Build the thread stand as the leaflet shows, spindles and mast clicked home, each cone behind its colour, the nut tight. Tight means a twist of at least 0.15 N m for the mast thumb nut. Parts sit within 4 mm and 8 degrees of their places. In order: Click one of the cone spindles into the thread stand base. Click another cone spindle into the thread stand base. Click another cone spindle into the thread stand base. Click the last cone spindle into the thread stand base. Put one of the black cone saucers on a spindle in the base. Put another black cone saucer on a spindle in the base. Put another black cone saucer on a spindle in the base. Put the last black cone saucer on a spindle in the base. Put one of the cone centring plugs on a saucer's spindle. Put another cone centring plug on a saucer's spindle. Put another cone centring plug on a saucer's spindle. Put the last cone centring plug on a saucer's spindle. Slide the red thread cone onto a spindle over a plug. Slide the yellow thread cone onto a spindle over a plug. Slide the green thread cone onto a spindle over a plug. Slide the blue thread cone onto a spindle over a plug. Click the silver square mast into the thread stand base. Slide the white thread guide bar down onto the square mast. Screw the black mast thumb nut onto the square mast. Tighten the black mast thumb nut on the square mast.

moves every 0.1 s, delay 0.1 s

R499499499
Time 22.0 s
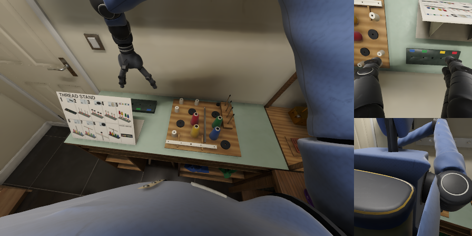C555 R447612382500600501401500513152t500408677i515590678m485590678e544486347

R499497499
R500493499e500496501
R500487499e500490501
R499481499e499484501
R499477499e499481501
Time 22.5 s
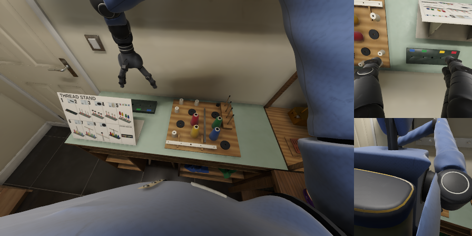C555 R447612382500600500401500513152t500408677i515590678m485590678e545486347

R499472499e500478500
R500474499e500479500
R500477499e500481501
R500479499e499481502
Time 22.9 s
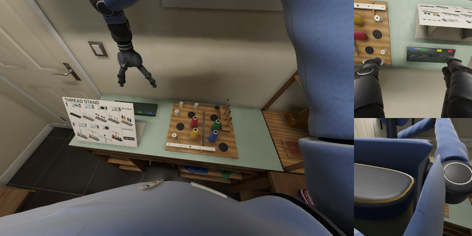C555 R447610382500600501401500513152t500408677i515590678m485590678e545485346

R499476499e499480501
R499477498e499481501
R499479498e500482501
R499499501
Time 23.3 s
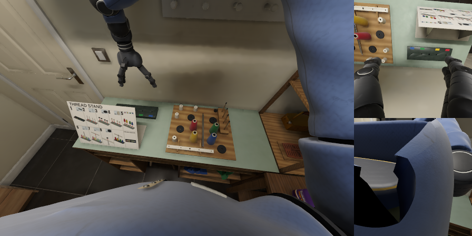C555 R447610382500600501401500513152t500408677i515590678m485590678e545485346

hold
hold
hold
hold
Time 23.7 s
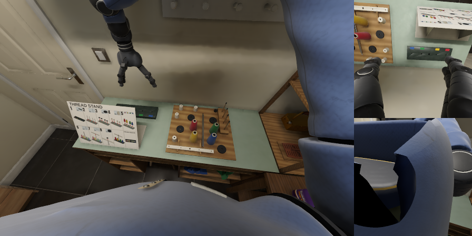C555 R447610382500600500401500513152t500408677i515590678m485590678e544485346

hold
B494499495
B483498485
B469497474
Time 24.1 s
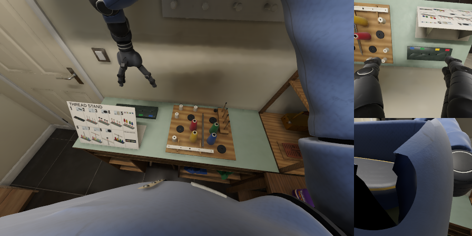C555 R447610382500600500401500513152t500408677i515590678m485590678e545485346

B457496464
R501496494 B447495456
B439494449
B435494446
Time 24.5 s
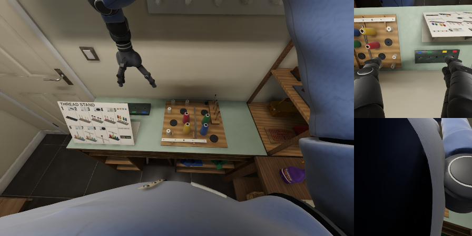C555 R447609380500600501401500513152t500408677i515590678m485590678e545484345

B434494445
B438495447
B443495451
B452495460
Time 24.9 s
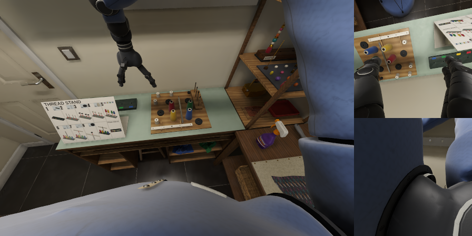C555 R447610382500600501401500513152t500408677i515590678m485590678e544485347

B463496469
B476497479
B489499491
B498505504
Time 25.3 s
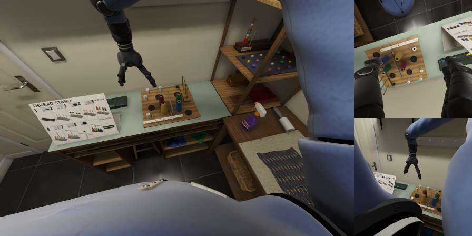C555 R447610383500600501401500513152t500408677i515590678m485590678e544486349

B501515515
B501527525
B501538536
B501547545
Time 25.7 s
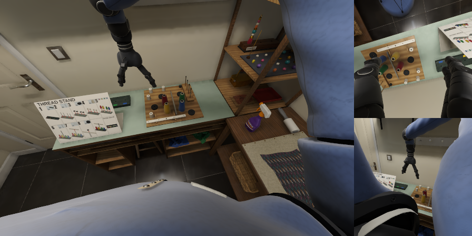C555 R446610382499600500401499513152t500408677i515590678m485590678e541485346

B501554551
B501561557
B501565562
B500566563
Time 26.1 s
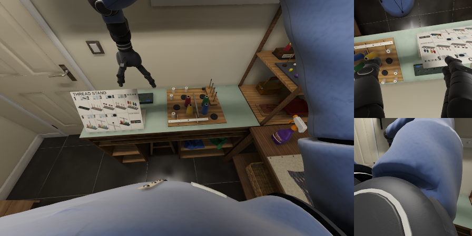C555 R446610382500600501401500513152t500408677i515590678m485590678e543485346

B500567563
B500566562
B500560557
B500553551
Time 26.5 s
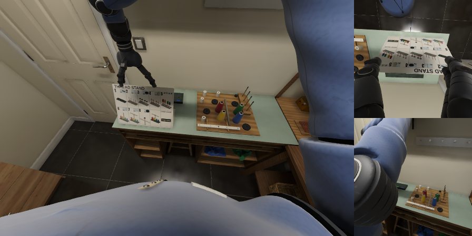C555 R447610381500600500401500513152t500408677i515590678m485590678e545485346

B501546544
B501537535
B501525524
B500514513
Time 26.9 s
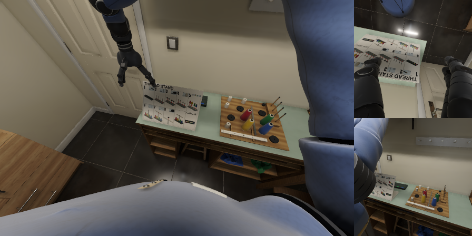C555 R448610381501600500401501513152t500408677i515590678m485590678e546485346

hold
hold
hold
hold
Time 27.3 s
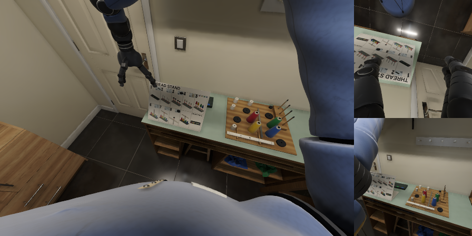C555 R448610382500600501401500513152t500408677i515590678m485590678e545485346

hold
hold
hold
hold
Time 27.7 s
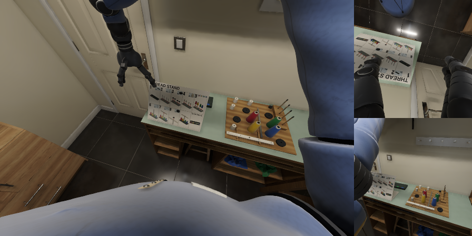C555 R447610382500600500401500513152t500408677i515590678m485590678e545485346

hold
R500495499e499498501
R499489499e499492501
R499481499e499485501
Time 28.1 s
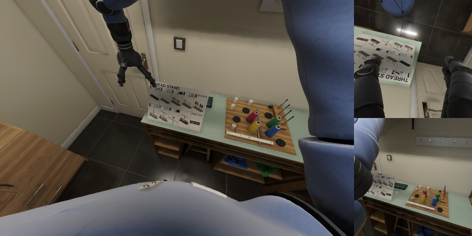C555 R447610382500600500401500513152t500408677i515590678m485590678e544485346

R499475498e500480500
R499473498e500479500
R500475499e500480501
R500476499e499480501
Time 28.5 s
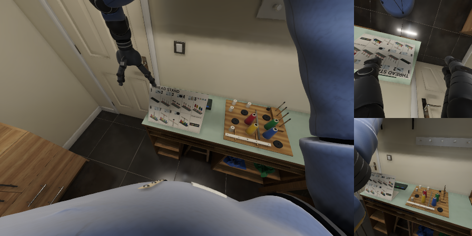C555 R447608382500600501401500513152t500408677i515590678m485590678e545484346

R500479499e499481502
R499479499e499481502
R499478499e499481502
R499476499e499480501
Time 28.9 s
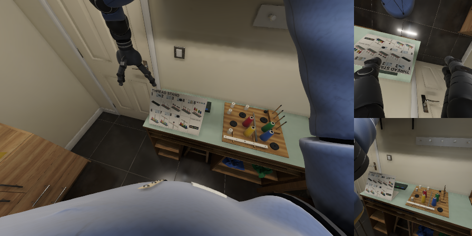C555 R447608382500600500401500513152t500408677i515590678m485590678e545484346

R499477498e499480501
R500478498e499480501
R500484499e499484503
R499491499e499491503
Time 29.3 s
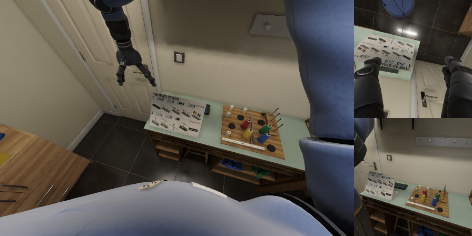C555 R447608382500600501401500513152t500408677i515590678m485590678e545484346

R499497499
hold
hold
hold
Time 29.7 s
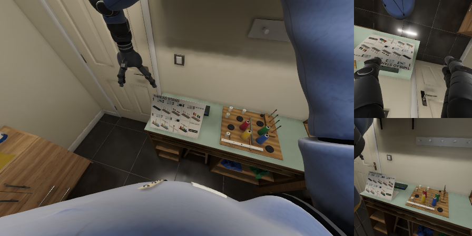C555 R447610382500600500401500513152t500408677i515590678m485590678e544485346

hold
hold
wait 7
R505499499t500501500i500499500m500499500
R513500499t500510500i500490500m500490500
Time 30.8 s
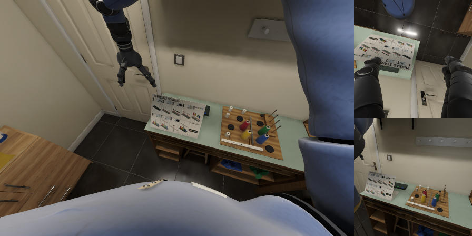C555 R447610382500600501401500513152t500408677i515590678m485590678e544485346

R525501500501500500500t500512500i500488500m500488500
R537502501502501500500t500511499i500489499m500489499
R550503501503501499500t500508499i500490499m500490499e543495498
R560504501505501499500t500507500i500489500m500489500e549492495
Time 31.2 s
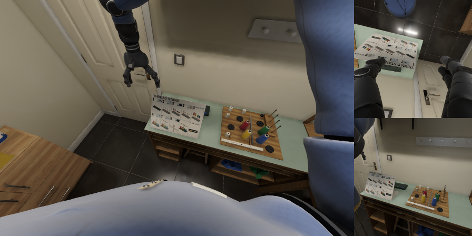C555 R457611382500600502401500513136t500420677i515578678m485578678e554485347

R565504500506502499500t500506500i500488500m500488500e554493493
R568505501507502499500t500506500i500488500m500488500e557495491
R567506501507502499500t500507500i500488500m500488500e555496489
R566506502507502498500t500508500i500488500m500488500e554497487
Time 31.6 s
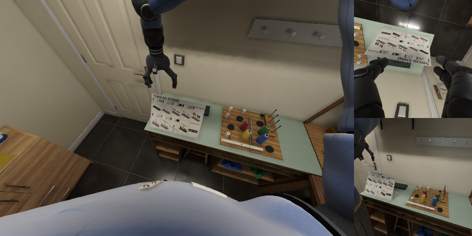C555 R479613383501600509401499515116t500427677i515566678m485566678e576481343

R565506502507503498500t500508500i500488500m500488500e553500486
R566507502508502499500t500509500i500488498m500488498e554502483
R567507502508502499500t500509500i500488493m500488493e556503481
R567508502507502499500t500510500i500488488m500488488e556506480
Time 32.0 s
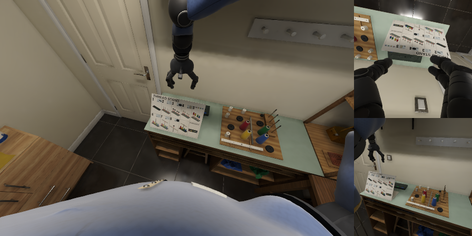C555 R511616385502598521402498518090t500438677i515550678m485550678e599480337

R566509502507501499500t500510500i500487485m500487485e555510479
R566510502506500499500t500510498i500489489m500489489e557513476
R565511502505500499500t500512491i500490494m500490494e557516474
R565512503505500499500t500512486i500491498m500491498e557519471
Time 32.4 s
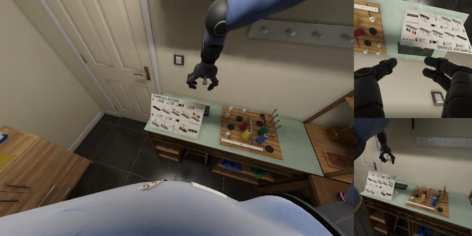C555 R539621386503595530402497519061t500450676i515533662m485533662e623483327

R565514503504499499500t500511484i500488499m500488499e557524469
R565515503503498499500t500510490i500494500m500494500e557526466
R565518503502498499500t500508495i500495500m500495500e555528464
R563520504502497500500t500507499i500497500m500497500e550530464
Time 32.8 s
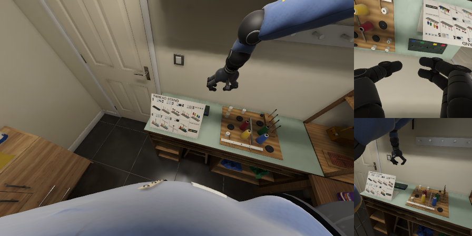C555 R567627388503594535402496518034t500465660i515522660m485522660e646492314

R563522504500497500500t500506500e547531464
R563522503499496499500t500505500e543531464
R563522502498495499500t500506500e537529465
R562521502498494499500t500506500e533529466
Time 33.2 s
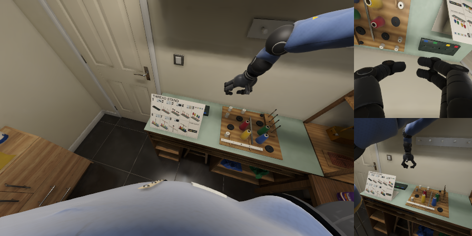C555 R594637390501594535401496513023t500473659i515519660m485519660e665503299

R561519502497494499500t500501500e536544466
R561519501496494499500t500502499i500498499m500498499e536558467
R562519501495494499500t500502500i500501500m500501500e532561469
R562519501495494499500i500501500m500501500e521545477
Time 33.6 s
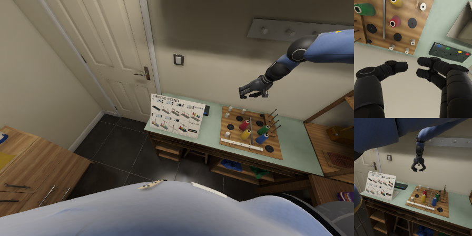C555 R620646391499595530400497504019t500477658i515519660m485519660e680520285

R562519501494493498500m500501500e511526487
R562518502493493498500e503512498
R562519502493493497500e499506505
R562520502493493497500
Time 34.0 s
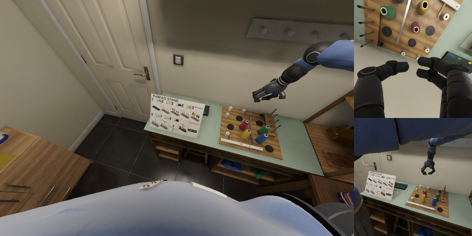C555 R647654392497598521400498494017t500480659i515519660m485519660e685533278

R564522502493493497500
R563523503493493498500e491509524
R563526503493494498500e488508529
R559527504493495497500e485511534
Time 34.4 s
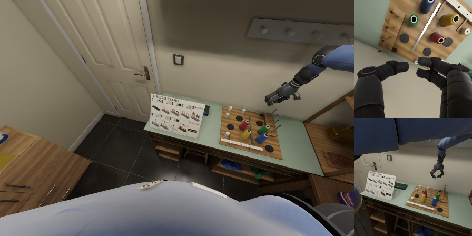C555 R674664392497599510401499483017t500480659i515519660m485519660e683535283

R554530503495496497500e484517536
R546531503496497497500
R533531501498498498500e489531525
R519530501499499498500e494536516
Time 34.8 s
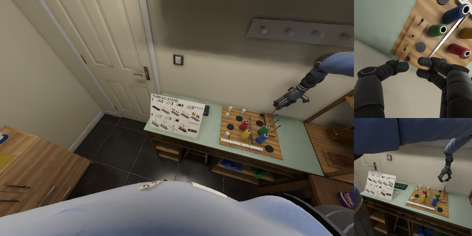C555 R697677393498600501403499477017t500480659i515519660m485519660e678541295

R508524499e496531510
R501515500e496522508
R498505500e497513506
Re497510505
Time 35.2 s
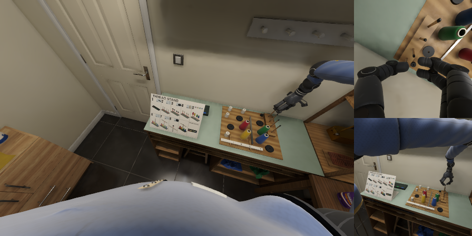C555 R703688394499600500403499476017t500480659i515519660m485519660e676551298

hold
R498498499
hold
hold
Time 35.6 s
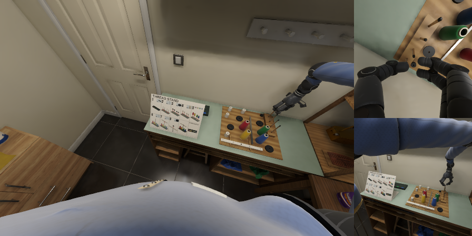C555 R703689394500600500403500476017t500480659i515519660m485519660e677552298

R498497499
R497496499
R497496499
hold
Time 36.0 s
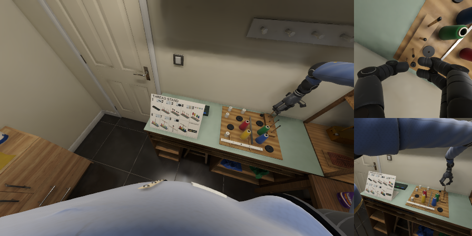C555 R702689394500600500403500476017t500480659i515519660m485519660e677552298

hold
R499502498
R499507497500499500500e497514505
R500515497e497523506
R500523497e495524509
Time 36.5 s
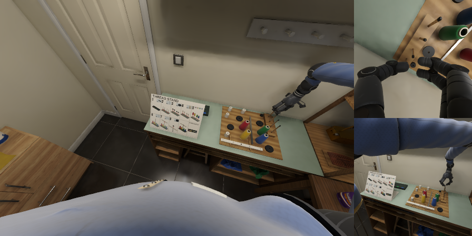C555 R702690394500600500403500476017t500480659i515519660m485519660e677554298

R499527498e493523512
R498524498t500504500i500496500m500496500
R499514499t500505500i500495500m500495500
R498510498i500495500
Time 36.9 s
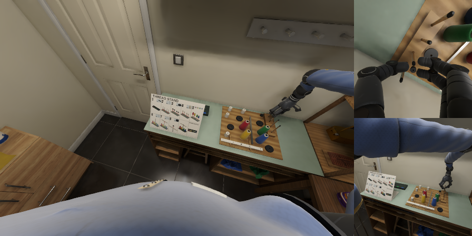C555 R703701393500600500403500475016t500480659i515519660m485518660e676561299

Rt500504500i500495500m500495500
Rt500503500i500495500m500495500
Rt500503500i500495500m500495500
R499498499t500504500i500495500m500495500
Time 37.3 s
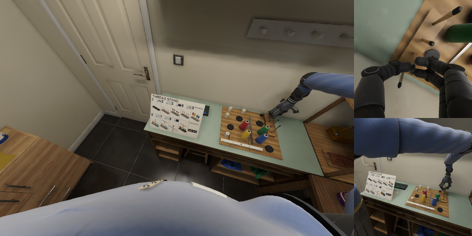C555 R702704393500600500403500475004t500486659i515513660m485512660e676563300

Rt500499500i500499500m500499500
Rt500501498i500498498m500499499
Rt500504496i500496497m500498498
Rt500507496i500495497m500496498
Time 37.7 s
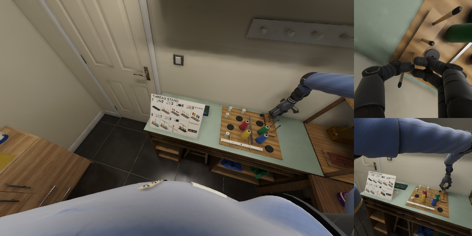C555 R703704393500600500403500475001t500486659i515510660m485509660e676563300

R499497499m500497498
R499492499i500494497m500497499
R498485499t500506497i500492497
R497474499
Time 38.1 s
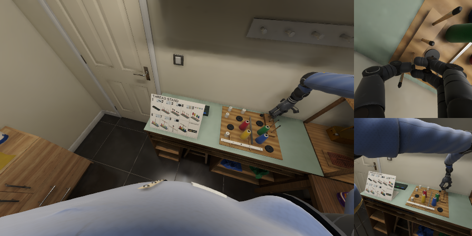C555 R703703393500600500403500475000t500488658i515511660m485506658e676562300

R494465500500499500500t500507497m500499500
R482463503500498500500
R465465507500497500500
R449472511500496500500t500507496i500490495m500498500
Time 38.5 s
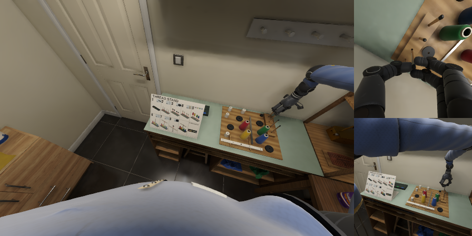C555 R699691394500600501403500474000t500488659i515511661m485504657e678556296

R438477514500494499500e491488514
R432483516500493500500e488488519
R431486516500493500500
R431489515500493500500
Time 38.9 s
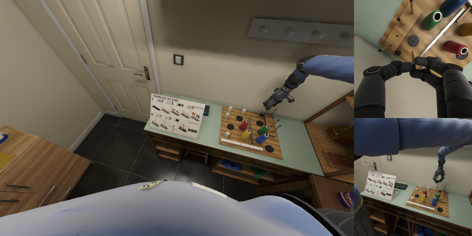C555 R676681400501600502406501467000t500489659i515511661m485503658e676549299

R431491515501492500500
R430492515501491501500e482498526
R431492516501491501500e478497530
R431493516501490501500e477498530
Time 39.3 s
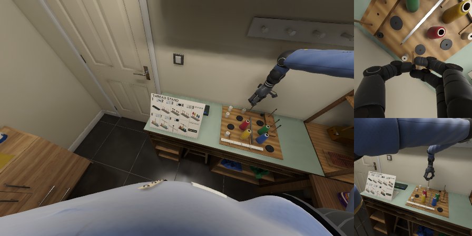C555 R648678407501600503410502456000t500489659i515511661m485503658e671547307

R431495516501490501500e474501532
R431494516501490501500e472499532
R431493516500490501500
R430495515500490500500
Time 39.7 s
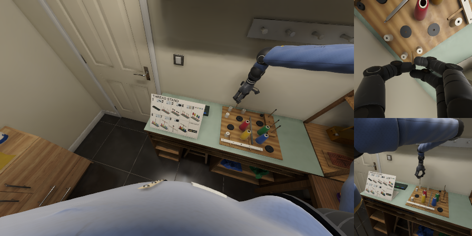C555 R624677413500600504416502446000t500489659i515511661m485503658e661546320

R431494516500490500500
R431496516500490501500e460502535
R431496516499490501500e458501534
R431497515499490501500e454502534
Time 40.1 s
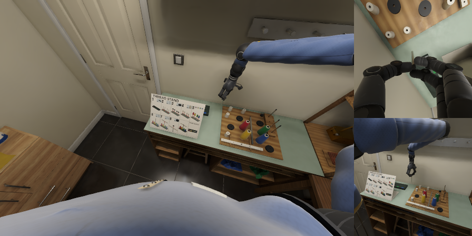C555 R592675421499600503426502432000t500489659i515511661m485503658e646545334

R431497515499490501500e453504532
R431497516499491501500e448504532
R432497516499491500500
R431498516499491500500
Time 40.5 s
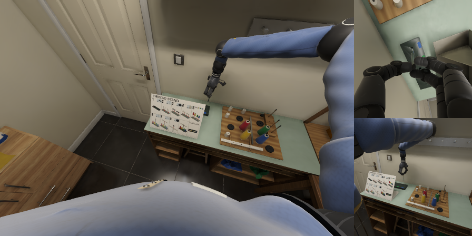C555 R564674428498600501436499423000t500489659i515511661m485503658e626545347

R430498516499492500500
R431500516499493500500
R430502516499493500500e430509523
R431505515499493500500
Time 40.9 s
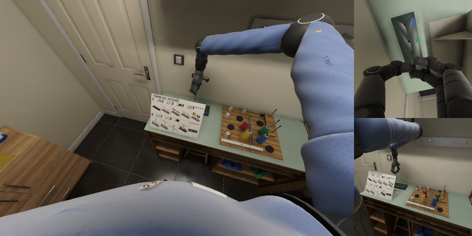C555 R539674434498600499445498417000t500489659i515511661m485503658e602547358

R432507516499493500500
R439516513499495500500
R447520512500496500500
R465525508501497500500
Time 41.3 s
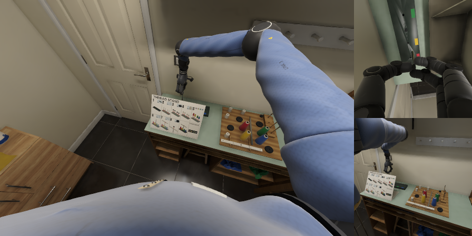C555 R508681442498600495454495411000t500489659i515511661m485503658e573555365

R479528504501498500500
R493522501
R499514499
R501505499i500489494
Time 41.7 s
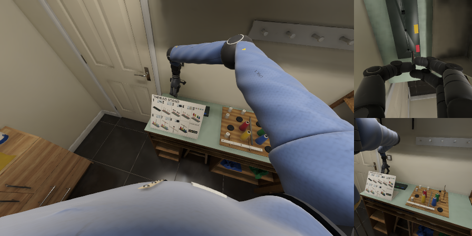C555 R498692444499600495457495410000t500489659i515511661m485503658e559564365

hold
hold
hold
hold
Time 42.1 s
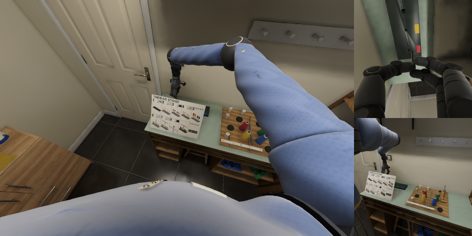C555 R499693444499600496457496410000t500489659i515511661m485503658e559565365

hold
R500499498
hold
R500499498
hold
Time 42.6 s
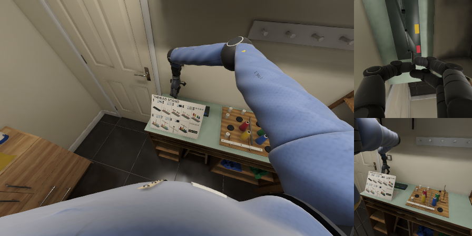C555 R499694444498600496457496410000t500489659i515511661m485503658e559565365

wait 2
R499500499
R500501501
R500503502
R500503502
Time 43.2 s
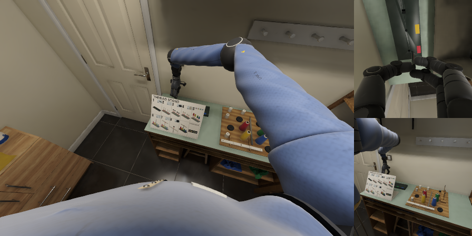C555 R499694445498600496457496410000t500489659i515511661m485503658e559566365

R500503502501500500500
R501503502
R501503501
R500503501
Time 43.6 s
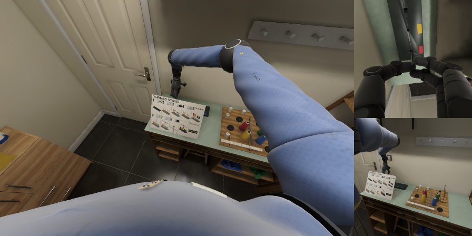C555 R500696446498600496457496410000t500489659i515511661m485503658e558567365

R500504501501500500500
R500504501
R500504501
R499504500
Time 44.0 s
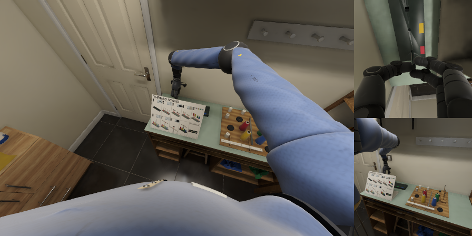C555 R500698447498600497457497410000t500489659i515511661m485503658e558569365

R499505499t500506497i500489493
R500504498
R500503498
R500503499
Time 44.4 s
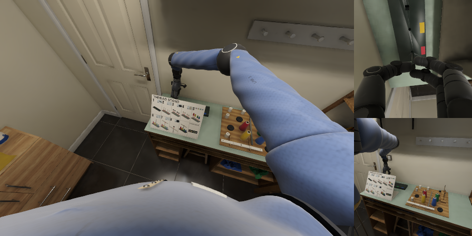C555 R500701447498600497457497410000t500488659i515511661m485503658e557571365

R499498498
R498498498
hold
R499499499
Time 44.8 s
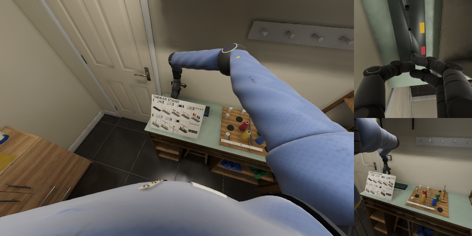C555 R500701447498600497457497410000t500488659i515511661m485503658e557571365

hold
hold
R499495499
R498492498
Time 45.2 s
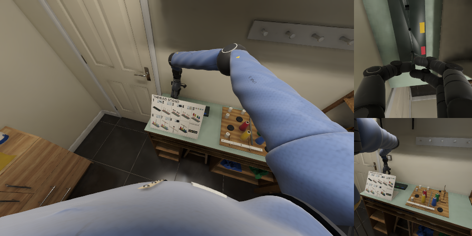C555 R500701447498600497457497410000t500488659i515511661m485503658e557571365

R496491495
R494493491
R494495491
R495496493500500501500
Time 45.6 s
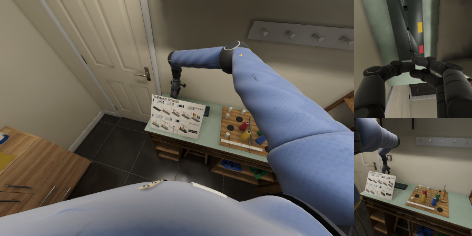C555 R499698446498600497457497410000t500488659i515511661m485503658e558569365

hold
R499498497
R499499498
hold
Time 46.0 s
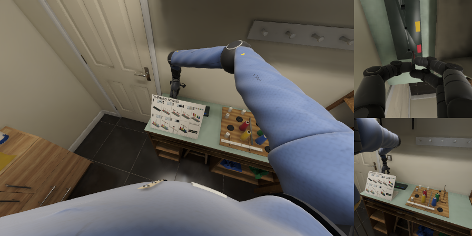C555 R498698445497600497457497410000t500488659i515511661m485503658e560568365

R500499499
R501499500501500499500
R502499502502500499500
R503499503
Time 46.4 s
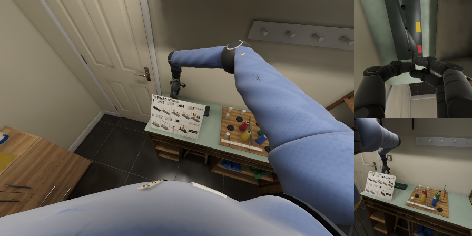C555 R498698445498600498457497410000t500488659i515511661m485503658e560568365

R504500503502500500500
R503501502
R502502502
R501503502501500500500
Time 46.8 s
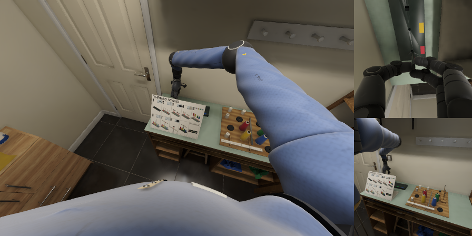C555 R500698447498600500457499410000t500488659i515511661m485503658e562568365

R500504500
R499503499
R499503498
R499503499
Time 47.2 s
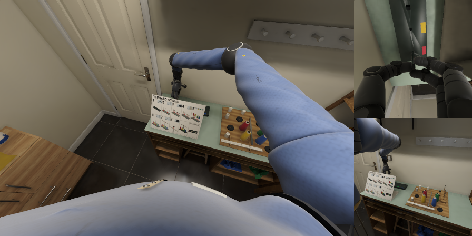C555 R500700447498600501457500410000t500488659i515511661m485503658e561570365

R499503499
R499502499
R499502499
R499501499
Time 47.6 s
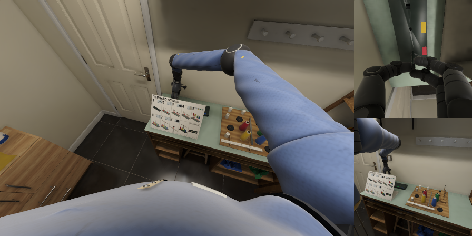C555 R500702447498600501457500410000t500488659i515511661m485503658e561571365

R499500499
hold
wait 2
R499501498t500510494i500485491m500496497
R499504498t500516490i500481488m500492495
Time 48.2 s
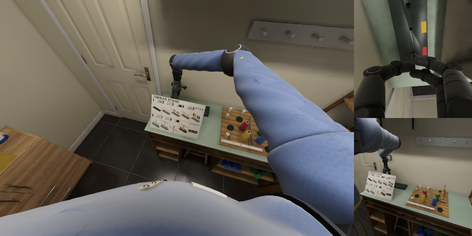C555 R500703447498600501457500410000t500488659i515511661m485503658e561572365

R499505499m500492495
R499505499t500516489i500480487m500493495
R499505498i500479487
R499506498t500516490m500493496
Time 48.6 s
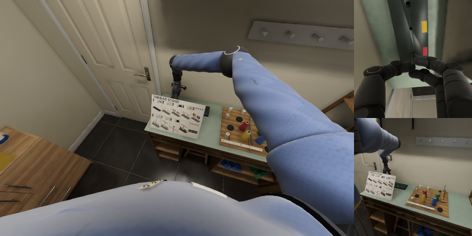C555 R500705448498600501457500410000t500489659i515512661m485501657e560573365

R500506498
hold
hold
R500505498
R500502498
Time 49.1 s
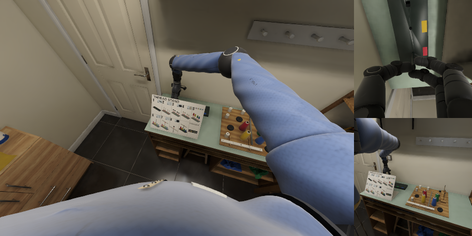C555 R500705448498600501457500410000t500489659i515512661m485500657e559574365

R500498498
R500497498
hold
hold
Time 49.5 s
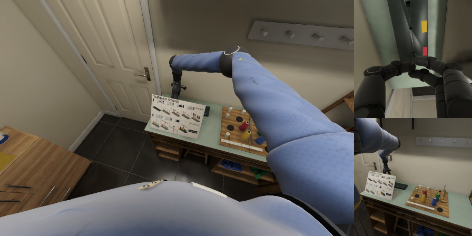C555 R500705447498600501457500410000t500489660i515512661m485500657e560573365

R500498498t500509495i500488494m500496498
Rt500500499i500499500m500499500
Rt500498500i500501500m500501500
Rt500497500i500503500m500503500
Rt500496500i500505500m500504500
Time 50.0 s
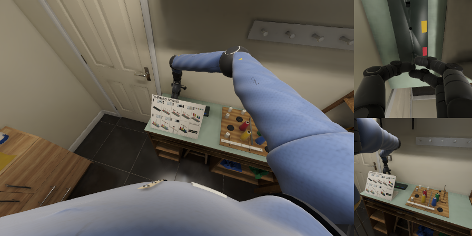C555 R500704447498600501457500410000t500487660i515512662m485501658e560573365

Rt500493500i500508500m500513501
Rt500495499i500503499m500513502
hold
Rt500500499m500505501
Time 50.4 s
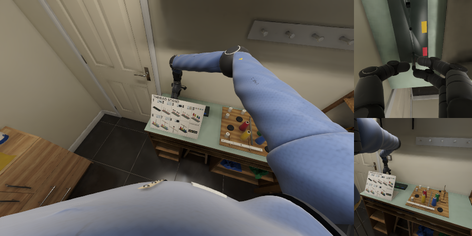C555 R500704447498600501457500410011t500481659i515518661m485513659e560573365

hold
R499496498t500498500i500502500m500504501
R499491498t500498500
R500481499i500501499
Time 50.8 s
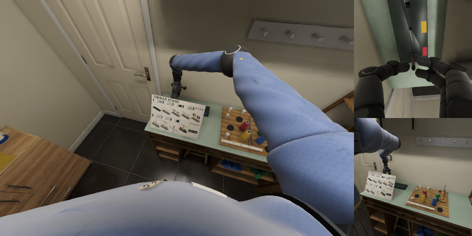C555 R500704447498600501457500410014t500481659i515518661m485517660e560573365

R500471499
R504464497500499499500
R511464493
R525467488500498500500
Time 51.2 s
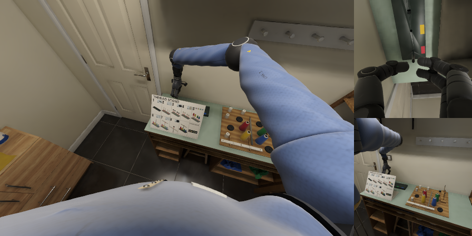C555 R502692446498600502458501409016t500480659i515518660m485519660e564565365

R541473481499497500500
R554478477499496500500e557478492
R559484474499495500500
R561488473499495500500
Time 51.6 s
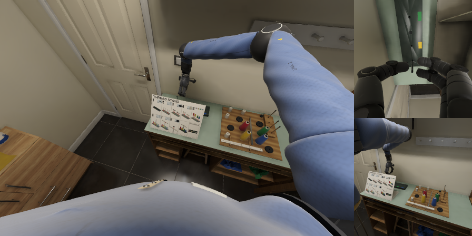C555 R519682439498600502462501408016t500480659i515518660m485519660e585554363

R562490472499495500500
R561493472499494500500e554488480
R562494472499493499500
R560494473499493499500
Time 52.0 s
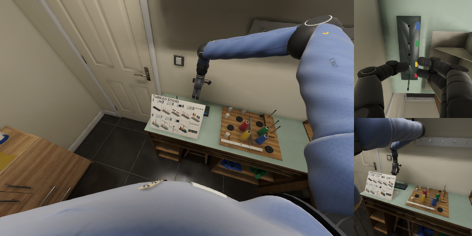C555 R545678428498600502469501405016t500480659i515518660m485519660e611547355

R561495473499494500500
R561495473499493500500
R561496473499493499500e546492470
R561497473500493499500e541490470
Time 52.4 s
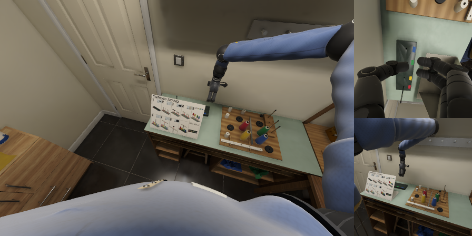C555 R570677417498600501479501402016t500480659i515518660m485519660e633543343

R560497473500493499500
R560498472499492500500
R562497473499492500500
R562498473499493499500e536497464
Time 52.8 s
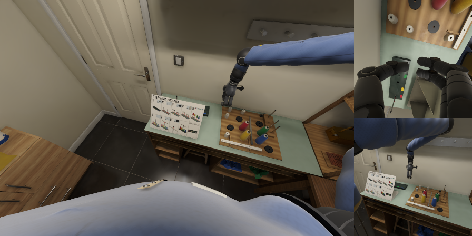C555 R596676406498600501490501400016t500480659i515518660m485519660e651540329

R560498474500493499500e535504463
R560498474500492499500e537510458
R561499473500493499500
R561499473500493499500
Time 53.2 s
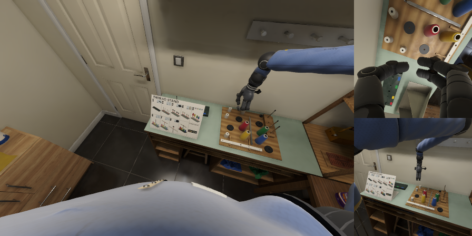C555 R622676395499600501501501400016t500480659i515518660m485519660e667540312

R560498474500493499500e528511459
R561500473500493499500e526515459
R561501472500494499500
R561500473500494499500
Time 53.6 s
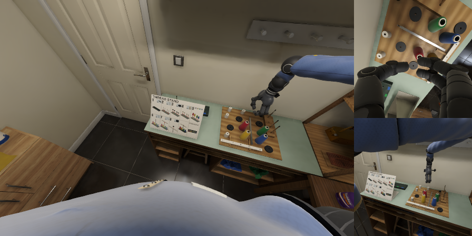C555 R648677384499600501511501401016t500480659i515518660m485519660e679544293

R560501474500495499500
R560505474500495499500
R560508473500495499500e513514469
R557512474500496499500e510516474
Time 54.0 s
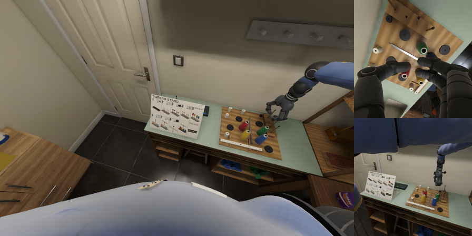C555 R673679374500600501519501402016t500480659i515518660m485519660e687547277

R550518477500497499500e506513483
R537523483500497499500
R522525490
R509523495500499499500
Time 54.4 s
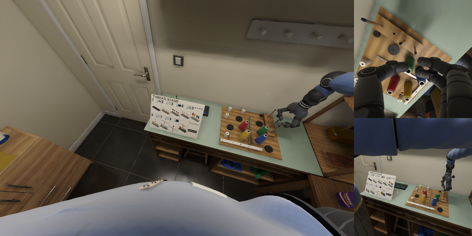C555 R692687366500600500524500403016t500480659i515518660m485519660e690551268

R502516498
R499508499
hold
hold
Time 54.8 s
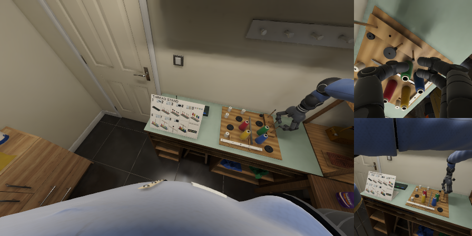C555 R694694365500600500524500403016t500480659i515518660m485519660e690554269

hold
hold
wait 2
R498498500
hold
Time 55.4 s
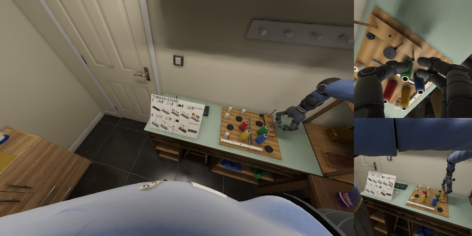C555 R694694365500600500524500403016t500480659i515518660m485519660e690554269

hold
hold
R498503498e499507503
R497510498500500501500
R497519498
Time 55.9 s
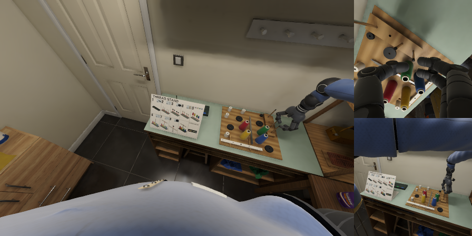C555 R694694365500600500524500403016t500480659i515518660m485519660e690553269

R498523499t500505500i500496500m500496500
R498521498t500506500i500495500m500495500e497515509
R498513499m500495500
R499504499t500504500i500495500m500495500
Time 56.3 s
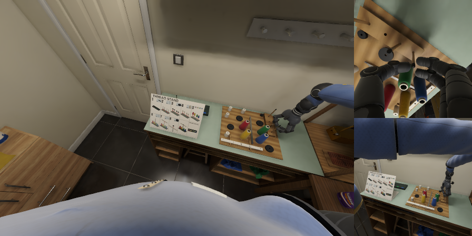C555 R693702365499600500524500403010t500483659i515516660m485516660e689557272

Rt500503500i500495500m500495500
R499498498t500503500i500495500m500495500
Rt500504500i500495500m500495500
Rt500501499i500499499m500499499
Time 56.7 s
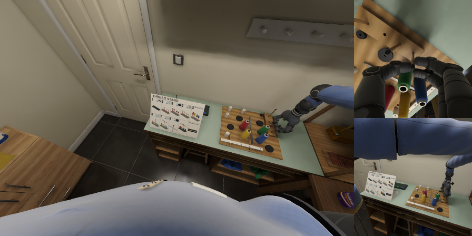C555 R693703365499600500524500403001t500487659i515511660m485511660e689559272

Rt500503497i500497498m500498498
Rt500505495i500495496m500497497
hold
Rt500507496i500493497m500496498
hold
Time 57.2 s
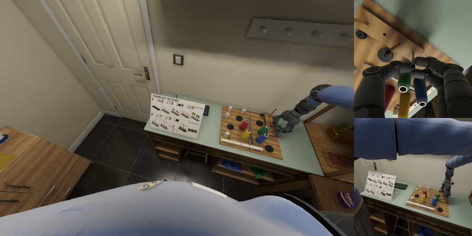C555 R693704365499600500524500403000t500488658i515511660m485506658e689559272

hold
R499497499i500492496m500499500
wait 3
R499492499
R498485499
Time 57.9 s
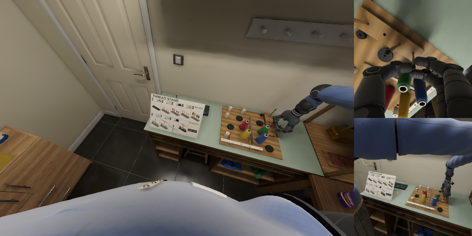C555 R693703365499600500524500403000t500489658i515512660m485504657e689559272

R498474500
R495466502
R485463510
R472465519499501500500
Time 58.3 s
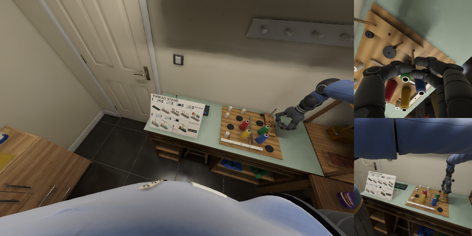C555 R692692365499600501524501403000t500489658i515512660m485504657e690556268

R458472528499502500500
R448477535499502500500e486492538
R442484535499503500500e482493544
R441487535500503500500e481495543
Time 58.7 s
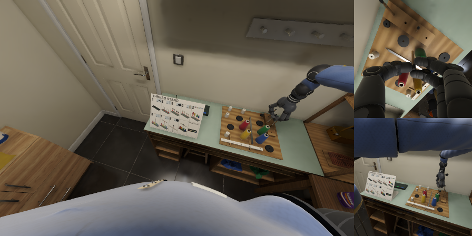C555 R675682378500600500522500402000t500489658i515512660m485504657e687552277

R439490532500503500500
R437491530500503500500
R437493528500504500500
R435493528500504501500e473500543
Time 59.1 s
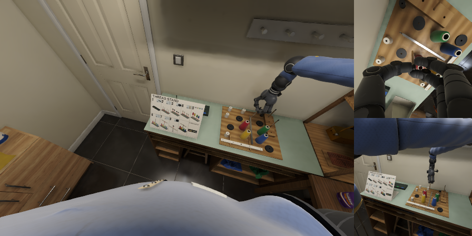C555 R650679391500600500517500401000t500489658i515512660m485504657e680550294

R435494526499504501500
R435493524499504500500
R434494523500504500500
R433497521500504500500t500506497i500491496
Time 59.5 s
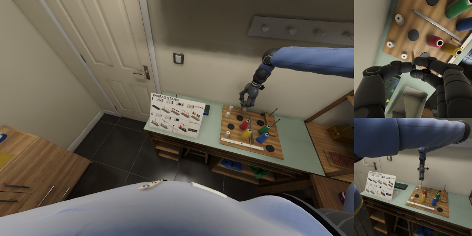C555 R623675402500600499511499401000t500489658i515512660m485504657e668548311

R434497520500504500500e465504540
R433496520500504501500e462502539
R433497520500504501500
R434499519500504500500
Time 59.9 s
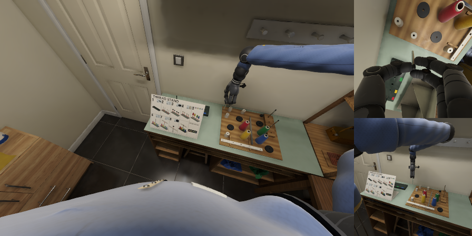C555 R596677411499600498505498400000t500489659i515511661m485504657e654551327

R433498519500504500500
R432498519500504500500i500490495m500499500e450499536
R433499520500504500500e444493536
R433500521500504500500e442496534
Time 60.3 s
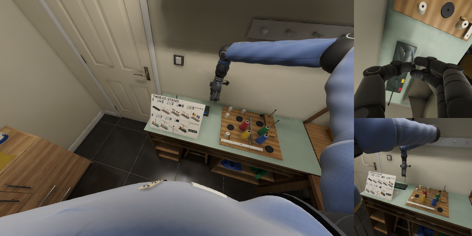C555 R568677420499600497499497400000t500489659i515511661m485504657e636553342

R433501520500504500500
R433502521501503501500
R434508521500503501500
R436510522500503500500
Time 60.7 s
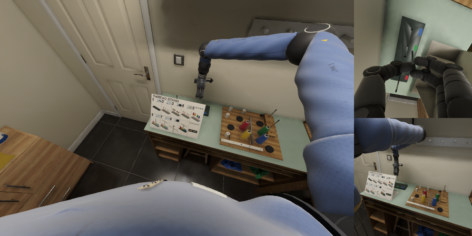C555 R542678429499600497494497400000t500488659i515511661m485504658e613553355

R441515520
R450521516501502500500
R467526511
R483527505
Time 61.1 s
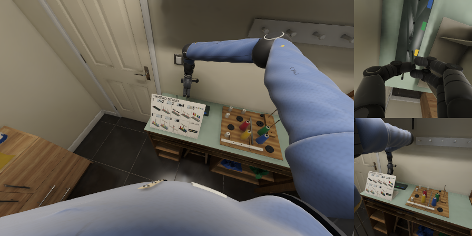C555 R519686437499600496490496401000t500488659i515511661m485504658e589560362

R494521502
R498514500
R500506499
hold
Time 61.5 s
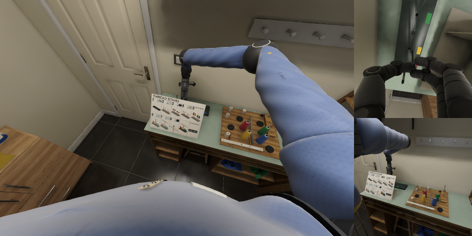C555 R517694438499600497490497401000t500488659i515511661m485504658e582567363

hold
hold
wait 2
R500499499
hold
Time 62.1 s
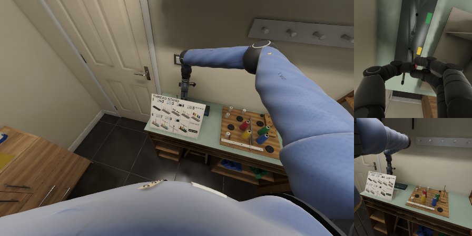C555 R517695438499600497490497401000t500488659i515511661m485504658e583568363

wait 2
R500499500
R501500502
R501501503
R501501503i500489494
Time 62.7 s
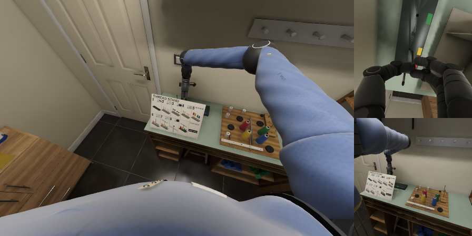C555 R517695439499600497490497401000t500488659i515511661m485504658e582568363

R501502503
R501502503
R501503502501500500500e494502501
R501503502
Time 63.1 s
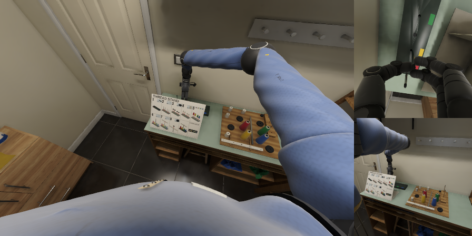C555 R518696440499600497490497401000t500488659i515511661m485504658e581569363

R500503500
R499503499
R499503498
R499503499
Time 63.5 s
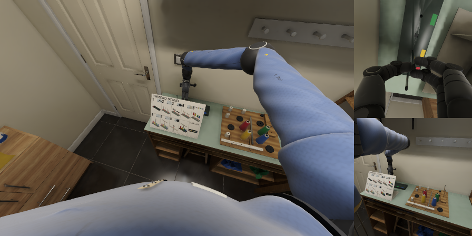C555 R519698441498600498490497400000t500488659i515511661m485504658e581569363

R499503499
R499502499
R499502499
hold
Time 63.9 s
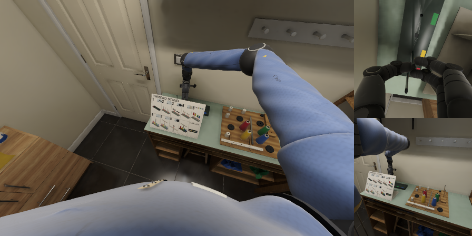C555 R519700441498600498490497400000t500488659i515511661m485504658e580570363

hold
hold
hold
R499501499
R499504499t500511494i500486491m500496497
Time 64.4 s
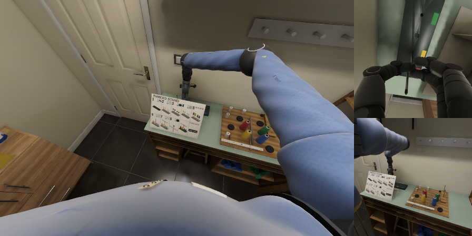C555 R519700441498600498490498400000t500488659i515511661m485504658e580570363

R499506498t500516490i500482488m500491495
R499505499i500481488
R499504499t500516490i500480487
R499506498m500493496
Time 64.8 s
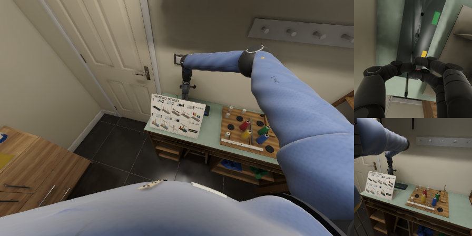C555 R519702442498600498490498400000t500489659i515512661m485501656e580572363

hold
hold
hold
R500504498
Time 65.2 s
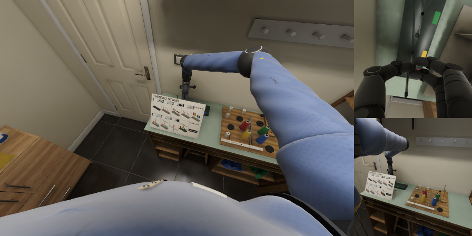C555 R519703442499600498490498400000t500489659i515512661m485500657e579572364

R500501498
R500497498
hold
R500497498
hold
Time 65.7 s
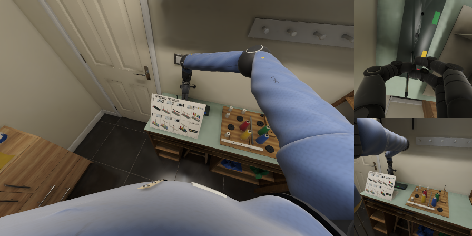C555 R519702441498600498490498400000t500489659i515512661m485500657e579572363

hold
R499498498t500517490i500479486m500493495
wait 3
Rt500510494i500486492m500496497
Rt500502499i500497499m500499500
Rt500499500i500501500m500501500
Rt500497500i500503500m500503500
Rt500496500i500505500m500504500
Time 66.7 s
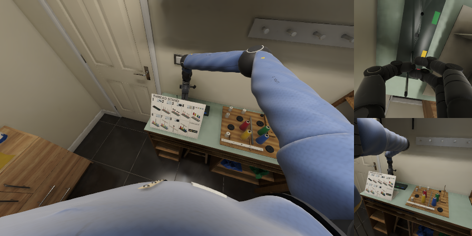C555 R518702441498600498490498400000t500488660i515512662m485501658e580572363

Rt500494499i500506499m500509500
Rt500493499m500512501
Rt500496499i500501499m500511502
Rt500499499
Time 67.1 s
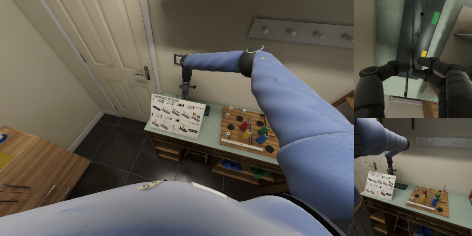C555 R519702441498600498490498400011t500481659i515518661m485511658e580572363

hold
R499496499t500499500i500502500m500504501
R500491499
R500482499
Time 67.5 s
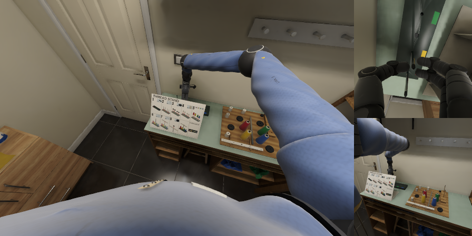C555 R518702441498600498490498400014t500481659i515518660m485517660e580572363

R500471499t500499500
R503464498
R513463494
R526466490
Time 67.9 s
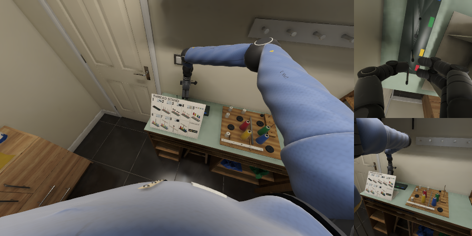C555 R520690441498600498490498400017t500480659i515519661m485518660e584565363

R543471484500501499500
R555477480
R562483477499501500500e557486482
R563486477e556487479
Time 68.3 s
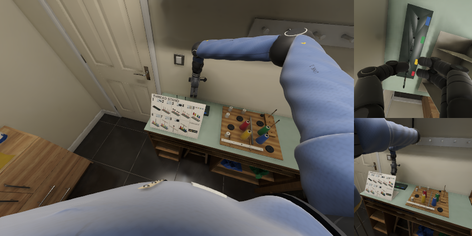C555 R539679434499600499489499401017t500480659i515519661m485518660e602556359

R563490477499501500500e554492476
R564492477e552492474
R563494476
R563493476500501499500
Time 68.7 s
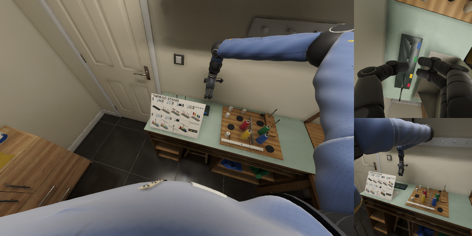C555 R562676426499600499488499401017t500480659i515519661m485519660e626551348

R564496476
R565495477500502500500
R564496477e539495467
R564496476
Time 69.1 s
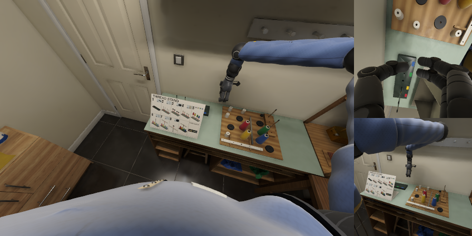C555 R592675415499600499486499401017t500480659i515519661m485519660e647549334

R563496476500501499500
R564497476
R564499476500502499500
R565499476e529500464
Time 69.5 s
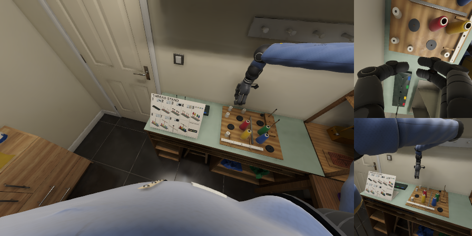C555 R619673406499600499485499401017t500480659i515519661m485519660e662546318

R564499476e525500467
R564499477500501499500e524500466
R564500477e521502468
R565502476500501499500e519505469
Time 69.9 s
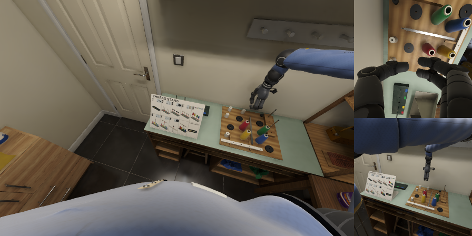C555 R646675396499600500483499401017t500480659i515519661m485519660e674546303

R564501476500501499500e518504469
R564504476e516505471
R563506477500501499500e513505475
R560510478e509508482
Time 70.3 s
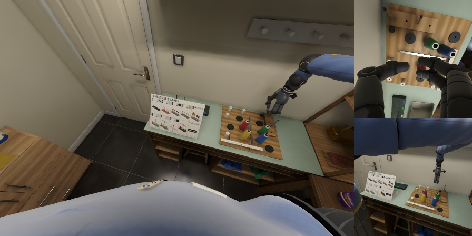C555 R673677387499600500482499402017t500480659i515519661m485519660e682548288

R556516479500501499500e507511486
R545522483e505513492
R528526488e500515501
R513525494e498514507
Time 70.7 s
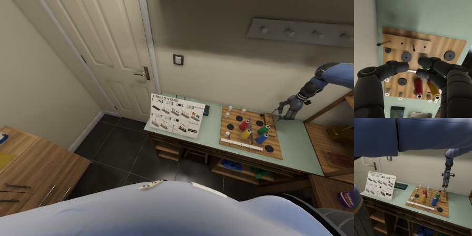C555 R695685379499600499481499402017t500480659i515519661m485519660e685551281

R504518498
R500510499
R498503499
hold
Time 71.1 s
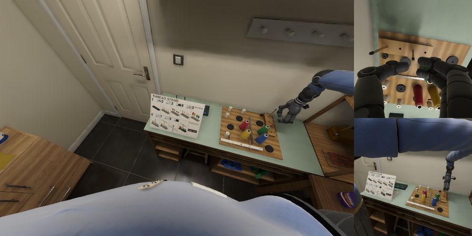C555 R697692378500600499481499402017t500480659i515519661m485519660e685554282

hold
hold
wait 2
R497498500
hold
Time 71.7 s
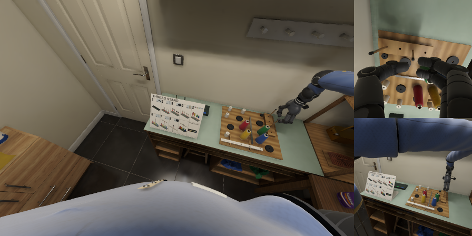C555 R697692379500600499481500402017t500480659i515519661m485519660e685555282

hold
hold
R499503499501501500500
R499510499
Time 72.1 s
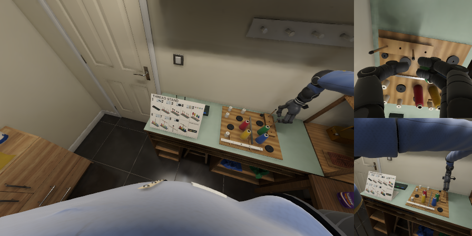C555 R697692379500600500481500402017t500480659i515519661m485519660e685555282

R499518498
R499523499t500505500i500495499m500496500
R499521499m500495500
R498513499t500505500i500495500m500495500
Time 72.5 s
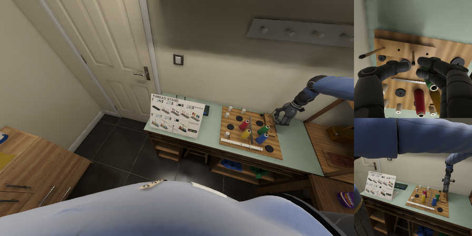C555 R697701379500600500480500402013t500482659i515517660m485517660e684558284

R498504499t500504500i500495500m500495500
Rt500503500i500495500m500495500
Rt500503500i500495500m500495500
Rt500504500i500495500m500495500
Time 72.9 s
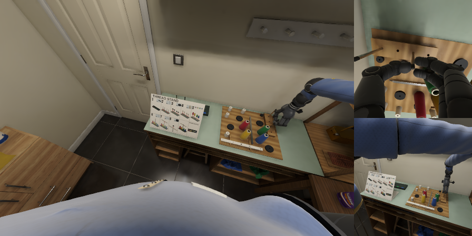C555 R697703379500600500480500402002t500487659i515512660m485511660e684560285

Rt500500499i500499499m500500499
Rt500502498i500498498m500499499
Rt500505496i500495497m500497498
Rt500506496i500495497m500496498
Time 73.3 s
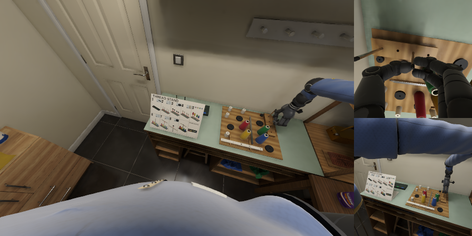C555 R697704379500600500480500402000t500487658i515511660m485509659e684560285

R499498499t500506497
Rt500503498i500496498m500499500
Rt500502499m500501501
R500498498
hold
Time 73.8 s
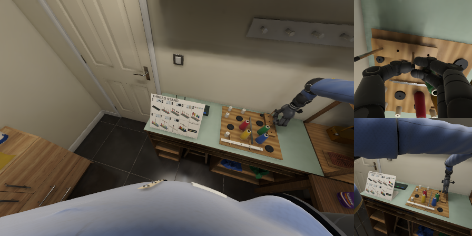C555 R697704379500600500480500402000t500488658i515511660m485506658e684560285

hold
hold
R498492499
R498486499
R498475500
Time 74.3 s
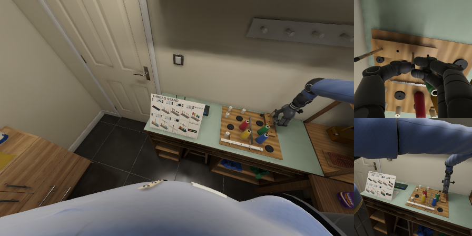C555 R697703378500600500480500402000t500488658i515511660m485506659e684560284

R495467501
R483463504t500503498i500495498m500499500
R469465509t500504498i500494498
R454471515499500501500t500505497i500494497m500498499e492488517
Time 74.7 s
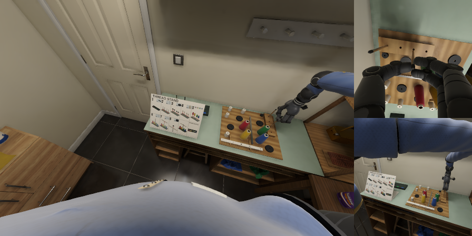C555 R696693379500600501480501402000t500488658i515511660m485506659e686555281

R443478519499501501500t500506497i500493497e489489524
R436482522i500493496e485493530
R435486521499501500500t500507496i500492496m500498499e485496530
R435490520e483499532
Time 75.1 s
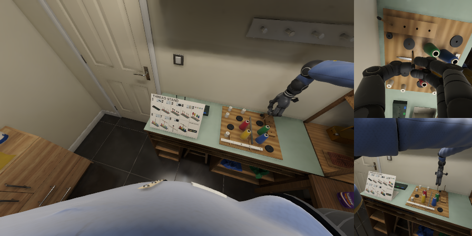C555 R673682387500600500479500402000t500488659i515511661m485505658e682550288

R435491521499501501500t500504498i500494497m500501501e481500534
R435491521t500503498e479500535
R434493521499501501500e477501536
R434494521e474502538
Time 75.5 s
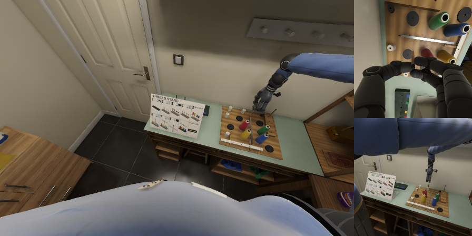C555 R646678396499600499478499402000t500488659i515511661m485504658e675548301

R433494522500501500500e473502538
R434496521500502500500e469504539
R435497520e467505538
R434497521499501501500e464506539
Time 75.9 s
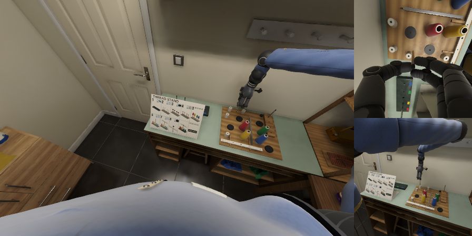C555 R620678405500600499476499403000t500488659i515511661m485505659e664549316

R435496521e462505538
R434499521500501501500e460508537
R434501520500501501500e459510535
R434500521e455508535
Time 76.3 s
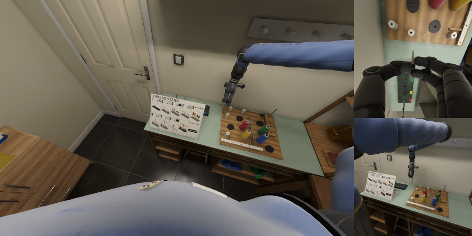C555 R593677414499600498475497403000t500488659i515511661m485505659e649550332

R435503520500501500500e454510534
R434506521e450511534
R437510520500501501500
R442516518
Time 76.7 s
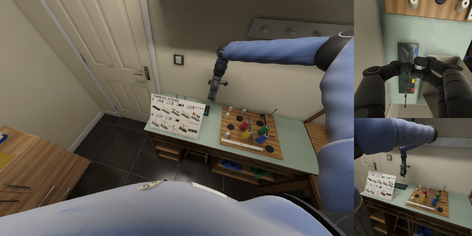C555 R567679423498600497474497404000t500488659i515511661m485505659e630553346

R451521515t500504498i500493497
R468525510501501500500t500503498i500494497
R482526505t500504498
R494521500t500505497i500493496m500499499
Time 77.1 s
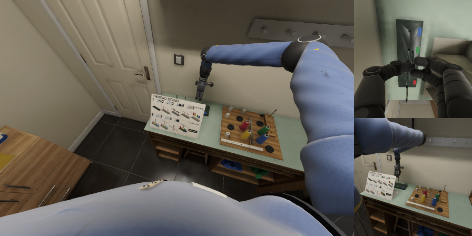C555 R547688430498600496473496404000t500488659i515511661m485505659e613561355

R498513499t500506497i500492496
R500505499m500498499
Rt500504498i500493496m500500501
R499498499t500503498i500494497m500501501
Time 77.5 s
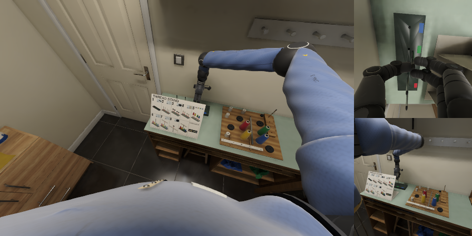C555 R545695431497600497472496404000t500488659i515511661m485504658e610566355

hold
hold
R501499501501500499500
R502500502502500499500
R502501503
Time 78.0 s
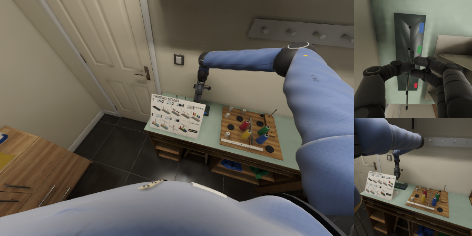C555 R545695431498600498472497404000t500488659i515511661m485505659e610566355

R502501503502500500500
R501502503
R501503502
R501503502501500499500
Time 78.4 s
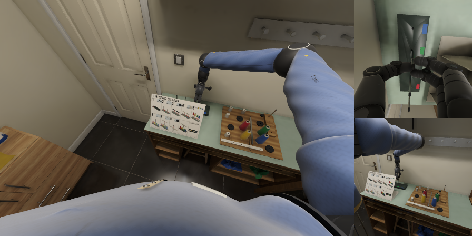C555 R547696433498600500472500404000t500488659i515511661m485505659e611566355

R500503501
R499504499
R499504498
R499503499
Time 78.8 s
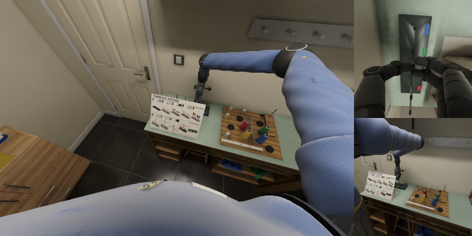C555 R547698434499600501472500404000t500488659i515511661m485505659e610567355

R499502499
R499503499
R499502499
R499502499
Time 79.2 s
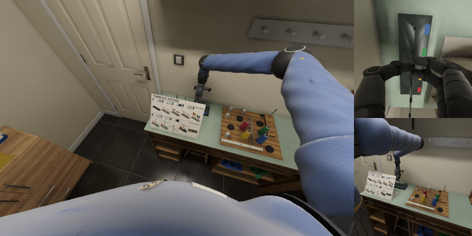C555 R547700434499600501472500404000t500488659i515511661m485505659e610569355

hold
hold
hold
R499501499i500493496
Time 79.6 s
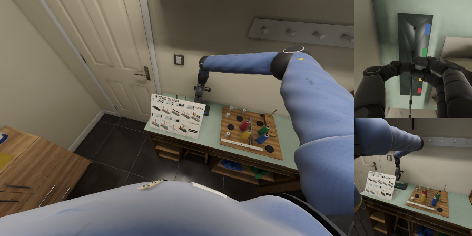C555 R547701434499600501472500404000t500488659i515511661m485505659e609569355

R499503499t500506497i500491495m500498499
R499505499t500507496i500490494m500497498
R499505499t500508496m500496498
R499505499i500489494
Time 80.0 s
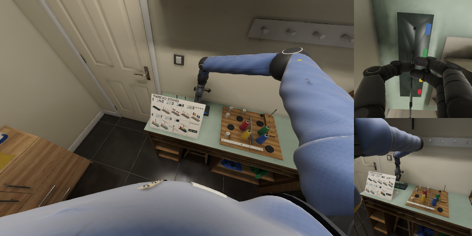C555 R547703434499600501472500404000t500488659i515511661m485504658e609570355

R499505498t500510494i500488493m500497498
R499505498t500511493i500486492m500496497
Rt500513493i500485492m500495497
Rt500514491i500483491m500494496
Rt500516490i500482490m500493496
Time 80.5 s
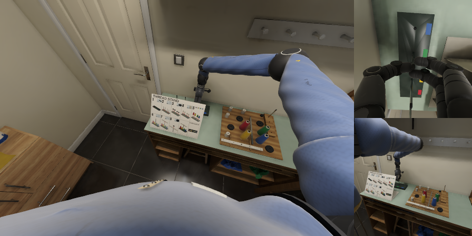C555 R548703434499600501472501404000t500489659i515512660m485501657e609571356

R499500498i500481490e498501501
R499497498e498496501
R499496498t500517489i500481489m500493495e499498500
hold
Ri500480488m500492495
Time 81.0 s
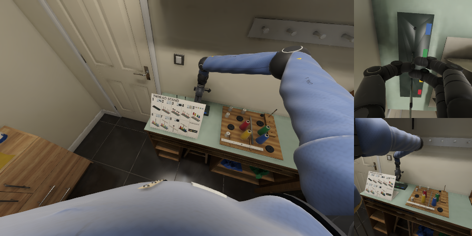C555 R547703434499600501472500404000t500489659i515512661m485501657e609569356

hold
R499498498
hold
hold
R500498499
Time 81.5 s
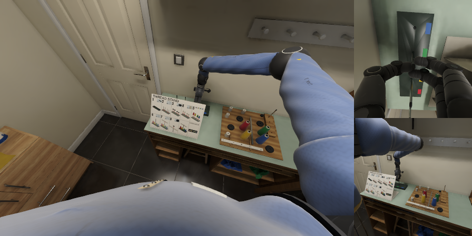C555 R547703434499600501472500404000t500489659i515511661m485500657e609570355

Rt500515490i500482490m500493495
Rt500507496i500492496m500497498
Rt500499500i500501500m500501500
Rt500498500i500502500m500502500
Rt500496500i500504500m500503500
Rt500496500i500505500m500504500
Rt500492499i500506499m500513501
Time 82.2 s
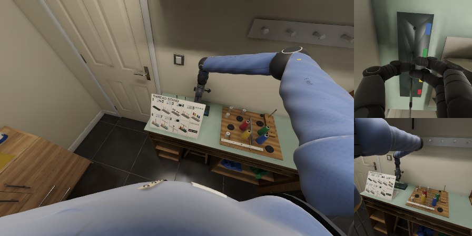C555 R547703434499600501472500404000t500487660i515513661m485502658e609570356

Rt500496499i500503499m500513502
Ri500501499
hold
R499498499t500499500i500501500m500504501
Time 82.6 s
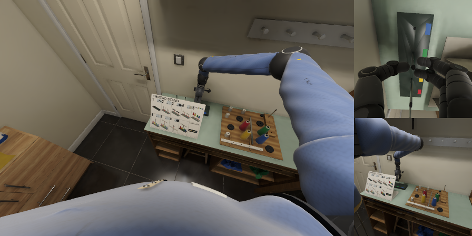C555 R547703434499600501472500404012t500481659i515518660m485514659e609570356

R499494499t500498500i500502500
R499487499
R499476499i500501500m500502500
R500467498m500501500
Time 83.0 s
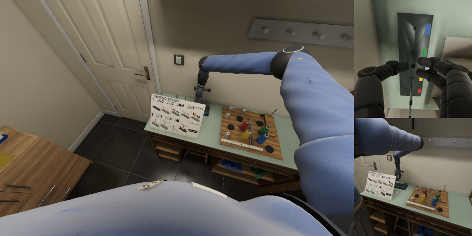C555 R547701434499600501472501404016t500480659i515519660m485518660e609568355

R508463497501499498500
R519463496502498496500
R535469492504496492500
R549475489505495489500e523473489
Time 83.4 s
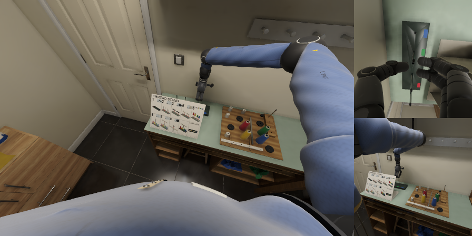C555 R551687433501600503474503404017t500479659i515519660m485519660e615559354

R558481486507493486500
R563485485509492484500
R564490484510491483500
R565492484510491484500e531486480
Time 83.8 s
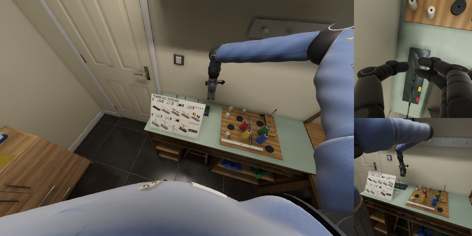C555 R575678428519597514485517403017t500479659i515519660m485519660e627548347

R565494483509490486500e534486476
R565495483509489488500
R566496483508489490500
R566496483506489493500
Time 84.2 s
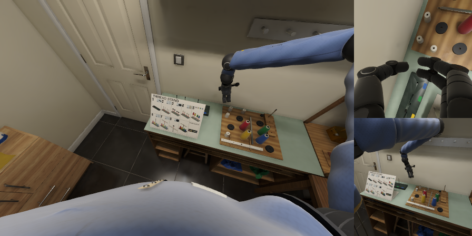C555 R603676422534589531504532405017t500479659i515519660m485519660e643541336

R566496484503489496500e551499451
R567497484500488499500e551498445
R567498484497488502500e548498442
R567498485495489504500
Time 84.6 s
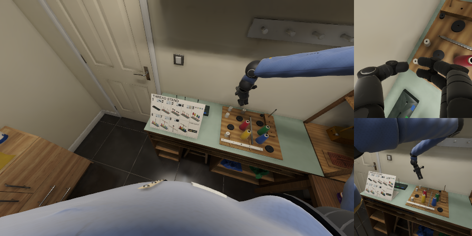C555 R630675416534585541521535409017t500479659i515519660m485519660e663540316

R567499486492489506500e540518443
R568499488489489507500e534529448
R569501488487490508500e523532464
R568502489485490508500e509518485
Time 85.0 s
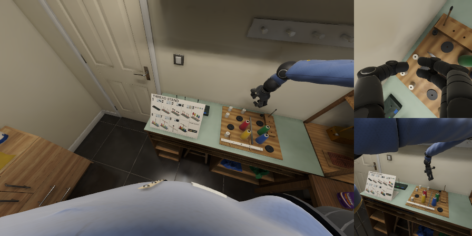C555 R658676411521591535533527410017t500479659i515519660m485519660e680545293

R566505490484491508500
R564506492484492507500
R560510492485494506500
R555515493487495504500
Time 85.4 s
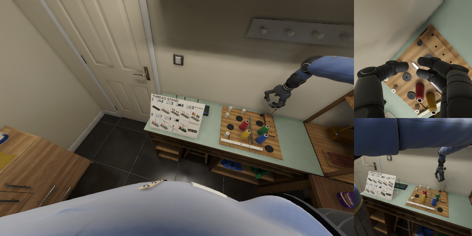C555 R686679407506599515543512410017t500479659i515519660m485519660e680550293

R541520495490496502500
R526524497494497501500e477531534
R512522497
R503516497499500499500
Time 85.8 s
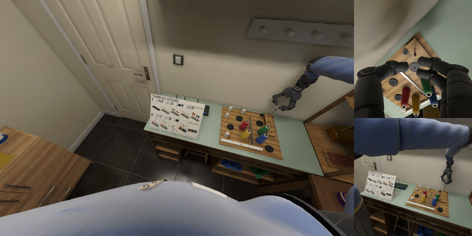C555 R704687404499600501548501412017t500479659i515519660m485519660e672557306

R499506498
hold
R498499499500500499500
R498499499
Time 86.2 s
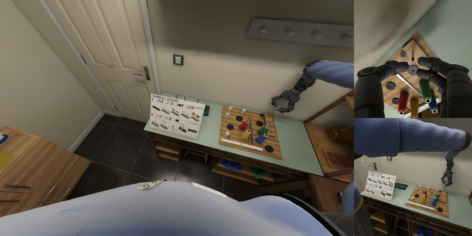C555 R706692403499600500548500412017t500479659i515519660m485519660e671561307

hold
R498502499
R498507499
R498514499
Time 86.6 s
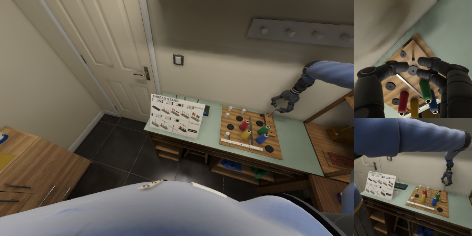C555 R706693404500600500548500412017t500479659i515519660m485519660e670561308

R498520499t500502500i500498500m500498500
R498520499t500505500i500495500m500495500
R498514498t500505500i500495500
R499505499t500504500i500495500m500495500
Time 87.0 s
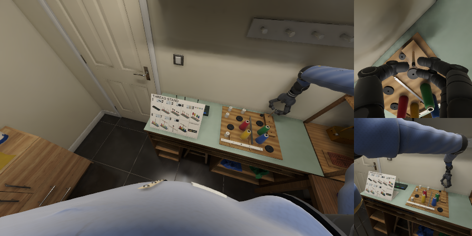C555 R705701404500600500548500413014t500481659i515517660m485517660e668566310

R499500498t500504500i500495500m500495500
Ri500495500m500495500
Rt500504500i500495500m500495500
Rt500504500i500495500m500495500
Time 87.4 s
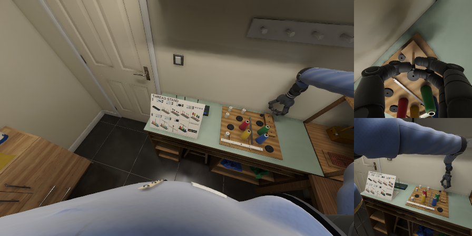C555 R705703404500600500548500413004t500486659i515512660m485512660e668567310

Rt500501499i500498499m500499500
Rt500503497i500496497m500499498
Rt500505495i500494495m500497497
hold
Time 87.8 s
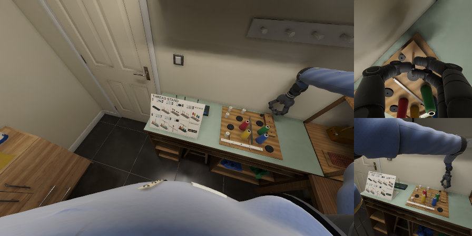C555 R705703404500600500548500412000t500487659i515510661m485508660e668567310

R498494498t500506496i500493496m500496498
R498488498t500506497
R498478499
R497469499i500492496m500499500
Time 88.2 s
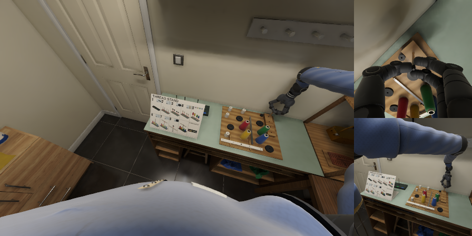C555 R705701404500600500548500412000t500488658i515511660m485504657e669566309

R488464501501501500500
R474466502501502500500
R458470504502504500500
R445475506503505500500
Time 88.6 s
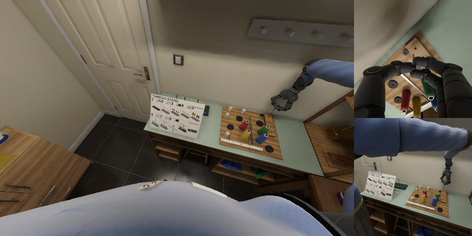C555 R700689404500600501547501412000t500489658i515510660m485504657e672558305

R437481507504506500500
R434485508505507500500
R432489508505508500500
R432491508504508500500
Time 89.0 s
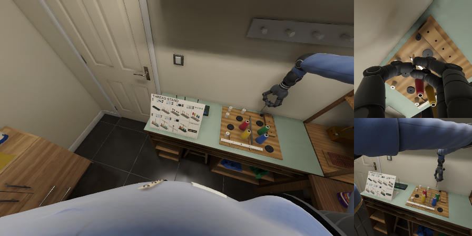C555 R676681408502600507539506408000t500489658i515510660m485504657e676554300

R433492508503509500500e491498515
R433493509503509500500e488498519
R431494509502509500500e482502525
R433496508500509500500e480505529
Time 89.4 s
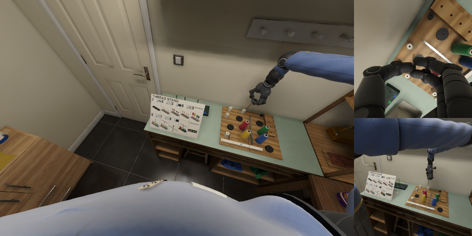C555 R649678412504599513527511404000t500489658i515510660m485504657e673554304

R432496510499510501500e475503534
R433497510498510501500
R432498510497509502500t500505498i500492496
R433499509496508502500
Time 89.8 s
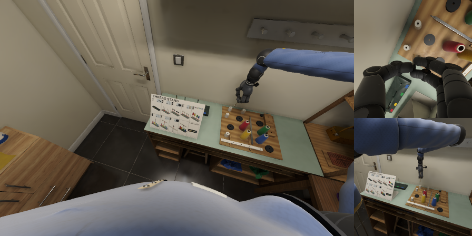C555 R621678416506599511514510401000t500489658i515510660m485504657e664554317

R433501509496508502500
R434503510495508502500
R434506509495508503500e454499539
R435509509495507503500
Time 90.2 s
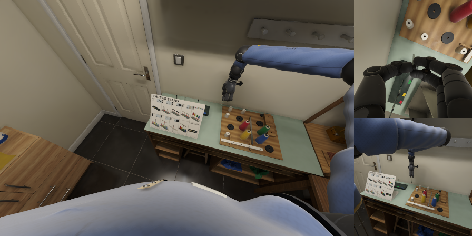C555 R594678421504600505501505400000t500490658i515510660m485504657e649558332

R440513509496506503500e455507532
R448520507497505503500e461518526
R463524504498503502500e471519516
R479527501499502501500
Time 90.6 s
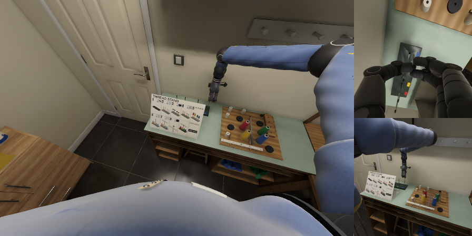C555 R570685424500600498492498400000t500490658i515510660m485504657e631560345

R492522501500501501500
R497516499
R499506499
hold
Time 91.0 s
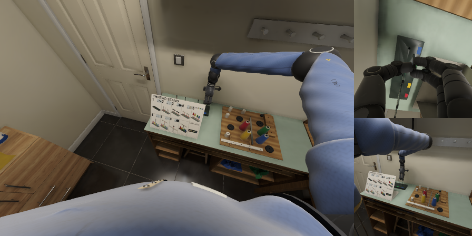C555 R564695425498600497490497401000t500490658i515510660m485504657e625566348

hold
hold
R500499500501500499500
R501500502501500497500
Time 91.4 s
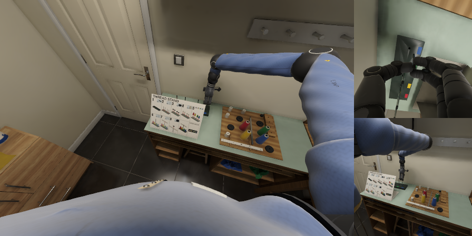C555 R564696425498600497490497401000t500490658i515510660m485504657e625567348

R502500502501500496500
R502500503502500496500i500491495m500498499
R503500503502500496500
R502500503502500496500
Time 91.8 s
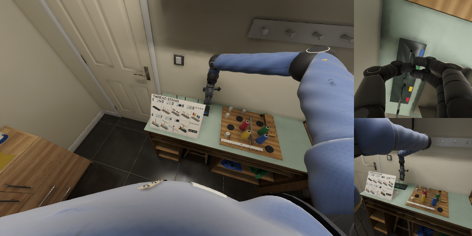C555 R566696427503600499490500400000t500490658i515509660m485504657e624566349

R502500503501500496500
R501502502501500497500
R500503501501500498500
R500504499
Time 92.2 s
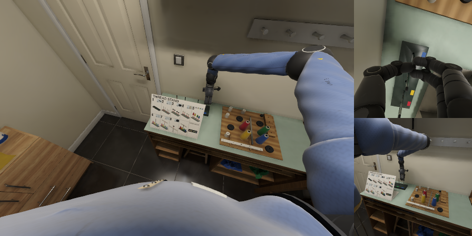C555 R567697428508600501490501400000t500490658i515509660m485503657e621566350

R500503499
R499503499
R498503499
R499503499
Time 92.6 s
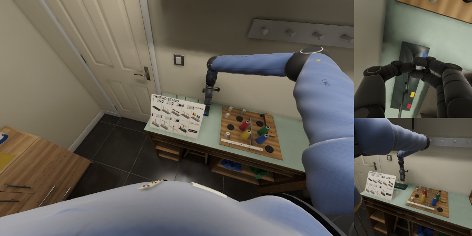C555 R567700428508600501490502400000t500490658i515509660m485503657e621568350

R499503499
R499502499
R499501499
hold
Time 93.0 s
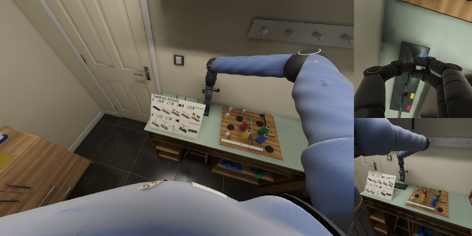C555 R567701428508600501490502400000t500490658i515509660m485503657e620569350

hold
hold
R499501499t500509495i500488493m500495498
R499503499t500514491i500483490m500491495
R499505499t500515491
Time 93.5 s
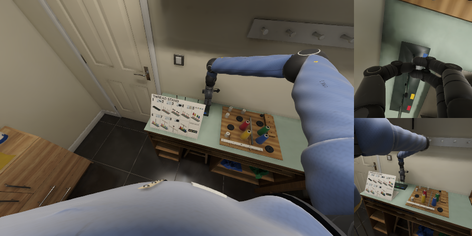C555 R567702428508600501490502400000t500490658i515509660m485502657e620569351

R499505499
R499506498t500513493
R499505498t500514491i500490495m500491495
Rt500511493i500494498m500493497
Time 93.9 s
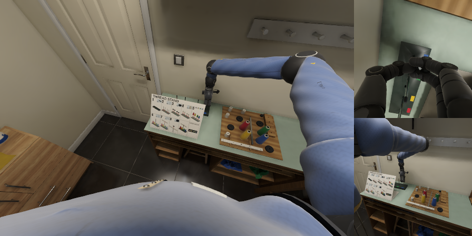C555 R567705428508600501490502400000t500494656i515500656m485502657e620571351

Rm500492496
Rt500512492i500492496m500491496
R498498499
R498495499t500513491
R499491499i500491495m500490495
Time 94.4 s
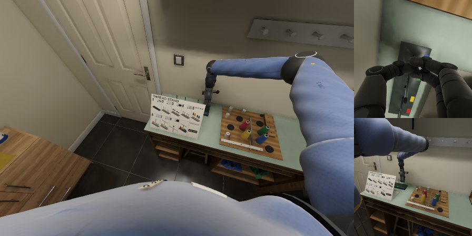C555 R567705428508600501490502400000t500494657i515501657m485502657e619571351

Rt500514490
hold
hold
R498498499
Rt500514490
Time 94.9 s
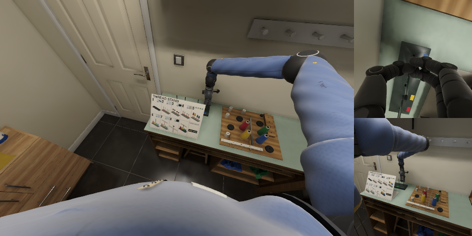C555 R567703428508600501490502400000t500494657i515500657m485502657e620570351

hold
Rt500512492i500493496m500492496
Rt500501497i500504500m500503500
Rt500489500i500514502m500514502
Rt500484502i500518503m500518503
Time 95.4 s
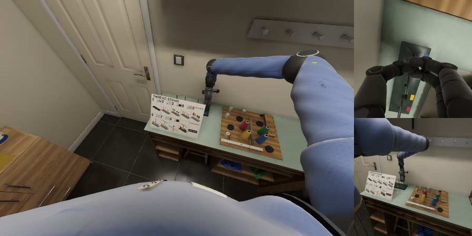C555 R567703428508600501490502400000t500493657i515501657m485502657e620570351

Rt500486502
Ri500509501
Rm500503500
Ri500502500
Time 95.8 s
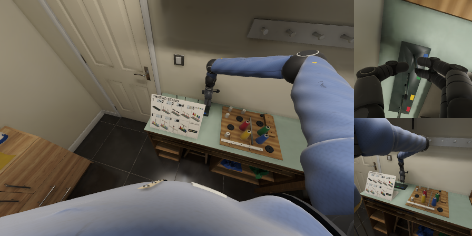C555 R567703428508600501490502400018t500479658i515518660m485519660e620570351

hold
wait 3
R500501499500500501500
R500504500500500504500
R501508499499500506500
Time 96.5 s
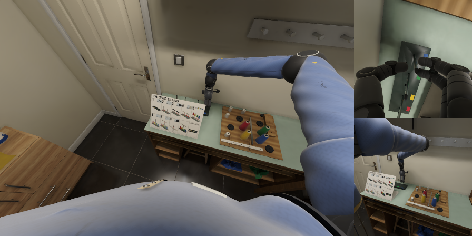C555 R567704428508600501490502400020t500478658i515520660m485520660e620570350

R501513499499500506500
R500523499
R500530500
R498529498
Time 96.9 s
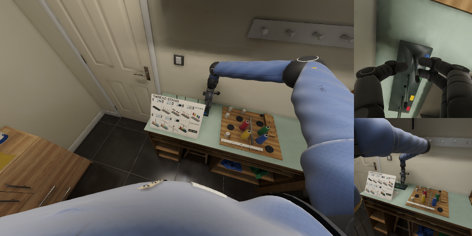C555 R567710429501600500490500400020t500478658i515520660m485520660e622575349

R498522499e491514502
R499515498
R500509499
R500505499
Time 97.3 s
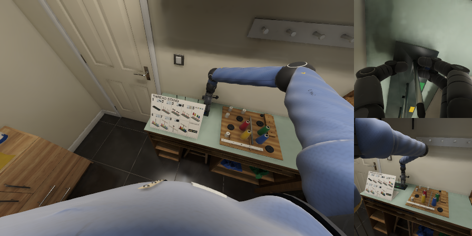C555 R567720428501600500490500400020t500478658i515520660m485520660e619581349

R499505499
R499505499
R499505499
hold
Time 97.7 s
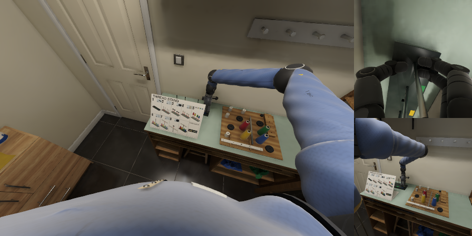C555 R567723428501600500490500400020t500478658i515520660m485520660e618583349

hold
R499495498
R499490498
R499490498
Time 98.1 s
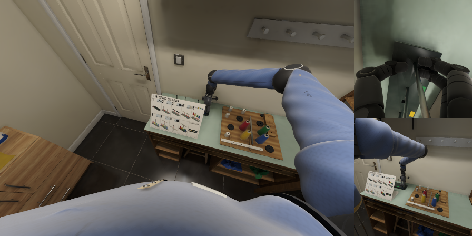C555 R567723428501600499490499400020t500478658i515520660m485520660e618583349

hold
hold
hold
R499499500
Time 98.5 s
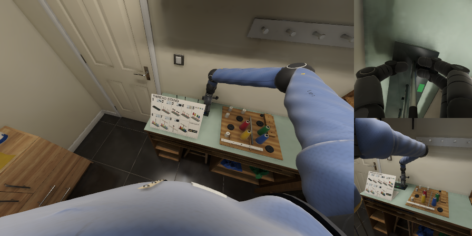C555 R567721428501600500490500400020t500478658i515520660m485520660e619581349

hold
R499500499500500501500
R499502499
R500504499
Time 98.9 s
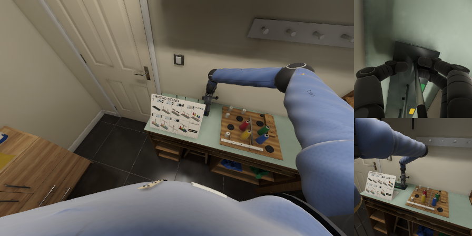C555 R567721428501600500490500400020t500478658i515520660m485520660e619582349

R499504499
R499504499
R498505499
R499505499
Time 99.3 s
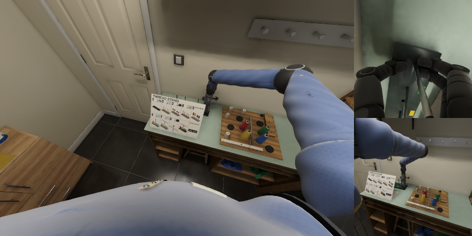C555 R567723428500600500490500400020t500478658i515520660m485520660e619583349

R499506498
R499506498t500500501i500501501
R499504498m500501501
R499497498
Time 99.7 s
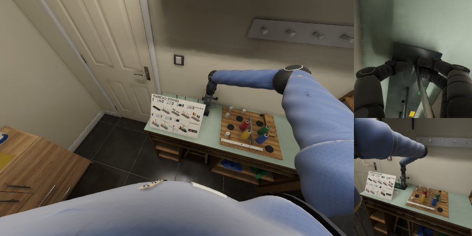C555 R568724429500600500490500400019t500478658i515520659m485520659e618584350

R499490498t500499502
R499489498
Rt500499500
Rt500500499
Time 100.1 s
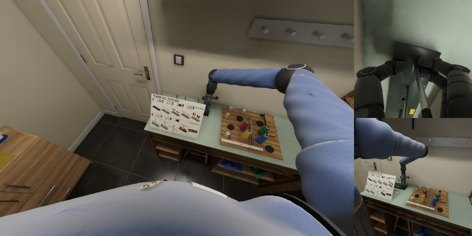C555 R567721428500600500490500400021t500478659i515521660m485521660e619582349

hold
hold
R499501500
R499503499
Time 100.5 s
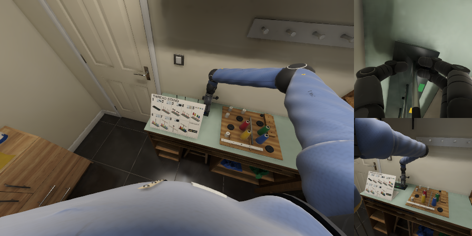C555 R567721428500600500490500400021t500478658i515521660m485521660e620582349

R499505499
R499506499
R499508498
R499509498
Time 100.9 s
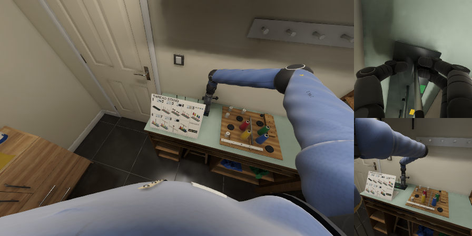C555 R567722429500600500490500400021t500478658i515521660m485521660e619583349

R500512497
R500513497
R500513496
R499511496
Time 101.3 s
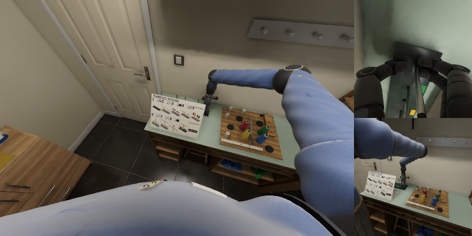C555 R568723430500600500490500400021t500478658i515521660m485521660e618584350

R499501495
R499491494
R499490495
hold
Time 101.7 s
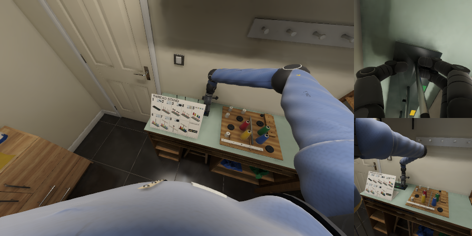C555 R568722428500600497490497401021t500478658i515521660m485521660e618583349

hold
hold
hold
hold
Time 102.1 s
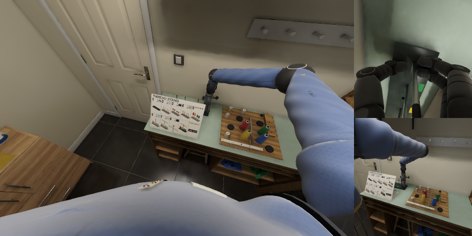C555 R567721428500600500490500400021t500478658i515521660m485521660e620582349

hold
R499499499
hold
hold
R499493500
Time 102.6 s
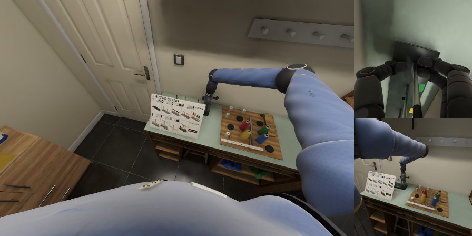C555 R567721428500600500490500400021t500478658i515521660m485521660e620582349

R499487500t500496501i500504500m500504500
R500476499t500487502i500513500m500513500
R502469496t500484506i500518507m500518507e507481500
R510464490t500486507
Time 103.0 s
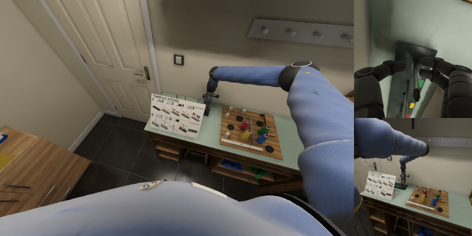C555 R568715428500600500490500400035t500470660i515528661m485528661e621579348

R521465481
R534470470
R542475463t500499501
R547481458
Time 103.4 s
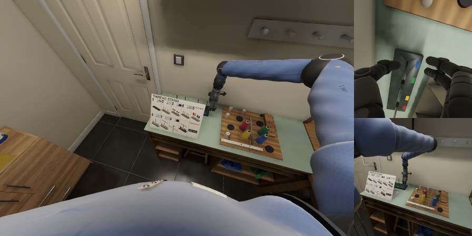C555 R578702419500600501490501400057t500460666i515539667m485539667e634570342

R549484458
R550488457e545489461
R550490458e543489458
R550490458500500499500e540491458
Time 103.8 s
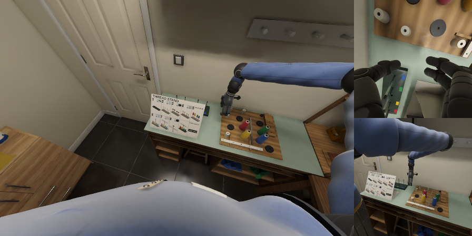C555 R598696402500600501490501400057t500459666i515539667m485539667e655564326

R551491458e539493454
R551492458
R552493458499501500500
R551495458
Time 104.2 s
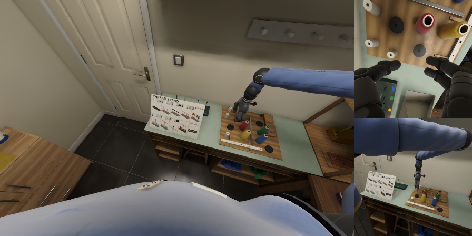C555 R619694385500600501490501400057t500459666i515539667m485539667e672561307

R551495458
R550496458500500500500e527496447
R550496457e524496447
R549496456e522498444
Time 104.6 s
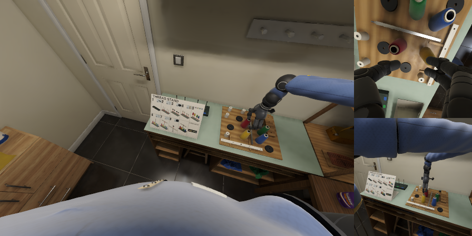C555 R641692368500600501490501401057t500459666i515539667m485539667e685558284

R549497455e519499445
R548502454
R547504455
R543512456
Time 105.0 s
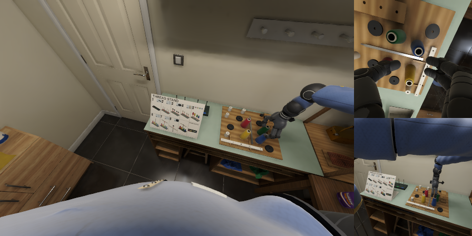C555 R661692350500600501490501401057t500459666i515539667m485539667e693558260

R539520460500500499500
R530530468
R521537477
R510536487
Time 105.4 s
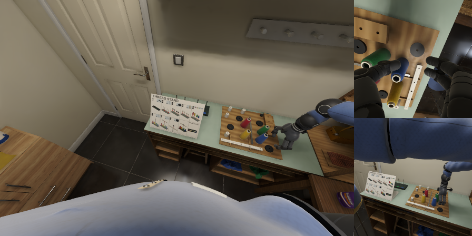C555 R676703335500600501490501401057t500459666i515539667m485539667e696560244

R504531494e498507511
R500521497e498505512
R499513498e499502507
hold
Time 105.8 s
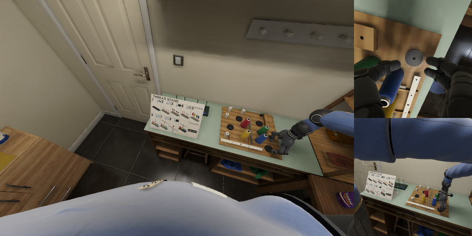C555 R679716333500600501490501401057t500459666i515539667m485539667e695564246

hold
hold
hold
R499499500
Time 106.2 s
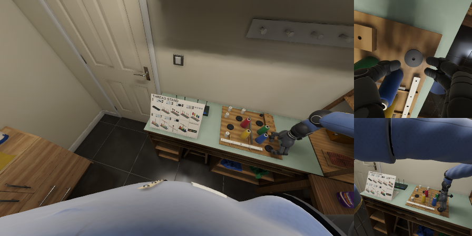C555 R679716333500600501490501401057t500459666i515539667m485539667e695564247

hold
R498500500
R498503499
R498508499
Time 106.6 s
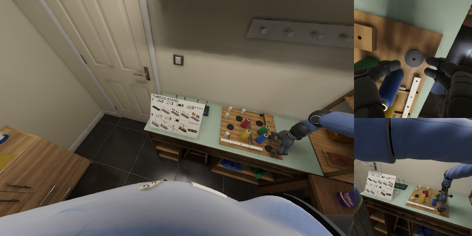C555 R678717333500600501490501401057t500459666i515539667m485539667e695564247

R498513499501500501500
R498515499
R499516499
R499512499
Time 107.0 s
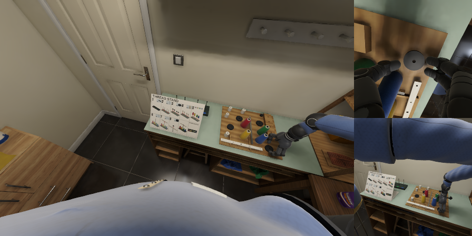C555 R678723333499600502490502401057t500459666i515539667m485539667e695566249

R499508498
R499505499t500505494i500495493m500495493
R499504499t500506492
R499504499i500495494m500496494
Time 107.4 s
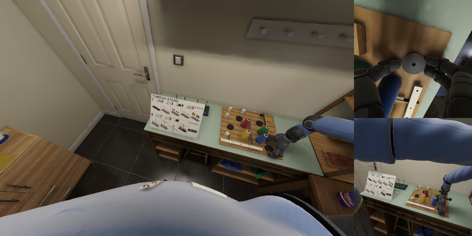C555 R678727333499600502490502401052t500462663i515536664m485536664e694567251

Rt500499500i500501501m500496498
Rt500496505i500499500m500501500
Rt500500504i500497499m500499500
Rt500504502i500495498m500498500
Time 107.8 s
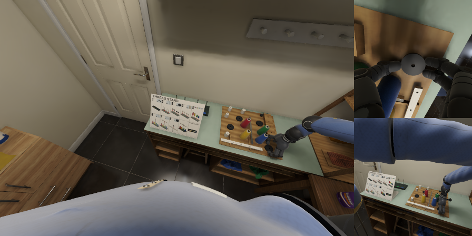C555 R678728333500600502490502401051t500462662i515536662m485534660e694568252

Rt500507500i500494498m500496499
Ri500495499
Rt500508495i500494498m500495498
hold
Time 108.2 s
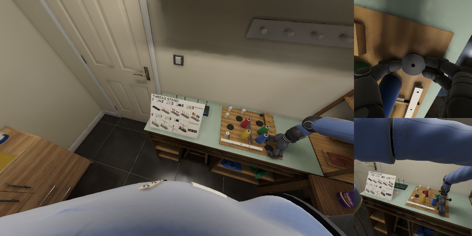C555 R678727333500600502490502401048t500463663i515534661m485533660e694568252

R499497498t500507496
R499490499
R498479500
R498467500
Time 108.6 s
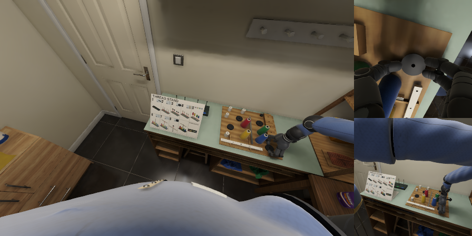C555 R678726333499600502490502401047t500464661i515534661m485533660e694567251

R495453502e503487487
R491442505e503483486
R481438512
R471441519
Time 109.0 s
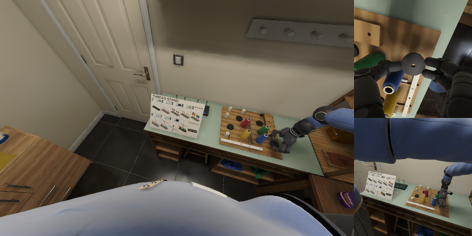C555 R676706334500600503489503401047t500464661i515534661m485533660e696562244

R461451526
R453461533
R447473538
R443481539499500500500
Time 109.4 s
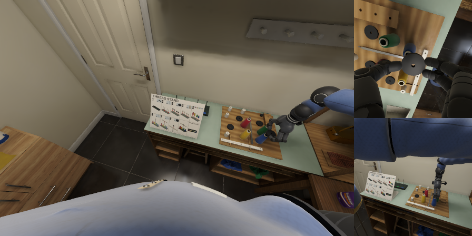C555 R662689344500600503489503401047t500464661i515534661m485533660e695558250

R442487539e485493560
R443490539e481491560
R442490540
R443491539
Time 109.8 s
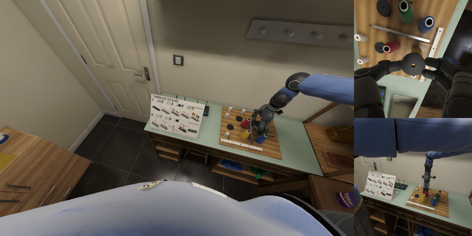C555 R636683363500600502489502401047t500464661i515534661m485533660e689555274

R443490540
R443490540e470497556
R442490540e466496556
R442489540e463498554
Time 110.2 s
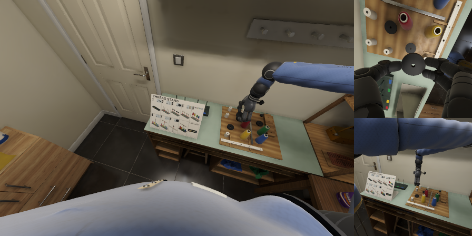C555 R616680377500600501489501401047t500464661i515534661m485533660e678554298

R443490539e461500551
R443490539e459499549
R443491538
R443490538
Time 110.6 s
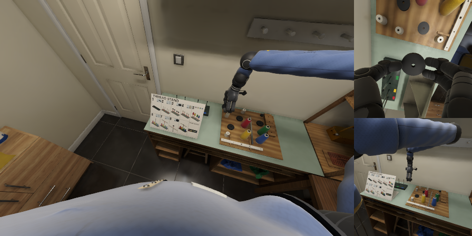C555 R590675396500600501489501401047t500464661i515534661m485533660e661552320

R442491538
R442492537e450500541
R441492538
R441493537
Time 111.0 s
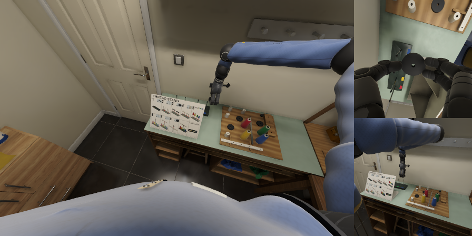C555 R566673413500600501489501401047t500464661i515534661m485533660e642552338

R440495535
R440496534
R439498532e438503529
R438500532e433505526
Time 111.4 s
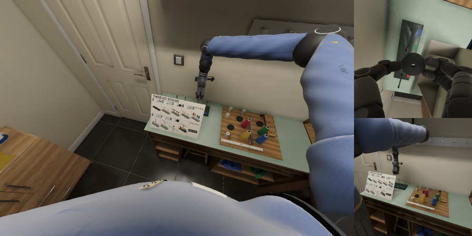C555 R545672426500600501489501401047t500464661i515534661m485533660e618553352

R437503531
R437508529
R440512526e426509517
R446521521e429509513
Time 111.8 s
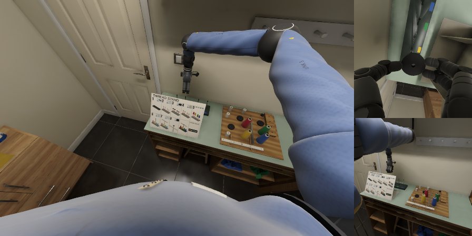C555 R517672441500600501489501401047t500464661i515534661m485533660e590554362

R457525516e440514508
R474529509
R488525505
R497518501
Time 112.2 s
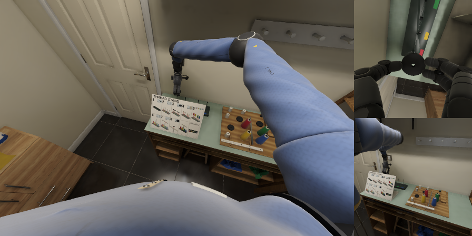C555 R502685447500600501489501401047t500464661i515534661m485533660e567561365

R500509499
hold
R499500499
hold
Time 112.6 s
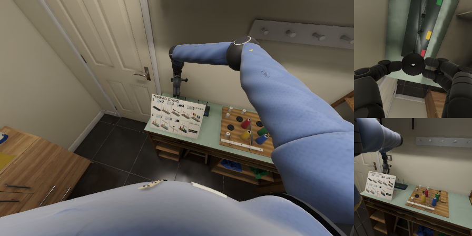C555 R501689447500600502489502401047t500464661i515534661m485533660e565565365

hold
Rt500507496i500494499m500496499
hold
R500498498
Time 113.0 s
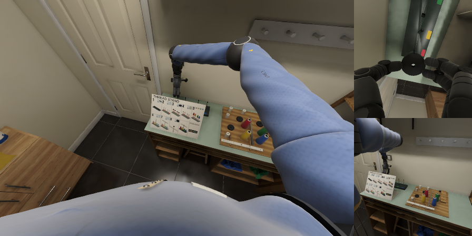C555 R501690448500600502489502401047t500464660i515534661m485533660e565565365

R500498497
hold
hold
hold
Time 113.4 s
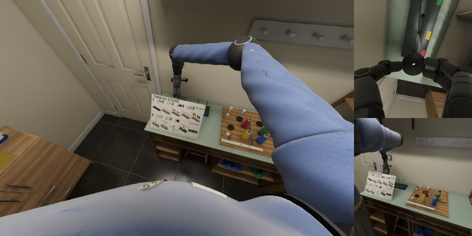C555 R502689447500600502489502401046t500465659i515534661m485533661e566565365

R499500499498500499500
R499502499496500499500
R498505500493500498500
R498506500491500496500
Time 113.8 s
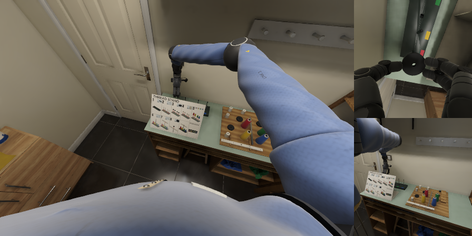C555 R502690447500600498489498401046t500465659i515534661m485533661e562566365

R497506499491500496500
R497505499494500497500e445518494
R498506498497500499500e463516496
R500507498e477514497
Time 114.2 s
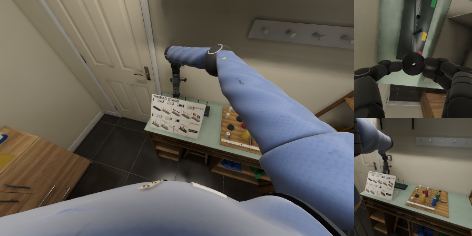C555 R501693448504599487489488401046t500465659i515534661m485533661e543571364

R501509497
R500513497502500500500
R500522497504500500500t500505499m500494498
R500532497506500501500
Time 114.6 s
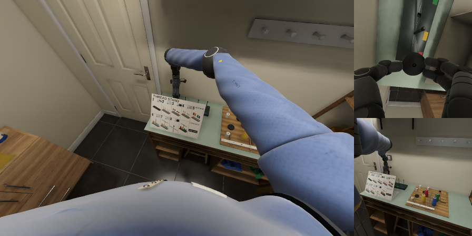C555 R501697448504599488489489401046t500466658i515535661m485534661e540573364

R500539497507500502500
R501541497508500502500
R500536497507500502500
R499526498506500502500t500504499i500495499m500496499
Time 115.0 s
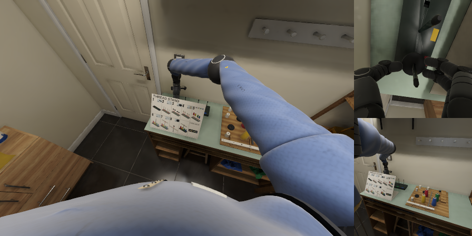C555 R501714447502600497489497401046t500465659i515534661m485533661e549581363

R499517498t500501500i500499500m500499500
R500509499502500501500t500499501i500501501m500501500
R499504498t500498503i500503503m500503500
Rt500498505i500503506m500504503
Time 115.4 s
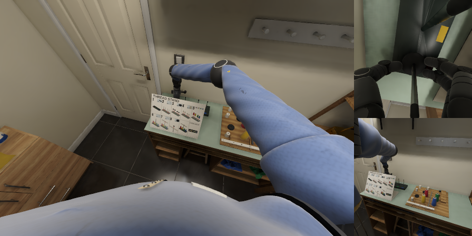C555 R501721447500600501490501401048t500464660i515535662m485534661e552586363

Rt500496506i500504506m500504504
Rt500498505i500502505
Rt500499501i500501501m500503504
Rm500502504
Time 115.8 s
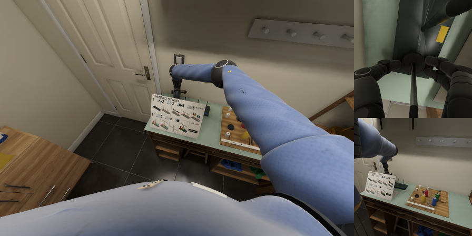C555 R501721447500600501490501401055t500460666i515538667m485538665e553586363

R499499499t500500499i500502500
R499494499
R500487499
R501476498t500499500
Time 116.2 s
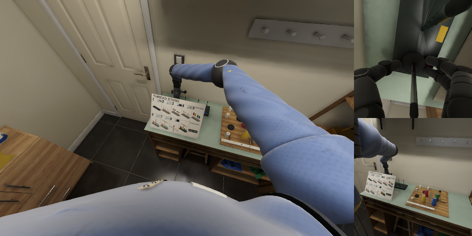C555 R501720447500600501490501401056t500461666i515539668m485540668e553585363

R504466498
R516463495500502500500m500500499
R530466490500504500500t500499500
R547473485499506500500
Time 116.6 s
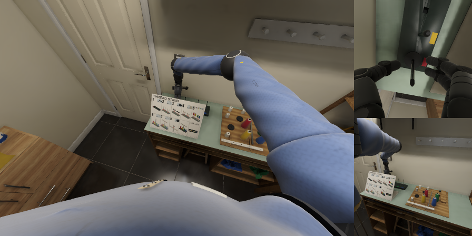C555 R506707446500600502488502401057t500460666i515539668m485540668e563576364

R558477483499509500500e560483495
R564484481499511500500e563488490
R565487480499512500500e561489487
R565491478499514500500
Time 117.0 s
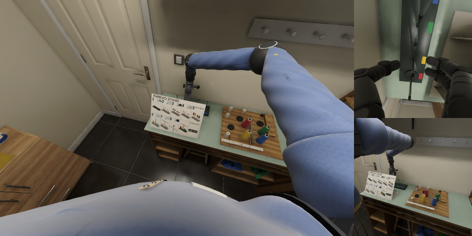C555 R529699439501600502475502403058t500459666i515539668m485540668e589568362

R564492479499515500500
R565494479499515500500
R566495478499516500500m500499500
R565496478499517500500
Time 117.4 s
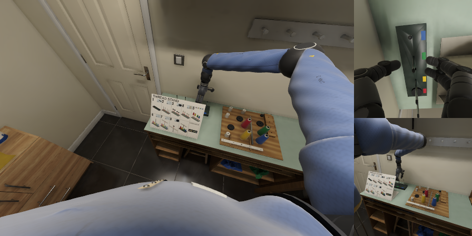C555 R556697430500600502455502411058t500459666i515539668m485540668e615565353

R565497478499517500500e547500474
R565499478499516500500e544499473
R563499478499516499500
R564501478499516499500
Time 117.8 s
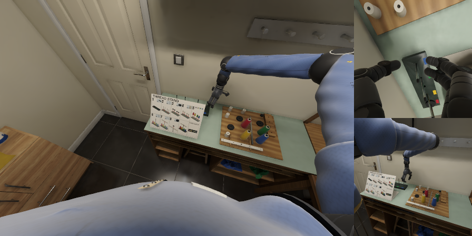C555 R584696422501600501435501424057t500459666i515539668m485539668e636564341

R563502478500516500500
R565504479500515500500e536502468
R565505479500514500500
R563508480499513499500
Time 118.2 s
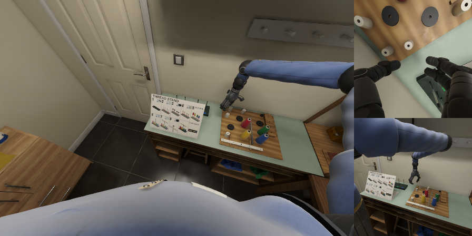C555 R611698413501600501419501441057t500459666i515539668m485539668e654565327

R563512479499512499500
R556518482500510500500
R547522484500508500500e513512483
R532525489500506499500
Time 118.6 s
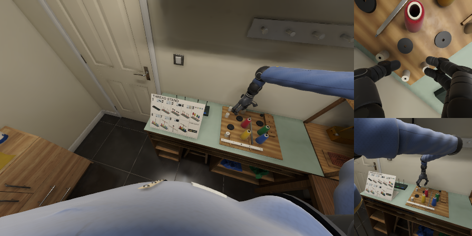C555 R636705405500600500411500455057t500459666i515539668m485539668e665568315

R518526493500504499500
R507522497
R501513499
R498504499
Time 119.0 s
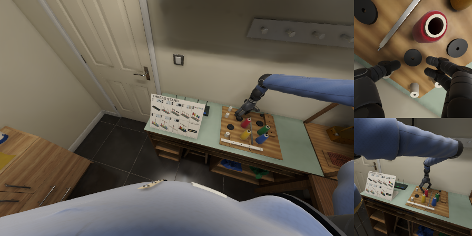C555 R643715403501600499409500459057t500459666i515539668m485539668e666573312

hold
R499498499
hold
hold
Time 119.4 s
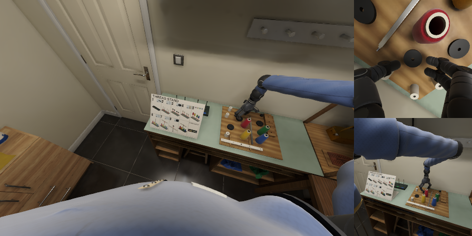C555 R643716403501600499409501459057t500459666i515539668m485539668e666574313

hold
R498498499
R497497500
hold
hold
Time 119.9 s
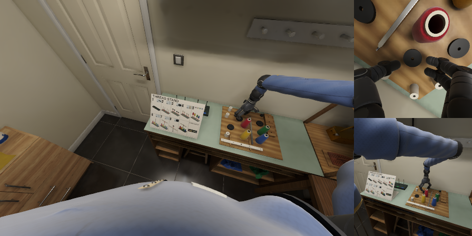C555 R643716403501600500409501459057t500459666i515539668m485539668e666574313

hold
R500502499501500500500
R501506499
R502511498
R501514499501500500500
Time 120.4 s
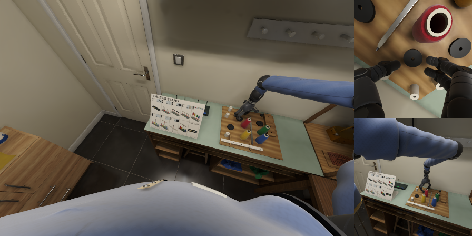C555 R643717403501600500409501459057t500459666i515539668m485539668e666575313

R500516499
R499514499
R498510499
R499506499t500502498i500496494m500496494
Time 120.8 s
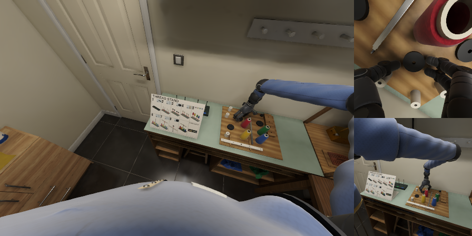C555 R644724403501600501409501459057t500459666i515539668m485539668e665579313

R499504499t500505493i500496493m500495493
R499504499i500496493m500496494
Ri500496497m500496497
R499500499t500499503i500500501m500500501
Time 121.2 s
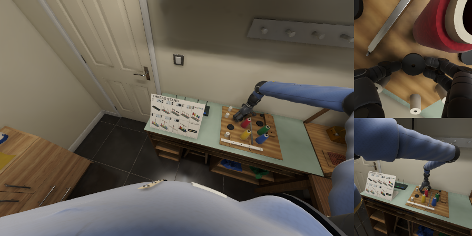C555 R644727403501600501409501459049t500463660i515535661m485535661e664580314

R499499499t500501505i500498501m500499501
hold
Rt500503500i500497498m500497498
hold
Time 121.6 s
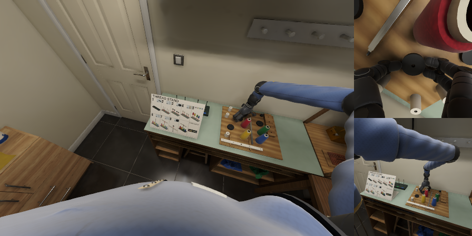C555 R644727404501600501409502459050t500462663i515535662m485534662e664580314

Rt500503498i500497498
hold
hold
R498494499
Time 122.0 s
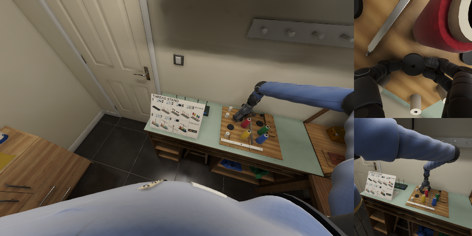C555 R644727404501600501409502459048t500463662i515534660m485533660e664581314

R498488499e499494503
R494477501500499500500t500504498i500497500m500498500
R486468503500498500500i500497499m500497499
R472463507500496500500t500502497i500497499
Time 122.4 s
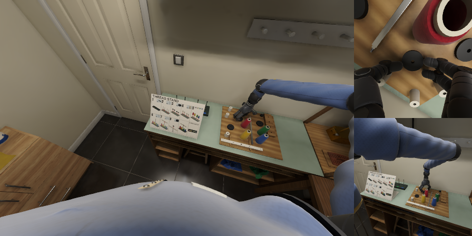C555 R642721404501600501409501458043t500466661i515532660m485532660e664577313

R461463511500495500500t500500498i500497500m500497500
R469476508499496500500t500506499i500496501m500496501
R487491503i500496501m500496501
Ri500496500m500496500
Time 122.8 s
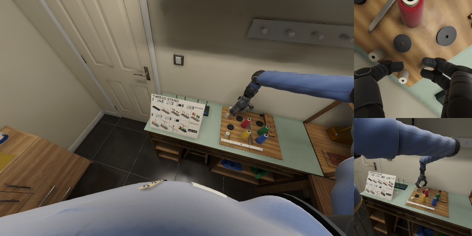C555 R631710407501600501412502453036t500469659i515528660m485528660e664571317

R501499499500500500500t500503500i500495500m500495500
Rt500503500i500495500m500495500
Rt500503500i500495500m500495500
Rt500503500i500495500m500495500
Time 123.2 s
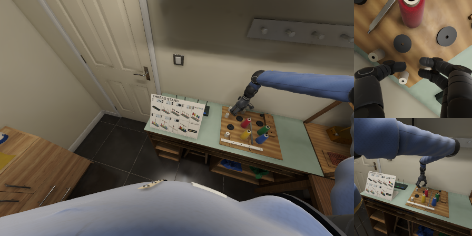C555 R631710407501600501412501453026t500474659i515522660m485522660e663572317

Rt500504500i500495500m500495500
Rt500504500i500495500m500495500
Rt500504500i500495500m500495500
Rt500504500i500495500m500495500
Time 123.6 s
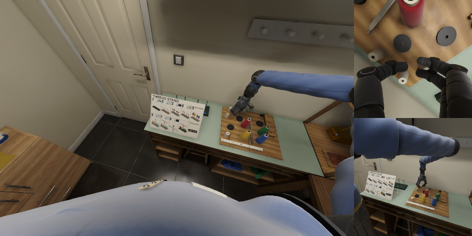C555 R631710407501600501412501453016t500478659i515517660m485517660e663572317

Rt500504499i500495500m500495500
Rt500505499i500495500m500495500
Rt500505500i500495500m500495500
Rt500504500i500495500m500495500
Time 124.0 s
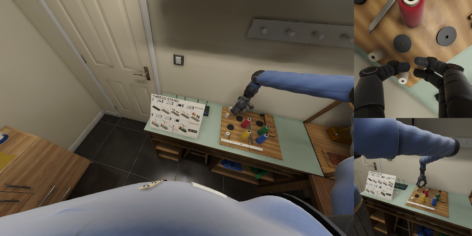C555 R631710407501600501412501453007t500482658i515512660m485512660e663572317

Rt500504500
R502498498t500492500i500512500m500512500
R507498497t500483501i500520500m500520500
R516496494500501500500t500477503i500525505m500525505
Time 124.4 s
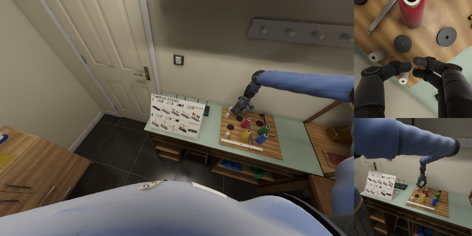C555 R632710407501600501412501453008t500483659i515513660m485513660e663572316

R525495491500504500500t500481507i500523508m500523508
R526499491500505500500
R520509492500505500500
R511515495
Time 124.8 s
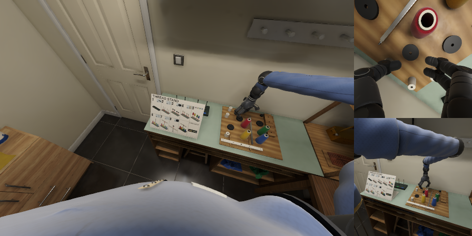C555 R641710404501600501409501458055t500461665i515538668m485538667e667571312

R504515497
R500508499
R499502499t500500499
Rt500499500
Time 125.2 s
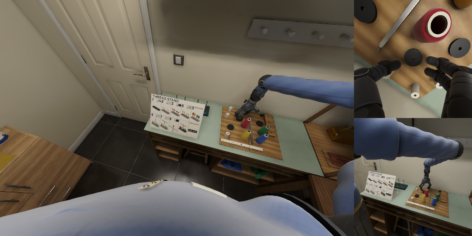C555 R644716403501600501409501459057t500460666i515540668m485540668e667575311

hold
hold
hold
R498502500
R499506500
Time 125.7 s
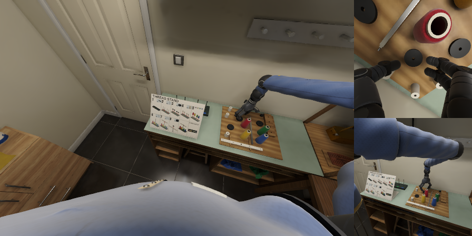C555 R644716403501600501409501459058t500459666i515540668m485540668e667575311

R499511499
R499514499
R499516499e492510508
R500515499
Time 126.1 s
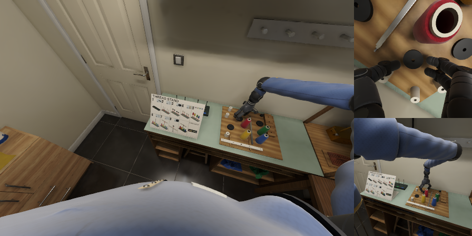C555 R644720404501600501409501459058t500459666i515540668m485540668e665578312

R499511499500500499500
R499506499t500502498i500496494m500496494
R499504499t500505492i500495492m500495492
R499504499
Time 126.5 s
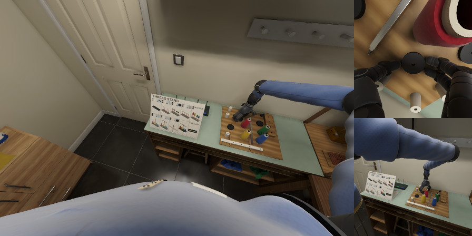C555 R644726404501600500409501459056t500460666i515539667m485539667e663579314

R499503499i500496497m500496497
Rt500498504i500500501m500495499
Ri500499500m500499500
Rt500502504i500497499m500499500
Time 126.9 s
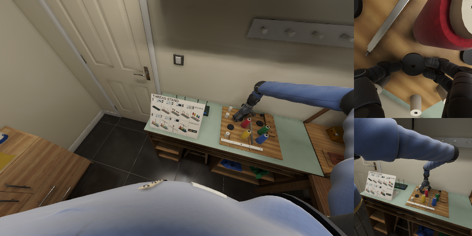C555 R644727404501600500409501459049t500462660i515535660m485533660e663581315

hold
Rt500503500i500495498m500498499
Rt500505496i500496499m500497499
hold
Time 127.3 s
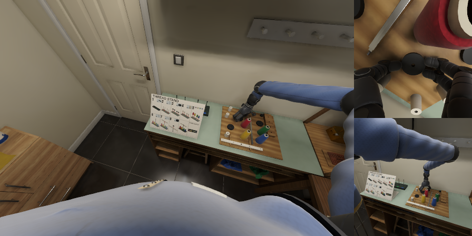C555 R644727404502600501409502459048t500463663i515534660m485533660e663580315

Ri500497500m500498500
R498498499
Rt500504499
R499497499
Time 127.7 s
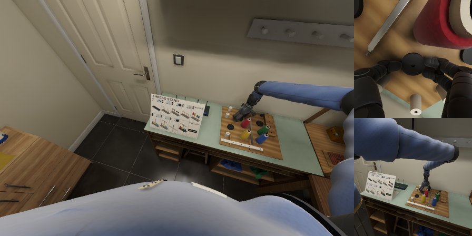C555 R644727404501600500409501459048t500463661i515534660m485532660e663580315

R499496499
R499494499
R498491499
R497484499
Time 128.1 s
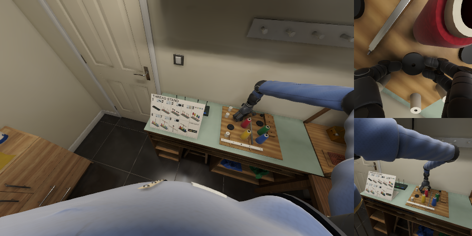C555 R644726404501600500409502459047t500463661i515534660m485533660e663580314

R492476501500499500500t500505498i500496499m500497499
R481468505500497500500
R467464509500496500500t500506497i500495499m500496499
R454463513500494500500e487484518
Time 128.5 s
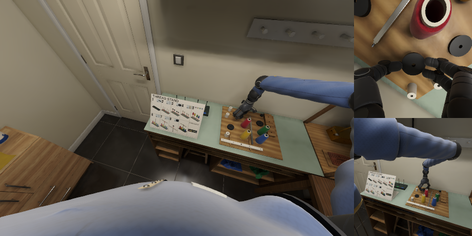C555 R639716405501600501410502457047t500464660i515534661m485533660e664576314

R445466516499492500500t500506497i500493498m500494498e479484526
R440468518499491500500
R439471518499491500500
R440473517500490500500
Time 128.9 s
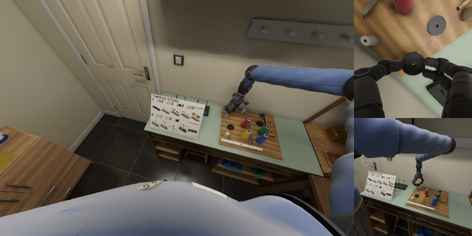C555 R616703412501600501415502447046t500464659i515534661m485533661e658569322

R440473517500489500500
R439473517500489500500e465489532
R439474517500489500500e462488533
R437474518500488500500e460488531
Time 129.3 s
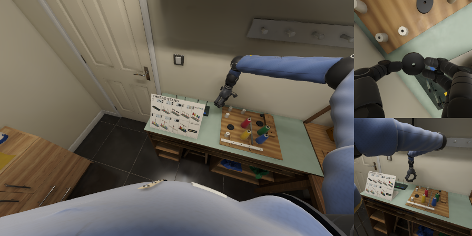C555 R591692420501600501424502435046t500464659i515534661m485533661e646564334

R438476518499488500500
R438477518500489500500
R437479518500489501500
R437482518500489500500
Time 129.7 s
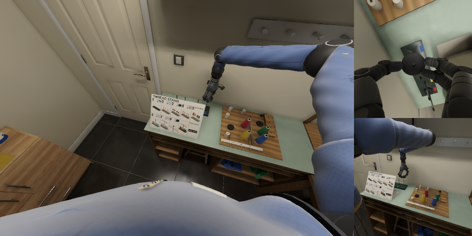C555 R566683428501600501436502423046t500464659i515534661m485533661e630560346

R434485518500490500500e442486528
R434489518500491500500e438481527
R435493519501492500500e438490523
R441502516501493500500
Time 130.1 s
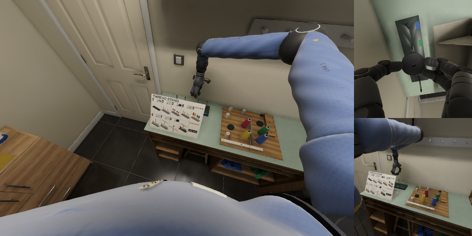C555 R540678436501600500448501415046t500464659i515534661m485533661e608553357

R449510514501494500500
R465517510500496500500
R479523505500498500500
R491520501501499501500
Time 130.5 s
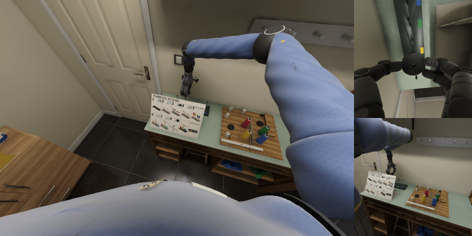C555 R522683441501600500455501411046t500464659i515534661m485533661e587556363

R497513499
R499505498
R499501498
hold
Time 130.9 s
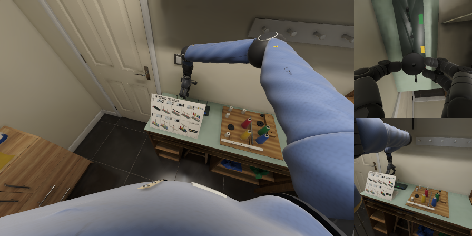C555 R520688442500600501455501411046t500464659i515534661m485533661e585561363

hold
hold
hold
R500499498
R500499498
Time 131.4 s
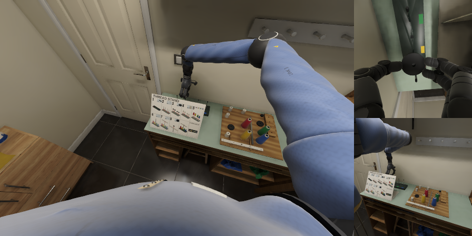C555 R520688442500600501455501411046t500464659i515534661m485533661e585561363

hold
hold
R499500499498500500500
R499502499496500500500
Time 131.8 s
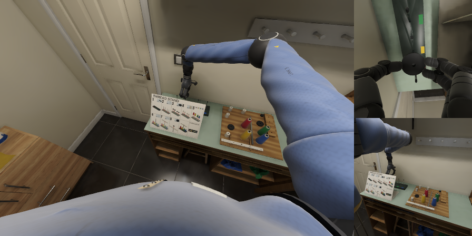C555 R520688442500600501455501411046t500464659i515534661m485533661e585561363

R499505500494500500500
R498507501493500501500
R498507500494500501500t500506499i500493497
R498507499496500500500
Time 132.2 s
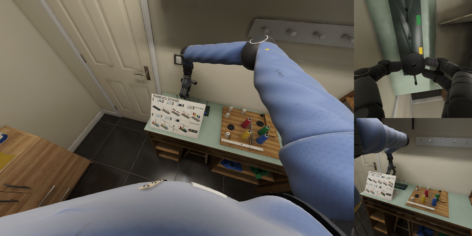C555 R521691442499600492455492411046t500464659i515534661m485533661e579564364

R499507499498500500500
R500508499
R500510499
R499515498502500499500
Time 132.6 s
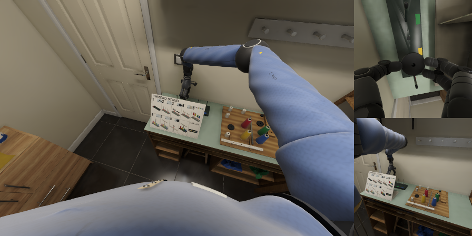C555 R521694442498599489455490411047t500464660i515534661m485533660e575567364

R499525498504500499500
R499533498505500499500
R499537498506500499500
R499539498507500498500e496522497
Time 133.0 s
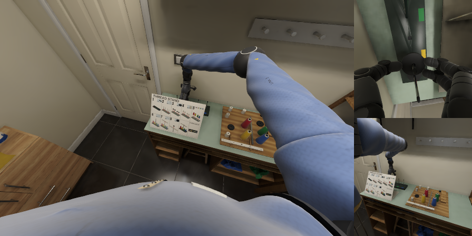C555 R520706442500600494455495411046t500464660i515534661m485533660e575573364

R499532498506500499500e496520498
R499525498505500499500t500505499i500495498m500496499
R499516499t500502500i500498500m500499500
R499508499t500499500i500501501m500501500
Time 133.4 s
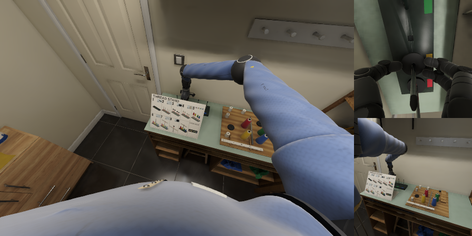C555 R521720442502600501455502411047t500464660i515534661m485533661e575581363

R499503499t500498502i500502504m500502500
Rt500496506i500503506m500504503
Rt500497506m500504504
Rt500498504i500502504m500504505
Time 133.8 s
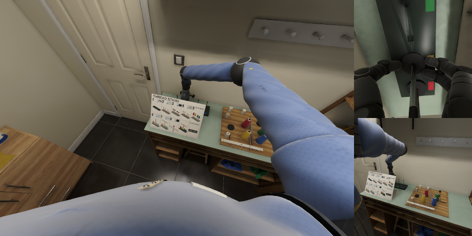C555 R521721442502600502455502411053t500461664i515537666m485536662e575583362

Ri500502502m500503505
hold
Rt500499500
R499499499i500502501
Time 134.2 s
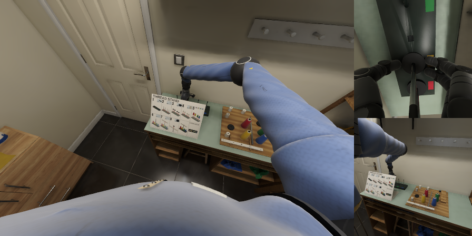C555 R520721442502600502455502411056t500460666i515537668m485539667e575582362

R499494499
R499487499i500502500m500501500
R501475498
R504465497
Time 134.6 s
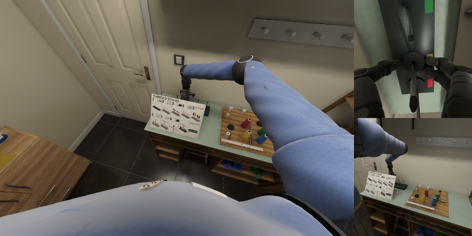C555 R520718442502600502455502411058t500459667i515539668m485540668e576581362

R517456494500501500500
R530454490500502500500
R545456486500505500500m500499500e550471492
R552463480499508500500e553475488
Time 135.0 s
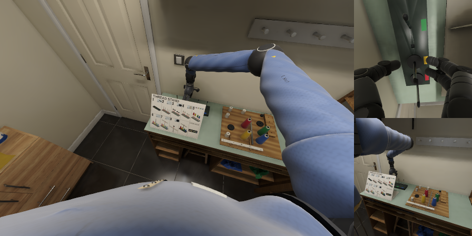C555 R529701439502600503453503412058t500459666i515540668m485540668e589570362

R557470475499511500500e558479482
R557477471499512500500
R558484468499514500500
R557491465498515500500
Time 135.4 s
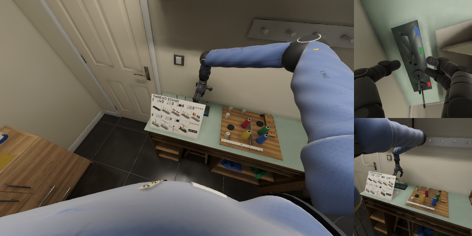C555 R552690429502600503440503420058t500459666i515540668m485539668e614560354

R556498462499515500500
R556501460499515500500e553503467
R555506458499515500500e549503466
R553508458499516500500e547505463
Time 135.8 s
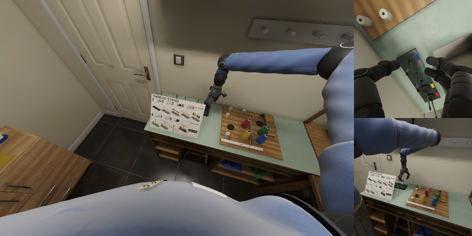C555 R576689413502600502424503435058t500459666i515540668m485539668e638558341

R552511459499515500500e544508462
R552516458499515500500e542511460
R550518459499513500500
R548521461500512500500
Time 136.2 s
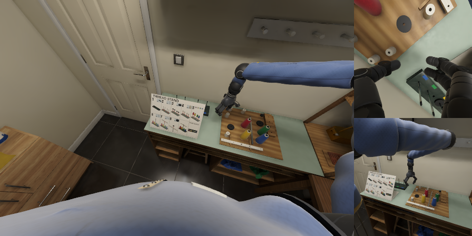C555 R598695396502600501412502453058t500459666i515540668m485539668e657561324

R544527464500510500500
R536530470500508500500
R524531480500505500500e510514485
R513529488500503500500
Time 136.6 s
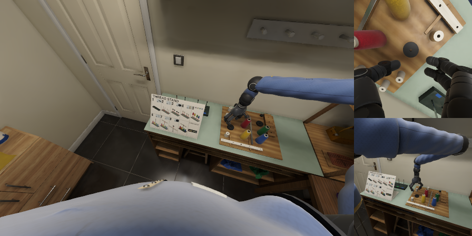C555 R615707383501600501406502466058t500459666i515540668m485539668e670567309

R503521495
R500514497
R499505499500500499500
hold
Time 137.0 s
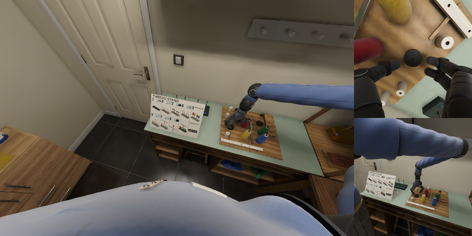C555 R617716381501600500406501467058t500459666i515540668m485539668e671571307

hold
hold
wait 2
R498498500
hold
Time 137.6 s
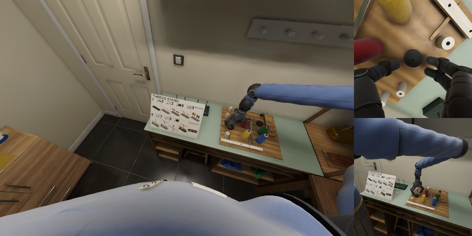C555 R617716381502600500406502467058t500459666i515540668m485539668e670571308

R498498500
hold
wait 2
R500502499
R500506499
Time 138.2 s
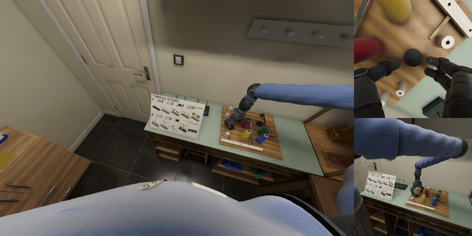C555 R617716381502600500406502467058t500459666i515540668m485539668e670571308

R500511499500501501500
R500514499
R500516499
R500514500
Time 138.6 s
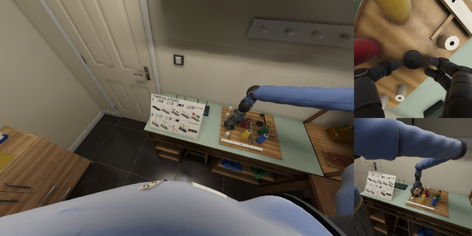C555 R617721381501600500405501468058t500459666i515540668m485539668e669574308

R499510499
R499506499t500502497i500496494m500496494
R499504499t500505492i500495492m500495492
R499504499
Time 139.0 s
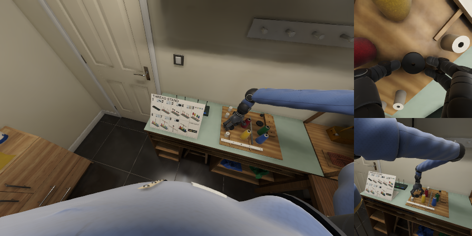C555 R617725381501600500405501468058t500459666i515539668m485539668e668577309

R499503499i500496497m500496497
Rt500500501i500500499m500496499
Rt500498506i500499500m500499500
Rt500501505i500498500m500499500
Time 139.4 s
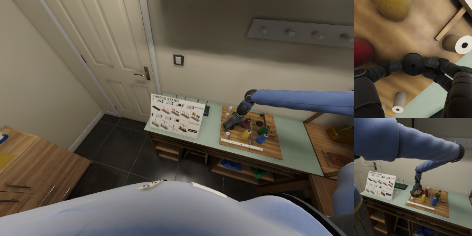C555 R618727381501600500405501468048t500463659i515534660m485534660e668578309

hold
Rt500505497i500496499m500497499
hold
hold
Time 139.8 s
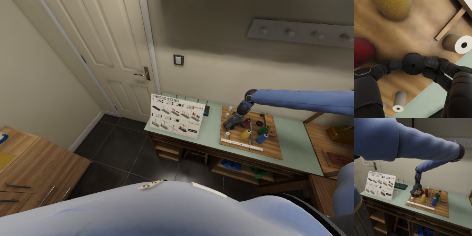C555 R618727382501600500405501468048t500463663i515534660m485533660e668578309

R499499499i500497500
R499498499m500498500
R499497499
R499496499
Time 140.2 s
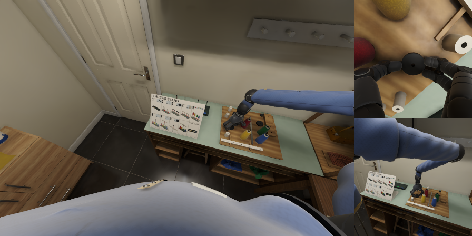C555 R618727381501600500405501468047t500463661i515533660m485533660e668578309

R499494499
R499491499
R497484501501499500500t500504498i500496499m500497500e501490501
R494475504501497500500e500487503
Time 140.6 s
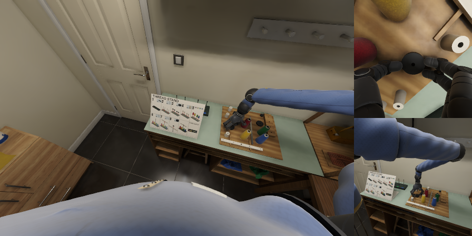C555 R617725381501600500405501468046t500464661i515533660m485532660e669577309

R485465511500495500500t500505498i500495499e495484510
R474460517499492500500m500496499
R464457526500489500500t500506497i500494498m500495498
R456458531500486500500t500507497
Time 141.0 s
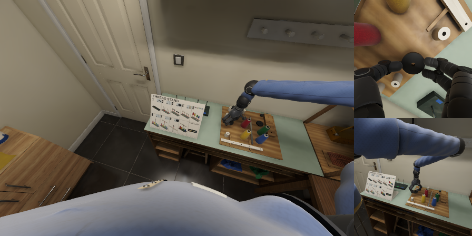C555 R610711387501600501409501459046t500464660i515533661m485532661e667570312

R453460534500485499500
R452461534500484499500e465480539
R453463534499483500500e464479536
R453464534499482500500e461481536
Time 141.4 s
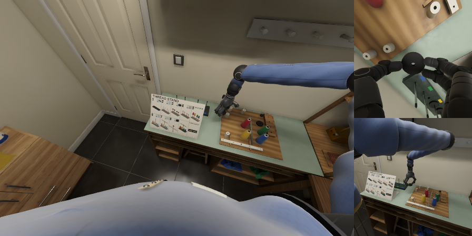C555 R594697399501600501418502443046t500464660i515533661m485532661e656562325

R451466535500482500500e460484535
R449468537501483500500e456484534
R448475537500484500500
R447481538500485500500
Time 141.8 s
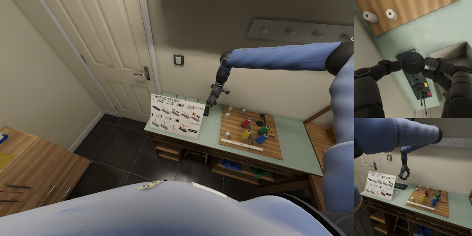C555 R572682416500600501438501422046t500464660i515533661m485532661e640554339

R449493537501487500500
R455505532501490500500
R467516523501493500500
R480521514501495500500e472516514
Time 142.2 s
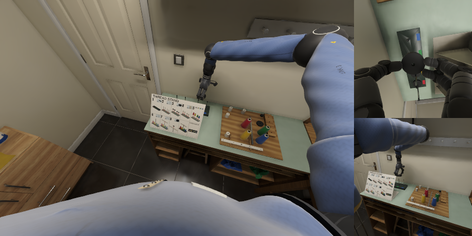C555 R554680429500600500451500413046t500464660i515533661m485532660e619553352

R491520505e484513508
R497513500
R500506499
R500500499501500500500
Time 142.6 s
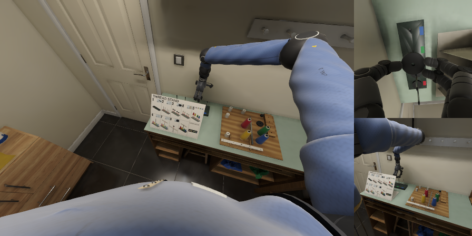C555 R549688433500600501455501411046t500464660i515533661m485532660e611557355

hold
hold
hold
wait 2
R500499498
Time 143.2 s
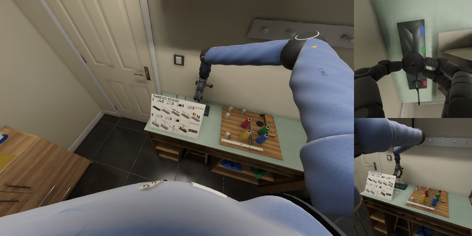C555 R549688433500600501455501411046t500464660i515533661m485532660e611558355

hold
hold
hold
R497502499
R497506499
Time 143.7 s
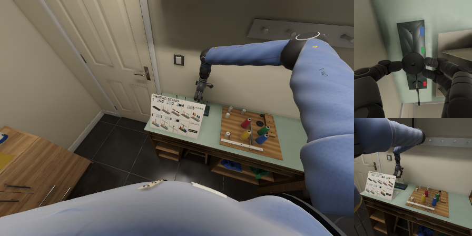C555 R549689433500600501455501411046t500464660i515533661m485532660e612558355

R497508498
R498508499
R498508499
R499509499
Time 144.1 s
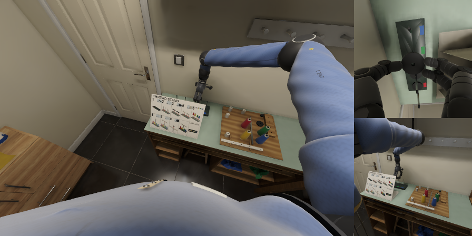C555 R549692433500600501455501411046t500464660i515533661m485532660e611560355

R499512498
R499516499
R499526499
R499535499
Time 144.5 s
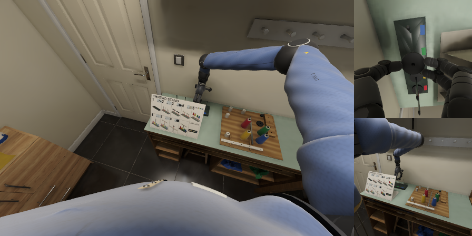C555 R549698433500600501455501411046t500464660i515533661m485532660e610564356

R499539498
R499537499501500499500
R499531499
R499523499t500505497i500495498m500496499e489515501
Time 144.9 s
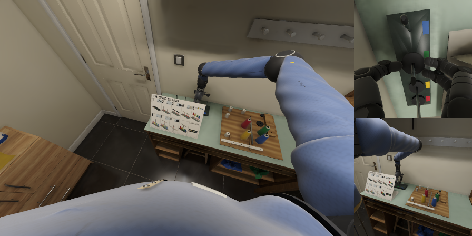C555 R549713433501600501455501411046t500464660i515533661m485532660e606574356

R499513500t500502499i500498500m500499500e493510500
R499507499t500499501i500501500m500501500e495508500
R499503499t500498503i500502500m500502500
Rt500496506i500504502m500504501
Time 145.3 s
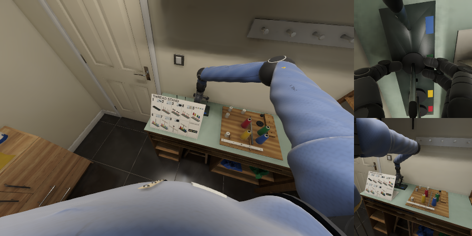C555 R549721433501600501455502410046t500464660i515533661m485532661e603578356

R499498499i500507507m500507507
Rt500499502i500505507
hold
Rt500500499i500500501
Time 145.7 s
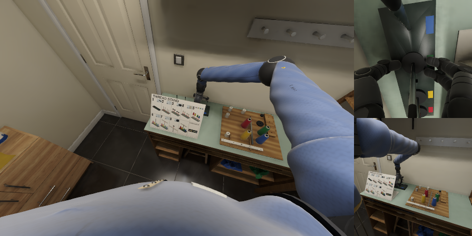C555 R549721433501600502455502411057t500460666i515540667m485539666e603578356

R499498499
R499493499
R499486499t500499501
R500473499500502500500
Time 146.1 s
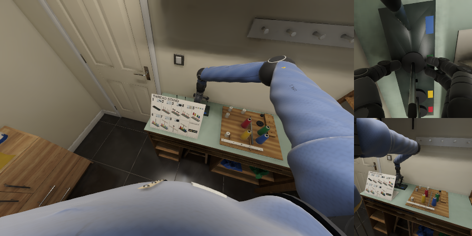C555 R549720433501600502455502411057t500460665i515540668m485540668e603578356

R502463497500504500500t500499501
R512452495500510500500
R523449492500515500500e529473491
R539454488499521500500
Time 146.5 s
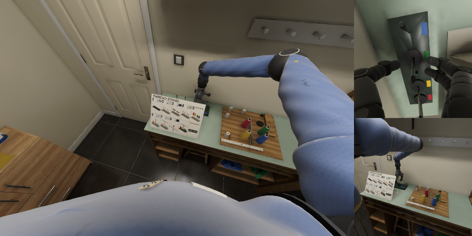C555 R550709433501600502452502412058t500459666i515540668m485540668e610570355

R551462484499525500500
R559474481499529500500
R562481480499531500500
R559488480499531500500e541498473
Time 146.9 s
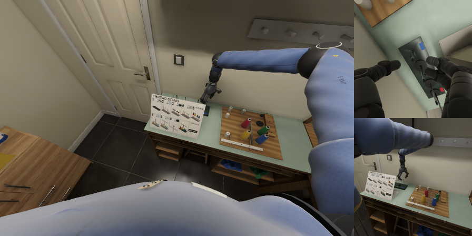C555 R571691427501600502423502437058t500459666i515540668m485540668e630562346

R558491481499532500500
R556493481499533499500
R554496482499532499500
R553497483499532500500
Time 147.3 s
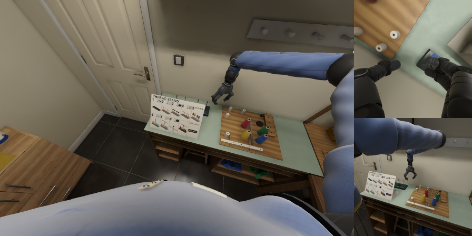C555 R595687419502600501403502478058t500459666i515540668m485540668e647562333

R554499482499532500500e528506473
R553500482500532500500e527505472
R551501482500531500500e524506474
R552502482500532500500
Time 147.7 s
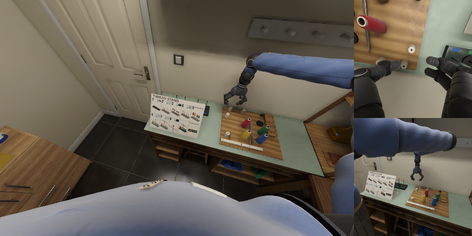C555 R617687412501600500403501524058t500459666i515540668m485540668e660563321

R552504482500532499500
R554505482500532499500
R556506481500532500500e518508476
R557509480500531500500e517507474
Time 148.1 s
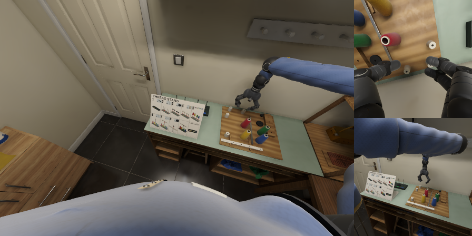C555 R640689405501600499424501565058t500459666i515540668m485540668e670567308

R560512478500531499500e515509477
R560515478500530500500
R559520479500528500500
R551528481500524499500
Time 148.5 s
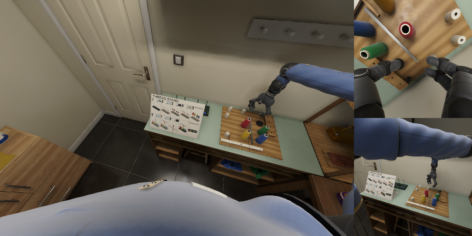C555 R661694398500600499456501590058t500459666i515540668m485540668e677569297

R541533485500519499500
R525534490500514499500
R513532494500510499500e493517506
R502522498
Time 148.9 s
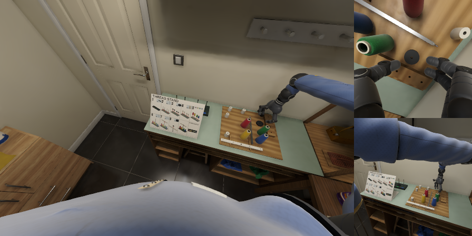C555 R682708390499600498489502599058t500459666i515540668m485540668e678577293

R499513498501501499500
R498505499
hold
hold
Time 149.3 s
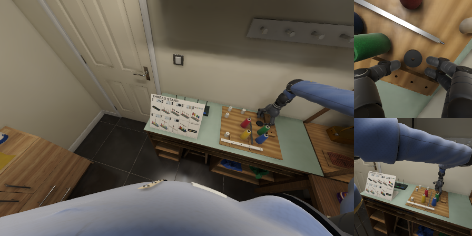C555 R683716390500600498493502600058t500459666i515540668m485540668e677580294

hold
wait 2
R498497499
R498497499
hold
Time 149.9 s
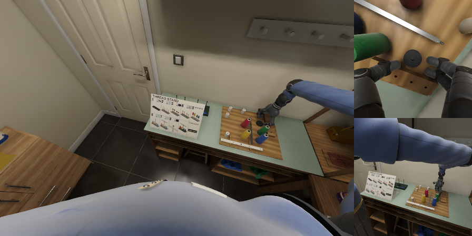C555 R683716390500600499493501600058t500459666i515540668m485540668e677580294

hold
R499502499
R500506498
R501511497
R501514497
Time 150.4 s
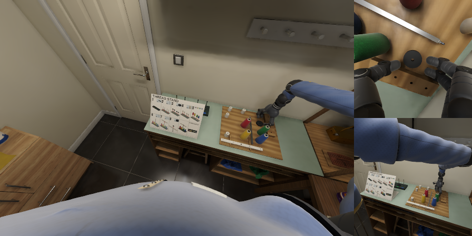C555 R683717390500600498493502600058t500459666i515540668m485540668e677580294

R500516498
R499515499
R499510499
R499506499t500502498i500496494m500495494
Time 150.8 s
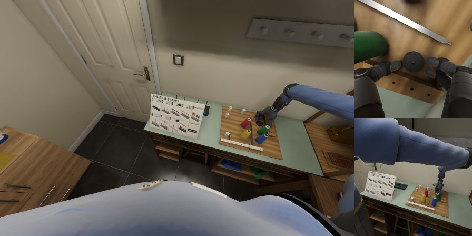C555 R684724390500600498493502600058t500459666i515540668m485540668e675584296

R499505498t500505493i500495493m500495493
R499504499i500495494m500495494
R499502499t500503495i500495497m500496497
Rt500499503i500500501m500496499
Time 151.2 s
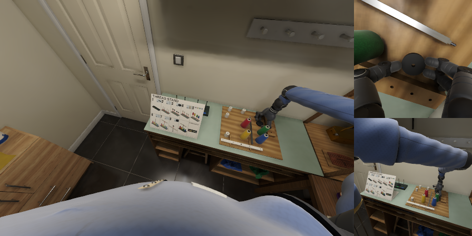C555 R684727389500600498493502600049t500463661i515535661m485535661e675586296

Rt500499505i500499500m500499500
Rt500502504i500498500m500499500
Rt500506501i500495498m500498499
Rt500503501i500498499m500499500
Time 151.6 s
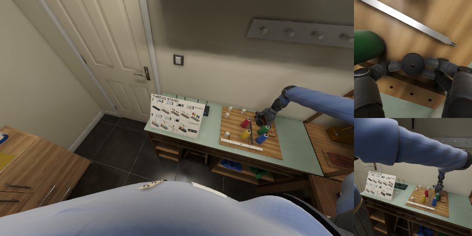C555 R684727390500600498493502600050t500462663i515535661m485533661e675586296

Rt500504497i500496498m500498499
hold
hold
Rt500504498
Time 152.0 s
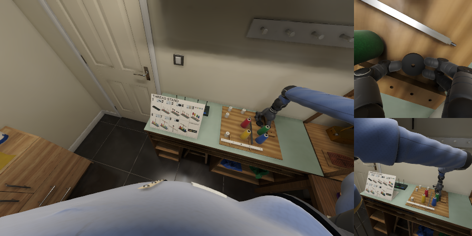C555 R684727390500600498493502600048t500463662i515533660m485533660e674586297

R499497499
hold
R499496499
R498494499
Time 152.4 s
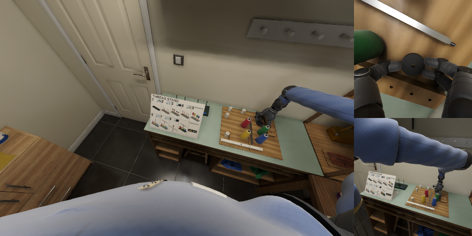C555 R684727390500600499493501600048t500463661i515533660m485533660e675586296

R498491499
R498484499
R497476500t500506497i500496499m500497499
R490466503e502485502
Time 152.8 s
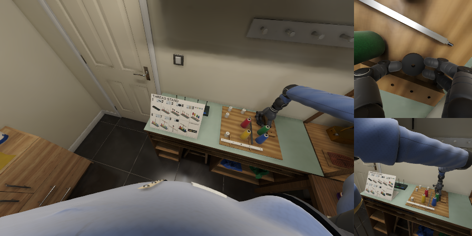C555 R684724389500600499493501600048t500463661i515533660m485533660e675584295

R481459507500501500500t500506497i500495499m500496499e501482505
R467456514
R455460519499502500500t500506498i500494499m500494499
R446466522499502500500
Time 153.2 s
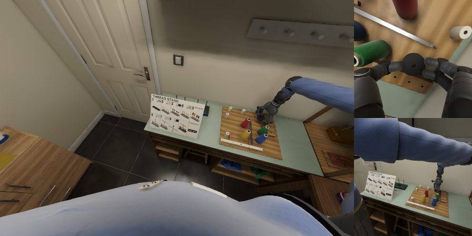C555 R676709393500600499494501600047t500465660i515534661m485533660e677577294

R442471523499502501500e484494528
R440475521500503501500
R439475521500503500500
R439476518499503500500e479497530
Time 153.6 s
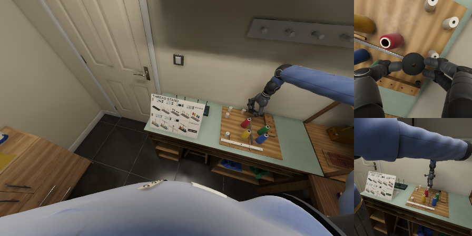C555 R654697402500600499497501600046t500465660i515534661m485533661e673573303

R438475519500503500500e477483534
R438476517500503500500e474468538
R438476516500503501500e472464538
R438478516499503501500e469476536
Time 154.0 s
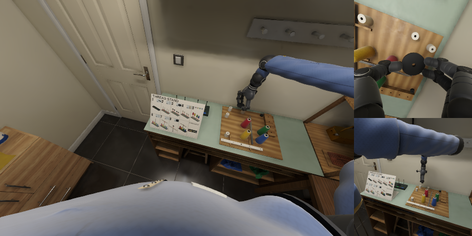C555 R629687410500600499502501600046t500465660i515534661m485533661e664566315

R438480516499503500500
R437483516500503500500
R436485516500503501500
R436490517500503501500
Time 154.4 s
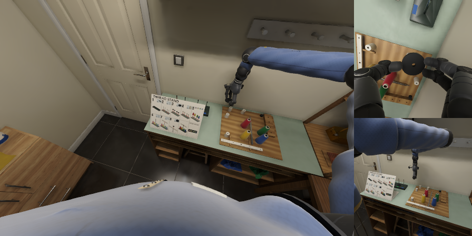C555 R603680417500600498507502600046t500465660i515534661m485533661e653560329

R436495518500502500500e454486536
R442504517500502500500e455489534
R449509515e460504528
R465520508500501500500e472519516
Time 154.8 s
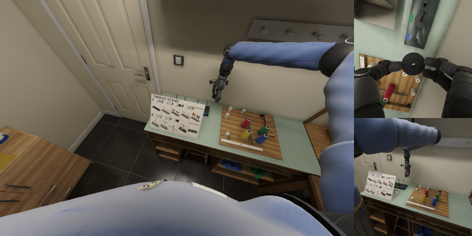C555 R578678425500600498510502599046t500465660i515534661m485533661e635555342

R480521505e481516510
R493521500
R497513499
R499503500i500493497
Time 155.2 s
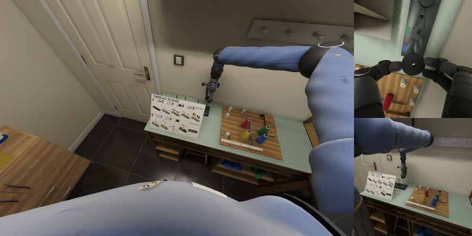C555 R568687428500600498511502599046t500465660i515534661m485533661e627562347

hold
hold
hold
hold
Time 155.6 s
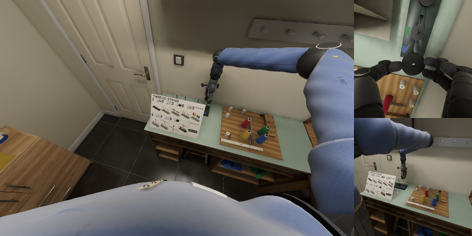C555 R568688428500600498511502599046t500464660i515534661m485533661e627563347

hold
R500499498
R500499498
R500499498
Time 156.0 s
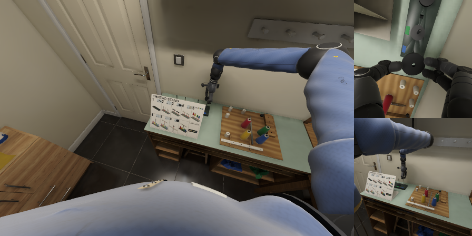C555 R568688428500600498511502599046t500464660i515534661m485533661e627563347

hold
hold
hold
R498500499502500500500
R498501498504500500500
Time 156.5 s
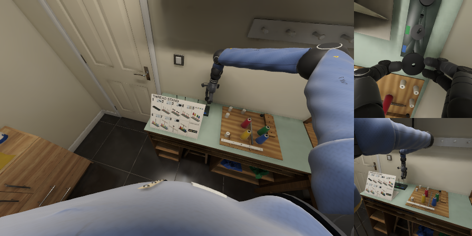C555 R568689428500600499511501599046t500464660i515534661m485533661e627563347

R499504496507500500500
R499505496509500500500
R499506496508500500500
R498505498506500500500
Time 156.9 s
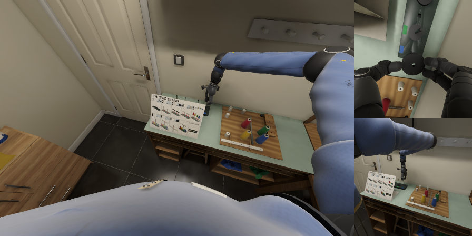C555 R568691427500600507511493599046t500464660i515534661m485533661e633564344

R498507499
R499509499
R499511499
R499514499499500500500
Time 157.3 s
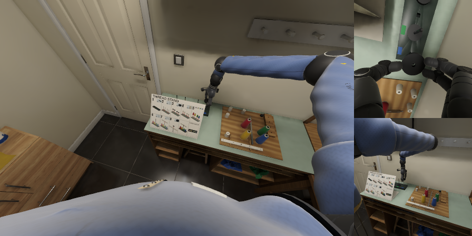C555 R568695427500599512511488599046t500464660i515534661m485533661e634567343

R499522499497500500500e486513508
R499531500495500500500
R499538500494500499500
R499541500494500499500
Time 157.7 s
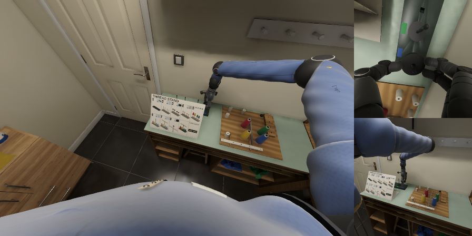C555 R568706428500600506511494599046t500464660i515534661m485533661e630572345

R499534500495500499500
R500526499496500500500t500504499i500495498m500496498e479518508
R499515499t500502500i500499500m500499500
R499508499t500500501i500501501m500501500
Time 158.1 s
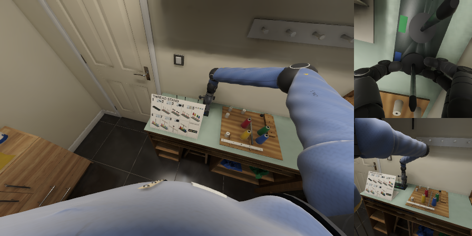C555 R568720427500600499511501599046t500464660i515533661m485532661e621581348

R499503499t500499502i500503504m500503500
Rt500497506i500503506m500504502
Rt500495507m500505503
Rt500498504i500502504m500505505
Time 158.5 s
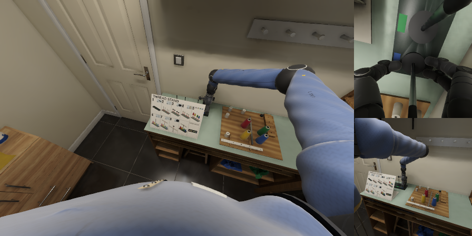C555 R568722427500600499511501599052t500461664i515537666m485536662e620583348

Rt500499501i500502501m500504505
Rt500496501
R499499499t500498499
R499494499t500499498
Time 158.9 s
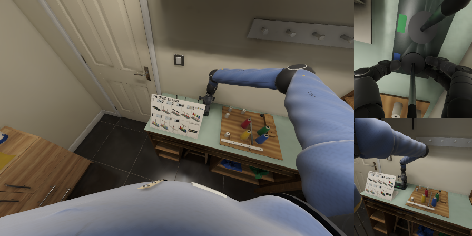C555 R568721428500600499511501599057t500460667i515538668m485540668e620583348

R499487499
R499474500t500501500
R497465501t500500501m500499500
R490463505e494481508
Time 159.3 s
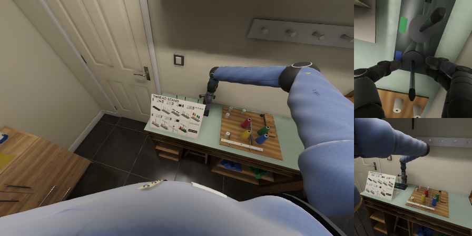C555 R568717427500600500511500599058t500459665i515539668m485540668e622580348

R482471510
R476485514499500499500i500501500
R475501515
R483518510
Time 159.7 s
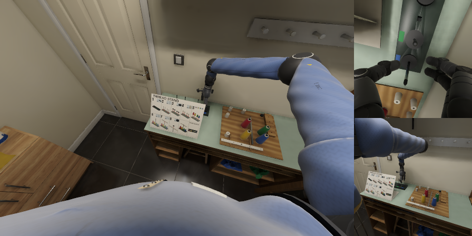C555 R561705433501600499511501599058t500459666i515539668m485540668e618573352

R495526502
R511527490
R524521482e519511489
R536508476e533501483
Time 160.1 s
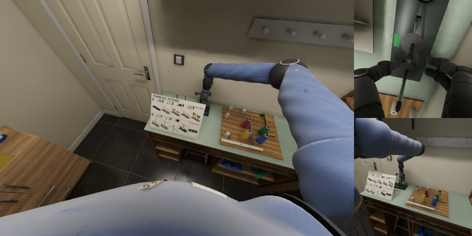C555 R562715432501600498511501599058t500459666i515540668m485540668e613579352

R540497473e539495481
R537489476
R529488481
R519488488
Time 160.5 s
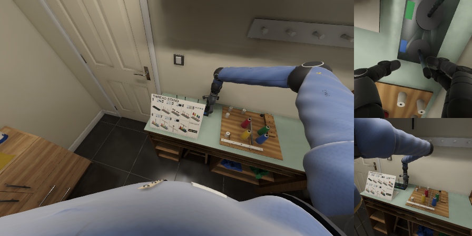C555 R576715423501600499511500599058t500459666i515539668m485540668e628578345

R511492493
R503495497
hold
hold
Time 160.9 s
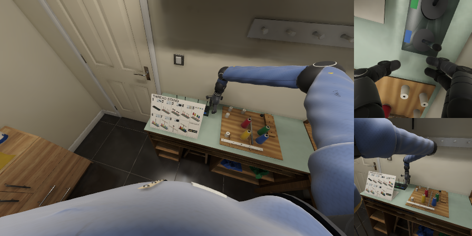C555 R581712420501600499511501599058t500459666i515539668m485540668e634575342

hold
Rt500497502i500502502m500502502
Rt500485509i500514508m500514508
Rt500467513i500532512m500532512
R499499499t500460509i500541509m500540509
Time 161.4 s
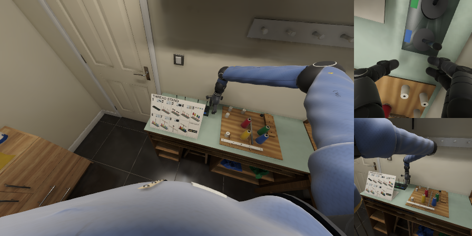C555 R581712420501600499511501599076t500450672i515548673m485548673e634575342

Rt500467502i500535502m500534502
Ri500519499
Rt500492498i500508498m500509498
Rt500495498
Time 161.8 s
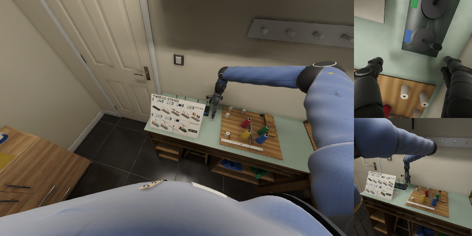C555 R581713420501600499511501599152t500411677i515589678m485588679e634576342

Rt500497500
Rt500498500i500501500
R502497498t500512500i500491500m500491500
R507496496i500487500m500488500
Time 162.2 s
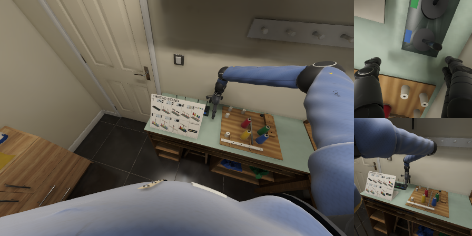C555 R581713420501600499511501599152t500408677i515590678m485590678e634576342

R516492494t500510499i500488500m500488500
R526486492t500508500i500489500m500489500e518490488
R537478489501500501500t500507500i500488500m500489500e527484483
R546473486t500507500i500488500m500489500
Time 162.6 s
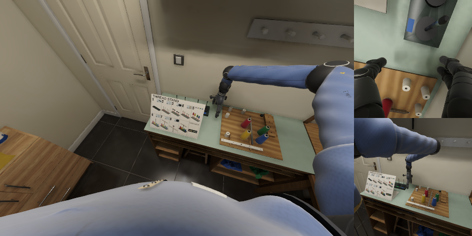C555 R590709417501600499511501599128t500423677i515574678m485574678e639573338

R550477484t500506500i500489500m500489500
R549487485500500500500t500507500i500488500m500489500
R539502488t500507500i500488500m500489500e518501483
R528516491t500508500i500488500m500488500e509508490
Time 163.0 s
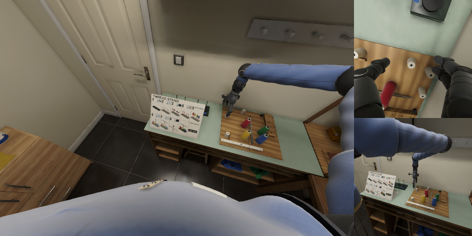C555 R610702412500600500511500599106t500431677i515559678m485560678e654567327

R515520495t500509500i500488500m500488500e501510497
R505517497t500509500i500488500m500488500
R500508499t500509500i500488500m500488500
R499503498t500509500i500488500m500488500
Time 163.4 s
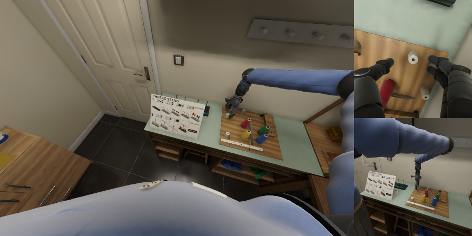C555 R616710410500600500511500599081t500442677i515545678m485546678e656570324

Rt500509500i500488500m500488500
Rt500511500i500495500m500494500
Rt500512500i500495500m500494500
Rt500512500i500497500m500496500
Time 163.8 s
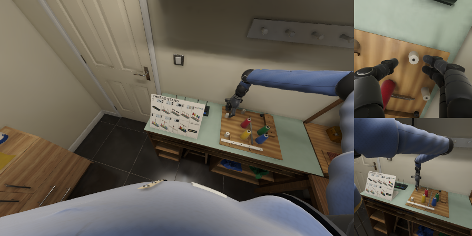C555 R616710410500600500511500599058t500453677i515534678m485535678e656570325

Rt500512500
R498498500t500502499i500497499m500497499
Rt500505499i500495499m500495499
R498498499i500499500m500499500
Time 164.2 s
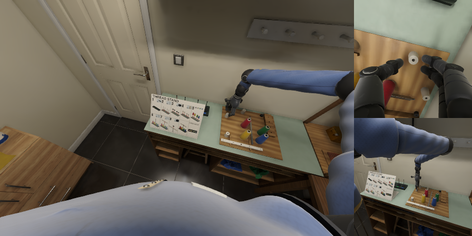C555 R616710410500600500511500599044t500464677i515530678m485531678e656571325

Rt500507499i500497500m500497500
Rt500502500i500502500m500502500
R499499499i500502500m500502500
R500503499
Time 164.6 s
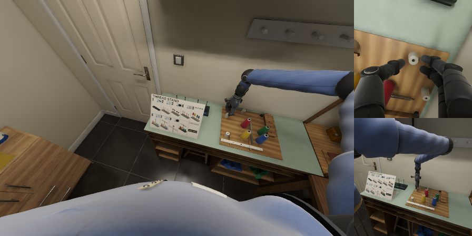C555 R615710410500600500511500599037t500469676i515528678m485529678e656571325

R501509498
R501516498
R500520498501499500500t500503500i500497500m500496500
R499518499t500504500i500496500
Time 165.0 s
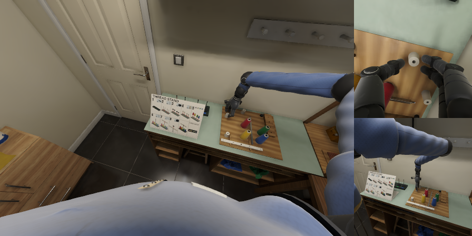C555 R616716410500600500511500599040t500468676i515530678m485530678e655573325

R499511499m500496500
R499504499t500504500i500496500m500496500
Rt500504500i500496500m500496500
Rt500504500i500496500m500496500
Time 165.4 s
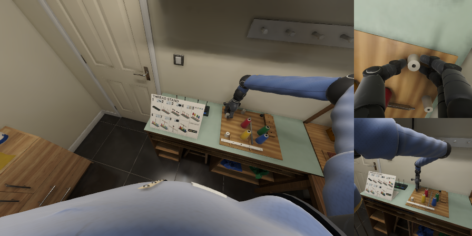C555 R616721410500600500510500599030t500473676i515525678m485525678e654577325

Rt500504500i500496500m500496500
Rt500504500i500496500m500496500
Rt500499500i500501500m500496500
Rt500501500i500499500m500499500
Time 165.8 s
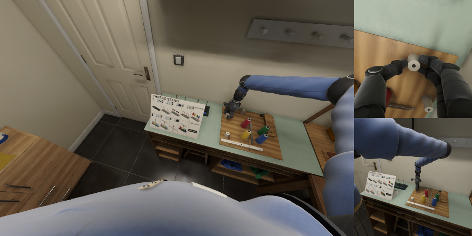C555 R616721410500600500510500599023t500476677i515523678m485522678e654577325

Rt500505498i500496499m500497499
Rt500510497i500493498m500495498
Rt500509497i500494498
Ri500494498
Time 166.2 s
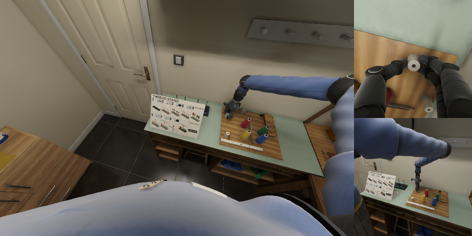C555 R616721410500600500510500599022t500477676i515522678m485521678e654577325

hold
R499495499
R499490499
R496480500e500490502
R490470502e499484504
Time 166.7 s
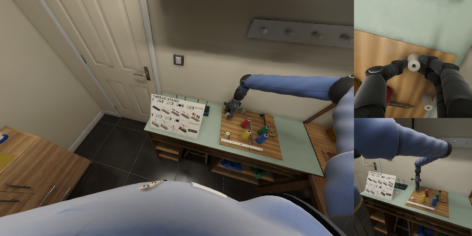C555 R616718410500600501510499599022t500477676i515522678m485521678e655576325

R479460506e495482508
R466456509i500493498m500494498e489483513
R454455514t500509497m500493498e481483520
R447458516t500510497i500492498e475485524
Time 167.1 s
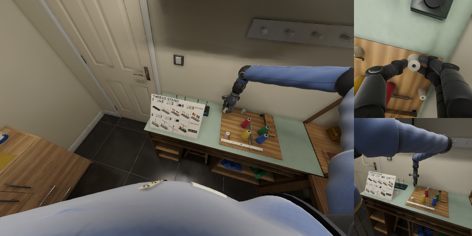C555 R606703413500600501510499599022t500477676i515522678m485521678e654568327

R443462517t500511496i500491497m500492497e470487527
R442465517e466489529
R440468517e463489528
R439469518e460491529
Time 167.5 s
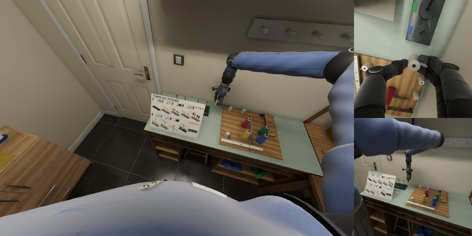C555 R583687420500600501510499599021t500478676i515522678m485521678e643561337

R440472517e458492528
R437475518500501500500e454494529
R436476519
R435479518e444481527
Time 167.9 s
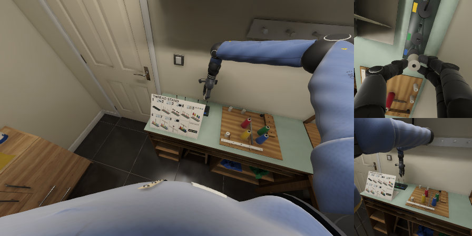C555 R561678427500600501511499599021t500478676i515522678m485521678e627557348

R436482519e440480526
R435484519e440491523
R434490519e439503521
R435497520e434509518
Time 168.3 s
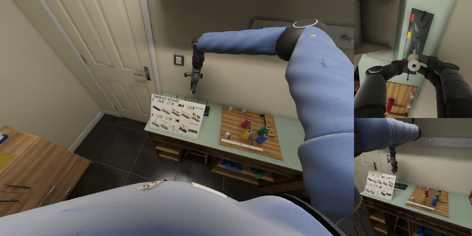C555 R535671435500600500511500599021t500478676i515522678m485521678e603550358

R437502520e433511516
R443512516e436519513
R455515514e446517507
R471525507
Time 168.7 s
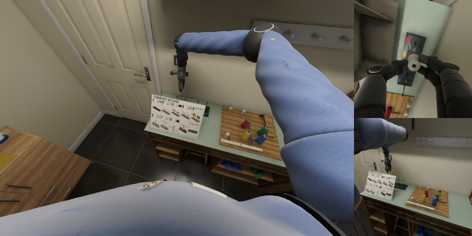C555 R507675445500600500511500599021t500478676i515522678m485521678e577556364

R486524503
R495515501
R499510499
R500503499
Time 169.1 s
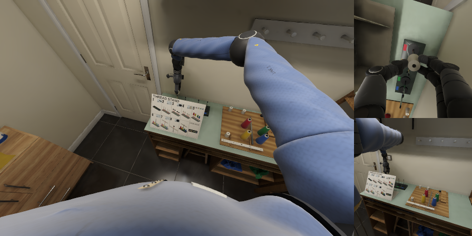C555 R502682446500600500511500599021t500478676i515522678m485521678e567560365

hold
R498499498
hold
hold
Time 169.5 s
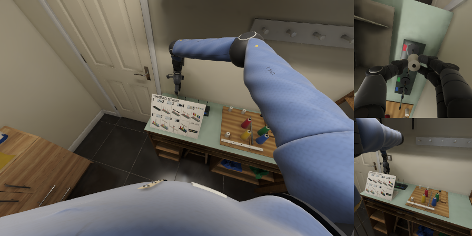C555 R502682446500600501511499599021t500478676i515522678m485521678e567561365

hold
R500498498
hold
hold
R499499499
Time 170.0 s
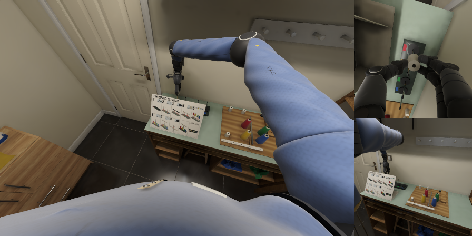C555 R502682446500600501511499599021t500478676i515522678m485521678e568561365

hold
R499500499
R499503498
R498506498
R498508498501500500500
R498509498
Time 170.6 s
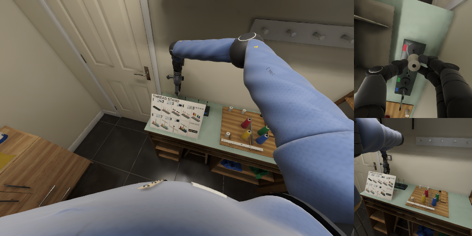C555 R502684446500600501511499599021t500478676i515522678m485521678e567562365

R498510498
R499509499
R499510499
R499514499
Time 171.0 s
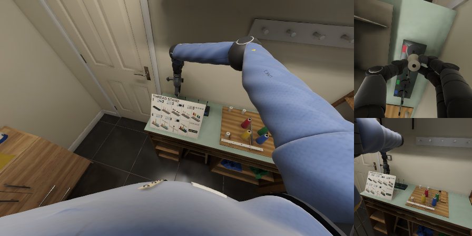C555 R502688446500600501511499599021t500478676i515522678m485521678e567565365

R499523498
R499531498e488522497
R499537498e485526497
R499536499e484527496
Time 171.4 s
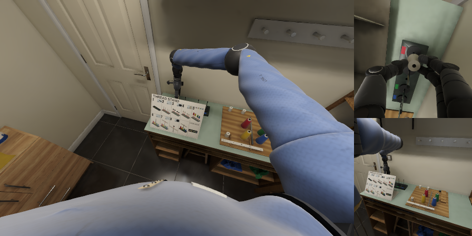C555 R502697446500600501511499599021t500478676i515522678m485521678e564571365

R500531499e485524496
R500522499t500508498i500493498m500494498
R500514498t500503499i500498499m500498499
R500508499t500499500i500501500m500501500
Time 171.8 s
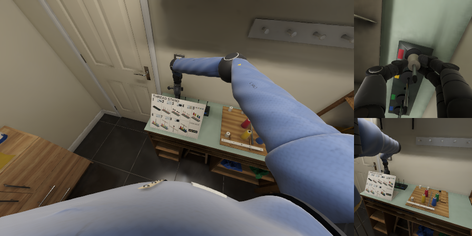C555 R502711446500600501511499599021t500478676i515522678m485521678e560580364

Rt500498500i500502500m500502500
Rt500497500i500503500m500503500
Rt500496500i500504500m500504500
Rt500493500i500507500m500507500
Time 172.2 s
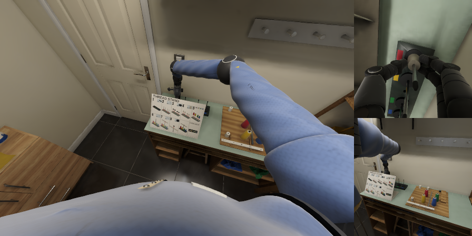C555 R502713446500600502511499599026t500475676i515524678m485523678e559581363

Ri500505500m500506500
hold
R499498499m500502500
R499493499
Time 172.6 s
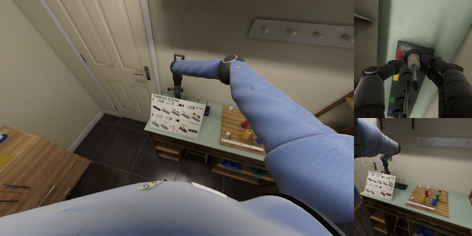C555 R502713446500600502511498599039t500469676i515530678m485529678e559581363

R499486499
R500473499
R501462498
R509452500e514470503
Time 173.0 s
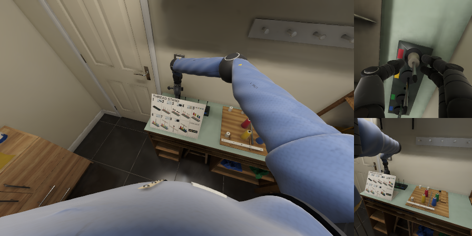C555 R502708446500600502511498599039t500468676i515530678m485530678e562578364

R519450500500499500500e521467503
R534456502499496500500e529471499
R548468501499493500500e536480498
R560481500499489500500e542483494
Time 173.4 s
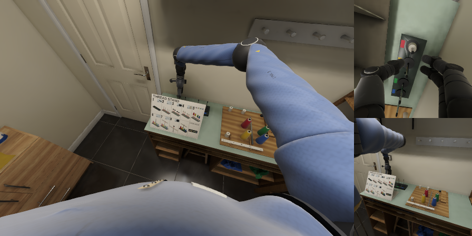C555 R510689447500600502509498600039t500468676i515530678m485530678e574564365

R565491498499486500500e543488492
R568499495499484500500e544493490
R568501492499483500500e544494489
R567500489500482500500e543491487
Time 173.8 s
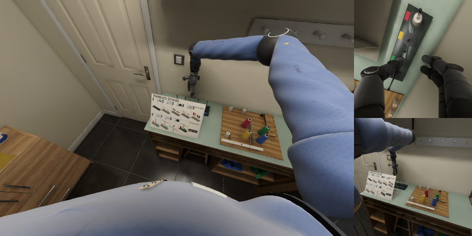C555 R536685446499600501490499599039t500468676i515530678m485530678e594557361

R567503485499481500500e543492486
R566502484500481500500e542491483
R566506482499481499500e539494484
R567502483500481499500
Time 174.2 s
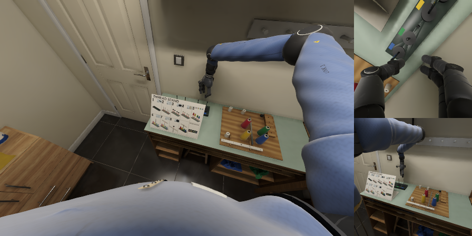C555 R561686442499600501467499594039t500468676i515530678m485530678e613553354

R565504482500481500500
R565510482499482500500e537509480
R565509485500483499500e534510480
R565513487500485499500
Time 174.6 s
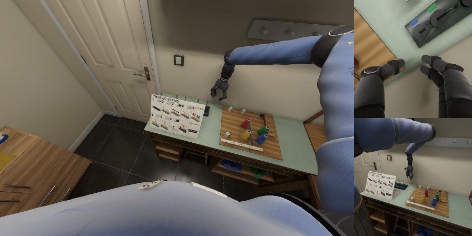C555 R589689435499600500442499581039t500468676i515530678m485530678e631551345

R562516489500488499500e525519484
R558523491500491499500e519526486
R548527493500495500500
R533529496500498500500
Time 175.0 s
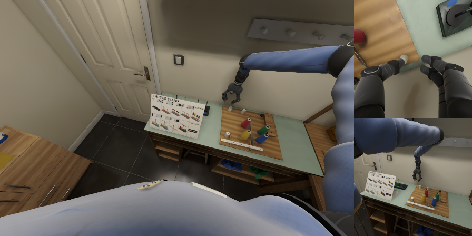C555 R618697430500600500426500567039t500468676i515530678m485530678e643557337

R518528498
R506522498
R500513499
hold
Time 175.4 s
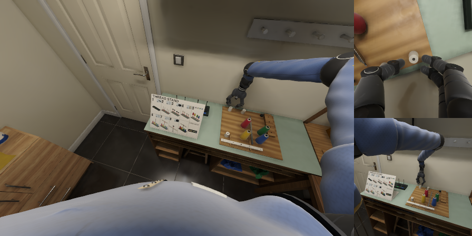C555 R628709429499600499425500566039t500468676i515530678m485530678e643565336

R499500499
hold
hold
R499498499
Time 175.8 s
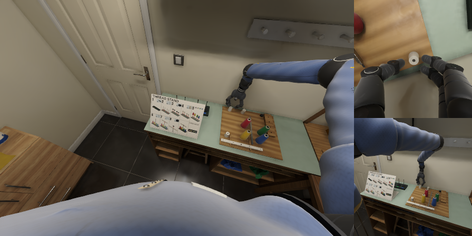C555 R628711429500600499425500566039t500468676i515530678m485530678e643566336

hold
hold
R498497499
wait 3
R500503499
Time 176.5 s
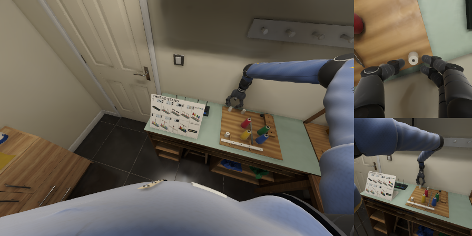C555 R628710429500600499425500566039t500468676i515530678m485530678e643566336

R501508500
R500516500501499499500
R500520499t500504500i500496500m500496500
R500518498i500495500e490515506
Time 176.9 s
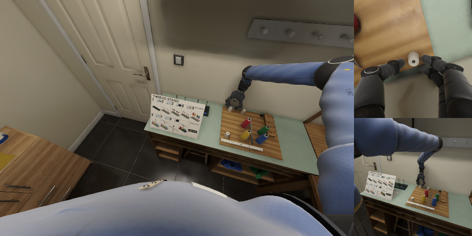C555 R629714429500600500424500565039t500468676i515530678m485530678e642569337

R500511499t500504500m500496500
Rt500504500i500495500m500496500
Rt500504500i500495500m500496500
Rt500504500i500495500m500496500
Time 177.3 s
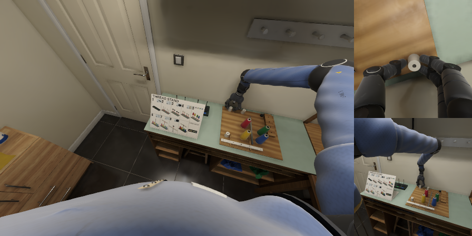C555 R629720429500600500424500565029t500474676i515524678m485525678e640572338

Rt500504500i500495500m500496500
Rt500499500i500500499m500496500
Rt500499500i500501500m500496500
Rt500504499i500496499m500498499
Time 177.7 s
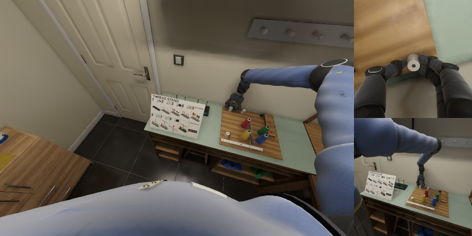C555 R629720429500600500424500565025t500475677i515522678m485521678e640572338

Rt500510497i500493498m500496498
Rt500509498i500494499m500498499
Rm500496499
Rt500508497i500493498
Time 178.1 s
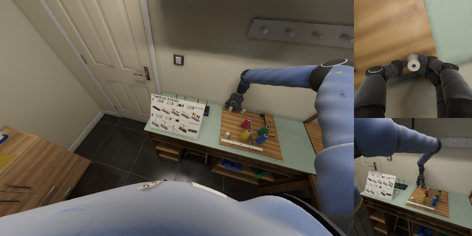C555 R629720429500600500424500565022t500477676i515521678m485521678e640572338

R499493499t500508497m500494498
R497486499t500509497i500492497
R492475500500501500500i500491497
R483466500500502500500
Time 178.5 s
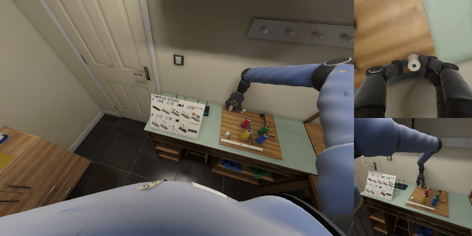C555 R628717429500600500424500565021t500477676i515521678m485521678e641570337

R468460500500505500500t500509497m500493498
R454460500499508500500t500510497i500490497e491483507
R443462502499512500500t500511496m500492498e484485512
R438465503499514500500e480489516
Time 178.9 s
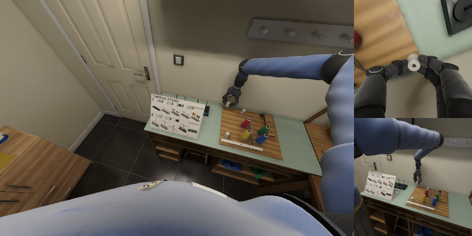C555 R614702430500600501430500572021t500477676i515521678m485521678e642562337

R437468504499516500500i500490497e477493517
R438469505499517500500e475495518
R438468505500519500500e473496517
R437469505500519500500
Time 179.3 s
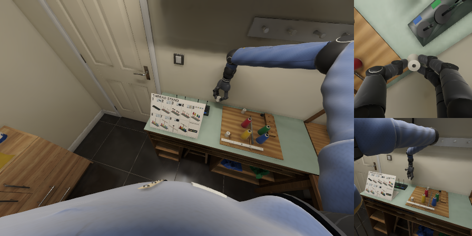C555 R589687432501600500449500586021t500477676i515521678m485520678e635554343

R437469507500520500500
R436475505499520500500e463500521
R434474507499519501500
R435477508500518500500e454486521
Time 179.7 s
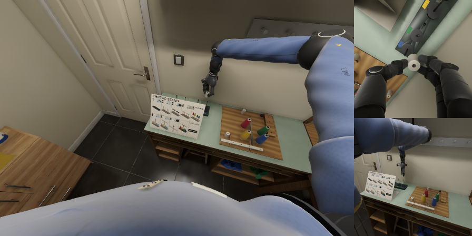C555 R563677435501600500476500597021t500477676i515521678m485520678e622554350

R432483508500517500500e447489522
R432488508500516500500e447499520
R437499507500514500500e451511518
R445510506500511500500e452517515
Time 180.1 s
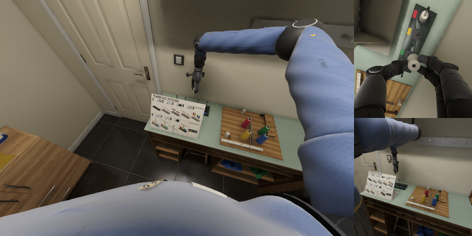C555 R535670439500600500500500600021t500477676i515521678m485520678e603550358

R461517504500507500500
R476523502500505500500
R489519501
R496513499501501501500
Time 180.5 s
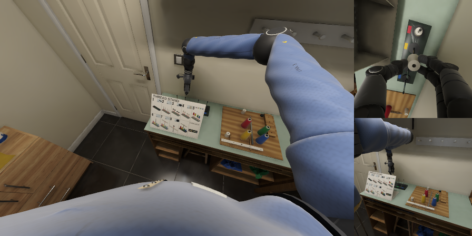C555 R521679441501600499510501599021t500477676i515521678m485520678e588557362

R499506498
hold
hold
hold
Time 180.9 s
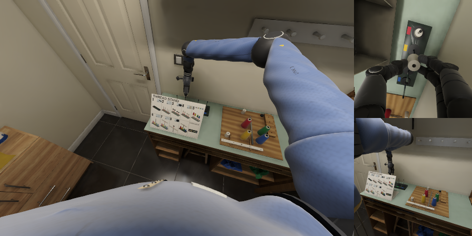C555 R521682440500600500511500599021t500477676i515521678m485520678e588560363

R498503499502500499500
R499507499503500499500
R499509499
R499508499502500499500
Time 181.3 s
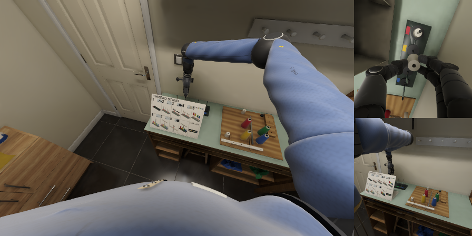C555 R521684441501600502511498599021t500477676i515521678m485520678e588561362

R498509499
R498509498
R499511499
R499514499e492509501
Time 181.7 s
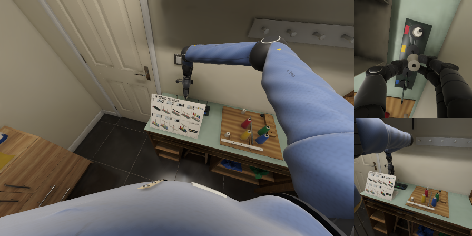C555 R520688441501600503511496599021t500477676i515521678m485520678e588563362

R499523499
R499530499
R500537498
R500537499
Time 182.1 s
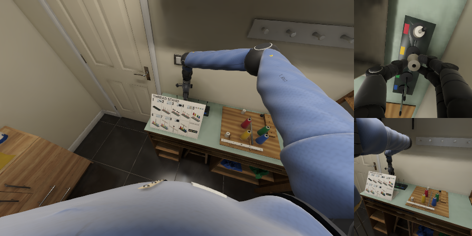C555 R521700441501600503511497599021t500477676i515521678m485520678e585569363

R499530499
R499522499t500508497i500492497m500494498e490516499
R499514498t500503499i500497499m500498499e493510499
R499507499t500499500i500501500m500501500e495507499
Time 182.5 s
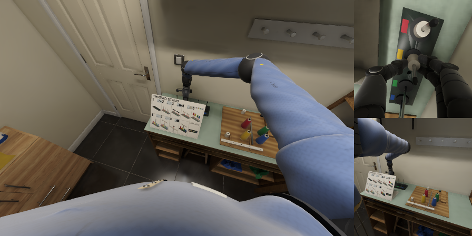C555 R521712441502600503511497599021t500477676i515521678m485520678e582578362

R500503499t500498500i500502500m500502500e495506500
Rt500497500i500503500m500503500
Rt500496500i500504500m500504500
Rt500493500i500508500m500508500
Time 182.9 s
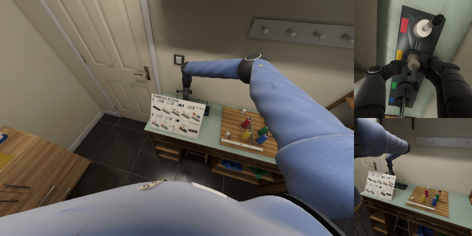C555 R521713441501600503511496599027t500474676i515524678m485523678e581579362

Rt500495500
Ri500504500
R499497499
R499493499
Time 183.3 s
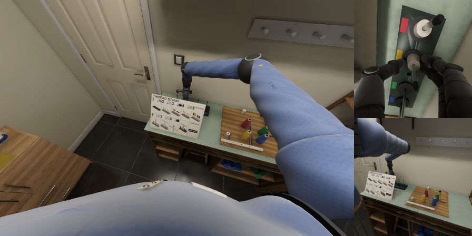C555 R521713441501600504511496599039t500469677i515530678m485530678e581579362

R499487499
R500476499
R502465499
R512458500e514474500
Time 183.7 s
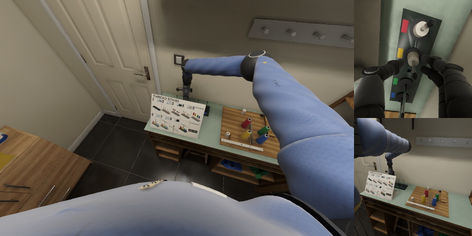C555 R521706441501600504511496599039t500468677i515530678m485530678e583576362

R526456501
R543460501499497500500
R554467500499494500500
R561475498499491500500e542481487
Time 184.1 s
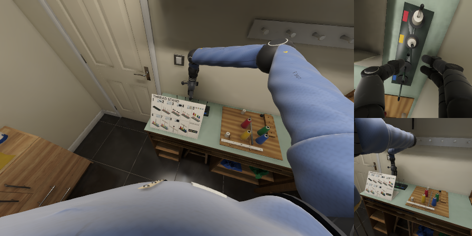C555 R534690441501600504508496600039t500468677i515530678m485530678e595565361

R563481496499489500500e540481487
R564486493499486500500e541485484
R564489491499485500500e540487483
R564496488499484500500e539490482
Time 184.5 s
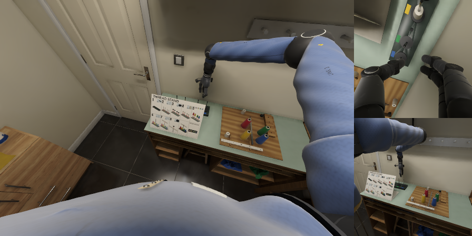C555 R561683440500600503490497599039t500468677i515530678m485530678e614556354

R563497487499483500500e537491481
R564501484499481499500e535495480
R562503483499481499500e533495480
R562505483499482499500e531496480
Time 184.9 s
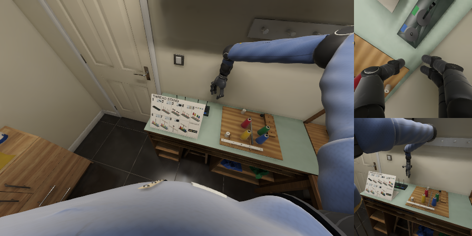C555 R587683434500600502465498594039t500468677i515530678m485530678e631551345

R562506483499482500500e527497481
R563509482499482500500
R563509484500483499500e529512478
R563511485500484499500
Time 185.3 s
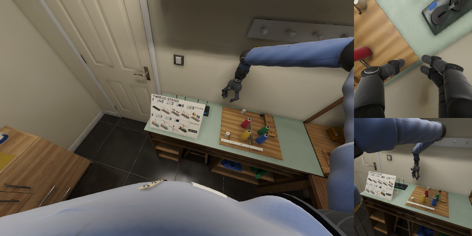C555 R614687427499600501442499582039t500468677i515530678m485530678e644549336

R562514487500486499500
R561516490500488499500e516518487
R560519491500490499500e513523489
R553523493500494499500
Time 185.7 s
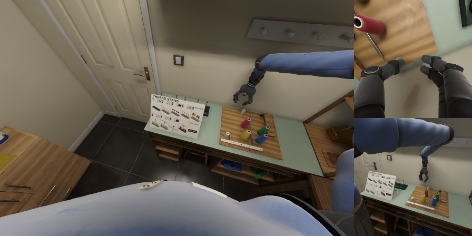C555 R637693423500600501429500570039t500468677i515530678m485530678e654554327

R544525495
R527528497500499499500
R514527498
R504520499
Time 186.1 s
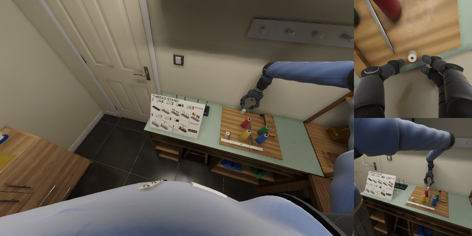C555 R656705421500600500424500565039t500468677i515530678m485530678e656562325

R501512499
hold
hold
hold
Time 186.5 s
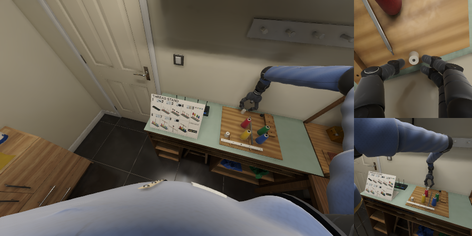C555 R657710421501600500424501565039t500468677i515530678m485530678e654567326

hold
R499503499
R499509500500501501500
R499517500
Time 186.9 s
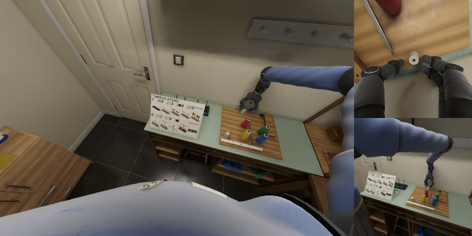C555 R657712421501600500424500566039t500468677i515530678m485530678e654567326

R499520499t500504500i500495500m500496500
R499517499t500505500m500495500
R498510499t500505500i500495500
R499503499t500505500i500495500m500495500
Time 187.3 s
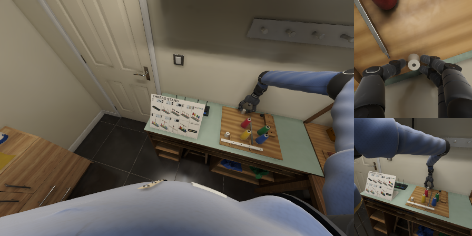C555 R657720421500600500425500566032t500472676i515526678m485527678e652573327

R499499499t500505500i500495500m500495500
Rt500505500i500495500m500495500
Rt500501500i500494500m500495500
Rt500502499i500498499m500499499
Rt500507498i500495498m500496499
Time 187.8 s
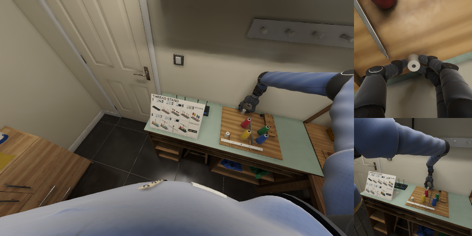C555 R657720421500600500425500566023t500476677i515521679m485522678e652574328

Rt500512496i500493497m500494498
Rt500513496i500491497m500492498
Ri500490497m500491497
hold
R499497499
R499493499e495498504
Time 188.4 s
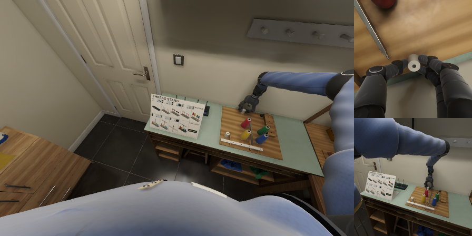C555 R657720421500600500425500566021t500478676i515521678m485521678e652574328

R498486499
R492474499
R482466499500501500500
R467460500500504500500
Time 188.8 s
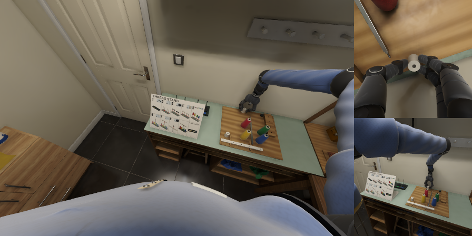C555 R656715421500600500425500566021t500478676i515521678m485521678e653569327

R453460501500508500500
R444461503499512500500e492485507
R439464503499514500500e488486513
R437466504499516500500e485489515
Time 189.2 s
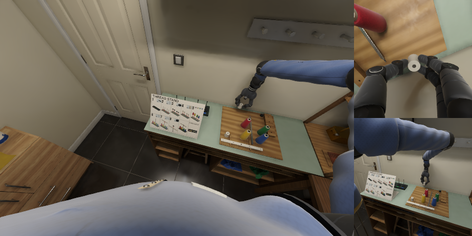C555 R639700422500600501432499574021t500478676i515521678m485521678e655561326

R437468504499518501500e484493515
R437467506499519501500
R437470506499520500500
R436472507500520500500e476498521
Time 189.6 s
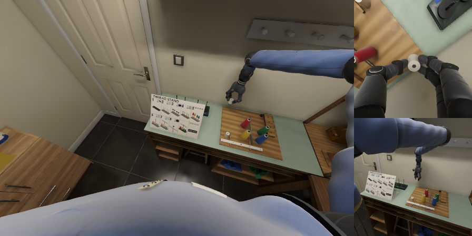C555 R614687424500600501453499588021t500478676i515521678m485521678e650556331

R436473507500520500500e473496522
R433475507499519501500e469498524
R432479507499519501500e463491526
R432483508500518500500e458488527
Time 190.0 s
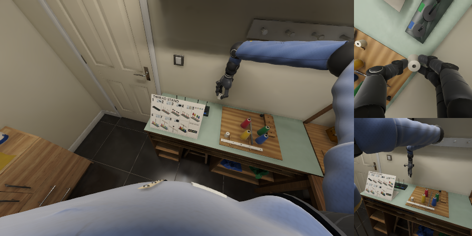C555 R587676428500600501480499598021t500478676i515521678m485521678e640554339

R432488508500516500500e458496526
R437499505499513500500e459509524
R445508505500511500500e463515521
R460519503500508500500
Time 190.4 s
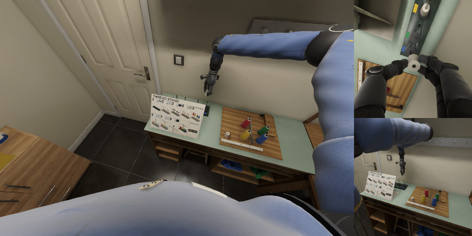C555 R561672431500600500503500600021t500478676i515521678m485521678e623551350

R475522502500505501500
R489520500
R497512499501501500500
R499505498
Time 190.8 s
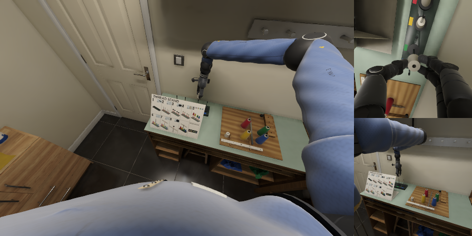C555 R549681432500600499511501599021t500478676i515521678m485521678e615558354

R499501498501500500500
hold
R499498499
R499499500
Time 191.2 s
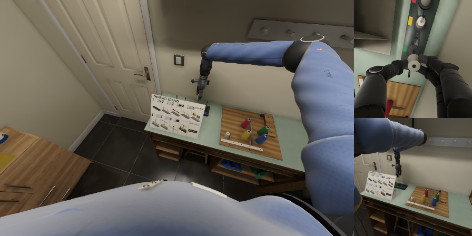C555 R549683432500600500512500599021t500478676i515521678m485521678e615560354

R499502500
R499506499501500499500
R499509498
R498509498
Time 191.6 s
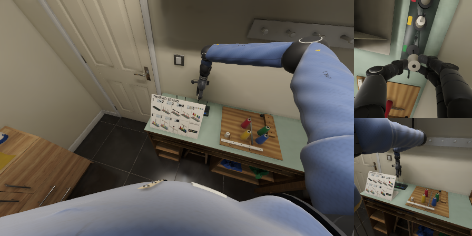C555 R549685432500600501512499599021t500478676i515521678m485521678e614561354

R498509499
R498508499
R499510499e495507502
R499514499e495508501
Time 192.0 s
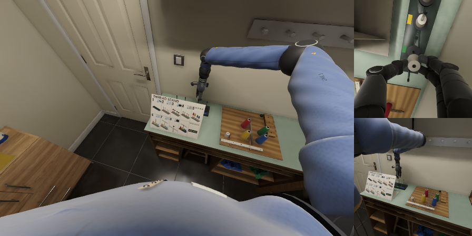C555 R549689432500600501512499599021t500478676i515521678m485521678e614563354

R499522499e493516502
R499531499e492523501
R499536499e489524502
R499537499501500500500
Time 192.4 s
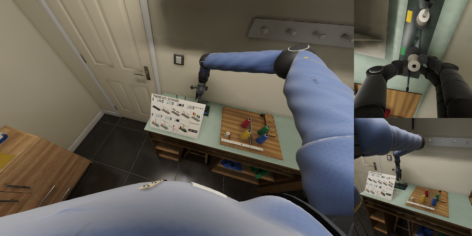C555 R549699433500600501512499599021t500478676i515521678m485521678e612567355

R499530499
R500524498t500509497i500493498m500494498
R499513499t500503499i500498499m500498499
R499508499t500499500i500501500m500501500
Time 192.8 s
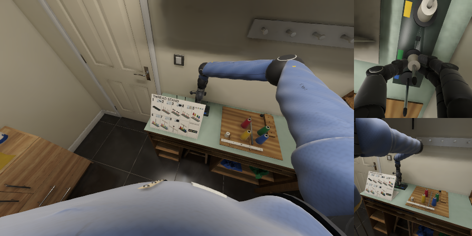C555 R549712432500600501512499599021t500478677i515521678m485521678e609576355

R499502499t500498500i500502500m500502500
Rt500497500i500503500m500503500
Rt500496500i500504500m500504500
Rt500493500i500507500m500507500
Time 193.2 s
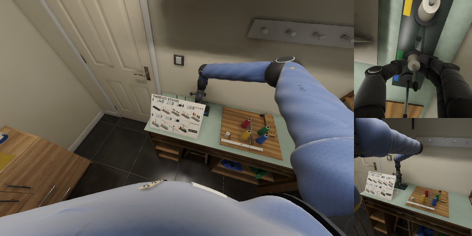C555 R549714432500600502512498599027t500475677i515524678m485524678e608578355

hold
hold
R499493499
R499486499
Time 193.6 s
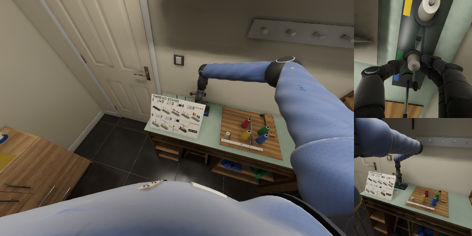C555 R549713432500600502511498599039t500468677i515530679m485530678e608578355

R499474500
R501464500e505480501
R507455500500499500500e509471500
R516451498499498500500
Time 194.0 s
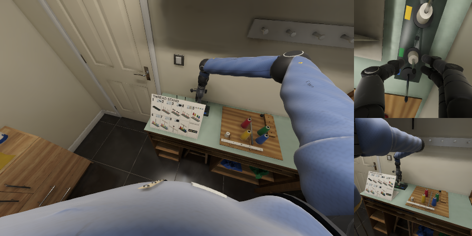C555 R550702433500600502511498599040t500468677i515530679m485530678e611572354

R525458491499497500500
R533470480499496500500
R538481466499495500500
R540488454499494500500e549489472
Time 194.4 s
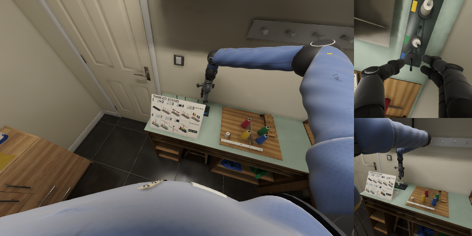C555 R561687427500600502506498600040t500468677i515531679m485530678e623561350

R539495446499493500500e550491468
R535500444499492500500e547496467
R534504443499491500500e545498465
R534507442499491500500
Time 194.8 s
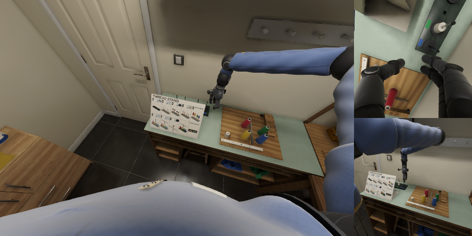C555 R577685406500600502496498600040t500468677i515531679m485530678e644556336

R533509442499492500500
R533514441498492500500
R533517443498493500500e534506462
R531520447499493500500
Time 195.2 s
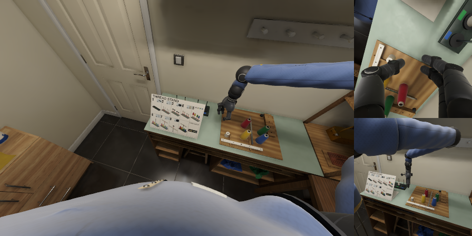C555 R591691382500600501484499599040t500468677i515531679m485530678e662557319

R528524453499494500500
R524528460499496500500
R515529474e511514483
R508528484500499500500
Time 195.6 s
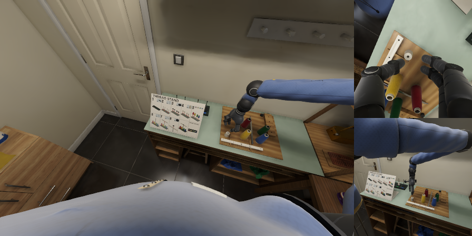C555 R601699366500600500477500597040t500468677i515531679m485530678e673561305

R503520494
R501514497
hold
hold
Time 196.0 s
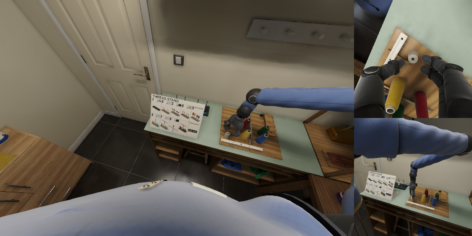C555 R604710362500600500476500597040t500468677i515531679m485530678e674566303

R499498499
hold
hold
hold
R498503499
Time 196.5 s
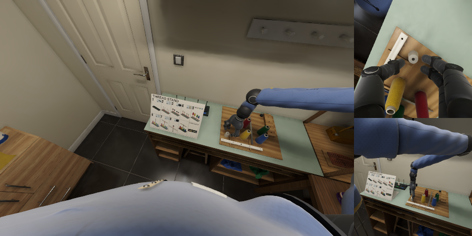C555 R604710362500600500476500597040t500468677i515531679m485530678e674566303

R498509498500499499500
R499517498
R499521499t500505500i500495500m500496500e495510506
R499518498i500494500m500495500e495510505
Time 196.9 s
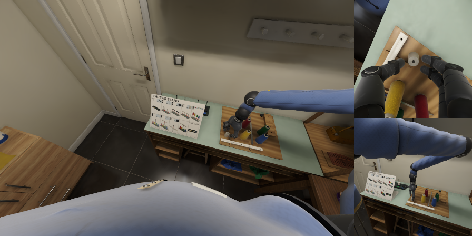C555 R604716361500600500475500597040t500468677i515530679m485530678e673569304

R498511499500500500500t500505500i500494500m500495500
Rt500505500i500494500m500495500
R499500499t500505500i500494500m500495500
Rt500505500i500494500m500495500
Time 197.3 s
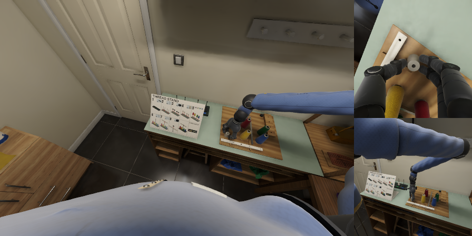C555 R604720361500600500475500597026t500475677i515523679m485524678e672571306

Rt500501500i500499499m500495500
Rt500502499i500497499m500499500
Rt500506498i500494498m500497499
Rt500511496i500491497m500494497
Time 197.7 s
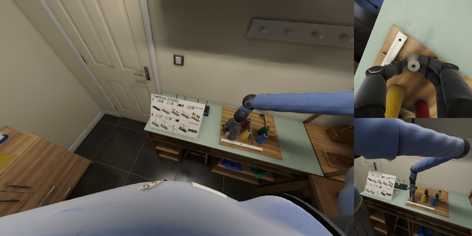C555 R604720361500600500475500597024t500476677i515522678m485522678e672571306

Rt500510497i500492498m500494498
hold
hold
R499493499
R499486500
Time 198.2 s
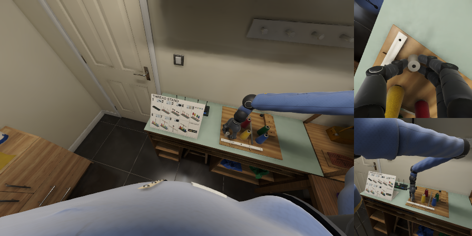C555 R604720361500600500475500597021t500477677i515521679m485521678e672572306

R497475504500501500500
R493466511500503500500
R486458523500504500500i500492497m500494498e492479514
R479455533500505500500t500510497i500491497m500493498
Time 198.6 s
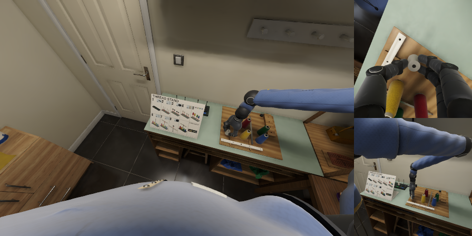C555 R603712363500600500477500597021t500477677i515521679m485522678e673568305

R475454542499507499500t500511496i500490496m500492497
R474457545499508499500
R473458548500508499500t500512496m500491497e473483533
R473460547500509500500i500490497
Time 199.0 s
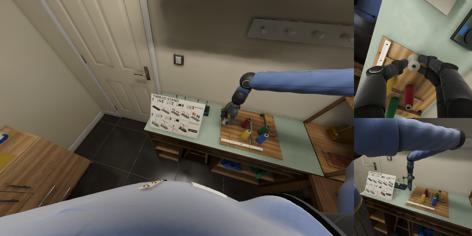C555 R594693380500600500486500599021t500478677i515520678m485521678e665559316

R471461549500509500500
R471465550500509500500e466486533
R468469553500508499500e461487536
R468477554501507499500t500508497i500493498m500495498e458493535
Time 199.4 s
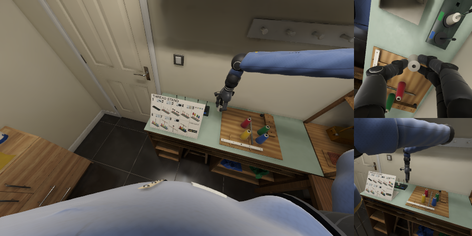C555 R584680397500600499497501600021t500478677i515521678m485521678e652552329

R469490551501506499500t500509497i500492498m500494498e456502534
R474503545501505500500t500510496i500491497m500493498e457508530
R480514534501504500500t500511496i500490497m500492498
R488522519501503500500t500512496
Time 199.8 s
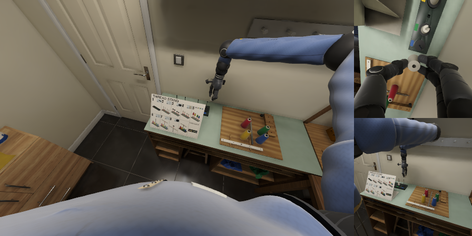C555 R571673421500600499508501600021t500478676i515521678m485521678e635551343

R495519507m500491497
R499513501t500511496
hold
R498501499
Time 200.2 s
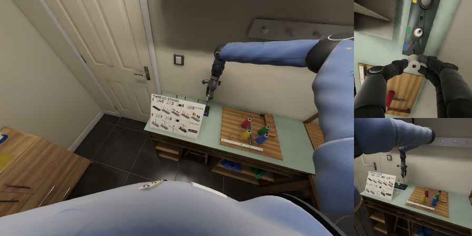C555 R568681427500600499511501599021t500478676i515521678m485522678e629556346

Rt500508497i500492497m500494498
hold
R499499499
R499502498501500500500i500493498
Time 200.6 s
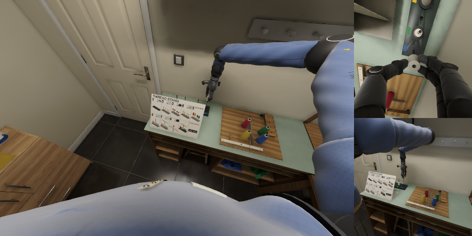C555 R568682427500600500511500599021t500478676i515521678m485521678e629556347

R498506498502500500500
R498508498
R498509498501500500500
R498509499
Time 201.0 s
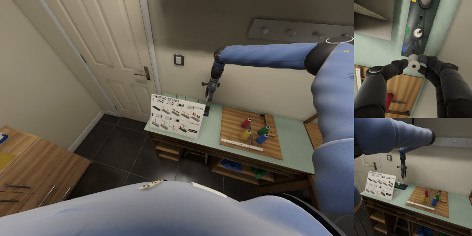C555 R568684427500600501511499599021t500478676i515521678m485521678e629558346

R499509499
R499510499
R499514499
R499522499e494514502
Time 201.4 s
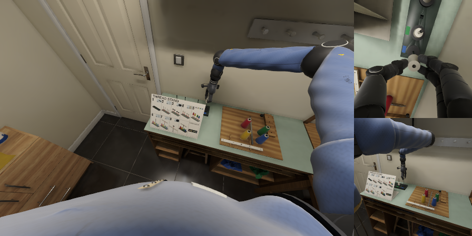C555 R568689427500600502511498599021t500478676i515521678m485521678e629561346

R499531499e492520503
R499536498i500492497e491524503
R499537498501500500500i500492498e492525502
R499529499t500509497i500491497m500493498e493520501
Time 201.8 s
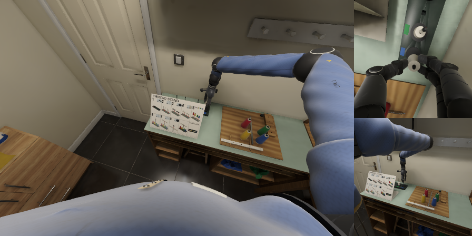C555 R568701427500600501511499599021t500478676i515521678m485521678e626568347

R499522499t500507498i500493498m500494498e493517502
R499513499t500502499i500498499m500498499
R499508499t500499500i500501500m500501500
R500502499t500498500i500502500m500502500
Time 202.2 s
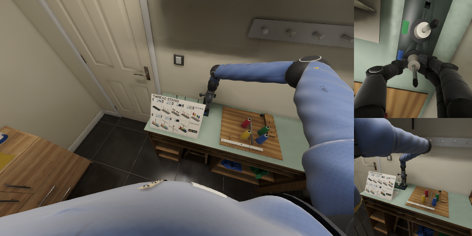C555 R568712427500600502511498599022t500477677i515521678m485522678e624574348

R499500499500500500500t500497500i500503500m500504500
Rt500496500i500504500m500505500
Rt500493500i500509500m500507500
Ri500507500
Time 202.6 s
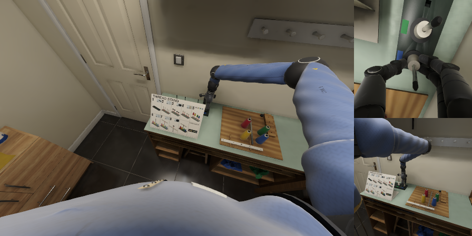C555 R568713427500600502511498599029t500474677i515524679m485525678e624575348

hold
hold
R499493499
R499486499t500496500i500503499m500504500
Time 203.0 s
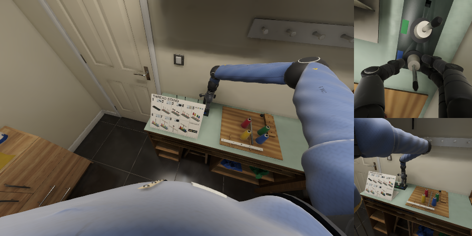C555 R568713427500600502511498599040t500468677i515531679m485530678e624575348

R500475499t500493500i500507499m500507500
R504467499e507482498
R516460498i500504500e515477494
R531460494e524477488
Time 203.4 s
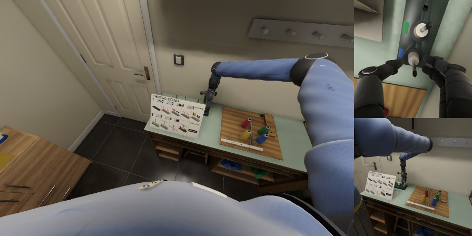C555 R568704427500600503511497599051t500462677i515536678m485536678e627570347

R544463487499500500500e534479479
R554467481e540480473
R557474473e543483469
R556478468499500500500e543485465
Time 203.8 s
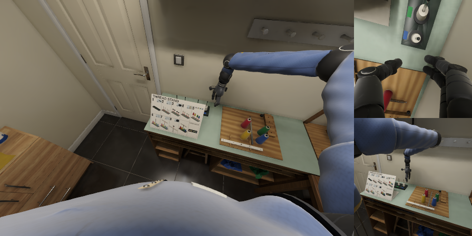C555 R586690422500600502511498599054t500461677i515537678m485537678e642560338

R555482464e543488462
R555485463
R555490461
R556492461498500499500e534496459
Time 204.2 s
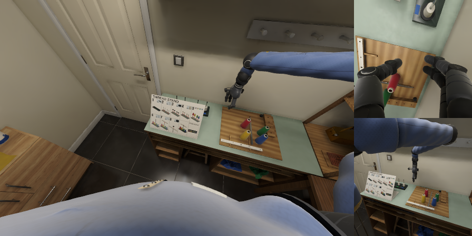C555 R609684408500600502511498599054t500461677i515537678m485537678e660555321

R555496462e532495459
R554501462e530500458
R550508465e526504461
R543516470e518508470
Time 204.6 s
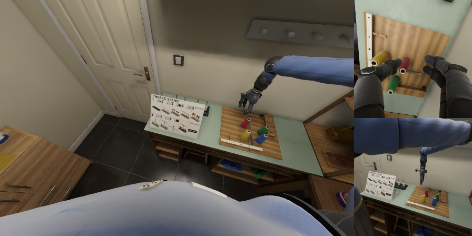C555 R632682393500600501511499599054t500461677i515537678m485537678e675553302

R529523479
R517524488
R506521495
R501514498
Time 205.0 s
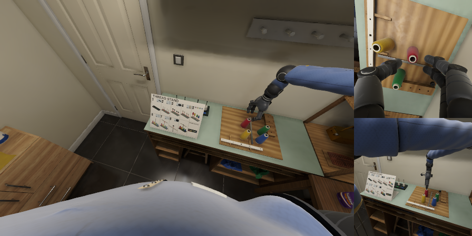C555 R645690384500600500511500599054t500461677i515537678m485537678e680555293

R498505499
hold
hold
hold
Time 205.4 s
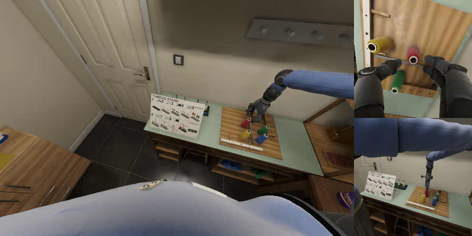C555 R646694383500600500511500599054t500461677i515537678m485537678e680557293

R499503499
R499509499
R499518499
R499524499e495512508
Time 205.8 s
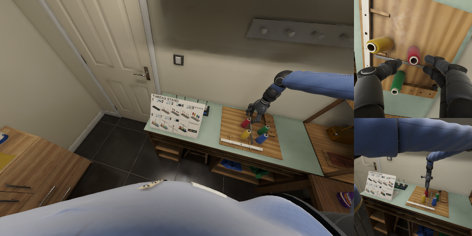C555 R646696383500600500511500599054t500461677i515537678m485537678e680558294

R499526499e494513510
R499525499500500500500t500505500i500496500m500496500e494513509
R499518499i500495500m500495500
R499511498t500505500m500495500
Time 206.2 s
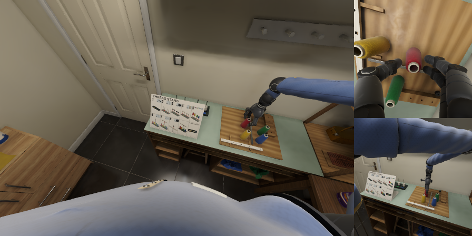C555 R646707383500600500511500599052t500462677i515537678m485537678e678563297

R499503499t500505500i500495500m500495500
Rt500505500i500496500m500495500
Rt500505500i500496500m500495500
Rt500501500i500501500m500495500
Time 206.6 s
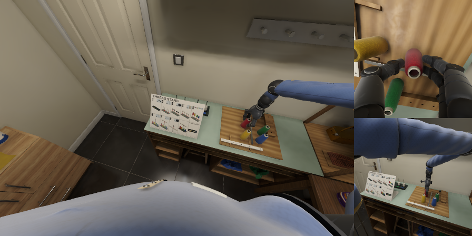C555 R646710383500600500511500599040t500468677i515531678m485531678e677565298

Rt500506498i500496499m500496499
Rt500511496i500492498m500493498
Rt500512496
Rt500510497m500492497
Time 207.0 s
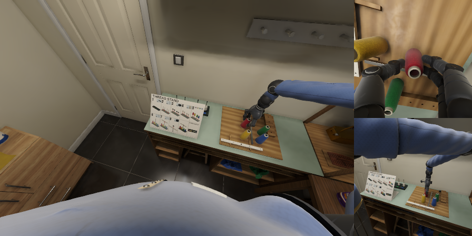C555 R646710383500600500511500599037t500470676i515530678m485529678e677565298

Rt500510497i500492498
hold
Rm500492498
R499493499
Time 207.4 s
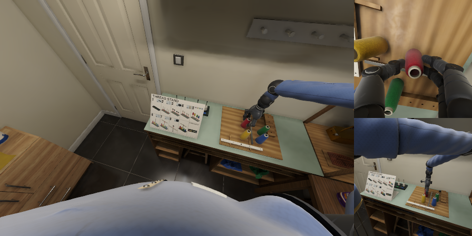C555 R646710383500600500511500599037t500470676i515530678m485529678e677565298

R498485500
R491475503
R482467506
R467464512t500512497i500491498m500491498e491487517
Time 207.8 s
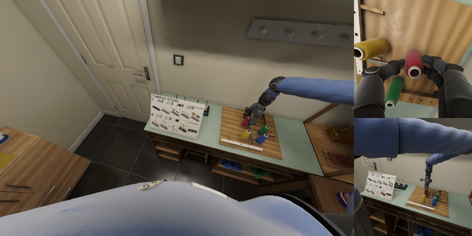C555 R644704384500600500511500599037t500470676i515530678m485529678e678562297

R453464520t500513496i500490497m500489497e484487526
R443469524t500515496i500488497m500488497e478490536
R441473525t500514496e475494537
R437475526e471495539
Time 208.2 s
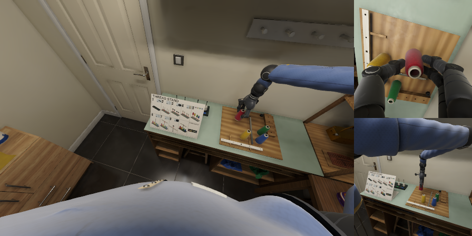C555 R626691392500600500511500599036t500471676i515530678m485529678e673557305

R437477526e469495540
R439478525e466494539
R439478525e463493539
R438479525e461495538
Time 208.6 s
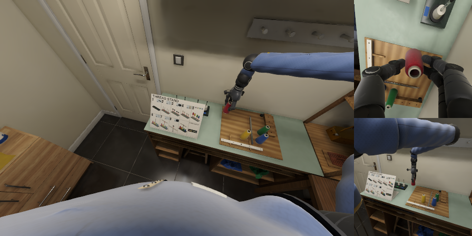C555 R600682403500600500511500599036t500471676i515530678m485529678e660554321

R437480526e459497537
R437481526e457497536
R437478527e454495535
R438481525e453496533
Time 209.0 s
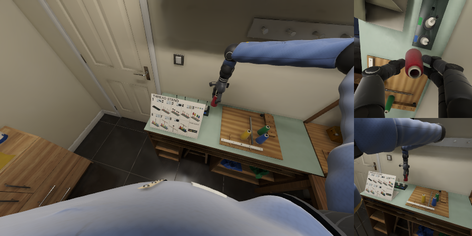C555 R575674415500600500511500599036t500471676i515530678m485529678e643551336

R437485525e449499532
R436483527e442487532
R436486526e438485530
R436486527e437489527
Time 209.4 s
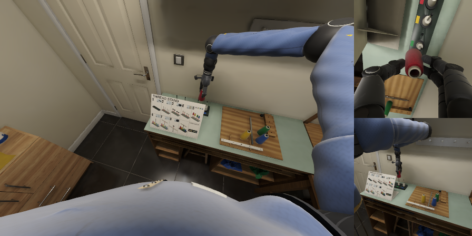C555 R549668426500600499511501599036t500471676i515530678m485529678e622548350

R436490526e438502524
R437493526e437505521
R436497526e432509519
R439504524e431515516
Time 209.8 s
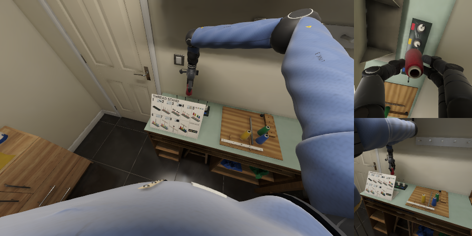C555 R523664437500600499511501599036t500471676i515530678m485529678e596545360

R446511521e436519512
R459519516e448521508
R474526510e463524505
R489537503e478531502
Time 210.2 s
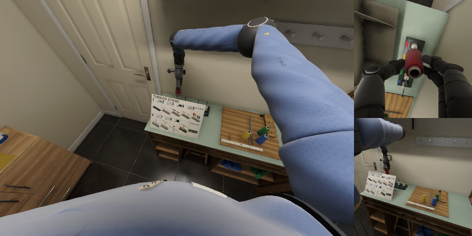C555 R505669445500600499511501599036t500471676i515530678m485529678e571551365

R497541501e484531502
R500542498e488534501
R500536499e491534499
R500525499e492524499
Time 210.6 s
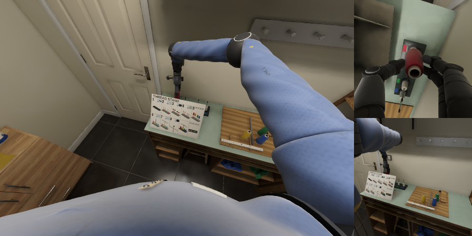C555 R502687447500600499511501599036t500471676i515530678m485529678e564562365

R499514498
R499504498
R499502498
R500499499
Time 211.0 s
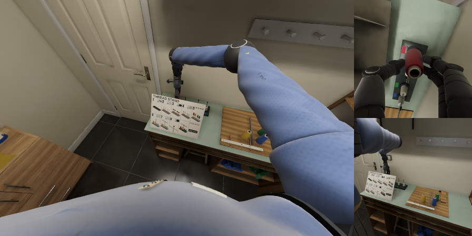C555 R502693447500600500511500599036t500471676i515530678m485529678e563568365

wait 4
R499499498
hold
hold
hold
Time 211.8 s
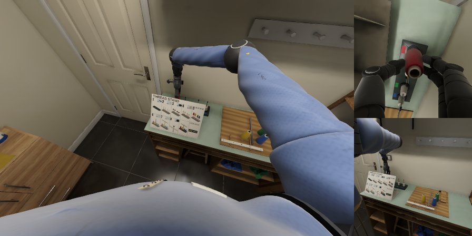C555 R502694447500600500511500599036t500471676i515530678m485529678e563568365

R499502499
R499507498500500501500
R499513497
R499516498501500501500
R498514498
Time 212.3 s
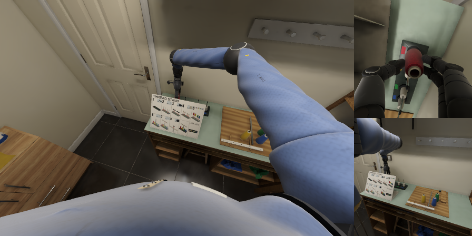C555 R502697446499600500511500599036t500471676i515530678m485529678e564570365

R499511498t500511497i500491498m500491498
R499508498t500504499i500497499m500497499
R499506498t500499500i500501500m500501500
R499502499t500498500i500502500m500502500
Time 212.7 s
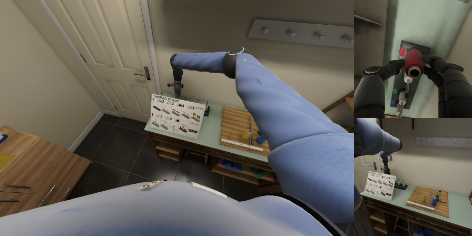C555 R502703446499600501511500599037t500470676i515530678m485529678e563574364

Rt500497500i500503500m500503500
Rt500496500i500504500m500504500
Rt500493500i500506500m500506500
Ri500504500
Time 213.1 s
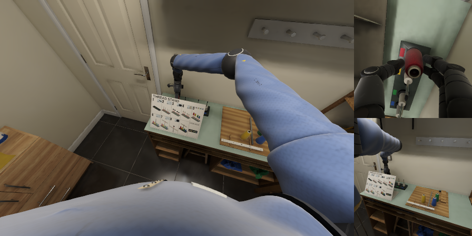C555 R502704446499600501511499599043t500467677i515533678m485532678e563575364

hold
R499498499
R499493499
R499487499
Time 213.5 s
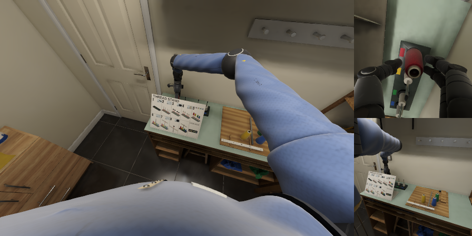C555 R502704446499600501511499599053t500461677i515537678m485537678e563575364

R499476499
R500467498e503480502
R505462496
R513463493
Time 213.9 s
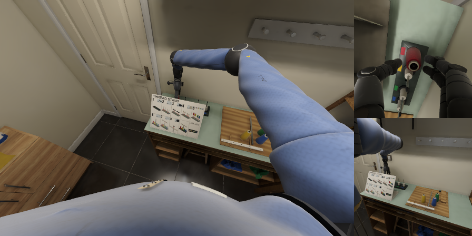C555 R502695446499600501511499599053t500461677i515537678m485537678e566569365

R528468486
R542471480e551481494
R553478474e559481491
R556481472
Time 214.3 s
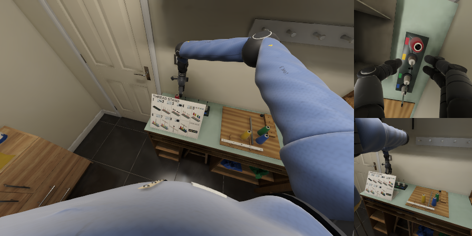C555 R513682441499600502511498599054t500461677i515537678m485537678e583559364

R558486469
R557490467
R557493466e558491477
R556494465
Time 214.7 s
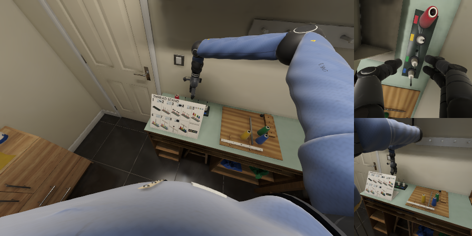C555 R536676429499600502511498599054t500461677i515537678m485537678e610554356

R556495464
R555497462e552497469
R555497462e550494467
R553498461
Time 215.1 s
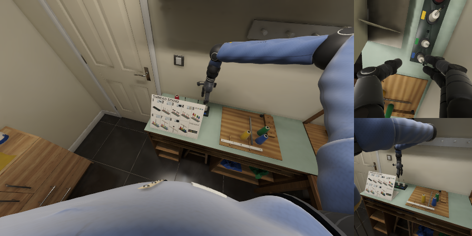C555 R559675415499600502511498599054t500461677i515537678m485537678e634550344

R553497462499500499500
R553501460
R552500461e542498459
R552501459
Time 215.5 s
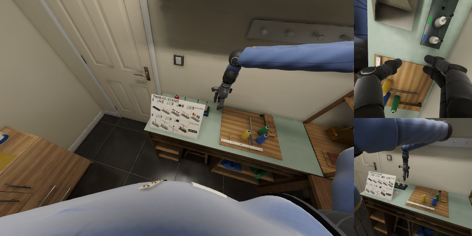C555 R579675401499600501511499599054t500461677i515537678m485537678e654549327

R551502459
R551502459e538503452
R551504459e533501453
R550506458499500499500
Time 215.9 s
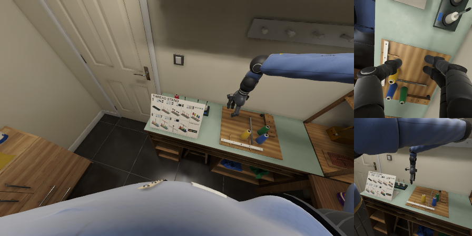C555 R604676382499600501511499599054t500461677i515537678m485537678e671549308

R549510458
R548512459
R542517463
R535522468
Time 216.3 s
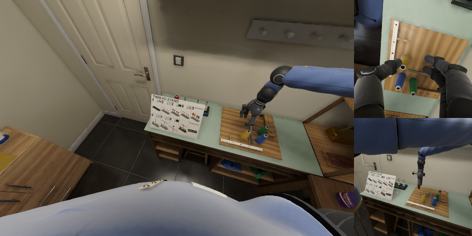C555 R625681365499600500511500599054t500461677i515537678m485537678e684552286

R523526479
R512526488e503509494
R504520496e500506503
R500512499e499504504
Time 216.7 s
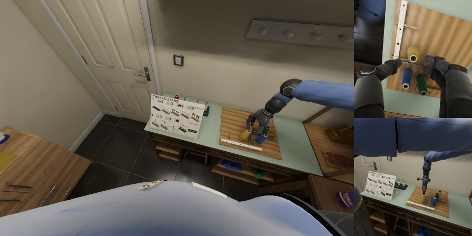C555 R635691356499600500511500599054t500461677i515537678m485537678e688556276

R499505499
hold
hold
hold
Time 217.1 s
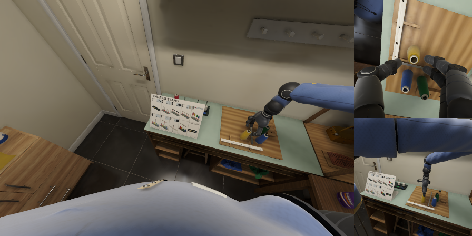C555 R636694356500600500511500599054t500461677i515537678m485537678e688556276

hold
hold
R498498500
R498498500
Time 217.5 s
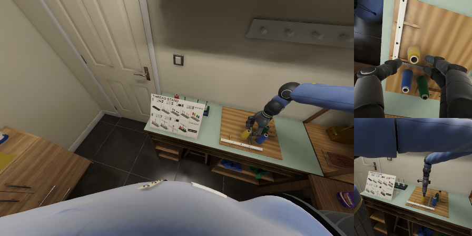C555 R636694356500600500511500599054t500461677i515537678m485537678e688556277

hold
hold
R499503499
R499509499
R499518499
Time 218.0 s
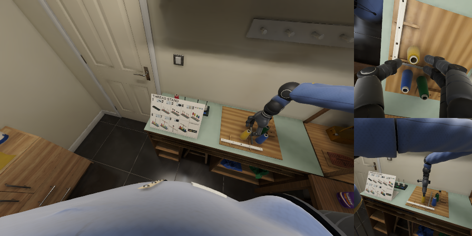C555 R636695356500600500511500599054t500461677i515537678m485537678e688556277

R498524499
R498527499
R499526499t500504500i500496500m500496500e496510509
R500518499t500505500i500495500m500495500e497508506
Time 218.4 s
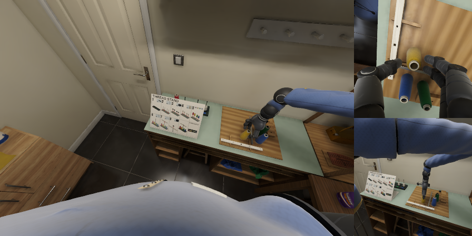C555 R636705356500600500511500599054t500461677i515537678m485537678e686561280

R499510499t500505500m500495500e498505504
Rt500505500i500495500m500495500e499502502
R498500499t500505500i500495500m500495500
Rt500505500i500500501m500495500
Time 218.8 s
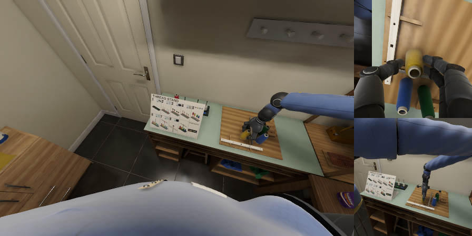C555 R636710356500600500510500599043t500467677i515532678m485532678e685562282

Rt500505500i500502500m500495500
Rt500502499i500498499m500499499
Rt500507497i500493498m500495498
Rt500508497i500492498m500493498
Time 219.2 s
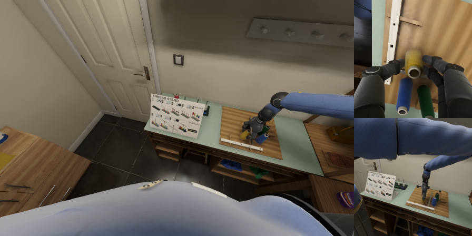C555 R636710356500600500511500599038t500470677i515531678m485529678e685562282

Rt500507498i500494499m500494499
Rt500508498i500494499m500493498
Rt500509498i500493499m500492498
hold
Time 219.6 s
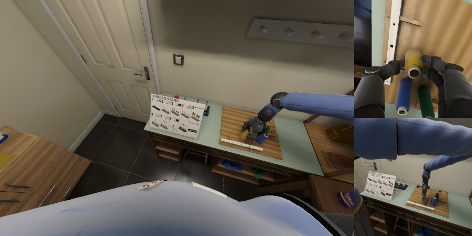C555 R636710356500600500511500599036t500471676i515530678m485529678e685562282

Rt500510497i500492498m500491498
hold
R500498499t500511497i500492498
hold
Ri500491498
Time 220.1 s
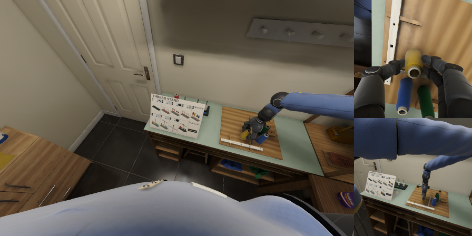C555 R636710356500600500511500599035t500471676i515529678m485528678e685562282

Rt500512497m500490498
Rm500490497
R499495499t500512496
R499490499i500490497
R495481501t500513496m500489497
R489471506
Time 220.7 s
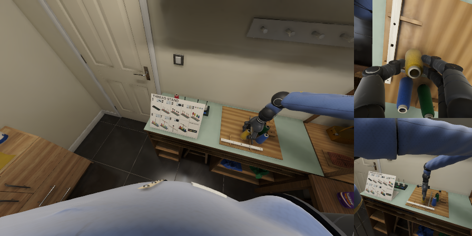C555 R636709356500600500511500599035t500471676i515529678m485528678e686561281

R478464514t500514496i500489497
R465463525
R453466532
R448470536
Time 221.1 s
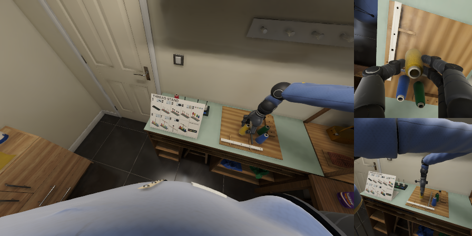C555 R628696362500600501511499599035t500471676i515529678m485528678e684557286

R447473538e469487551
R446475538e466487552
R445476538e464490550
R446477536e465493545
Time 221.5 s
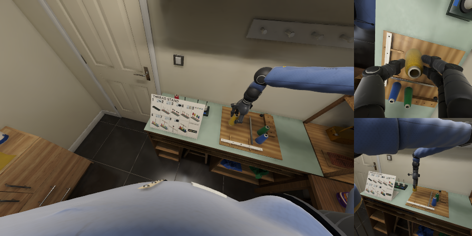C555 R607686378500600500511500599035t500471676i515529678m485528678e672553306

R447475537500500500500e462491544
R445476539e459492544
R445479538e457496542
R445478539e455494540
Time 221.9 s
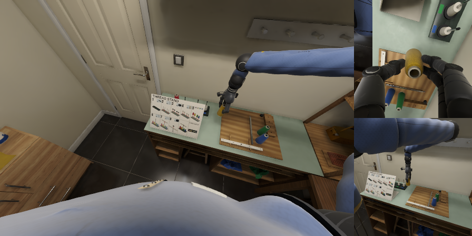C555 R585676394500600499511501599035t500471676i515529678m485528678e656548325

R445481538e453494538
R444482539e449494537
R444484538e447498535
R443485540e443499534
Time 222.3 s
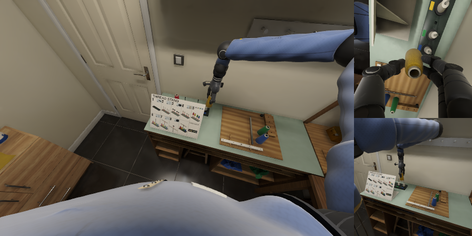C555 R562668410500600499511501599035t500471676i515529678m485528678e636545341

R443489540e441503532
R444494540e439504529
R445500538e435507527
R449506535
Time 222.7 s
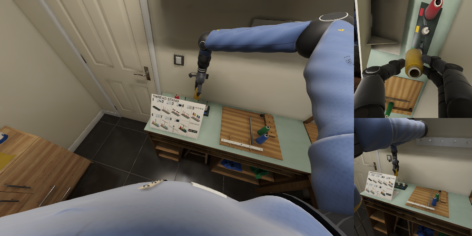C555 R539664427500600499511501599035t500471676i515529678m485528678e612545355

R457514529
R471522519
R485531510
R495540503e485529504
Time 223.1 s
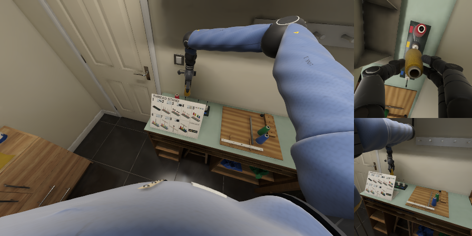C555 R522670439500600499511501599035t500471676i515529678m485528678e590550362

R499543500e489530502
R499540498e490528502
R500531498501501500500e492523502
R499520498e494517501
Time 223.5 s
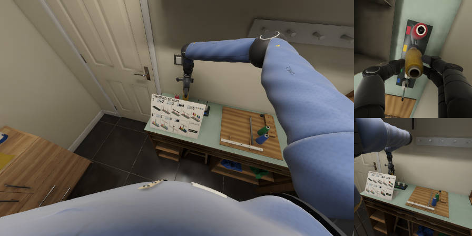C555 R521687441500600499511501599035t500471676i515529678m485528678e585561363

R499509499e496510500
hold
hold
hold
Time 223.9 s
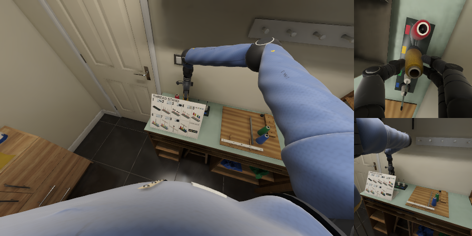C555 R521693441500600500512500599035t500471676i515529678m485528678e584565363

hold
R499503499
R499508499
R498513498501500501500
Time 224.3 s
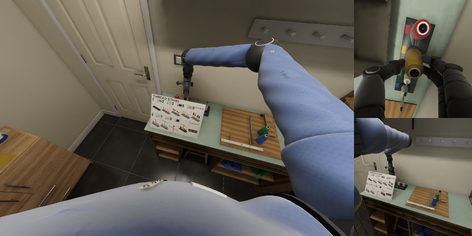C555 R521694441500600500512500599035t500471676i515529678m485528678e584565363

R498516498
R499515498
R499511499t500510497i500492498m500491498
R499507500t500503499i500497499m500497499
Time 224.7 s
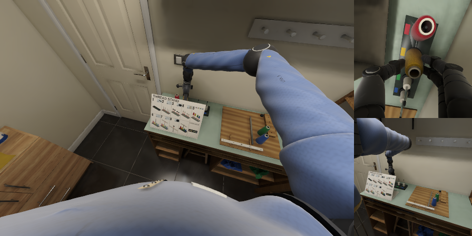C555 R520701440499600500512500599035t500471676i515529678m485528678e584570363

R499506499t500499500i500501500m500501500
R499503498t500498500i500502500m500502500
Rt500497500i500503500m500503500
Rt500496500i500504500m500504500
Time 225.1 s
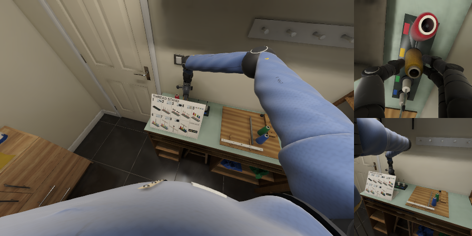C555 R521703441499600501512500599039t500469676i515531678m485530678e584572362

Rt500493500i500508500m500508500
Ri500505500m500506500
Rt500496500
R498498499
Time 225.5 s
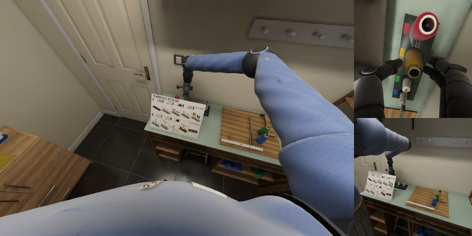C555 R521703441499600501512500599052t500462677i515537678m485537678e584572362

R499493499
R499486499e498492501
R499474499e501485501
R500464499e504481501
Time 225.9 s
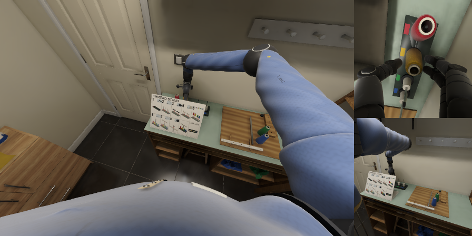C555 R520700440499600501511500599053t500461677i515537678m485537678e584570362

R507461496e512477498
R517464491500499500500
R532468484
R546474477500499500500
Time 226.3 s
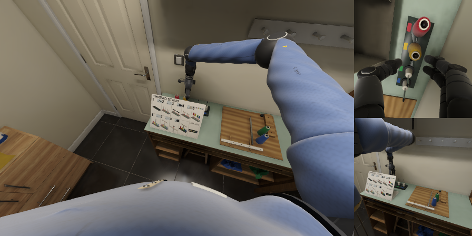C555 R525685438499600501511499599053t500461677i515537678m485537678e592560362

R556480472499499500500e557485481
R560485469499498500500e557486477
R561489469499498500500e556489474
R561491469499498499500e554491472
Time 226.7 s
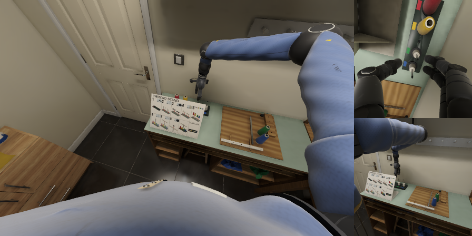C555 R548678427499600502509498600053t500461677i515537678m485537678e615552353

R561494468499498499500e551494470
R560494470499498500500e549493468
R562496469499498500500e549495465
R561496469499497500500e547497463
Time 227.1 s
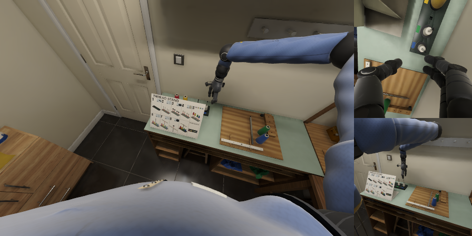C555 R574675414499600501506499600053t500461677i515537678m485537678e638548340

R560497469e544498462
R562497469499498499500e541498461
R561498469499497499500e537498461
R560499469e537500458
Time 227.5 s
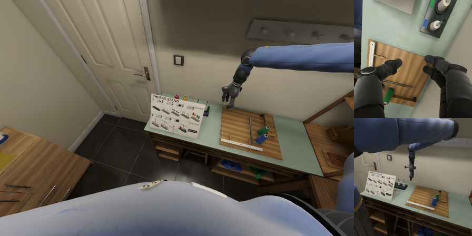C555 R600675402499600501502499600053t500461677i515537678m485537678e657546323

R561499469500498499500e535500457
R561499469500498499500e532500457
R561501469499497499500e530501456
R561502468e528503455
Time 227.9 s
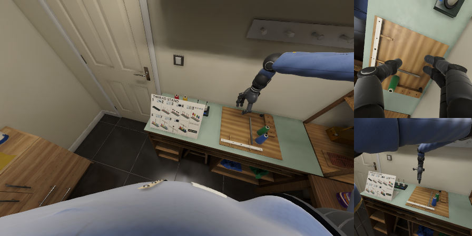C555 R625676389500600501499499600053t500461677i515537678m485537678e673546305

R561503469500498500500e525505456
R561503469500498500500e523505456
R560506469500498499500e519507460
R560510470e516509463
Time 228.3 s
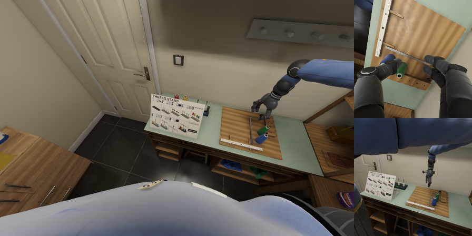C555 R651678377499600500495500600053t500461677i515537678m485537678e684546286

R554515473500499499500e512510470
R546521476e509510477
R532525483500499499500e505512488
R517527490500499499500e502516497
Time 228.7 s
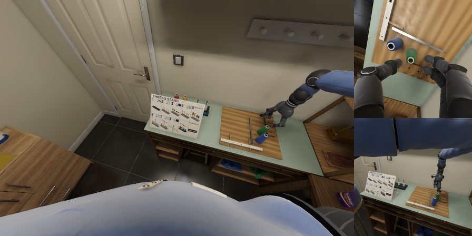C555 R673686366499600500494500600053t500461677i515537678m485537678e689550271

R505521496e500517502
R501513498e499514502
R498504499e500508502
hold
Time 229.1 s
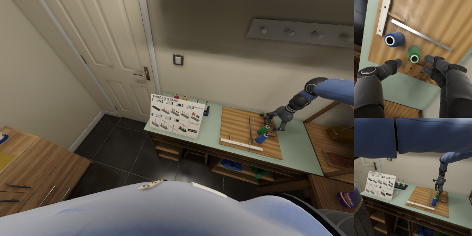C555 R676694364500600500493500600053t500461677i515537678m485537678e690555270

hold
hold
hold
hold
R499498500
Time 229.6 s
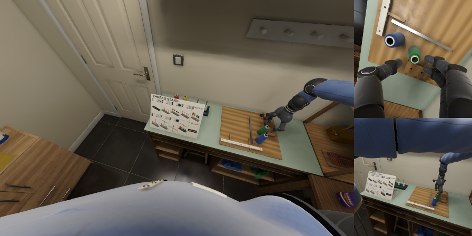C555 R676694365500600500493500600053t500461677i515537678m485537678e690556270

hold
hold
hold
R498503500
R498509500
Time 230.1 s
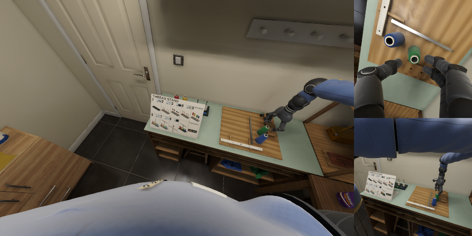C555 R676694365500600500493500600053t500461677i515537678m485537678e690556270

R498518500
R499525500
R499528499
R498525499t500504500i500496500m500496500
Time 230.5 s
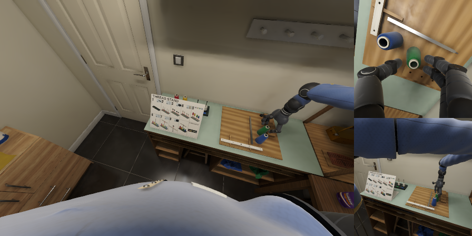C555 R675703365500600500493500600053t500461677i515537678m485537678e689559273

R499518499t500505500i500495500m500495500
R499511498t500505500i500495500m500495500e497505508
Rt500505500i500495500m500495500
Rt500505500i500495500m500495500
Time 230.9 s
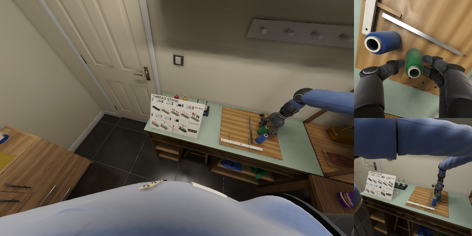C555 R675711365500600500493500600044t500466677i515533678m485533678e688562276

R499498499t500505500i500495500m500495500
Rt500499500i500499500m500495500
Rt500505499i500496499m500496499
Rt500511497i500492498m500493498
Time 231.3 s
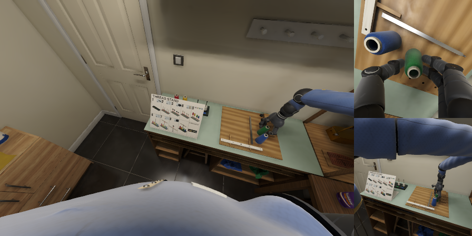C555 R675711365500600500493500600039t500468677i515530678m485529679e688562276

Rt500515495i500491497m500492497
Rt500511497i500493498m500493498
Rt500511497i500491498m500492498
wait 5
Rt500512497m500491498
Ri500490498
Rm500490497
Ri500490497
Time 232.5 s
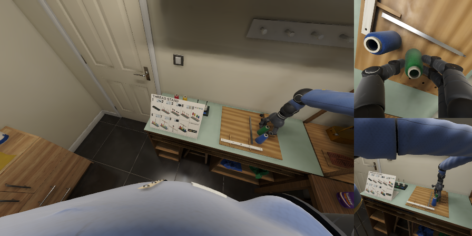C555 R675711365500600500493500600037t500470676i515530678m485529678e688562276

R499495499t500513496i500489497
R499490499
R496480501t500514496m500490497
R490469504
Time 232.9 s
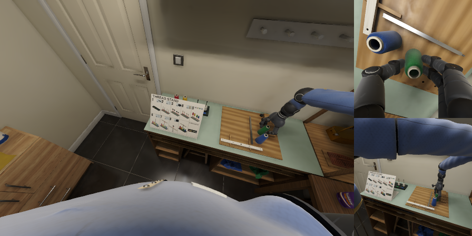C555 R675709365500600500493500600037t500470676i515529678m485529678e688562275

R478462511500501500500t500515495i500488497m500489497
R463461519e494488518
R451464527499502500500e488488531
R444468531499502500500e484489538
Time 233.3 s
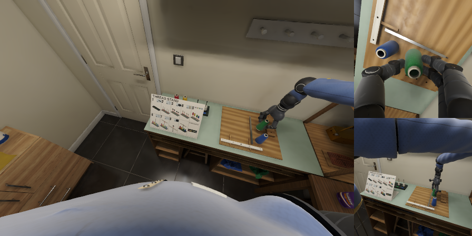C555 R664694371500600501494499600036t500470676i515529678m485529678e688557277

R442473531499502500500e482492540
R441476531500502500500e480492541
R441478529500503500500
R440477530500503501500
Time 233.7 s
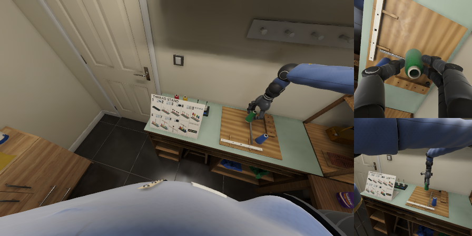C555 R641685384500600500497500600036t500470676i515529678m485529678e681554291

R440477530500503501500e471495543
R440477530500502500500e471492542
R440478529500502500500e467494543
R440478529500503500500e466493542
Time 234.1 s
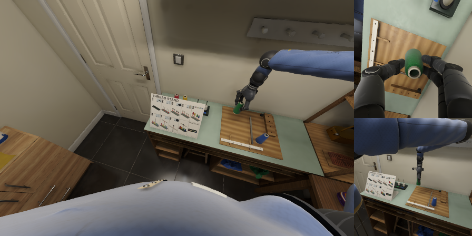C555 R617675397500600500501500600036t500470676i515529678m485529678e670549309

R439482529500503500500e464497541
R438481530500503500500e461497541
R438485530500503500500e455494542
R437486531e450485542
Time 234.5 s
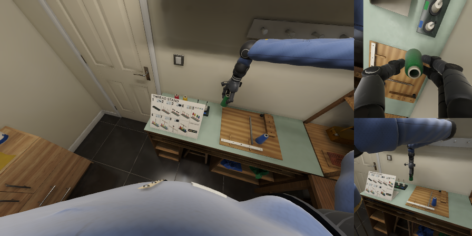C555 R592668410500600500506500600036t500470676i515529678m485529678e655547326

R437490531500502500500e446487541
R437493532501502500500e446497538
R439500530501502500500e448507534
R445506527501502501500e451514530
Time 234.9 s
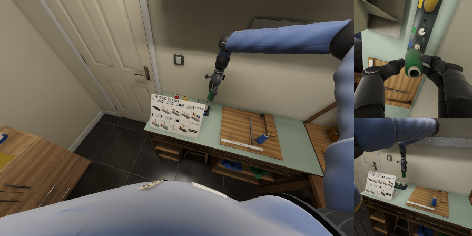C555 R567665423500600500509500600036t500470676i515529678m485529678e634541343

R455514522e456518525
R467522515501501500500e464521519
R481531508e476523512
R492540502
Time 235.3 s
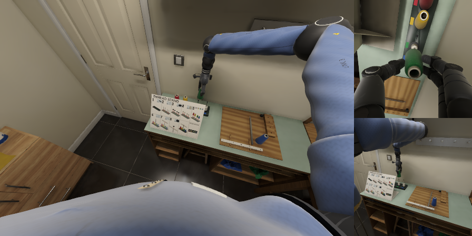C555 R550673432500600499511501599036t500470676i515529678m485529678e616547353

R499542499
R500539498e495534503
R499530499e496530501
R499519498e497521501
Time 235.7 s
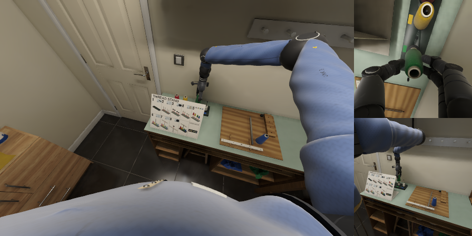C555 R549689432500600500511500599036t500470676i515529678m485529678e612558355

R499509498e497509501
Re498506501
R499499499
hold
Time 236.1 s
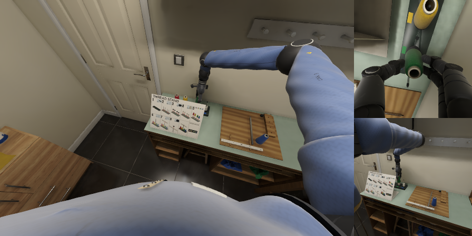C555 R549693432500600500511500599036t500470676i515529678m485529678e611563355

hold
hold
R499503499
R499508498
R498513498500500501500
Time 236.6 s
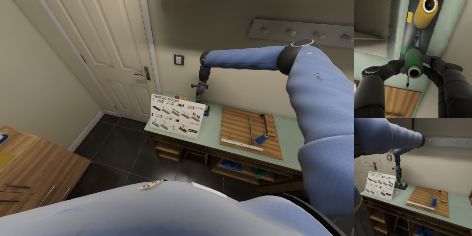C555 R549694432500600500511500599036t500470676i515529678m485529678e612564355

R498515499501500501500
R499514500501500501500e497511500
R500512499t500511497i500491498m500491498e496509501
R499508499t500504499i500497499m500497499e496506500
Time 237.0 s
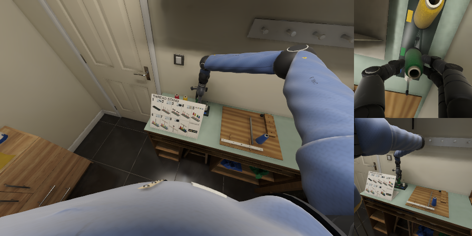C555 R549700432499600501511500599036t500470676i515529678m485529678e611568355

R499506498t500499500i500501500m500501500
R499502499t500498500i500502500m500502500
Rt500497500i500503500m500503500
Rt500496500i500504500m500504500
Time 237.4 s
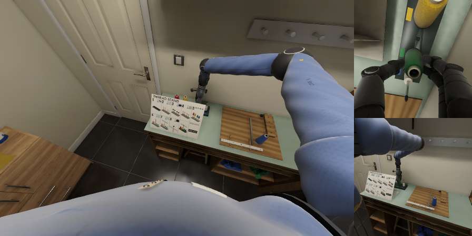C555 R549704432498600501511500599040t500468677i515531678m485530678e611570355

Rt500493500i500506500m500507500
Rm500505500
Rt500497500
R499497499t500499500
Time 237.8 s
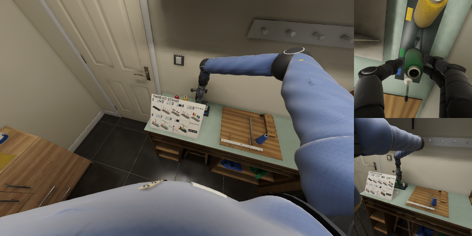C555 R549704432498600501511499599052t500462677i515536678m485536678e610570355

R499492499
R499486499
R499474499
R500465498
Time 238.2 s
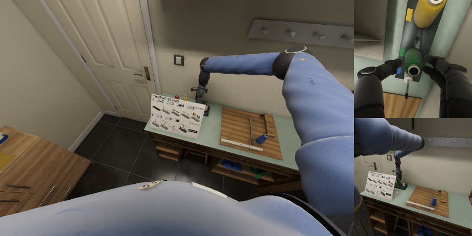C555 R549702432499600501511499599054t500461677i515538678m485537678e611568355

R505461495500499500500e511477496
R513463488500497500500
R528468478500494500500
R541473469499492500500
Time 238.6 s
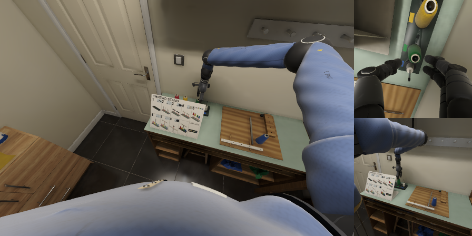C555 R552687430499600502509499600054t500461677i515538678m485537678e618559352

R551479462499490500500e551482470
R554484459499489500500e550483467
R555488458499488500500e549488464
R555490458499487499500e547488462
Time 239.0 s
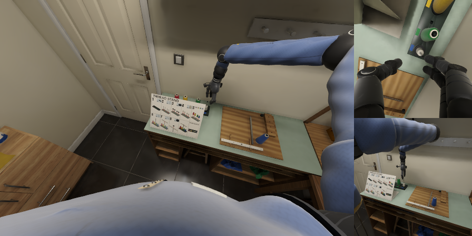C555 R571678416498600502496498600054t500461677i515538678m485537678e639550340

R555494458499486499500e545491460
R555494459499485500500e543494458
R555496459499485500500e541495456
R555497458499485499500e538496455
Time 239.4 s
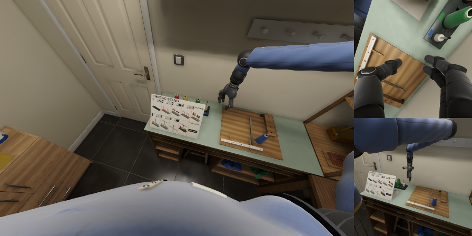C555 R594676399498600501476499597054t500461677i515538678m485537678e659546322

R555498458499484499500e536496453
R554499458499484499500e534498452
R555500458499485499500e534501448
R555501458499486499500e530503449
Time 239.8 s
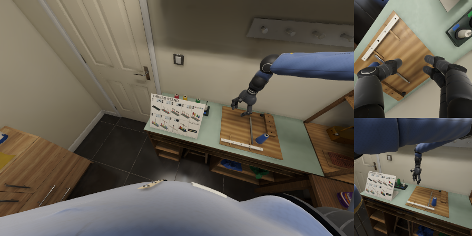C555 R617675382499600500454499589054t500461677i515538678m485537678e674543302

R555503459500486499500e527505448
R555504459500486499500e525508446
R553507459500488500500e523519444
R553510460500489500500
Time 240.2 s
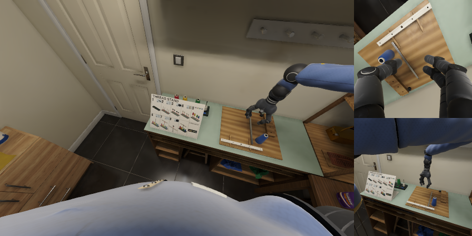C555 R640677366500600500437500578054t500461677i515538678m485537678e686545279

R549516463500491499500
R541521468500492499500
R527526478499495499500
R515527487500497499500e503516492
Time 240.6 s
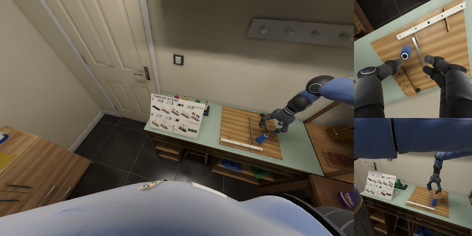C555 R660684351499600500427499568054t500461677i515538678m485537678e693551259

R506522495500498499500e500514500
R501513497
R499504500
hold
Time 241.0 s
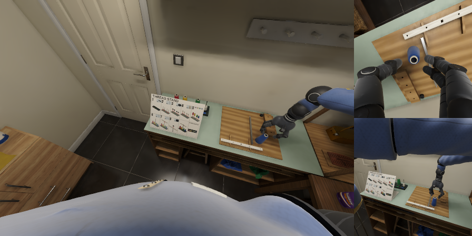C555 R665693347500600499424500566054t500461677i515538678m485537678e694556257

hold
R498503499
R499509500
R499518500
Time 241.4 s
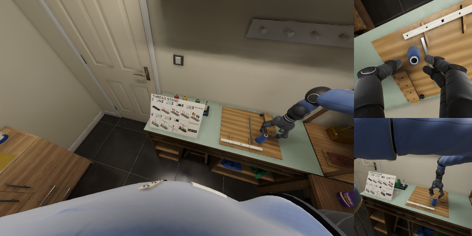C555 R665694347500600500425500566054t500461677i515538678m485537678e694557257

R499524501501500500500
R499528499
R499525499t500504500i500495500m500496500
R498518499t500505500m500495500
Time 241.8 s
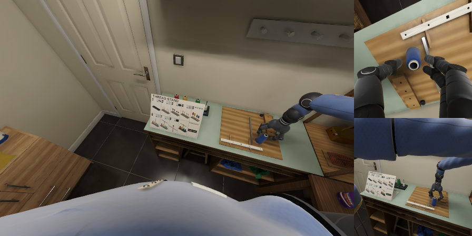C555 R665705348500600500425500566054t500461677i515538678m485537678e693560261

R498510499t500505500i500494500m500495500
R499503499t500505500i500494500m500495500
Rt500505500i500494500m500495500
Rt500505500i500494500m500495500
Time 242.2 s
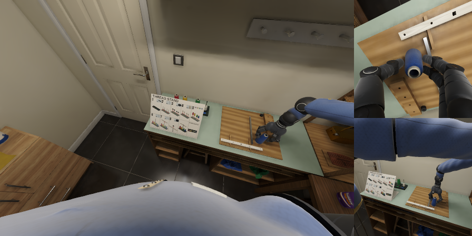C555 R665710348500600500425500566042t500467677i515531678m485532678e692562262

Rt500501500i500499500m500495500
Rt500501500i500498500m500499500
R499499499t500507498i500494498m500496499
Rt500513496i500490497m500492497
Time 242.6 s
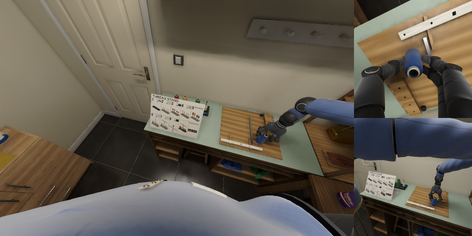C555 R665710348500600500425500566038t500468677i515529679m485529678e692562262

Rt500512496i500491497
Rt500511497
Ri500491498
R499497499
R499492499e500496501
R498485500500499500500
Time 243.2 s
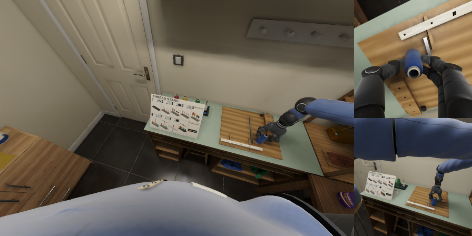C555 R665710348500600500425500566035t500470676i515528678m485528678e692562262

R494474504500496500500
R487465508500492499500
R475459519500486499500t500512497i500490497m500491498
R463459529500481500500t500514496i500489497m500490498
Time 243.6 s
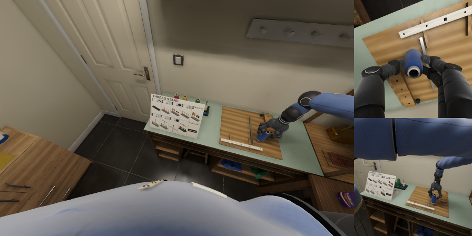C555 R662699350500600501420500559035t500470676i515528678m485528678e692559261

R454462537499477500500t500515495i500488496m500489497e487483543
R451467540499474500500e482483551
R449470542500471500500e480484551
R449473540500469500500e477485551
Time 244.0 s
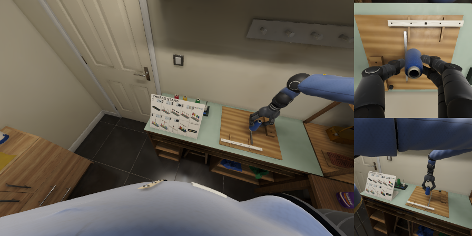C555 R644686366500600500404500529035t500470676i515528678m485528678e688553276

R450473539500468500500
R451472539500468500500
R452475538500468500500
R451476538500467500500e468485547
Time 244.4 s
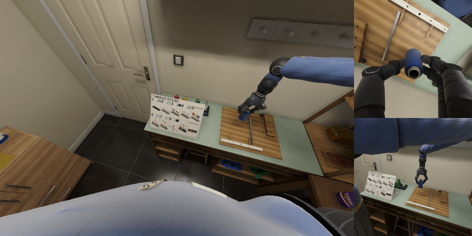C555 R624675382500600500401500483035t500471676i515528678m485528678e678546296

R451478538500468500500e465482546
R451479539501468500500
R448481541501468500500
R447484542500469500500
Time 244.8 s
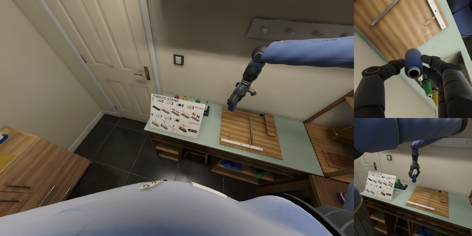C555 R604666399500600500420500440035t500471676i515528678m485528678e664538315

R444489542500470500500e450492547
R444495542501472500500e447494545
R447503540501476500500e448501541
R452512536501480500500e450509537
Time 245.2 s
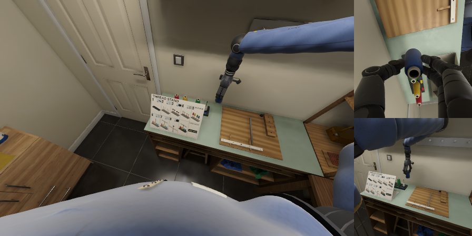C555 R582663417500600500452500413035t500471676i515528678m485528678e644534334

R463521527501485500500
R475529518501489500500
R488539507501494500500
R497544501
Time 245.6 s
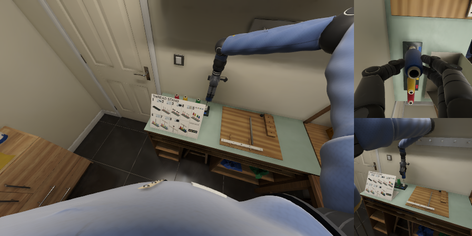C555 R568674427501600499471500404035t500471676i515528678m485528678e626539347

R501544498
R500537498501500501500e495525504
R500525498
R499513498
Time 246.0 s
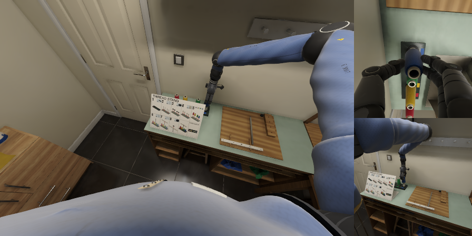C555 R568690428500600500472500404035t500471676i515528678m485528678e623549350

R499504499
hold
hold
hold
R499502499
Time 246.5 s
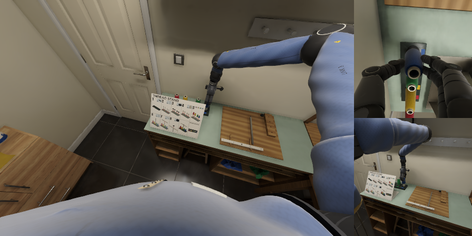C555 R568692428500600500471500404035t500471676i515528678m485528678e623551350

R499507499499500499500
R499512500
R499515501
R499514500499500500500
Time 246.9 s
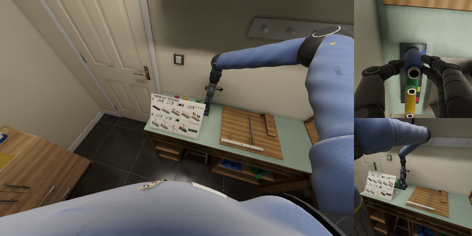C555 R568696428500600499472499404035t500471676i515528678m485528678e621553351

R499510499t500511497i500491498m500491498
R500507499t500504499i500497499m500497499
R500505498t500499500i500501500m500501500
R499502499t500498500i500502500m500502500
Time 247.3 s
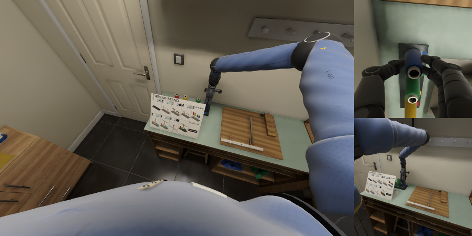C555 R568701428500600498472498404035t500470676i515528678m485528678e619557351

Rt500497500i500503500m500503500
Rt500496500i500504500m500504500
Rt500493500i500509500m500508500
Ri500506500
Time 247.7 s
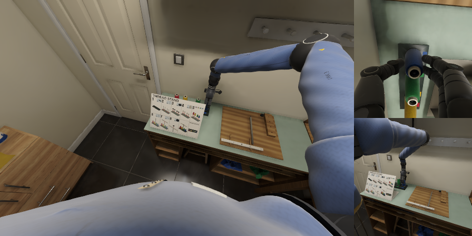C555 R568702428500600498472498404042t500467677i515532678m485531678e619558352

Rm500504500
R499498498
R499493498
R499487499
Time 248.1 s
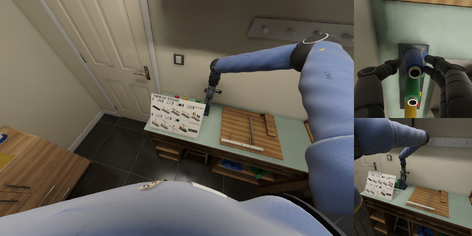C555 R568702428500600498472498404054t500461677i515537678m485537678e619558352

R499476500
R500467499t500504500i500495500m500495500
R505461497500497500500t500512500i500488500m500488500e506475496
R512462493500493499500t500504499i500496499m500497499
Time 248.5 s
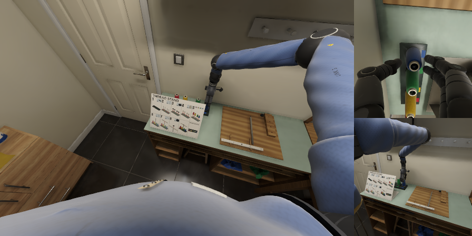C555 R569694428500600499471499404053t500462677i515537679m485537678e622553350

R527468487500488500500t500502500i500497500m500497500
R541474481500484500500t500501500i500498500m500499500
R553483475500480500500t500508499i500493499m500493499e544491471
R557489473500476500500t500502500i500497500m500497500e543498470
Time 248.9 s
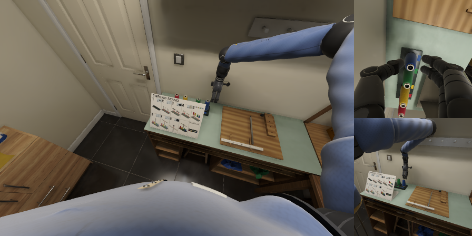C555 R580680423501600499487500401040t500468676i515530678m485530678e632541344

R559496472499473500500t500501500i500498500e542498468
R558500473500471500500t500506499i500494499m500495499e541506467
R557505473500470500500t500502500i500498500m500498500e540510466
R557509471500470500500t500507498i500494498m500494498e539516464
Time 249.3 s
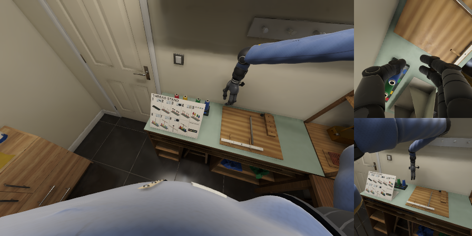C555 R603679413501600500524500403031t500472676i515525678m485526678e650540330

R555510473500470500500t500498501i500502501m500501501e533514467
R556513473500469500500e532515465
R557514474500470500500e530516465
R556517473500471500500i500502500e527517466
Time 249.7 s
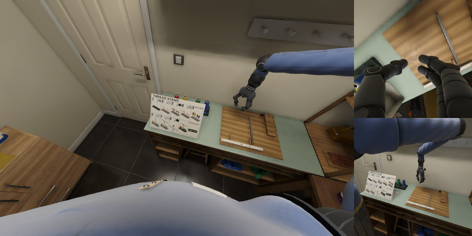C555 R627684402500600500563500423027t500474676i515524678m485524678e665544314

R555519474500473500500m500501500e524520468
R553523475500475500500e520519472
R547527478500479500500
R537530482500483499500e509521488
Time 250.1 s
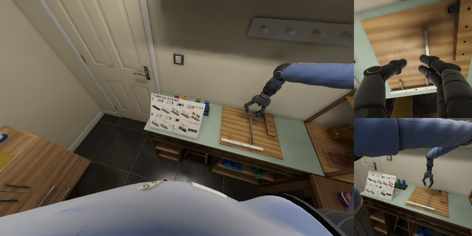C555 R650692391500600500588500453030t500473676i515525678m485525678e676551300

R523530489501488499500e505526492
R512528493500493500500e500524498
R503520496500497500500e497516505
R500512499
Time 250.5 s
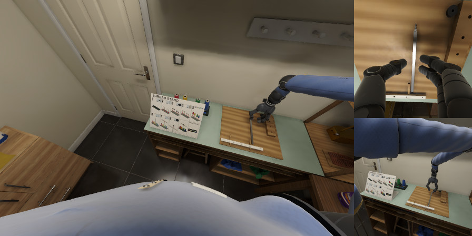C555 R662706386499600499595500470030t500473676i515526678m485526678e678559296

R498504500
hold
hold
hold
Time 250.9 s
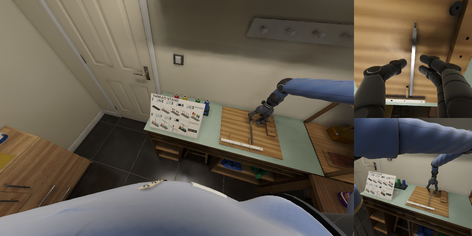C555 R662709386500600499596500471030t500473676i515526678m485526678e678561297

R499503499
R499508499
R498515499
R498520500501499499500
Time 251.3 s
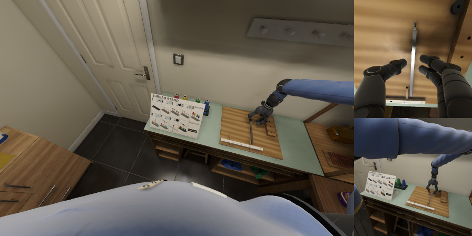C555 R662711386500600499596500471030t500473676i515526678m485526678e677562298

R499522500
R499519499t500504500i500496500m500495500
R499513499t500505500i500495500
R499508498i500495500m500495500
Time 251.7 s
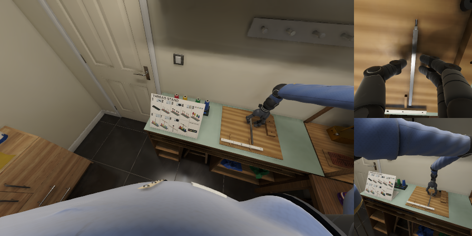C555 R662720386500600500596500472029t500474676i515525678m485525678e675567300

R499502499t500505500i500495500m500495500
R498501499t500505500i500495500m500495500
Ri500495500m500495500
Rt500505500i500495500m500495500
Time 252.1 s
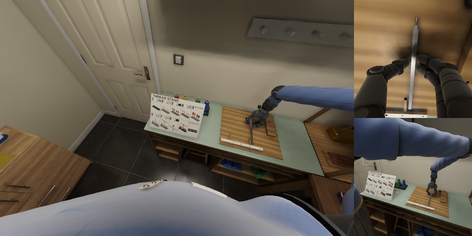C555 R662722386500600500596500472017t500479677i515519678m485519678e675569301

Rt500505500i500495500m500495500
Rt500505500i500495500m500495500
Rt500501500i500498500m500498500
Rt500511495i500492496m500492496
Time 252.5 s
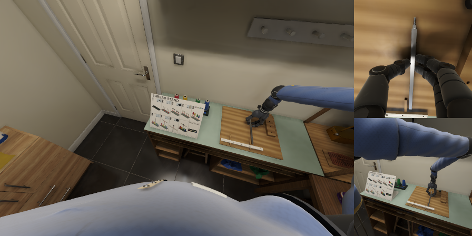C555 R662722387500600500596500472009t500483677i515514679m485515679e675569301

Rt500522489i500484492m500484492
Rt500530484i500478489m500477489
Rm500478490
Rt500528485
R500499498
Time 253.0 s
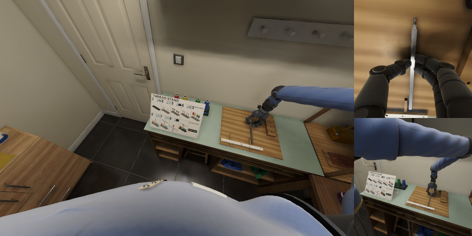C555 R662722386500600500596500472005t500485676i515513677m485513677e675569301

R500494498
R499485498500501500500
R498469499499505500500
R498454500497510501500
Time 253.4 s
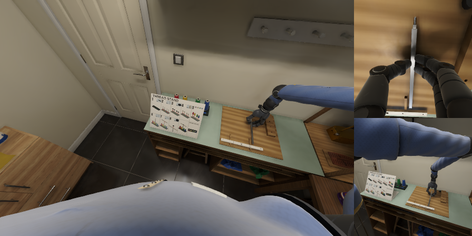C555 R662719386500600500596500470005t500485676i515513677m485513677e676567299

R496439500495516502500e502475500
R494428500492522504500
R489422501491528507500
R484425499491531510500
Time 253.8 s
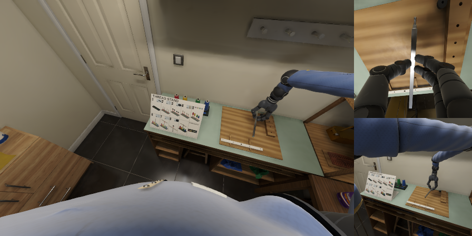C555 R660695386495600494585501447005t500485676i515513677m485513677e678558296

R479431499493533512500
R473439498495535512500
R466450497497535508500e512494477
R460458498498536504500e510496479
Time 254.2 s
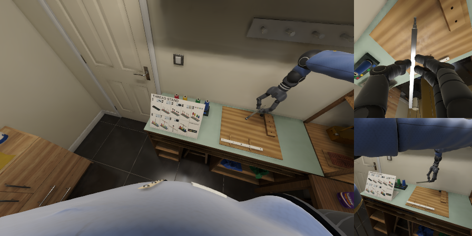C555 R651668386477597494550507414005t500485676i515513677m485513677e682552288

R456466500496536501500e506498489
R455473502494537500500e500499500
R456480503492535500500e496500509
R458482504491535500500e495501513
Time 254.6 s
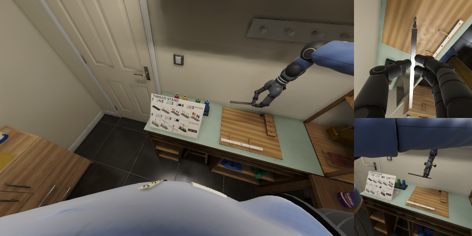C555 R633655387475597502500502400005t500485676i515513677m485513677e685549283

R461484504490535502500e493502515
R463485504489535503500e493501516
R465484505489535505500e492496515
R466483506489534506500e493491513
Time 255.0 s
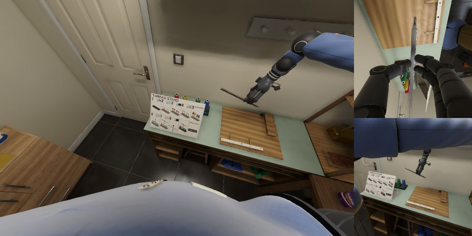C555 R618649389474597501452488413005t500485676i515513677m485513677e682549289

R468485506489534507500e494496510
R469484507489534508500
R471485507490533510500
R472485507490533511500
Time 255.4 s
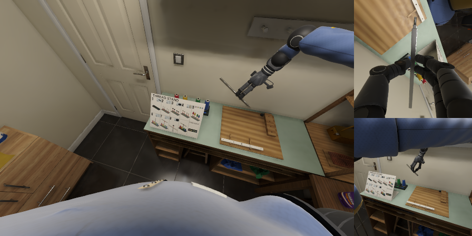C555 R605642392465594501420470449005t500485676i515513677m485513677e680546293

R472486507490533512500
R472485508491532513500
R471486509491533514500
R471485510491533515500
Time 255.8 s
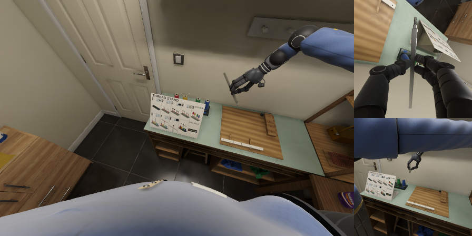C555 R594638395453588507412454489005t500485676i515513677m485513677e681552291

R470486510492532517500
R471486511492531518500
R470486512492530519500
R470486514492529520500
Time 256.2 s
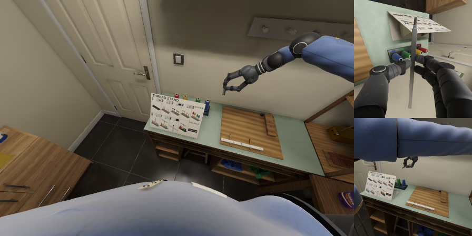C555 R582632400441578521430437534005t500485676i515513677m485513677e684560286

R469487515492527522500
R471488516493524522500e503522488
R470489518492517523500e498522499
R468490522491511526500e493526508
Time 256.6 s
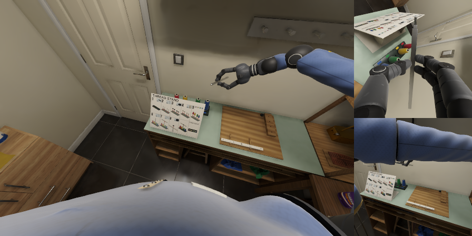C555 R568627409430561538473429565005t500485676i515513677m485513677e685569282

R464493528488507529500e487534517
R462496532486505531500e481542523
R461504535484503532500e474549529
R461515536482502532500
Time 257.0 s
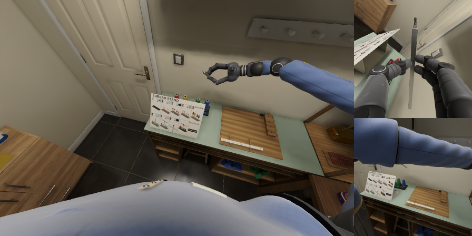C555 R553624421414536535507439579005t500485676i515513677m485513677e680581289

R465532534478502529500
R471548530476501525500
R479559522476500522500
R486563514479500518500e462554512
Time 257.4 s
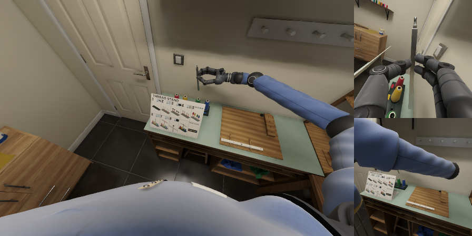C555 R540639434405511529525475593005t500485676i515513677m485513677e665604302

R492556506485501512500
R496545502490501508500
R498530499495501504500
R498519499
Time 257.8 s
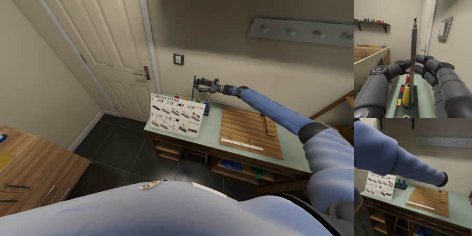C555 R538660437404500528528499596005t500485676i515513677m485513677e653622305

R499507500
hold
hold
hold
R498499498499500500500
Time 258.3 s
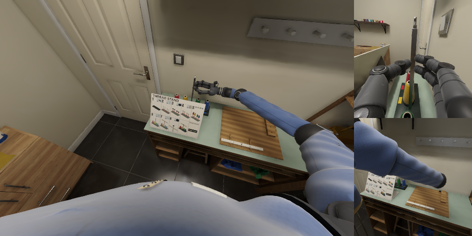C555 R538664437404500528528499596005t500485676i515513677m485513677e650625305

R498500498
R498502499
R499503499
R498504499500499500500
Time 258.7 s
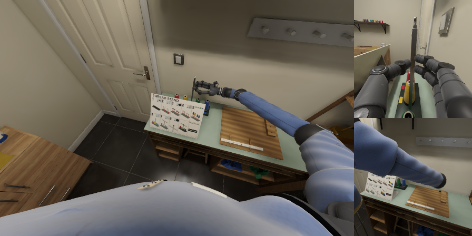C555 R538664437404500528528500596005t500485676i515513677m485513677e650626305

R498504498
R498503499
R499504498
R499503498500499500500
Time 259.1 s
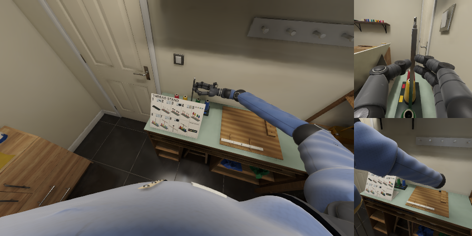C555 R538667437404500527527500596005t500485676i515513677m485513677e649626305

R499504498
R498503500
R498504499
R499504499500499500500
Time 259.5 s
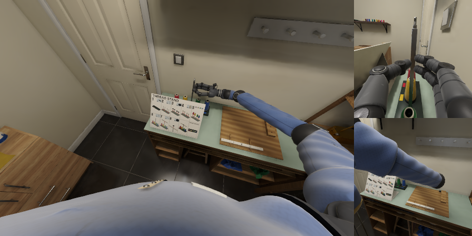C555 R537669437404500526526500596005t500485676i515513677m485513677e648627306

R499504498
R498503498
R498504498499500499500
R499504499
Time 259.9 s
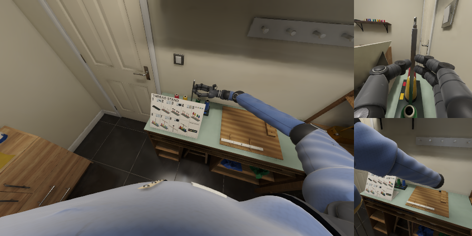C555 R537671436403500525525501597005t500485676i515513677m485513677e647627306

R499504499500499500500
R498504498
R498504499
R498504499
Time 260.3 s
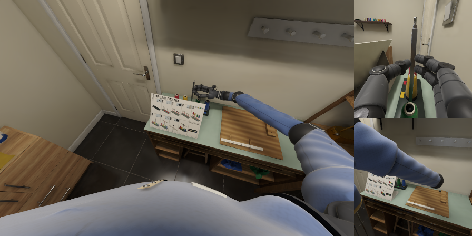C555 R537674436403500525525501597005t500485676i515513677m485513677e646628307

R499504499
R499503499
R499502499
R498502498
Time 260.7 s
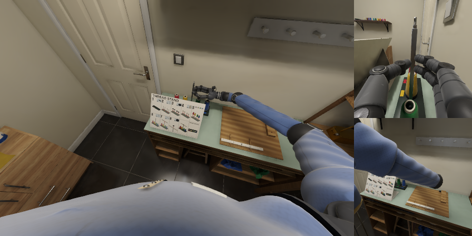C555 R537676436403500525525501597005t500485676i515513677m485513677e646629308

R499502498e498498504
R499502499
R499501500
R498503499
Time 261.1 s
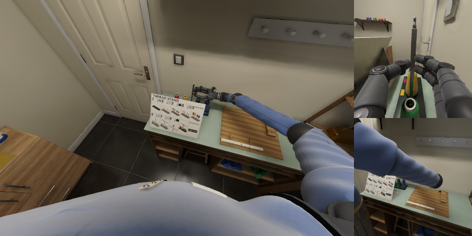C555 R537677436403500525525501597005t500485676i515513677m485513677e645628308

hold
hold
hold
R499501499
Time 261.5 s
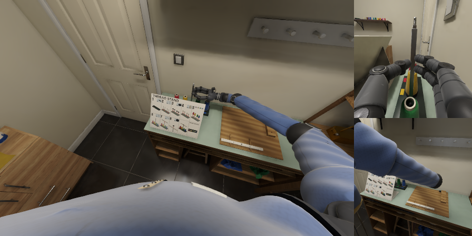C555 R537678436403500525525501597005t500485676i515513677m485513677e645629308

R499505499
R499507499
R499507499
R499508498
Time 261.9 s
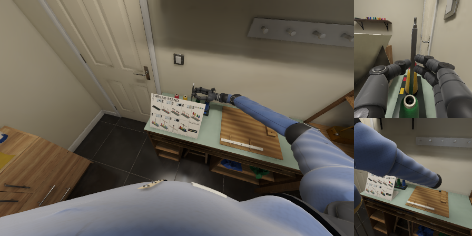C555 R537680437403500525525501597005t500485676i515513677m485513677e644629309

R499510498
Rt500527486m500478489
R499509498
hold
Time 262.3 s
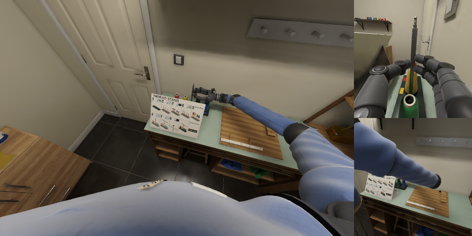C555 R537681438403499524524500597005t500485676i515513677m485513677e643630310

R499508498
R499502498
R499496498
R499496498
R499496498
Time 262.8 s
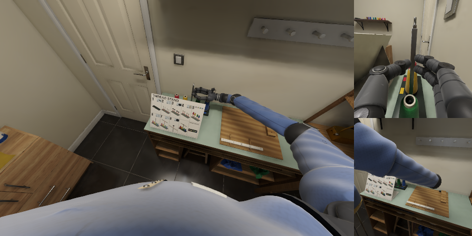C555 R537680437403500525525501597005t500485676i515513677m485513677e644629309

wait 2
Rt500514494i500489496m500489496
Rt500499500i500499500m500499500
Rt500498500i500501500m500501500
Rt500497500i500502500m500502500
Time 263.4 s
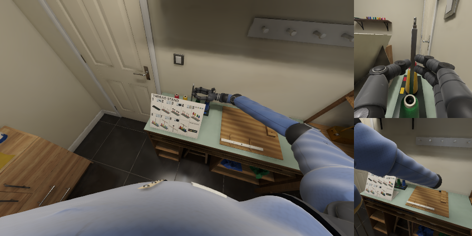C555 R537680436403501525525501597007t500484676i515513678m485514678e644629308

Ri500502499
hold
R502499499t500493500i500509499m500509499
R507498498t500488500i500514500m500517499
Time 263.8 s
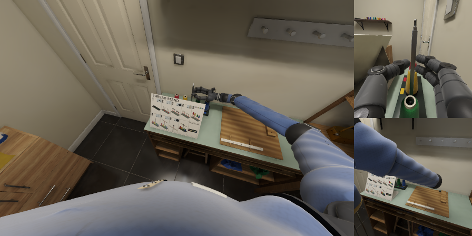C555 R537679436403500525525501597012t500481676i515516678m485516678e644629308

R516497496t500488501i500513501m500515500
R527496493500500499500m500508501
R538496484499500496500
R545497472498500491500e538472478
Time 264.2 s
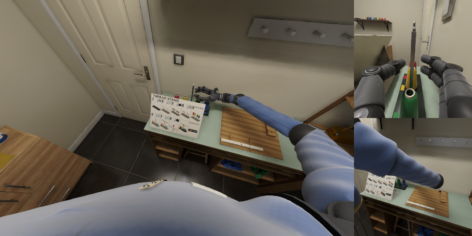C555 R544679435403501525525501597038t500469677i515529678m485531678e648628306

R547499461496500486500
R546501454495500482500
R543502450495499478500
R542503448494499475500
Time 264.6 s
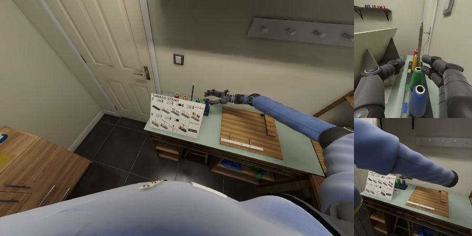C555 R563679421405519525526501596040t500468677i515530678m485531678e666614293

R541502447493499474500e535445473
R540502446492499472500
R539503447492499471500
R538504446492499470500
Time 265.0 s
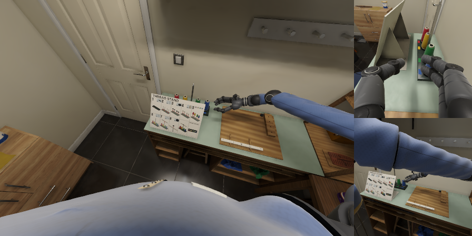C555 R581682400418553523527501596040t500468677i515530678m485531678e681593280

R538505446491499470500
R538505446491499470500
R537508446491499471500e506478494
R535509447491499472500e504482497
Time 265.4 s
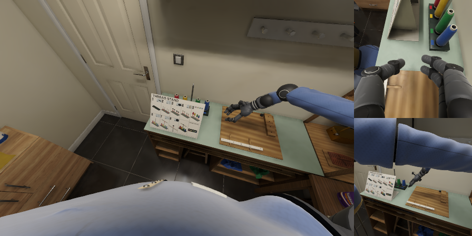C555 R598686377446583516528500596040t500468677i515530678m485531678e688579270

R536512447492499473500
R535515448492499475500
R533520450493499479500
R529524457494500483500
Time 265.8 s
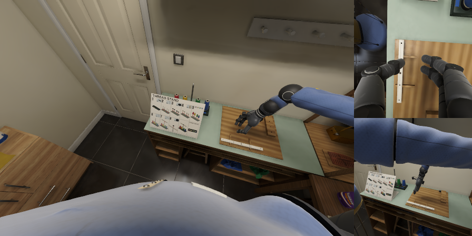C555 R615691355480598506528500596040t500468677i515530678m485531678e690574266

R522528467496500487500
R512530479497500491500
R505526490498499494500e497508508
R501518496
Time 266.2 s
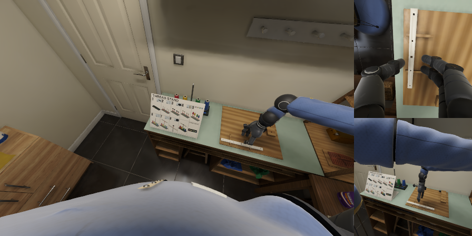C555 R625703342498600500528500596040t500468677i515530678m485531678e690577265

R499508499
R499503499
hold
hold
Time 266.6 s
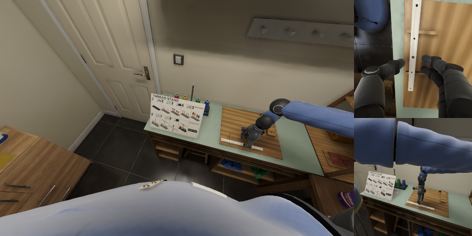C555 R626708340500600499527501596040t500468677i515530678m485531678e690578267

hold
R499502499500501500500
R499507499
R499515498
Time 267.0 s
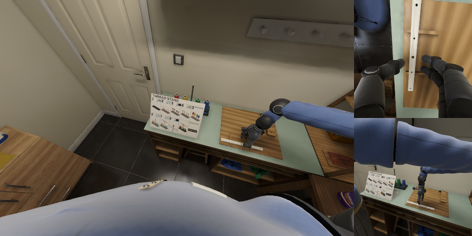C555 R626709340500600499528501596040t500468677i515530678m485531678e689578267

R499520498501500500500
R499522497
R500520498t500505500i500496500m500496500
R499514499t500506500i500495500m500495500
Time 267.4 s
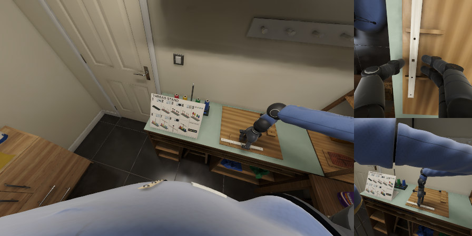C555 R626717340500600500528500596040t500468677i515530678m485531678e689582268

R499508499t500506500m500495500
Rt500506500i500495500m500495500
R499500499t500506500i500495500m500495500
Rt500506500i500495500m500495500
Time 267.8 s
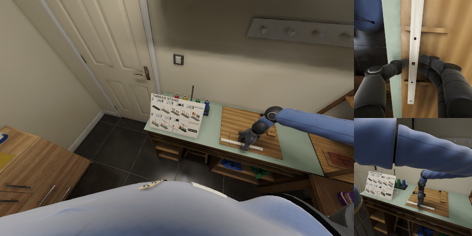C555 R626722340500600500528500596029t500474677i515526678m485526678e688584268

Rt500506500i500495500m500495500
Rt500501500i500499500m500495500
Rt500504498i500497499m500497499
Rt500512495i500492497m500492497
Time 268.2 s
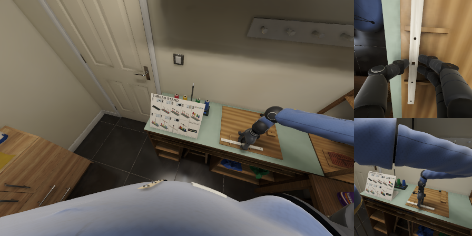C555 R626722340500600500528500596019t500479677i515521678m485521679e688584268

Rt500519492i500487495m500488495
Rt500520491i500485494m500486494
Rt500519492m500485495
hold
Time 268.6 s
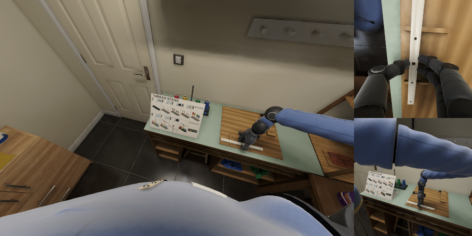C555 R626722340500600500528500596016t500482676i515521678m485521678e688584268

Ri500485495m500485495
R499497499
R499492499
R498485500500500501500e502492498
R495474504500499504500e504487495
R491463510500498508500
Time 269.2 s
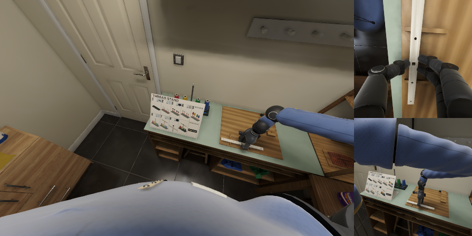C555 R626719340499600500528500596016t500482676i515521678m485521678e688583267

R482456519501496516500
R474453529502494523500
R469454536502493528500
R464456542502492531500
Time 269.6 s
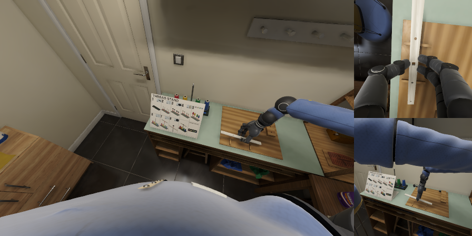C555 R620705346484599501524503597016t500482676i515521678m485521678e691577263

R463459544502492530500e495501517
R461461545502493528500e491505528
R460462546502494523500e488507533
R459463546501496518500
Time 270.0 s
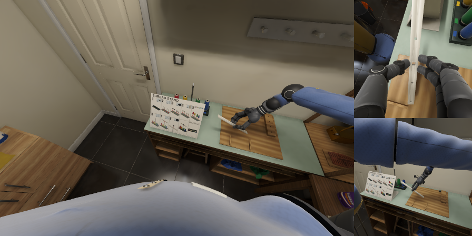C555 R603686365443582499509508599016t500482676i515521678m485521678e689577270

R459463545
R458461545
R458460543500502494500
R457459542500503487500e475481551
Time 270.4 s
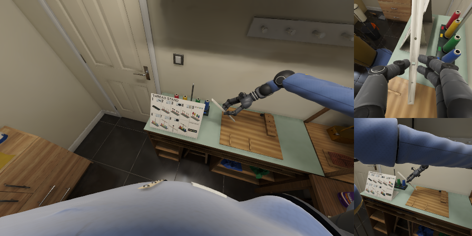C555 R586670384431572497504509600016t500482676i515521678m485521678e682578286

R458458540499505481500
R459459539499506477500
R462466535499506476500
R464473532499506477500
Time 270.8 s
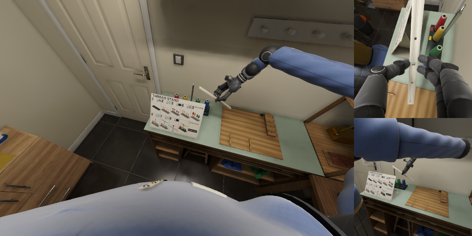C555 R570655401449586499513508599016t500482676i515521678m485521678e670569309

R466478530499506477500
R467484530499505479500
R468491530499504481500e436457552
R469497529499504483500e432456547
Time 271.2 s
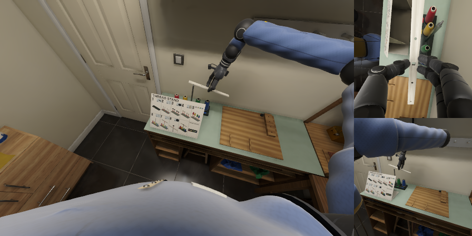C555 R557646415477597501523505597016t500482676i515521678m485521678e648557333

R471499527500504485500e435464539
R474505523500503489500e440472531
R482504517500501494500e457479520
R489503510501500497500e474487511
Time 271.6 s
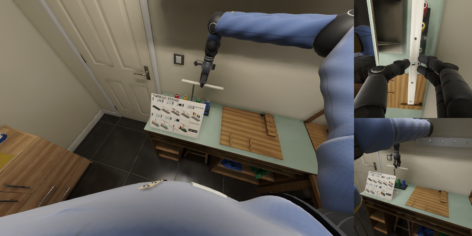C555 R547646426497600499528501596016t500482676i515521678m485521678e622540349

R496502503
R498500500
hold
hold
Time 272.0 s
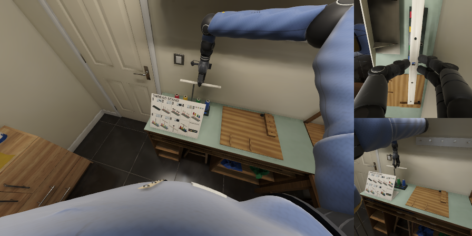C555 R544647429500600500528500596016t500482676i515521678m485521678e616536352

hold
hold
R495499502e493499503
R491499505501500500500t500517493m500484494e487494505
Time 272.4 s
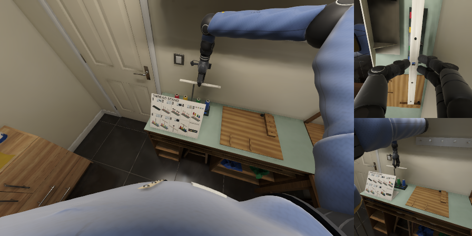C555 R544647429500600500528500596016t500482676i515521678m485521678e616536352

R484498509502499499500e480491507
R480498512503499499500e478494508
R479500512503499500500e480500508
R484503510503499500500
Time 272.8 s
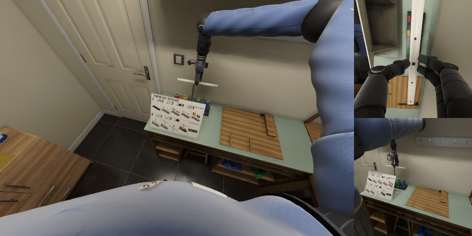C555 R538647433500600502527498596016t500482676i515521678m485520678e609533354

R490506505
R496509501
R498510499
R499509499
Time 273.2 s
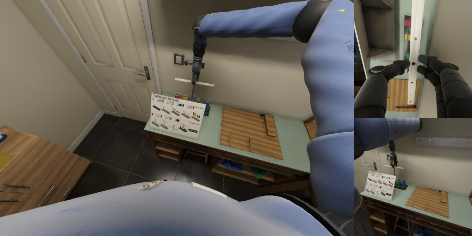C555 R535650436500600505527495596016t500482676i515521678m485520678e605535356

R498507499
R498506499
R498505499
R499504499
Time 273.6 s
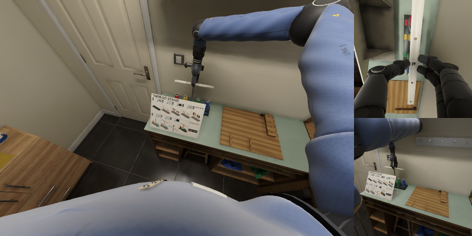C555 R534654437500600505526495596016t500482676i515521678m485520678e605537356

hold
hold
hold
Rt500513495i500488496m500488496
Rt500504499i500496499m500496499
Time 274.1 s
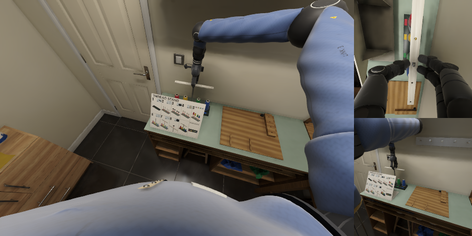C555 R534656437500600505527495596016t500482676i515520678m485520678e605538356

Rt500499500i500501500m500501500
Rt500498500i500502500m500502500
Rt500498500i500503500m500503500
hold
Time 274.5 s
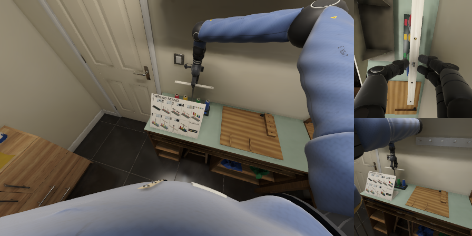C555 R534656437500600505527495596020t500479677i515522678m485522678e605538356

hold
Rt500498500i500499500m500499500
Rt500495500i500502500m500502500
R499493499t500487500i500510500m500510500
R499486498t500480500i500519500m500519500
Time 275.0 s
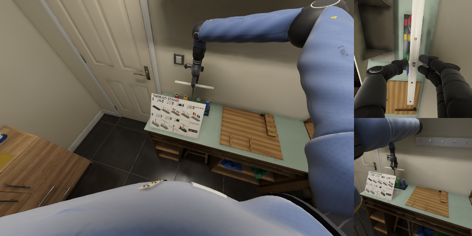C555 R534656437500600505526495596025t500476677i515524678m485524678e605538356

R502475497501497499500t500475500i500525500m500525500e502486497
R507467493501494499500t500473500i500527500m500527500e506478494
R520465484501490498500t500475500i500526500m500526500e522474486
R535471475502486497500e535476480
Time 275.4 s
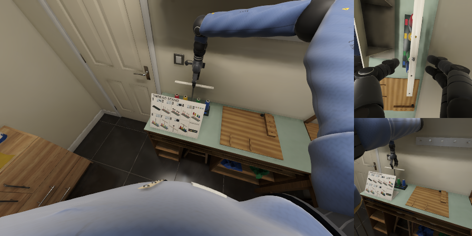C555 R536647435501600506522494597076t500450677i515548679m485548679e607531354

R548480468504481495500e547480473
R556488463505477495500e555484467
R559496461505474495500e560489461
R558501462506472495500e560494457
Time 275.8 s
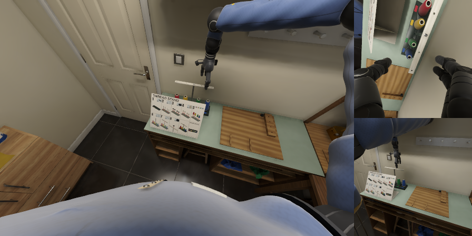C555 R555638424504599513496488599109t500434677i515565678m485565679e627522343

R555505464506471496500e560500453
R555507465506471497500e561506448
R553509467506471498500e562514443
R553511469506470498500e560519439
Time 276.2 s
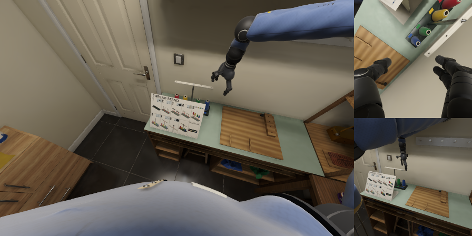C555 R578640409503597523456480588109t500434677i515566678m485565678e652520323

R552513471505469499500e554520437
R552515472504468500500e549521435
R552518474502468500500e542523439
R552519476502468500500e534523445
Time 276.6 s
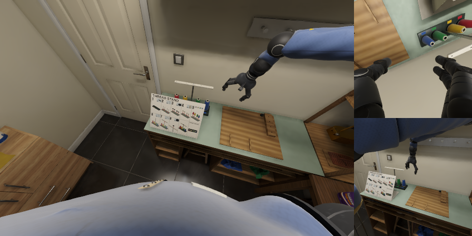C555 R600646398492595530422475558109t500434677i515566678m485566678e675527297

R553521479501467500500e525520455
R553523481500467499500
R553524484499468498500e512522478
R554525488498468497500e507523490
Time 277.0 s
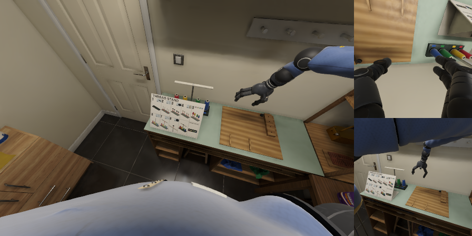C555 R622656389479595524404475516109t500434677i515566678m485566678e686535278

R555526492497468496500e502520502
R554526496497469495500e497515513
R556527501498469493500e491514525
R558528507498469491500e488516532
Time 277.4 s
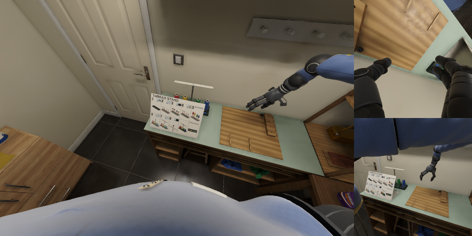C555 R645667385475596510406479472109t500434677i515566678m485566678e687543276

R558530513499470490500e484517538
R557531518500471489500e482519540
R554533522501473489500e479522542
R548537523501476490500e477521545
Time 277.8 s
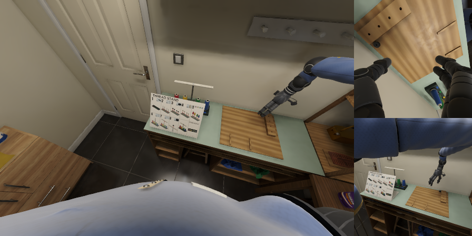C555 R670679389484599499425488435110t500434677i515566678m485566678e682548289

R541543522502479490500e476526541
R530545519503483491500e480534532
R519545512503487493500
R509539506503490495500
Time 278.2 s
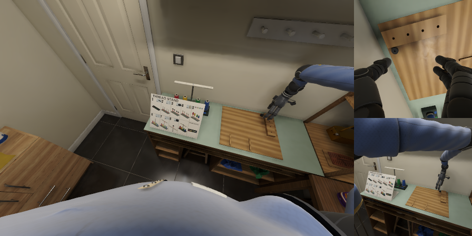C555 R687696397494600497445495417110t500434677i515566678m485566678e674559303

R502527503502494497500
R498517500
R497507501
hold
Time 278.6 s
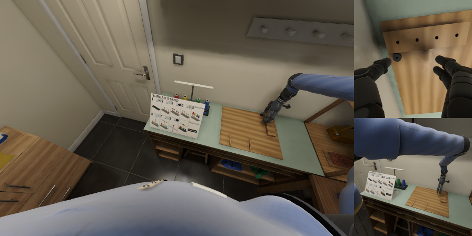C555 R691711399499600499455499410110t500434677i515566678m485566678e670567307

hold
hold
R499501502
R500504505
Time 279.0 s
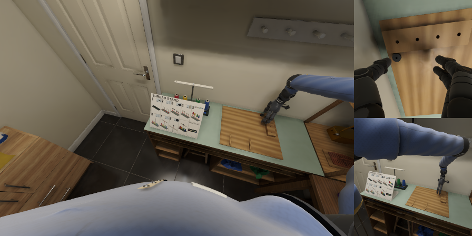C555 R691712400500600499455499411110t500434677i515566678m485566678e670567307

R501509507
R502513507501499500500
R501515504
R499514501
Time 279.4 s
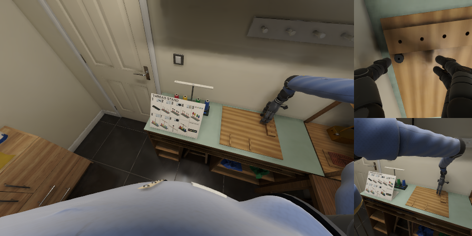C555 R692716402500600500456500410110t500434677i515566678m485566678e667571311

R499509499
R499506498
R499501499
hold
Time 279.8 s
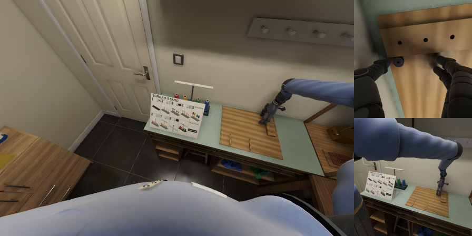C555 R692721403500600500456500410110t500434677i515566678m485566678e666575312

Rt500506500i500497500m500497500
R499498499t500514500i500489500m500489500
Rt500512500i500489500
Ri500489500m500489500
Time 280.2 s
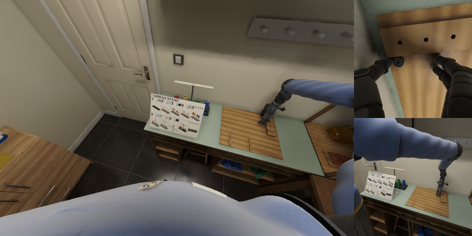C555 R692722403500600500456500410101t500439677i515562678m485562678e666575312

Ri500488500m500489500
Rt500502500i500488500m500489500
Rt500504500i500488500m500488500
Rt500510500i500488500m500488500
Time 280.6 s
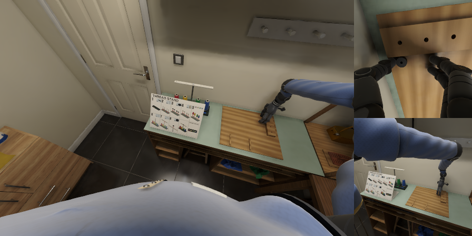C555 R692722403500600500456500410079t500446677i515548678m485548678e665575312

Rt500511500i500488500m500488500
Rt500512500i500490500m500489500
Rt500512500i500494500m500494500
Rt500502499i500498499m500498499
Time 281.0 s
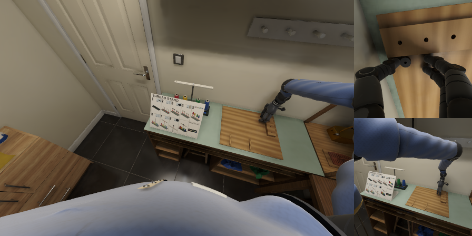C555 R692722403500600500456500410054t500458677i515534678m485535679e665575313

Rt500505499i500495499m500495499
Rt500507498i500493498m500493498
Rt500509498i500493499m500493499
Rt500502501i500502501m500502501
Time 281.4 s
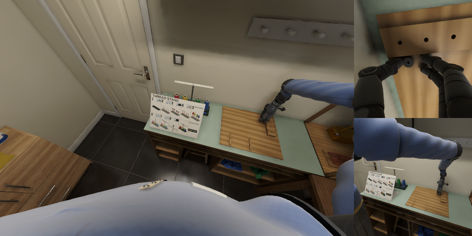C555 R692722403500600500456500410041t500465676i515529677m485529677e665575312

Rt500499501m500504501
hold
hold
hold
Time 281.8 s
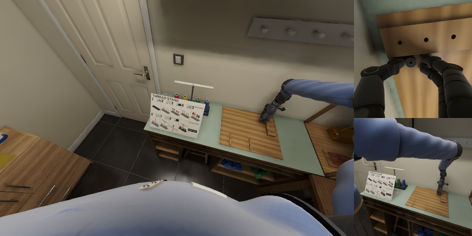C555 R692722403500600500456500410040t500468676i515530678m485530678e665575312

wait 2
Rt500505500i500495500m500495500
hold
R499499499i500495500m500495500
Rt500505500i500495500m500495500
Ri500495500m500495500
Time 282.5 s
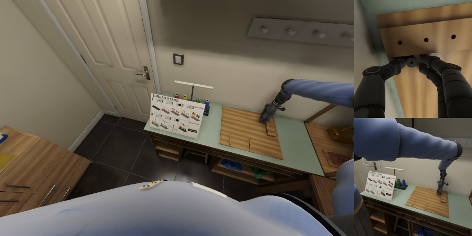C555 R692722403500600500456500410031t500472676i515526678m485526678e665575313

Rt500504500i500495500m500495500
Rt500504500i500495500m500495500
Rt500504500i500495500m500495500
Rt500505500i500494500m500495500
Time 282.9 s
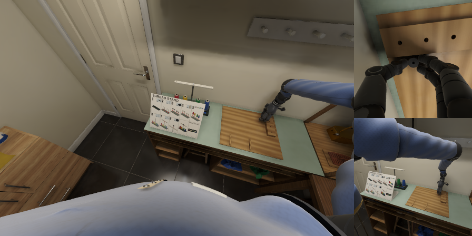C555 R693722403500600500456500410022t500477676i515521678m485520678e665575313

Rt500499500i500499500m500495500
Rm500495500
Rt500502499i500497499m500499500
Rt500506498i500495498
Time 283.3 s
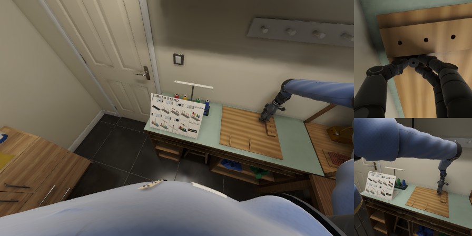C555 R693722403500600500456500410019t500477677i515521679m485515678e665575313

Rt500510497i500493498m500498498
Rt500510497i500492498m500495498
hold
hold
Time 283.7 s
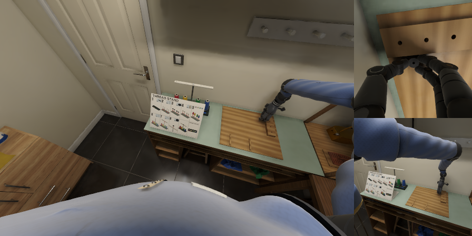C555 R693722403500600500456500410016t500479676i515520678m485515678e665575313

R498499498m500495498
R498500498
hold
R499500499
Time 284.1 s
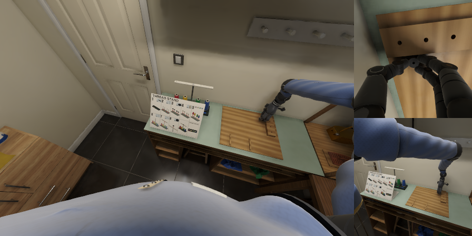C555 R692722403500600500456500410016t500479676i515520678m485515678e665575313

hold
hold
hold
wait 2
R498495499
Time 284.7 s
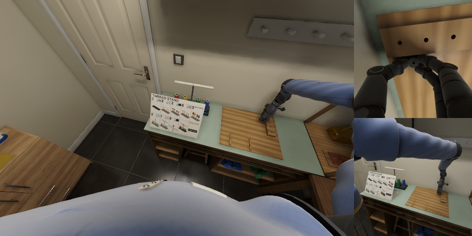C555 R693722403500600500456500410016t500479676i515520678m485515678e665576313

R498488499
R495475499501496499500
R490463499501493497500
R477455500501489495500
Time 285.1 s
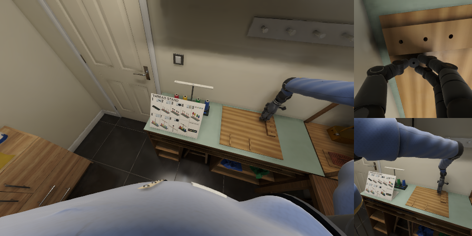C555 R692718403500600501458501409016t500479676i515520679m485515678e667572311

R463452502502485494500e507466494
R450455504503480493500
R444462504504478492500e506482493
R439468505505475492500e505488493
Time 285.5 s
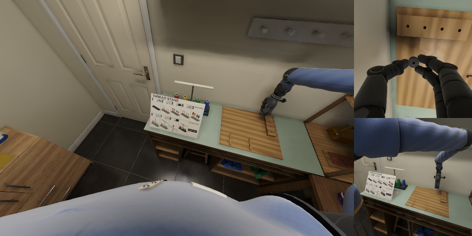C555 R679700404508600505478507403016t500479676i515520679m485515678e672557306

R438470506506474492500
R438470506507472493500
R438471506507471495500
R441470506506470497500e500485498
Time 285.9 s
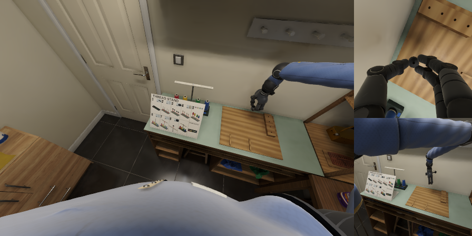C555 R654687408516597519517516403016t500479676i515520679m485515678e674551303

R442469507505469498500e498485501
R445468508505469499500e498486501
R445467509504469500500
R446467509501469501500
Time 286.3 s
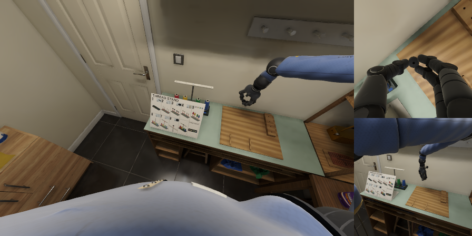C555 R630674411509594532557521421016t500479676i515520679m485515678e674543303

R447467510500469501500
R447467511498468501500e486482516
R446466512497468500500
R445466513495469499500
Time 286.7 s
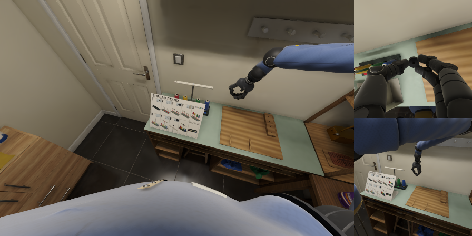C555 R608662416494594533586522454016t500479676i515520679m485515678e670536307

R444467513494469498500
R442469514493470496500e454474543
R441471515493471495500e446474546
R441473515493473494500e447491546
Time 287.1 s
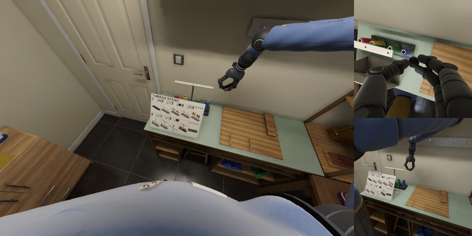C555 R585649421485597521599516495016t500479676i515520679m485515678e656525321

R442476514493475493500e445499545
R442482514494477492500
R441485515495479492500
R442491514496482493500
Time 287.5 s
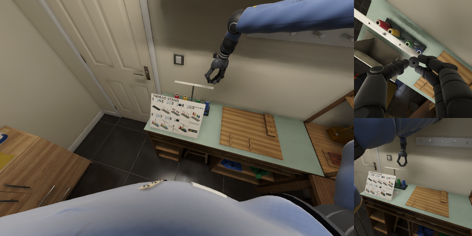C555 R561640427490599506595508530016t500479676i515520679m485515678e632520339

R446499513498484493500
R459510510499488495500
R472518506499491497500
R486520502500495498500
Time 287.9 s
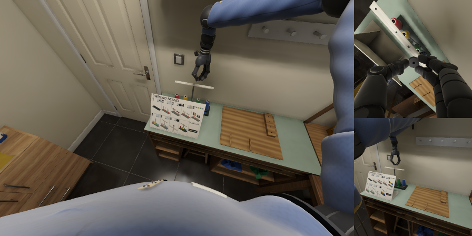C555 R541639433499600500586501551016t500479676i515520679m485515678e607517351

R494516500501497499500
R498508499
hold
hold
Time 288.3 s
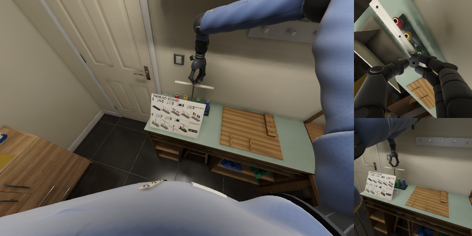C555 R537646434500600500583500556016t500479676i515520679m485515678e601520354

hold
R498499500
R496499503
R494499506
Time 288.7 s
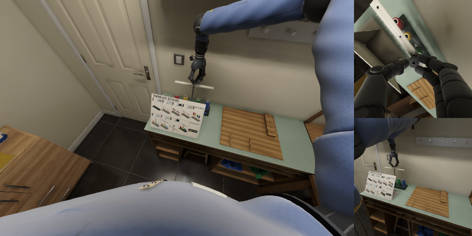C555 R537646434500600500583500556016t500479676i515520679m485515678e601521354

R493501506499500500500
R495503504
R497503501
R498502499
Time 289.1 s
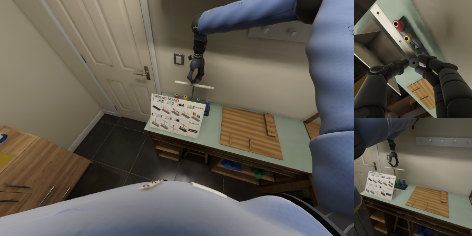C555 R535647436500600499583500556016t500479676i515520679m485515678e598522356

R499502498
R499503498
R499503499
R498502499
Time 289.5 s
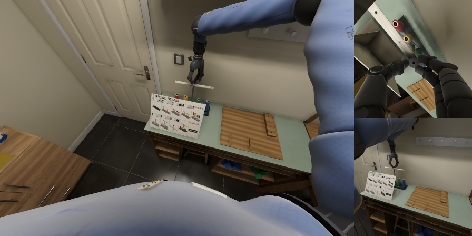C555 R535649437500600499583500556016t500479676i515520679m485515678e598523356

hold
hold
hold
R499499499t500507498i500491497
R499501499
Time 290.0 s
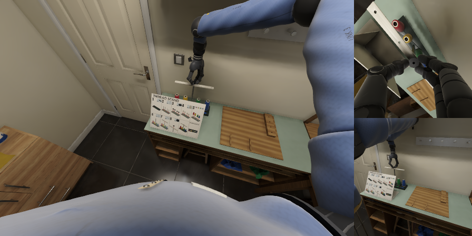C555 R535650436500600499583500556016t500479676i515520679m485515678e598524356

R499502499
R499502499500503500500
R498501499500516500500
R498499499500532500500
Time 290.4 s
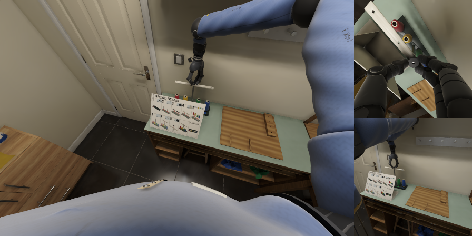C555 R535651437500600499585501553016t500479677i515519678m485515678e598524356

R498499499500544499500
R498499499500549499500
R498499499500552499500
R498499499500553500500
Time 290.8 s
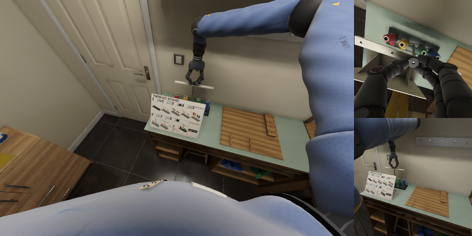C555 R534651437500600499600500492016t500479677i515519678m485515678e600531357

R498499499500553500500e503519502
R498499499500553499500
R498499499499553499500
R499499499499553499500
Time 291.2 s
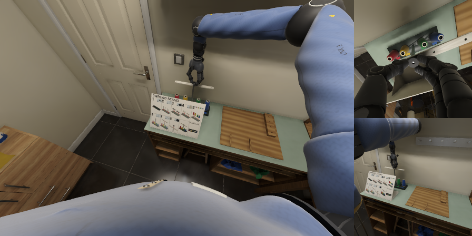C555 R534651437500600500566500425016t500479677i515519678m485515677e603537357

R499499500500552499500
R499499499500553499500
R499499499500553499500e498516502
R499499499500552500500t500509497i500493498
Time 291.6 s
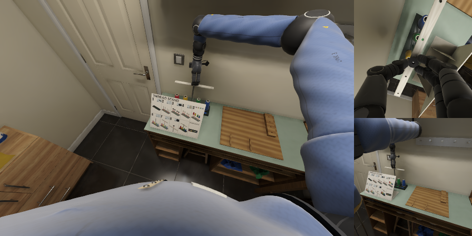C555 R534651437500600500496500400016t500478677i515519678m485515677e604545357

R499499499500550500500
R499499499499550500500
R499499499499551499500e496509502
R499499499499551499500e495503502
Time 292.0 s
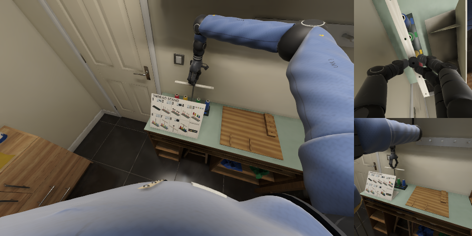C555 R534651437499600500431499428016t500479677i515519678m485515677e605550357

R499499499500550499500e497500501
R499499498500550499500t500506498i500495498m500497499e497499501
R499499498500546500500t500502500i500499500m500499500e495486501
R499499499500535500500t500499500i500501500m500501500
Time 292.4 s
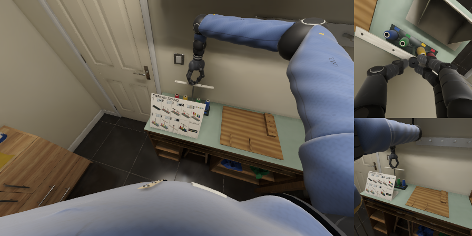C555 R535651437500600500400500492016t500478677i515519678m485515677e605550358

R498499498500505500500t500498500i500502500m500503500
R498500498500475500500t500497500i500503500m500504500
R498498499500456501500t500496500i500505500m500506500e494487501
R497498499500450501500t500495499m500508500
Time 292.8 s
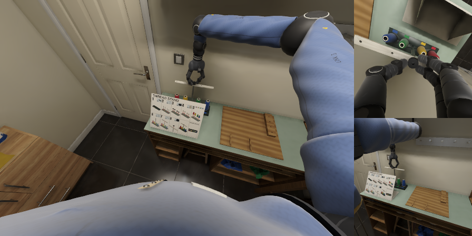C555 R534651437500600500401500487022t500475677i515522679m485518678e604545358

R497498499500448500500t500498499m500506500
R498499498501448500500t500500499
R499499498501448501500
R500498498500448501500t500501500e494485500
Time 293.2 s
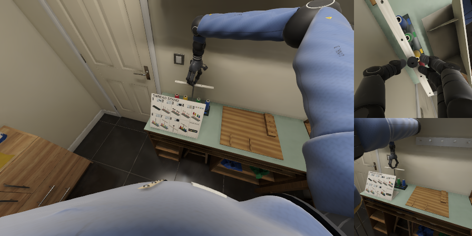C555 R534651437500600500436500423030t500472676i515525679m485524678e602539358

R499498499500447500500
R498498498501447500500
R497499497501448500500
R499498497500448501500e490484500
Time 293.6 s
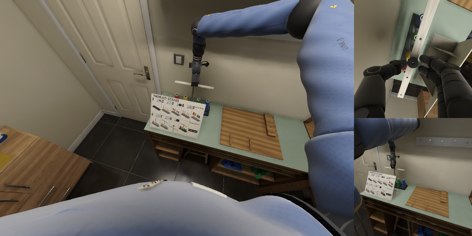C555 R534652437500600500507500400029t500473676i515525679m485525678e600532357

R499498498500447501500
R500498499501446501500
R499498498501445501500
R499498498500446500500
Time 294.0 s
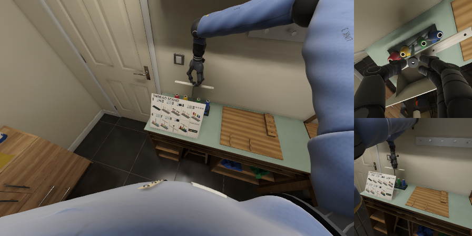C555 R534651437500600500574500433029t500473676i515525679m485525678e597524356

R499498498500445500500e483481499
R499499499500445501500
R500498499501445501500t500502500i500496499m500498500
R500498499501450501500t500504500i500494499m500496500e494497501
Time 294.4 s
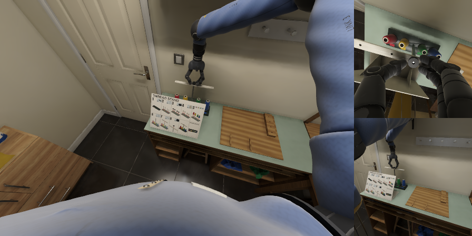C555 R534651437500600499600500506029t500473676i515525679m485525678e591515356

R501498498500456500500t500504500e503511503
R500499499500472500500t500504500i500495500m500496500
R499500499500488500500t500504500i500501500m500496500
R498499499t500499500i500501500m500496500
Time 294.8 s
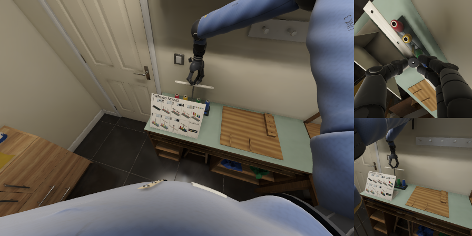C555 R535651437500600499584500555021t500477677i515520678m485520678e591514355

Rt500499500m500496500
R499499499500501500500m500496500
R499499499500513500500m500496500
R498499499500529500500t500502500i500499500m500499500
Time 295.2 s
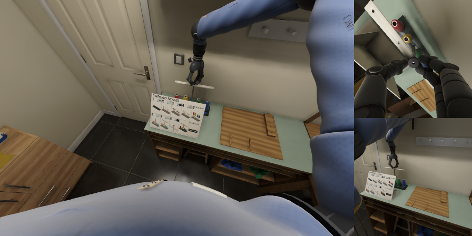C555 R535651437500600499584500554020t500476677i515522678m485516678e591514355

R498499499500543499500t500505499i500496499m500498499e513527504
R498498499500551499500t500508497i500494498m500496498
R499499499500554499500
R498499499500554499500
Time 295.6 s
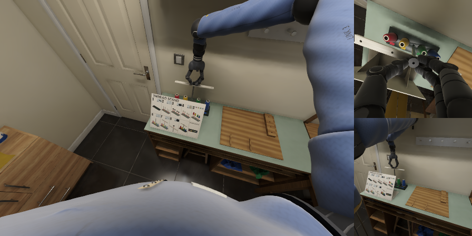C555 R534651437500600500600500493016t500478676i515519677m485515677e597522356

R498498499500553499500t500508498i500496499m500496499
R498498499500553500500
R499498499500552500500
R499498499500553499500i500495499
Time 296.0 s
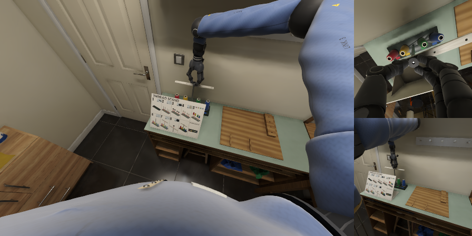C555 R534651437499600500568500426016t500478676i515519677m485514677e601531357

R499499499499553499500e499518503
R499499499499553499500
R499499499499553499500
R499499499500553499500
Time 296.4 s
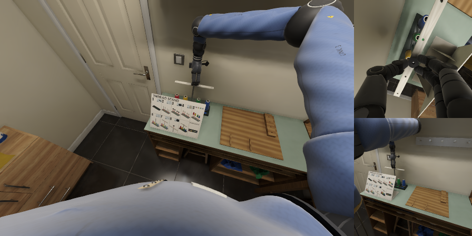C555 R534651437500600500498500400016t500478677i515518678m485514677e603538357

R499499499500553499500
R499499499500553500500e499517502
R499499499500552500500
R499499498499552499500
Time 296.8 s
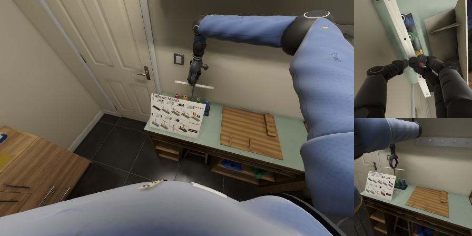C555 R534651437500600500429500429015t500479677i515519678m485514677e604545357

R499499498499551499500
R498499498500550499500e499511501
R499499498500550500500
R499498498500550500500e497505501
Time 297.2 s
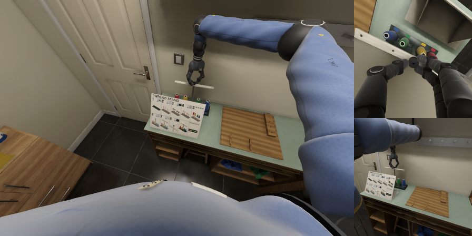C555 R535651437500600500400500495015t500478677i515519678m485514677e605550357

R499499498499550500500e497501501
R498499498500550499500t500507497m500497499e497498501
R498499498500548499500t500503499i500498499m500499500e496496501
R498497499500544500500t500499500i500501500m500500501
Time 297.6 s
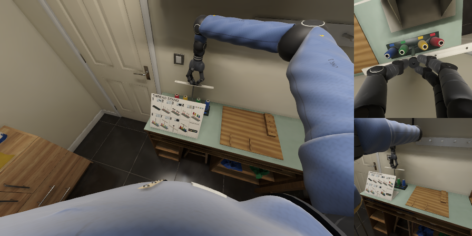C555 R535651437500600500422500562015t500479676i515519678m485514678e605550357

R498498499500521500500t500498500i500502500m500501500
R498499499500489500500t500498500i500503500m500503500
R498498500500464500500t500497500i500504500m500504499
R498498499500454500500t500496500i500504500m500509500
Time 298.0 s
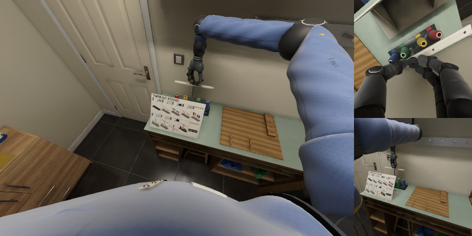C555 R535651437500600500431500572021t500476677i515521678m485516678e605550357

R498498499500450501500t500496500m500509500e495488501
R497499499500448501500t500499500i500502500m500506501
R498498499501448500500
R498499498501447500500
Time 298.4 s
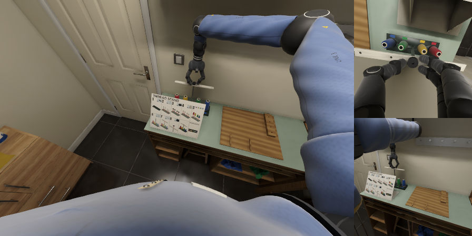C555 R535652437500600499402500518030t500472677i515524678m485524678e604545358

R498498499500448500500t500501500e494486500
R498498499500447500500
R498498498500447500500
R498498498500447501500e493486500
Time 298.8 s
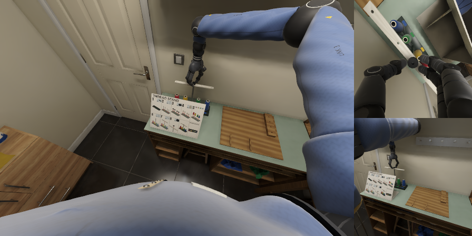C555 R534652437500600499422500437029t500473677i515525678m485525678e602538358

R498499498500448501500
R498498498501447501500
R498499498501447500500
R499498498501447500500e489482500
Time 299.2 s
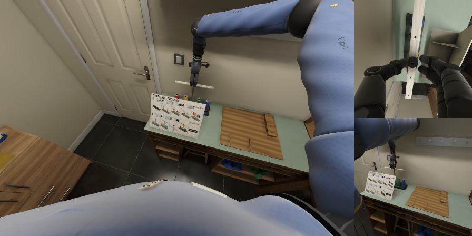C555 R534651437500600499487499401029t500473677i515525678m485525678e600531357

R499498498500446501500
R500498498500446501500
R500499497500445500500
R499498498501445500500e485481499
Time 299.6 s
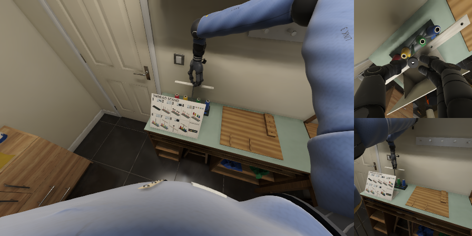C555 R534652437500600499561499420029t500473677i515525678m485525678e596523357

R499498498501445501500
R500498498500445501500
R500499498500445501500
R500499499500446501500t500504500i500497500m500496500
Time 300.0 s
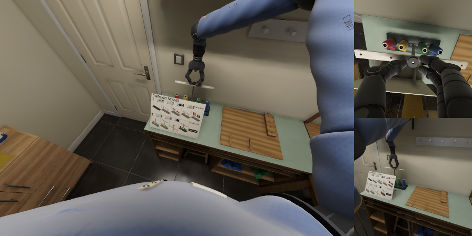C555 R534651436500600499599500488029t500473677i515525678m485525678e591514355

R499499499501451500500t500505500i500495500m500494500e492497501
R499498500501457500500t500505500e501507502
R500499499500473501500t500505500i500495500m500494500
Rt500502500i500500499m500494500
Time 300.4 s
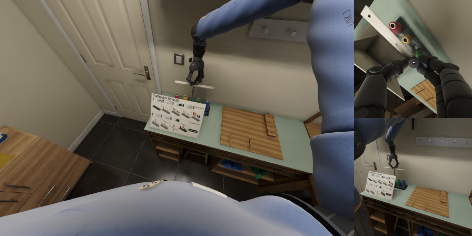C555 R535651437500600500585500552020t500478677i515521678m485520678e589510355

Rt500501500i500501500m500494500
R499499499500500499500m500494500
Rt500503499i500499500m500498499
Rt500506498i500497499m500497498
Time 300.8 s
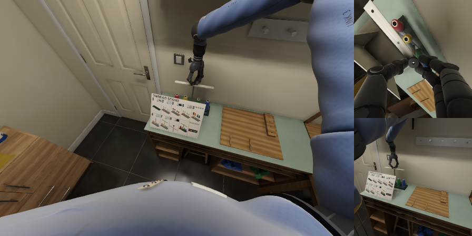C555 R535651437500600499583500555018t500478677i515522678m485515679e588511355

Rt500508497i500496499m500496498
Rt500506498i500498499m500497498
R499498499500508500500i500498499e506511502
R498498499500523500500t500506498i500497499m500496498e512521504
R498498499500538500500
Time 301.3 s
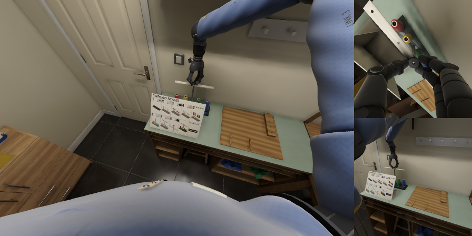C555 R535652437500600499585500552017t500479677i515521678m485515678e589512355

R499498499500548499500t500507497m500495498
R498498499500552499500t500508497i500496499m500494498
R498498499500555499500t500509497i500496499
R498498499500555499500
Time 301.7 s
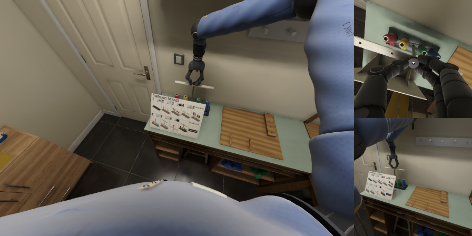C555 R534652436500600500600500491016t500479677i515520677m485515678e595521356

R498498499500554499500
R499498499500553499500t500509497
R499498499499552500500e503520503
R499498499499553500500
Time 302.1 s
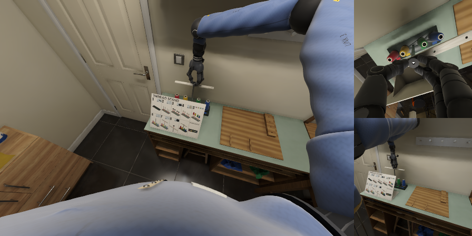C555 R534652437500600500571500430016t500479677i515520678m485515678e600530357

R499498499500553499500
R499498499500552499500
R499498499499553499500
R499498499499553499500e499516502
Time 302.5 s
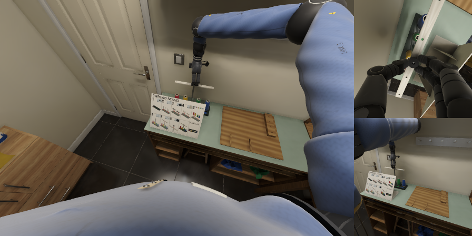C555 R534652437500600500495500400016t500479677i515520678m485514678e603537357

R498497499500553499500
R499497498500552499500
R499498498500552500500
R499498498500552500500
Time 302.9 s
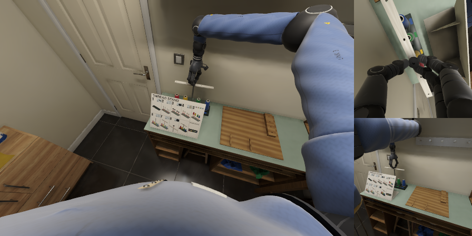C555 R534651437500600500427500432016t500479677i515520678m485515678e604543357

R498498498499551500500
R498497498499550499500e496511502
R498497498499550499500
R498497498500550499500e498508501
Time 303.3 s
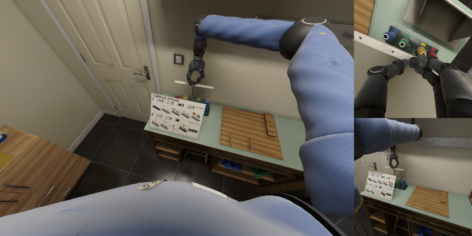C555 R535651437500600499400500499015t500479677i515520678m485515678e605549357

R498498498500550500500e497505502
R498497499500549500500t500505498i500497499m500496499e497495501
R498497499500546500500t500501500i500499500m500499500
R497498498500530499500t500499500i500501500m500501500
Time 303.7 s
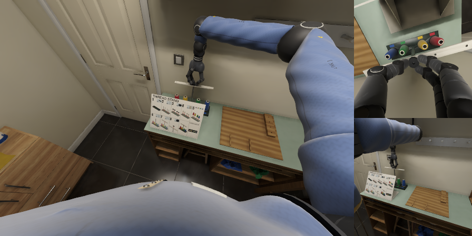C555 R535653437500600499424500565016t500479677i515520678m485515678e605551357

R498498499500499500500t500498500i500503500m500503500
R498498500500470500500t500497500i500504500m500504500
R498498500500455500500t500496499i500505500m500508500e495488501
R497498499500450500500t500496499i500503500m500508500
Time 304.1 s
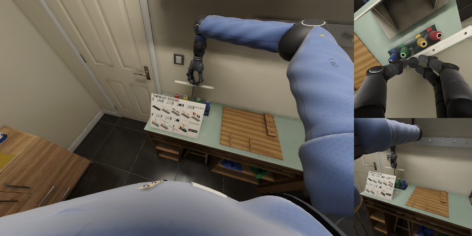C555 R535652437500600500428500570021t500476677i515522678m485517678e605550357

R497499499500448501500t500497499
R498499499500448501500t500499500
R499499499501448500500t500501500e494487501
R498498499501448500500
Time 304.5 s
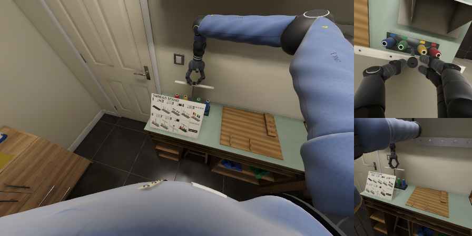C555 R535651437500600499400500504030t500472676i515525678m485525678e604544358

R498498498500448500500
R498499498500447501500
R498498498500448501500e493485500
R498498498501447501500
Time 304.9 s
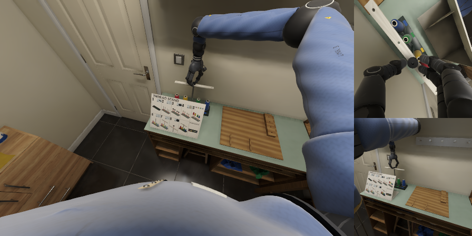C555 R534652437500600499425499434029t500473676i515525678m485525678e602538358

R498498498501447500500
R499498498501448500500
R498498498500448500500e488483500
R499499498500446501500
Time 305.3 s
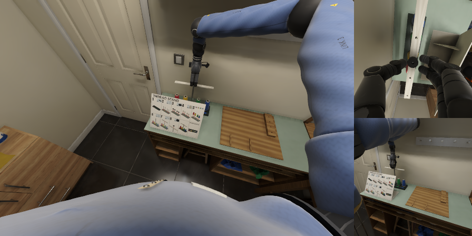C555 R534652437500600500491500400029t500473676i515525678m485525678e599530357

R499499498500445501500
R499498498501445501500
R499498498501445501500e485482500
R500498498501445500500
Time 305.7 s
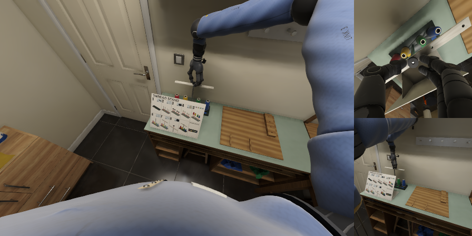C555 R534652437500600499564500423029t500473676i515525678m485525678e596522356

R500498498500445500500
R499499498500445500500
R499499499500445501500m500499500
R500498499500448501500t500504500i500496500m500494500e490493500
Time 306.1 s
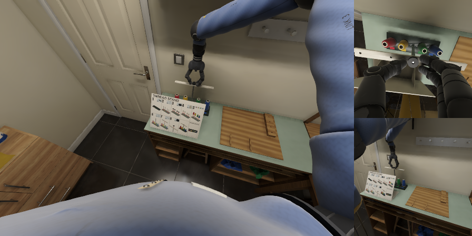C555 R534651437500600499600500491029t500473676i515525678m485525678e589513355

R500498499501454501500e501505502
R500499499500468501500t500504500i500496500m500494500e505510502
R500499499500485500500t500504500i500496500m500494500
Rt500499500i500495500m500494500
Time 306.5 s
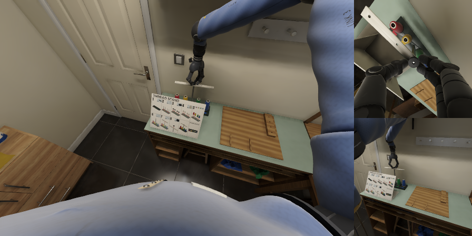C555 R535652437500600499585501552021t500477676i515522678m485520678e589511355

Rm500494500
Ri500501500m500494500
Rt500502499i500499499m500498499
Rt500505499i500496499m500497498
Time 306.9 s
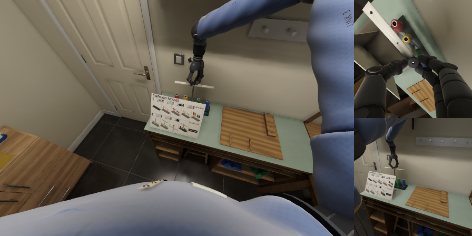C555 R535651437500600499583500556019t500476677i515520678m485515679e588511355

R498499498500503500500t500508498i500494498m500495497
R498499498500517500500t500506499i500495499m500495498e508517504
R498498499500532500500
R499498499500545500500i500495498
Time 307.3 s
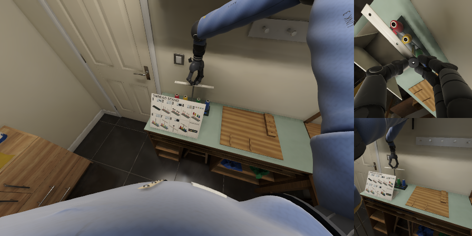C555 R535651437500600500588500547016t500478676i515519678m485515678e590513355

R498499499500552499500t500506498i500494498m500494498
R497498499500555499500i500493498m500493498
R497498499499555499500t500507497i500494498
R498498499499555499500
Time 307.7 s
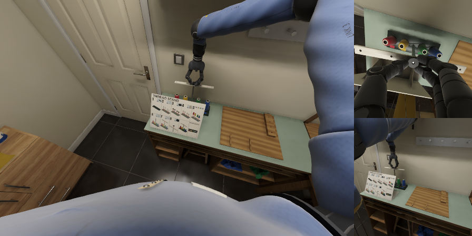C555 R534652436500600500598500480016t500478677i515519678m485514678e596521356

R498498499500553499500
R498499499500552499500
R499498500500553499500
R499498500500553499500e501519503
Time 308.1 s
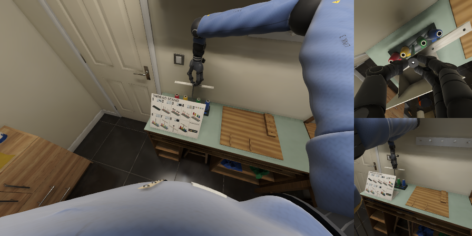C555 R534652437500600500556500417016t500478676i515519678m485514678e600531357

R498498499500553500500
R499498499500553500500
R499498500500553499500
R499498500499552499500
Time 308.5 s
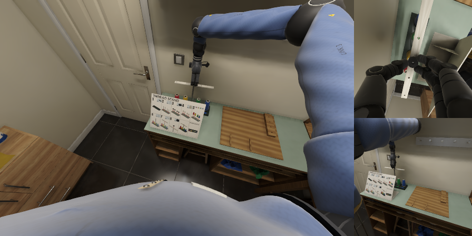C555 R534652437499600500482500402016t500478676i515518678m485513678e603538357

R499498499499552499500e498514502
R499498499500552500500
R499498499500552499500
R500498499500552499500
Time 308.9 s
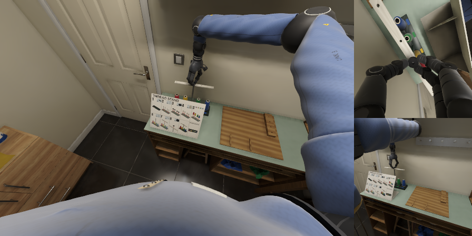C555 R534652437500600500420500440016t500478676i515518678m485513678e604544357

R499498499499551499500
R499498499500550500500
R499498498500550500500e500509500
R500497498500550499500m500495498e498504501
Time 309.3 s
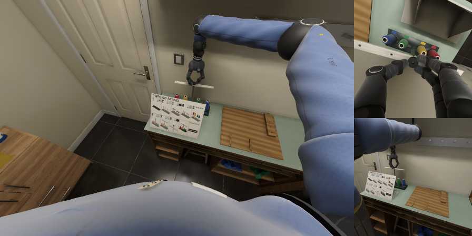C555 R534652437500600500400500510016t500478676i515518678m485513678e605550357

R499497498499550499500t500506498i500496498m500496498e497501503
R499498498499547500500t500502499i500498499m500498499e497494501
R499498498500539500500t500499500i500501500m500501500
R499497499500512500500t500498500i500502500m500502500
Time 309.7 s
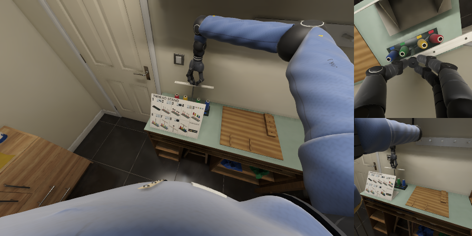C555 R535652437500600499431500572016t500477676i515518677m485514678e605550357

R498499499500481500500t500497500i500504500m500503500
R498499499501460500500t500496500i500505500m500504500
R498499499501452500500t500496500m500510500
R498498499500449500500t500498500
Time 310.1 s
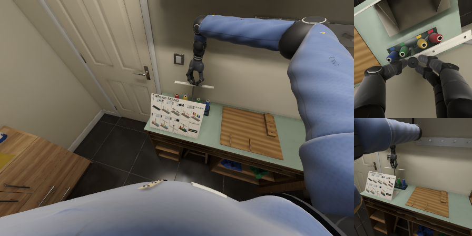C555 R535651437500600499427500569022t500475676i515521678m485516678e605548357

R498498499500448500500t500501500e492488502
R498498499500447500500i500501500
R498499498500448501500
R498499499500448501500m500500499e492486501
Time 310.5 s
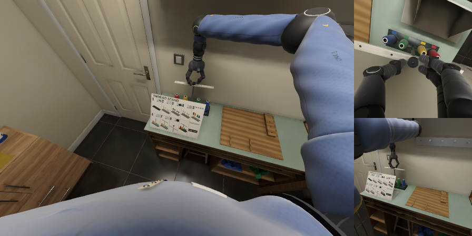C555 R534652437500600499400500492029t500473676i515524678m485525678e603543358

R498498499501448500500
R498498498501447500500
R498498498501447501500
R498498498500447501500
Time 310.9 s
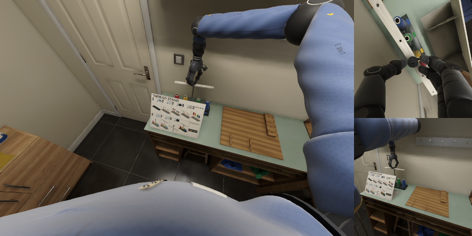C555 R534652437500600500433500426029t500474676i515525678m485525678e601536357

R499498498500448500500e490484500
R498499497500447500500
R499498498501446500500
R499499498501446501500e490482499
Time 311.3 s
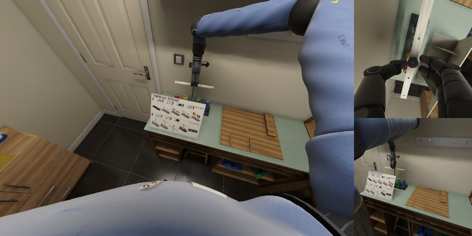C555 R534651437500600499503499400029t500474676i515525678m485525678e598528357

R500498498500445501500
R500498498500445500500
R499499498501445501500
R499499498500445501500
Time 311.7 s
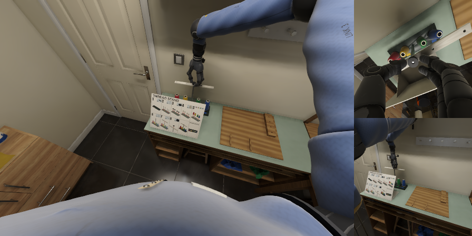C555 R534651437500600499572499431029t500474676i515525678m485525678e594520356

R500498498500445501500
R499498499501445501500
R500498499501447501500t500504500i500495500m500496500
R500498499501452500500e495501502
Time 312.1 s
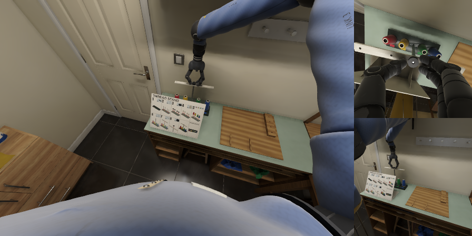C555 R534652436500600499600500504029t500474676i515525678m485525678e589512355

R500498499500462500500t500504500e503511503
R500500499500479500500t500504500i500495500m500496500
R499500499500493500500t500499500i500501500
Ri500501500m500496501
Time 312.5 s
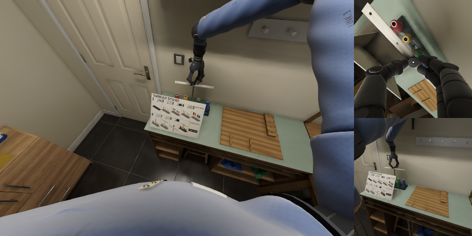C555 R535651437500600499584500555021t500477677i515521678m485521678e589511355

Rm500496501
Rm500496500
Rm500494500
R498498499500512500500m500494500e505513503
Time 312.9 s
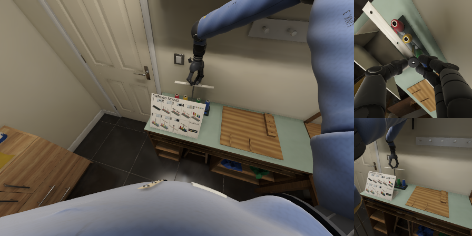C555 R535651436500600499583500555021t500476676i515522678m485517678e589511355

R498498499500528500500i500499500m500499500
R498499499500542499500t500503499i500497499m500497498
R498499499500550499500t500506498i500495498m500495497
R497498499500554499500t500508497i500494498m500494497
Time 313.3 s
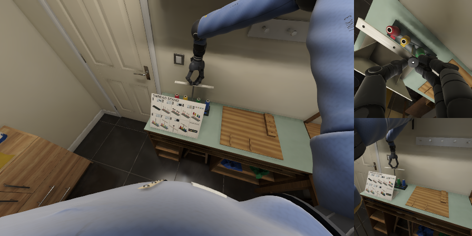C555 R535651437500600500597500524020t500476676i515521678m485515679e592516356

R498498499500555500500t500507498
R499498499500555500500
R499498499499554499500
R498498499499553499500
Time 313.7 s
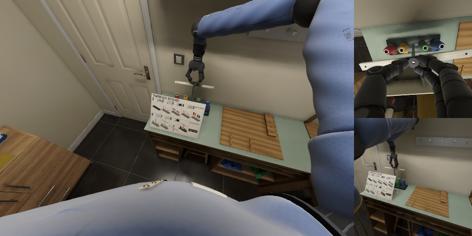C555 R534651436499600500586500448016t500478676i515519677m485513677e599525356

R498498500500552499500t500507498
R499498499500552499500
R499498499500552499500e501519503
R499498499500553499500
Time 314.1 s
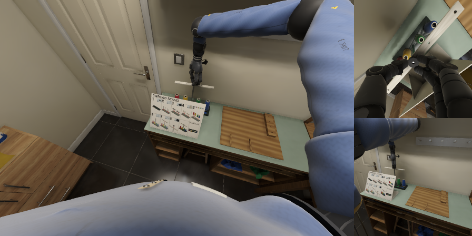C555 R534651437500600500527500404016t500478676i515519677m485513677e601534357

R499498499500553499500
R499498499499553500500
R499497499499553500500e499516502
R499498499500553500500
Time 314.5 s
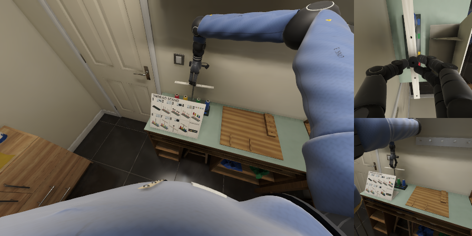C555 R534652437500600500453500412016t500478676i515519677m485513677e603541357

R499497498500553499500
R499497498500552499500
R499498498499551499500
R499497499499550500500e496511502
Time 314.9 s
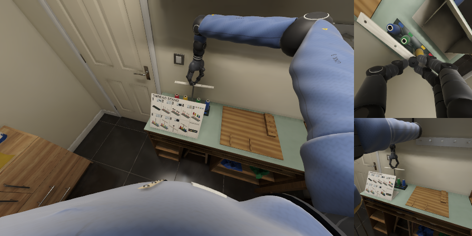C555 R534651437500600500408500460016t500478676i515519677m485513677e605547357

R499497498500550500500
R499497498500551499500e499508501
R499497498500551499500m500496499e497504501
R498497498500548500500t500503499i500498500m500498500e495493502
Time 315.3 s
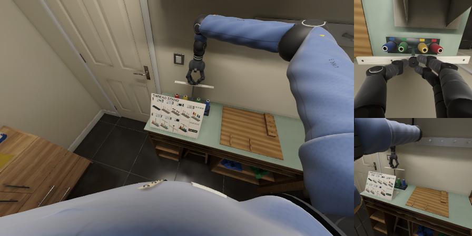C555 R535651437500600500408500539016t500478676i515519677m485513677e605551357

R498497498500544500500t500499500i500501500m500500499
R498497499500521500500t500498500i500502500m500501500
R498502498499489500500t500497500i500503500m500503500
R498499500500464500500t500496500i500504500m500504500
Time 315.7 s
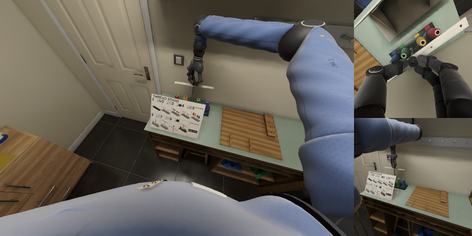C555 R535652437500600500442500582018t500477676i515520678m485515677e605551358

R498499500500453500500m500504500
R498499499501450500500e495490501
R498498498500449501500m500506500
R498498498500447501500t500501500i500501500m500506500
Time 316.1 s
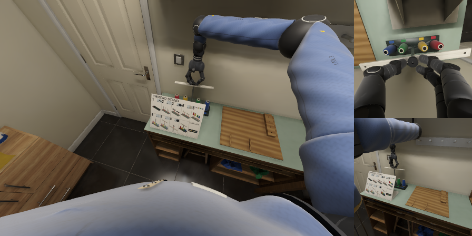C555 R535652437500600500407500536025t500473676i515523678m485519677e604547357

R498498499500447500500e492485501
R498499499501448500500i500501500
R498498499501448500500
R498499498500448501500
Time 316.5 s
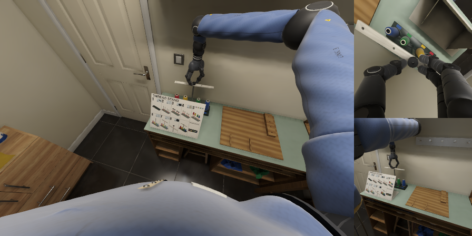C555 R534651437500600500408500461028t500474676i515524678m485524678e602539358

R498498498500447501500e491485501
R499498498500448500500
R498498498501448500500
R498499497501447501500
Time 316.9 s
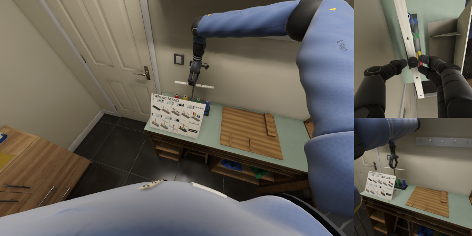C555 R534651437500600499459499409028t500474676i515524678m485524678e600533357

R499498498500447501500e490482499
R500498498500446500500
R499498498501445500500
R499499498501445501500
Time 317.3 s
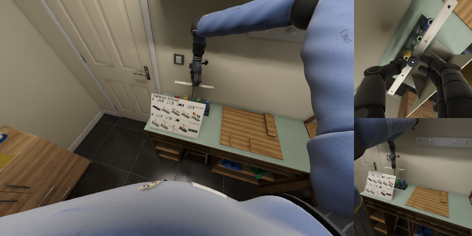C555 R534651437500600499534499406028t500474676i515524678m485524678e597524357

R499498498500445501500
R500499498500445500500
R500498498501444500500e482480499
R500499498500444501500
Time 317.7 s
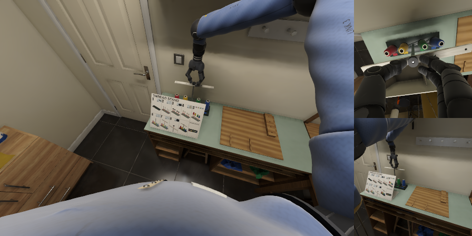C555 R534651437500600499591500459028t500474676i515524678m485524678e592516356

R500497499500446501500t500503500i500498500m500498500
R500498499500451501500t500504500i500496500m500496500e494499501
R500498499501457500500t500504500e504509502
R500500499501474500500t500504500i500496500m500496500
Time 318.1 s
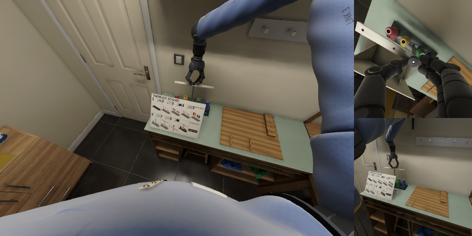C555 R535651436500600499594500534024t500476676i515523678m485523678e587509355

R500499499500489500500t500499500i500496500m500496500
R498499499t500499500i500501500
R498499499m500496501
Rm500496501
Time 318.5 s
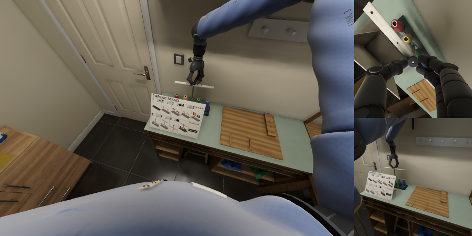C555 R535651437500600500583500556021t500476677i515520678m485518678e588510355

Rm500496500
R499499499500508500500m500494500
R498499499500522500500t500505498i500497499m500496498e514526505
R498499499500536500500t500510497i500493498m500493497
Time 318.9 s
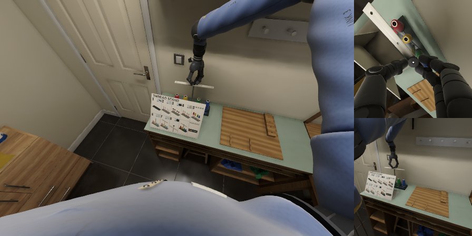C555 R535651437500600499585500552020t500476677i515522678m485515679e589511355

R499499499500547499500t500514495i500490497m500490495
R497498499500553499500t500515494i500490496m500487494
R497498499500555499500t500518493i500489496m500486494
R498498499500553499500t500519492i500486495m500484493
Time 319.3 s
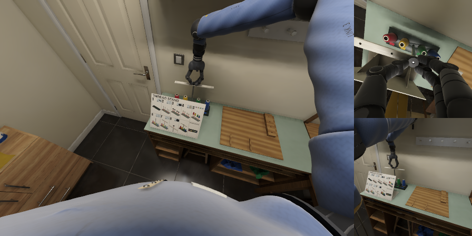C555 R534651436500600500600500493015t500479676i515519677m485514678e596521356

R499498499500549499500t500521491i500485495m500483493e504519503
R499498499500546500500t500522490i500483494m500482492e501514503
R499498499500548500500
R499498500499551500500m500484493
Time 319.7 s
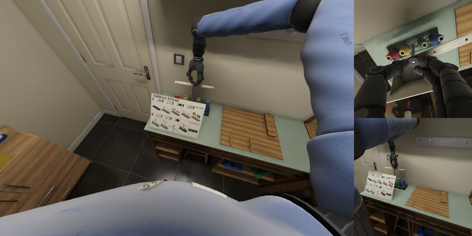C555 R534651436500600500570500429014t500479676i515519677m485513677e599528356

R499498499499547499500e500517503
R499498499499542499500e496509503
R499498499500532499500
R499498498500523499500e494500502
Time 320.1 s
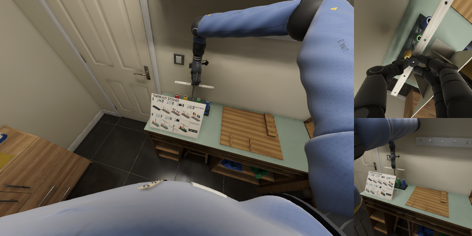C555 R534651437500600499510500401013t500480676i515519677m485512677e601533357

R500498498500520500500e494494501
R499498498500521500500
R499498498500523500500
R500498498499523499500
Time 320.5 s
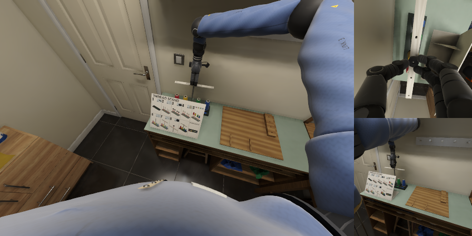C555 R534652437500600500478500403013t500479676i515519677m485512677e601532357

R500498498499523499500e493500502
R499498498500523500500e494494501
R499498497500523500500
R499498497500523500500
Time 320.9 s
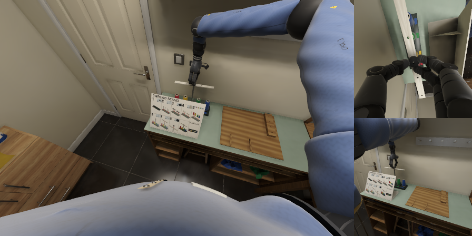C555 R534651437500600500446500416013t500480676i515519677m485512677e601532357

R499498498499523500500e497507502
R499498497499523500500e493498502
R499498497500523499500
R499498497500523499500e496503502
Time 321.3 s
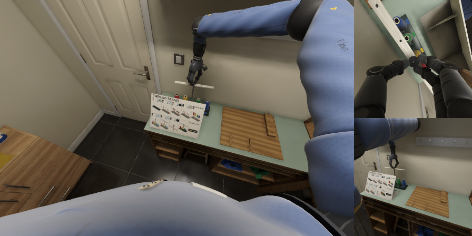C555 R534651437499600500421499438013t500480676i515519677m485512677e601533357

R499498497500523500500
R498498497499523500500i500483493m500486494e496504502
R499498497499523500500e493498502
R498498497500523500500
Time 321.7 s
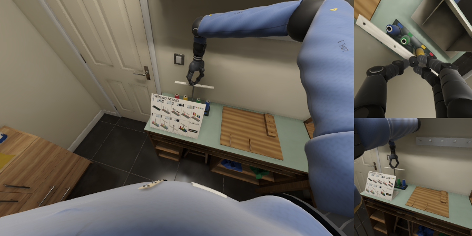C555 R535652437500600500405500468013t500480676i515519677m485512677e601533357

R498498497500523500500
R498498497500523500500e498508502
R498498497499523499500e493500502
R498498497499523499500e491496502
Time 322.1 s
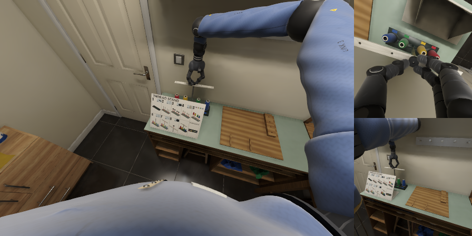C555 R535652437500600500400500501013t500480675i515519677m485512677e602534357

R497498497500523500500
R497498497500523500500
R498498497500523500500e498507502
R498498497500523500500e494498502
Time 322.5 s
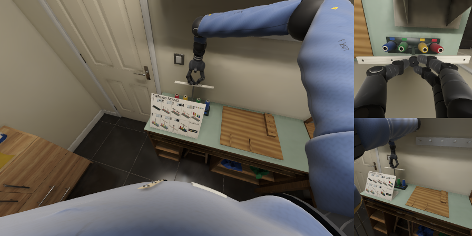C555 R535651437500600500406500535013t500480675i515519677m485512677e601533357

R497498497500523500500i500482492e495496501
R497498498500522500500
R497498498500520500500
R497498498499517500500
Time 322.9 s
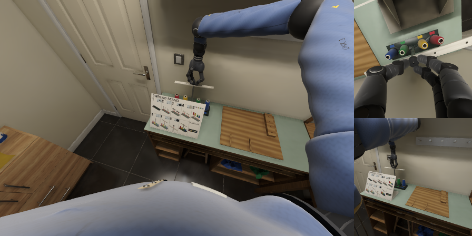C555 R535652437500600500423500564013t500480675i515519677m485512677e601532357

R497498498500511500500
R497498498500505500500
hold
hold
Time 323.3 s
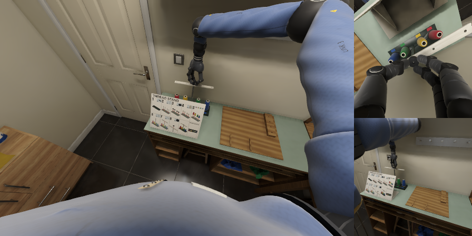C555 R535652437500600500435500576013t500480675i515519677m485511677e602535357

R497498498500505500500t500524489i500479491m500485493e494495501
R497497498500511500500t500526488i500478490m500484493e492490501
R497497498500516500500
R497497498500519500500t500524489i500479491m500486494
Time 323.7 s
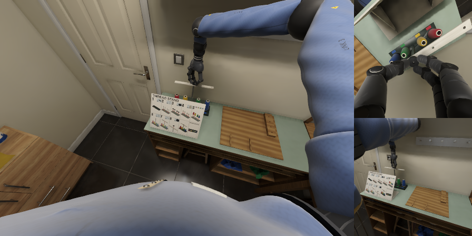C555 R535652437500600500442500581012t500480675i515519677m485511677e601532357

R497498498500520500500t500526487i500477490m500484493
R497498498500521500500e498507502
R497497498500521500500e495497501
R496497499500521500500i500477489m500485493e494495501
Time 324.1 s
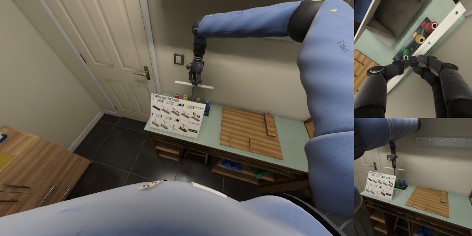C555 R535652437500600499467501594012t500480675i515519677m485510677e601534357

R496498499500521500500e496500501
R497497499500521500500e498507502
R497497499500521500500
R497498499500520500500
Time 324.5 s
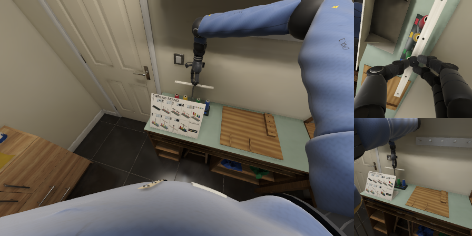C555 R535651437500600499497501600012t500480675i515519677m485510677e601533357

R497497499500515500500
R499498499500498500500
Rm500487494
hold
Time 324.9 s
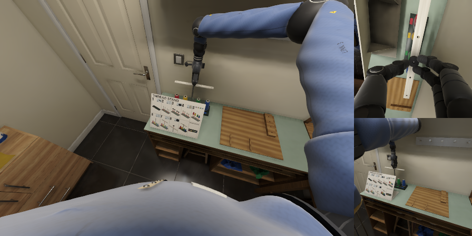C555 R535652436500600499513501599011t500481675i515519677m485509676e602535357

hold
hold
R498498499500502500500
R498498499500505500500
R498498499500507500500
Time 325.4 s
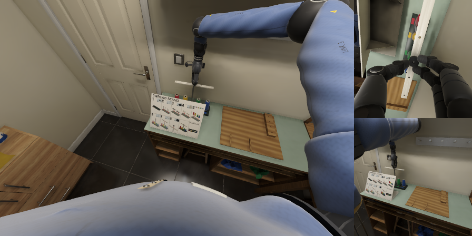C555 R535652437500600499510501599011t500481675i515519677m485509676e602535357

R498498499500508500500
R498498499500509499500
R499498499500499500500
hold
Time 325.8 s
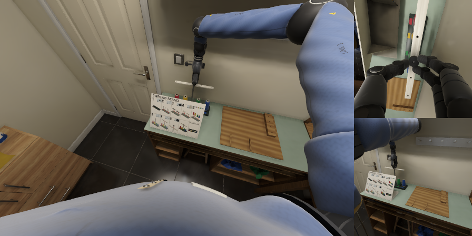C555 R535652436500600499519501598011t500481675i515519677m485509676e602536357

Ri500475489m500489495
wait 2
Rt500520492i500481492m500492497
Rt500507498i500493498m500497499
Rt500499500i500501500m500501500
Rt500498500i500502500m500502500
Rt500498500i500502500m500502500
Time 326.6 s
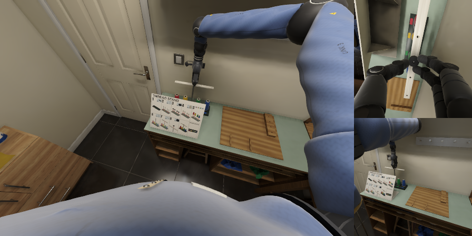C555 R536651436500600499517501599013t500479676i515520677m485510677e603536357

R498499499m500502500
Rt500500499i500501500
Rt500500499
R498498499t500497499i500503500m500505500
R498493499t500485501i500512501m500523501e495495501
R499486498t500480501i500518501m500529501e496486499
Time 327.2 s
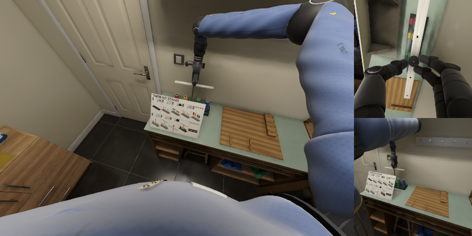C555 R535651436500600499517502599021t500476675i515524677m485514676e603536357

R500476494502500502500t500485501i500514500m500530500e509479493
R502469488503500506500i500508500m500514500e526478486
R507470478506500510500m500503501e549479475
R510477468507500514500e563481466
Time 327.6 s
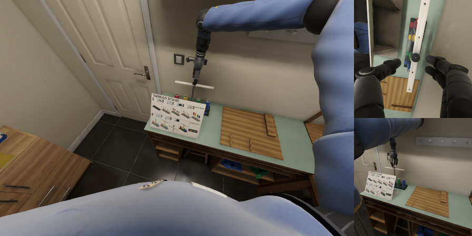C555 R536642433494600502517499599060t500459676i515540678m485543677e608527353

R512482461507501515500e567484460
R513486450506501512500m500499500e565491458
R513492439e555498462
R512494437497499495500e524489479
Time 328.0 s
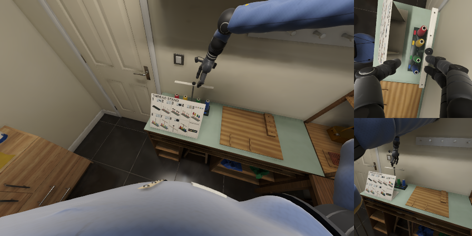C555 R540635416478597512519492598059t500458676i515540678m485541678e633519338

R510491443492499486500e491476498
R505491454490499483500e476474508
R504492464492500486500e477479508
R505494475494500491500
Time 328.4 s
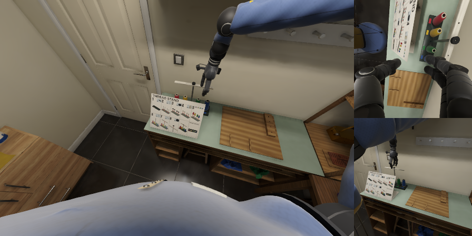C555 R545633395494600504517497599059t500458676i515540678m485541678e636511334

R505496483497500495500
R504498491
R501498497499500499500
R498499499
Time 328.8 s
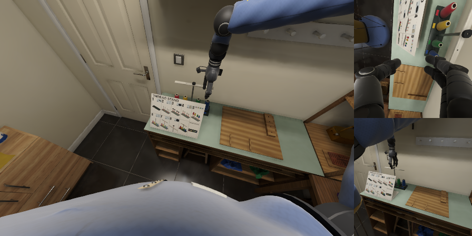C555 R548632389500600501517499599059t500458676i515540678m485541678e633508334

R496499499
hold
hold
hold
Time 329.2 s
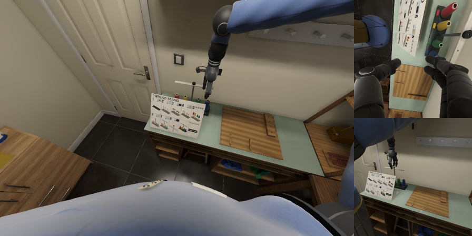C555 R547632389500600500517500599059t500458676i515540678m485541678e632507334

hold
hold
R498499499
hold
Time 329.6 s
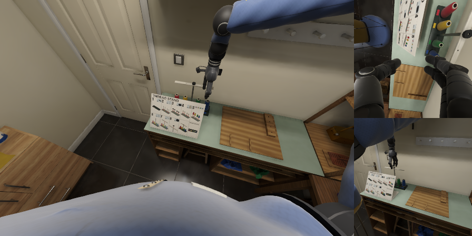C555 R547632389500600500517500599059t500458676i515540678m485541678e632507334

hold
hold
hold
hold
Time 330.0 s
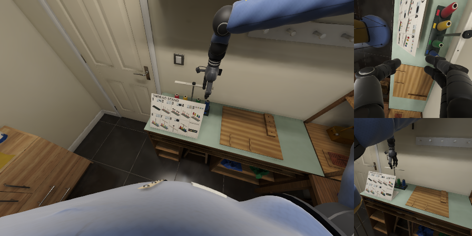C555 R547632389500600500517500599059t500458676i515540678m485541678e632507334

hold
hold
hold
hold
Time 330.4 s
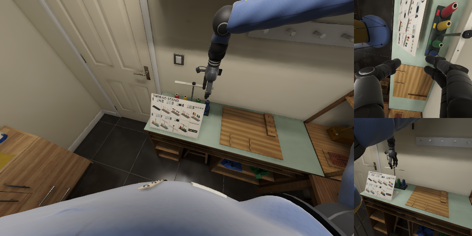C555 R547632389500600500517500599059t500458676i515540678m485541678e632507334

done
